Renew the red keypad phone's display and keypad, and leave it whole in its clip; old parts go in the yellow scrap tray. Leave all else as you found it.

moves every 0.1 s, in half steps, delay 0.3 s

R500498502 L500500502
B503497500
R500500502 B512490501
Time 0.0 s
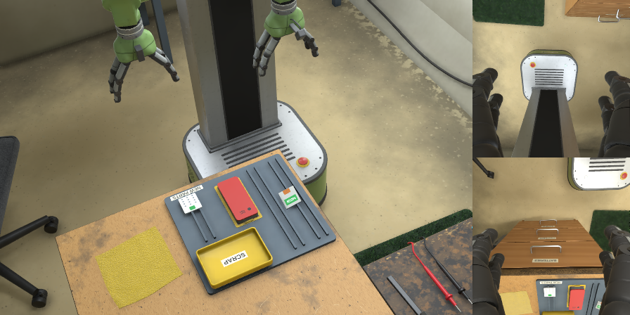C548 R424742534500600500591500541126t518426647i518574647m482574647r482426647e446704604 L510752561500600500409500459126t518574647i518426647m482426647r482574647e532704634

B524480501
B535472501
B542466502
B545463502
B543464502
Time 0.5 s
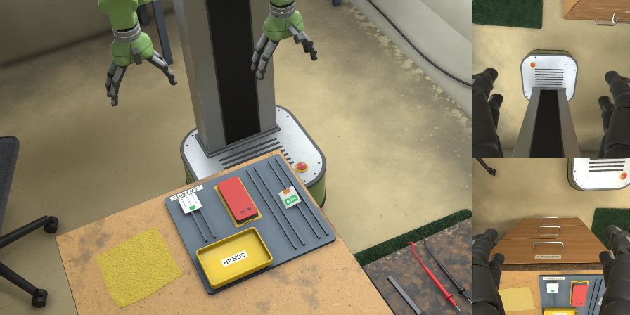C548 R423741528500600499591501541126t518426647i518574647m482574647r482426647e444704598 L509752555500600499409500458126t518574647i518426647m482426647r482574647e531704628

B538469502
B529476501
B518485501
hold
hold
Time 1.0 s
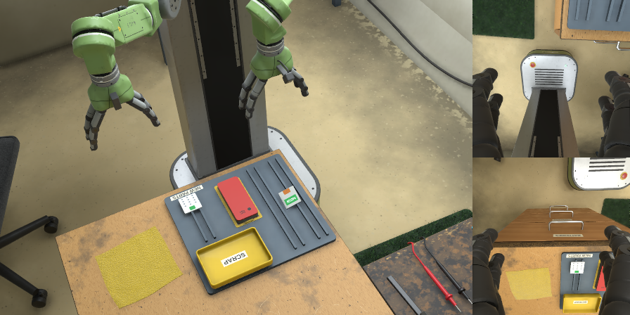C548 R415742496500600501591499542126t518426647i518574647m482574647r482426647e437704569 L501752524500600501409501458126t518574647i518426647m482426647r482574647e523704600

hold
hold
hold
hold
hold
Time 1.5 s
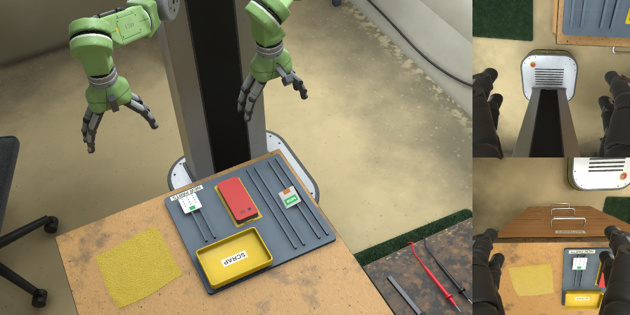C548 R415741495500600500591500542126t518426647i518574647m482574647r482426647e435704564 L501752523500600500409500458126t518574647i518426647m482426647r482574647e522704595

hold
hold
R503498506
R514500499t500506500i500494500m500494500r500506500 L508498500
R529500492t500512500i500489500m500489500r500511500e496496503 L517500495
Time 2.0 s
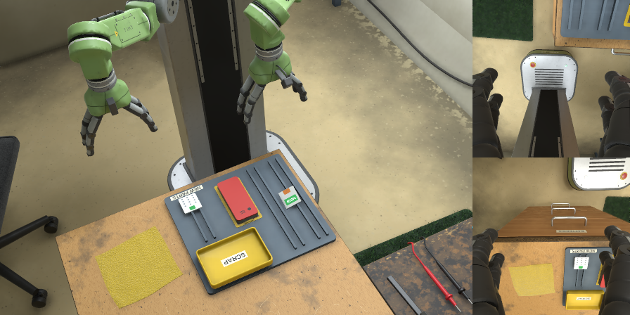C548 R415742493500600500591500542126t518426647i518574647m482574647r482426647e435704563 L500752521500600500409500458126t518574647i518426647m482426647r482574647e522704594

R550502484t500511500i500489500m500489500r500511500e494490501 L530500488e500498500
R570504481t500509499i500489499m500489499r500511499 L542500484
R583506478t500506500i500489500m500489500r500511500 L553500480
R589506475t500505500i500489500m500489500r500511500 L561500476
R591506474t500506500i500488500m500488500r500512500 L568498473
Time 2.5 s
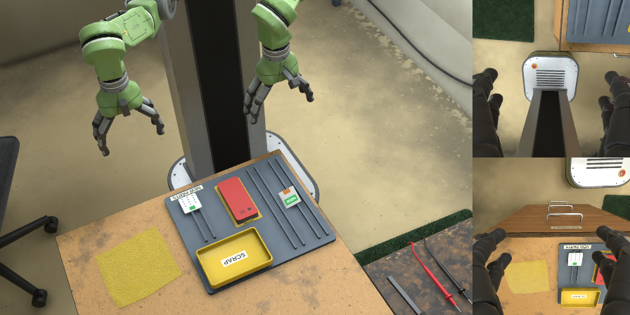C548 R423742491500600500591500542109t518438647i518562647m482562647r482438647e434703563 L505752519500600500409500458126t518574647i518426647m482426647r482574647e522703594

R591506474t500507500i500489500m500489500r500511500 L572498470
R593506474t500508500i500489500m500489500r500511500 L574500472
R593506474t500508500i500495500m500495500r500505500 L574498472
R591504476t500508500i500496500m500496500r500504500 L570498472
R589504477t500509500 L565498475
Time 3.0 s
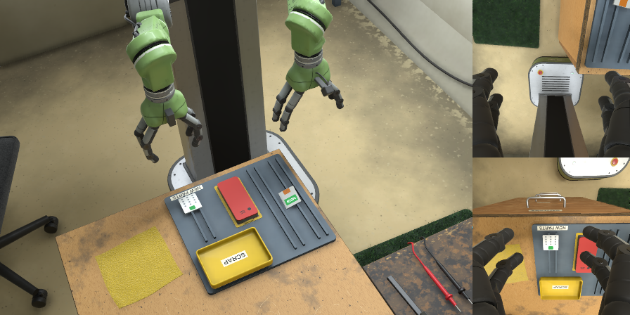C548 R447744484499600500591501542082t518448647i518545647m482545647r482455647e433706557 L523752512499600500409500458126t518574647i518426647m482426647r482574647e522703589

R583504478t500509499i500481497m500481497r500519497 L555498479
R574502480t500501500i500499500m500499500r500501500 L546498483
R554502486t500501500 L532498488
R533500492t500499500 L521498494
R514498497 L510498498
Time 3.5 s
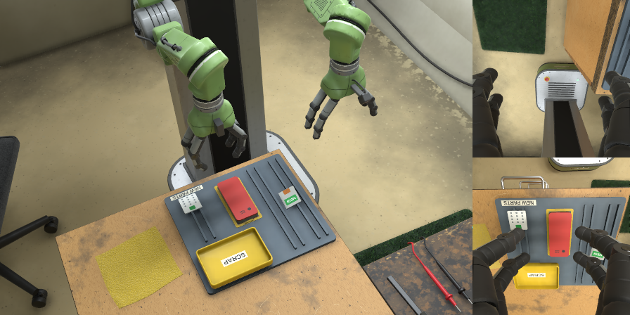C548 R471746477499600500591501542056t518461646i518533646m482533646r482467646e438707544 L540752505499600501409500458126t518574647i518426647m482426647r482574647e526701580

R504498499
hold
hold
hold
hold
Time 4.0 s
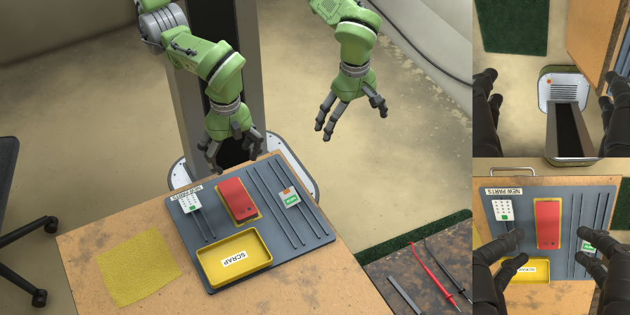C548 R478747475500600500591500542063t518460646i518539647m482539647r482461647e442707539 L544752503500600500409500458126t518574647i518426647m482426647r482574647e527700578

R502498487
R503496473
R504494467500502500500
R503494471
R501496484
R499498496
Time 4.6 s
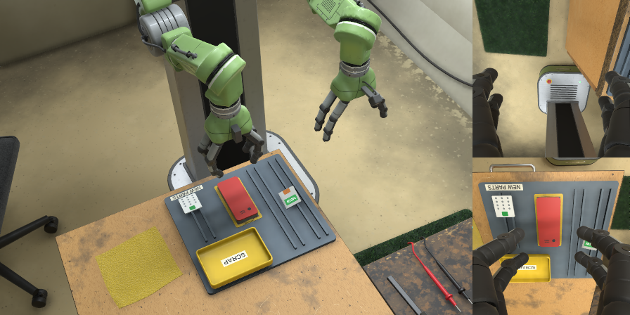C548 R478746472500600500591500542063t518460646i518539647m482539647r482460647e443707537 L544752503500600500409500458126t518574647i518426647m482426647r482574647e527701578

hold
hold
hold
hold
R500498502
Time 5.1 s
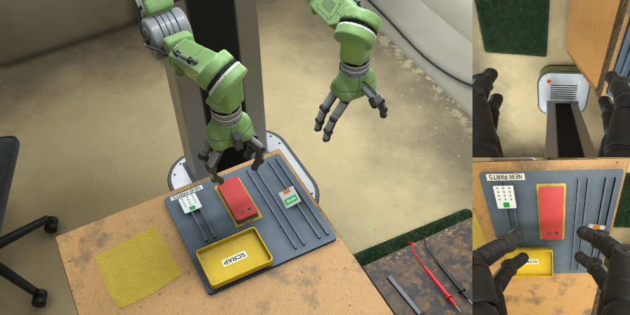C548 R478746468500600500591500541063t518460646i518539647m482539647r482460647e445706533 L544752503500600500409500458126t518574647i518426647m482426647r482574647e527701578

hold
hold
hold
R498506502e500510500 L498508502e500508498
R498522502e500524500 L498522502e500524498
R498538502e500538500 L500538502e500538498
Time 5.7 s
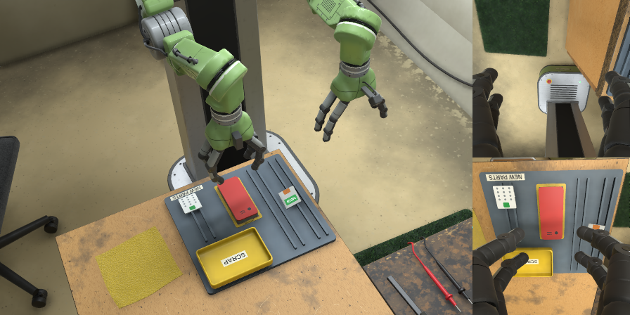C548 R478746468500600500591500541063t518460646i518539647m482539647r482460647e445706533 L544752503500600500409500458126t518574647i518426647m482426647r482574647e527701578

R500550502e500546500 L500548502e500546500
R500554502e500548502 L500554502e500548500
R500548502e500546500 L500548500e500546498
R498542500e500546500 L498544502e500544498
R498542500e500546500 L498544502e500546500
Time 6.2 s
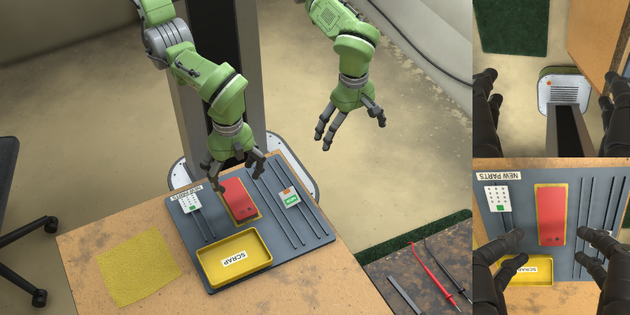C548 R478755468500600500591500541063t518460646i518539647m482539647r482460647e444713534 L544762503500600500409500458126t518574647i518426647m482426647r482574647e527708578

R500540502e500544500 L498542502e500546498
R500532502e502540498 L500530502e502540498
R500516502e502524498 L500514502e502526498
Le502510498
hold
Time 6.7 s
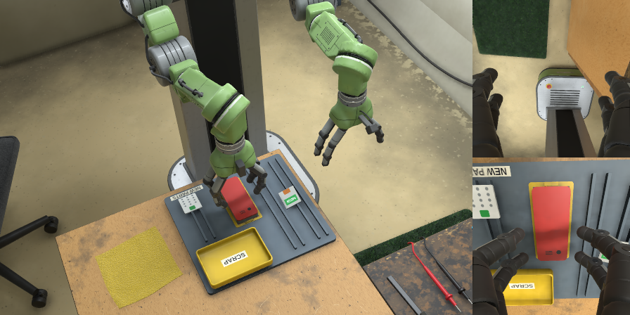C548 R478768468500600500591500541063t518460646i518539647m482539647r482460647e444726534 L544774503500600500409500458126t518574647i518426647m482426647r482574647e527720578

hold
hold
R506504487t500501500i500499500m500499500r500501500
R512512475498500500500t500503500i500496499m500496499r500504499
R512524477498502500500t500509499i500487498m500487498r500513498 L500500500
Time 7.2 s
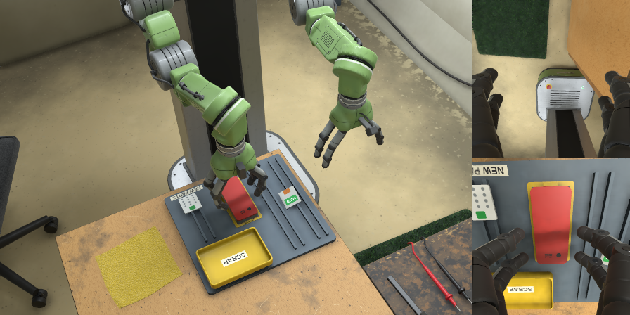C548 R478769468500600500591500541063t518460646i518539647m482539647r482460647e445729533 L544775503500600500409500458126t518574647i518426647m482426647r482574647e527724578

R508534486t500503500i500495500m500495500r500505500
R503528495t500498501i500503501m500503501r500497501
R500516500t500496501i500507501m500507501r500493501
R498510502i500505500m500505500r500495500
R498506502i500502500m500502500r500498500
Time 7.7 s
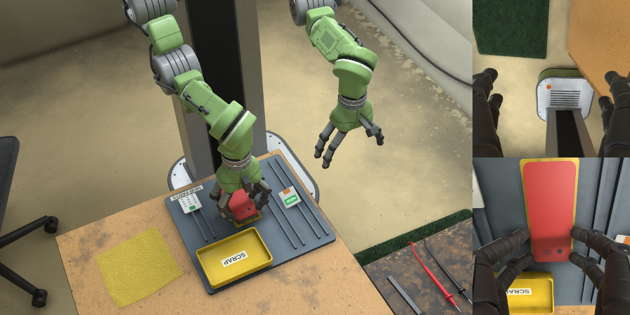C548 R481774463500600500591500541051t518466646i518532646m482532646r482468646e446729530 L544775503500600500409500458126t518574647i518426647m482426647r482574647e527724578

hold
hold
R498498502
R498496502
hold
hold
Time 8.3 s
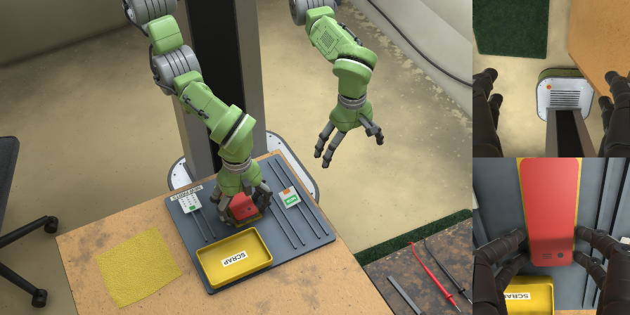C548 R481776463500600499591500541059t518462647i518538646m482538646r482462647e446730530 L544775503500600500409500458126t518574647i518426647m482426647r482574647e527724578

hold
Rt500506500i500494500m500494500r500506500
Rt500511500i500489500m500489500r500511500
Rt500512500i500488500m500488500r500512500
Rt500503499i500496499m500496499r500504499
Rt500510497i500484496m500484496r500514496
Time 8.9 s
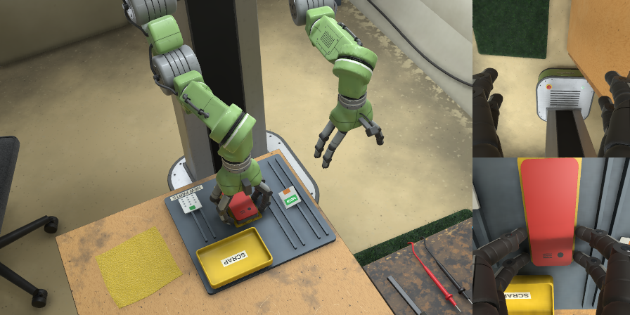C548 R481776463500600499591500541055t518465647i518536647m482536647r482464647e446730530 L544775503500600500409500458126t518574647i518426647m482426647r482574647e527724578

Rt500519493i500472490m500472490r500526491
Rt500524492i500466488m500466488r500532489
Rt500523492i500467488r500531489
hold
hold
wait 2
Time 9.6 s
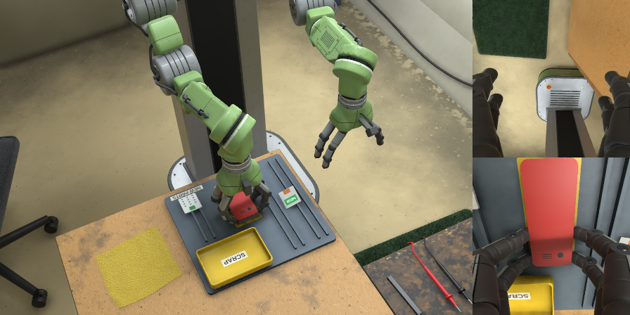C548 R481776463500600500591500541046t518470646i518531646m482531646r482470646e446730530 L544775503500600500409500458126t518574647i518426647m482426647r482574647e527724578

R500496500
R500494500
R500492500
R500490500
R500486500
hold
R500492502
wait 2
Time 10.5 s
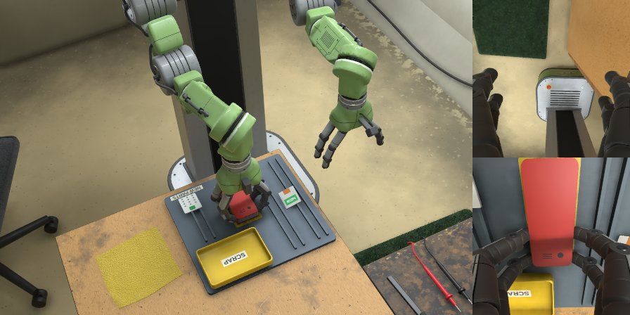C548 R481775463500600499591500541046t518470646i518531646m482531646r482470646e446730530 L544775503500600500409500458126t518574647i518426647m482426647r482574647e527724578

R498500502
hold
hold
R500496502t500520494i500471490m500471490r500527491
R500492502t500517495i500475492m500475492r500523493
R498488502t500514496i500479494m500479494r500519495
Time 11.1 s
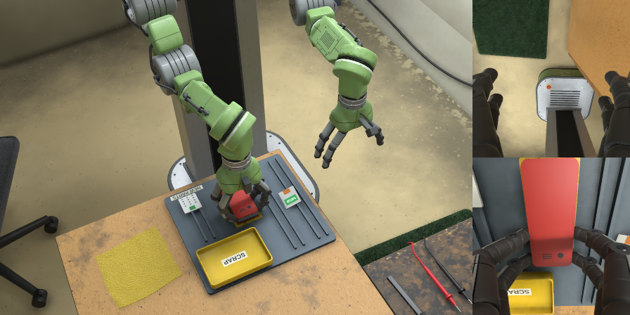C548 R481774463500600499591500541046t518470646i518531646m482531646r482470646e446730530 L544775503500600500409500458126t518574647i518426647m482426647r482574647e527724578

R500486500500502500500t500512497i500481495m500481495r500517496
R511482494500518500500t500511497i500483496m500483496r500515496
R524480487500536500500i500485496m500484496r500514496
R532486484500554500500t500510498i500486497m500485497r500514497
R535494481500566500500m500486497r500513497
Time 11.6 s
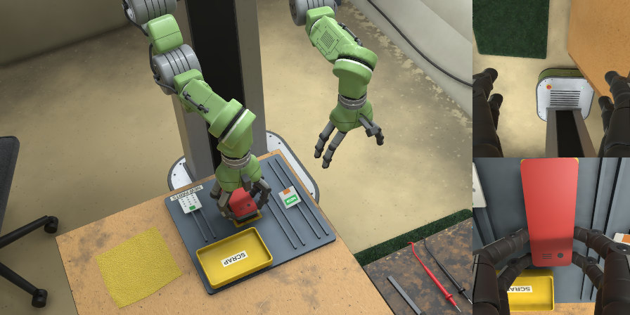C548 R481772463500600499592500540046t518469646i518531646m482531646r482469646e446729530 L544775503500600500409500458126t518574647i518426647m482426647r482574647e527724578

R535496481500572498500t500509498i500487497m500487497
R533498481500572498500r500512497
R532498484500572500500r500512498
R532496484500572500500i500488497m500488497
R531498482498574498500
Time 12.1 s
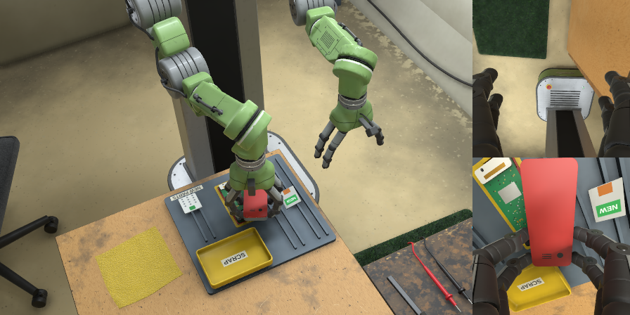C548 R489770458500600500599500490047t518469646i518532646m482532646r482469646e452727523 L544775503500600500409500458126t518574647i518426647m482426647r482574647e527724578

R533498481498574498500
R537500481500572498500
R540502476500568498500
R533512479498548500500
R524520487498524500500
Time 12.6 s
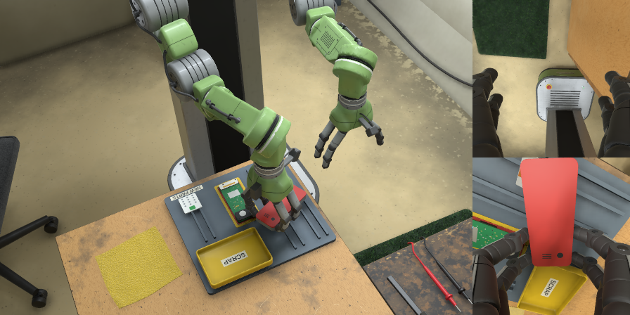C548 R498770453499600500571500429047t518469646i518532646m482532646r482469646e458723517 L544775503500600500409500458126t518574647i518426647m482426647r482574647e527724578

R513518495
R502510500
R496506503
R496506503500500498500
hold
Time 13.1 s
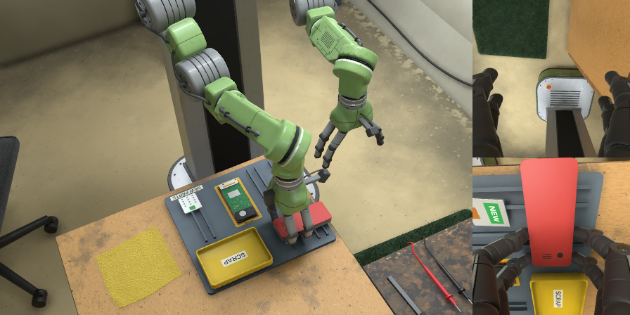C548 R506774448499600500541500409047t518469646i518532646m482532646r482469646e463719512 L544775503500600500409500458126t518574647i518426647m482426647r482574647e527724578

hold
Rt500507499i500491499m500491499r500509499
R498498502t500502500i500497500m500497500r500503500
Rt500499500i500501500m500501500r500499500
Rt500499500i500501500m500501500r500499500
Rt500498500i500502500m500502500r500498500
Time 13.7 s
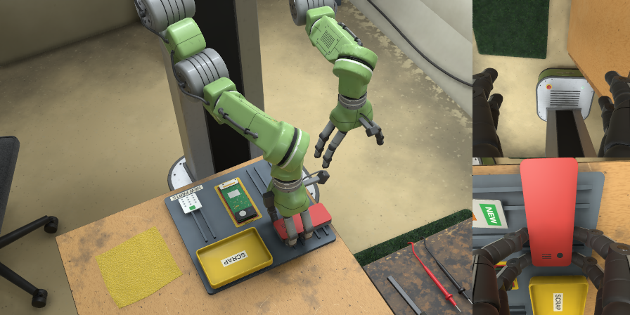C548 R506775448500600499541499409048t519468647i518532646m482532646r482468647e463720512 L544775503500600500409500458126t518574647i518426647m482426647r482574647e527724578

R500496500t500498500i500502500m500502500r500498500
R500492500t500495500i500505500m500504500r500496500
R498488502r500496500
R498486502
R498484502
R500482502m500501500
R500482502
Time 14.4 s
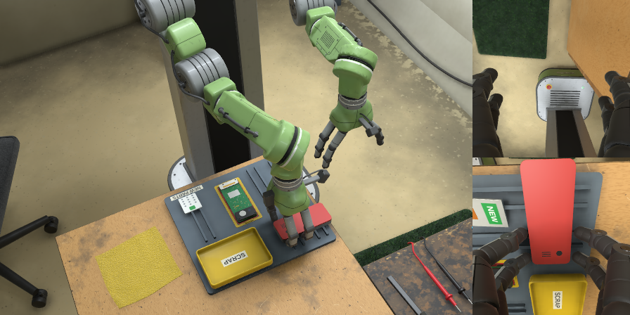C548 R506774448500600499541499409058t519463647i518537646m482536646r482464647e463720512 L544775503500600500409500458126t518574647i518426647m482426647r482574647e527724578

R500484502
R498490502
hold
hold
hold
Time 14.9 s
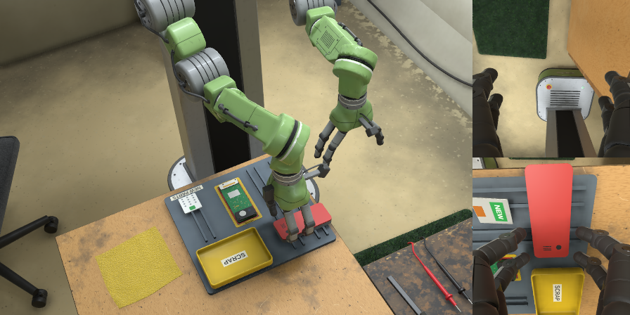C548 R506770448500600499541499409060t519462647i518538646m482538646r482462647e463719512 L544775503500600500409500458126t518574647i518426647m482426647r482574647e527724578

Rt500495502i500505502m500506502r500494502
Rt500483503i500517503m500517503r500483503
Rt500472501i500528501m500528501r500472501
Rt500474499i500530499m500530498r500471498
Rt500480497r500479497
Rt500490498i500510498
hold
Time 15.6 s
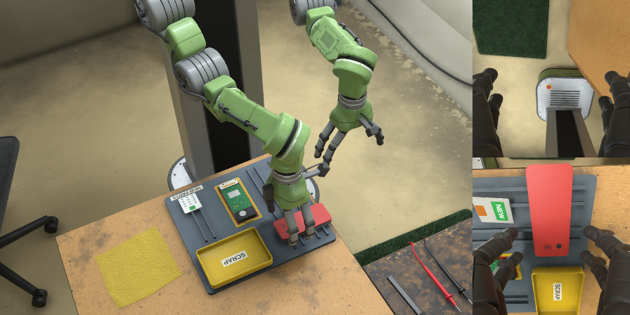C548 R506769448500600499541500409092t519446650i518553649m482553649r482447650e463719512 L544775503500600500409500458126t518574647i518426647m482426647r482574647e527724578

hold
R495492505500494502500t500506500i500498500m500497500r500503500
R488488510498486502500t500513500i500492500m500491500r500508500
R479490520497476505500i500489500m500488500r500512500
R471494530495464507500t500509500i500489500m500489500r500511500
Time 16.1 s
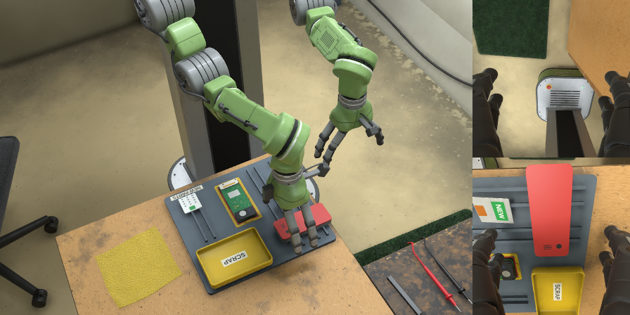C548 R506769448500600499541500409126t519426647i518574647m482574647r482426647e463719512 L544775503500600500409500458126t518574647i518426647m482426647r482574647e527724578

R468496535495456507500t500506500i500490500m500489500r500511500
R466498533494452509500t500505500i500490500m500489500r500511500
R467500531492450510500t500504500i500490500m500489500r500511500
R471500530491450508500t500505500i500490500m500489500r500511500
R473500530491450508500t500507499i500490498m500489495r500511496
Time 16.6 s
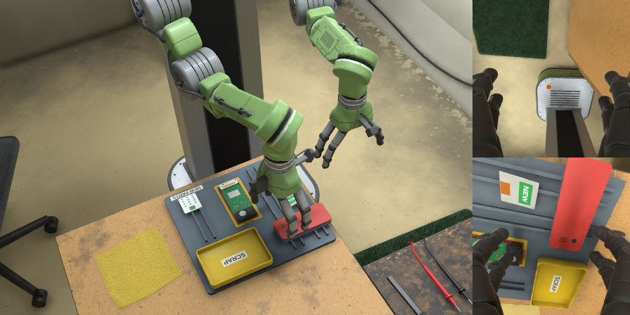C548 R500767454496600496564499423103t519441647i518560647m482559647r482441647e459723518 L544775503500600500409500458126t518574647i518426647m482426647r482574647e527724578

R473500528491450506500t500508500i500489495m500489491r500511492
R470500526491450506500t500508499i500488489m500488485r500512486
R471500528491450504500t500508496i500487485m500491488r500510487
R471500528490450502500t500509493i500496493m500496493r500504493
R469500528488450502500t500509490i500497494m500498498r500502497
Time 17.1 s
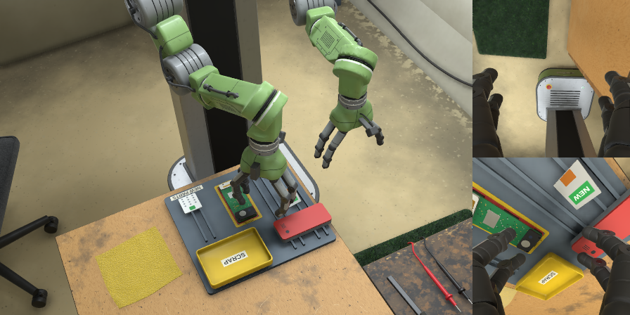C548 R492767461494599484592499461077t519450647i518544645m482540643r482459644e452730530 L544775503500600500409500458126t518574647i518426647m482426647r482574647e527724578

R469500530488452502500t500510487i500498497m500499499
R468500533490452500500t500508497i500496498m500496498r500504498
R462500536489450498500t500498502i500499499m500499500r500501499
R458506537489452498500t500499499
R464518533493468497500t500500498i500498499m500499500r500501500
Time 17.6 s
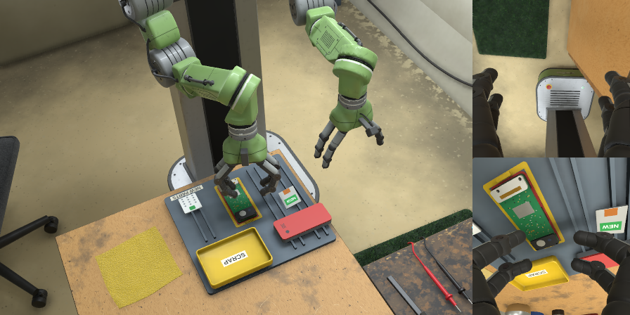C548 R484768468502596473600500507051t519465636i518532632m482532631r482468632e441734544 L544775503500600500409500458126t518574647i518426647m482426647r482574647e527724578

R472528526498486498500t500504498i500495498m500495498r500505498
R485530515t500502497i500501500m500501500r500499500
R495526507500498500500
R498520502i500503501
R498514502t500500499
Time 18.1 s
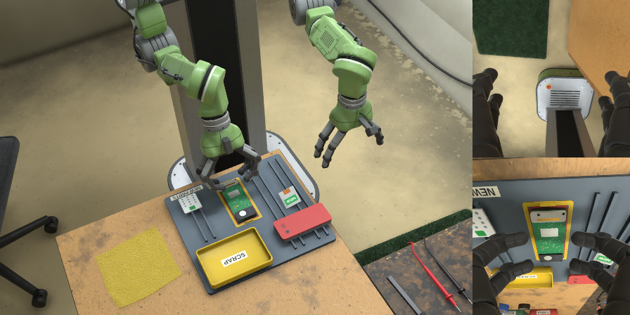C548 R475771476514594469592500540045t519468634i518529630m482529630r482471630e431736560 L544775503500600500409500458126t518574647i518426647m482426647r482574647e527724577

R500508502
R500506502
hold
hold
hold
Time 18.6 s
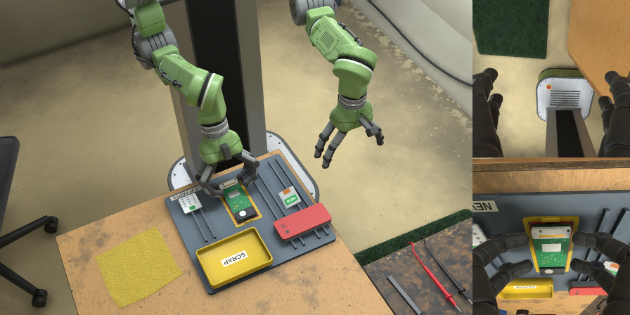C548 R474776477514594469591500541046t519469631i518531631m482531631r482469630e430736562 L544775503500600500409500458126t518574647i518426647m482426647r482574647e527724577

Rt500504500i500494500m500494500r500505500
Rt500510500i500489500m500489500r500511500
Rt500513500i500488500m500488500r500512500
Rt500506500i500497500m500488500r500512500
Rt500502497i500494497m500497498r500503498
Rt500508494i500483491m500490494r500509494
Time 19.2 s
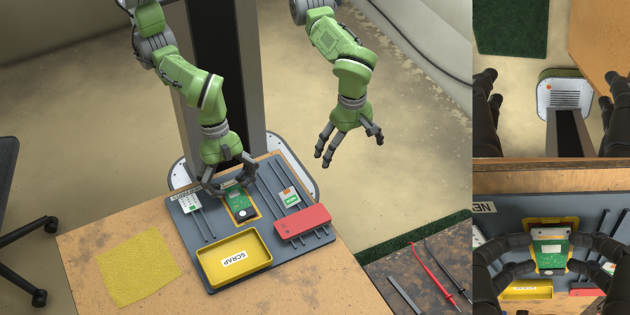C548 R474776477514594469591500541038t519473631i518527631m482524631r482475631e430736562 L544775503500600500409500458126t518574647i518426647m482426647r482574647e527724577

Rt500514491i500474485m500484488r500516489
Rt500517491i500472484m500482488r500518489
Rt500521490i500469483m500485492r500515493
Rt500522490i500468483m500491498r500510497
R498500502
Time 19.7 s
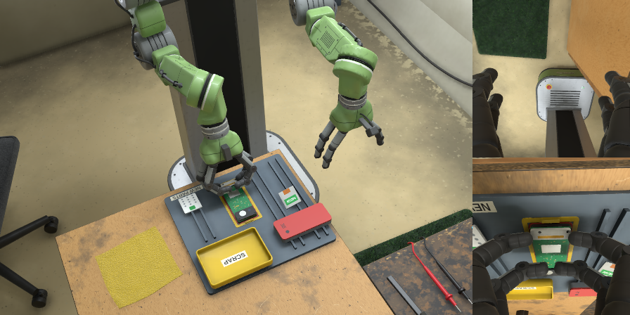C548 R475777477514594469591500541038t519473631i518527631m482507623r482492623e430736562 L544775503500600500409500458126t518574647i518426647m482426647r482574647e527724577

Rm500490495r500510495
R498502502500502500500
hold
hold
R498500502
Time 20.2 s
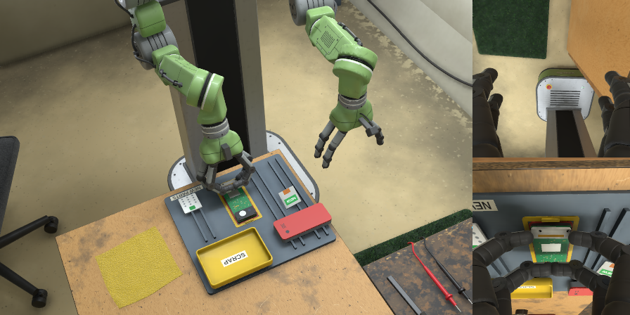C548 R475776477514594469591500542037t520473632i518527632m482506625r482494625e430736562 L544775503500600500409500458126t518574647i518426647m482426647r482574647e527724577

R498498502
R498496502
R498494502498504500500
R498492502
R498490502t498521487i501468481r500510493
R498488502
R498490502
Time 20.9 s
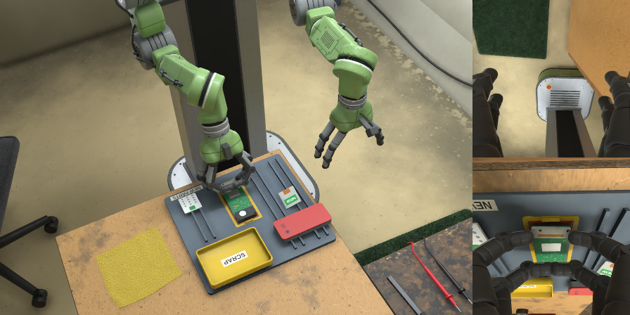C548 R475776477513594468591501541037t520474633i518527633m482506625r482494625e429736562 L544775503500600500409500458126t518574647i518426647m482426647r482574647e527724577

R500492500
R500492500
R500492500
R500492502
hold
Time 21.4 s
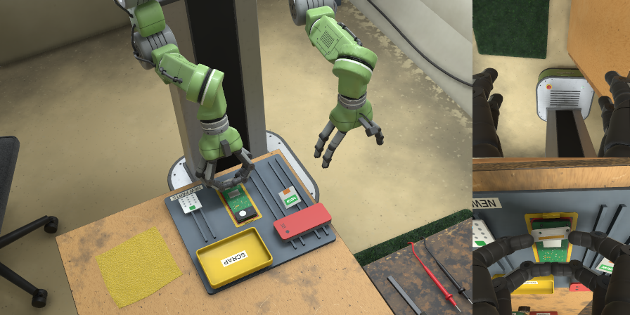C548 R474774477513594468592501540037t516474632i518527633m482506625r482494625e430736562 L544775503500600500409500458126t518574647i518426647m482426647r482574647e527724577

hold
hold
R509492494t502518491i500471484m500494497r500507496
R522484486502500500500t502516492i500474486m500496498r500504497
R541484472504502501500t502515493i500476488m500498499r500502499
R561488458504504501500t500514493i500478489m500499500r500501500
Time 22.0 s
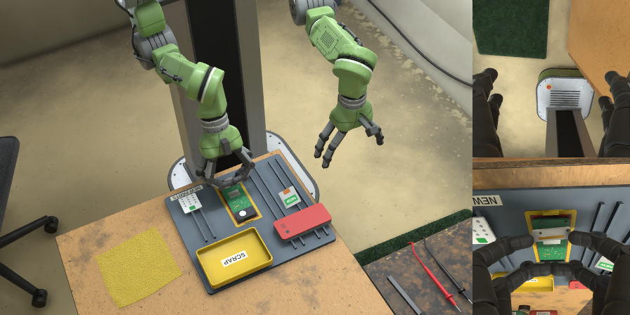C548 R474773477513594468592501540037t516474632i518527633m482506625r482494625e430736561 L544775503500600500409500458126t518574647i518426647m482426647r482574647e527724577

R576492449507504503500t500513493i500479490m500501501r500500499
R581494446509506502500t500512493i500480490r500499500
R583494443509506502500m500501500
R581494444508506500500i500481491
R577492446506506501500t499511494m500501500r500499500
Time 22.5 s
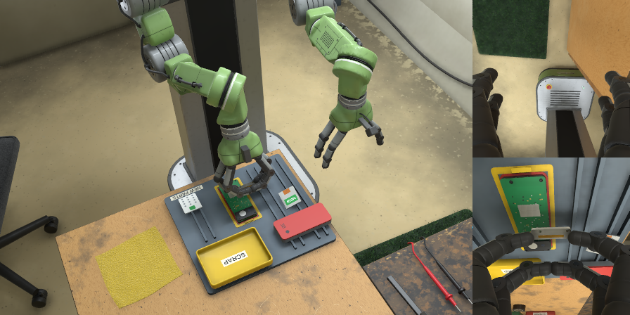C548 R487770468511595472592501538037t518474633i518526633m482506625r482493626e439735546 L544775503500600500409500458126t518574647i518426647m482426647r482574647e527724577

R572496452504504501500
R552506465504502499500i500482491
R531516480
R511516492
R502512500
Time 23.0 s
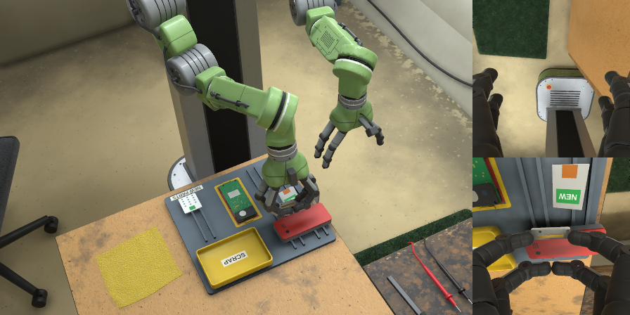C548 R507769454507597478594500533037t518474633i518526633m482508626r482492626e458727525 L544775503500600500409500458126t518574647i518426647m482426647r482574647e527724578

R498508502
R498506502500500500500
hold
hold
hold
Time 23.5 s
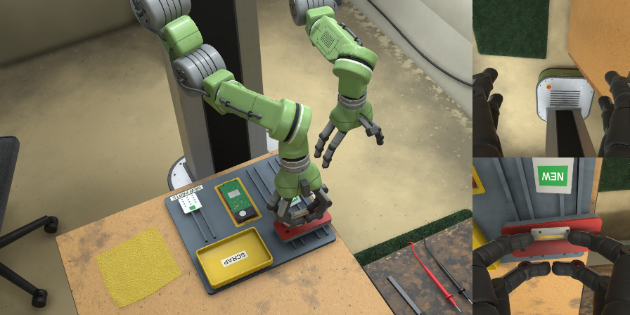C548 R513773450508598479595499533037t518473633i518526633m482508626r482491626e460725522 L544775503500600500409500458126t518574647i518426647m482426647r482574647e527724578

hold
R498496502t501506497i500491496
Rt500500501i500499500
Rt500499502i500501500m500501500r500499500
Ri500502500m500502500r500498500
R498496500t499498504i500504500m500504501r500496501
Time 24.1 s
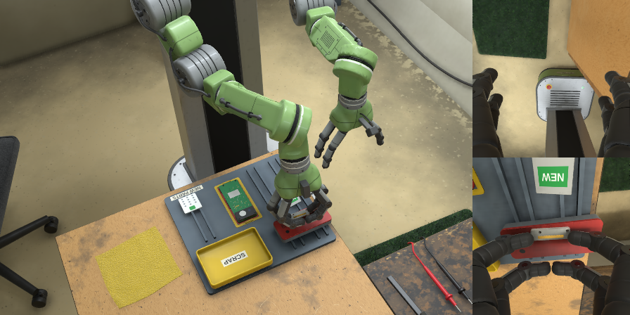C548 R513773450508598479595500532037t518473632i518526633m482508626r482491626e460725522 L544775503500600500409500458126t518574647i518426647m482426647r482574647e527724578

Rt500495504i500506499m500513503r500487503
R498492502t500493503i500504499m500519504r500481504
R498490502t501495499i500502498m500517503
R500486502t501496499m500511502r500490502
R496486501t501500497m500506501r500495501
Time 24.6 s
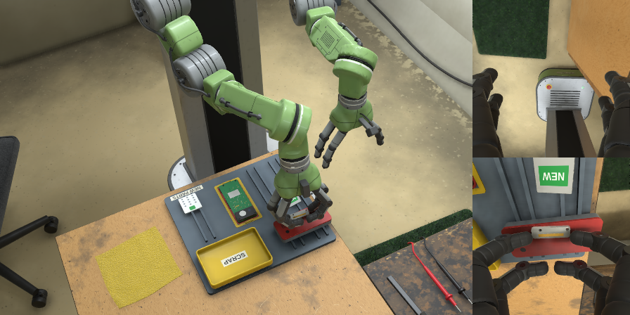C548 R513773450508598479595500532041t517471636i518529633m482510626r482489626e460725522 L544775503500600500409500458126t518574647i518426647m482426647r482574647e527724578

R478490504498500500500t500501496
R457496510496498499500t500503495
R430500516491494498500t500503496r500499500
R410502519487492496500
R402504521487490496500
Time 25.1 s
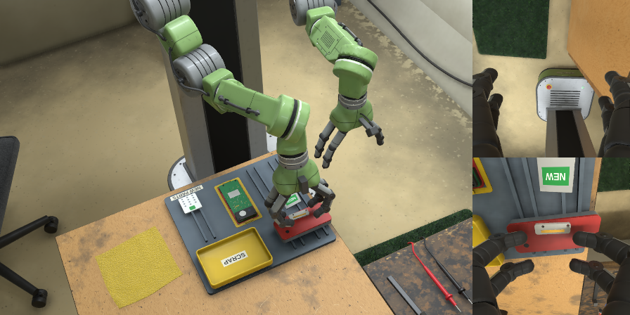C548 R511770450507597479595500533049t519466635i518531631m482530630r482470630e459725523 L544775503500600500409500458126t518574647i518426647m482426647r482574647e527724578

R408506518489492496500
R433518513491494498500
R463528507
R484524503
R496516503
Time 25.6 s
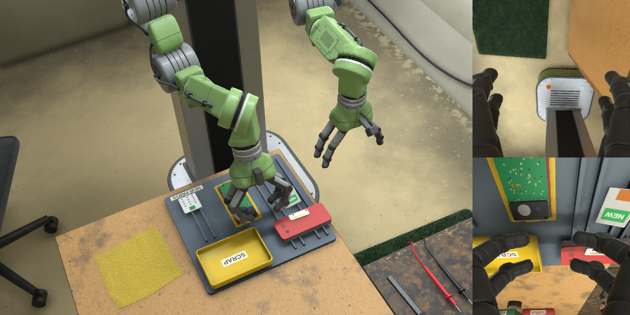C548 R489771455513595470592500539047t518469631i518531631m482530630r482469630e444733537 L544775503500600500409500458126t518574647i518426647m482426647r482574647e527724578

R500508502
R500506502
hold
hold
hold
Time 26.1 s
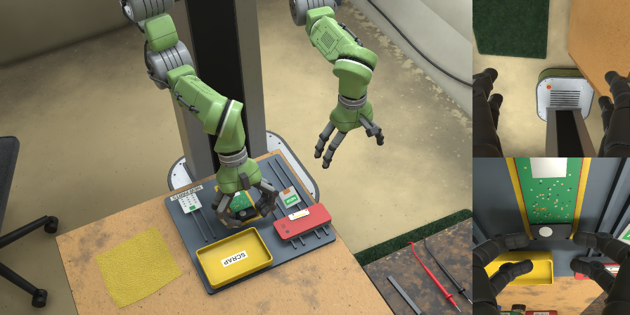C548 R484776455514594469591500540047t518469631i518531631m482530630r482469630e440735541 L544775503500600500409500458126t518574647i518426647m482426647r482574647e527724578

Rt500504500i500494500m500495500r500505500
Rt500510500i500489500m500489500r500511500
Rt500513500i500488500m500488500r500512500
Rt500506500i500491500m500488500r500512500
Rt500502497i500493496m500497498r500502498
Rt500508494i500483491m500491494r500509494
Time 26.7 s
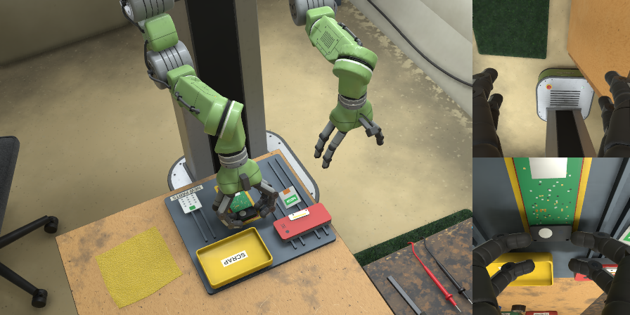C548 R484776455513594468591500540039t518473631i518527631m482526630r482473630e441735542 L544775503500600500409500458126t518574647i518426647m482426647r482574647e527724578

Rt500515491i500474485m500484489r500516489
Rt500517491i500473484m500483489r500517489
Rt500522490i500469483m500485493r500515493
Rm500490497r500510497
Rm500490496
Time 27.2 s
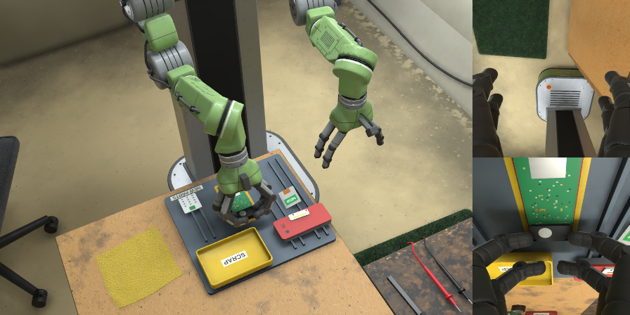C548 R484776455513594469591500540038t519473631i518526631m482511625r482489625e441735541 L544775503500600500409500458126t518574647i518426647m482426647r482574647e527724577

Ri500468481r500510494
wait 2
R498498502
R498496502500500498500
R498494502
R500492502
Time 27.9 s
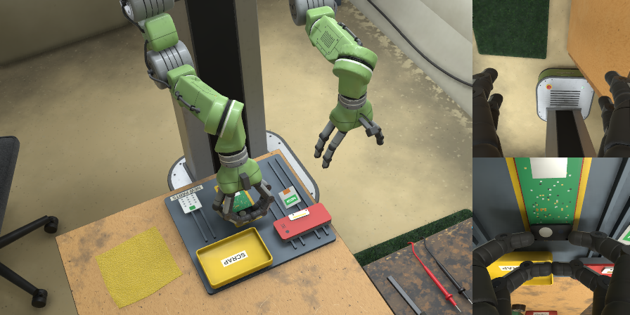C548 R484776455513594468591501541037t519474632i518527632m482506625r482493625e441735541 L544775503500600500409500458126t518574647i518426647m482426647r482574647e527724577

R500490500
R500488500
R498490502
R500492502
R500492500
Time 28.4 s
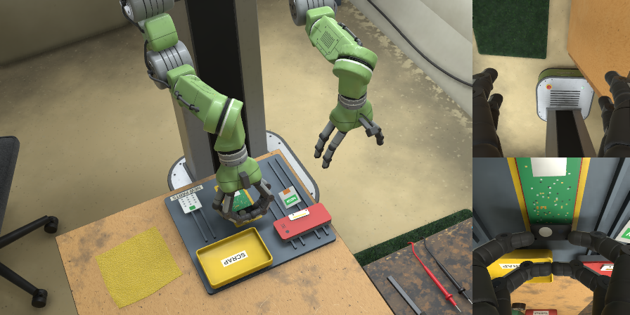C548 R484775455514594468591500541037t519474633i518527633m482506625r482493625e441735542 L544775503500600500409500458126t518574647i518426647m482426647r482574647e527724578

R500492500
R498492502
R498494502
Rt499521487m500490493r500510493
hold
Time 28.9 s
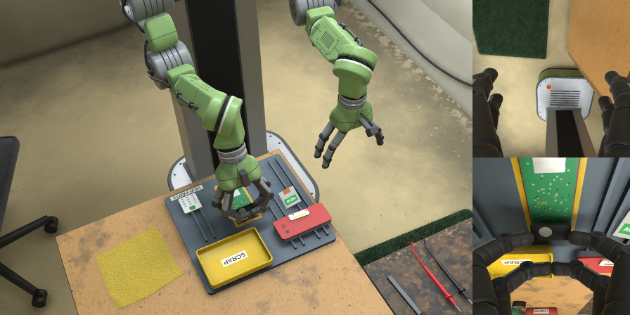C548 R484773455514594468591500541037t519474633i518526633m482506625r482493625e441735541 L544775503500600500409500458126t518574647i518426647m482426647r482574647e527724578

hold
R508488498t502519490i500472484m500493496r500507496
R520478496t502517492i500474486m500496497r500504497
R544480487t502515493i500476488m500498499r500502499
R567486479t500514493i500478489m500499499r500501499
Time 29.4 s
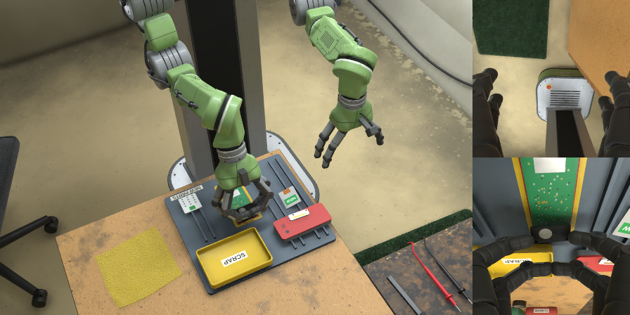C548 R484772455514594468591500541037t516473632i518527633m482506625r482493625e441734541 L544775503500600500409500458126t518574647i518426647m482426647r482574647e527724578

R582490472500498500500t500513493i500479490m500500499r500499500
R588492471i500480490m500501500
R586494471t500512494i500481491m500501501r500499501
R581496474m500501501r500499501
R558506483i500482491m500501501
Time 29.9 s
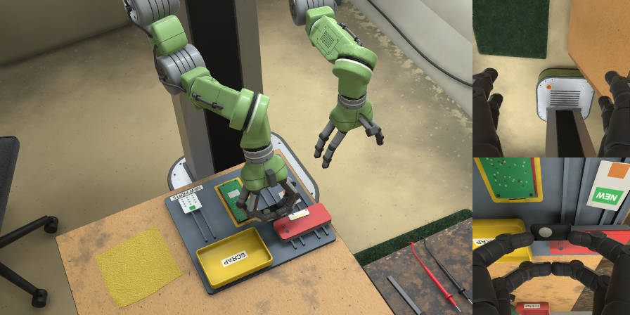C548 R500769450514594469591501541037t518474633i518526633m482507625r482493625e449731532 L544775503500600500409500458126t518574647i518426647m482426647r482574647e527724578

R535514489498498498500t500511494
R514516497
R502512502
R498506500
R498504500
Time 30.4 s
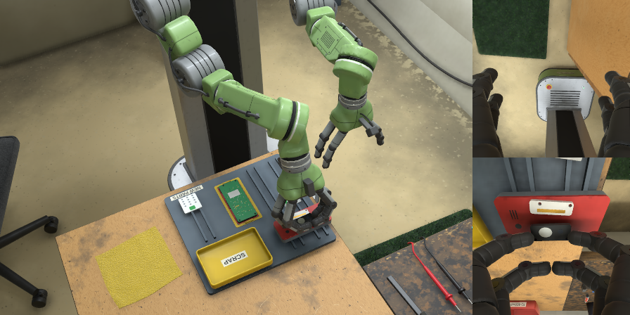C548 R516770444514594468591501542037t518474633i518526633m482508626r482492626e460726523 L544775503500600500409500458126t518574647i518426647m482426647r482574647e527724578

R498502502
hold
hold
hold
Rt500506497i500491496
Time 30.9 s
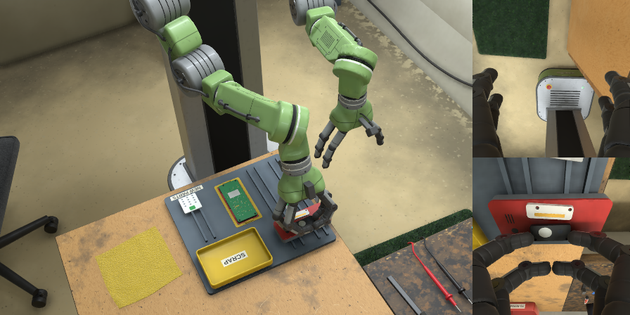C548 R516772444514594468591501542037t518473633i518526633m482508626r482492626e459726523 L544775503500600500409500458126t518574647i518426647m482426647r482574647e527724578

R498496500t500500501i500499500
Rt500499502i500501500m500501500r500499500
Ri500502500m500502500r500498500
R500496502t500498503i500503500m500503500r500497500
Rt500493507i500506499m500513503r500487503
R498492502t500493504m500519504r500481504
R498490502t500495499i500503498m500519503r500482503
R498488500t500497497m500512502r500488502
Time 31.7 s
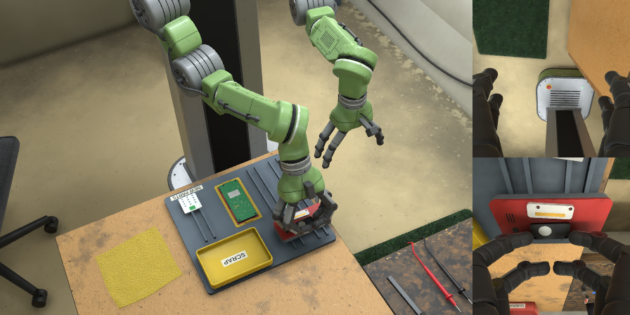C548 R516772444514594468591500542040t518472635i518528633m482510626r482490626e459726523 L544775503500600500409500458126t518574647i518426647m482426647r482574647e527724578

R496486503t500500496m500506501r500494501
R484490511502500500500t500501496r500497501
R468498524507500503500t500503495
R446500537511502506500m500501500
R429500546516502507500
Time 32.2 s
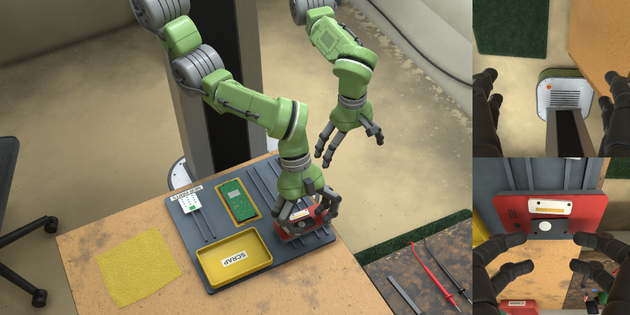C548 R516769444514594468591501542051t518465636i518532631m482530630r482470630e459726523 L544775503500600500409500458126t518574647i518426647m482426647r482574647e527724578

R420502552522500508500
R417502555525500512500
R417502555525502514500
R417504555525502512500
R422512552522500510500
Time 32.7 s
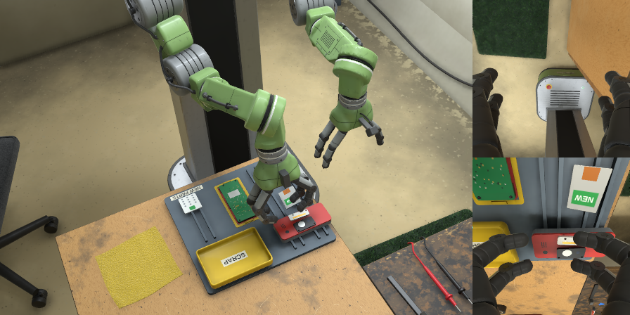C548 R501769454510597479591500542048t518468631i518532631m482531631r482469631e452729528 L544775503500600500409500458126t518574647i518426647m482426647r482574647e527724578

R431522546516500507500
R455532531509500504500
R480536514505500503500
R495528505
R500518502
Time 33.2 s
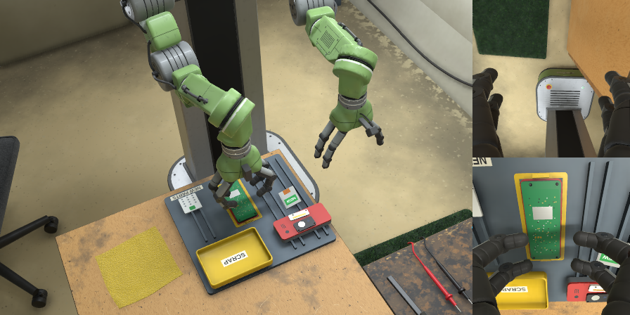C548 R480772469501600498591500541048t518468631i518532631m482531631r482469631e444731535 L544775503500600500409500458126t518574647i518426647m482426647r482574647e527724578

R500510502
R498506502
hold
hold
hold
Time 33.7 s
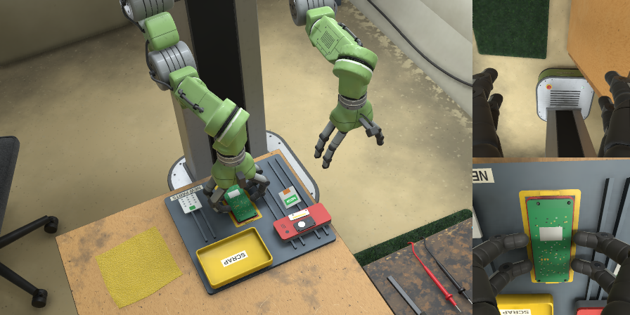C548 R478779470500600500591500541048t518468631i518532631m482531631r482469631e443732537 L544775503500600500409500458126t518574647i518426647m482426647r482574647e527724578

Rt500504499i500495500m500495500r500505500
hold
Ri500495500m500495500
Rt500502500i500499500m500499500r500501500
Rt500504499i500496498m500496498r500504498
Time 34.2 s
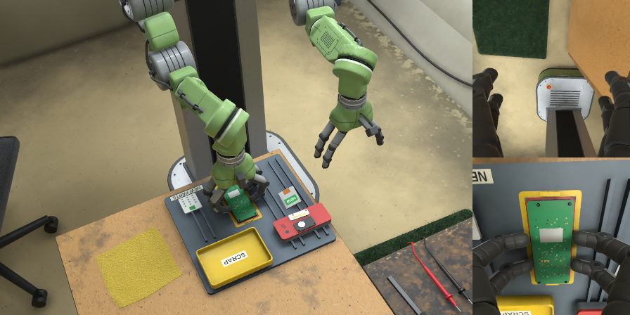C548 R477779470500600500591500541044t518470631i518530631m482530631r482471631e442732537 L544775503500600500409500458126t518574647i518426647m482426647r482574647e527724578

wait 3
R500496502
R500494502
R500494502
R498492502
R498490502
R500490500
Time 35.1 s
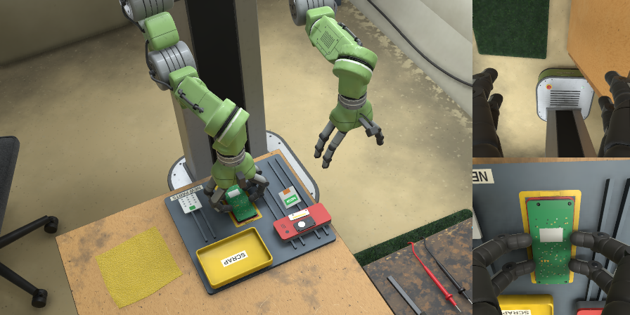C548 R477779470500600500591500541040t518472631i518528630m482528630r482473630e443732537 L544775503500600500409500458126t518574647i518426647m482426647r482574647e527724578

R500490500
R503488504
R510488512
R523492524
R542494539
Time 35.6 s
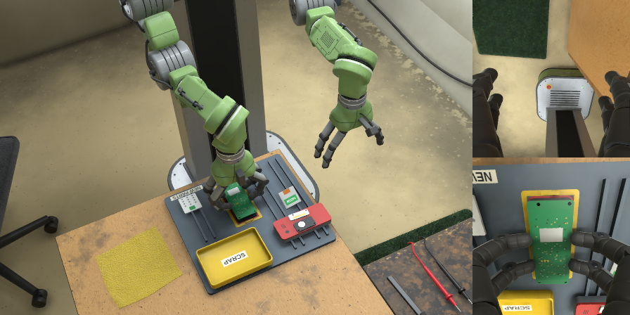C548 R477777470500600500591500541040t518472631i518528630m482528630r482473630e443732537 L544775503500600500409500458126t518574647i518426647m482426647r482574647e527724578

R556496550
R564496559
R569498562
R566498559
R559502552
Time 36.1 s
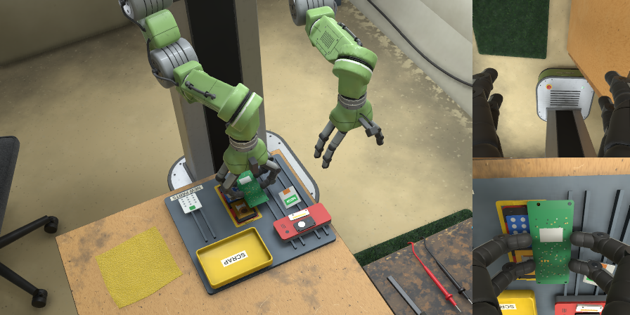C548 R486775478500600500591500541040t518472631i518528630m482528630r482473630e444732540 L544775503500600500409500458126t518574647i518426647m482426647r482574647e527724578

R542510539
R525518524
R508516511
R501510504
R498508500
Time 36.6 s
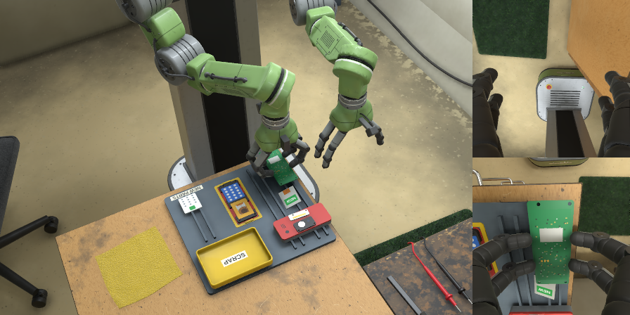C548 R502775491499600499591501541040t518472631i518528630m482528630r482473630e447732542 L544775503500600500409500458126t518574647i518426647m482426647r482574647e527724578

hold
R500502500
hold
R498500502
hold
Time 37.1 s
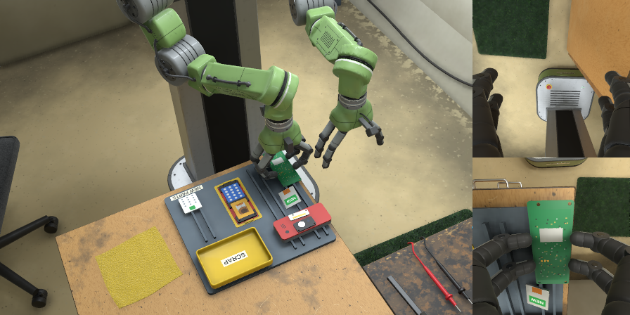C548 R504779493500600500591500541040t518472631i518528630m482528630r482473630e447733543 L544775503500600500409500458126t518574647i518426647m482426647r482574647e527724578

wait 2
Rt500502499i500498499m500498499r500502499
R498498500t500499500i500499500m500499500r500500501
R498496500i500501500m500501500r500499500
R500494502t500498500i500502500m500502500r500498500
R500492502t500497500i500503500m500503500r500496500
R500490502i500503500m500503500
R498486500
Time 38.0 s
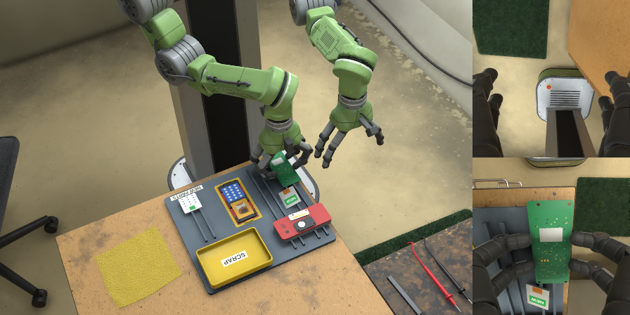C548 R504779493500600500591500541041t518471630i518528630m482528630r482472631e447733543 L544775503500600500409500458126t518574647i518426647m482426647r482574647e527724578

R496484499
R486486492
R477488484498500498500
R457492469496502499500
R441496456496500499500
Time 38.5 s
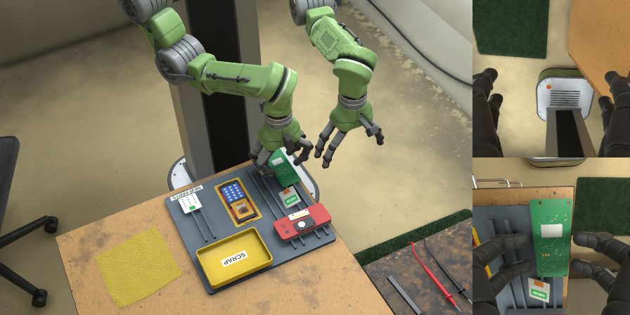C548 R503776493500600500591500541047t518469630i518532630m482532630r482469631e448733543 L544775503500600500409500458126t518574647i518426647m482426647r482574647e527724578

R431498448493500497500
R427498447491500498500
R429498448493500497500
R438502455494500499500
R455512468
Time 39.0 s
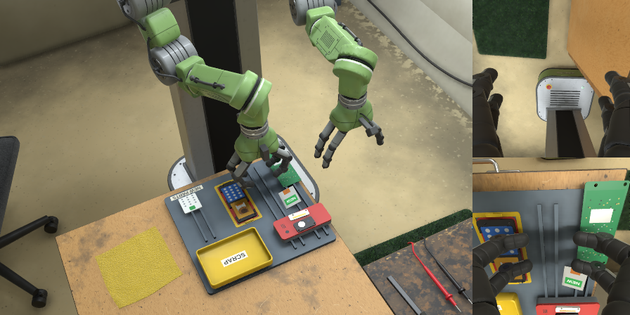C548 R489774482503600496591499541047t518469630i518532630m482532630r482469631e443733543 L544775503500600500409500458126t518574647i518426647m482426647r482574647e527724578

R474518483
R488518492498500500500
R498512498
R500508502
R500506502
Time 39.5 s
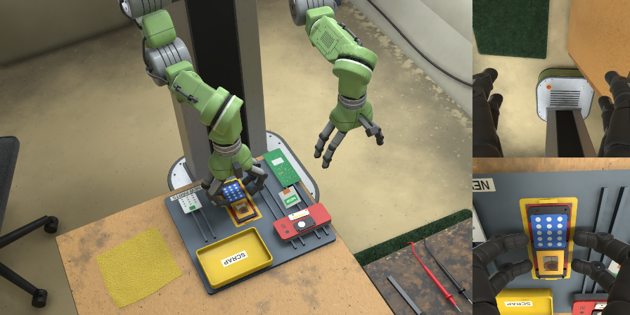C548 R477777472504600493591500541047t518469630i518532630m482532630r482469631e440734543 L544775503500600500409500458126t518574647i518426647m482426647r482574647e527724578

hold
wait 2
Rt500504500i500495500m500495500r500505500
hold
Rt500504500r500505500
Rt500505500i500495500m500495500r500505500
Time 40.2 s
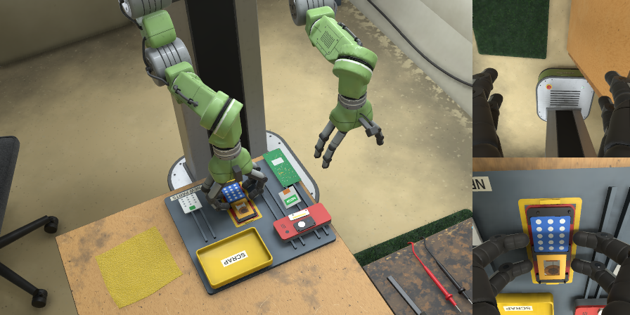C548 R477779472504600492591500541047t518469630i518532630m482532630r482469631e439734543 L544775503500600500409500458126t518574647i518426647m482426647r482574647e527724578

Rt501500500i500499500m500499500r500501500
Rt501500500i500498500m500498500r500502500
Rt500500499r500501499
Ri500498499r500502499
Rt499500500i500500501m500499500r500501500
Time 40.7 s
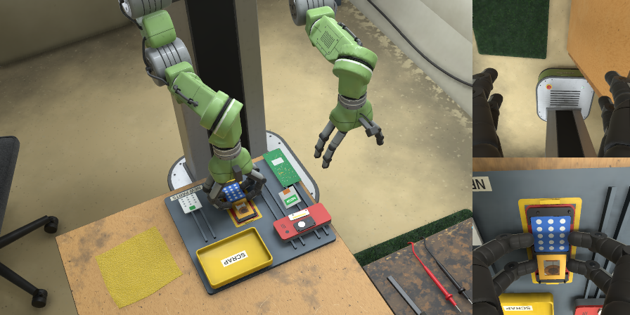C548 R477779472504600492591500541036t518474631i518526630m482525630r482475631e439734543 L544775503500600500409500458126t518574647i518426647m482426647r482574647e527724578

Rt500501500i500498500m500498500r500502500
hold
Rt500502500i500497499
Rm500499500r500501500
Rr500501500
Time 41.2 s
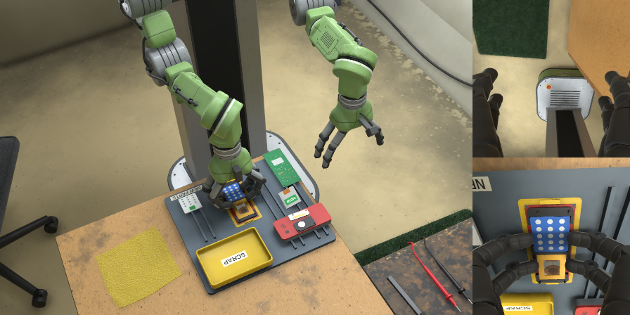C548 R477779472504600492591500541036t518474630i518525631m482524630r482477630e439734543 L544775503500600500409500458126t518574647i518426647m482426647r482574647e527724578

hold
R498498502t500502499m500499500
hold
R498496502
hold
R500494502
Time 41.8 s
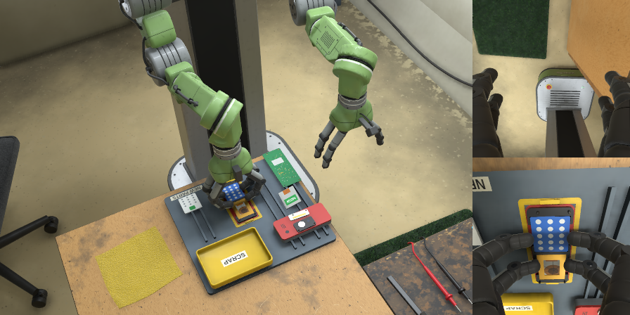C548 R477779472504600492591500541035t518474631i518525631m482522630r482478630e439734544 L544775503500600500409500458126t518574647i518426647m482426647r482574647e527724578

R500490502
R500488502
R498488502
R498492502
hold
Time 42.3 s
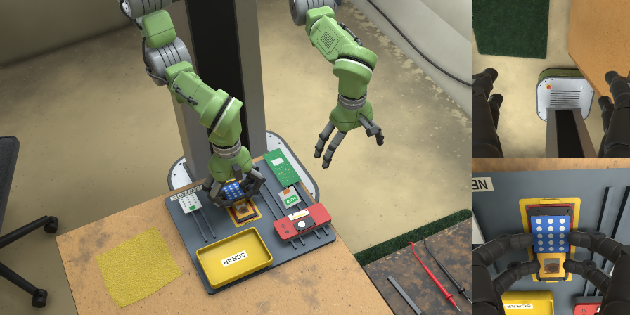C548 R477778472504600492591500541035t518474630i518525631m482522630r482479630e440734543 L544775503500600500409500458126t518574647i518426647m482426647r482574647e527724578

R500498500
hold
hold
R493488495
R482478483
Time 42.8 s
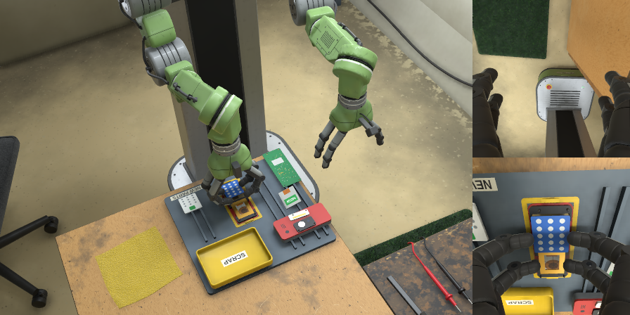C548 R477776472504600492591500541035t518474630i518525631m482522630r482479630e440734543 L544775503500600500409500458126t518574647i518426647m482426647r482574647e527724578

R462482460504500501500
R444492442507500505500
R437496429507500505500
R438502430505500505500
R454514452
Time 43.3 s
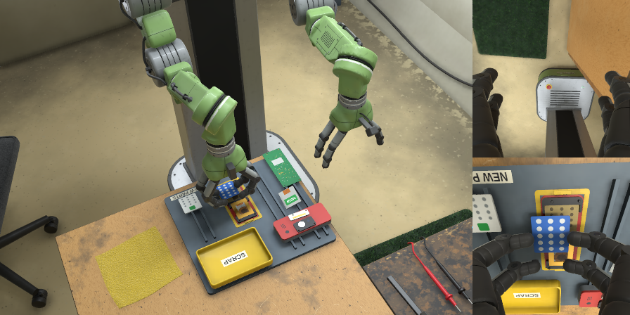C548 R474774469504600492591500541035t518474630i518525631m482522630r482479630e440732540 L544775503500600500409500458126t518574647i518426647m482426647r482574647e527724578

R473526475500500502500
R490522492
R498512500
R501506504
R500506502
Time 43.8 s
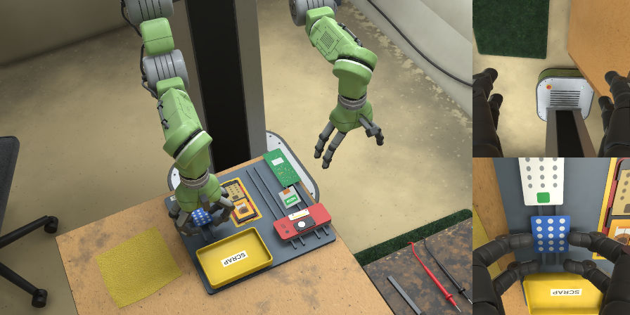C548 R460776453500600498591500541035t518474630i518525631m482522630r482479630e440729527 L544775503500600500409500458126t518574647i518426647m482426647r482574647e527724578

hold
hold
hold
Rt500501500i500499500
Rt500501500i500499500
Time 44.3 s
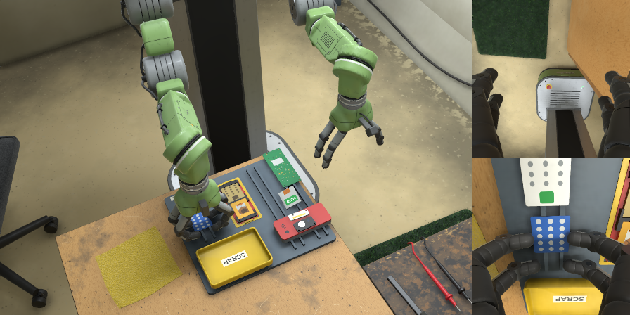C548 R459779452500600498591501541036t518474631i518525631m482522630r482478630e440730527 L544775503500600500409500458126t518574647i518426647m482426647r482574647e527724578

Rt500499500i500501500m500501500r500499500
Rt500498500i500502500m500502500r500498500
Rt500497500i500503500m500503500r500497500
Rt500496500i500505500m500507500r500493500
Rt500498500i500503500
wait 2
Rr500499501
hold
R500496502
R500492502
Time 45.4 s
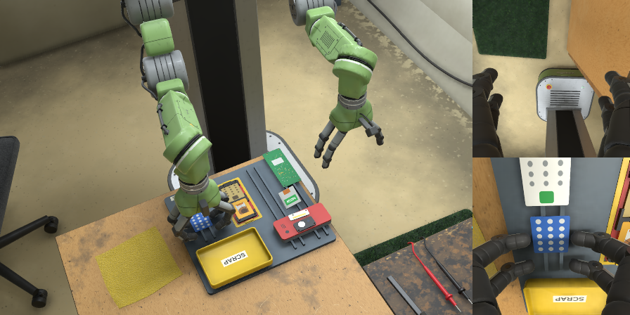C548 R459779452500600498591501541044t518470631i518530631m482529630r482471630e440730528 L544775503500600500409500458126t518574647i518426647m482426647r482574647e527724578

R500488502
R500486502
R498486502
R503482507
R514478518498500498500
R529480535493500497500
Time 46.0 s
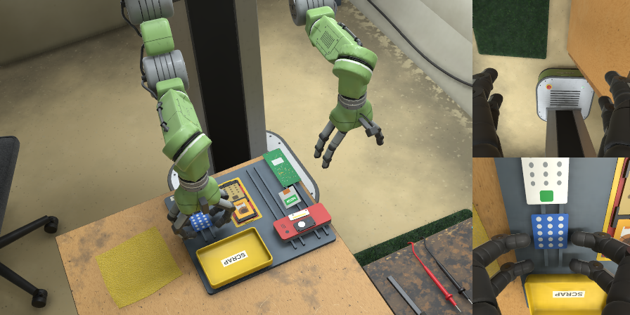C548 R459777452500600497591501541044t518470631i518530631m482529630r482470631e440730527 L544775503500600500409500458126t518574647i518426647m482426647r482574647e527724578

R548488558486500492500
R561496572482500491500
R561502576482500489500
R551512562486500490500
R532524539493500495500
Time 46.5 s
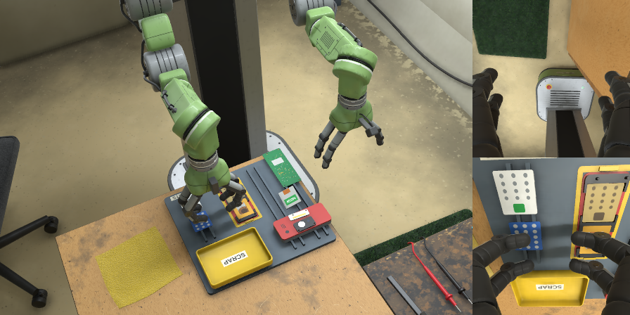C548 R467773461504599490591501541044t518470631i518530631m482529630r482470631e440731535 L544775503500600500409500458126t518574647i518426647m482426647r482574647e527724578

R516526517498500498500
R505520505
R500514502500500498500
R498508502
R498504502
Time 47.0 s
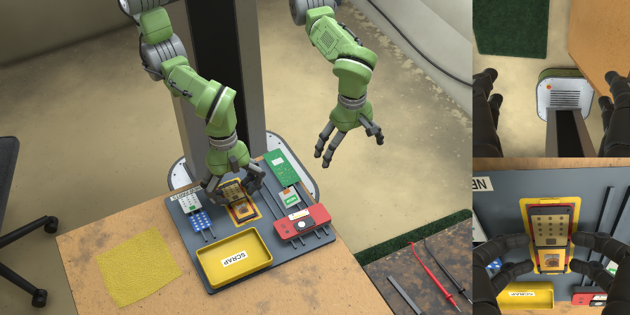C548 R477777472508598481591500540044t518470631i518530631m482529630r482471631e436735549 L544775503500600500409500458126t518574647i518426647m482426647r482574647e527724577

hold
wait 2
Rt500506500i500495500m500495501r500505500
hold
Ri500499500m500495500r500505500
Rt500500499i500497498m500499499r500501499
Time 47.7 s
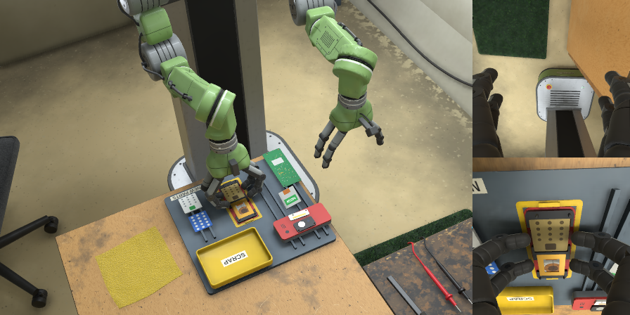C548 R477779472509598481591500541044t518470631i518530631m482529630r482471631e436736550 L544775503500600500409500458126t518574647i518426647m482426647r482574647e527724577

Rt500502498i500493497m500497498r500504498
Rt500503498i500490496m500495497r500505497
Ri500491497
Rt500506499i500490497m500495499r500505499
Ri500492498
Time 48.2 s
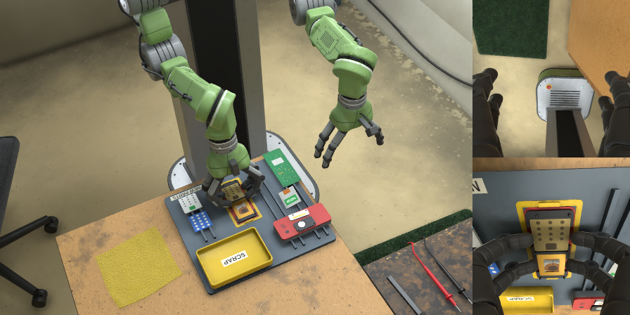C548 R477779472509598481591500540040t518473630i518529631m482524630r482476630e436736550 L544775503500600500409500458126t518574647i518426647m482426647r482574647e527724577

Rt501506498m500497500r500503500
hold
Ri500493498m500500501r500500501
Rt500504498i500494498m500502501r500498501
Rt500503498i500495499m500503501r500497501
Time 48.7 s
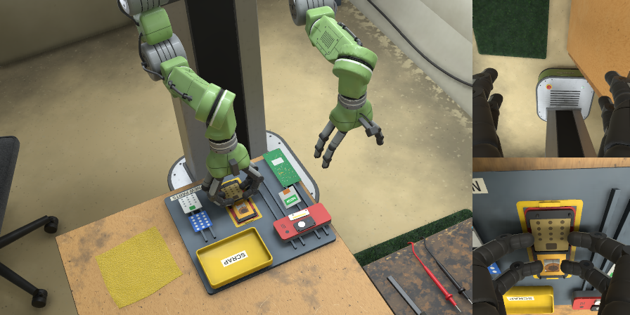C548 R477779472509598481591500541035t518474631i518526630m482518628r482482628e436736550 L544775503500600500409500458126t518574647i518426647m482426647r482574647e527724578

Ri500496499m500504501r500497501
R498498502t500502499i500497499r500497501
R498496502m500503501
R500494502r500498501
R500492502i501498499
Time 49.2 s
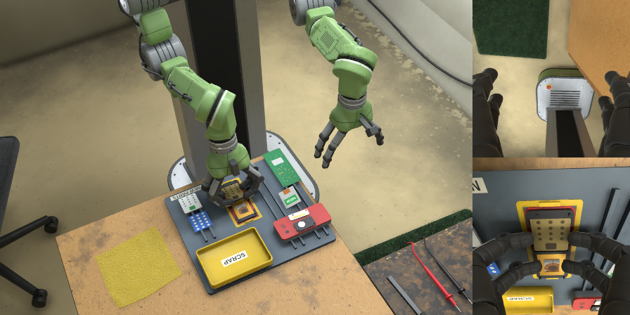C548 R477779472509598481591500541035t519474631i518526631m482520629r482480629e436736550 L544775503500600500409500458126t518574647i518426647m482426647r482574647e527724577

R500490502
R498490502r500499500
R500490500i501497499r500500499
R500488500t500503499i501496499m500499500r500501499
R499484496t500504499i501494498m500497499r500503499
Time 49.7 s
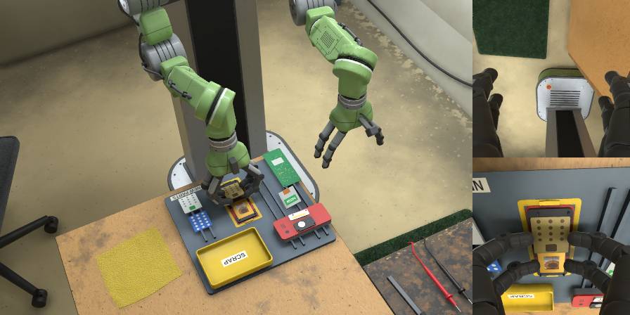C548 R477777472509598481591500541036t519474631i518526631m482522630r482478630e436735550 L544775503500600500409500458126t518574647i518426647m482426647r482574647e527724578

R499478486i501493498m500496499r500504499
R499478465i501493497
R497484442i501494498m500499500r500501500
R497490423i501495498m500501500r500499500
R498492415t499503499i501496499m500502501r500498501
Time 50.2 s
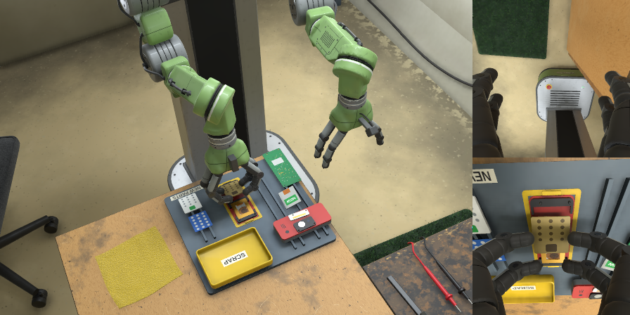C548 R477773470509598481591500541035t519474631i518526631m482520629r482481629e437735548 L544775503500600500409500458126t518574647i518426647m482426647r482574647e527724578

R497492411i501497499m500503501r500497501
R497492411t500502499i501497499
R496492417i501497499
R498494425498498500500i501498499m500501500r500499500
R497502443i501498499m500501500r500499500
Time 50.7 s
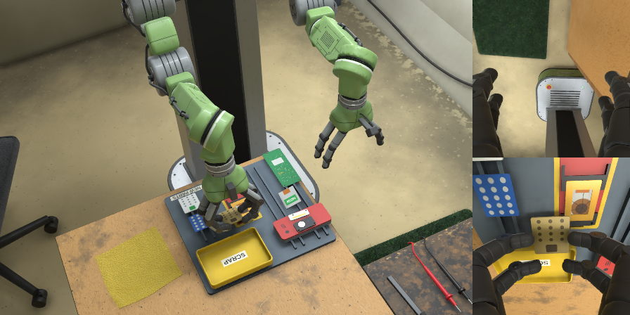C548 R476771448509598482591500541035t518474631i518526631m482521630r482480630e443731531 L544775503500600500409500458126t518574647i518426647m482426647r482574647e527724578

R500512467i501498499
R500514488t500501499i501498499
Rt500502499i501496499m500499500
Ri501495498m500498499r500502499
Rt500504499i501493498m500497499r500503499
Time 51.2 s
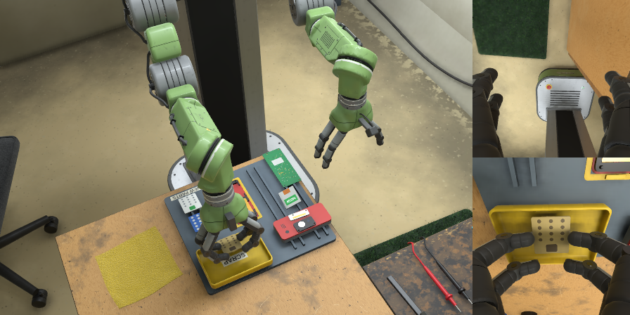C548 R476773432508598482591500541035t519475631i518526631m482522630r482478630e446725516 L544775503500600500409500458126t518574647i518426647m482426647r482574647e527724578

Ri501493498m500497499r500503499
R500500500507500503500t500505498i501493498r500503499
R502500498518500507500t500504498i501494498m500499500r500501500
R502500498524502508500i501495498m500501500r500499500
R502502498524500508500t500503499i501496499m500502501r500498501
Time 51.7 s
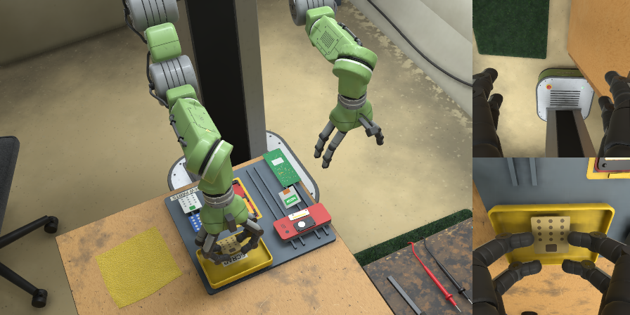C548 R476773432508598482591500541035t519474631i518526631m482520629r482481629e446725516 L544775503500600500409500458126t518574647i518426647m482426647r482574647e527724578

R500502498515500505500i501496499
R500498500507500503500i501496499r500498501
Rt500502499i501496499m500501500
hold
Rm500501500
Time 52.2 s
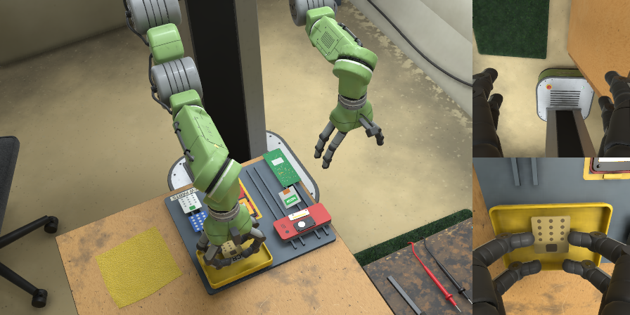C548 R476774431502600499591498541035t519475631i518526631m482521630r482480629e450718505 L544775503500600500409500458126t518574647i518426647m482426647r482574647e527724578

R500502502i501497498
R500506500500500498500
R498512500
R498516500i501497499
R498516502i501497499
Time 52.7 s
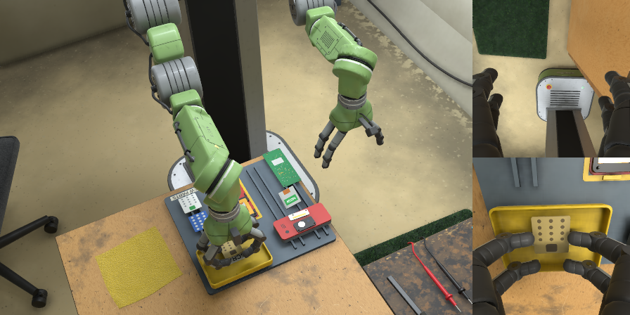C548 R476774431502600499591498541035t519475631i518526631m482522630r482479630e450717505 L544775503500600500409500458126t518574647i518426647m482426647r482574647e527724578

R498512502i501496499
R499508504i501496499
R500504502i501496499m500499500
R500502502i501496499
R500500502i501496499
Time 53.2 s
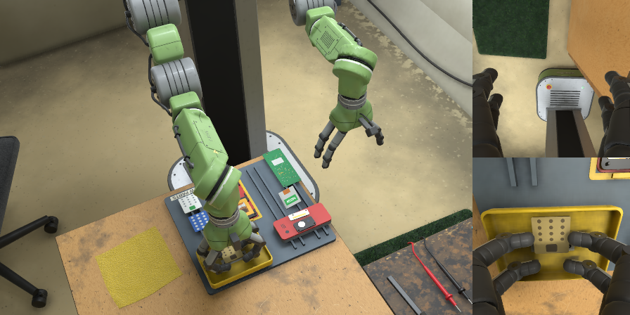C548 R476778431503600499591497541035t519475631i518526631m482522630r482479630e450718505 L544775503500600500409500458126t518574647i518426647m482426647r482574647e527724578

Ri501496499
Ri501496499m500501500
Ri501497499
Rt500501499i500498499
R500496502t500499500i500499500m500499500
Ri500501500m500501500r500499500
R498496502t500498500i500502500r500498500
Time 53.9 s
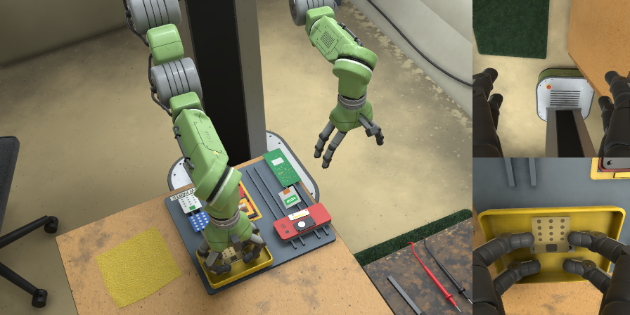C548 R476779431503600499591498541035t519475631i518526631m482522630r482479630e450718505 L544775503500600500409500458126t518574647i518426647m482426647r482574647e527724578

R498494502t500496500i500505500m500506500r500494500
R500490502m500507501r500493501
R500486502i500502500
R500486502
R495482507r500498500
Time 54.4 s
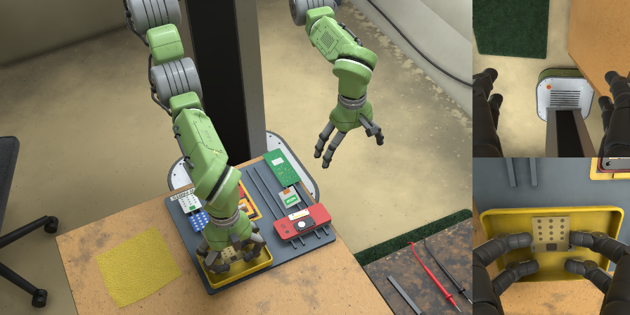C548 R476778431503600499591497541041t519471631i518528631m482525630r482475630e450718505 L544775503500600500409500458126t518574647i518426647m482426647r482574647e527724578

R489478516498500500500m500501500
R480480532496500499500t500501500
R465488553496500499500
R454494570493502497500
R448496577489502498500e466550588
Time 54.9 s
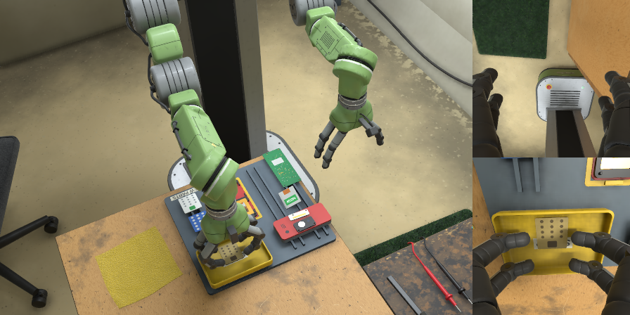C548 R475774432503600498591498541044t519470631i518530631m482529631r482471631e449719507 L544775503500600500409500458126t518574647i518426647m482426647r482574647e527724578

R446498580489502498500e465546594
R448500579491502498500e467534594
R449500575491502498500e471524591
R454504568493500497500e475518584
R465510552496500499500e484512564
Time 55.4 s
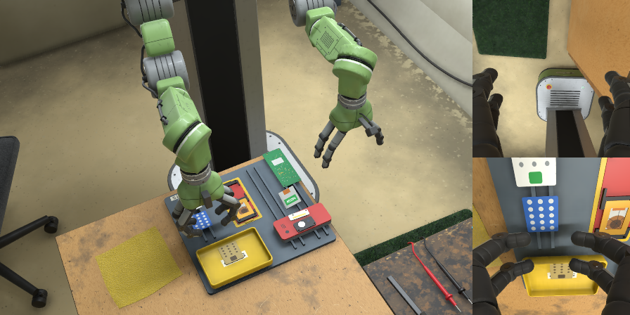C548 R461772452506599489592499540043t519471631i518530631m482529631r482470631e440731528 L544775503500600500409500458126t518574647i518426647m482426647r482574647e527724578

R481516530e491508538
R490514514e497504519
R497506505500500500500e500502508
R500500502e500500502
Re500500500
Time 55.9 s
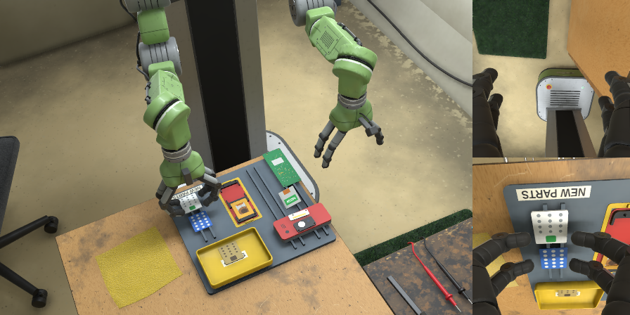C548 R452775465507598484592499539043t519471631i518530631m482529631r482470631e435735547 L544775503500600500409500458126t518574647i518426647m482426647r482574647e527724577

hold
R500502502
R500510502500498502500
R500512500500496502500
R500508500
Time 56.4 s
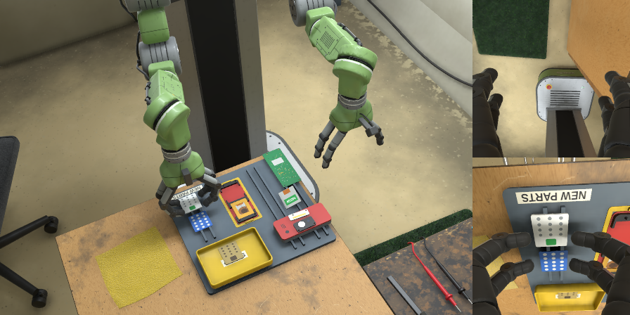C548 R452775465507598484592499539043t519471631i518530631m482529631r482470631e434735548 L544775503500600500409500458126t518574647i518426647m482426647r482574647e527724577

R500504502
hold
hold
hold
Rt500505500i500494500m500495500r500505500
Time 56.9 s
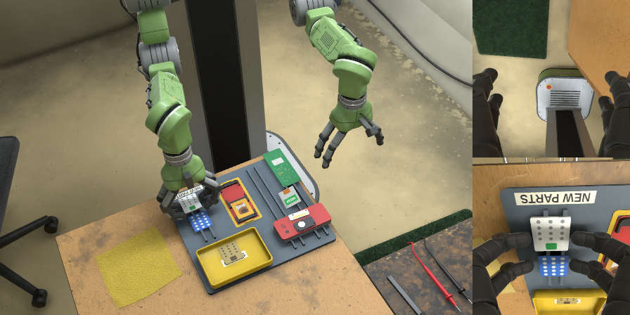C548 R452778465507599484591500541043t519471631i518530631m482529631r482470631e434735548 L544775503500600500409500458126t518574647i518426647m482426647r482574647e527724577

hold
Rm500495500r500505500
Rt500500499i500498499m500498499r500502499
Rt500502498i500495497m500496498r500504498
hold
Rt500505498i500493497m500495498r500505498
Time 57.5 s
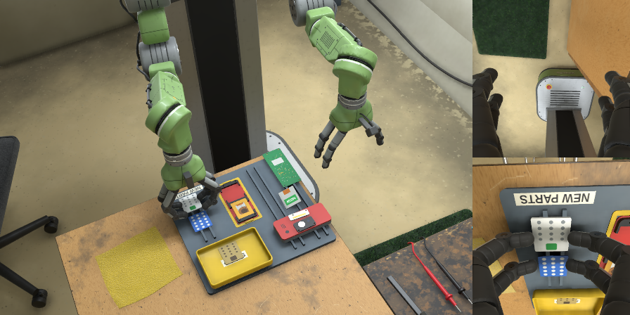C548 R452778465507599484591500541036t519474631i518526631m482525631r482475631e434735548 L544775503500600500409500458126t518574647i518426647m482426647r482574647e527724577

Ri500493498m500496499r500504499
hold
Rt500506498
hold
Rt499504499i500493498m500501501r500499501
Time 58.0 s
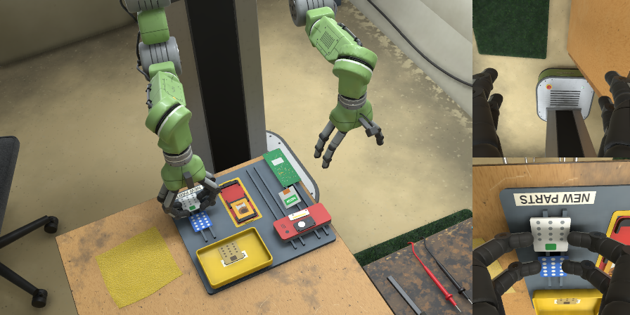C548 R452778465507599484591500541036t519474630i518525631m482519628r482481628e434735548 L544775503500600500409500458126t518574647i518426647m482426647r482574647e527724577

R500496502i500495498m500502501r500498501
R500494502t500503499i500496499m500503501r500497501
R500492502t500502499m500503501r500497501
R498492500i500497499
R498490500m500502501r500498501
R500488502
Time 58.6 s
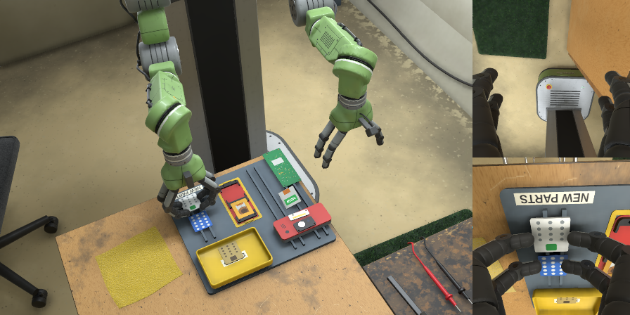C548 R452777465507599484591500541035t518474631i518525631m482520629r482480629e434735548 L544775503500600500409500458126t518574647i518426647m482426647r482574647e527724577

R500488502
R509488504
R526490509500500498500t500503499i500496499m500499500r500501500
R548492515499500494500m500499499
R569496521496500491500i500495498m500498499r500502499
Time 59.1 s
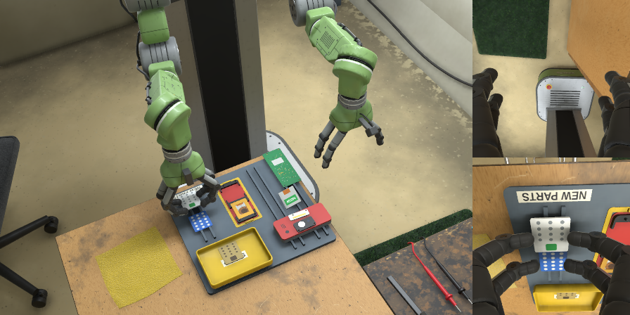C548 R452775465507599484591500541035t518474631i518525631m482522630r482477630e434735548 L544775503500600500409500458126t518574647i518426647m482426647r482574647e527724577

R582498525496500489500
R582500525496498489500
R565506520496498491500
R539514513497500494500
R518514507i499495498
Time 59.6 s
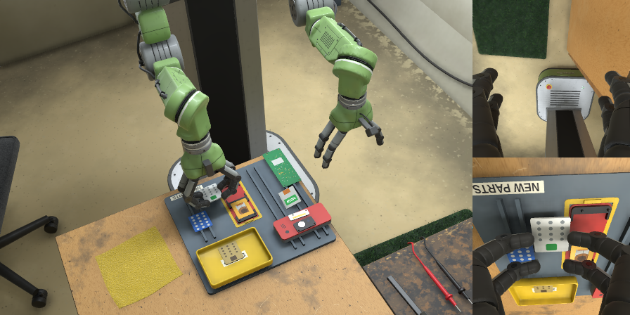C548 R467773469512598482591496541035t518474631i518526631m482521629r482479629e435735550 L544775503500600500409500458126t518574647i518426647m482426647r482574647e527724577

R507506505500500498500i499495498
R500500502i499495498r500499500
R498498500500500498500i499496499m500501501
Ri499496499r500499501
Rt500502499i499496499
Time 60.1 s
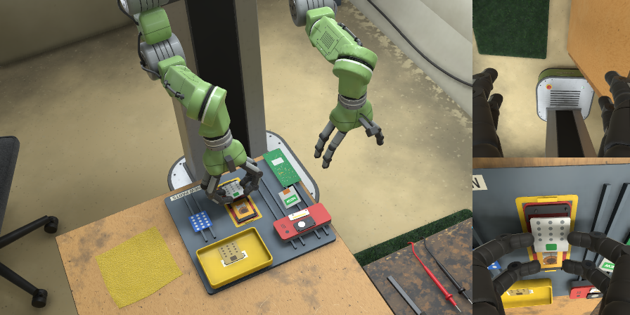C548 R477776472516597480591493541035t518474631i518525631m482521629r482479629e435736551 L544775503500600500409500458126t518574647i518426647m482426647r482574647e527724577

R500500502i499496499m500501500r500499501
R500504502i499497499
R498506502i499497499m500501500r500499500
R498506502i499497499
Ri499497499
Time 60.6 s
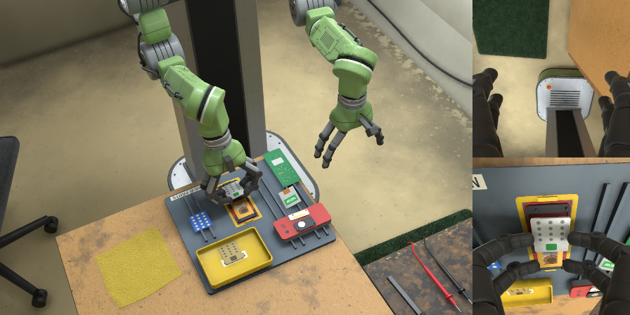C548 R477776472517597480591492541035t518474631i518525631m482522630r482478630e435736552 L544775503500600500409500458126t518574647i518426647m482426647r482574647e527724577

R496500501t500503498i499495498m500499499r500501499
R494500499496500503500i499494498m500498499r500502499
R498502500494502511500t500504499i499494498m500497499r500503499
R501502504494502513500t500504499i499492497m500497499r500504499
R499500506i499491496
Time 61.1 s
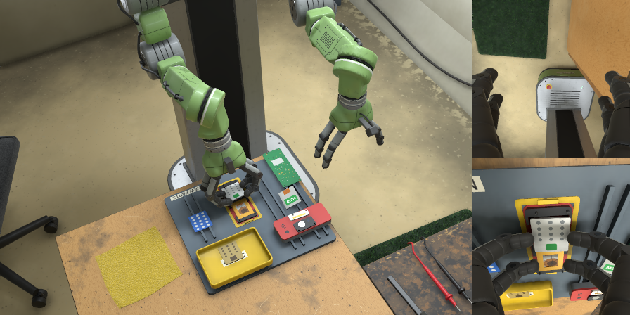C548 R477777472517597480591492541035t518474631i518526631m482522630r482477630e435736552 L544775503500600500409500458126t518574647i518426647m482426647r482574647e527724577

R497502507503500504500i499493497m500499500r500501500
R499504504507500503500t500503499i499494498m500501501r500498501
R500504502509500504500i499495498m500502501r500497501
R500504500509500504500t500502499i499496499m500503501r500497501
Ri499497499
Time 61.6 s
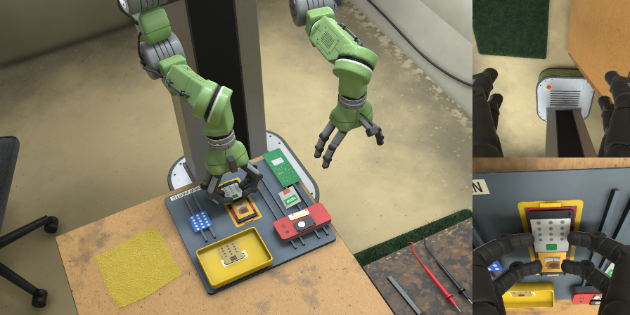C548 R476778472510597478592500540035t518474631i518526631m482519629r482481629e435736552 L544775503500600500409500458126t518574647i518426647m482426647r482574647e527724577

R500500502502500502500i499497499r500498501
Ri499497499m500502500
Ri499497499
Rt500501499i499498499r500499500
Ri500499500
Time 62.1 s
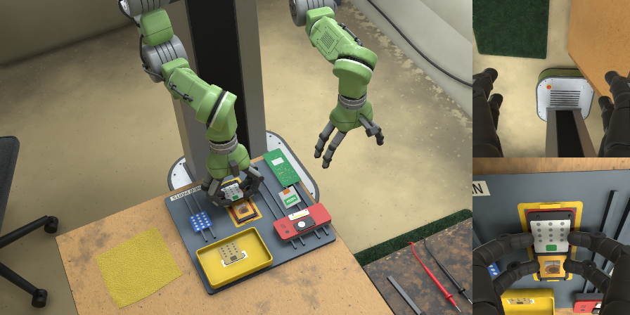C548 R476779473507598484592500540035t518474631i518525631m482522630r482478630e437736549 L544775503500600500409500458126t518574647i518426647m482426647r482574647e527724577

Rt500501500i500500501m500499500r500501500
R500498500t500499500i500501500m500501500r500499500
R498496500t500498500i500502500r500498500
R498494502t500497500i500503500m500503500r500497500
R500490502t500496500i500504500m500505500r500495500
R500488502m500505501r500495500
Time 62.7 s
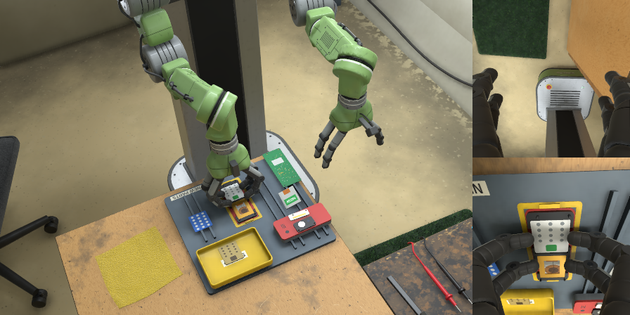C548 R476779473507598484592500540036t518474631i518526631m482523630r482477630e437736549 L544775503500600500409500458126t518574647i518426647m482426647r482574647e527724577

R500486502t500499499
R493482495i500500499
R485476485502500502500t500501500
R469480465509500502500
R450490442515498505500
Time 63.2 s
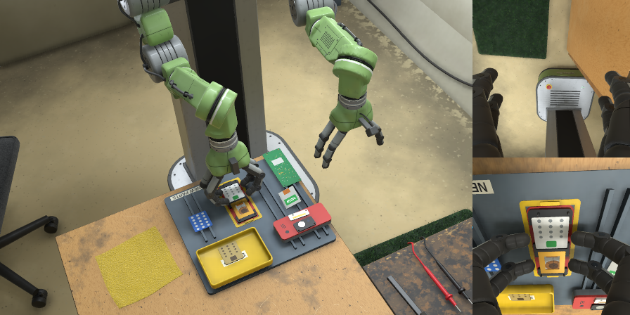C548 R476777473507598484592500540044t518470631i518530631m482528630r482471631e437736548 L544775503500600500409500458126t518574647i518426647m482426647r482574647e527724577

R437498429518498509500
R437500427516498509500
R448508443512500508500
R470518469507500505500
R488518490
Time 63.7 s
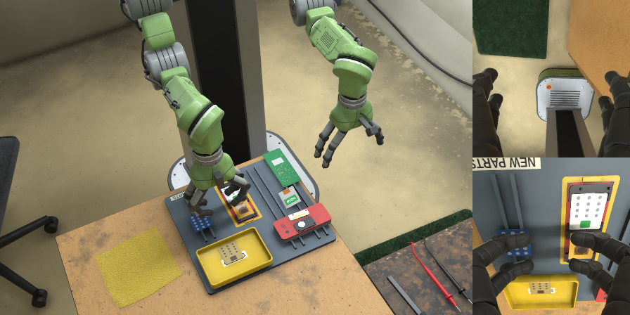C548 R468773463504600492591499541043t518471631i518529630m482529631r482470631e440732535 L544775503500600500409500458126t518574647i518426647m482426647r482574647e527724577

R496508499
hold
hold
hold
R502504502
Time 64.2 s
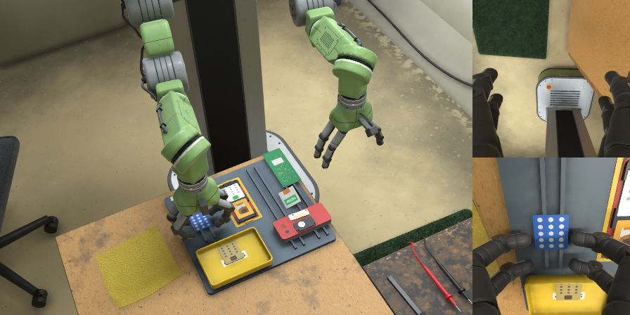C548 R459777453500600500591500541043t518471631i518529630m482529631r482470631e440729526 L544775503500600500409500458126t518574647i518426647m482426647r482574647e527724578

R502510502
R502510502
R500506502498500500500
hold
hold
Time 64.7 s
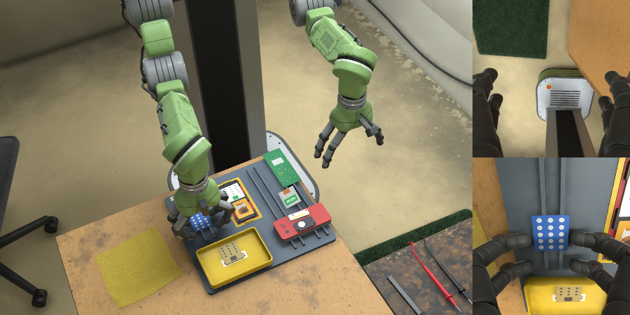C548 R459778452500600500591500541043t518471631i518529630m482529631r482470631e440730526 L544775503500600500409500458126t518574647i518426647m482426647r482574647e527724578

R500498502
hold
Rt500503500i500497500m500497500r500503500
Rt500505500i500495500m500495500r500505500
Rm500495500
Rt500499500i500499500m500499500r500501500
Rt500500499i500499499m500499499r500501499
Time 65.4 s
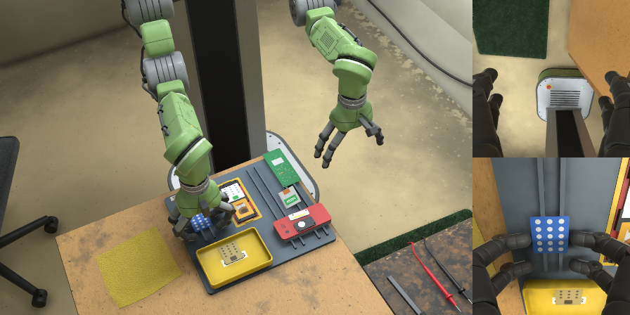C548 R459779452500600499591501541042t518471631i518529630m482529631r482470631e440730527 L544775503500600500409500458126t518574647i518426647m482426647r482574647e527724578

Ri500498499m500499499r500501499
hold
Rt500501500i500498500m500498500r500501500
Rt500502500r500501500
hold
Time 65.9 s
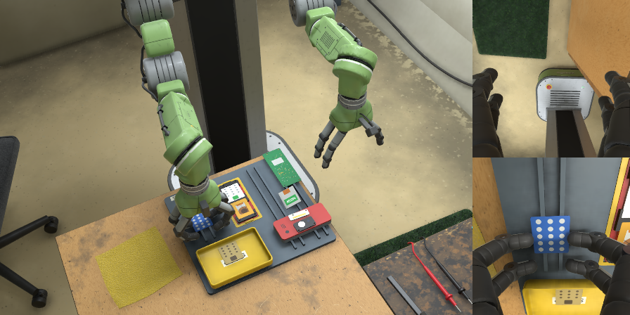C548 R459779452500600499591501541036t518474630i518525630m482524630r482475630e440730527 L544775503500600500409500458126t518574647i518426647m482426647r482574647e527724578

Ri500497499r500501500
hold
hold
R500496502
hold
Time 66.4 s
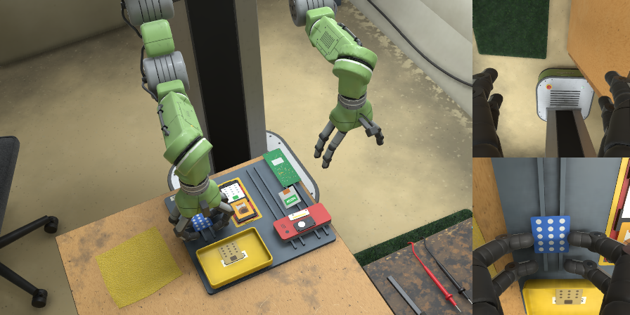C548 R459779452500600499591501541035t518474631i518525631m482522630r482476630e440730527 L544775503500600500409500458126t518574647i518426647m482426647r482574647e527724578

R500494502
R500492502
R500490502
R498488502
R498488502
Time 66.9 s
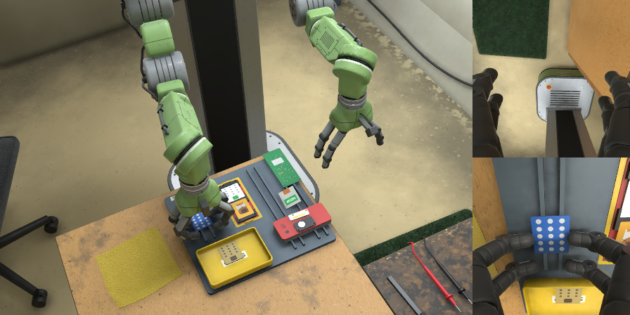C548 R459778453500600499591501541035t518474631i518525630m482522630r482476630e440730527 L544775503500600500409500458126t518574647i518426647m482426647r482574647e527724578

R501486504
R511484514
R526482528500500498500
R544488549499500494500
R561494566496500491500
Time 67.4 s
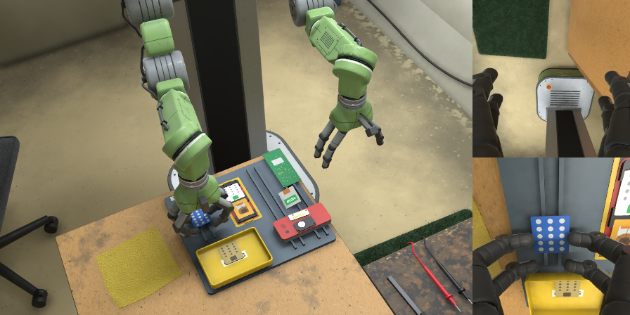C548 R459775453500600499591501541035t518474631i518525630m482522630r482476630e440729526 L544775503500600500409500458126t518574647i518426647m482426647r482574647e527724578

R565502571496500491500
R559508566498500492500
R541518543
R518526521
R505518507
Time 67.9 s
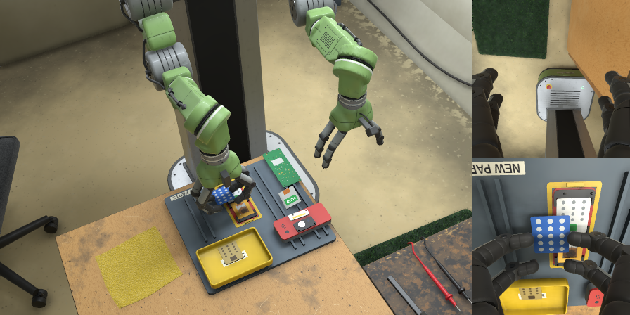C548 R473774468506600497591496541035t518474631i518525630m482522630r482476630e441732537 L544775503500600500409500458126t518574647i518426647m482426647r482574647e527724578

hold
hold
hold
R498500502498502500500
R498502502498504502500
R500504502
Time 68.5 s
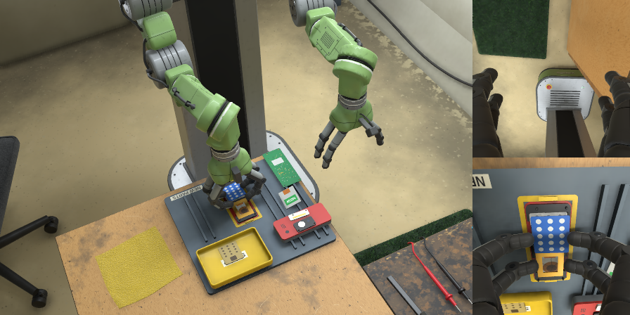C548 R477778472507600497591495541035t518474631i518525630m482522630r482476630e440734541 L544775503500600500409500458126t518574647i518426647m482426647r482574647e527724577

R500504500
R496502501
R494500499
R496500501497500505500
R498500502494502509500
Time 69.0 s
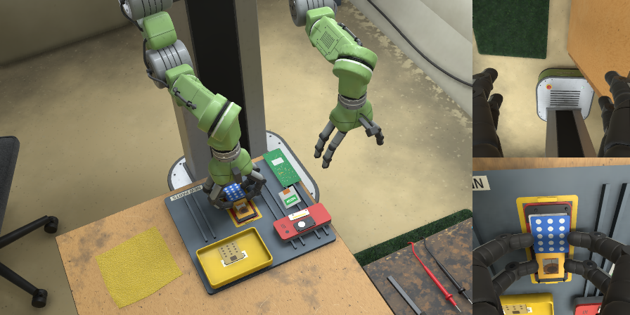C548 R477779472506600496592496540035t518474631i518525630m482522630r482476630e440734541 L544775503500600500409500458126t518574647i518426647m482426647r482574647e527724577

R499500506496502509500
R499500506
R501500506502498502500
R500500502504500501500
R498500502504500501500
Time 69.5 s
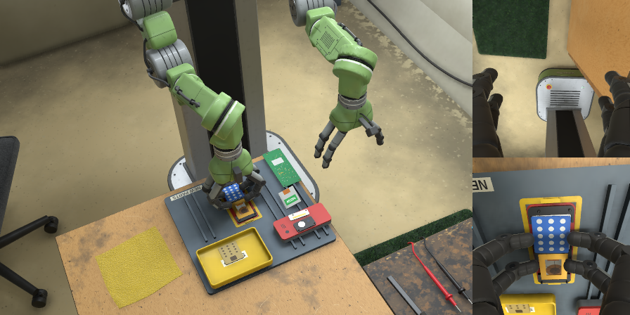C548 R476779472501600494592502539035t518474631i518525630m482522630r482476630e440734542 L544775503500600500409500458126t518574647i518426647m482426647r482574647e527724577

hold
hold
hold
Ri500498500
Rt500499500i500501500m500503500r500498501
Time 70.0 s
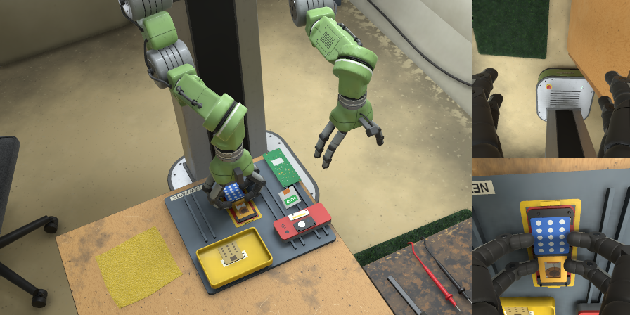C548 R476779472500600496592502539034t518474631i518525630m482522630r482476630e441734541 L544775503500600500409500458126t518574647i518426647m482426647r482574647e527724577

Rt500497500i500504500m500506501r500495501
Rt500496500i500505500m500507501r500494501
hold
Rm500503500
hold
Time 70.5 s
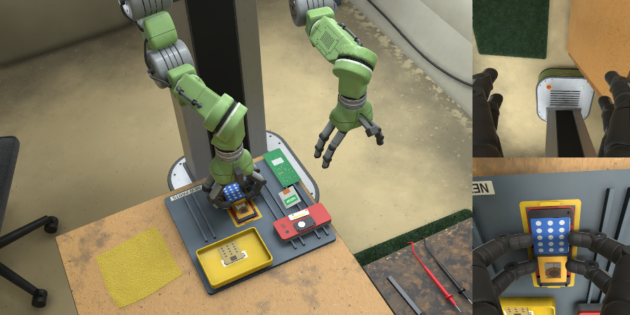C548 R476779472500600496592502539038t518473631i518527630m482526630r482474630e441734541 L544775503500600500409500458126t518574647i518426647m482426647r482574647e527724577

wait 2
R500496500
R500492500
R500490502
R498488502
R498486502
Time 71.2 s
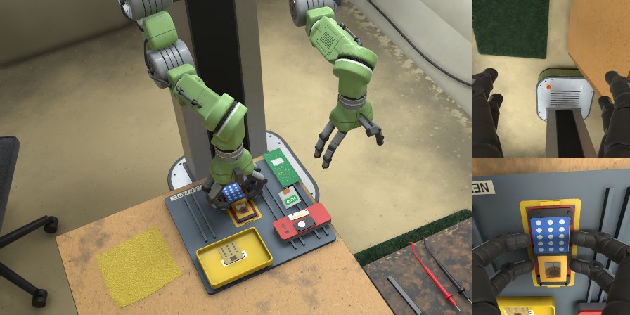C548 R476779472500600496592502539043t518470631i518530630m482530630r482471631e441734541 L544775503500600500409500458126t518574647i518426647m482426647r482574647e527724577

R502480498498500498500
R506474491493500497500
R509476482487500494500
R511484471480498490500
R514494467473498487500
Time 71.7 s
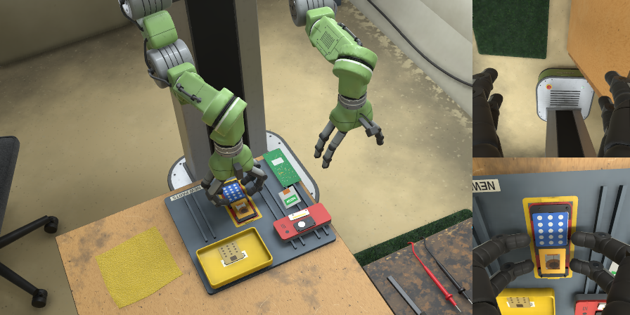C548 R477775472501600495592502539043t518470631i518530630m482530630r482471631e441733540 L544775503500600500409500458126t518574647i518426647m482426647r482574647e527724577

R516500464471498485500
R515510471475498486500
R512520477482500489500
R506522487
R501516496495500497500
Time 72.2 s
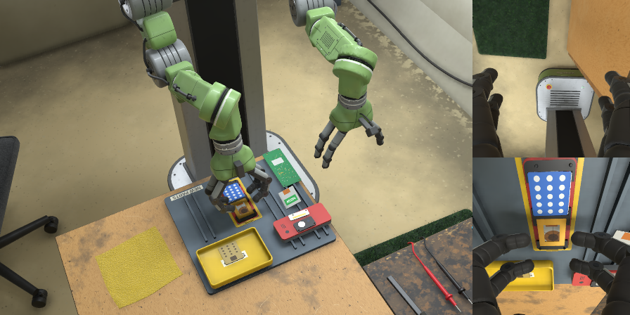C548 R481773463511596475591501541043t518470631i518530630m482530630r482471631e440735543 L544775503500600500409500458126t518574647i518426647m482426647r482574647e527724577

R500512500
R498508502
R498504502
hold
R500500502
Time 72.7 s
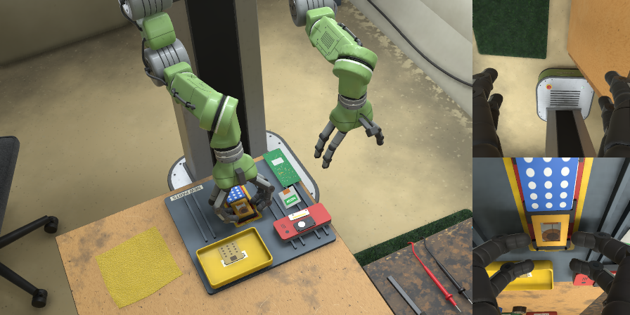C548 R482777460514594468591500541043t518470631i518530630m482530630r482471631e438736546 L544775503500600500409500458126t518574647i518426647m482426647r482574647e527724577

hold
hold
R498488502t500507500i500495500m500495500r500506500
R497478507500500502500t500513500i500489500m500489500r500511500
R493474518507500503500t500512500i500488500m500488500r500512500
R487474529513500506500t500498499i500499499m500499499r500501499
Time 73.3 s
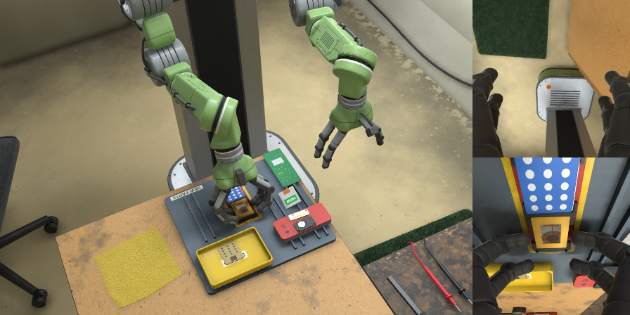C548 R482778460514594468591500541043t518470631i518530630m482530630r482471631e438736546 L544775503500600500409500458126t518574647i518426647m482426647r482574647e527724577

R482482536518500509500t500497499i500500499m500500499r500500499
R483496540522502510500t500498500i500496500m500496500r500503500
R483512538520502510500t500503501i500496501m500496501
R486522531516500507500t500505501i500496501m500496501
R492524520t500501500i500499500m500499500r500501500
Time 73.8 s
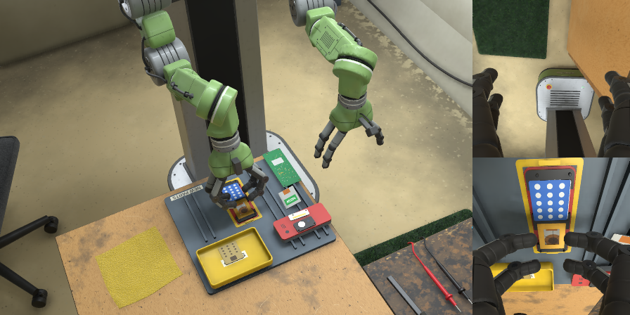C548 R479772466510597478591500540028t518478630i518522630m482522630r482479630e438735545 L544775503500600500409500458126t518574647i518426647m482426647r482574647e527724577

R496520509502500502500t500501499i500498499m500498499r500501499
R499512504t500501500i500499500m500499500r500501500
Rt500501499i500498499m500498499r500502499
hold
Rt500501500i500499500m500499500r500501500
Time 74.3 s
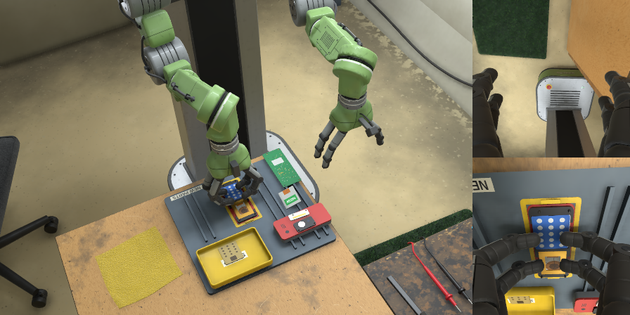C548 R476777472505599487592500540020t518481630i518517630m482517630r482483630e438735546 L544775503500600500409500458126t518574647i518426647m482426647r482574647e527724577

Ri500499500m500499500r500501500
R500500500i500499500m500499500
R500502500t500501501i500501501m500501501r500499501
R498504502i500501501m500501501
R498504502
R500502502500498500500
hold
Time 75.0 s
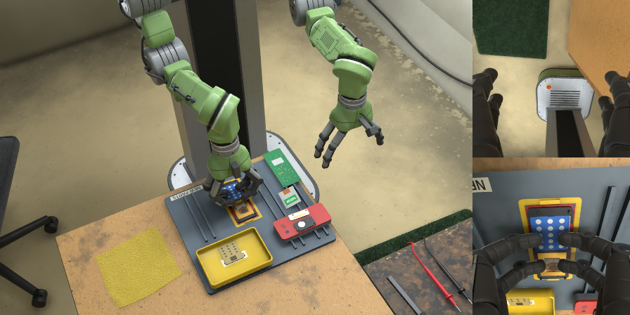C548 R477778472505599487592500540016t518483631i518515630m482515630r482485630e438735546 L544775503500600500409500458126t518574647i518426647m482426647r482574647e527724577

R500500500
Rt501500500
hold
R502500502
R503500504
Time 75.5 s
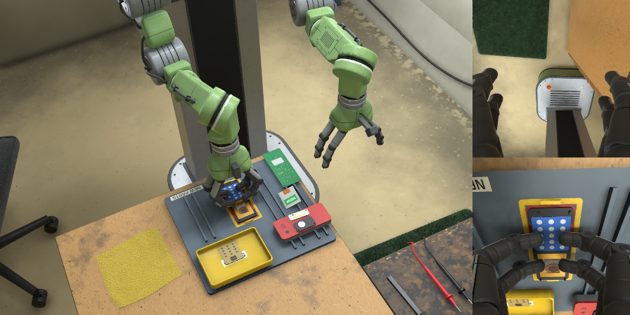C548 R477779472505599487591500541016t518484631i518516631m482516631r482484631e438735546 L544775503500600500409500458126t518574647i518426647m482426647r482574647e527724577

R499500506
R497500505
R496500501
hold
R500500500
R502496500
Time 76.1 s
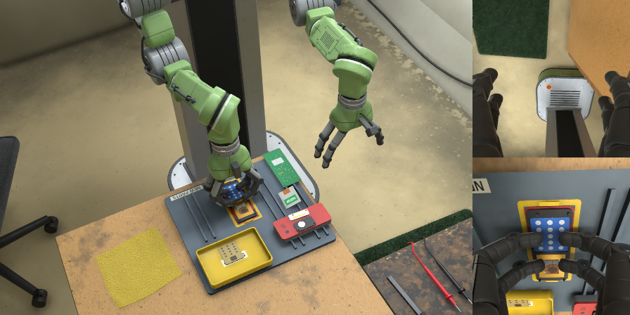C548 R477779472505599487591500541016t519484630i518516630m482516631r482484631e438735546 L544775503500600500409500458126t518574647i518426647m482426647r482574647e527724577

R500494502i500501501
R500488502t499500500i500501500
R500486502
hold
hold
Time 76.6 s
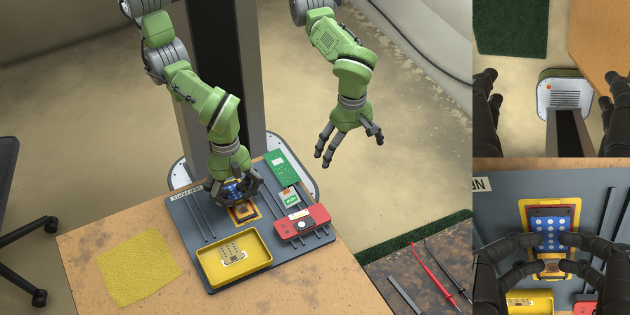C548 R477778472505599488591500541016t519484631i518516631m482516631r482484631e438735546 L544775503500600500409500458126t518574647i518426647m482426647r482574647e527724577

R498498500i500499500
hold
R500496500t500497500i500502500m500503500r500497500
R502488500t500491500i500508500m500509500r500491500
R503480495498500498500t500489501i500512500m500511500r500489500
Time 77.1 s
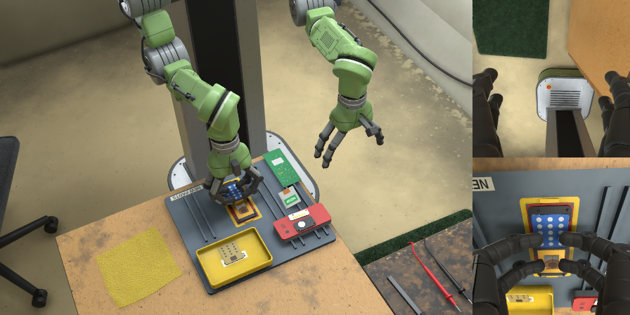C548 R477777472505599487591500541017t518484631i518517631m482516631r482484631e438735546 L544775503500600500409500458126t518574647i518426647m482426647r482574647e527724577

R509478482491500496500r500491500
R516482464482500493500t500496500
R520494457478500490500i500502500
R519504460477500488500
R513514471482500491500
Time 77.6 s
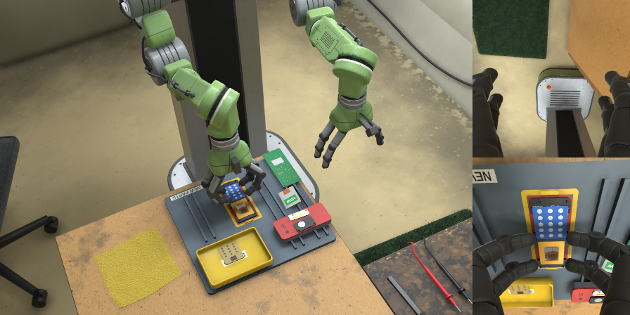C548 R478773470507599485591500541036t518474631i518526631m482526631r482475631e439735545 L544775503500600500409500458126t518574647i518426647m482426647r482574647e527724577

R507520482
R503518493496500499500
R500514500
R501510504
R501506504
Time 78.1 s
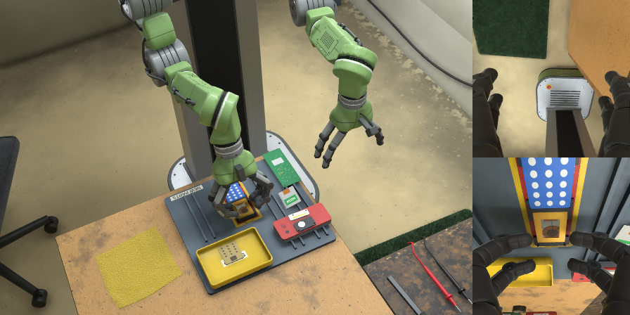C548 R482775460514594470591500541039t518472631i518528631m482527631r482473631e439736545 L544775503500600500409500458126t518574647i518426647m482426647r482574647e527724577

R498502502
hold
hold
hold
Rt500507500i500494500m500494500r500506500
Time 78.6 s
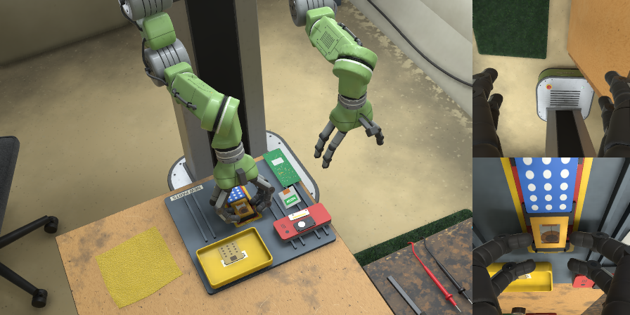C548 R482778460514594469591500541039t518472631i518528631m482527631r482472631e438736546 L544775503500600500409500458126t518574647i518426647m482426647r482574647e527724577

Rt500513500i500489500m500488500r500511500
Ri500488500m500488500r500512500
R500500502t500500499i500498499m500499499r500501499
Rt500506494i500487492m500494494r500507494
Rt500512490i500478485m500486489r500514489
Rt501516490i500475484m500481487r500519487
Rm500487493r500513493
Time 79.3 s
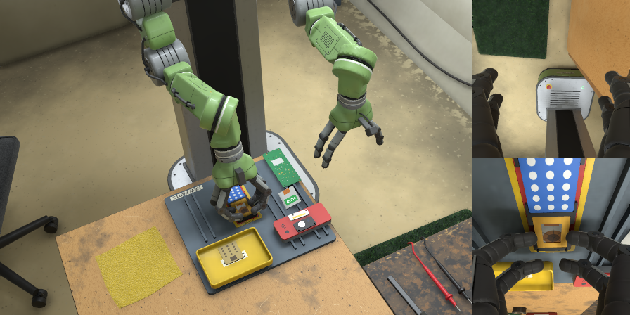C548 R482777460514594469591500541031t518477633i518524633m482517631r482483631e438736546 L544775503500600500409500458126t518574647i518426647m482426647r482574647e527724577

Rt501521490i500472484m500490497r500509498
Rt499521490
Rr500509497
R500500502
hold
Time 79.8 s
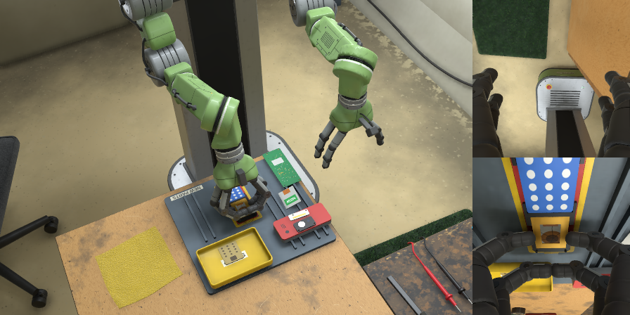C548 R482778460514594469591500541032t520476631i518523631m482506623r482494623e438736546 L544775503500600500409500458126t518574647i518426647m482426647r482574647e527724577

hold
R502498500
R502496500
R502492500
R502490500
R502488500t501520487i500471481m500490493r500509494
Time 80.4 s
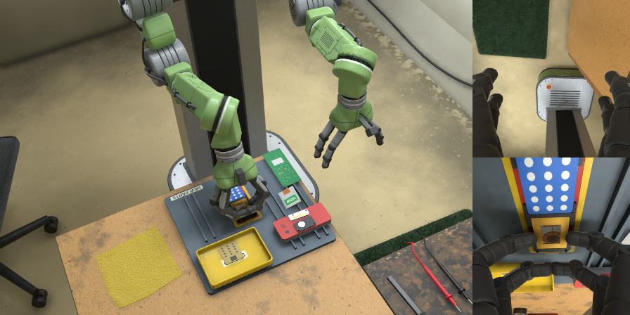C548 R482778460513594469592500540031t518477632i518524632m482506625r482494625e438736546 L544775503500600500409500458126t518574647i518426647m482426647r482574647e527724577

R502486500
R502484500
R500490502
R498492502
R498492502
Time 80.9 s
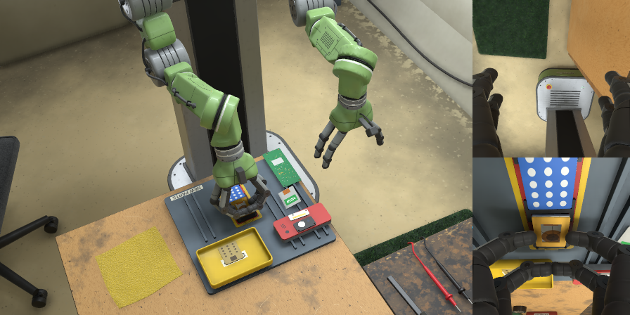C548 R482776460514594469591500541031t520477632i518524632m482506625r482494624e438736546 L544775503500600500409500458126t518574647i518426647m482426647r482574647e527724577

R498494502
R500494502
hold
hold
Rt498520488i501471481
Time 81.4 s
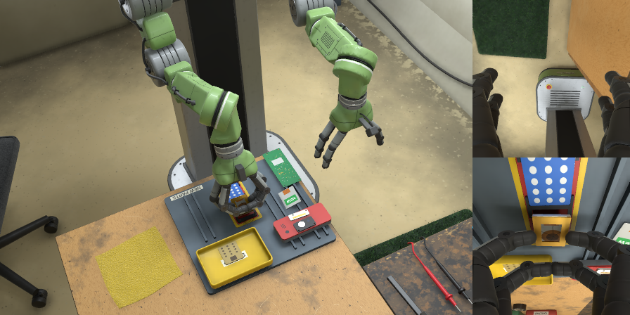C548 R482774460514594469591500541031t520477632i518524632m482506625r482494624e439736545 L544775503500600500409500458126t518574647i518426647m482426647r482574647e527724577

Ri501471481
R497494496i501471481
R498488488i502471481
R494486469498498498500i501471481
R491490445496496499500i501471481
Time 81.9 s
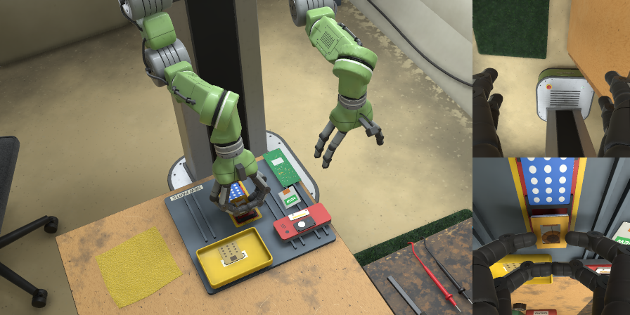C548 R482774460514594469591500541030t518477633i518523632m482506625r482494624e439736545 L544775503500600500409500458126t518574647i518426647m482426647r482574647e527724577

R488494425496496499500i501471482
R487496413495496497500i501471482
R487496413493496497500i501471482
R487496421494496499500
R490496437496496499500
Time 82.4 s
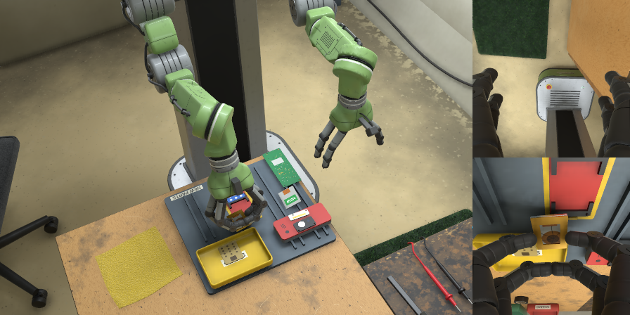C548 R480772446516593467590500543030t517477633i518523632m482506625r482494624e441734537 L544775503500600500409500458126t518574647i518426647m482426647r482574647e527724577

R492496457496498499500
R495498476
hold
R500498502
hold
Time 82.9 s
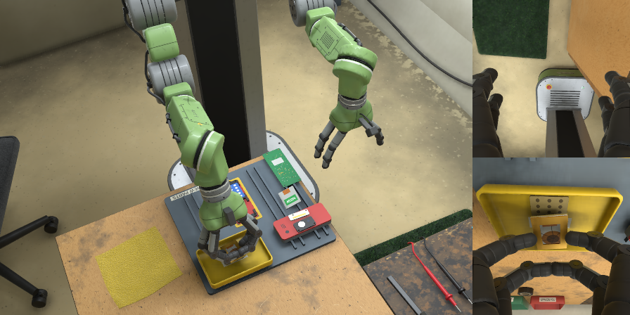C548 R478771428518592464589500546030t517477633i518523632m482506625r482494624e444730523 L544775503500600500409500458126t518574647i518426647m482426647r482574647e527724578

hold
R500500502507506503500
R500500500514512508500
R500500500516514507500
R498502502513512506500
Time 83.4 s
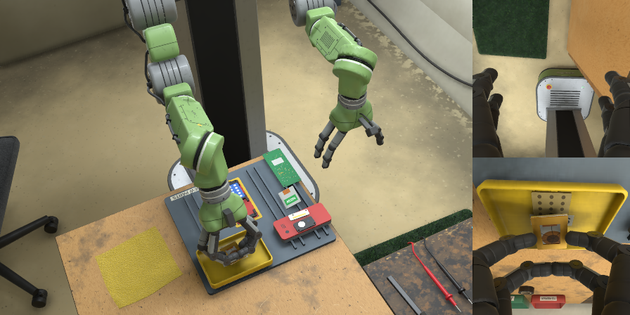C548 R478771428518592464589501545030t517477633i518523632m482506625r482494624e444730522 L544775503500600500409500458126t518574647i518426647m482426647r482574647e527724578

R498500502509506504500
hold
hold
hold
R500504502
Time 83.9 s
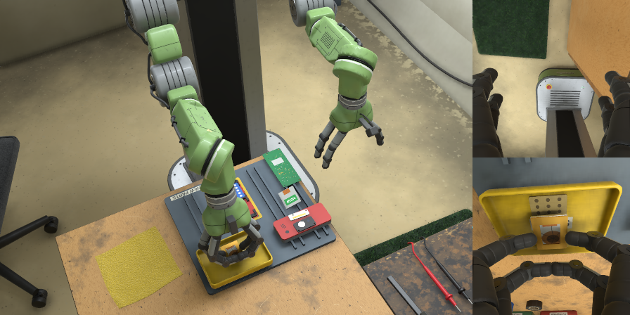C548 R477772428510596474593501537030t517477633i518523632m482506625r482494624e446726516 L544775503500600500409500458126t518574647i518426647m482426647r482574647e527724578

R500508502
R498512502500502500500
R498512502
R498512502
R500508502
R500504500
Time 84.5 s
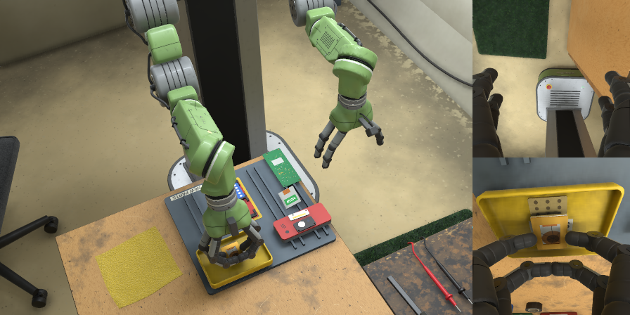C548 R477774428510596474593501537030t517477633i518523632m482506625r482494624e447726516 L544775503500600500409500458126t518574647i518426647m482426647r482574647e527724578

R500502502
hold
hold
hold
Rt501511494i500484493m500495497r500505497
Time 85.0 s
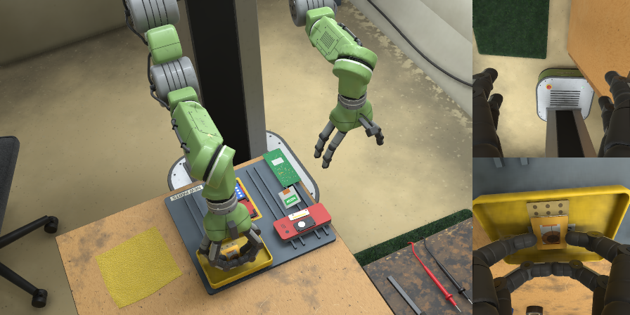C548 R477776428509596474593501536030t517477633i518523632m482506625r482494624e446727516 L544775503500600500409500458126t518574647i518426647m482426647r482574647e527724578

Rt500501500i500499500m500499500r500501500
Rt500499500i500501500m500501500r500499500
Rt500498500i500502500m500502500r500498500
Rt500497500i500503500m500502500r500498500
Rt500495499i500506499m500511502r500489502
Rt500494499i500508499m500517504r500483504
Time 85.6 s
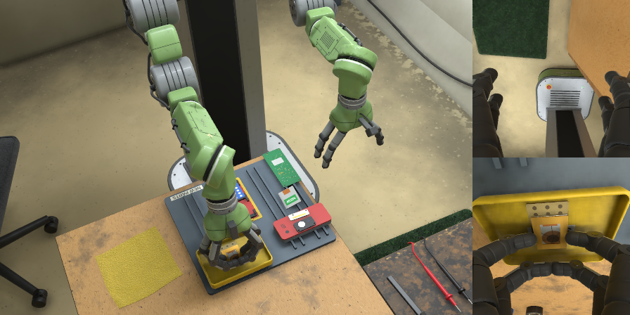C548 R477776428510596474593501536031t517477633i518523632m482507626r482493625e446727517 L544775503500600500409500458126t518574647i518426647m482426647r482574647e527724578

Rt501498498i500505499m500516504r500483504
Ri500501499m500511503r500489503
R500496500i500497499r500494502
R500492500m500503501
R498488502
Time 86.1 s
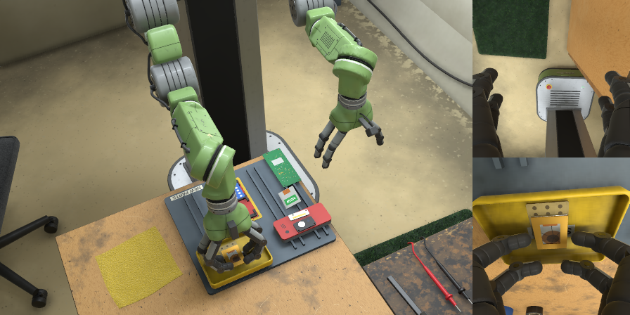C548 R477776428510596474593501536044t518471632i518531631m482521629r482479628e446727517 L544775503500600500409500458126t518574647i518426647m482426647r482574647e527724578

R498490502
hold
R500498502
hold
hold
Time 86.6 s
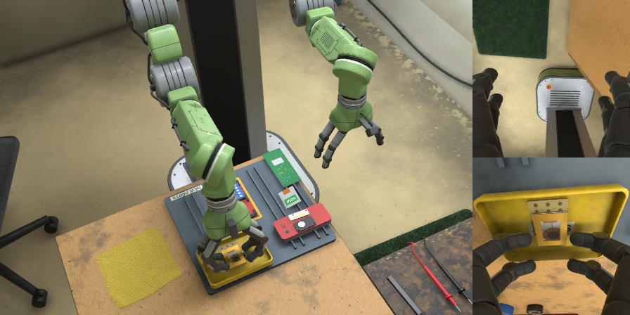C548 R477775428510596474593501536041t518472631i518528630m482527630r482473630e446726516 L544775503500600500409500458126t518574647i518426647m482426647r482574647e527724578

R500502502511498504500
R502506500522494508500
R502504498524494510500
R502506500524496510500
R502504502515498505500
R500504502
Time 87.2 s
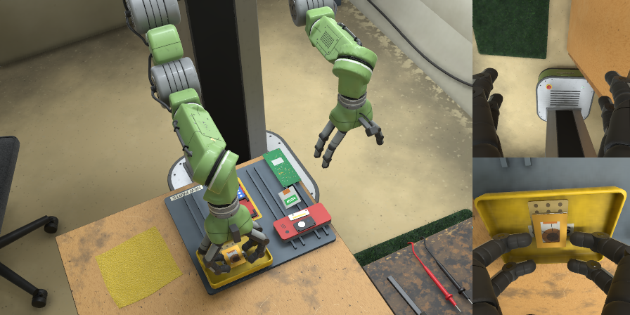C548 R477776428507598484592500539040t518472631i518528630m482527630r482473630e448724512 L544775503500600500409500458126t518574647i518426647m482426647r482574647e527724578

R499504504
R499502504500500500500
hold
hold
hold
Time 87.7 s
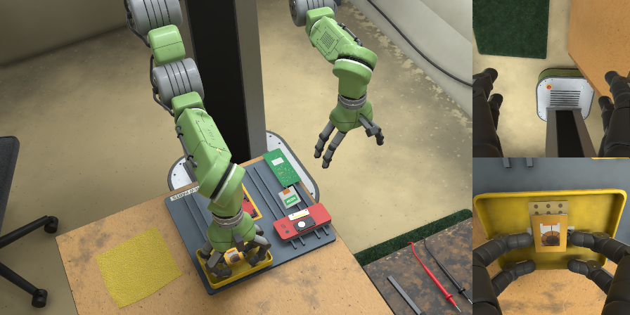C548 R478778428503600493592500540040t518472631i518528630m482527630r482473630e450719505 L544775503500600500409500458126t518574647i518426647m482426647r482574647e527724578

hold
hold
Rt500506500i500495500m500495500r500505500
hold
Ri500495500
Rt500499500i500499500m500499500r500501500
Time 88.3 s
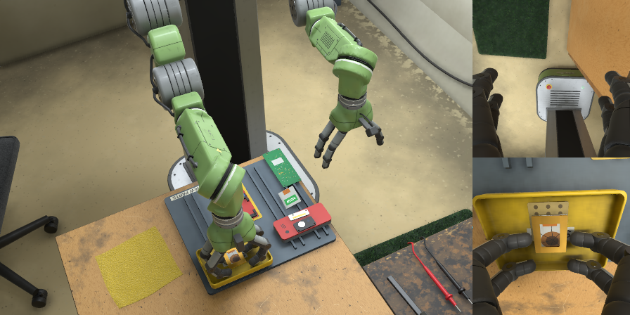C548 R478778428503600493592500540040t518472631i518528630m482527630r482473630e450719505 L544775503500600500409500458126t518574647i518426647m482426647r482574647e527724578

Rt500499499i500498499m500499499r500501499
Rm500498499
Rt500501500r500502500
Rt500501500i500499500
Rt500500501i500501501m500501501r500499501
Rt500502500i500499500m500499500r500501500
Rt500501500i500500501m500500501r500500501
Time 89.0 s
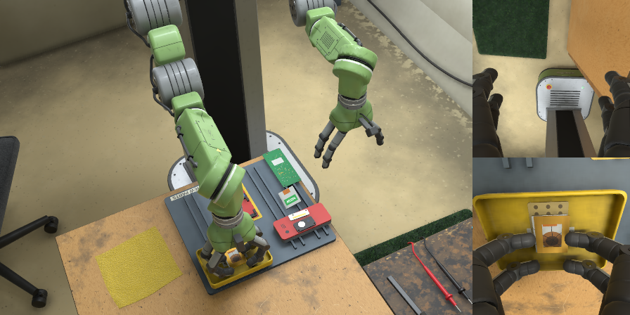C548 R478778428503600493592500540030t518477630i518522630m482521630r482479630e450719505 L544775503500600500409500458126t518574647i518426647m482426647r482574647e527724578

Ri500499501m500500501
hold
Rt500501500
hold
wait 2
R498498502
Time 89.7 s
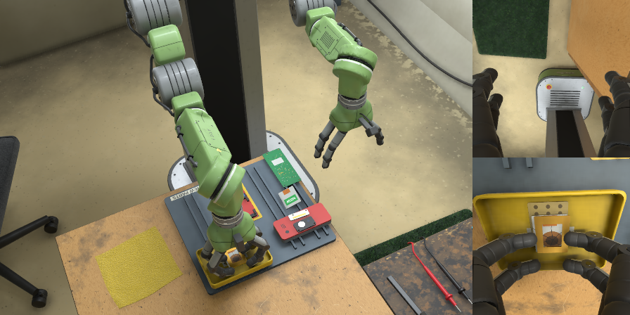C548 R478778428503600493592500540028t518478630i518522630m482521631r482479631e450719505 L544775503500600500409500458126t518574647i518426647m482426647r482574647e527724578

R498496502500500502500
R500494502
R500490502i500501500
R500488502
R500488502
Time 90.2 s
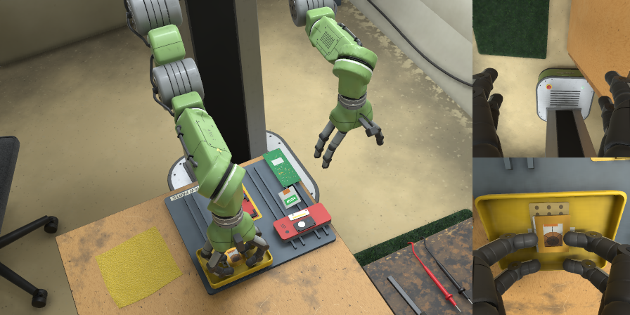C548 R477777428502600494592500540027t518479630i518521631m482521631r482479631e450719505 L544775503500600500409500458126t518574647i518426647m482426647r482574647e527724578

R500488502
hold
hold
hold
Rt500494500i500505500m500506500r500494500
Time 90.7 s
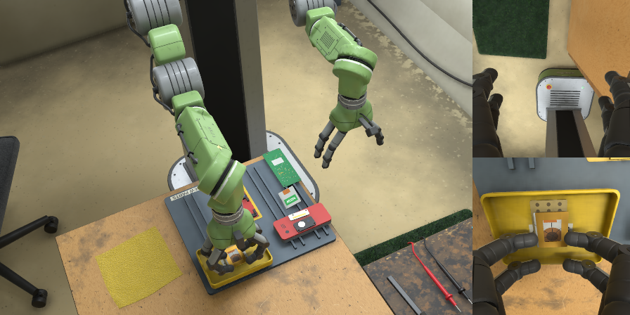C548 R478775428502600493592500540028t518479630i518522631m482521631r482479631e451718505 L544775503500600500409500458126t518574647i518426647m482426647r482574647e527724578

hold
Ri500505500
hold
hold
hold
hold
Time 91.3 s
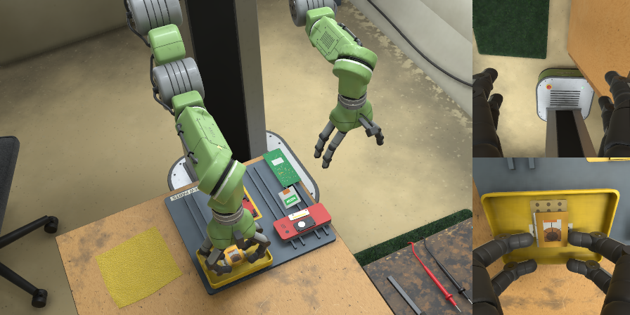C548 R478775428502600494592500540038t518473630i518527631m482526631r482474631e451718505 L544775503500600500409500458126t518574647i518426647m482426647r482574647e527724578

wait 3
R501504504500498498500
R503510504500496498500
R501510504
R500506502
R500504502
R500502502
hold
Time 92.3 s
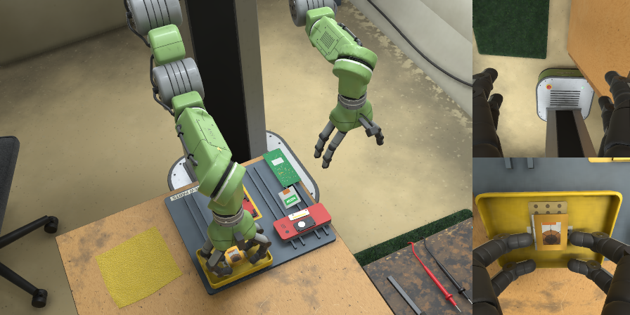C548 R478777428503600494591500542039t518473630i518528631m482527631r482473631e451719505 L544775503500600500409500458126t518574647i518426647m482426647r482574647e527724578

hold
hold
R500500502
hold
hold
hold
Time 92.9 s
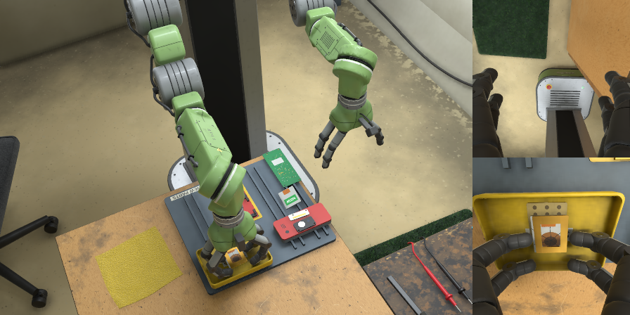C548 R478778428503600494591500542039t518473630i518528631m482527631r482473631e451719505 L544775503500600500409500458126t518574647i518426647m482426647r482574647e527724578

R498498502
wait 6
Rt500506501i500495500m500495500r500505500
hold
Rt500505500i500495500m500495500
Rt500500499i500498499m500498499r500502499
R500498502
Rt500501499i500497499m500499499r500501499
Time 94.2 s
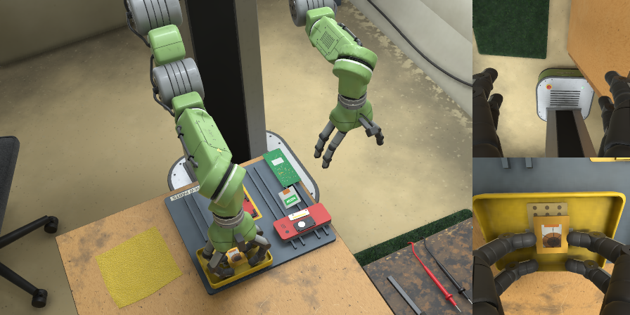C548 R478778428503600494591500542032t518477631i518525631m482523631r482477631e450719505 L544775503500600500409500458126t518574647i518426647m482426647r482574647e527724578

Ri500498499
Rr500501500
hold
hold
R498496502
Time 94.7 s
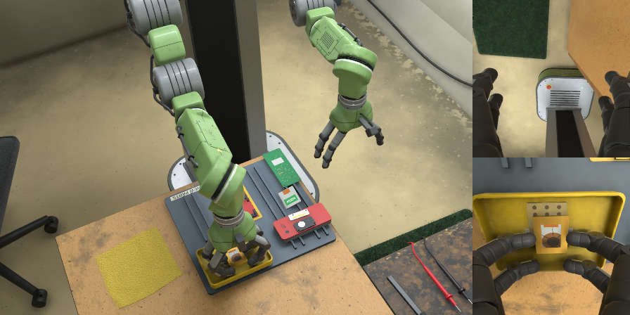C548 R478778428503600494591500542032t518476631i518524631m482522630r482478630e451719505 L544775503500600500409500458126t518574647i518426647m482426647r482574647e527724578

hold
R500494502
R500494502
R500492502
R500490502
R500488502
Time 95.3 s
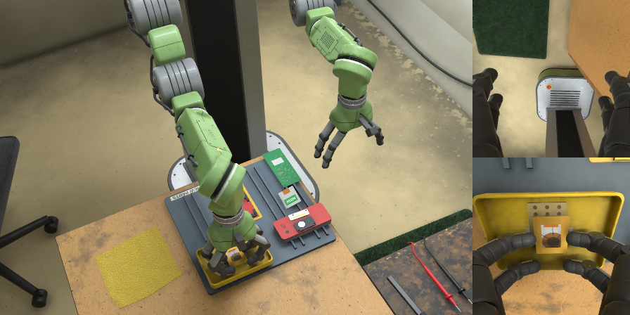C548 R478777428503600494591500542032t518476631i518524631m482522630r482479630e450719505 L544775503500600500409500458126t518574647i518426647m482426647r482574647e527724578

R498488502
R498492502
hold
hold
R500504502
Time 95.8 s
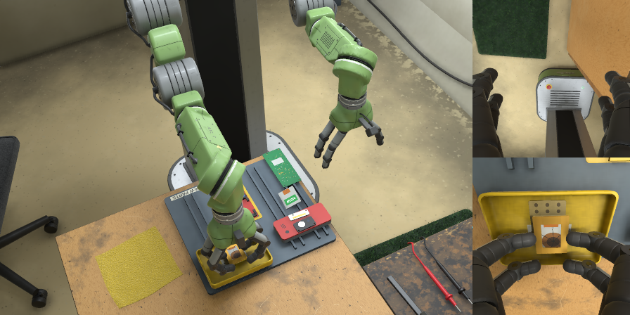C548 R478775428503600493591500542032t518476631i518524631m482522630r482479630e451718505 L544775503500600500409500458126t518574647i518426647m482426647r482574647e527724578

R501508504500498502500
R501510504
R500508502
R500506502
R500502502
hold
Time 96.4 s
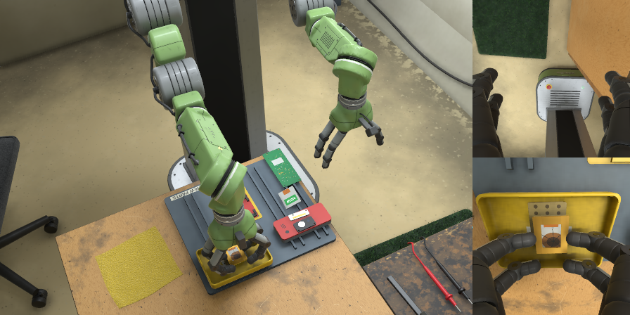C548 R478777428503600494591500542032t518476631i518524631m482522630r482479630e451718505 L544775503500600500409500458126t518574647i518426647m482426647r482574647e527724578

hold
Rt500501500i500499500
Rt500501500i500499500
Rt500499500i500501500m500501500r500499500
Rt500498500i500502500m500502500r500498500
Rt500497500i500503500m500504500r500496500
Rt500496500i500503500m500505500r500494500
hold
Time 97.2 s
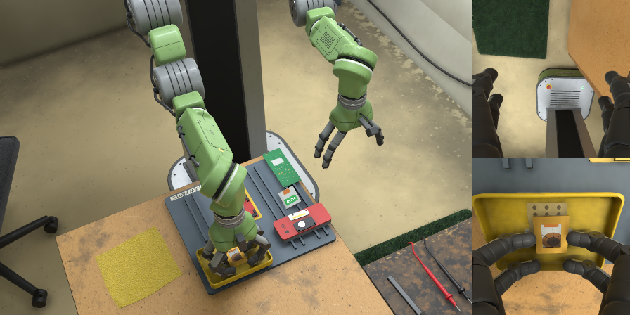C548 R478778428503600494591500542032t518477631i518524631m482522630r482479630e451718505 L544775503500600500409500458126t518574647i518426647m482426647r482574647e527724578

hold
hold
hold
hold
R500496502
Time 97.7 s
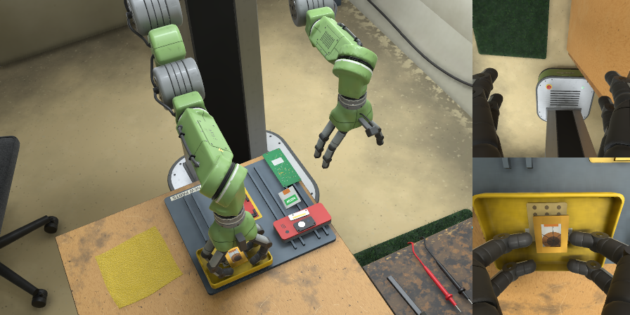C548 R478778428503600494591500542040t518472631i518528631m482527630r482472630e451718505 L544775503500600500409500458126t518574647i518426647m482426647r482574647e527724578

R500494502
R500492502
R498492502
hold
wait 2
R500502502
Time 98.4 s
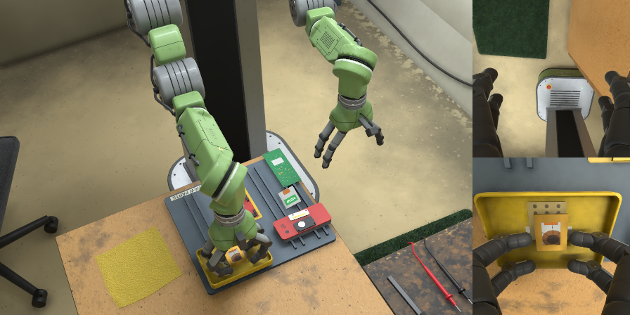C548 R478777428503600494591500543040t518472631i518528631m482527630r482472630e451718505 L544775503500600500409500458126t518574647i518426647m482426647r482574647e527724578

R503506504
R503506504
R500502502
hold
hold
Rt500506500i500495500m500496501r500505501
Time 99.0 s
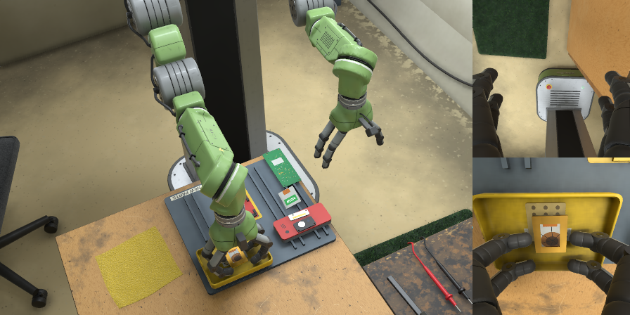C548 R478778429503600494591500542040t518472631i518528631m482527630r482472630e451718505 L544775503500600500409500458126t518574647i518426647m482426647r482574647e527724578

hold
Ri500495500m500495501
Rt500501499i500498499m500498499r500501499
Rr500500499
Rt500501499i500498499m500499499r500501499
Ri500498499
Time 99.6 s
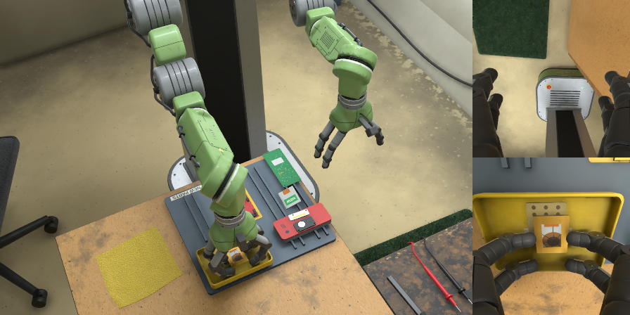C548 R478778428503600494591500542032t518477631i518524631m482524631r482477631e451718505 L544775503500600500409500458126t518574647i518426647m482426647r482574647e527724578

hold
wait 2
R500496502
R500494502
R498494502
R498492502
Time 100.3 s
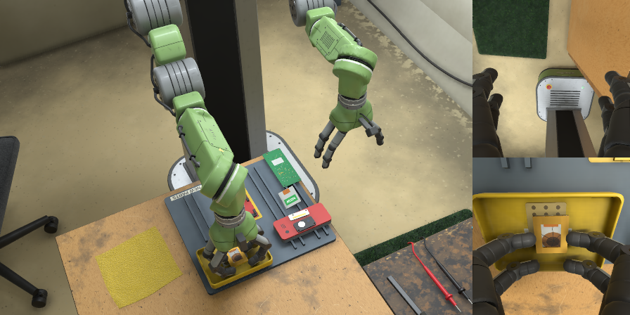C548 R478778428503600494591500542032t518476631i518524631m482522630r482478630e451718505 L544775503500600500409500458126t518574647i518426647m482426647r482574647e527724578

R500490502
R500488502
R500488502
R498492502
hold
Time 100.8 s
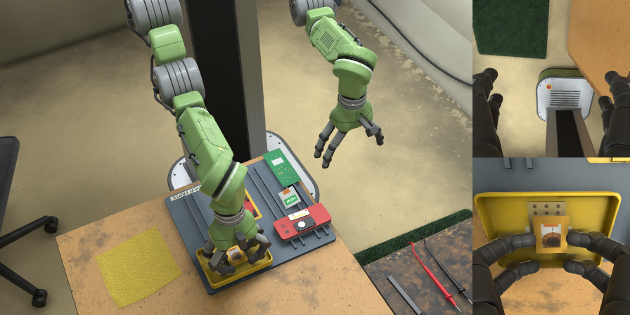C548 R478777428503600494591500542032t518476631i518524631m482522630r482478630e451718505 L544775503500600500409500458126t518574647i518426647m482426647r482574647e527724578

hold
R500498502
hold
R500502502500502498500
R500508502
R498510502
R500508502
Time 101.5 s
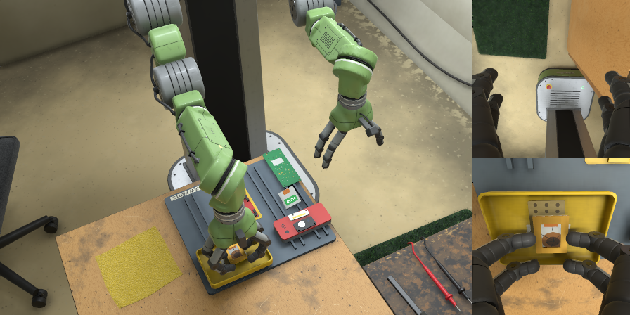C548 R478775428503600494591500542032t518476631i518524631m482522630r482478630e451718505 L544775503500600500409500458126t518574647i518426647m482426647r482574647e527724578

R500504502
R500502502
hold
hold
hold
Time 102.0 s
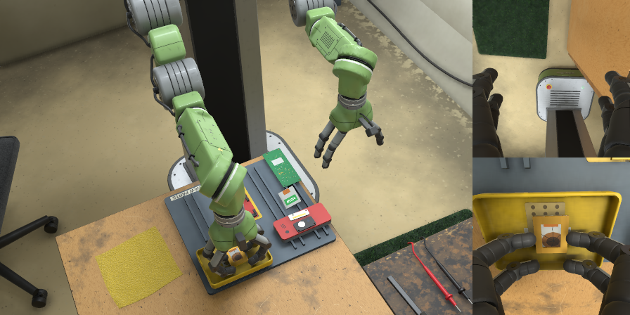C548 R478777428503600494591499542032t518476631i518524631m482522630r482478630e451719505 L544775503500600500409500458126t518574647i518426647m482426647r482574647e527724578

hold
Rt500501500i500499500
Rt500499500i500501500m500501500r500499500
Rt500498500i500502500m500502500r500498500
Rt500497500i500503500m500503500r500497500
Rt500497500i500503500m500505500r500496500
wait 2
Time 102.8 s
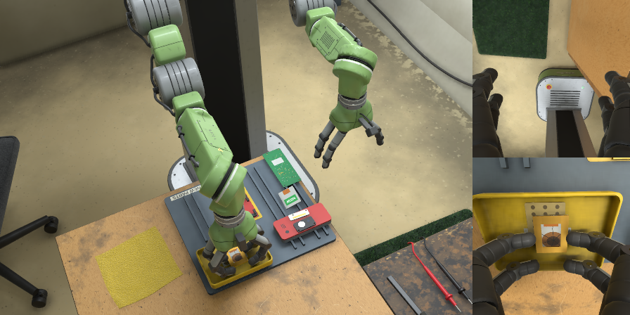C548 R478778428503600494591499542033t518476631i518525631m482523630r482477630e451719505 L544775503500600500409500458126t518574647i518426647m482426647r482574647e527724578

hold
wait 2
R498496502
R498494502
R500492502
R500492502
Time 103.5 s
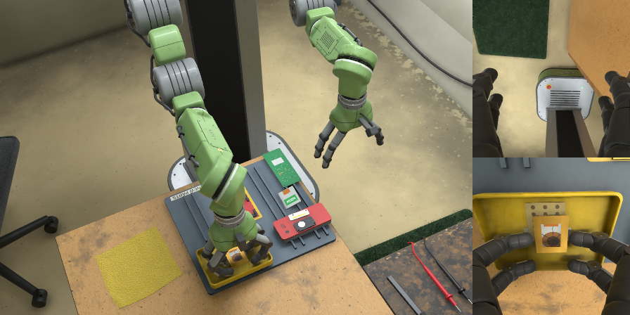C548 R478778428503600494591499542039t518473631i518528631m482527630r482473630e451719505 L544775503500600500409500458126t518574647i518426647m482426647r482574647e527724578

hold
hold
hold
R501502504
R501504504
R501506504
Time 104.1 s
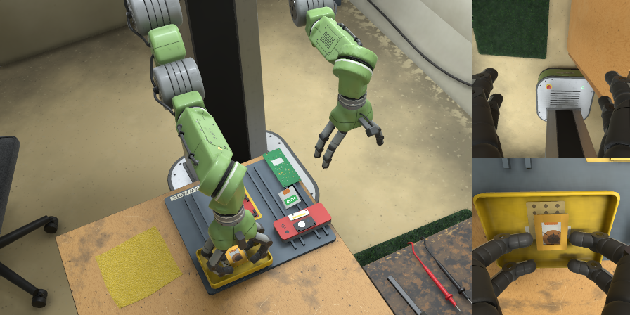C548 R478776428503600494591500542039t518473631i518528631m482527630r482473630e451718505 L544775503500600500409500458126t518574647i518426647m482426647r482574647e527724578

hold
R500500502
hold
hold
Rt500506500i500495500m500496501r500505501
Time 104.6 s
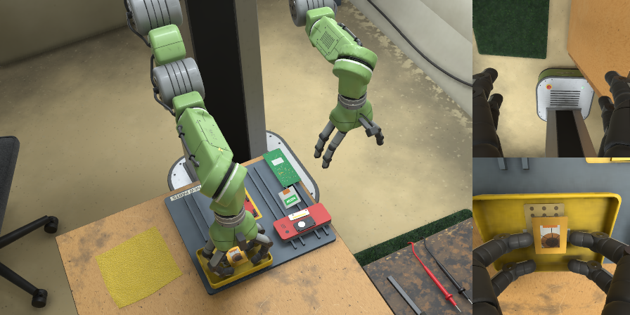C548 R479778429503600494591499542039t518473631i518528631m482527630r482473630e451719506 L544775503500600500409500458126t518574647i518426647m482426647r482574647e527724578

hold
Ri500495500m500495501
Rt500500499i500498499m500498499r500501499
hold
Rt500501499i500497499r500501499
Ri500498499
hold
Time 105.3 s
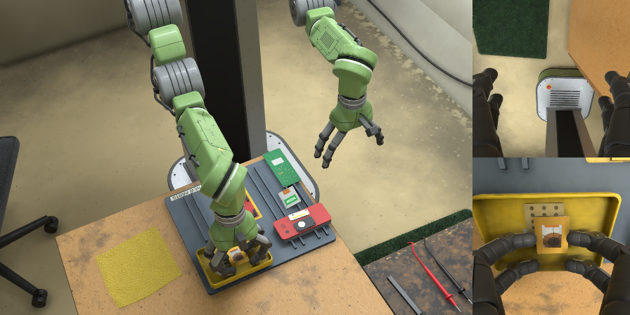C548 R479778429503600494591499542032t518477631i518525631m482523631r482478631e451719506 L544775503500600500409500458126t518574647i518426647m482426647r482574647e527724578

Rt500502499m500499500
hold
hold
hold
R500496502
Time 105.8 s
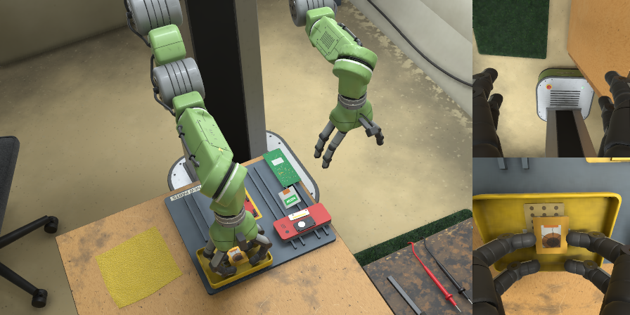C548 R479778429503600494591499542032t518476631i518524631m482523630r482478630e451719506 L544775503500600500409500458126t518574647i518426647m482426647r482574647e527724578

R500494502
R498494502
R498492502
R500490502500500502500
R500488502
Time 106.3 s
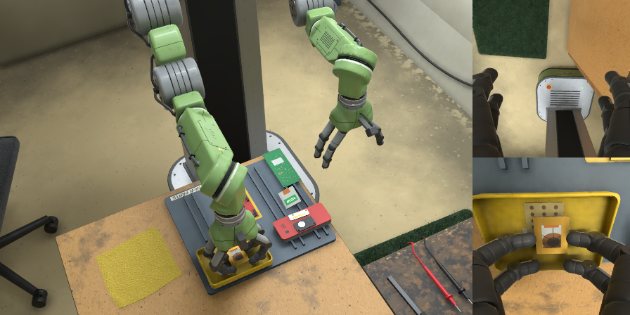C548 R479777429503600494591500542032t518477631i518524631m482522630r482478630e451719506 L544775503500600500409500458126t518574647i518426647m482426647r482574647e527724578

R500488502
R498492502
hold
hold
hold
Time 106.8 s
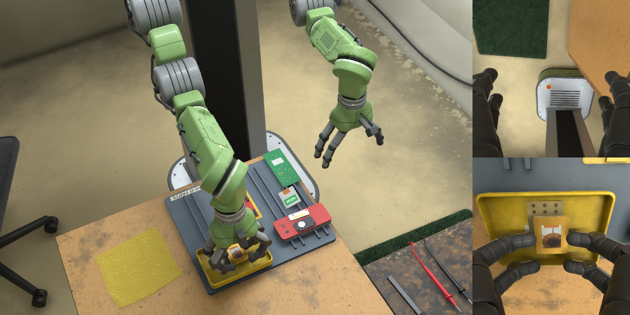C548 R479775429503600494591500542032t518477631i518524631m482522630r482478630e451718505 L544775503500600500409500458126t518574647i518426647m482426647r482574647e527724578

R500502500
R500508500498500498500
R500510502
R500508502
R500504502
R500502502
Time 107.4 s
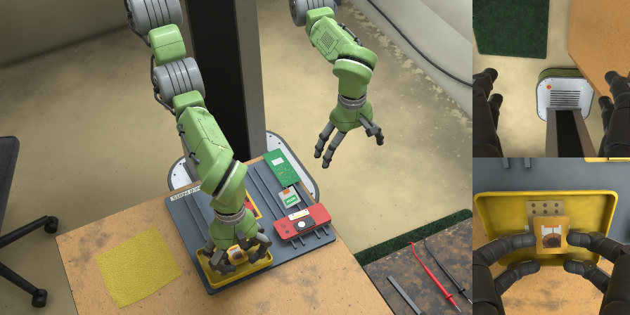C548 R479776428503600493591500542032t518477631i518524631m482522630r482478630e451718505 L544775503500600500409500458126t518574647i518426647m482426647r482574647e527724578

hold
hold
R498498502
hold
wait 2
Rt500501500i500499500
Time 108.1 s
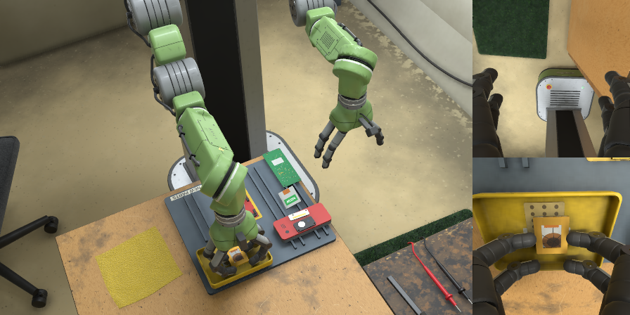C548 R479778428503600493591500542032t518477631i518524631m482522630r482478630e451719506 L544775503500600500409500458126t518574647i518426647m482426647r482574647e527724578

Rt500499500i500499500
Ri500501500m500501500r500499500
Rt500498500i500502500m500502500r500498500
Rt500496500i500504500m500505500r500494500
Ri500503500
Rm500504501
hold
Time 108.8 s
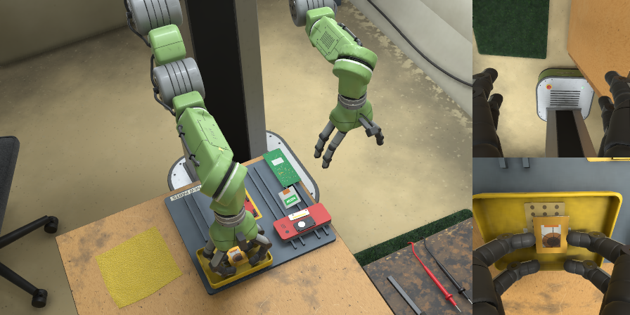C548 R479778428503600493591500542033t518476631i518525631m482523630r482478630e451719506 L544775503500600500409500458126t518574647i518426647m482426647r482574647e527724578

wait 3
R500496502
R500492502r500500501
R500492502
R500494502
hold
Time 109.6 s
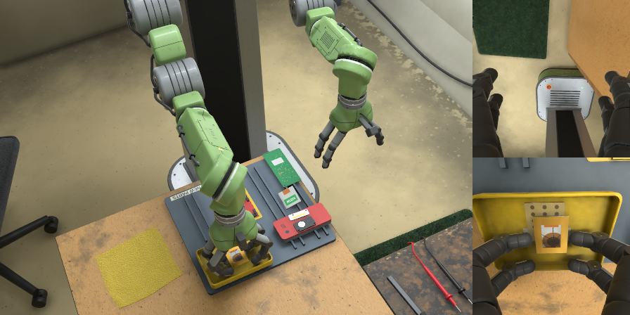C548 R479778428503600493591500542040t518472631i518528631m482528631r482472630e451719506 L544775503500600500409500458126t518574647i518426647m482426647r482574647e527724578

hold
R498498502
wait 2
R500502502502500502500
R500504502
R500504502
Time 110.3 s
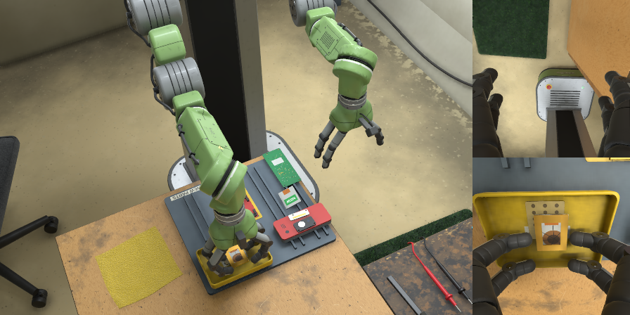C548 R479776428503600493591500542040t518472631i518528631m482528631r482472631e451719506 L544775503500600500409500458126t518574647i518426647m482426647r482574647e527724578

R500502502
hold
hold
hold
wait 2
R500500502
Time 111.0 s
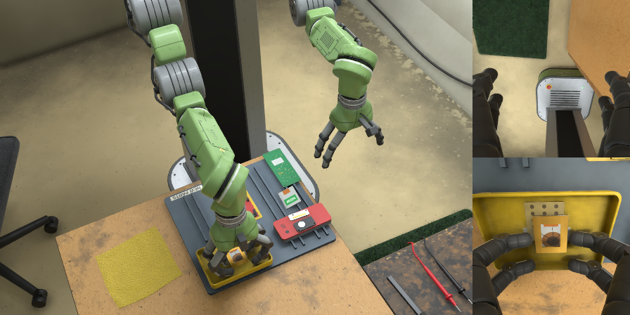C548 R479778428503600494591500542040t518472631i518528631m482528631r482472631e451718505 L544775503500600500409500458126t518574647i518426647m482426647r482574647e527724578

hold
hold
R498498502
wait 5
R500496502
hold
hold
hold
Rt500505500i500495500m500495500r500505500
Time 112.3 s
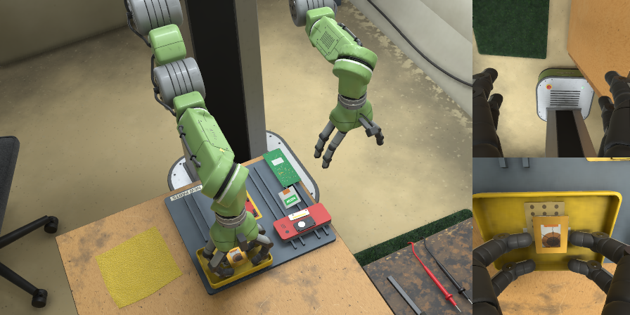C548 R479778428503600494591500542040t518472631i518528631m482528631r482472631e451718505 L544775503500600500409500458126t518574647i518426647m482426647r482574647e527724578

hold
Ri500495500m500495500r500505500
Rt500502500i500497500
Rt500499500i500498499m500498499r500503499
Ri500498499m500498499
Rt500499500i500499500m500499500r500501500
Rt500501500i500498500m500498500r500502500
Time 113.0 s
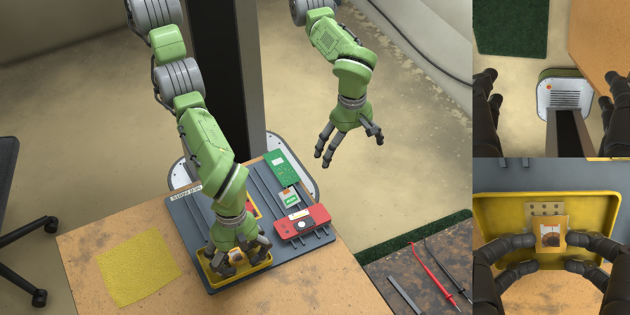C548 R479778428503600494591500542030t518477631i518523631m482523631r482478631e451718505 L544775503500600500409500458126t518574647i518426647m482426647r482574647e527724578

Rt500502500i500500501m500500501r500499500
Rt500502500r500499500
Ri500501500m500501500
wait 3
R498496502
R498494502
R500492502
R500492502
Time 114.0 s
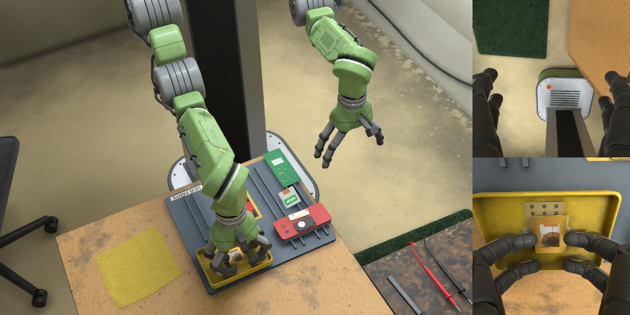C548 R479778428503600494591500542027t518478631i518521630m482521630r482479630e451718505 L544775503500600500409500458126t518574647i518426647m482426647r482574647e527724578

R500490502
R498488502
R498488502
hold
R500496502
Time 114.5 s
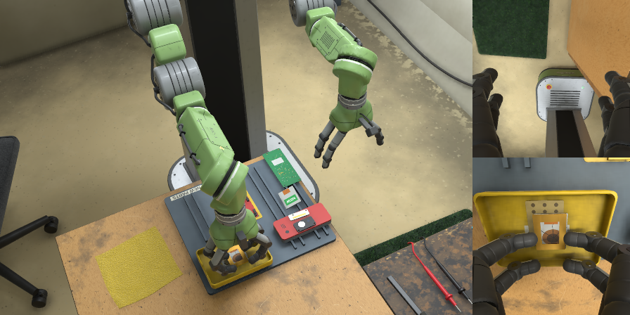C548 R479776428503600494591500542028t518478631i518521630m482521630r482479630e451718505 L544775503500600500409500458126t518574647i518426647m482426647r482574647e527724578

hold
hold
Rt500498500i500503500m500503500r500497500
Rt500494500i500506500m500506500r500494500
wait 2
Rt500499500
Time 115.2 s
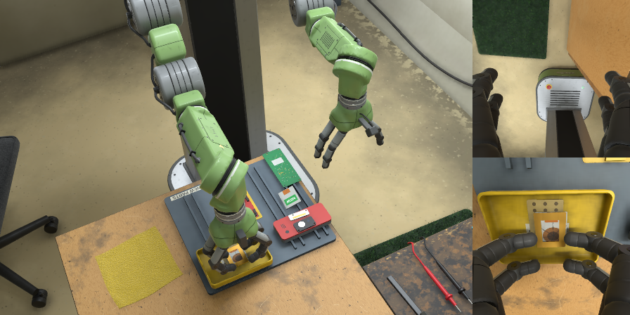C548 R479775428502600494591500542030t518477631i518523630m482523630r482477631e451718505 L544775503500600500409500458126t518574647i518426647m482426647r482574647e527724578

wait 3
R498506502500498498500
R498512502
R498512502
R500506500
R500504502
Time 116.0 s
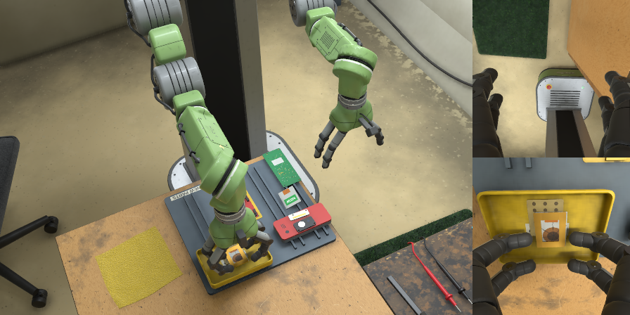C548 R479775428503600494591500542039t518472631i518527630m482527631r482473631e451718505 L544775503500600500409500458126t518574647i518426647m482426647r482574647e527724578

R500502502
hold
hold
R496498501
R494498499
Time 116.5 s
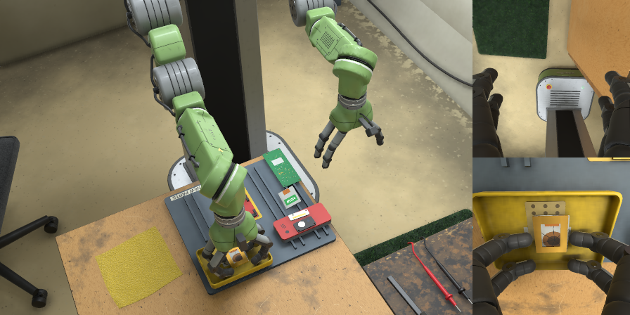C548 R479778428503600494591499542039t518472631i518527630m482527631r482473631e451718505 L544775503500600500409500458126t518574647i518426647m482426647r482574647e527724578

R494498499
R494498499
R492498500
R492498500
R494498499
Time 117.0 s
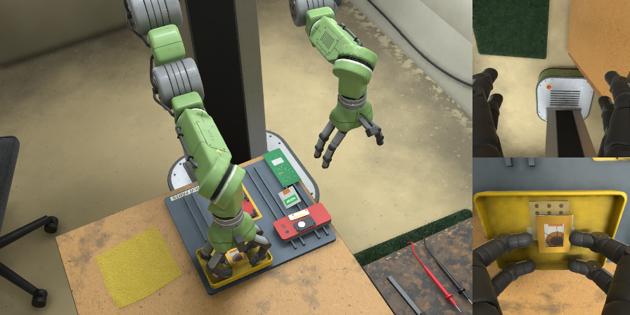C548 R478778428503600494591499543039t518472631i518527630m482527631r482473631e451718505 L544775503500600500409500458126t518574647i518426647m482426647r482574647e527724578

R494498499
hold
hold
hold
R500500502
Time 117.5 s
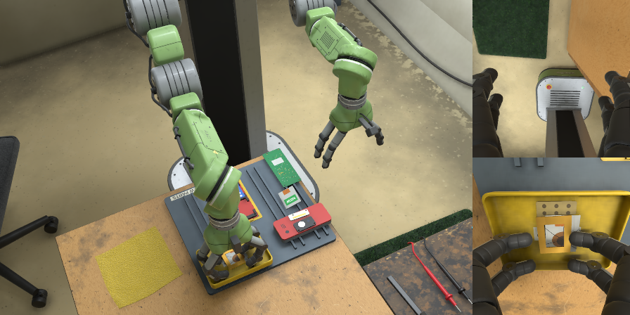C548 R476778427503600494591499542039t518472631i518527630m482527631r482473631e450718504 L544775503500600500409500458126t518574647i518426647m482426647r482574647e527724578

R502500502
R503500504
Ri500501501
hold
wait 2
Ri500502501
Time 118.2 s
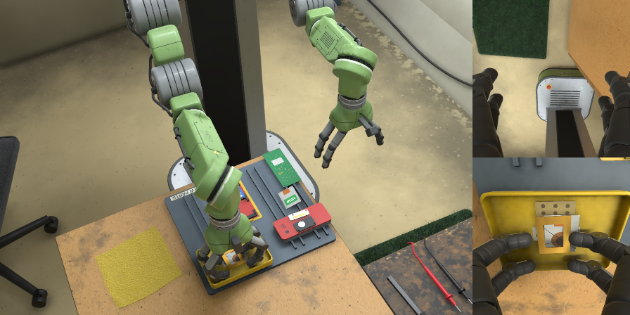C548 R476778427503600494591499542039t518472631i518527630m482527631r482473631e450718504 L544775503500600500409500458126t518574647i518426647m482426647r482574647e527724578

hold
Ri500502502
hold
hold
R500502502
hold
Ri500503502
hold
hold
hold
R498504502
hold
Ri500504502
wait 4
Ri500503503
hold
R500504502
hold
Rt500503500i500499502m500497500r500503500
Rt500505500i500496501m500495500r500505500
Ri500496501
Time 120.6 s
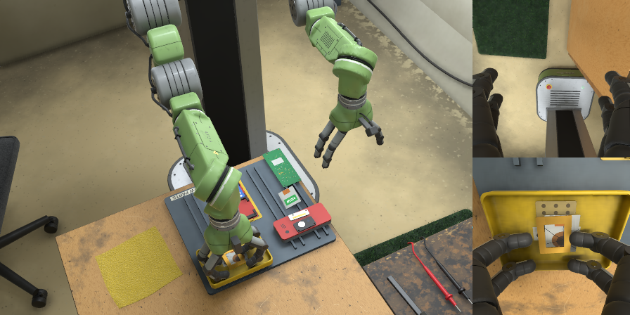C548 R476778427504600494591499542039t518472631i518528630m482527631r482473631e450718504 L544775503500600500409500458126t518574647i518426647m482426647r482574647e527724578

Rt500503500i500496501m500496500r500504500
Rt500499499i500499500m500499499r500501499
hold
Rt500501499i500499500m500498499r500502499
Rm500498500r500502500
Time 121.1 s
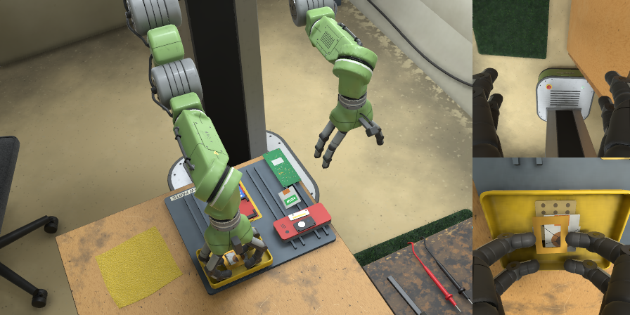C548 R476778427504600494591499543030t518476631i518523630m482522630r482478630e450718504 L544775503500600500409500458126t518574647i518426647m482426647r482574647e527724578

hold
Ri500499501
Rt500502500m500499500r500501500
hold
R500498502i500499501m500499500r500501500
Rt500502500m500499500r500501500
hold
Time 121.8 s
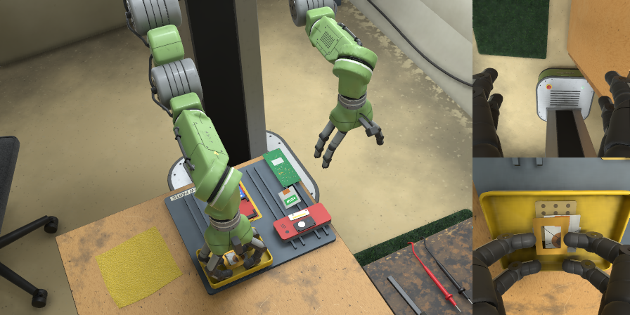C548 R476778427503600494591499542028t518477630i518521629m482520630r482480630e450718504 L544775503500600500409500458126t518574647i518426647m482426647r482574647e527724578

hold
Rm500501500r500499500
Ri500500501m500499500r500501500
Ri500501501m500501500r500499500
Ri500500501m500499500r500501500
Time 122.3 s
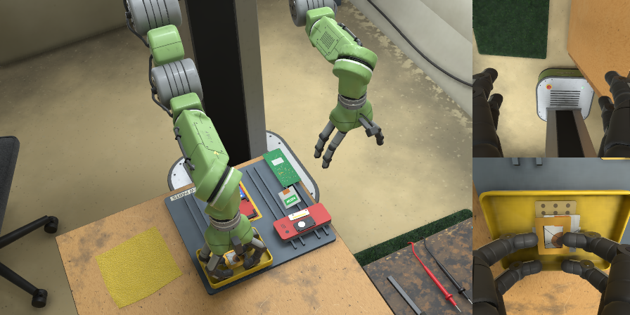C548 R476778427503600494591499542025t518479630i518519629m482519630r482481630e450718504 L544775503500600500409500458126t518574647i518426647m482426647r482574647e527724578

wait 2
R498498502
R498496502
R498496502498500500500i500501501m500502501r500498501
R500494502
R500492502
R500488502t500499500i500502500m500502500r500498500
R498488502
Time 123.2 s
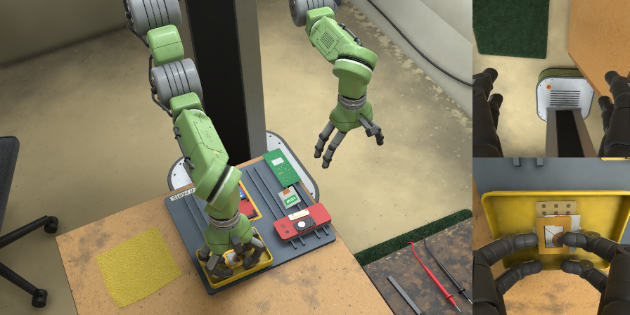C548 R476778427503600494591500542025t518479630i518520630m482519630r482481630e450718505 L544775503500600500409500458126t518574647i518426647m482426647r482574647e527724578

R500490502
hold
hold
hold
R500500502t500495500i500505500m500505500r500495500
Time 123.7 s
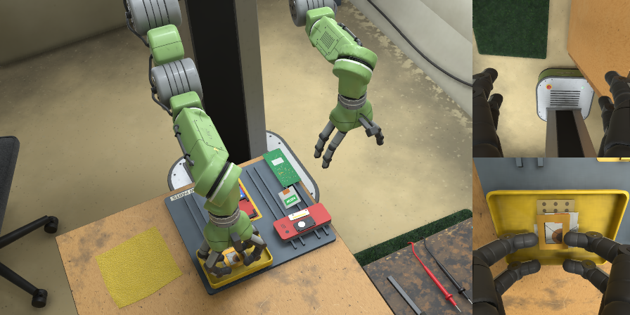C548 R476775427503600493591500542027t518478630i518522630m482521630r482479630e450718505 L544775503500600500409500458126t518574647i518426647m482426647r482574647e527724578

R502502502502500498500t500494500i500506500m500506500r500494500
R503504504
R501504504
R500504502
R500502502
R500500502
hold
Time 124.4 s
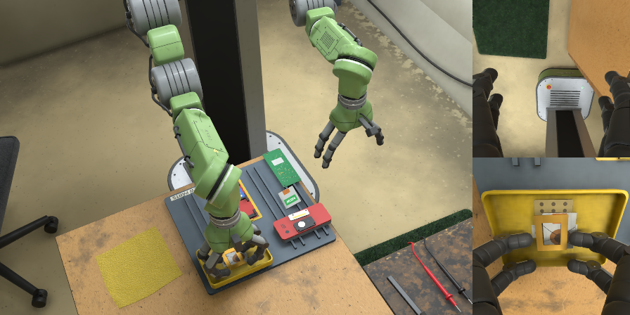C548 R477777427504600494591499542039t518473630i518527630m482527630r482473630e450718504 L544775503500600500409500458126t518574647i518426647m482426647r482574647e527724578

hold
R500500502
R500502500500498500500
R500502502
R498500502
hold
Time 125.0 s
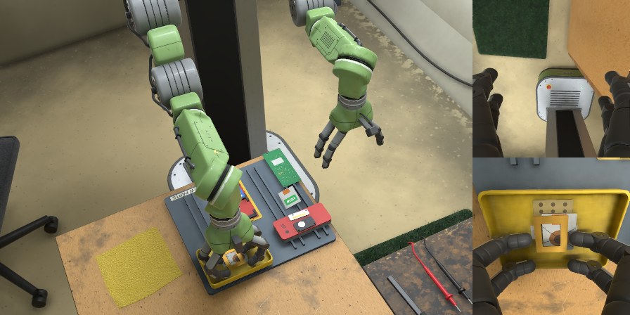C548 R477777427504600494590499543040t518472630i518528630m482527630r482473630e450718504 L544775503500600500409500458126t518574647i518426647m482426647r482574647e527724578

hold
hold
Rt500506500i500495500m500495500r500505500
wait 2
Rt500499500i500499500m500499500r500501500
Rt500499500i500499500m500499500r500501500
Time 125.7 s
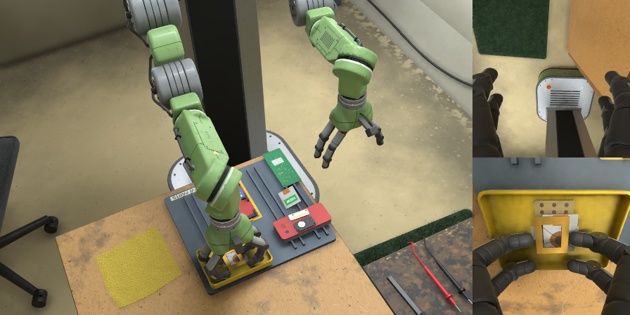C548 R477778427504600494590499543035t518475630i518526630m482525630r482475630e450718504 L544775503500600500409500458126t518574647i518426647m482426647r482574647e527724578

R500500502
Rt500501500i500499500
Rt500502500i500499500m500499500r500501500
Ri500499500m500499500r500501500
hold
Ri500499500m500499500r500501500
Rt500501500i500499500m500499500r500501500
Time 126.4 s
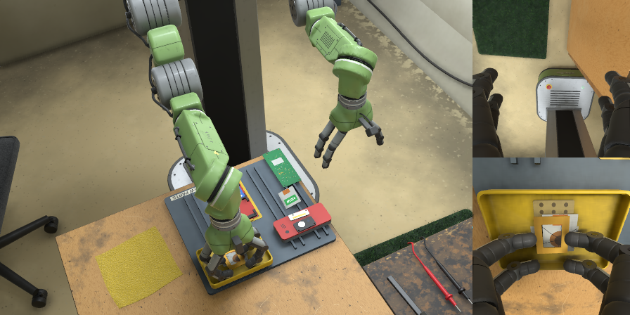C548 R477778427504600494590499543029t518477630i518522630m482522630r482478630e450718504 L544775503500600500409500458126t518574647i518426647m482426647r482574647e527724578

hold
Rt500501500m500499500r500501500
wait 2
R498496500
R498494500
R500494498
R500494498t500499500i500501501m500501501r500498501
hold
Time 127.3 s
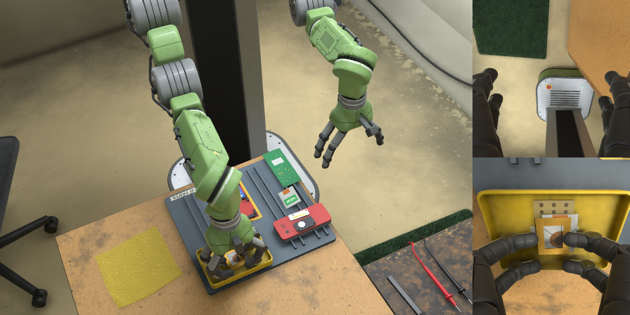C548 R477778427504600495590499543026t518479631i518521629m482520630r482480630e450718504 L544775503500600500409500458126t518574647i518426647m482426647r482574647e527724578

hold
Rm500501500
Ri500501500r500499500
Rt500494500i500506500m500507500r500493500
Rt500490501i500510500m500510500r500487500
Rr500487500
R501498504t500495500r500489500
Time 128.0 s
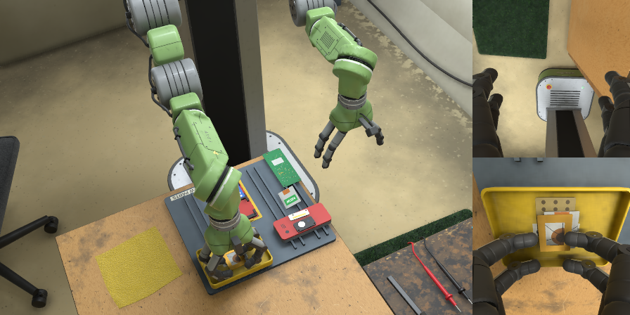C548 R477777426504600494590499543027t518478630i518521630m482521631r482479631e450717503 L544775503500600500409500458126t518574647i518426647m482426647r482574647e527724578

Rr500493499
Rr500499500
Rr500504500
hold
Rr500504500
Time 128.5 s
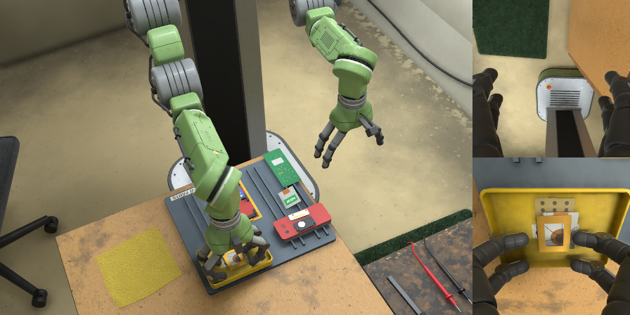C548 R477777427504600494590499543047t518468631i518531631m482531631r482464630e450717504 L544775503500600500409500458126t518574647i518426647m482426647r482574647e527724578

R500502502
hold
R500502502
hold
hold
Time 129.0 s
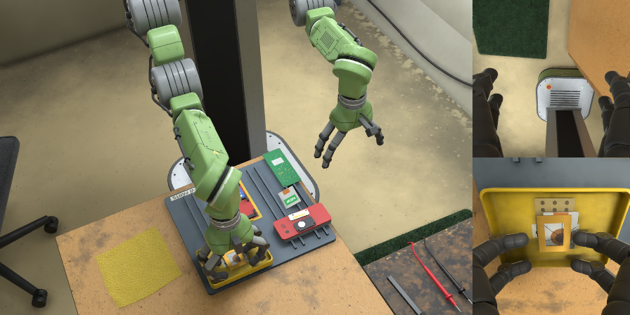C548 R477777427504600494590499543047t518468631i518531631m482531631r482468630e450717504 L544775503500600500409500458126t518574647i518426647m482426647r482574647e527724578

R499500504r500501501
R497498505
R497498505r500500501
R497498507
hold
hold
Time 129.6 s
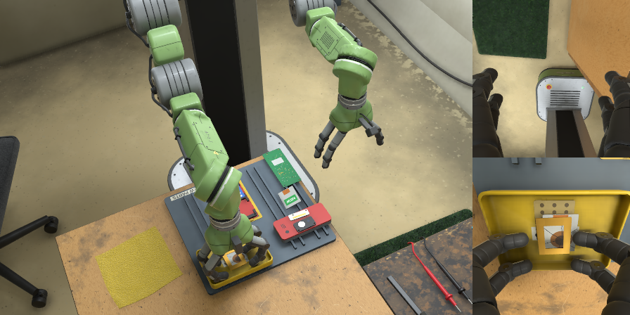C548 R477778427504600494590499543047t518468631i518531630m482531631r482469631e450718504 L544775503500600500409500458126t518574647i518426647m482426647r482574647e527724578

hold
R500500502
R500502502
hold
hold
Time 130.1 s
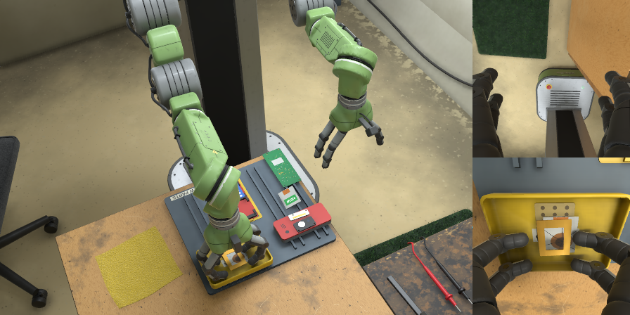C548 R476778427504600494590499543047t518468631i518531630m482531631r482469631e450718505 L544775503500600500409500458126t518574647i518426647m482426647r482574647e527724578

hold
Rt500502500i500498501m500497500r500501500
Rt500504500i500495501m500495500r500504500
Rt500504500
Rt500502500i500499500m500499500r500501500
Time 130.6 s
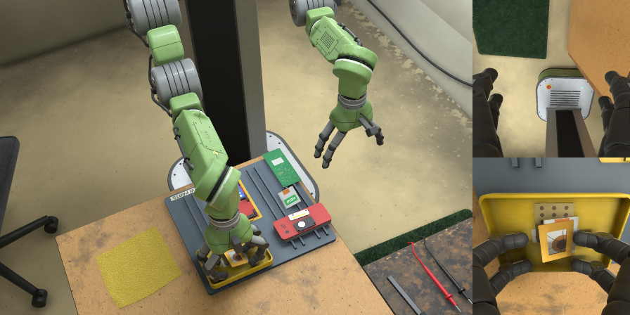C548 R476778427504600494590498543047t518468631i518531630m482531631r482469631e450718505 L544775503500600500409500458126t518574647i518426647m482426647r482574647e527724578

Rt500502499i500498498m500497498r500503498
Rt500502499i500498498r500503498
Rt500503499i500496499m500496499r500504499
Rt500503500
Rt500500501i500501501m500502501r500499501
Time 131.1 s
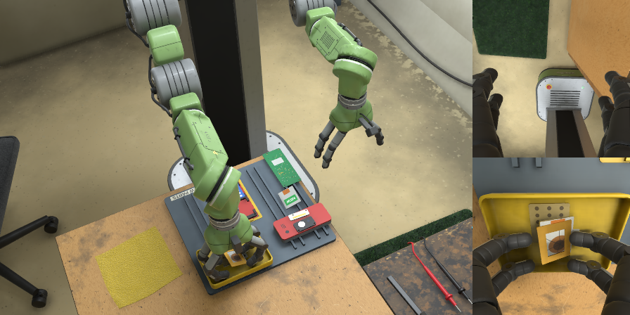C548 R476778427504600494590499543039t518472630i518527630m482526630r482473630e450718505 L544775503500600500409500458126t518574647i518426647m482426647r482574647e527724578

hold
Rm500503501
Rt500499500i500502501
hold
Rt500503500i500499501m500498500r500502500
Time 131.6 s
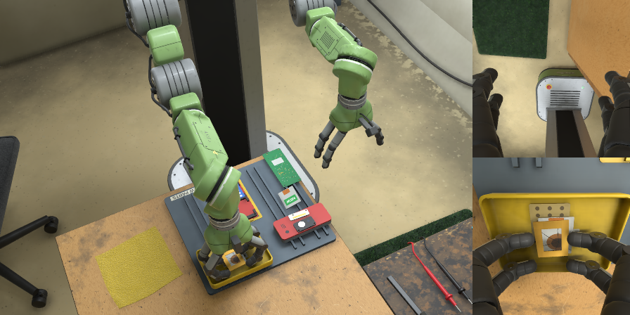C548 R476778427504600494590499543035t518474631i518525630m482526630r482474630e450718505 L544775503500600500409500458126t518574647i518426647m482426647r482574647e527724578

Rt500502500i500500501m500499500r500501500
Rt500503499i500497500m500497499r500503499
Rm500497499r500503499
hold
hold
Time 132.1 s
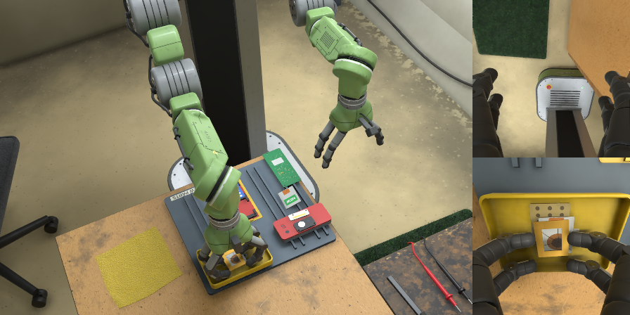C548 R476778427504600494590498543034t518476631i518525630m482525630r482475630e450718505 L544775503500600500409500458126t518574647i518426647m482426647r482574647e527724578

Rt500502500i500498500m500499500r500501500
Rm500499500
Ri500497499r500501500
Rm500499500r500501500
Rt500502499i500496499m500499500
Rr500501500
R498498502
R498496502
R500494500
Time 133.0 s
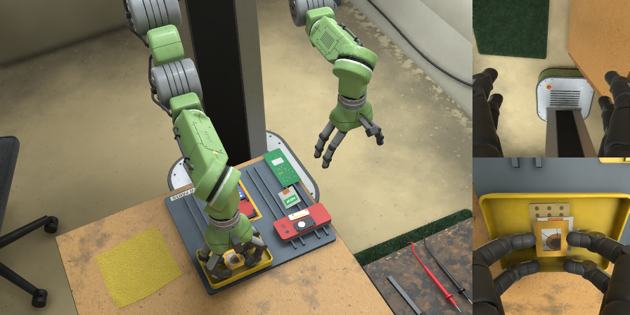C548 R476778427504600494590499543032t518477631i518524630m482522629r482478629e450718505 L544775503500600500409500458126t518574647i518426647m482426647r482574647e527724578

R500494500
R500492502
R500490502
R500488502
R498488502
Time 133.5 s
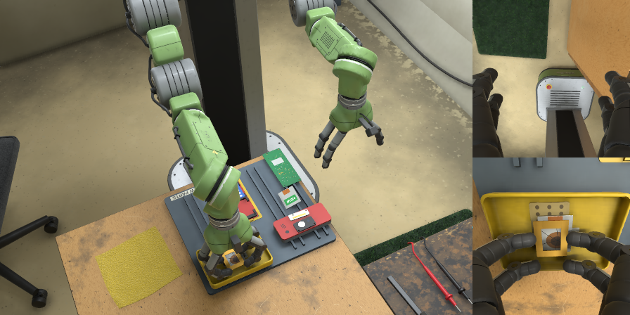C548 R476778427504600494590498543032t518476630i518524630m482521629r482479629e450718504 L544775503500600500409500458126t518574647i518426647m482426647r482574647e527724578

R498492502
hold
hold
R496492511
R488486521
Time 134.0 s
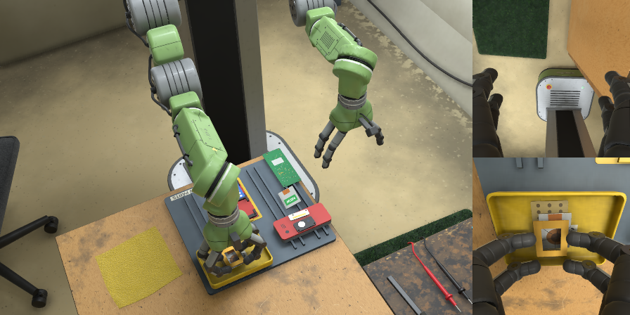C548 R476775427504600494590499543032t518476630i518524630m482521629r482479629e450718504 L544775503500600500409500458126t518574647i518426647m482426647r482574647e527724578

R475488537500502500500
R463494554
R456498566502502502500
R450498571502504502500
R452502568
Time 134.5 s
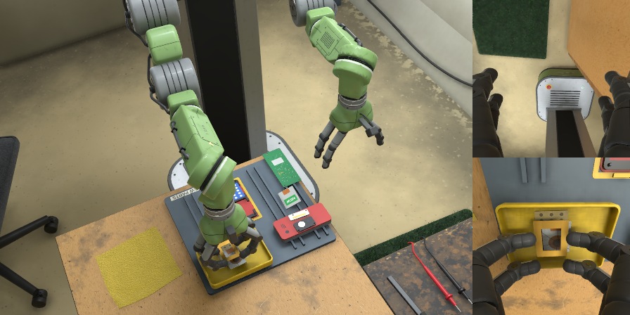C548 R473773431504600494590499543032t518476630i518524630m482521629r482479629e448721509 L544775503500600500409500458126t518574647i518426647m482426647r482574647e527724578

R459508561
R471516542502502502500
R484522521
R494520509
R499514504
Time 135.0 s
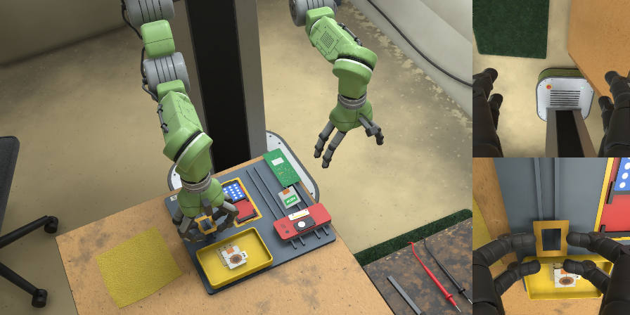C548 R461774449504600494591499541032t518476630i518524630m482521629r482479629e441729525 L544775503500600500409500458126t518574647i518426647m482426647r482574647e527724578

R500508502
R500504502
hold
hold
Ri500497499
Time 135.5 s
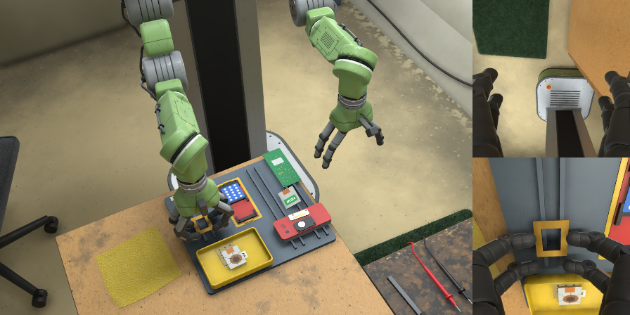C548 R459779451503600495592499540032t518476630i518524630m482521629r482479629e440731528 L544775503500600500409500458126t518574647i518426647m482426647r482574647e527724577

Rt500501500i500499500
Rt500499500i500501500m500501500r500499500
Rt500498500i500502500m500502500r500498500
Rt500497500i500503500m500503500r500497500
Rt500496500i500503500m500505501r500495501
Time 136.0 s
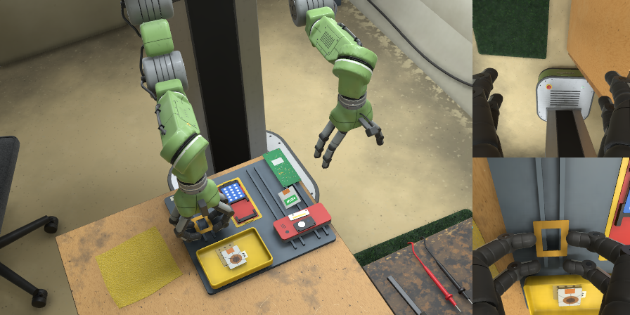C548 R459779451503600495592499540032t518477631i518524631m482521629r482479629e440731528 L544775503500600500409500458126t518574647i518426647m482426647r482574647e527724578

hold
R498500502t500499500
Rm500502500r500498500
Rm500501500r500499500
hold
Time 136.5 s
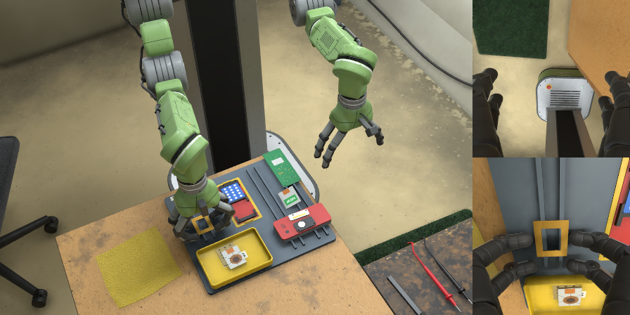C548 R459779451503600495592499540039t518472631i518528631m482526630r482474630e440731528 L544775503500600500409500458126t518574647i518426647m482426647r482574647e527724578

R500496502
R500494502
R500490502
R500488502
R500486502
R500484502
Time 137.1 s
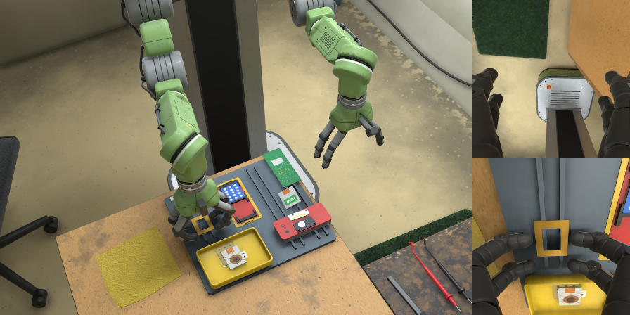C548 R459778451503600495592499540039t518473631i518528631m482527630r482473630e440731528 L544775503500600500409500458126t518574647i518426647m482426647r482574647e527724578

R500484502
R500484502
hold
hold
R498498500
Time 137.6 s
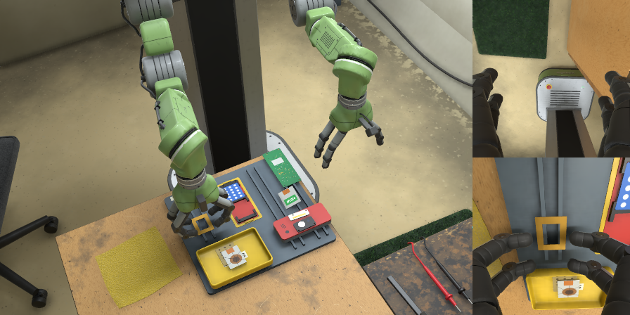C548 R459775452503600495592499540039t518473631i518528631m482527630r482473630e440730528 L544775503500600500409500458126t518574647i518426647m482426647r482574647e527724578

hold
R500496502t500503500i500497500m500497500r500502500
R505486505500504500500t500509500i500492500m500492500r500508500
R514478511498510500500t500504500i500497500m500497500r500503500
R533480524495530505500t500501499i500497499m500498499r500502499
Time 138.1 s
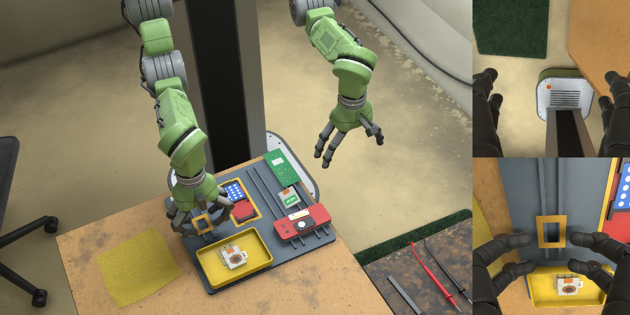C548 R459774451503600495592499540039t518473631i518528631m482527630r482473630e440730527 L544775503500600500409500458126t518574647i518426647m482426647r482574647e527724578

R550488535494550509500t500498500i500498500m500498500r500501500
R554494538494560511500t500502500i500495500m500495500r500504500
R554498537494566513500t500503501m500496501r500504501
R549500533495568515500t500504500i500495500m500496500r500504500
R546500530497568515500t500504500m500497500r500504500
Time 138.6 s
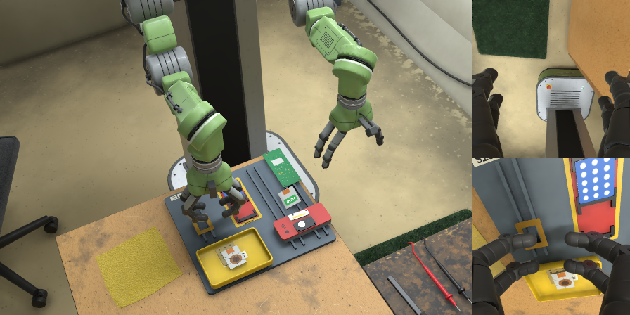C548 R467770457497600492599504514029t518477630i518522630m482522630r482478630e442730530 L544775503500600500409500458126t518574647i518426647m482426647r482574647e527724578

R544498530501566514500r500503500
R544498528503566514500t500499500r500501500
R544500528503568514500t500500499i500496499m500496499r500503499
R546498528505568513500i500499500m500499500r500501500
R547498532507566513500t500502499i500497499m500497499r500503499
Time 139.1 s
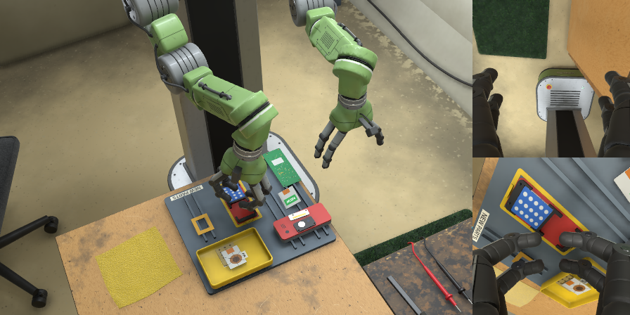C548 R480770465478598497586518453018t518483631i518516630m482517630r482483630e450729530 L544775503500600500409500458126t518574647i518426647m482426647r482574647e527724577

R550500535508564511500t500502501i500501501m500501501r500499501
R552506539508558509500r500499501
R552510535507546507500i500502501
R533518524505526503500m500501500e520492488
R515522513502510500500e507502497
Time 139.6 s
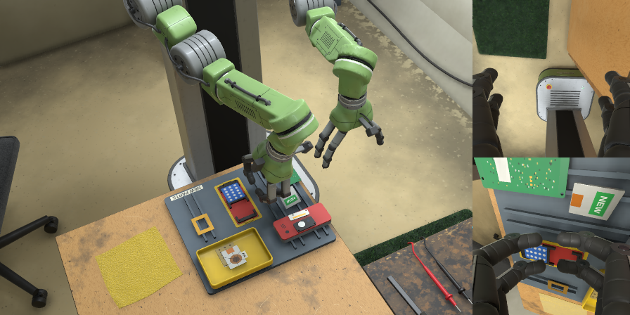C548 R493770474470594519540530414015t518484630i518514630m482515630r482485630e461715522 L544775503500600500409500458126t518574647i518426647m482426647r482574647e527724578

R502516508
R498504502
hold
hold
R498502500
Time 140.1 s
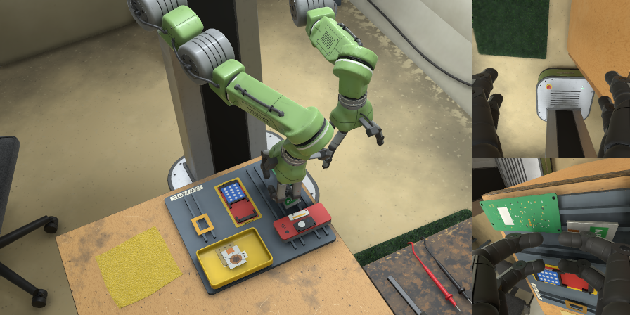C548 R499775479472592527524534409016t518484631i518516631m482516631r482484631e466713520 L544775503500600500409500458126t518574647i518426647m482426647r482574647e527724578

R498506500
R498508500
R500506502e502498498
R507502503e507494495
R515500501e513494493
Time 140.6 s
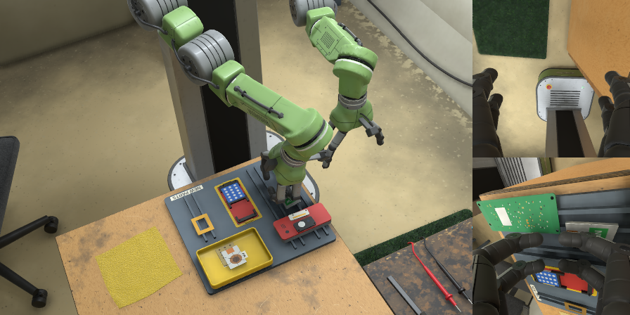C548 R499776478472592527525534409016t518484631i518515631m482516631r482484631e465713519 L544775503500600500409500458126t518574647i518426647m482426647r482574647e527724578

R516502499i500502501e515494491
R514502499i500503501
R506498501
R500496502
R498492502i500503502
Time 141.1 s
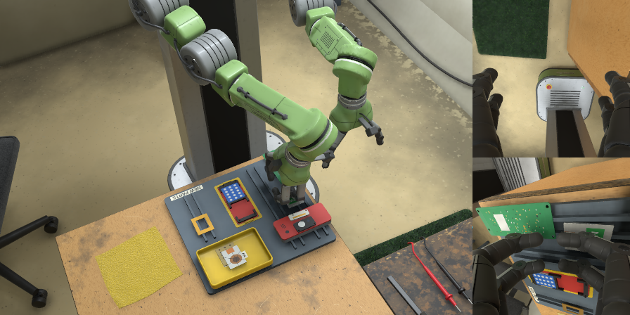C548 R502776478473593526525533409014t518484631i518514630m482516631r482484631e467712518 L544775503500600500409500458126t518574647i518426647m482426647r482574647e527724577

R498486502
R498484502i500500501
R498488502i500499499
R498492502
Ri500499499
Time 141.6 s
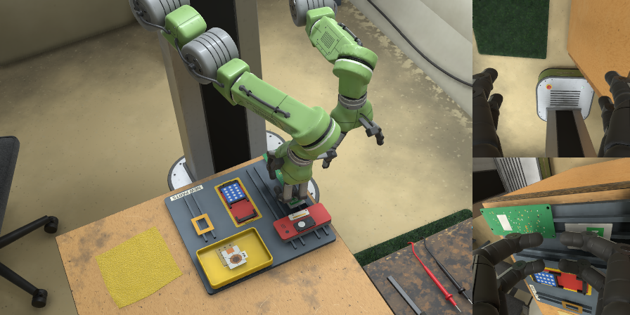C548 R503774478472592526525533409018t518484631i518517632m482516631r482484631e468711518 L544775503500600500409500458126t518574647i518426647m482426647r482574647e527724578

hold
hold
R502488498498492498500t500494500i500505500m500506500r500494500e504484499 Le502502498
R505478495496482499500t500489500i500511500m500511500r500489500e505476503 Le502504498
R507478495493462495500m500511500r500489500
R507488493488442492500t500494500r500493500
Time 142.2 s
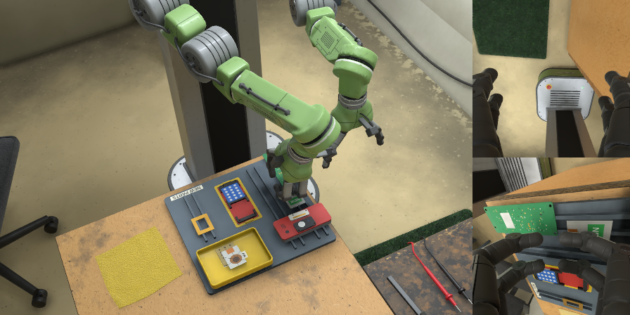C548 R503773478472592527525534409017t518484631i518516631m482516631r482484631e468710518 L544775503500600500409500458126t518574647i518426647m482426647r482574647e527724578

R508492490488434490500
R506494491490432490500
R505496493490432488500
R504498491491434487500
R504498491493434487500
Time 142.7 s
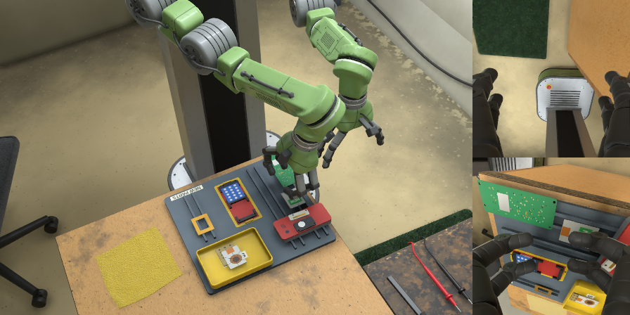C548 R505769475471595507560525424038t518473631i518527631m482527631r482473631e467709523 L544775503500600500409500458126t518574647i518426647m482426647r482574647e527725577

R504500491495432485500
R504500489499432484500
R504500489501434484500
R504500487501434485500
R505504485503436485500
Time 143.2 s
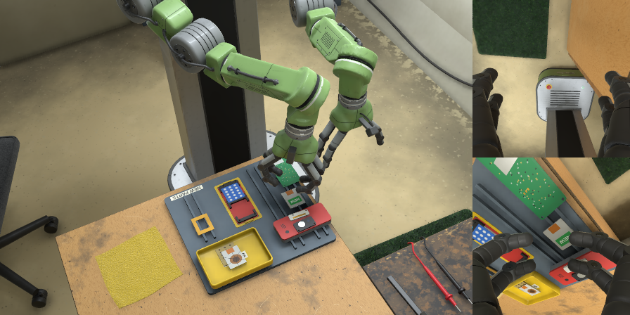C548 R507768471486598486596510475039t518473631i518527631m482528631r482473631e459715532 L544775503500600500409500458126t518574647i518426647m482426647r482574647e527725577

R510514480504448487500
R512526477502462491500
R509530484501480496500
R503528495
R500516502
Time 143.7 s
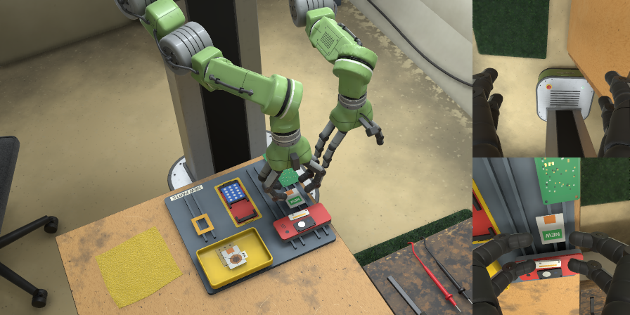C548 R510770467508599486594497533039t518473631i518527631m482528631r482473631e454717533 L544775503500600500409500458126t518574647i518426647m482426647r482574647e527725577

hold
R498498502
hold
hold
R498504502497500505500
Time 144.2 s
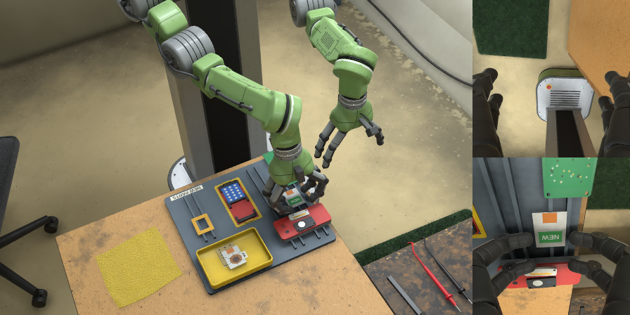C548 R511776465511599488591495541039t518473631i518527631m482528631r482473631e454719531 L544775503500600500409500458126t518574647i518426647m482426647r482574647e527725577

R498508502494500509500
R500508502
R500506502
hold
hold
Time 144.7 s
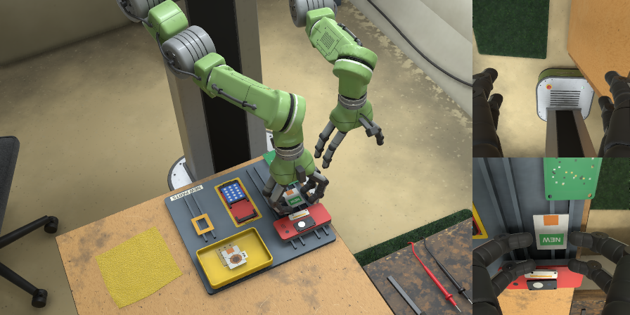C548 R511777465507599485591500541039t518473631i518527631m482528631r482473631e455719531 L544775503500600500409500458126t518574647i518426647m482426647r482574647e527725577

hold
Rt500506500i500495500m500495500r500505500
hold
Ri500495500m500495500r500505500
Rt500500499i500498499m500499499r500502499
Rt500502498i500495497m500497498r500504498
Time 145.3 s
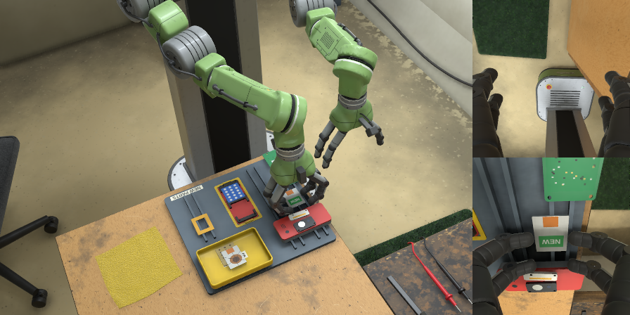C548 R511778465507599485591500541037t518474631i518527631m482527631r482473631e455719531 L544775503500600500409500458126t518574647i518426647m482426647r482574647e527725577

Rt500503498i500493497m500496498r500504498
Rt500505498m500495498r500505498
Ri500493498m500496499
Rt500506498
Ri500492497
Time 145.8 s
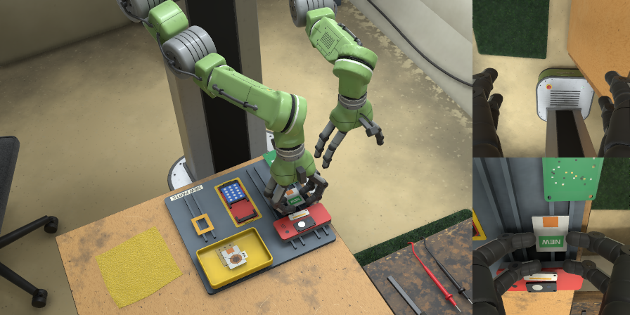C548 R511778465507599485591500541032t518476631i518524630m482520629r482480629e455719531 L544775503500600500409500458126t518574647i518426647m482426647r482574647e527725577

hold
Rt500504498i500494498m500501501r500499501
R498496502t500503498i500495498m500502501r500498501
R498494502m500503501r500497501
R500492500t500502499i500496499m500503501r500497501
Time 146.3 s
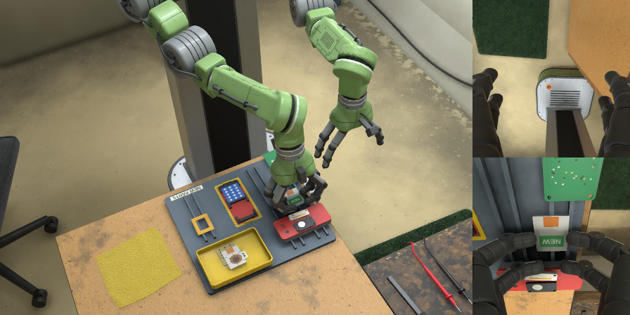C548 R511778465507599485591500541031t518477631i518524631m482517628r482483628e455719531 L544775503500600500409500458126t518574647i518426647m482426647r482574647e527725577

R500492500
R498490500i500497499m500502501r500498501
R498490502
R498488502i500496498m500500501r500501500
R494482501t500503498i500494497m500498499r500502499
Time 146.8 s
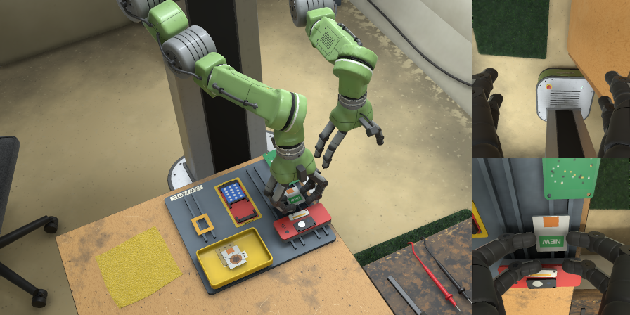C548 R511776465507599485591500541031t518477631i518524631m482521629r482480629e455719531 L544775503500600500409500458126t518574647i518426647m482426647r482574647e527725577

R488474500t500504498i500493497m500496498r500504498
R469474496498500498500t500505498
R439482491497500494500i500492497
R418492489496500491500i500493497r500501500
R408496487496500489500
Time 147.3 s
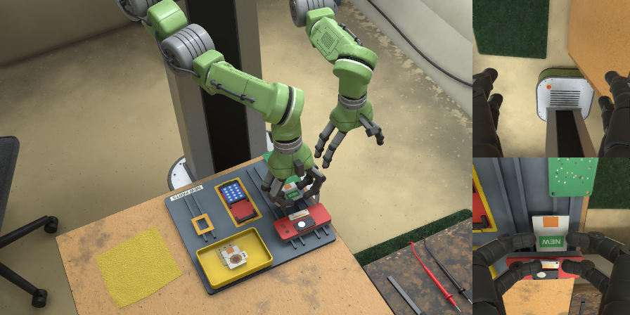C548 R510772465507599485591500541032t518476631i518524631m482520629r482481629e454718532 L544775503500600500409500458126t518574647i518426647m482426647r482574647e527725577

R410506487496500491500t500504498i500494498m500501501r500499501
R424518488497500493500t500503498i500495498m500502501r500498501
R448526492497500496500t500503499i500496499m500503502r500497502
R475528497498500498500t500502499i500497499m500503501r500497501
R494522501
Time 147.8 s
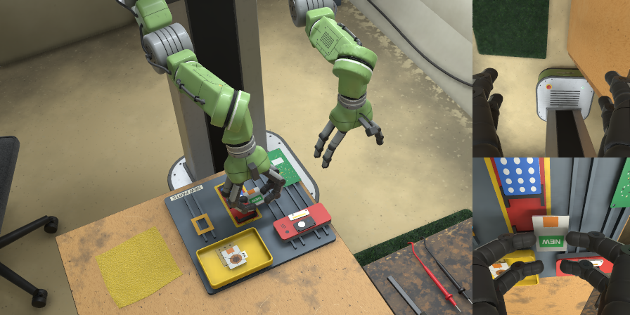C548 R488771461516597481591493541031t518477631i518524631m482518629r482483629e442721539 L544775503500600500409500458126t518574647i518426647m482426647r482574647e527725577

Rm500502500r500498500
R500500502
Rt500503499i500496498m500499500r500501500
Rt500504499i500493498m500496499r500504499
R498500502t500505498i500492497m500495498r500505498
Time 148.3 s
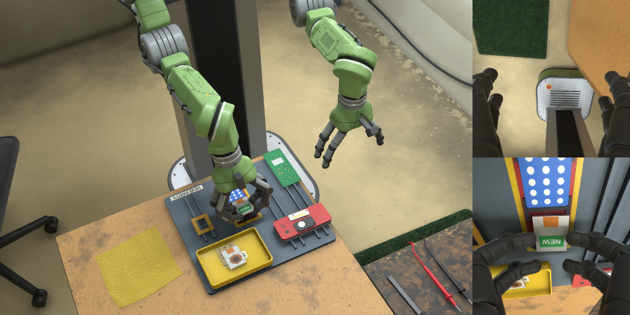C548 R483776460518596480591492541031t518477631i518524631m482521630r482479630e439723542 L544775503500600500409500458126t518574647i518426647m482426647r482574647e527725577

R498502502t500506497i500491496m500495498r500505498
R498504502t500506498i500492497m500498499r500502499
R500504502t500505498i500493497m500501500r500499500
R498504500t500504498i500494498m500502501r500498501
R496502499i500495498m500503501r500497501
R496500501499500504500t500503498m500503501r500497501
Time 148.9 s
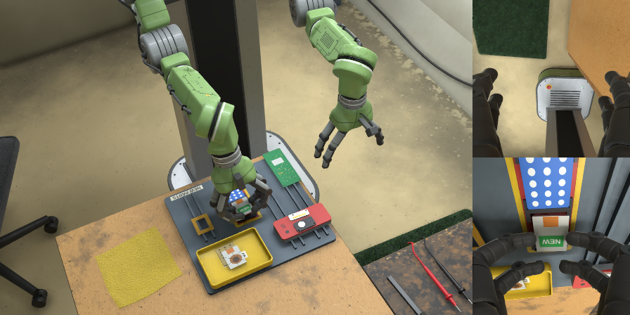C548 R482777460517596480591492541031t518477631i518524631m482517628r482484628e439723542 L544775503500600500409500458126t518574647i518426647m482426647r482574647e527725577

R498500502494500511500t500503499i500496498m500502501r500498501
R501500504494500511500m500502501r500498501
R499500506497500507500
R499500506503500504500t500502499
R499504504507500505500i500496499
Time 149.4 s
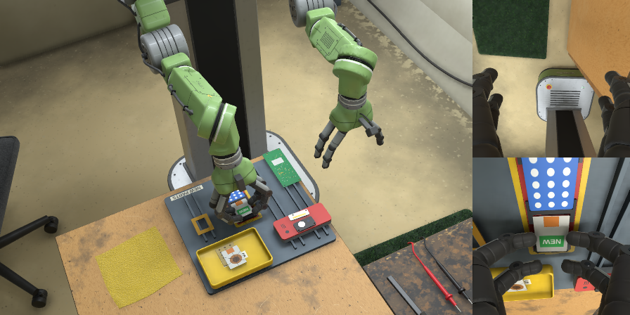C548 R482778460514597479591496541031t518477631i518524631m482520629r482481629e440723542 L544775503500600500409500458126t518574647i518426647m482426647r482574647e527725577

R500506502509500504500
R500504500509500502500t500504498i500494498m500498499r500502499
R498502500507500503500t500505498i500493497m500497499r500503499
Ri500492497m500496499r500504499
hold
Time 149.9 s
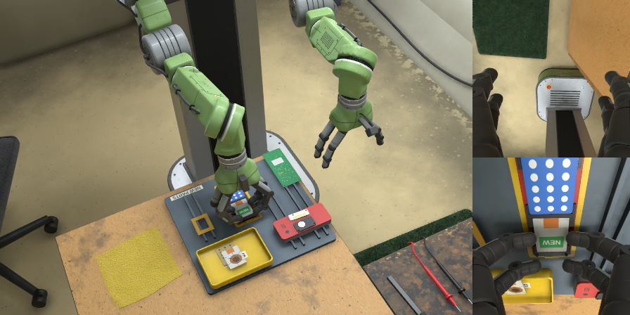C548 R482779460509598482591500541031t518477631i518524631m482521630r482480630e441723540 L544775503500600500409500458126t518574647i518426647m482426647r482574647e527725577

Ri500493497m500499500r500501500
Rt500504499i500494498m500501501r500499501
Rt500502499i500497499m500501500r500499500
R500498502t500499500i500499500m500500499r500500499
Ri500501500m500501500r500499500
R500496502t500498500i500502500m500502500r500498500
R500494502t500496500i500504500m500506501r500494501
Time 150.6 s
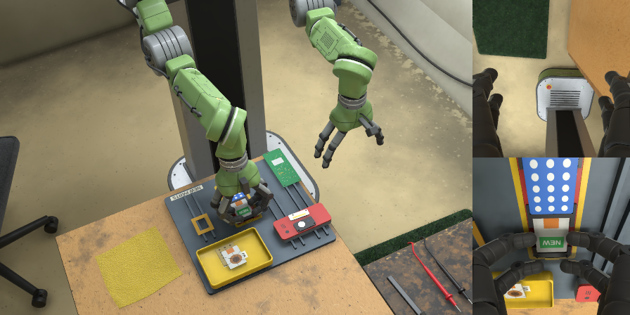C548 R482779460507599485591500541032t518476631i518524631m482518629r482483629e442722539 L544775503500600500409500458126t518574647i518426647m482426647r482574647e527725577

R500490500i500504500m500508501r500491501
R498486500t500497499i500502499m500507501r500492501
R498484502m500505501
R494482499
R482480493
R460482483502502502500
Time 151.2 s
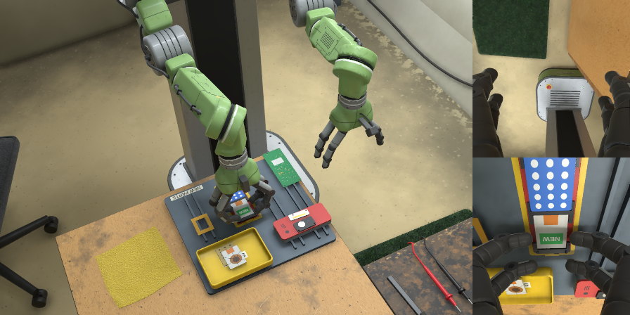C548 R482777460507599485591500541040t518472631i518528631m482525630r482474630e442722538 L544775503500600500409500458126t518574647i518426647m482426647r482574647e527725577

R437488471505502503500t500501500
R424496464505500503500
R422502464505500503500
R437508471
R464516484
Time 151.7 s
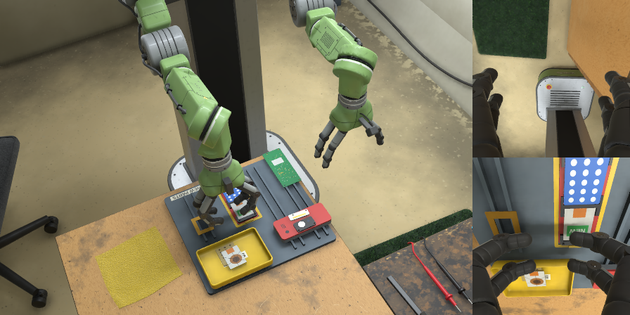C548 R471773455506599487591500541040t518472630i518528630m482527630r482473630e441720536 L544775503500600500409500458126t518574647i518426647m482426647r482574647e527725577

R485514495500500502500
R496506501
hold
hold
hold
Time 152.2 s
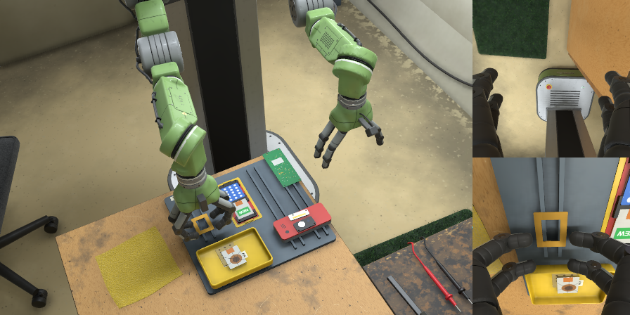C548 R460776450505599489591500541039t518473630i518528630m482527630r482473630e439720532 L544775503500600500409500458126t518574647i518426647m482426647r482574647e527725577

R500506502
R500512502
R500510502498502500500
R500504502
R500502502
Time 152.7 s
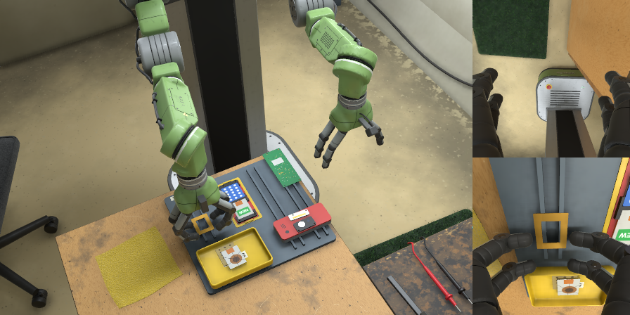C548 R460777450505599489591500541039t518473630i518528630m482527630r482473630e439720532 L544775503500600500409500458126t518574647i518426647m482426647r482574647e527725577

hold
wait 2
Rt500505500i500495500m500495500r500504500
hold
Rr500504500
Rt500498500i500499500m500499500r500501500
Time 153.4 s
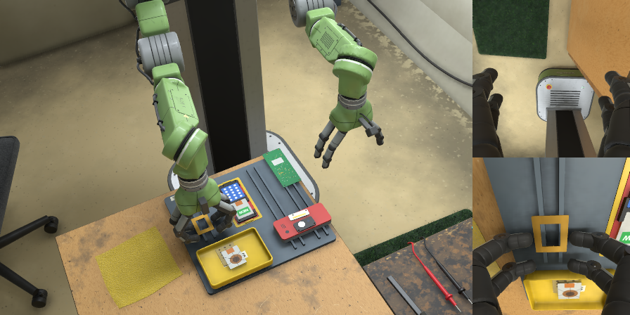C548 R460779450504599488592501540039t518473630i518528630m482527630r482473630e439721532 L544775503500600500409500458126t518574647i518426647m482426647r482574647e527725577

Rt500499500
Rt500500499i500498500m500499500r500501500
Ri500498500
Rt500502500m500498500r500502500
Ri500497499
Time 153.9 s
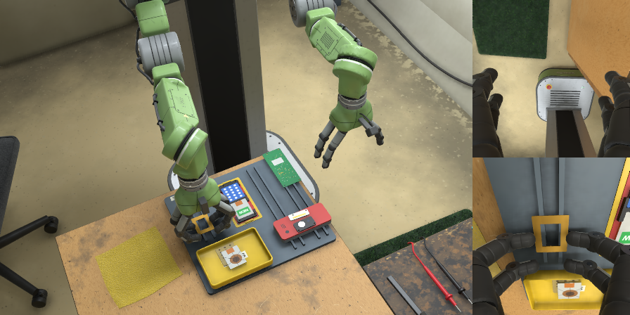C548 R460779450504599488592501540033t518475630i518524630m482523630r482477630e439721532 L544775503500600500409500458126t518574647i518426647m482426647r482574647e527725577

hold
hold
R498498502t500502499
R498494502
R500492502
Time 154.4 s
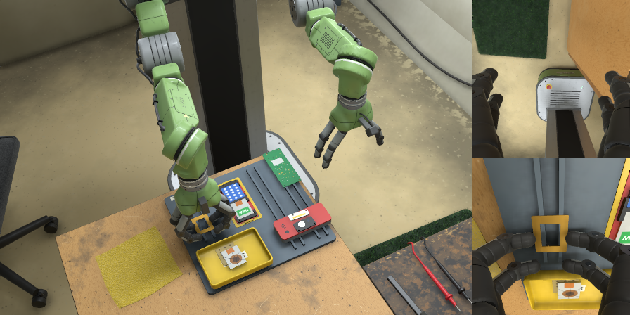C548 R460779450504599488592501540032t518476631i518523631m482521630r482479630e439721532 L544775503500600500409500458126t518574647i518426647m482426647r482574647e527725577

R500492502
R500492502
R502488502
R512482508
R527478515
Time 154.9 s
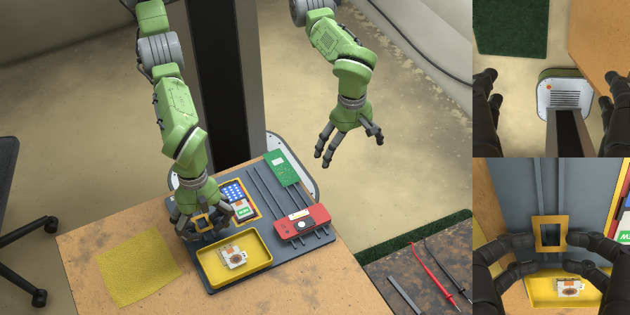C548 R460778450504599488592501540032t518476631i518523631m482521630r482479630e439720533 L544775503500600500409500458126t518574647i518426647m482426647r482574647e527725577

R552484525
R573490533500498500500
R581500538
R574508537
R549516523
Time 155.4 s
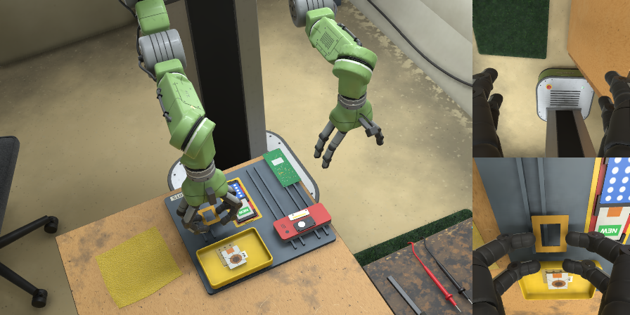C548 R466774453504599488592501540032t518476631i518523631m482521630r482479630e440720534 L544775503500600500409500458126t518574647i518426647m482426647r482574647e527725577

R523520512
R507514505
hold
hold
hold
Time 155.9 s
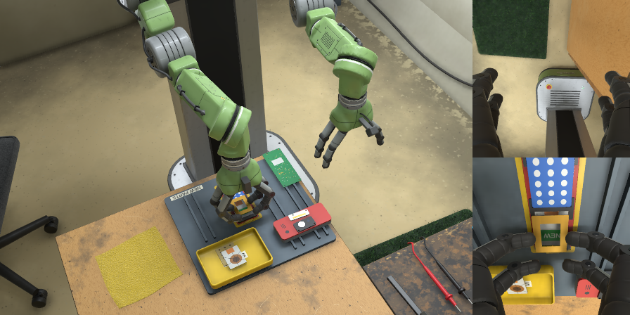C548 R482777460504599488591501540032t518476631i518523631m482521630r482479630e444721536 L544775503500600500409500458126t518574647i518426647m482426647r482574647e527725577

R498502500502500500500
R498506500504500499500
R500506500504500499500
R500506500
hold
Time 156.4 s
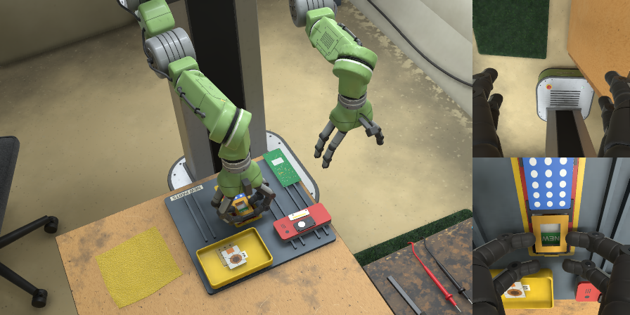C548 R482778460505599489591500541032t518476631i518523631m482521630r482479630e444721535 L544775503500600500409500458126t518574647i518426647m482426647r482574647e527725577

hold
Ri500498500
Rt500501500i500499500
Rt500499500i500501500m500501500r500499500
Rt500498500i500502500m500502500r500498500
Rt500497500i500503500m500503500r500497500
Rt500497500i500503500m500503500r500497500
Rm500505500r500496500
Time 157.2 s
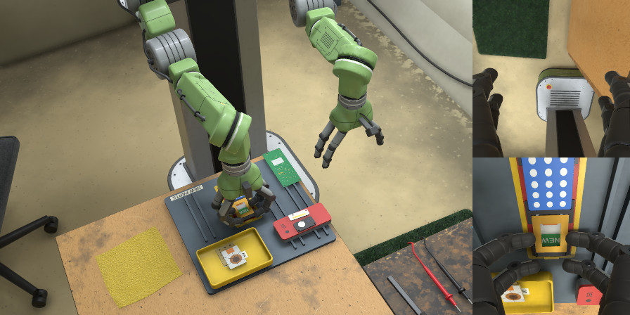C548 R482779460505599491591499541032t518476631i518524631m482521630r482478630e444721534 L544775503500600500409500458126t518574647i518426647m482426647r482574647e527725577

hold
Ri500501500
Rr500498500
hold
R498496502r500499501
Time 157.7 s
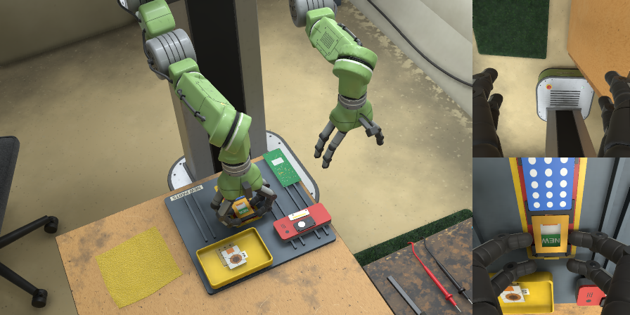C548 R482779460505599491591499541039t518472631i518527631m482527630r482474630e444721534 L544775503500600500409500458126t518574647i518426647m482426647r482574647e527725577

R498494502
R500492502
R500492502
R500494502
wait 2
R498496502493500497500t500503500i500497500m500498500r500503500
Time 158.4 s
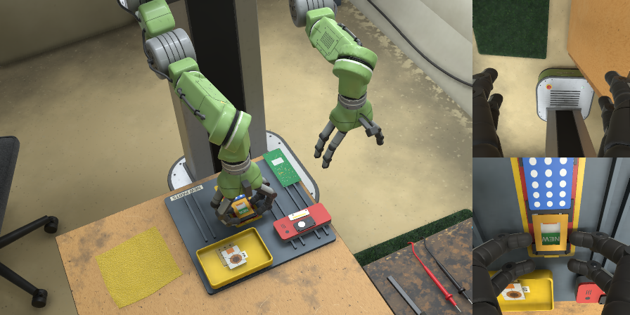C548 R482778460505599490591500541040t518472631i518527631m482527630r482472631e444721534 L544775503500600500409500458126t518574647i518426647m482426647r482574647e527725577

R498496502485500495500t500506500i500495500m500495500r500505500
R498498502484500493500t500505500i500495500r500505500
R498498502487500494500t500503500i500495500m500495500r500505500
R498500502t500502500i500495500m500495500r500505500
R500504502r500504500
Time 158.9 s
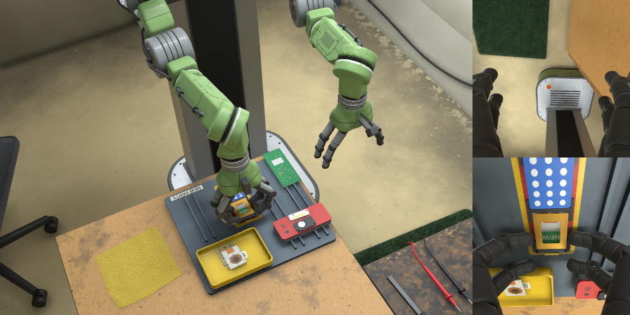C548 R482777460507599485591500541035t518475631i518525631m482526630r482474631e442722537 L544775503500600500409500458126t518574647i518426647m482426647r482574647e527725577

R500504502t500502500
R500504502t500499500
R499502504t500500499i500497499m500498499r500503499
hold
R497504505t500501500m500498500
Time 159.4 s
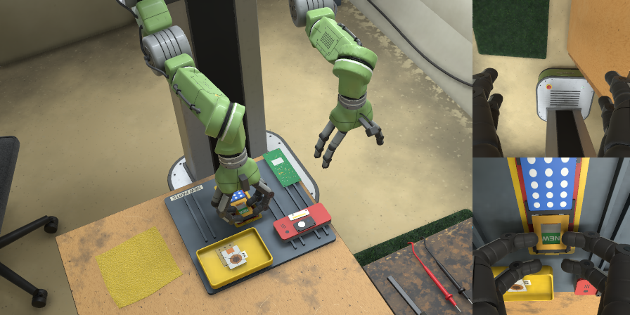C548 R482778460509598480591500541024t518479631i518519631m482519630r482481631e441724541 L544775503500600500409500458126t518574647i518426647m482426647r482574647e527725577

R498506502t500501500
R499508504
R499512504t500501501
R497516505
R497518505
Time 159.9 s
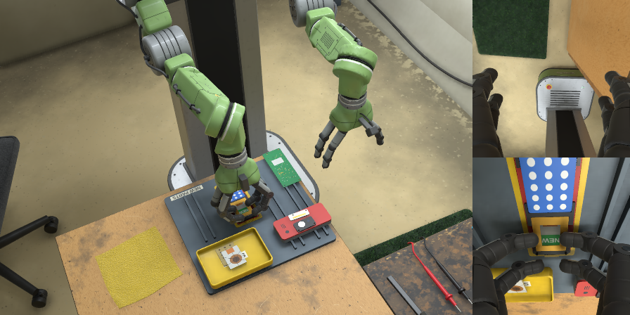C548 R482778460509598480591500541021t518479629i518517629m482517630r482483630e441724541 L544775503500600500409500458126t518574647i518426647m482426647r482574647e527725577

R497522507
R497524507
hold
hold
R497524507
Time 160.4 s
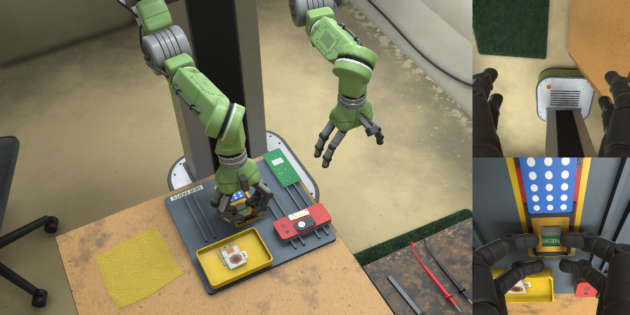C548 R482779460509597479591500541021t518480628i518517628m482517630r482483630e441724541 L544775504500600500409500458126t518574647i518426647m482426647r482574647e527725577

R497528507
R496530509
R496532509
hold
hold
R497522507
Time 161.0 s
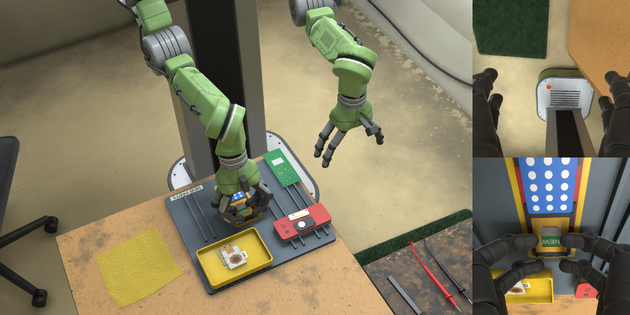C548 R482779460509597479591500541021t518480627i518517627m482517630r482483630e441724541 L544775504500600500409500458126t518574647i518426647m482426647r482574647e527725577

R497512505t500498503i500503503m500503500r500497500
R498502502t500492504i500510504m500510501r500490501
R500494502498500498500t500489503i500514503m500514501r500486501
R500488502t500487503i500515503m500512500r500488500
R499484504t500491502i500513502
R503476507t500497501i500505501
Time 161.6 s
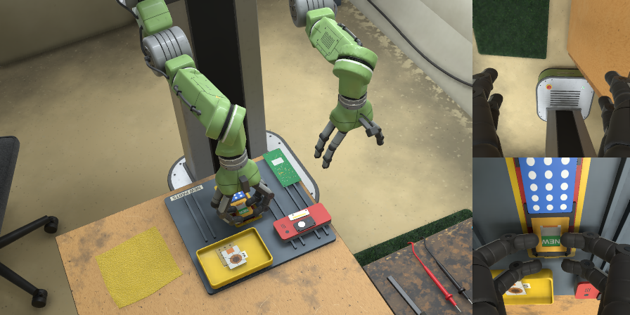C548 R482779460509598481591500541026t518478629i518520629m482522631r482478630e441724540 L544775503500600500409500458126t518574647i518426647m482426647r482574647e527725577

R509472517500500500500t500500499i500501500
R524478538505500503500
R540486560511500504500t500501499
R548494570513500506500t500501500
R549498576516500507500
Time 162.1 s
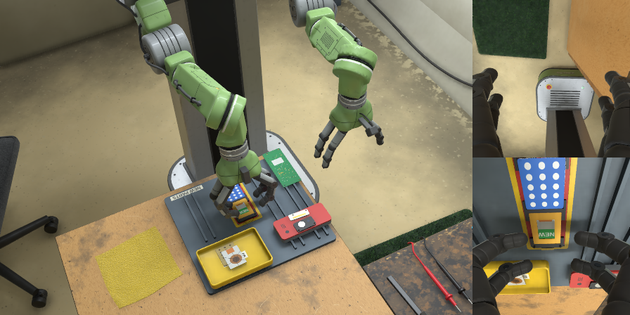C548 R484773463509598480591500541050t518467631i518533631m482531630r482469630e441723542 L544775503500600500409500458126t518574647i518426647m482426647r482574647e527725577

R550500578518500507500
R551500576518500507500
R546504569515500505500
R538510560511500504500e513494502
R524518538506500501500e507498503
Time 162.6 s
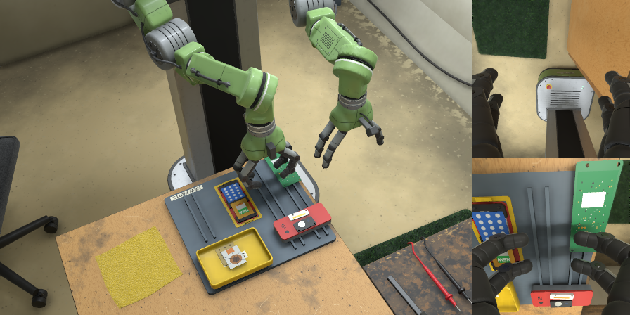C548 R497772482503600493591500540048t518468630i518533631m482532630r482469630e443722544 L544775503500600500409500458126t518574647i518426647m482426647r482574647e527725577

R509522517
R501514506
hold
hold
hold
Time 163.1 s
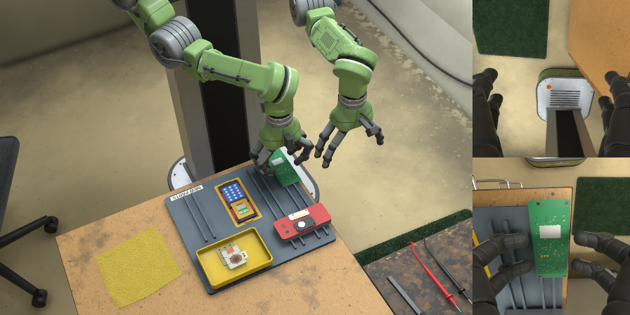C548 R504777493500600500591500540048t518468630i518533631m482532630r482469630e446721544 L544775503500600500409500458126t518574647i518426647m482426647r482574647e527724577

R500506500
R498512498500498502500
R498510498
R498508500
hold
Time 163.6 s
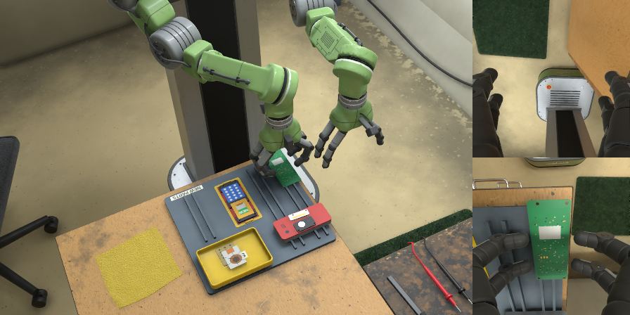C548 R504777493500600500591500541048t518468630i518533631m482532630r482469630e446721544 L544775503500600500409500458126t518574647i518426647m482426647r482574647e527724577

hold
hold
Rt500504500i500495499m500495500r500505500
hold
Rt500504500i500495500m500495500
Ri500498500m500499500r500501500
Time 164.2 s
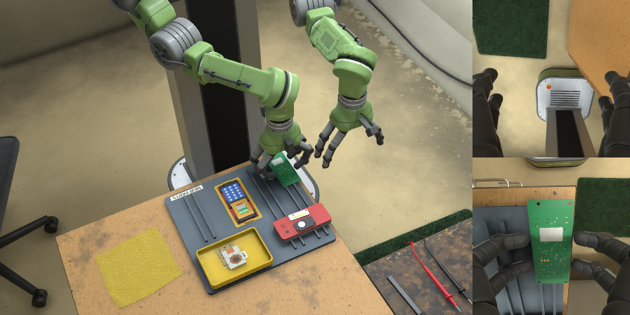C548 R504779493500600500591500541048t518468630i518533631m482532630r482469630e446722544 L544775503500600500409500458126t518574647i518426647m482426647r482574647e527724577

Rt500504499i500497499m500496499r500503499
hold
Ri500496499r500504499
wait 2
R498498502
R498496502
R500494502
R500492502
R498490500
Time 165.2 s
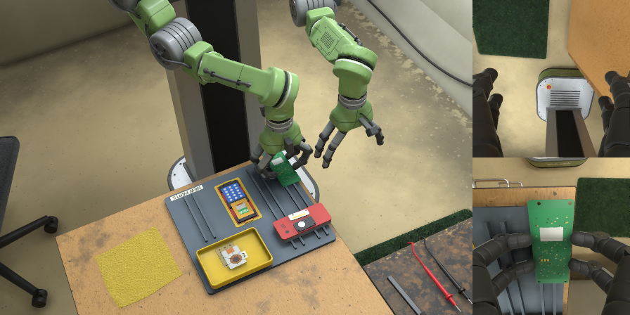C548 R503779493500600500591500541040t518472631i518528631m482528631r482473630e446722544 L544775503500600500409500458126t518574647i518426647m482426647r482574647e527724577

R496490499
R486490490
R473490479
R456492464
R440494450
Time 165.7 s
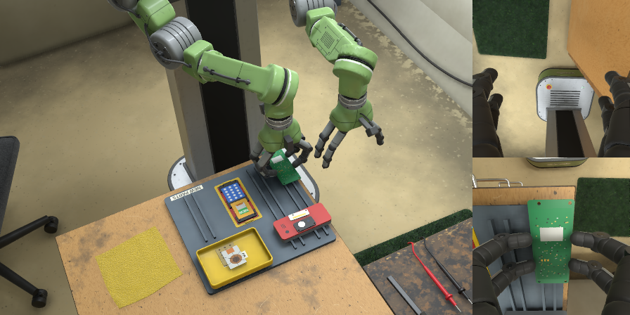C548 R503777492500600500591500541040t518472631i518528631m482528631r482473630e446721544 L544775503500600500409500458126t518574647i518426647m482426647r482574647e527724577

R430496442
R429496440
R434496443
R442500450
R461508467
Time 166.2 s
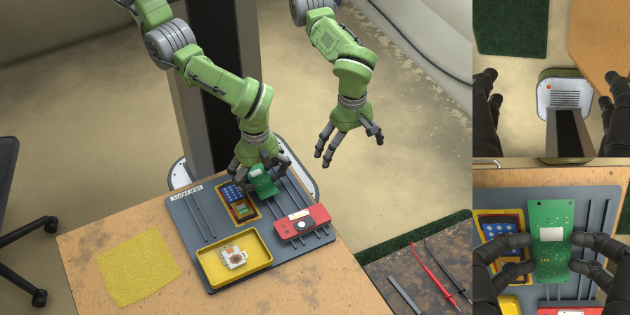C548 R489775480500600500591500541040t518472631i518528631m482528631r482473630e443720542 L544775503500600500409500458126t518574647i518426647m482426647r482574647e527724577

R479516486
R491510496
R498502500
hold
hold
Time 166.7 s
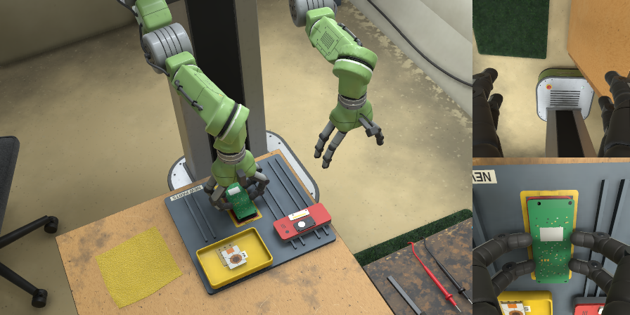C548 R478777470500600500591500541040t518472631i518528631m482528631r482473630e442720538 L544775503500600500409500458126t518574647i518426647m482426647r482574647e527724577

R500502500504500497500
R500504500507498493500
R498504500
R498504502
R500504502
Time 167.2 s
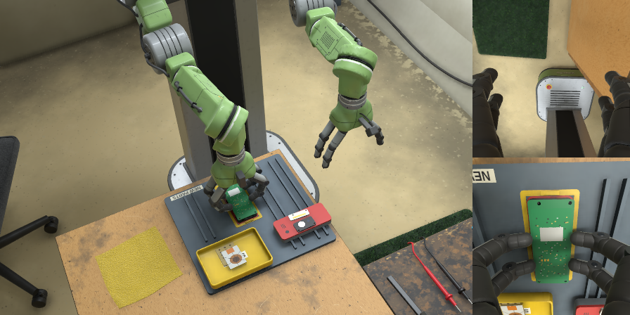C548 R478778470501600502591498542040t518472631i518528631m482528631r482473631e442720538 L544775503500600500409500458126t518574647i518426647m482426647r482574647e527724577

R500506502
hold
R500502502
hold
hold
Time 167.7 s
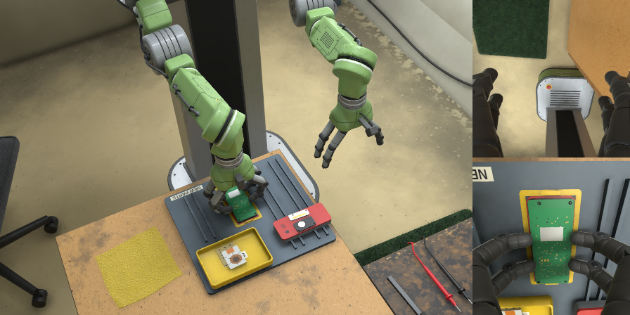C548 R478779470503600503591496542040t518472631i518529631m482528631r482473630e442721537 L544775503500600500409500458126t518574647i518426647m482426647r482574647e527724577

R500498502
R500494502
R500492502
R500490502
hold
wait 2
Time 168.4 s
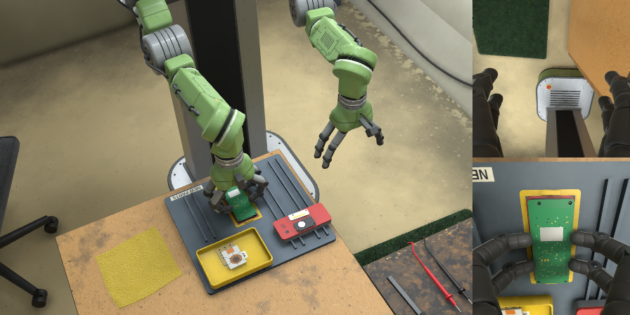C548 R478778470503600503591496542040t518472631i518529631m482528631r482473631e442720537 L544775503500600500409500458126t518574647i518426647m482426647r482574647e527724577

R498500500500502498500
R498502500
R498504502i500495497m500495498r500503499
R498502502
R498504502
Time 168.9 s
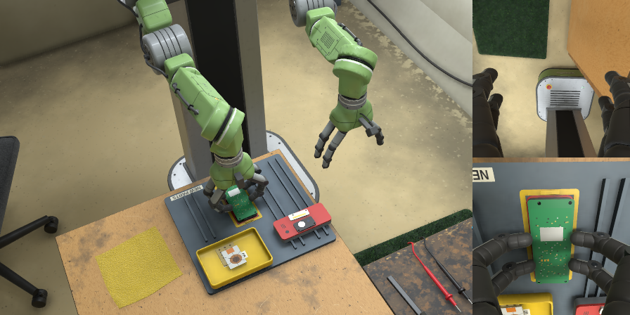C548 R478778470504600503591495541040t518472631i518529631m482528631r482473631e442720537 L544775503500600500409500458126t518574647i518426647m482426647r482574647e527724577

hold
R500502502
R498502502
hold
hold
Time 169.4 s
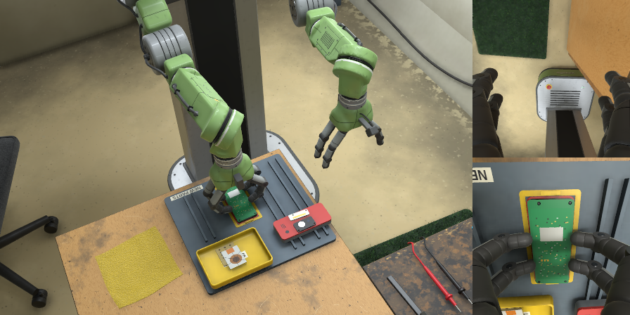C548 R477779470504600503591496541040t518472631i518528630m482528631r482473631e442721538 L544775503500600500409500458126t518574647i518426647m482426647r482574647e527724577

Rt500502499i500497499m500497499r500502499
R500500502t500501500i500499500m500499500r500501500
R500498502t500499500i500501500m500501500r500499500
R500496502t500498500i500502500r500498500
R498492500t500497500i500503500m500503500r500497500
R498488500t500497500m500503500r500496500
R500486502
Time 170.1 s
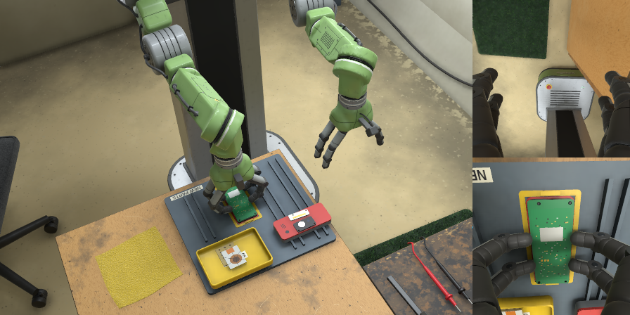C548 R477779470504600503591496541041t518472631i518529630m482528631r482473630e442721538 L544775503500600500409500458126t518574647i518426647m482426647r482574647e527724577

R502482502
R506472497
R515464491498500498500
R540468474491500498500
R565480459485500497500
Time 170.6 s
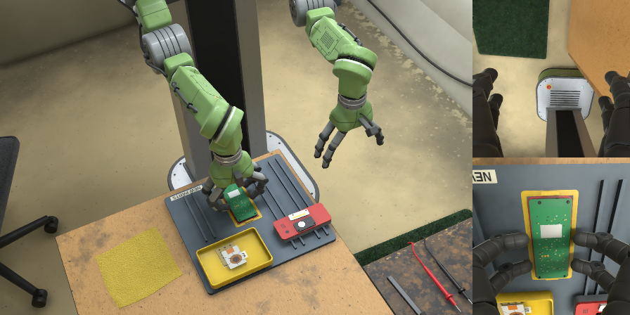C548 R478776470504600503591496541047t518469631i518531630m482531631r482469630e442720538 L544775503500600500409500458126t518574647i518426647m482426647r482574647e527724577

R580488450480500494500
R586492447476498490500
R587492447474498491500
R586492449472500491500
R580494452476500490500
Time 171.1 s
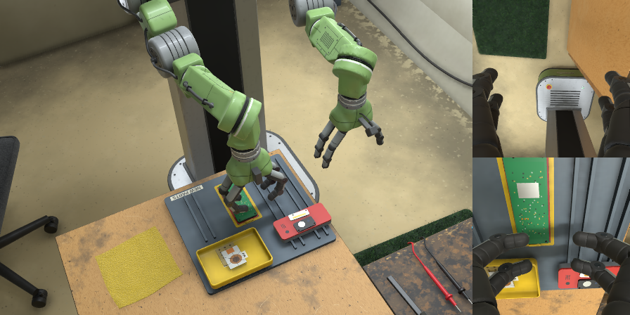C548 R490770461506600493591497542047t518469631i518531630m482531631r482468630e447718531 L544775503500600500409500458126t518574647i518426647m482426647r482574647e527724577

R571498456480500492500
R549508468487500494500
R528516485491500496500
R511512494
hold
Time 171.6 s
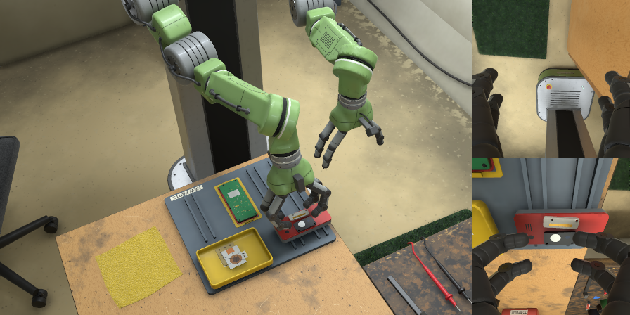C548 R513769447513595473591500542047t518469631i518531630m482531631r482468630e457718524 L544775503500600500409500458126t518574647i518426647m482426647r482574647e527724578

hold
hold
R496506503
R494510501
R496510501498498500500
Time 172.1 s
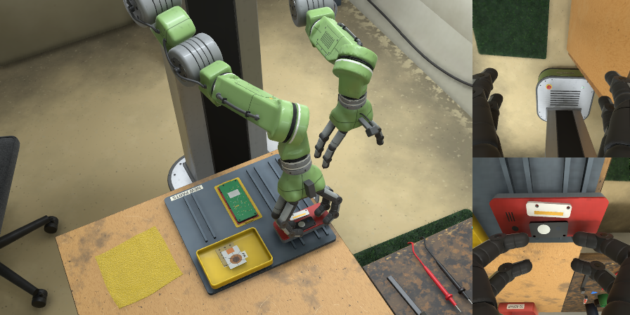C548 R516771444515594469591500542047t518469631i518531630m482531631r482468630e459718524 L544775503500600500409500458126t518574647i518426647m482426647r482574647e527724578

R498506500
R498502502500500500500
hold
hold
Rt500502500i500498500m500497500r500503500
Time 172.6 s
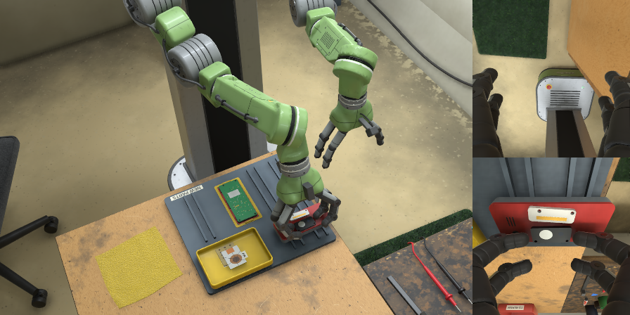C548 R516773444515594469590500543047t518469631i518531630m482531631r482468630e458719524 L544775503500600500409500458126t518574647i518426647m482426647r482574647e527724578

Rt500507500i500492500m500492500r500508500
Rt500510500i500488500m500488500r500512500
Rt500512500i500488500m500488500r500512500
R500500502t500500499i500498499m500500499r500500499
Rt500503497i500493496m500499498r500500498
Rt500505495i500488493m500497496r500503496
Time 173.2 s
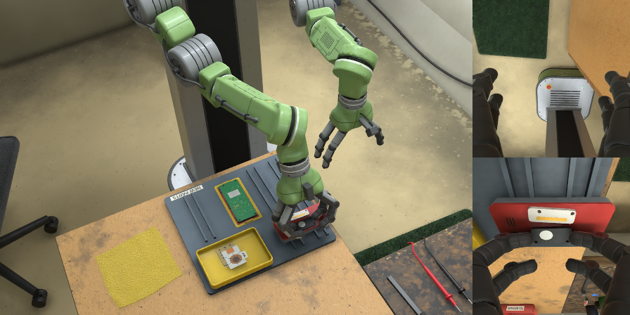C548 R516773444515594469590500543038t518473632i518527632m482523631r482477630e458719524 L544775503500600500409500458126t518574647i518426647m482426647r482574647e527724578

Ri500489495m500494497
Rt500510496i500487495m500493497r500507498
Rm500495499
hold
hold
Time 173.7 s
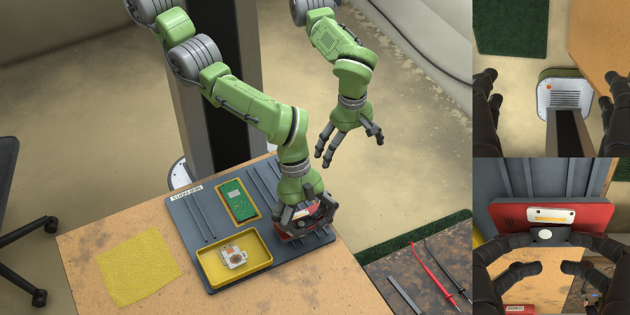C548 R516773444515594469590500543038t518473631i518527630m482517627r482482627e459719524 L544775503500600500409500458126t518574647i518426647m482426647r482574647e527724578

hold
R498496502
R498492502
R500488500
R496486501
R483488507
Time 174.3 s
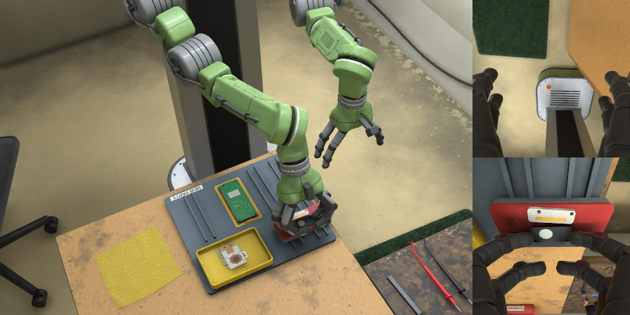C548 R516773444514594469590500543038t518474631i518527631m482513626r482486626e458719524 L544775503500600500409500458126t518574647i518426647m482426647r482574647e527724578

R466490515e477502519 Le500502498
R443494521
R422498529500502500500
R413500533
R411498533500502500500
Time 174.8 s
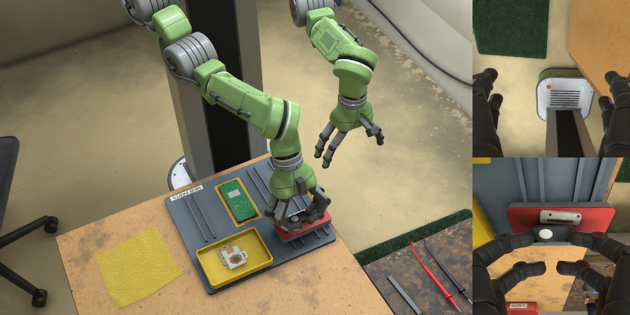C548 R512770446515594469590500543038t518474631i518527631m482513626r482486626e456719526 L544775503500600500409500458126t518574647i518426647m482426647r482574647e527725578

R417504532
R428512528500502502500
R454520517
R479524508
R494516503
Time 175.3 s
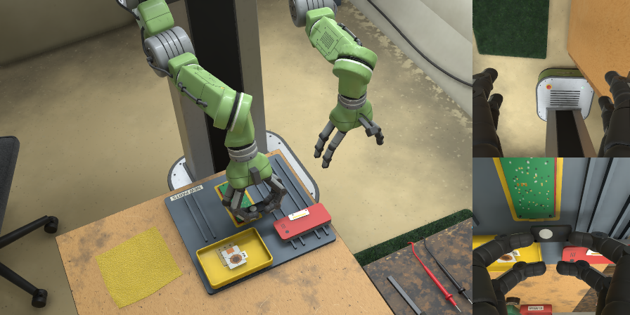C548 R488771455515594469591500542038t518474631i518527631m482513626r482486626e442724539 L544775503500600500409500458126t518574647i518426647m482426647r482574647e527725577

hold
R500498502
hold
hold
hold
R500502498498500498500
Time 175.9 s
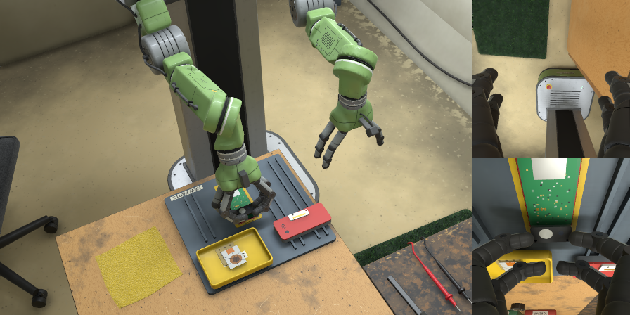C548 R484775456514594469591500541038t518474631i518527631m482513626r482486626e439725544 L544775503500600500409500458126t518574647i518426647m482426647r482574647e527725577

R499506496
R500506498500500498500
R500504500
R498506502
R498508502
R498510502
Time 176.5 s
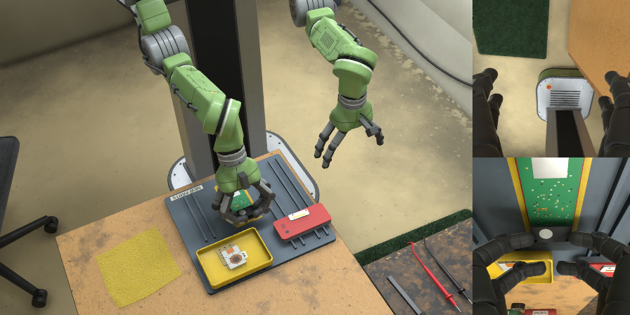C548 R484776455515594468591500541038t518474631i518527631m482513626r482486626e439726544 L544775503500600500409500458126t518574647i518426647m482426647r482574647e527725577

R499514504
R499518504
R499520504
R497522507
R497524507
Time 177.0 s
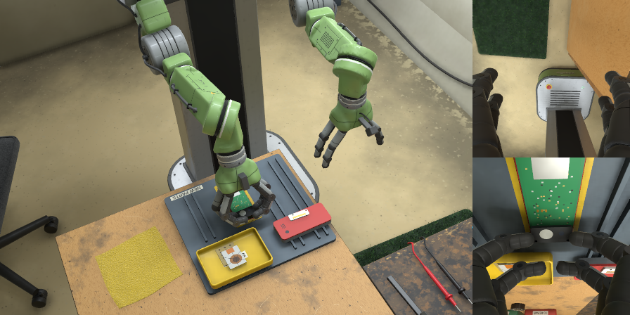C548 R484776455515593468591500541038t518474630i518528631m482513626r482486626e439726544 L544775503500600500409500458126t518574647i518426647m482426647r482574647e527725577

hold
hold
R497516505
R499510504
R498504502
R498500502
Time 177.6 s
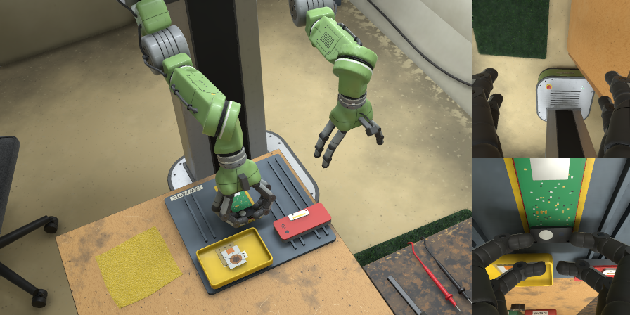C548 R484777455515593468591500541038t518473629i518528629m482513626r482486626e439726543 L544775504500600500409500458126t518574647i518426647m482426647r482574647e527725577

R500500502
R500500502
hold
hold
Rt500505498i500493498
R500498502t500500499i500499500
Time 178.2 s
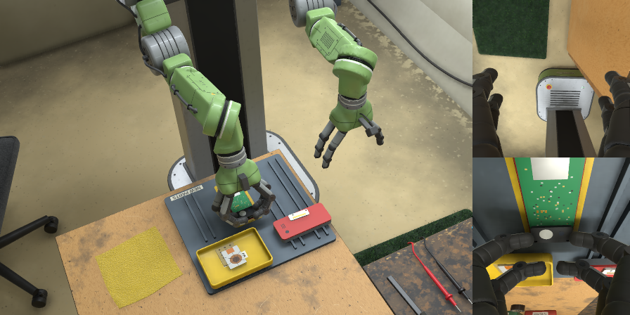C548 R484777455515594468591500541038t518474630i518528630m482513626r482486626e439726543 L544775503500600500409500458126t518574647i518426647m482426647r482574647e527725577

Rt500499500i500501500m500501500r500499500
Rt500498500i500502500m500502500r500498500
Rt500497500i500503500m500503500r500497500
R498496500t500496500i500506503m500511502r500490502
R498492500t500496500i500507505m500514503r500487503
R500488502t500498500i500504503m500513503r500488503
R500486502i500500499m500508502r500492502
R500484502i500497496
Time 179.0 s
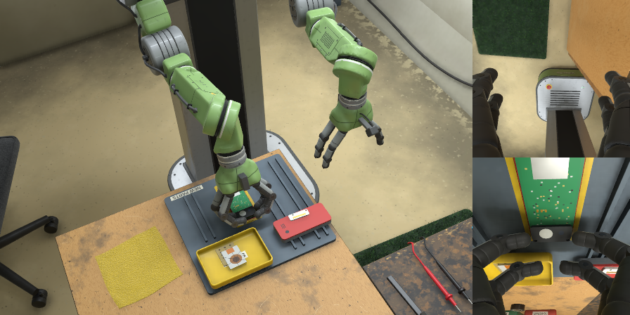C548 R484776455515594468591500541044t518471630i518530631m482517627r482482627e439726544 L544775503500600500409500458126t518574647i518426647m482426647r482574647e527725577

R508480500i500497497m500502501r500498501
R520476498500502500500
R544480494
R567486489500504500500
R583490486500504500500
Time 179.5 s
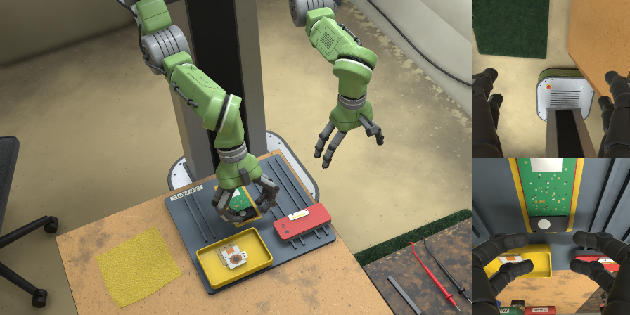C548 R485772455515594468591500541047t518468630i518532631m482530630r482470630e440725543 L544775503500600500409500458126t518574647i518426647m482426647r482574647e527725577

R587490487500506500500
R580494491
R568498491500504500500
R542506496
R520512498
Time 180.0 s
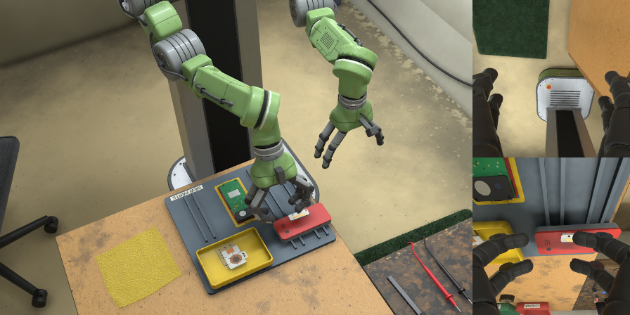C548 R503769452513594468593500537047t518468630i518531631m482530630r482469630e449722534 L544775503500600500409500458126t518574647i518426647m482426647r482574647e527725577

R506510501
hold
hold
hold
R498504500502502500500
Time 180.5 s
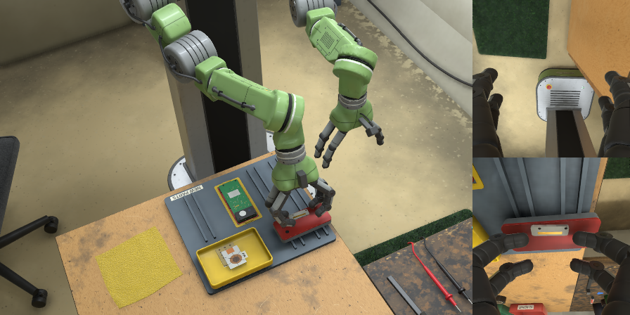C548 R513771451512594468593500536047t518468630i518531631m482530630r482469630e456720529 L544775503500600500409500458126t518574647i518426647m482426647r482574647e527725578

R498508498502504500500
R498508498
R498506500
hold
hold
hold
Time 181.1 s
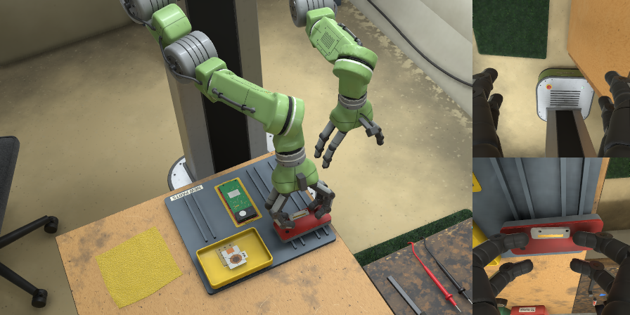C548 R513773450512594468594500534047t518468630i518531631m482530630r482469630e456720529 L544775503500600500409500458126t518574647i518426647m482426647r482574647e527725577

Rt500505500i500495499m500495500r500505500
Rt500510500i500490499m500489500r500511500
Rt500512500i500488500m500488500r500512500
Rt500503500i500497500m500499500r500501500
Rt500501498i500494497m500500498r500500498
Rt500503496i500490494m500497497r500503497
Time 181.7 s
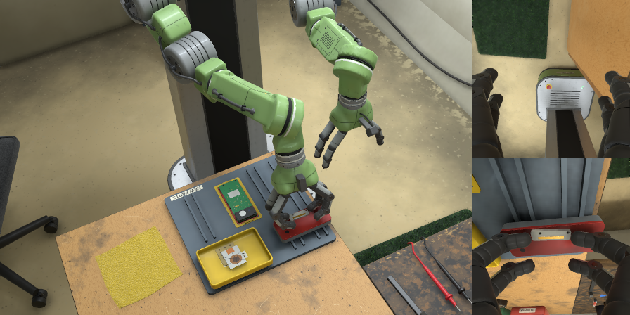C548 R513773450512594468594500534039t518473630i518528630m482526631r482474631e456721529 L544775503500600500409500458126t518574647i518426647m482426647r482574647e527725577

Ri500492496m500497498r500503498
Rt500507498i500490497m500495499r500505499
Ri500491497
Rt500508498
Ri500490496m500498499
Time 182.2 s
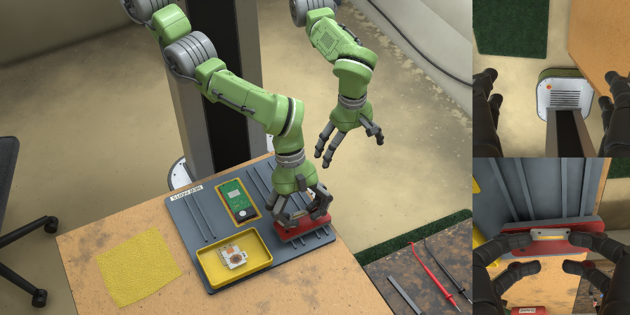C548 R513773450512594468594500534038t518472631i518526630m482520628r482480628e456721529 L544775503500600500409500458126t518574647i518426647m482426647r482574647e527725577

Ri500489496r500501500
Rt500505498i500493498m500502501r500498501
R500498502
R500494502
R498488500
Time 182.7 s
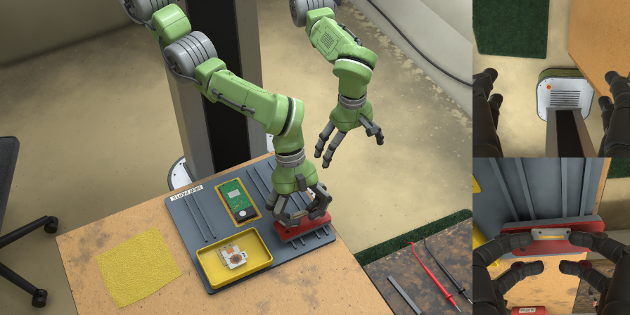C548 R513773450512594468594500534038t518473632i518527631m482516627r482483628e456721529 L544775503500600500409500458126t518574647i518426647m482426647r482574647e527725577

R498486500
R491490508
R477494519
R455498531500498500500
R437500545500496500500
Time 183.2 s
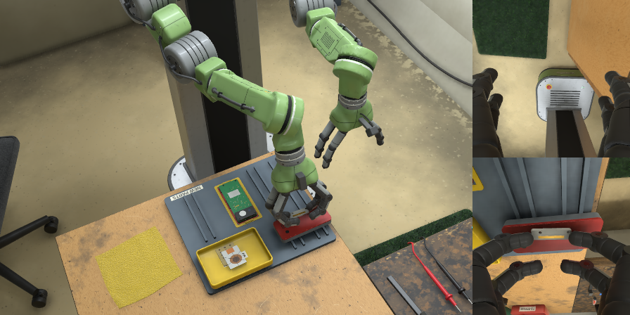C548 R513771450512594468594500534038t518473631i518527631m482518629r482481629e456720529 L544775503500600500409500458126t518574647i518426647m482426647r482574647e527725577

R425500553500496500500i500492497
R420500558500496500500t500506497i500491496m500499499r500501499
R418500559500496502500t500507497i500490496m500498499r500502499
R418502559500494502500i500489496m500497499r500503499
R421502556t500508496i500488495m500497498r500503498
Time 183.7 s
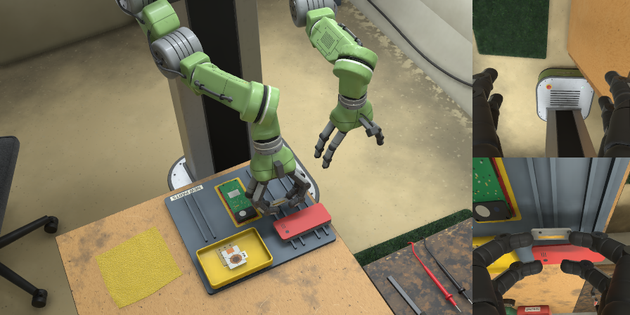C548 R500771459513594468593499536038t518473631i518527631m482518629r482481629e445724540 L544775503500600500409500458126t518574647i518426647m482426647r482574647e527725577

R427506553500496500500t500509496i500486495m500496499r500504499
R444512539
R468520522m500499500
R488520510t500508496i500488495m500501500r500499500
Rt500505497i500492497m500505502r500495502
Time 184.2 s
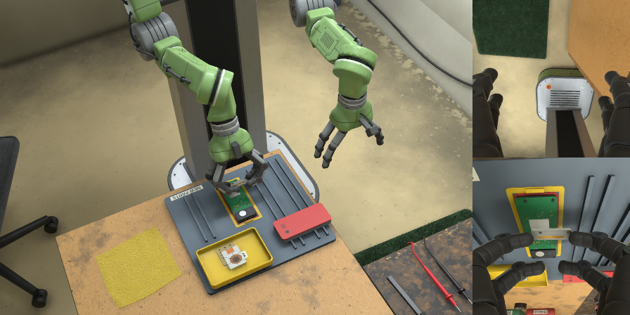C548 R479771474515594469591499541038t518473631i518527631m482515627r482485627e431726560 L544775503500600500409500458126t518574647i518426647m482426647r482574647e527725577

R500502502500500502500i500493497m500506502r500494502
hold
R498498502t500505498
hold
hold
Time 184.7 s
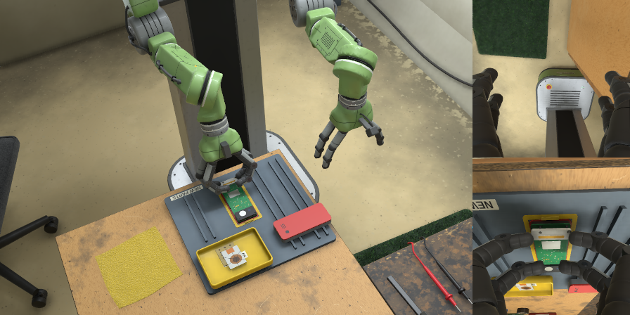C548 R475775477514594469591500541038t518473631i518527631m482517628r482483628e429726564 L544775503500600500409500458126t518574647i518426647m482426647r482574647e527725577

R498500500
R498502498500500498500
R498504498
R500506500
R501508504
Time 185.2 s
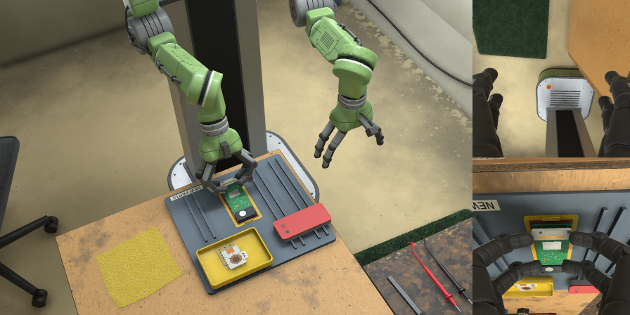C548 R474775477514594469591500541038t518474631i518527631m482520629r482481629e429726564 L544775503500600500409500458126t518574647i518426647m482426647r482574647e527725577

R499508504i500492497m500499500r500501500
R499510504
R499512504t500505498i500491497m500498499r500502499
R497516505t500506498i500489497m500497499r500502499
R497518505t500507498m500497499r500503499
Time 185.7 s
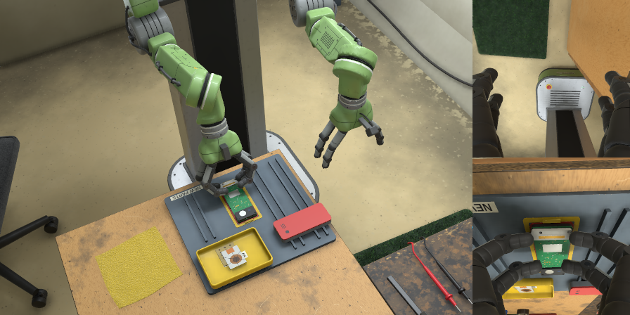C548 R474776477515594469591499541038t518474631i518528631m482519629r482481629e428726564 L544775503500600500409500458126t518574647i518426647m482426647r482574647e527725577

R497520505t500508498i500487497m500496499r500503499
R495522505i500486496m500496498r500504498
hold
Rm500499499
hold
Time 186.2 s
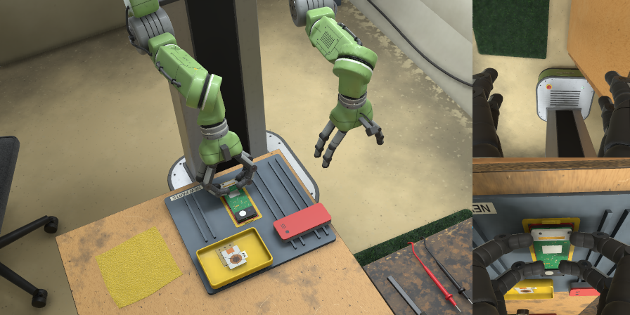C548 R474777477515594469591499541039t518473630i518528630m482516628r482484628e429726564 L544775504500600500409500458126t518574647i518426647m482426647r482574647e527725577

hold
R497516505
R496510503
R498504502
R498500500
R498500500
hold
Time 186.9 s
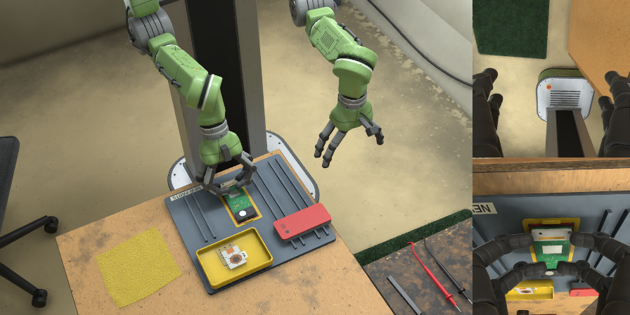C548 R474777477515594469591499541038t518474630i518528630m482514626r482487626e429726564 L544775503500600500409500458126t518574647i518426647m482426647r482574647e527725577

hold
R500500500t500504498i500492498
R500498500t500500499i500499500
Rt500499500i500501500m500501500r500499500
Rt500498500i500502500m500502500r500498500
R498498500t500497500i500503500m500503500r500497500
R498496502t500495500i500506503m500510502r500489502
R498492502i500507505m500514503r500486503
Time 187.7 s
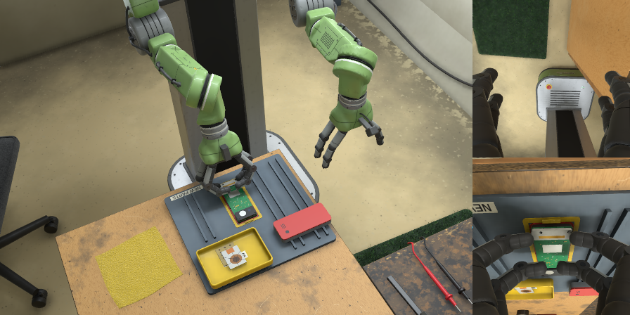C548 R474777477515594469591499541038t518474630i518528631m482514626r482487626e429726564 L544775503500600500409500458126t518574647i518426647m482426647r482574647e527725577

R500490502i500504502m500513503r500487503
R500488502i500500498m500508502r500492502
R500486502i500497496m500504501
R500484502t500501500i500497497m500502501r500498501
R500482502
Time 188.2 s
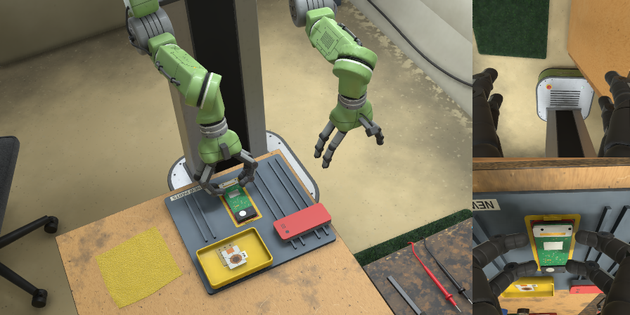C548 R474775477515594469591499541050t518469630i518535634m482524629r482475628e429726564 L544775503500600500409500458126t518574647i518426647m482426647r482574647e527725577

R498480502
R498480502i500499500
R500486500
R500494500
hold
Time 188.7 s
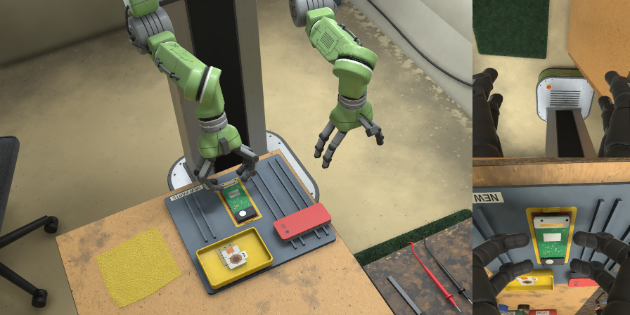C548 R474771477515594469591499541047t518469630i518532631m482530630r482470630e429725563 L544775503500600500409500458126t518574647i518426647m482426647r482574647e527725577

hold
Rt500498502i500502502m500502502r500498502
Rt500490510i500511510m500511510r500489510
Rt500475516i500526516m500527516r500473516
Rt500466514i500532514m500532514r500468514
Rt500471506i500527507m500527507r500473507
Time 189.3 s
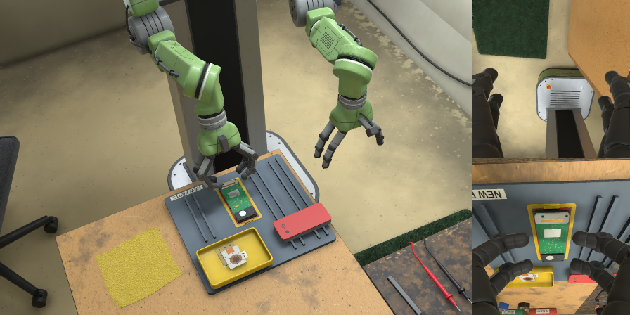C548 R474769477515594469591499541047t518469631i518531631m482531631r482469631e429725563 L544775503500600500409500458126t518574647i518426647m482426647r482574647e527725577

Rt500481500i500518500m500519501r500481501
Ri500509499
hold
hold
R506492499502506500500t500505500i500497500m500497500r500503500
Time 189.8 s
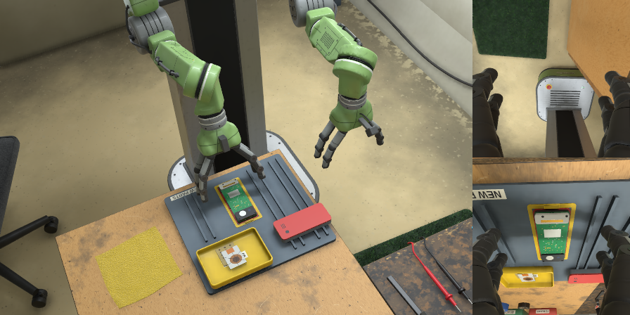C548 R474769477515594469591499541126t518428647i518571647m482572647r482428647e429725563 L544775503500600500409500458126t518574647i518426647m482426647r482574647e527725577

R515486493502514502500t500515500i500491500m500491500r500509500
R529488482505526503500t500512500i500488500m500488500r500512500
R540494474509540502500t500509500i500489500m500490500r500511500
R545496471511548502500t500505500i500489500m500490500r500511500
R545498471511552502500t500504500i500489500m500490500r500511500
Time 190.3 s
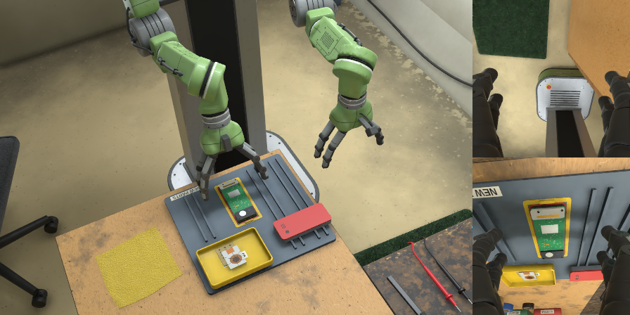C548 R476768475512594469594499534115t518436647i518567647m482568647r482432647e430725561 L544775503500600500409500458126t518574647i518426647m482426647r482574647e527725577

R544498473512554500500t500504500i500489500m500490500r500511500
R542496474512556500500t500505500i500489500m500490500r500511500
R538496474512556498500t500507500i500489500m500490500r500511500
R536498477511554496500t500508500i500489500m500490500r500511500
R536498477511554494500t500508500i500496500m500490500r500504500
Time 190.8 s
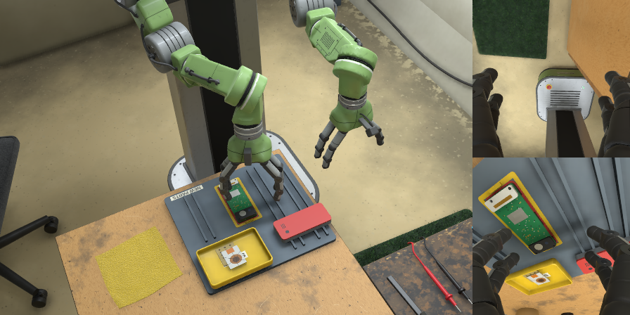C548 R488768468497597478599500487090t518445647i518550647m482552647r482449647e442723543 L544775503500600500409500458126t518574647i518426647m482426647r482574647e527725577

R538498474511554494500t500508500i500496500m500496500r500505500
R538498474509554492500t500508500m500496500
R540498474508556490500t500498500i500495499m500496499r500505499
R543498471508556490500t500503499i500489498m500488498r500511498
R545498469506552491500t500501500i500499500m500499500r500501500
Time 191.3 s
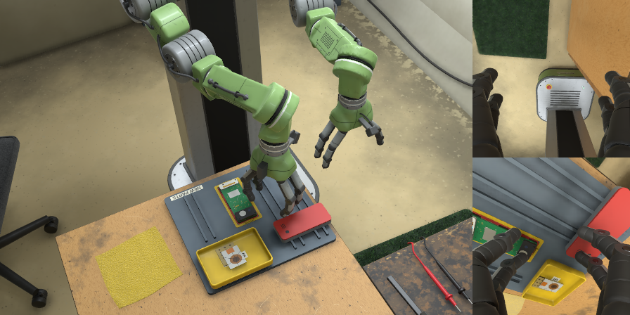C548 R497767461493599490582501443069t518455647i518540647m482540647r482459647e455719528 L544775503500600500409500458126t518574647i518426647m482426647r482574647e527725577

R545502469504542491500t500507500i500495500m500495500r500505500e529472460 Le502502498
R540508474502530491500t500503500i500505501m500505501r500495501
R526514485499516496500m500504500
R509516494
R502510502
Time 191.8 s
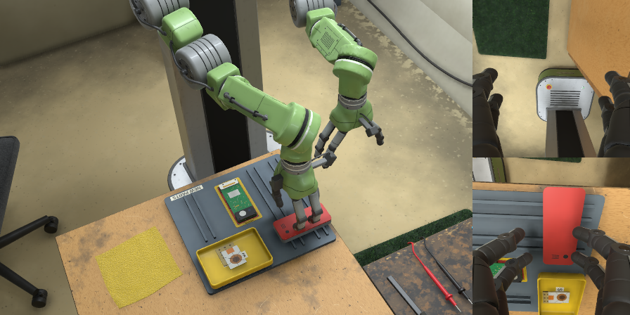C548 R511768453498600501544501410056t518462647i518533646m482534647r482467646e464712515 L544775503500600500409500458126t518574647i518426647m482426647r482574647e527725578

hold
R498500502500500498500
hold
hold
R498504502500498500500
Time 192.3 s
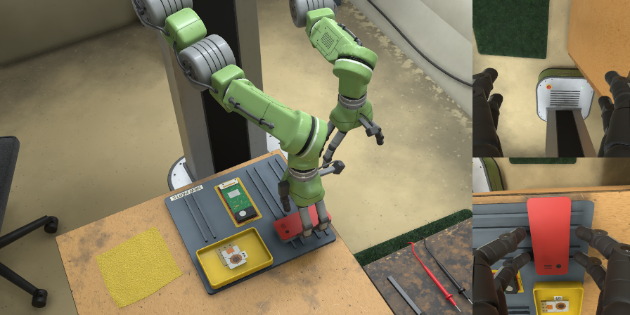C548 R513771451499600500540500408059t518462646i518537647m482538647r482463647e467711512 L544775503500600500409500458126t518574647i518426647m482426647r482574647e527725578

R496510503500496498500
R496510501
R498510500
R500508502
R498506502
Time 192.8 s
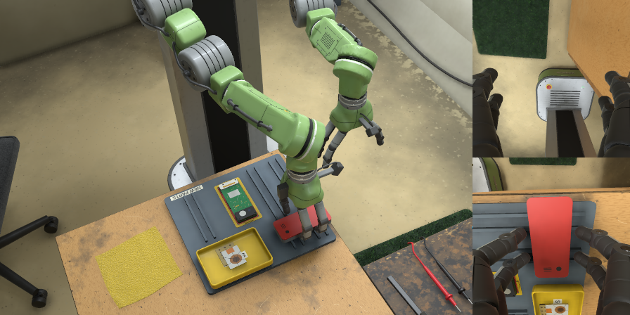C548 R513772451500600500541500409059t518462646i518537647m482538647r482463647e466712513 L544775503500600500409500458126t518574647i518426647m482426647r482574647e527725577

R498502502
hold
hold
Rt500503500i500497500m500497500r500503500
Rt500505500i500495500m500495500r500505500
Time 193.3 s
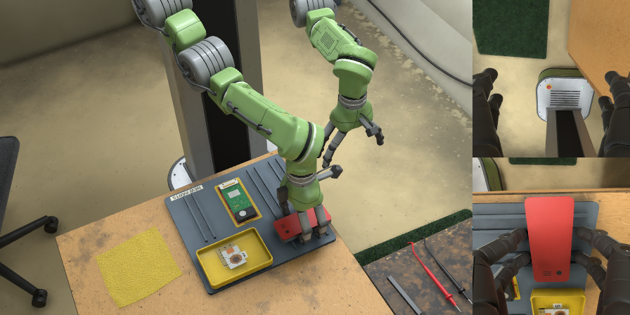C548 R513775451500600500541500409059t518462646i518537647m482538647r482463647e466712513 L544775503500600500409500458126t518574647i518426647m482426647r482574647e527725577

Rt500505500i500495500m500495500r500505500
Rt500505500i500495500m500495500r500505500
Rt500501500i500498500m500498500
Rt500504499i500493498m500493498r500507498
Rt500508498i500487497m500488497r500512497
hold
Ri500489498
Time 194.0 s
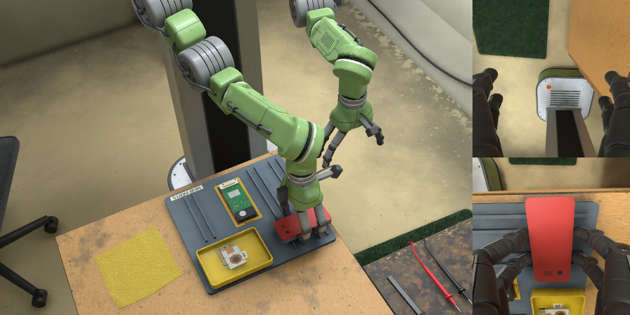C548 R513775451500600500541500409050t518467647i518533647m482533647r482467647e466712513 L544775503500600500409500458126t518574647i518426647m482426647r482574647e527725577

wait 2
R498494502
R498490502
R500488502
R496486503500498500500
R485482509500486500500
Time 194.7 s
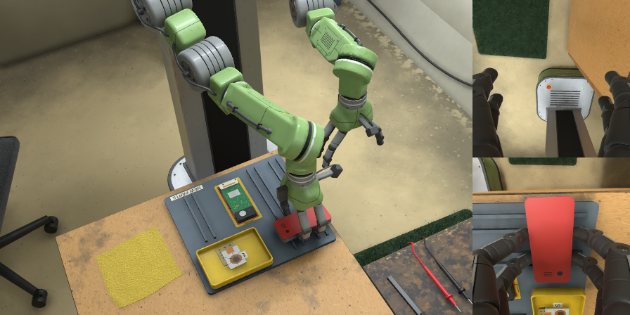C548 R513774451500600500541500409048t518468646i518532646m482532646r482468646e466712513 L544775503500600500409500458126t518574647i518426647m482426647r482574647e527725578

R471480518500470500500
R454484525500450500500
R443492529500432500500
R443498531500424502500
R449500530500424502500
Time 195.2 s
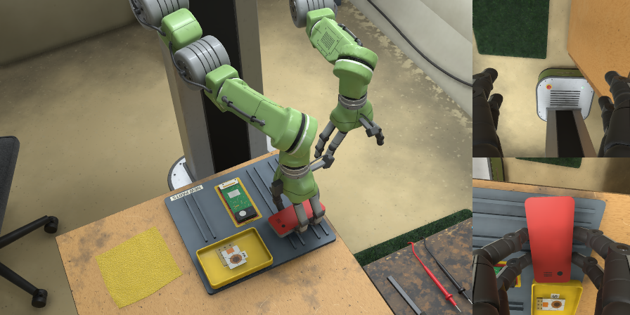C548 R510770453501600500551500414048t518468646i518532646m482532646r482469646e463713515 L544775503500600500409500458126t518574647i518426647m482426647r482574647e527725577

R452500527500424500500
R452500526500422500500
R450500528500422502500
R446500529500424502500
R443500533500426502500
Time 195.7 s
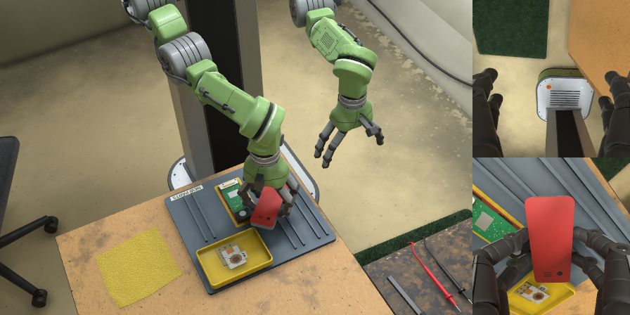C548 R495770461501600500596499472048t518468646i518532646m482532646r482469646e453718525 L544775503500600500409500458126t518574647i518426647m482426647r482574647e527725577

R441504534500432502500
R454512527500456500500
R472518515502482500500
R489514506
R496506503500500502500
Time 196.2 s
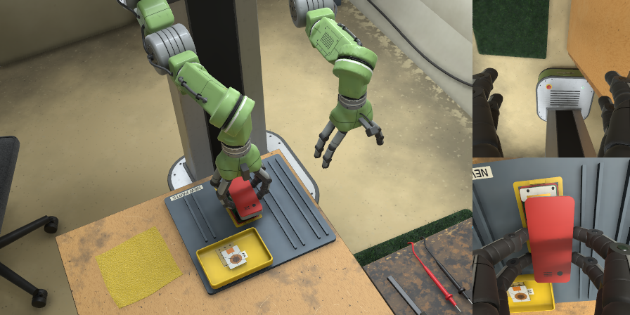C548 R480770469500600500593500537048t518468646i518532646m482532646r482469646e444719535 L544775503500600500409500458126t518574647i518426647m482426647r482574647e527725577

hold
hold
R500504502
R501508504498502500500
R500510502
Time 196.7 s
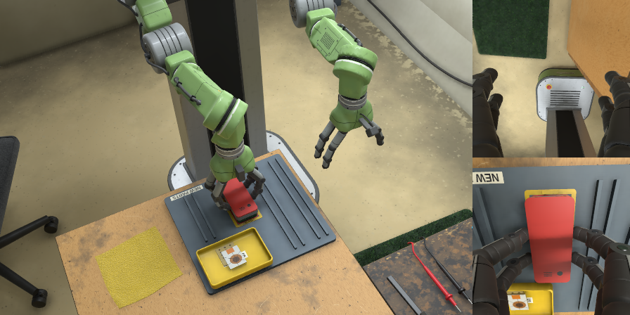C548 R478773470500600500591500541048t518468646i518532646m482532646r482469646e442720538 L544775503500600500409500458126t518574647i518426647m482426647r482574647e527725577

R498510502
R498508502
R500506502
hold
hold
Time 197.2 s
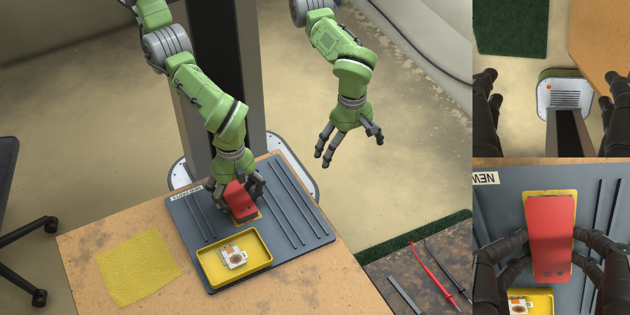C548 R477775470500600500592500540048t518468646i518532646m482532646r482469646e442721539 L544775503500600500409500458126t518574647i518426647m482426647r482574647e527725577

Rt500505499i500492499m500492499r500508499
R498498502t500502500i500497500m500497500r500503500
Rt500499500i500501500m500501500r500499500
R500496502t500499500i500501500m500501500r500499500
R500492502t500498500i500502500m500502500r500498500
R500488500t500498500i500502500m500502500r500498500
R498486500t500496500i500504500m500504500r500496500
R498486502m500503500
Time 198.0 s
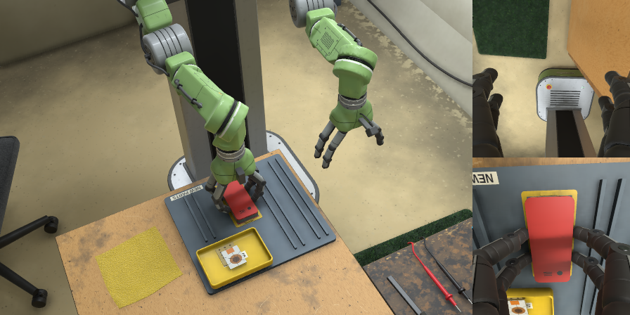C548 R478775470500600500592500540051t518467646i518533646m482534646r482467647e442721539 L544775503500600500409500458126t518574647i518426647m482426647r482574647e527725577

R500488502r500497500
R500488502
Ri500501500m500501500
hold
hold
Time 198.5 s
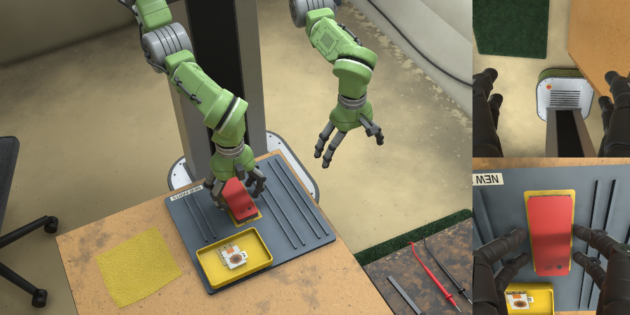C548 R478772470500600500592500540058t518463646i518537646m482537646r482463647e442720539 L544775503500600500409500458126t518574647i518426647m482426647r482574647e527725577

R500498500t500505500i500494500m500494500r500506500
Rt500511500i500489500m500489500r500511500
R500498502502498500500t500512500i500488500m500488500r500512500
Rt500505500i500496500m500496500r500504500
R498498502t500504499i500493499m500494499r500507499
R498498502t500502500i500498500m500498500r500502500
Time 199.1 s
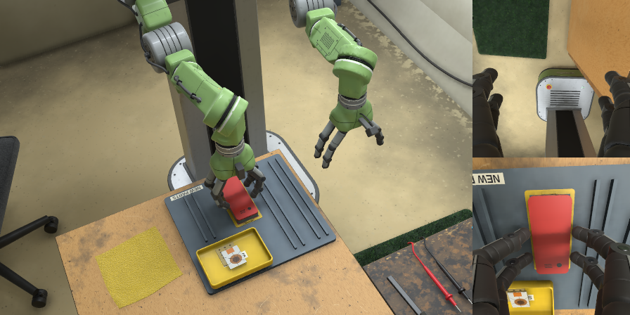C548 R478772470500600500591500540045t518470646i518531647m482531646r482469647e442720538 L544775503500600500409500458126t518574647i518426647m482426647r482574647e527725577

Rt500504500i500496500m500496500r500504500
Rt500502500i500497500r500503500
Rt500505499i500491498m500492498r500509498
R500502502t500500501i500499500m500500501r500501500
R498508502t500503500i500496499m500496499r500505499
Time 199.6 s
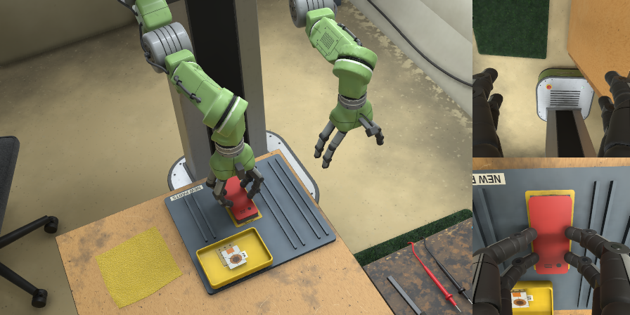C548 R478772470500600501591500541033t518476646i518525646m482525646r482475646e442719538 L544775503500600500409500458126t518574647i518426647m482426647r482574647e527725577

R498512502t500499501i500503501m500502501r500497501
R498512502
R497518505m500502501
R497522505i500503501r500496501
R497528505t500499500m500503501
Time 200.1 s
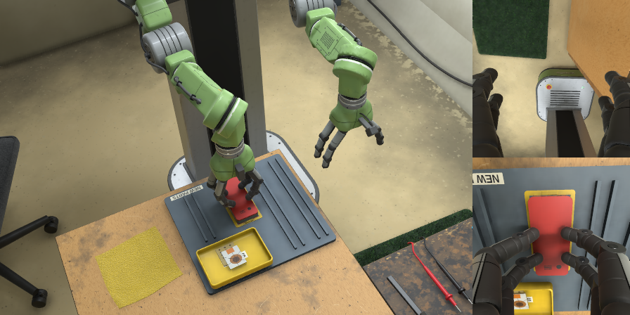C548 R478772470500600500591500541026t518478646i518520646m482521646r482481646e442720538 L544775503500600500409500458126t518574647i518426647m482426647r482574647e527725577

R497530505t500499501i500504502m500503502r500495502
R497532507i500504502m500504502
Rt500499501i500505502r500495502
R495534505t500499501i500506502
Rm500505503r500494502
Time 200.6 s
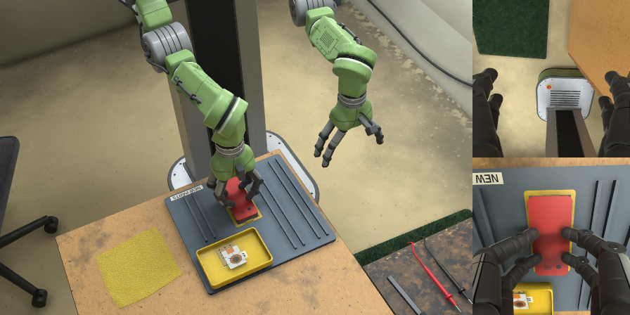C548 R478773470500600499591500541026t519478646i518520645m482521646r482480646e442720538 L544775504500600500409500458126t518574647i518426647m482426647r482574647e527725577

Rt500498502i500507503
R497532505t499495502i500511503m500510503r500489502
R497524505t499488501i500519502m500517502r500482501
R498514502t499479501i500527501m500526501r500474500
R498504502t500473500i500533500m500533500r500469499
R501494504t500488499i500528499m500532499r500482499
R500482502t501499499i500504499m500511499r500499500
R498478502t500505500i500492500m500494500r500508501
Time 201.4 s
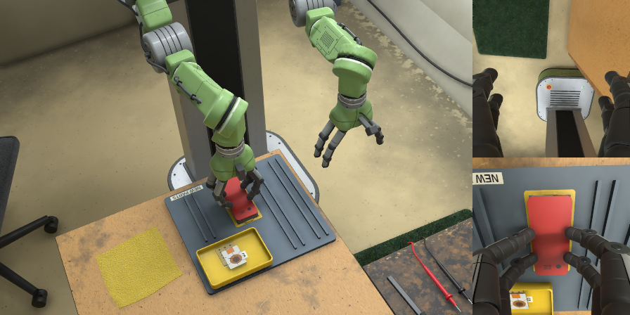C548 R478773470500600500591500541044t518468647i518528646m482526646r482468647e442720538 L544775504500600500409500458126t518574647i518426647m482426647r482574647e527725577

R495472505i500489501m500489501
R493460503m500491500
R489446504m500495500
R485438507
R487446507
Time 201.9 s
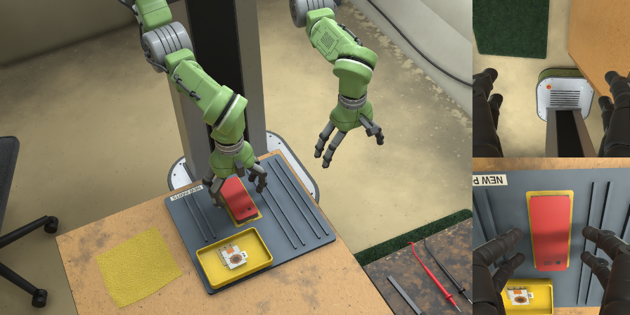C548 R477769471500600500591500541070t518458646i518544646m482546647r482457647e442719538 L544775503500600500409500458126t518574647i518426647m482426647r482574647e527725577

R493464505
R496482503500500502500
hold
hold
hold
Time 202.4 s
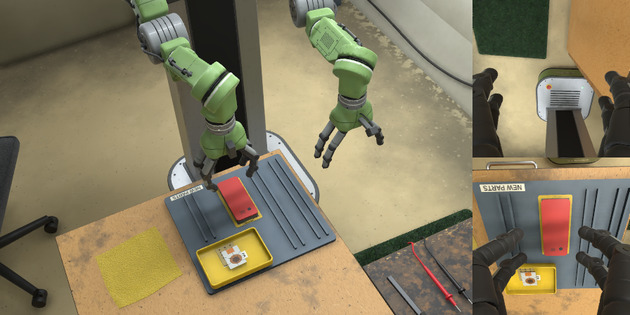C548 R474756472501600500591499541067t518459646i518541647m482541646r482458647e441713539 L544775503500600500409500458126t518574647i518426647m482426647r482574647e527725577

hold
hold
hold
hold
hold
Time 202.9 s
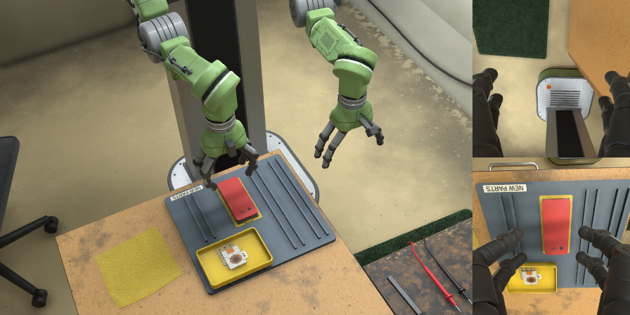C548 R474755472500600500591500541067t518459646i518541647m482541646r482458647e442712538 L544775503500600500409500458126t518574647i518426647m482426647r482574647e527725577

hold
hold
hold
hold
hold
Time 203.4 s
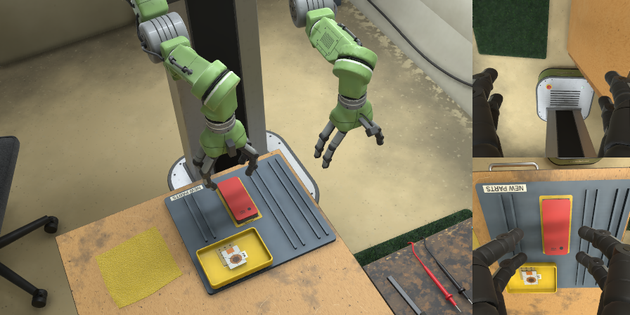C548 R474755472500600500591500541067t518459646i518541647m482541646r482458647e442712538 L544775503500600500409500458126t518574647i518426647m482426647r482574647e527725577

done
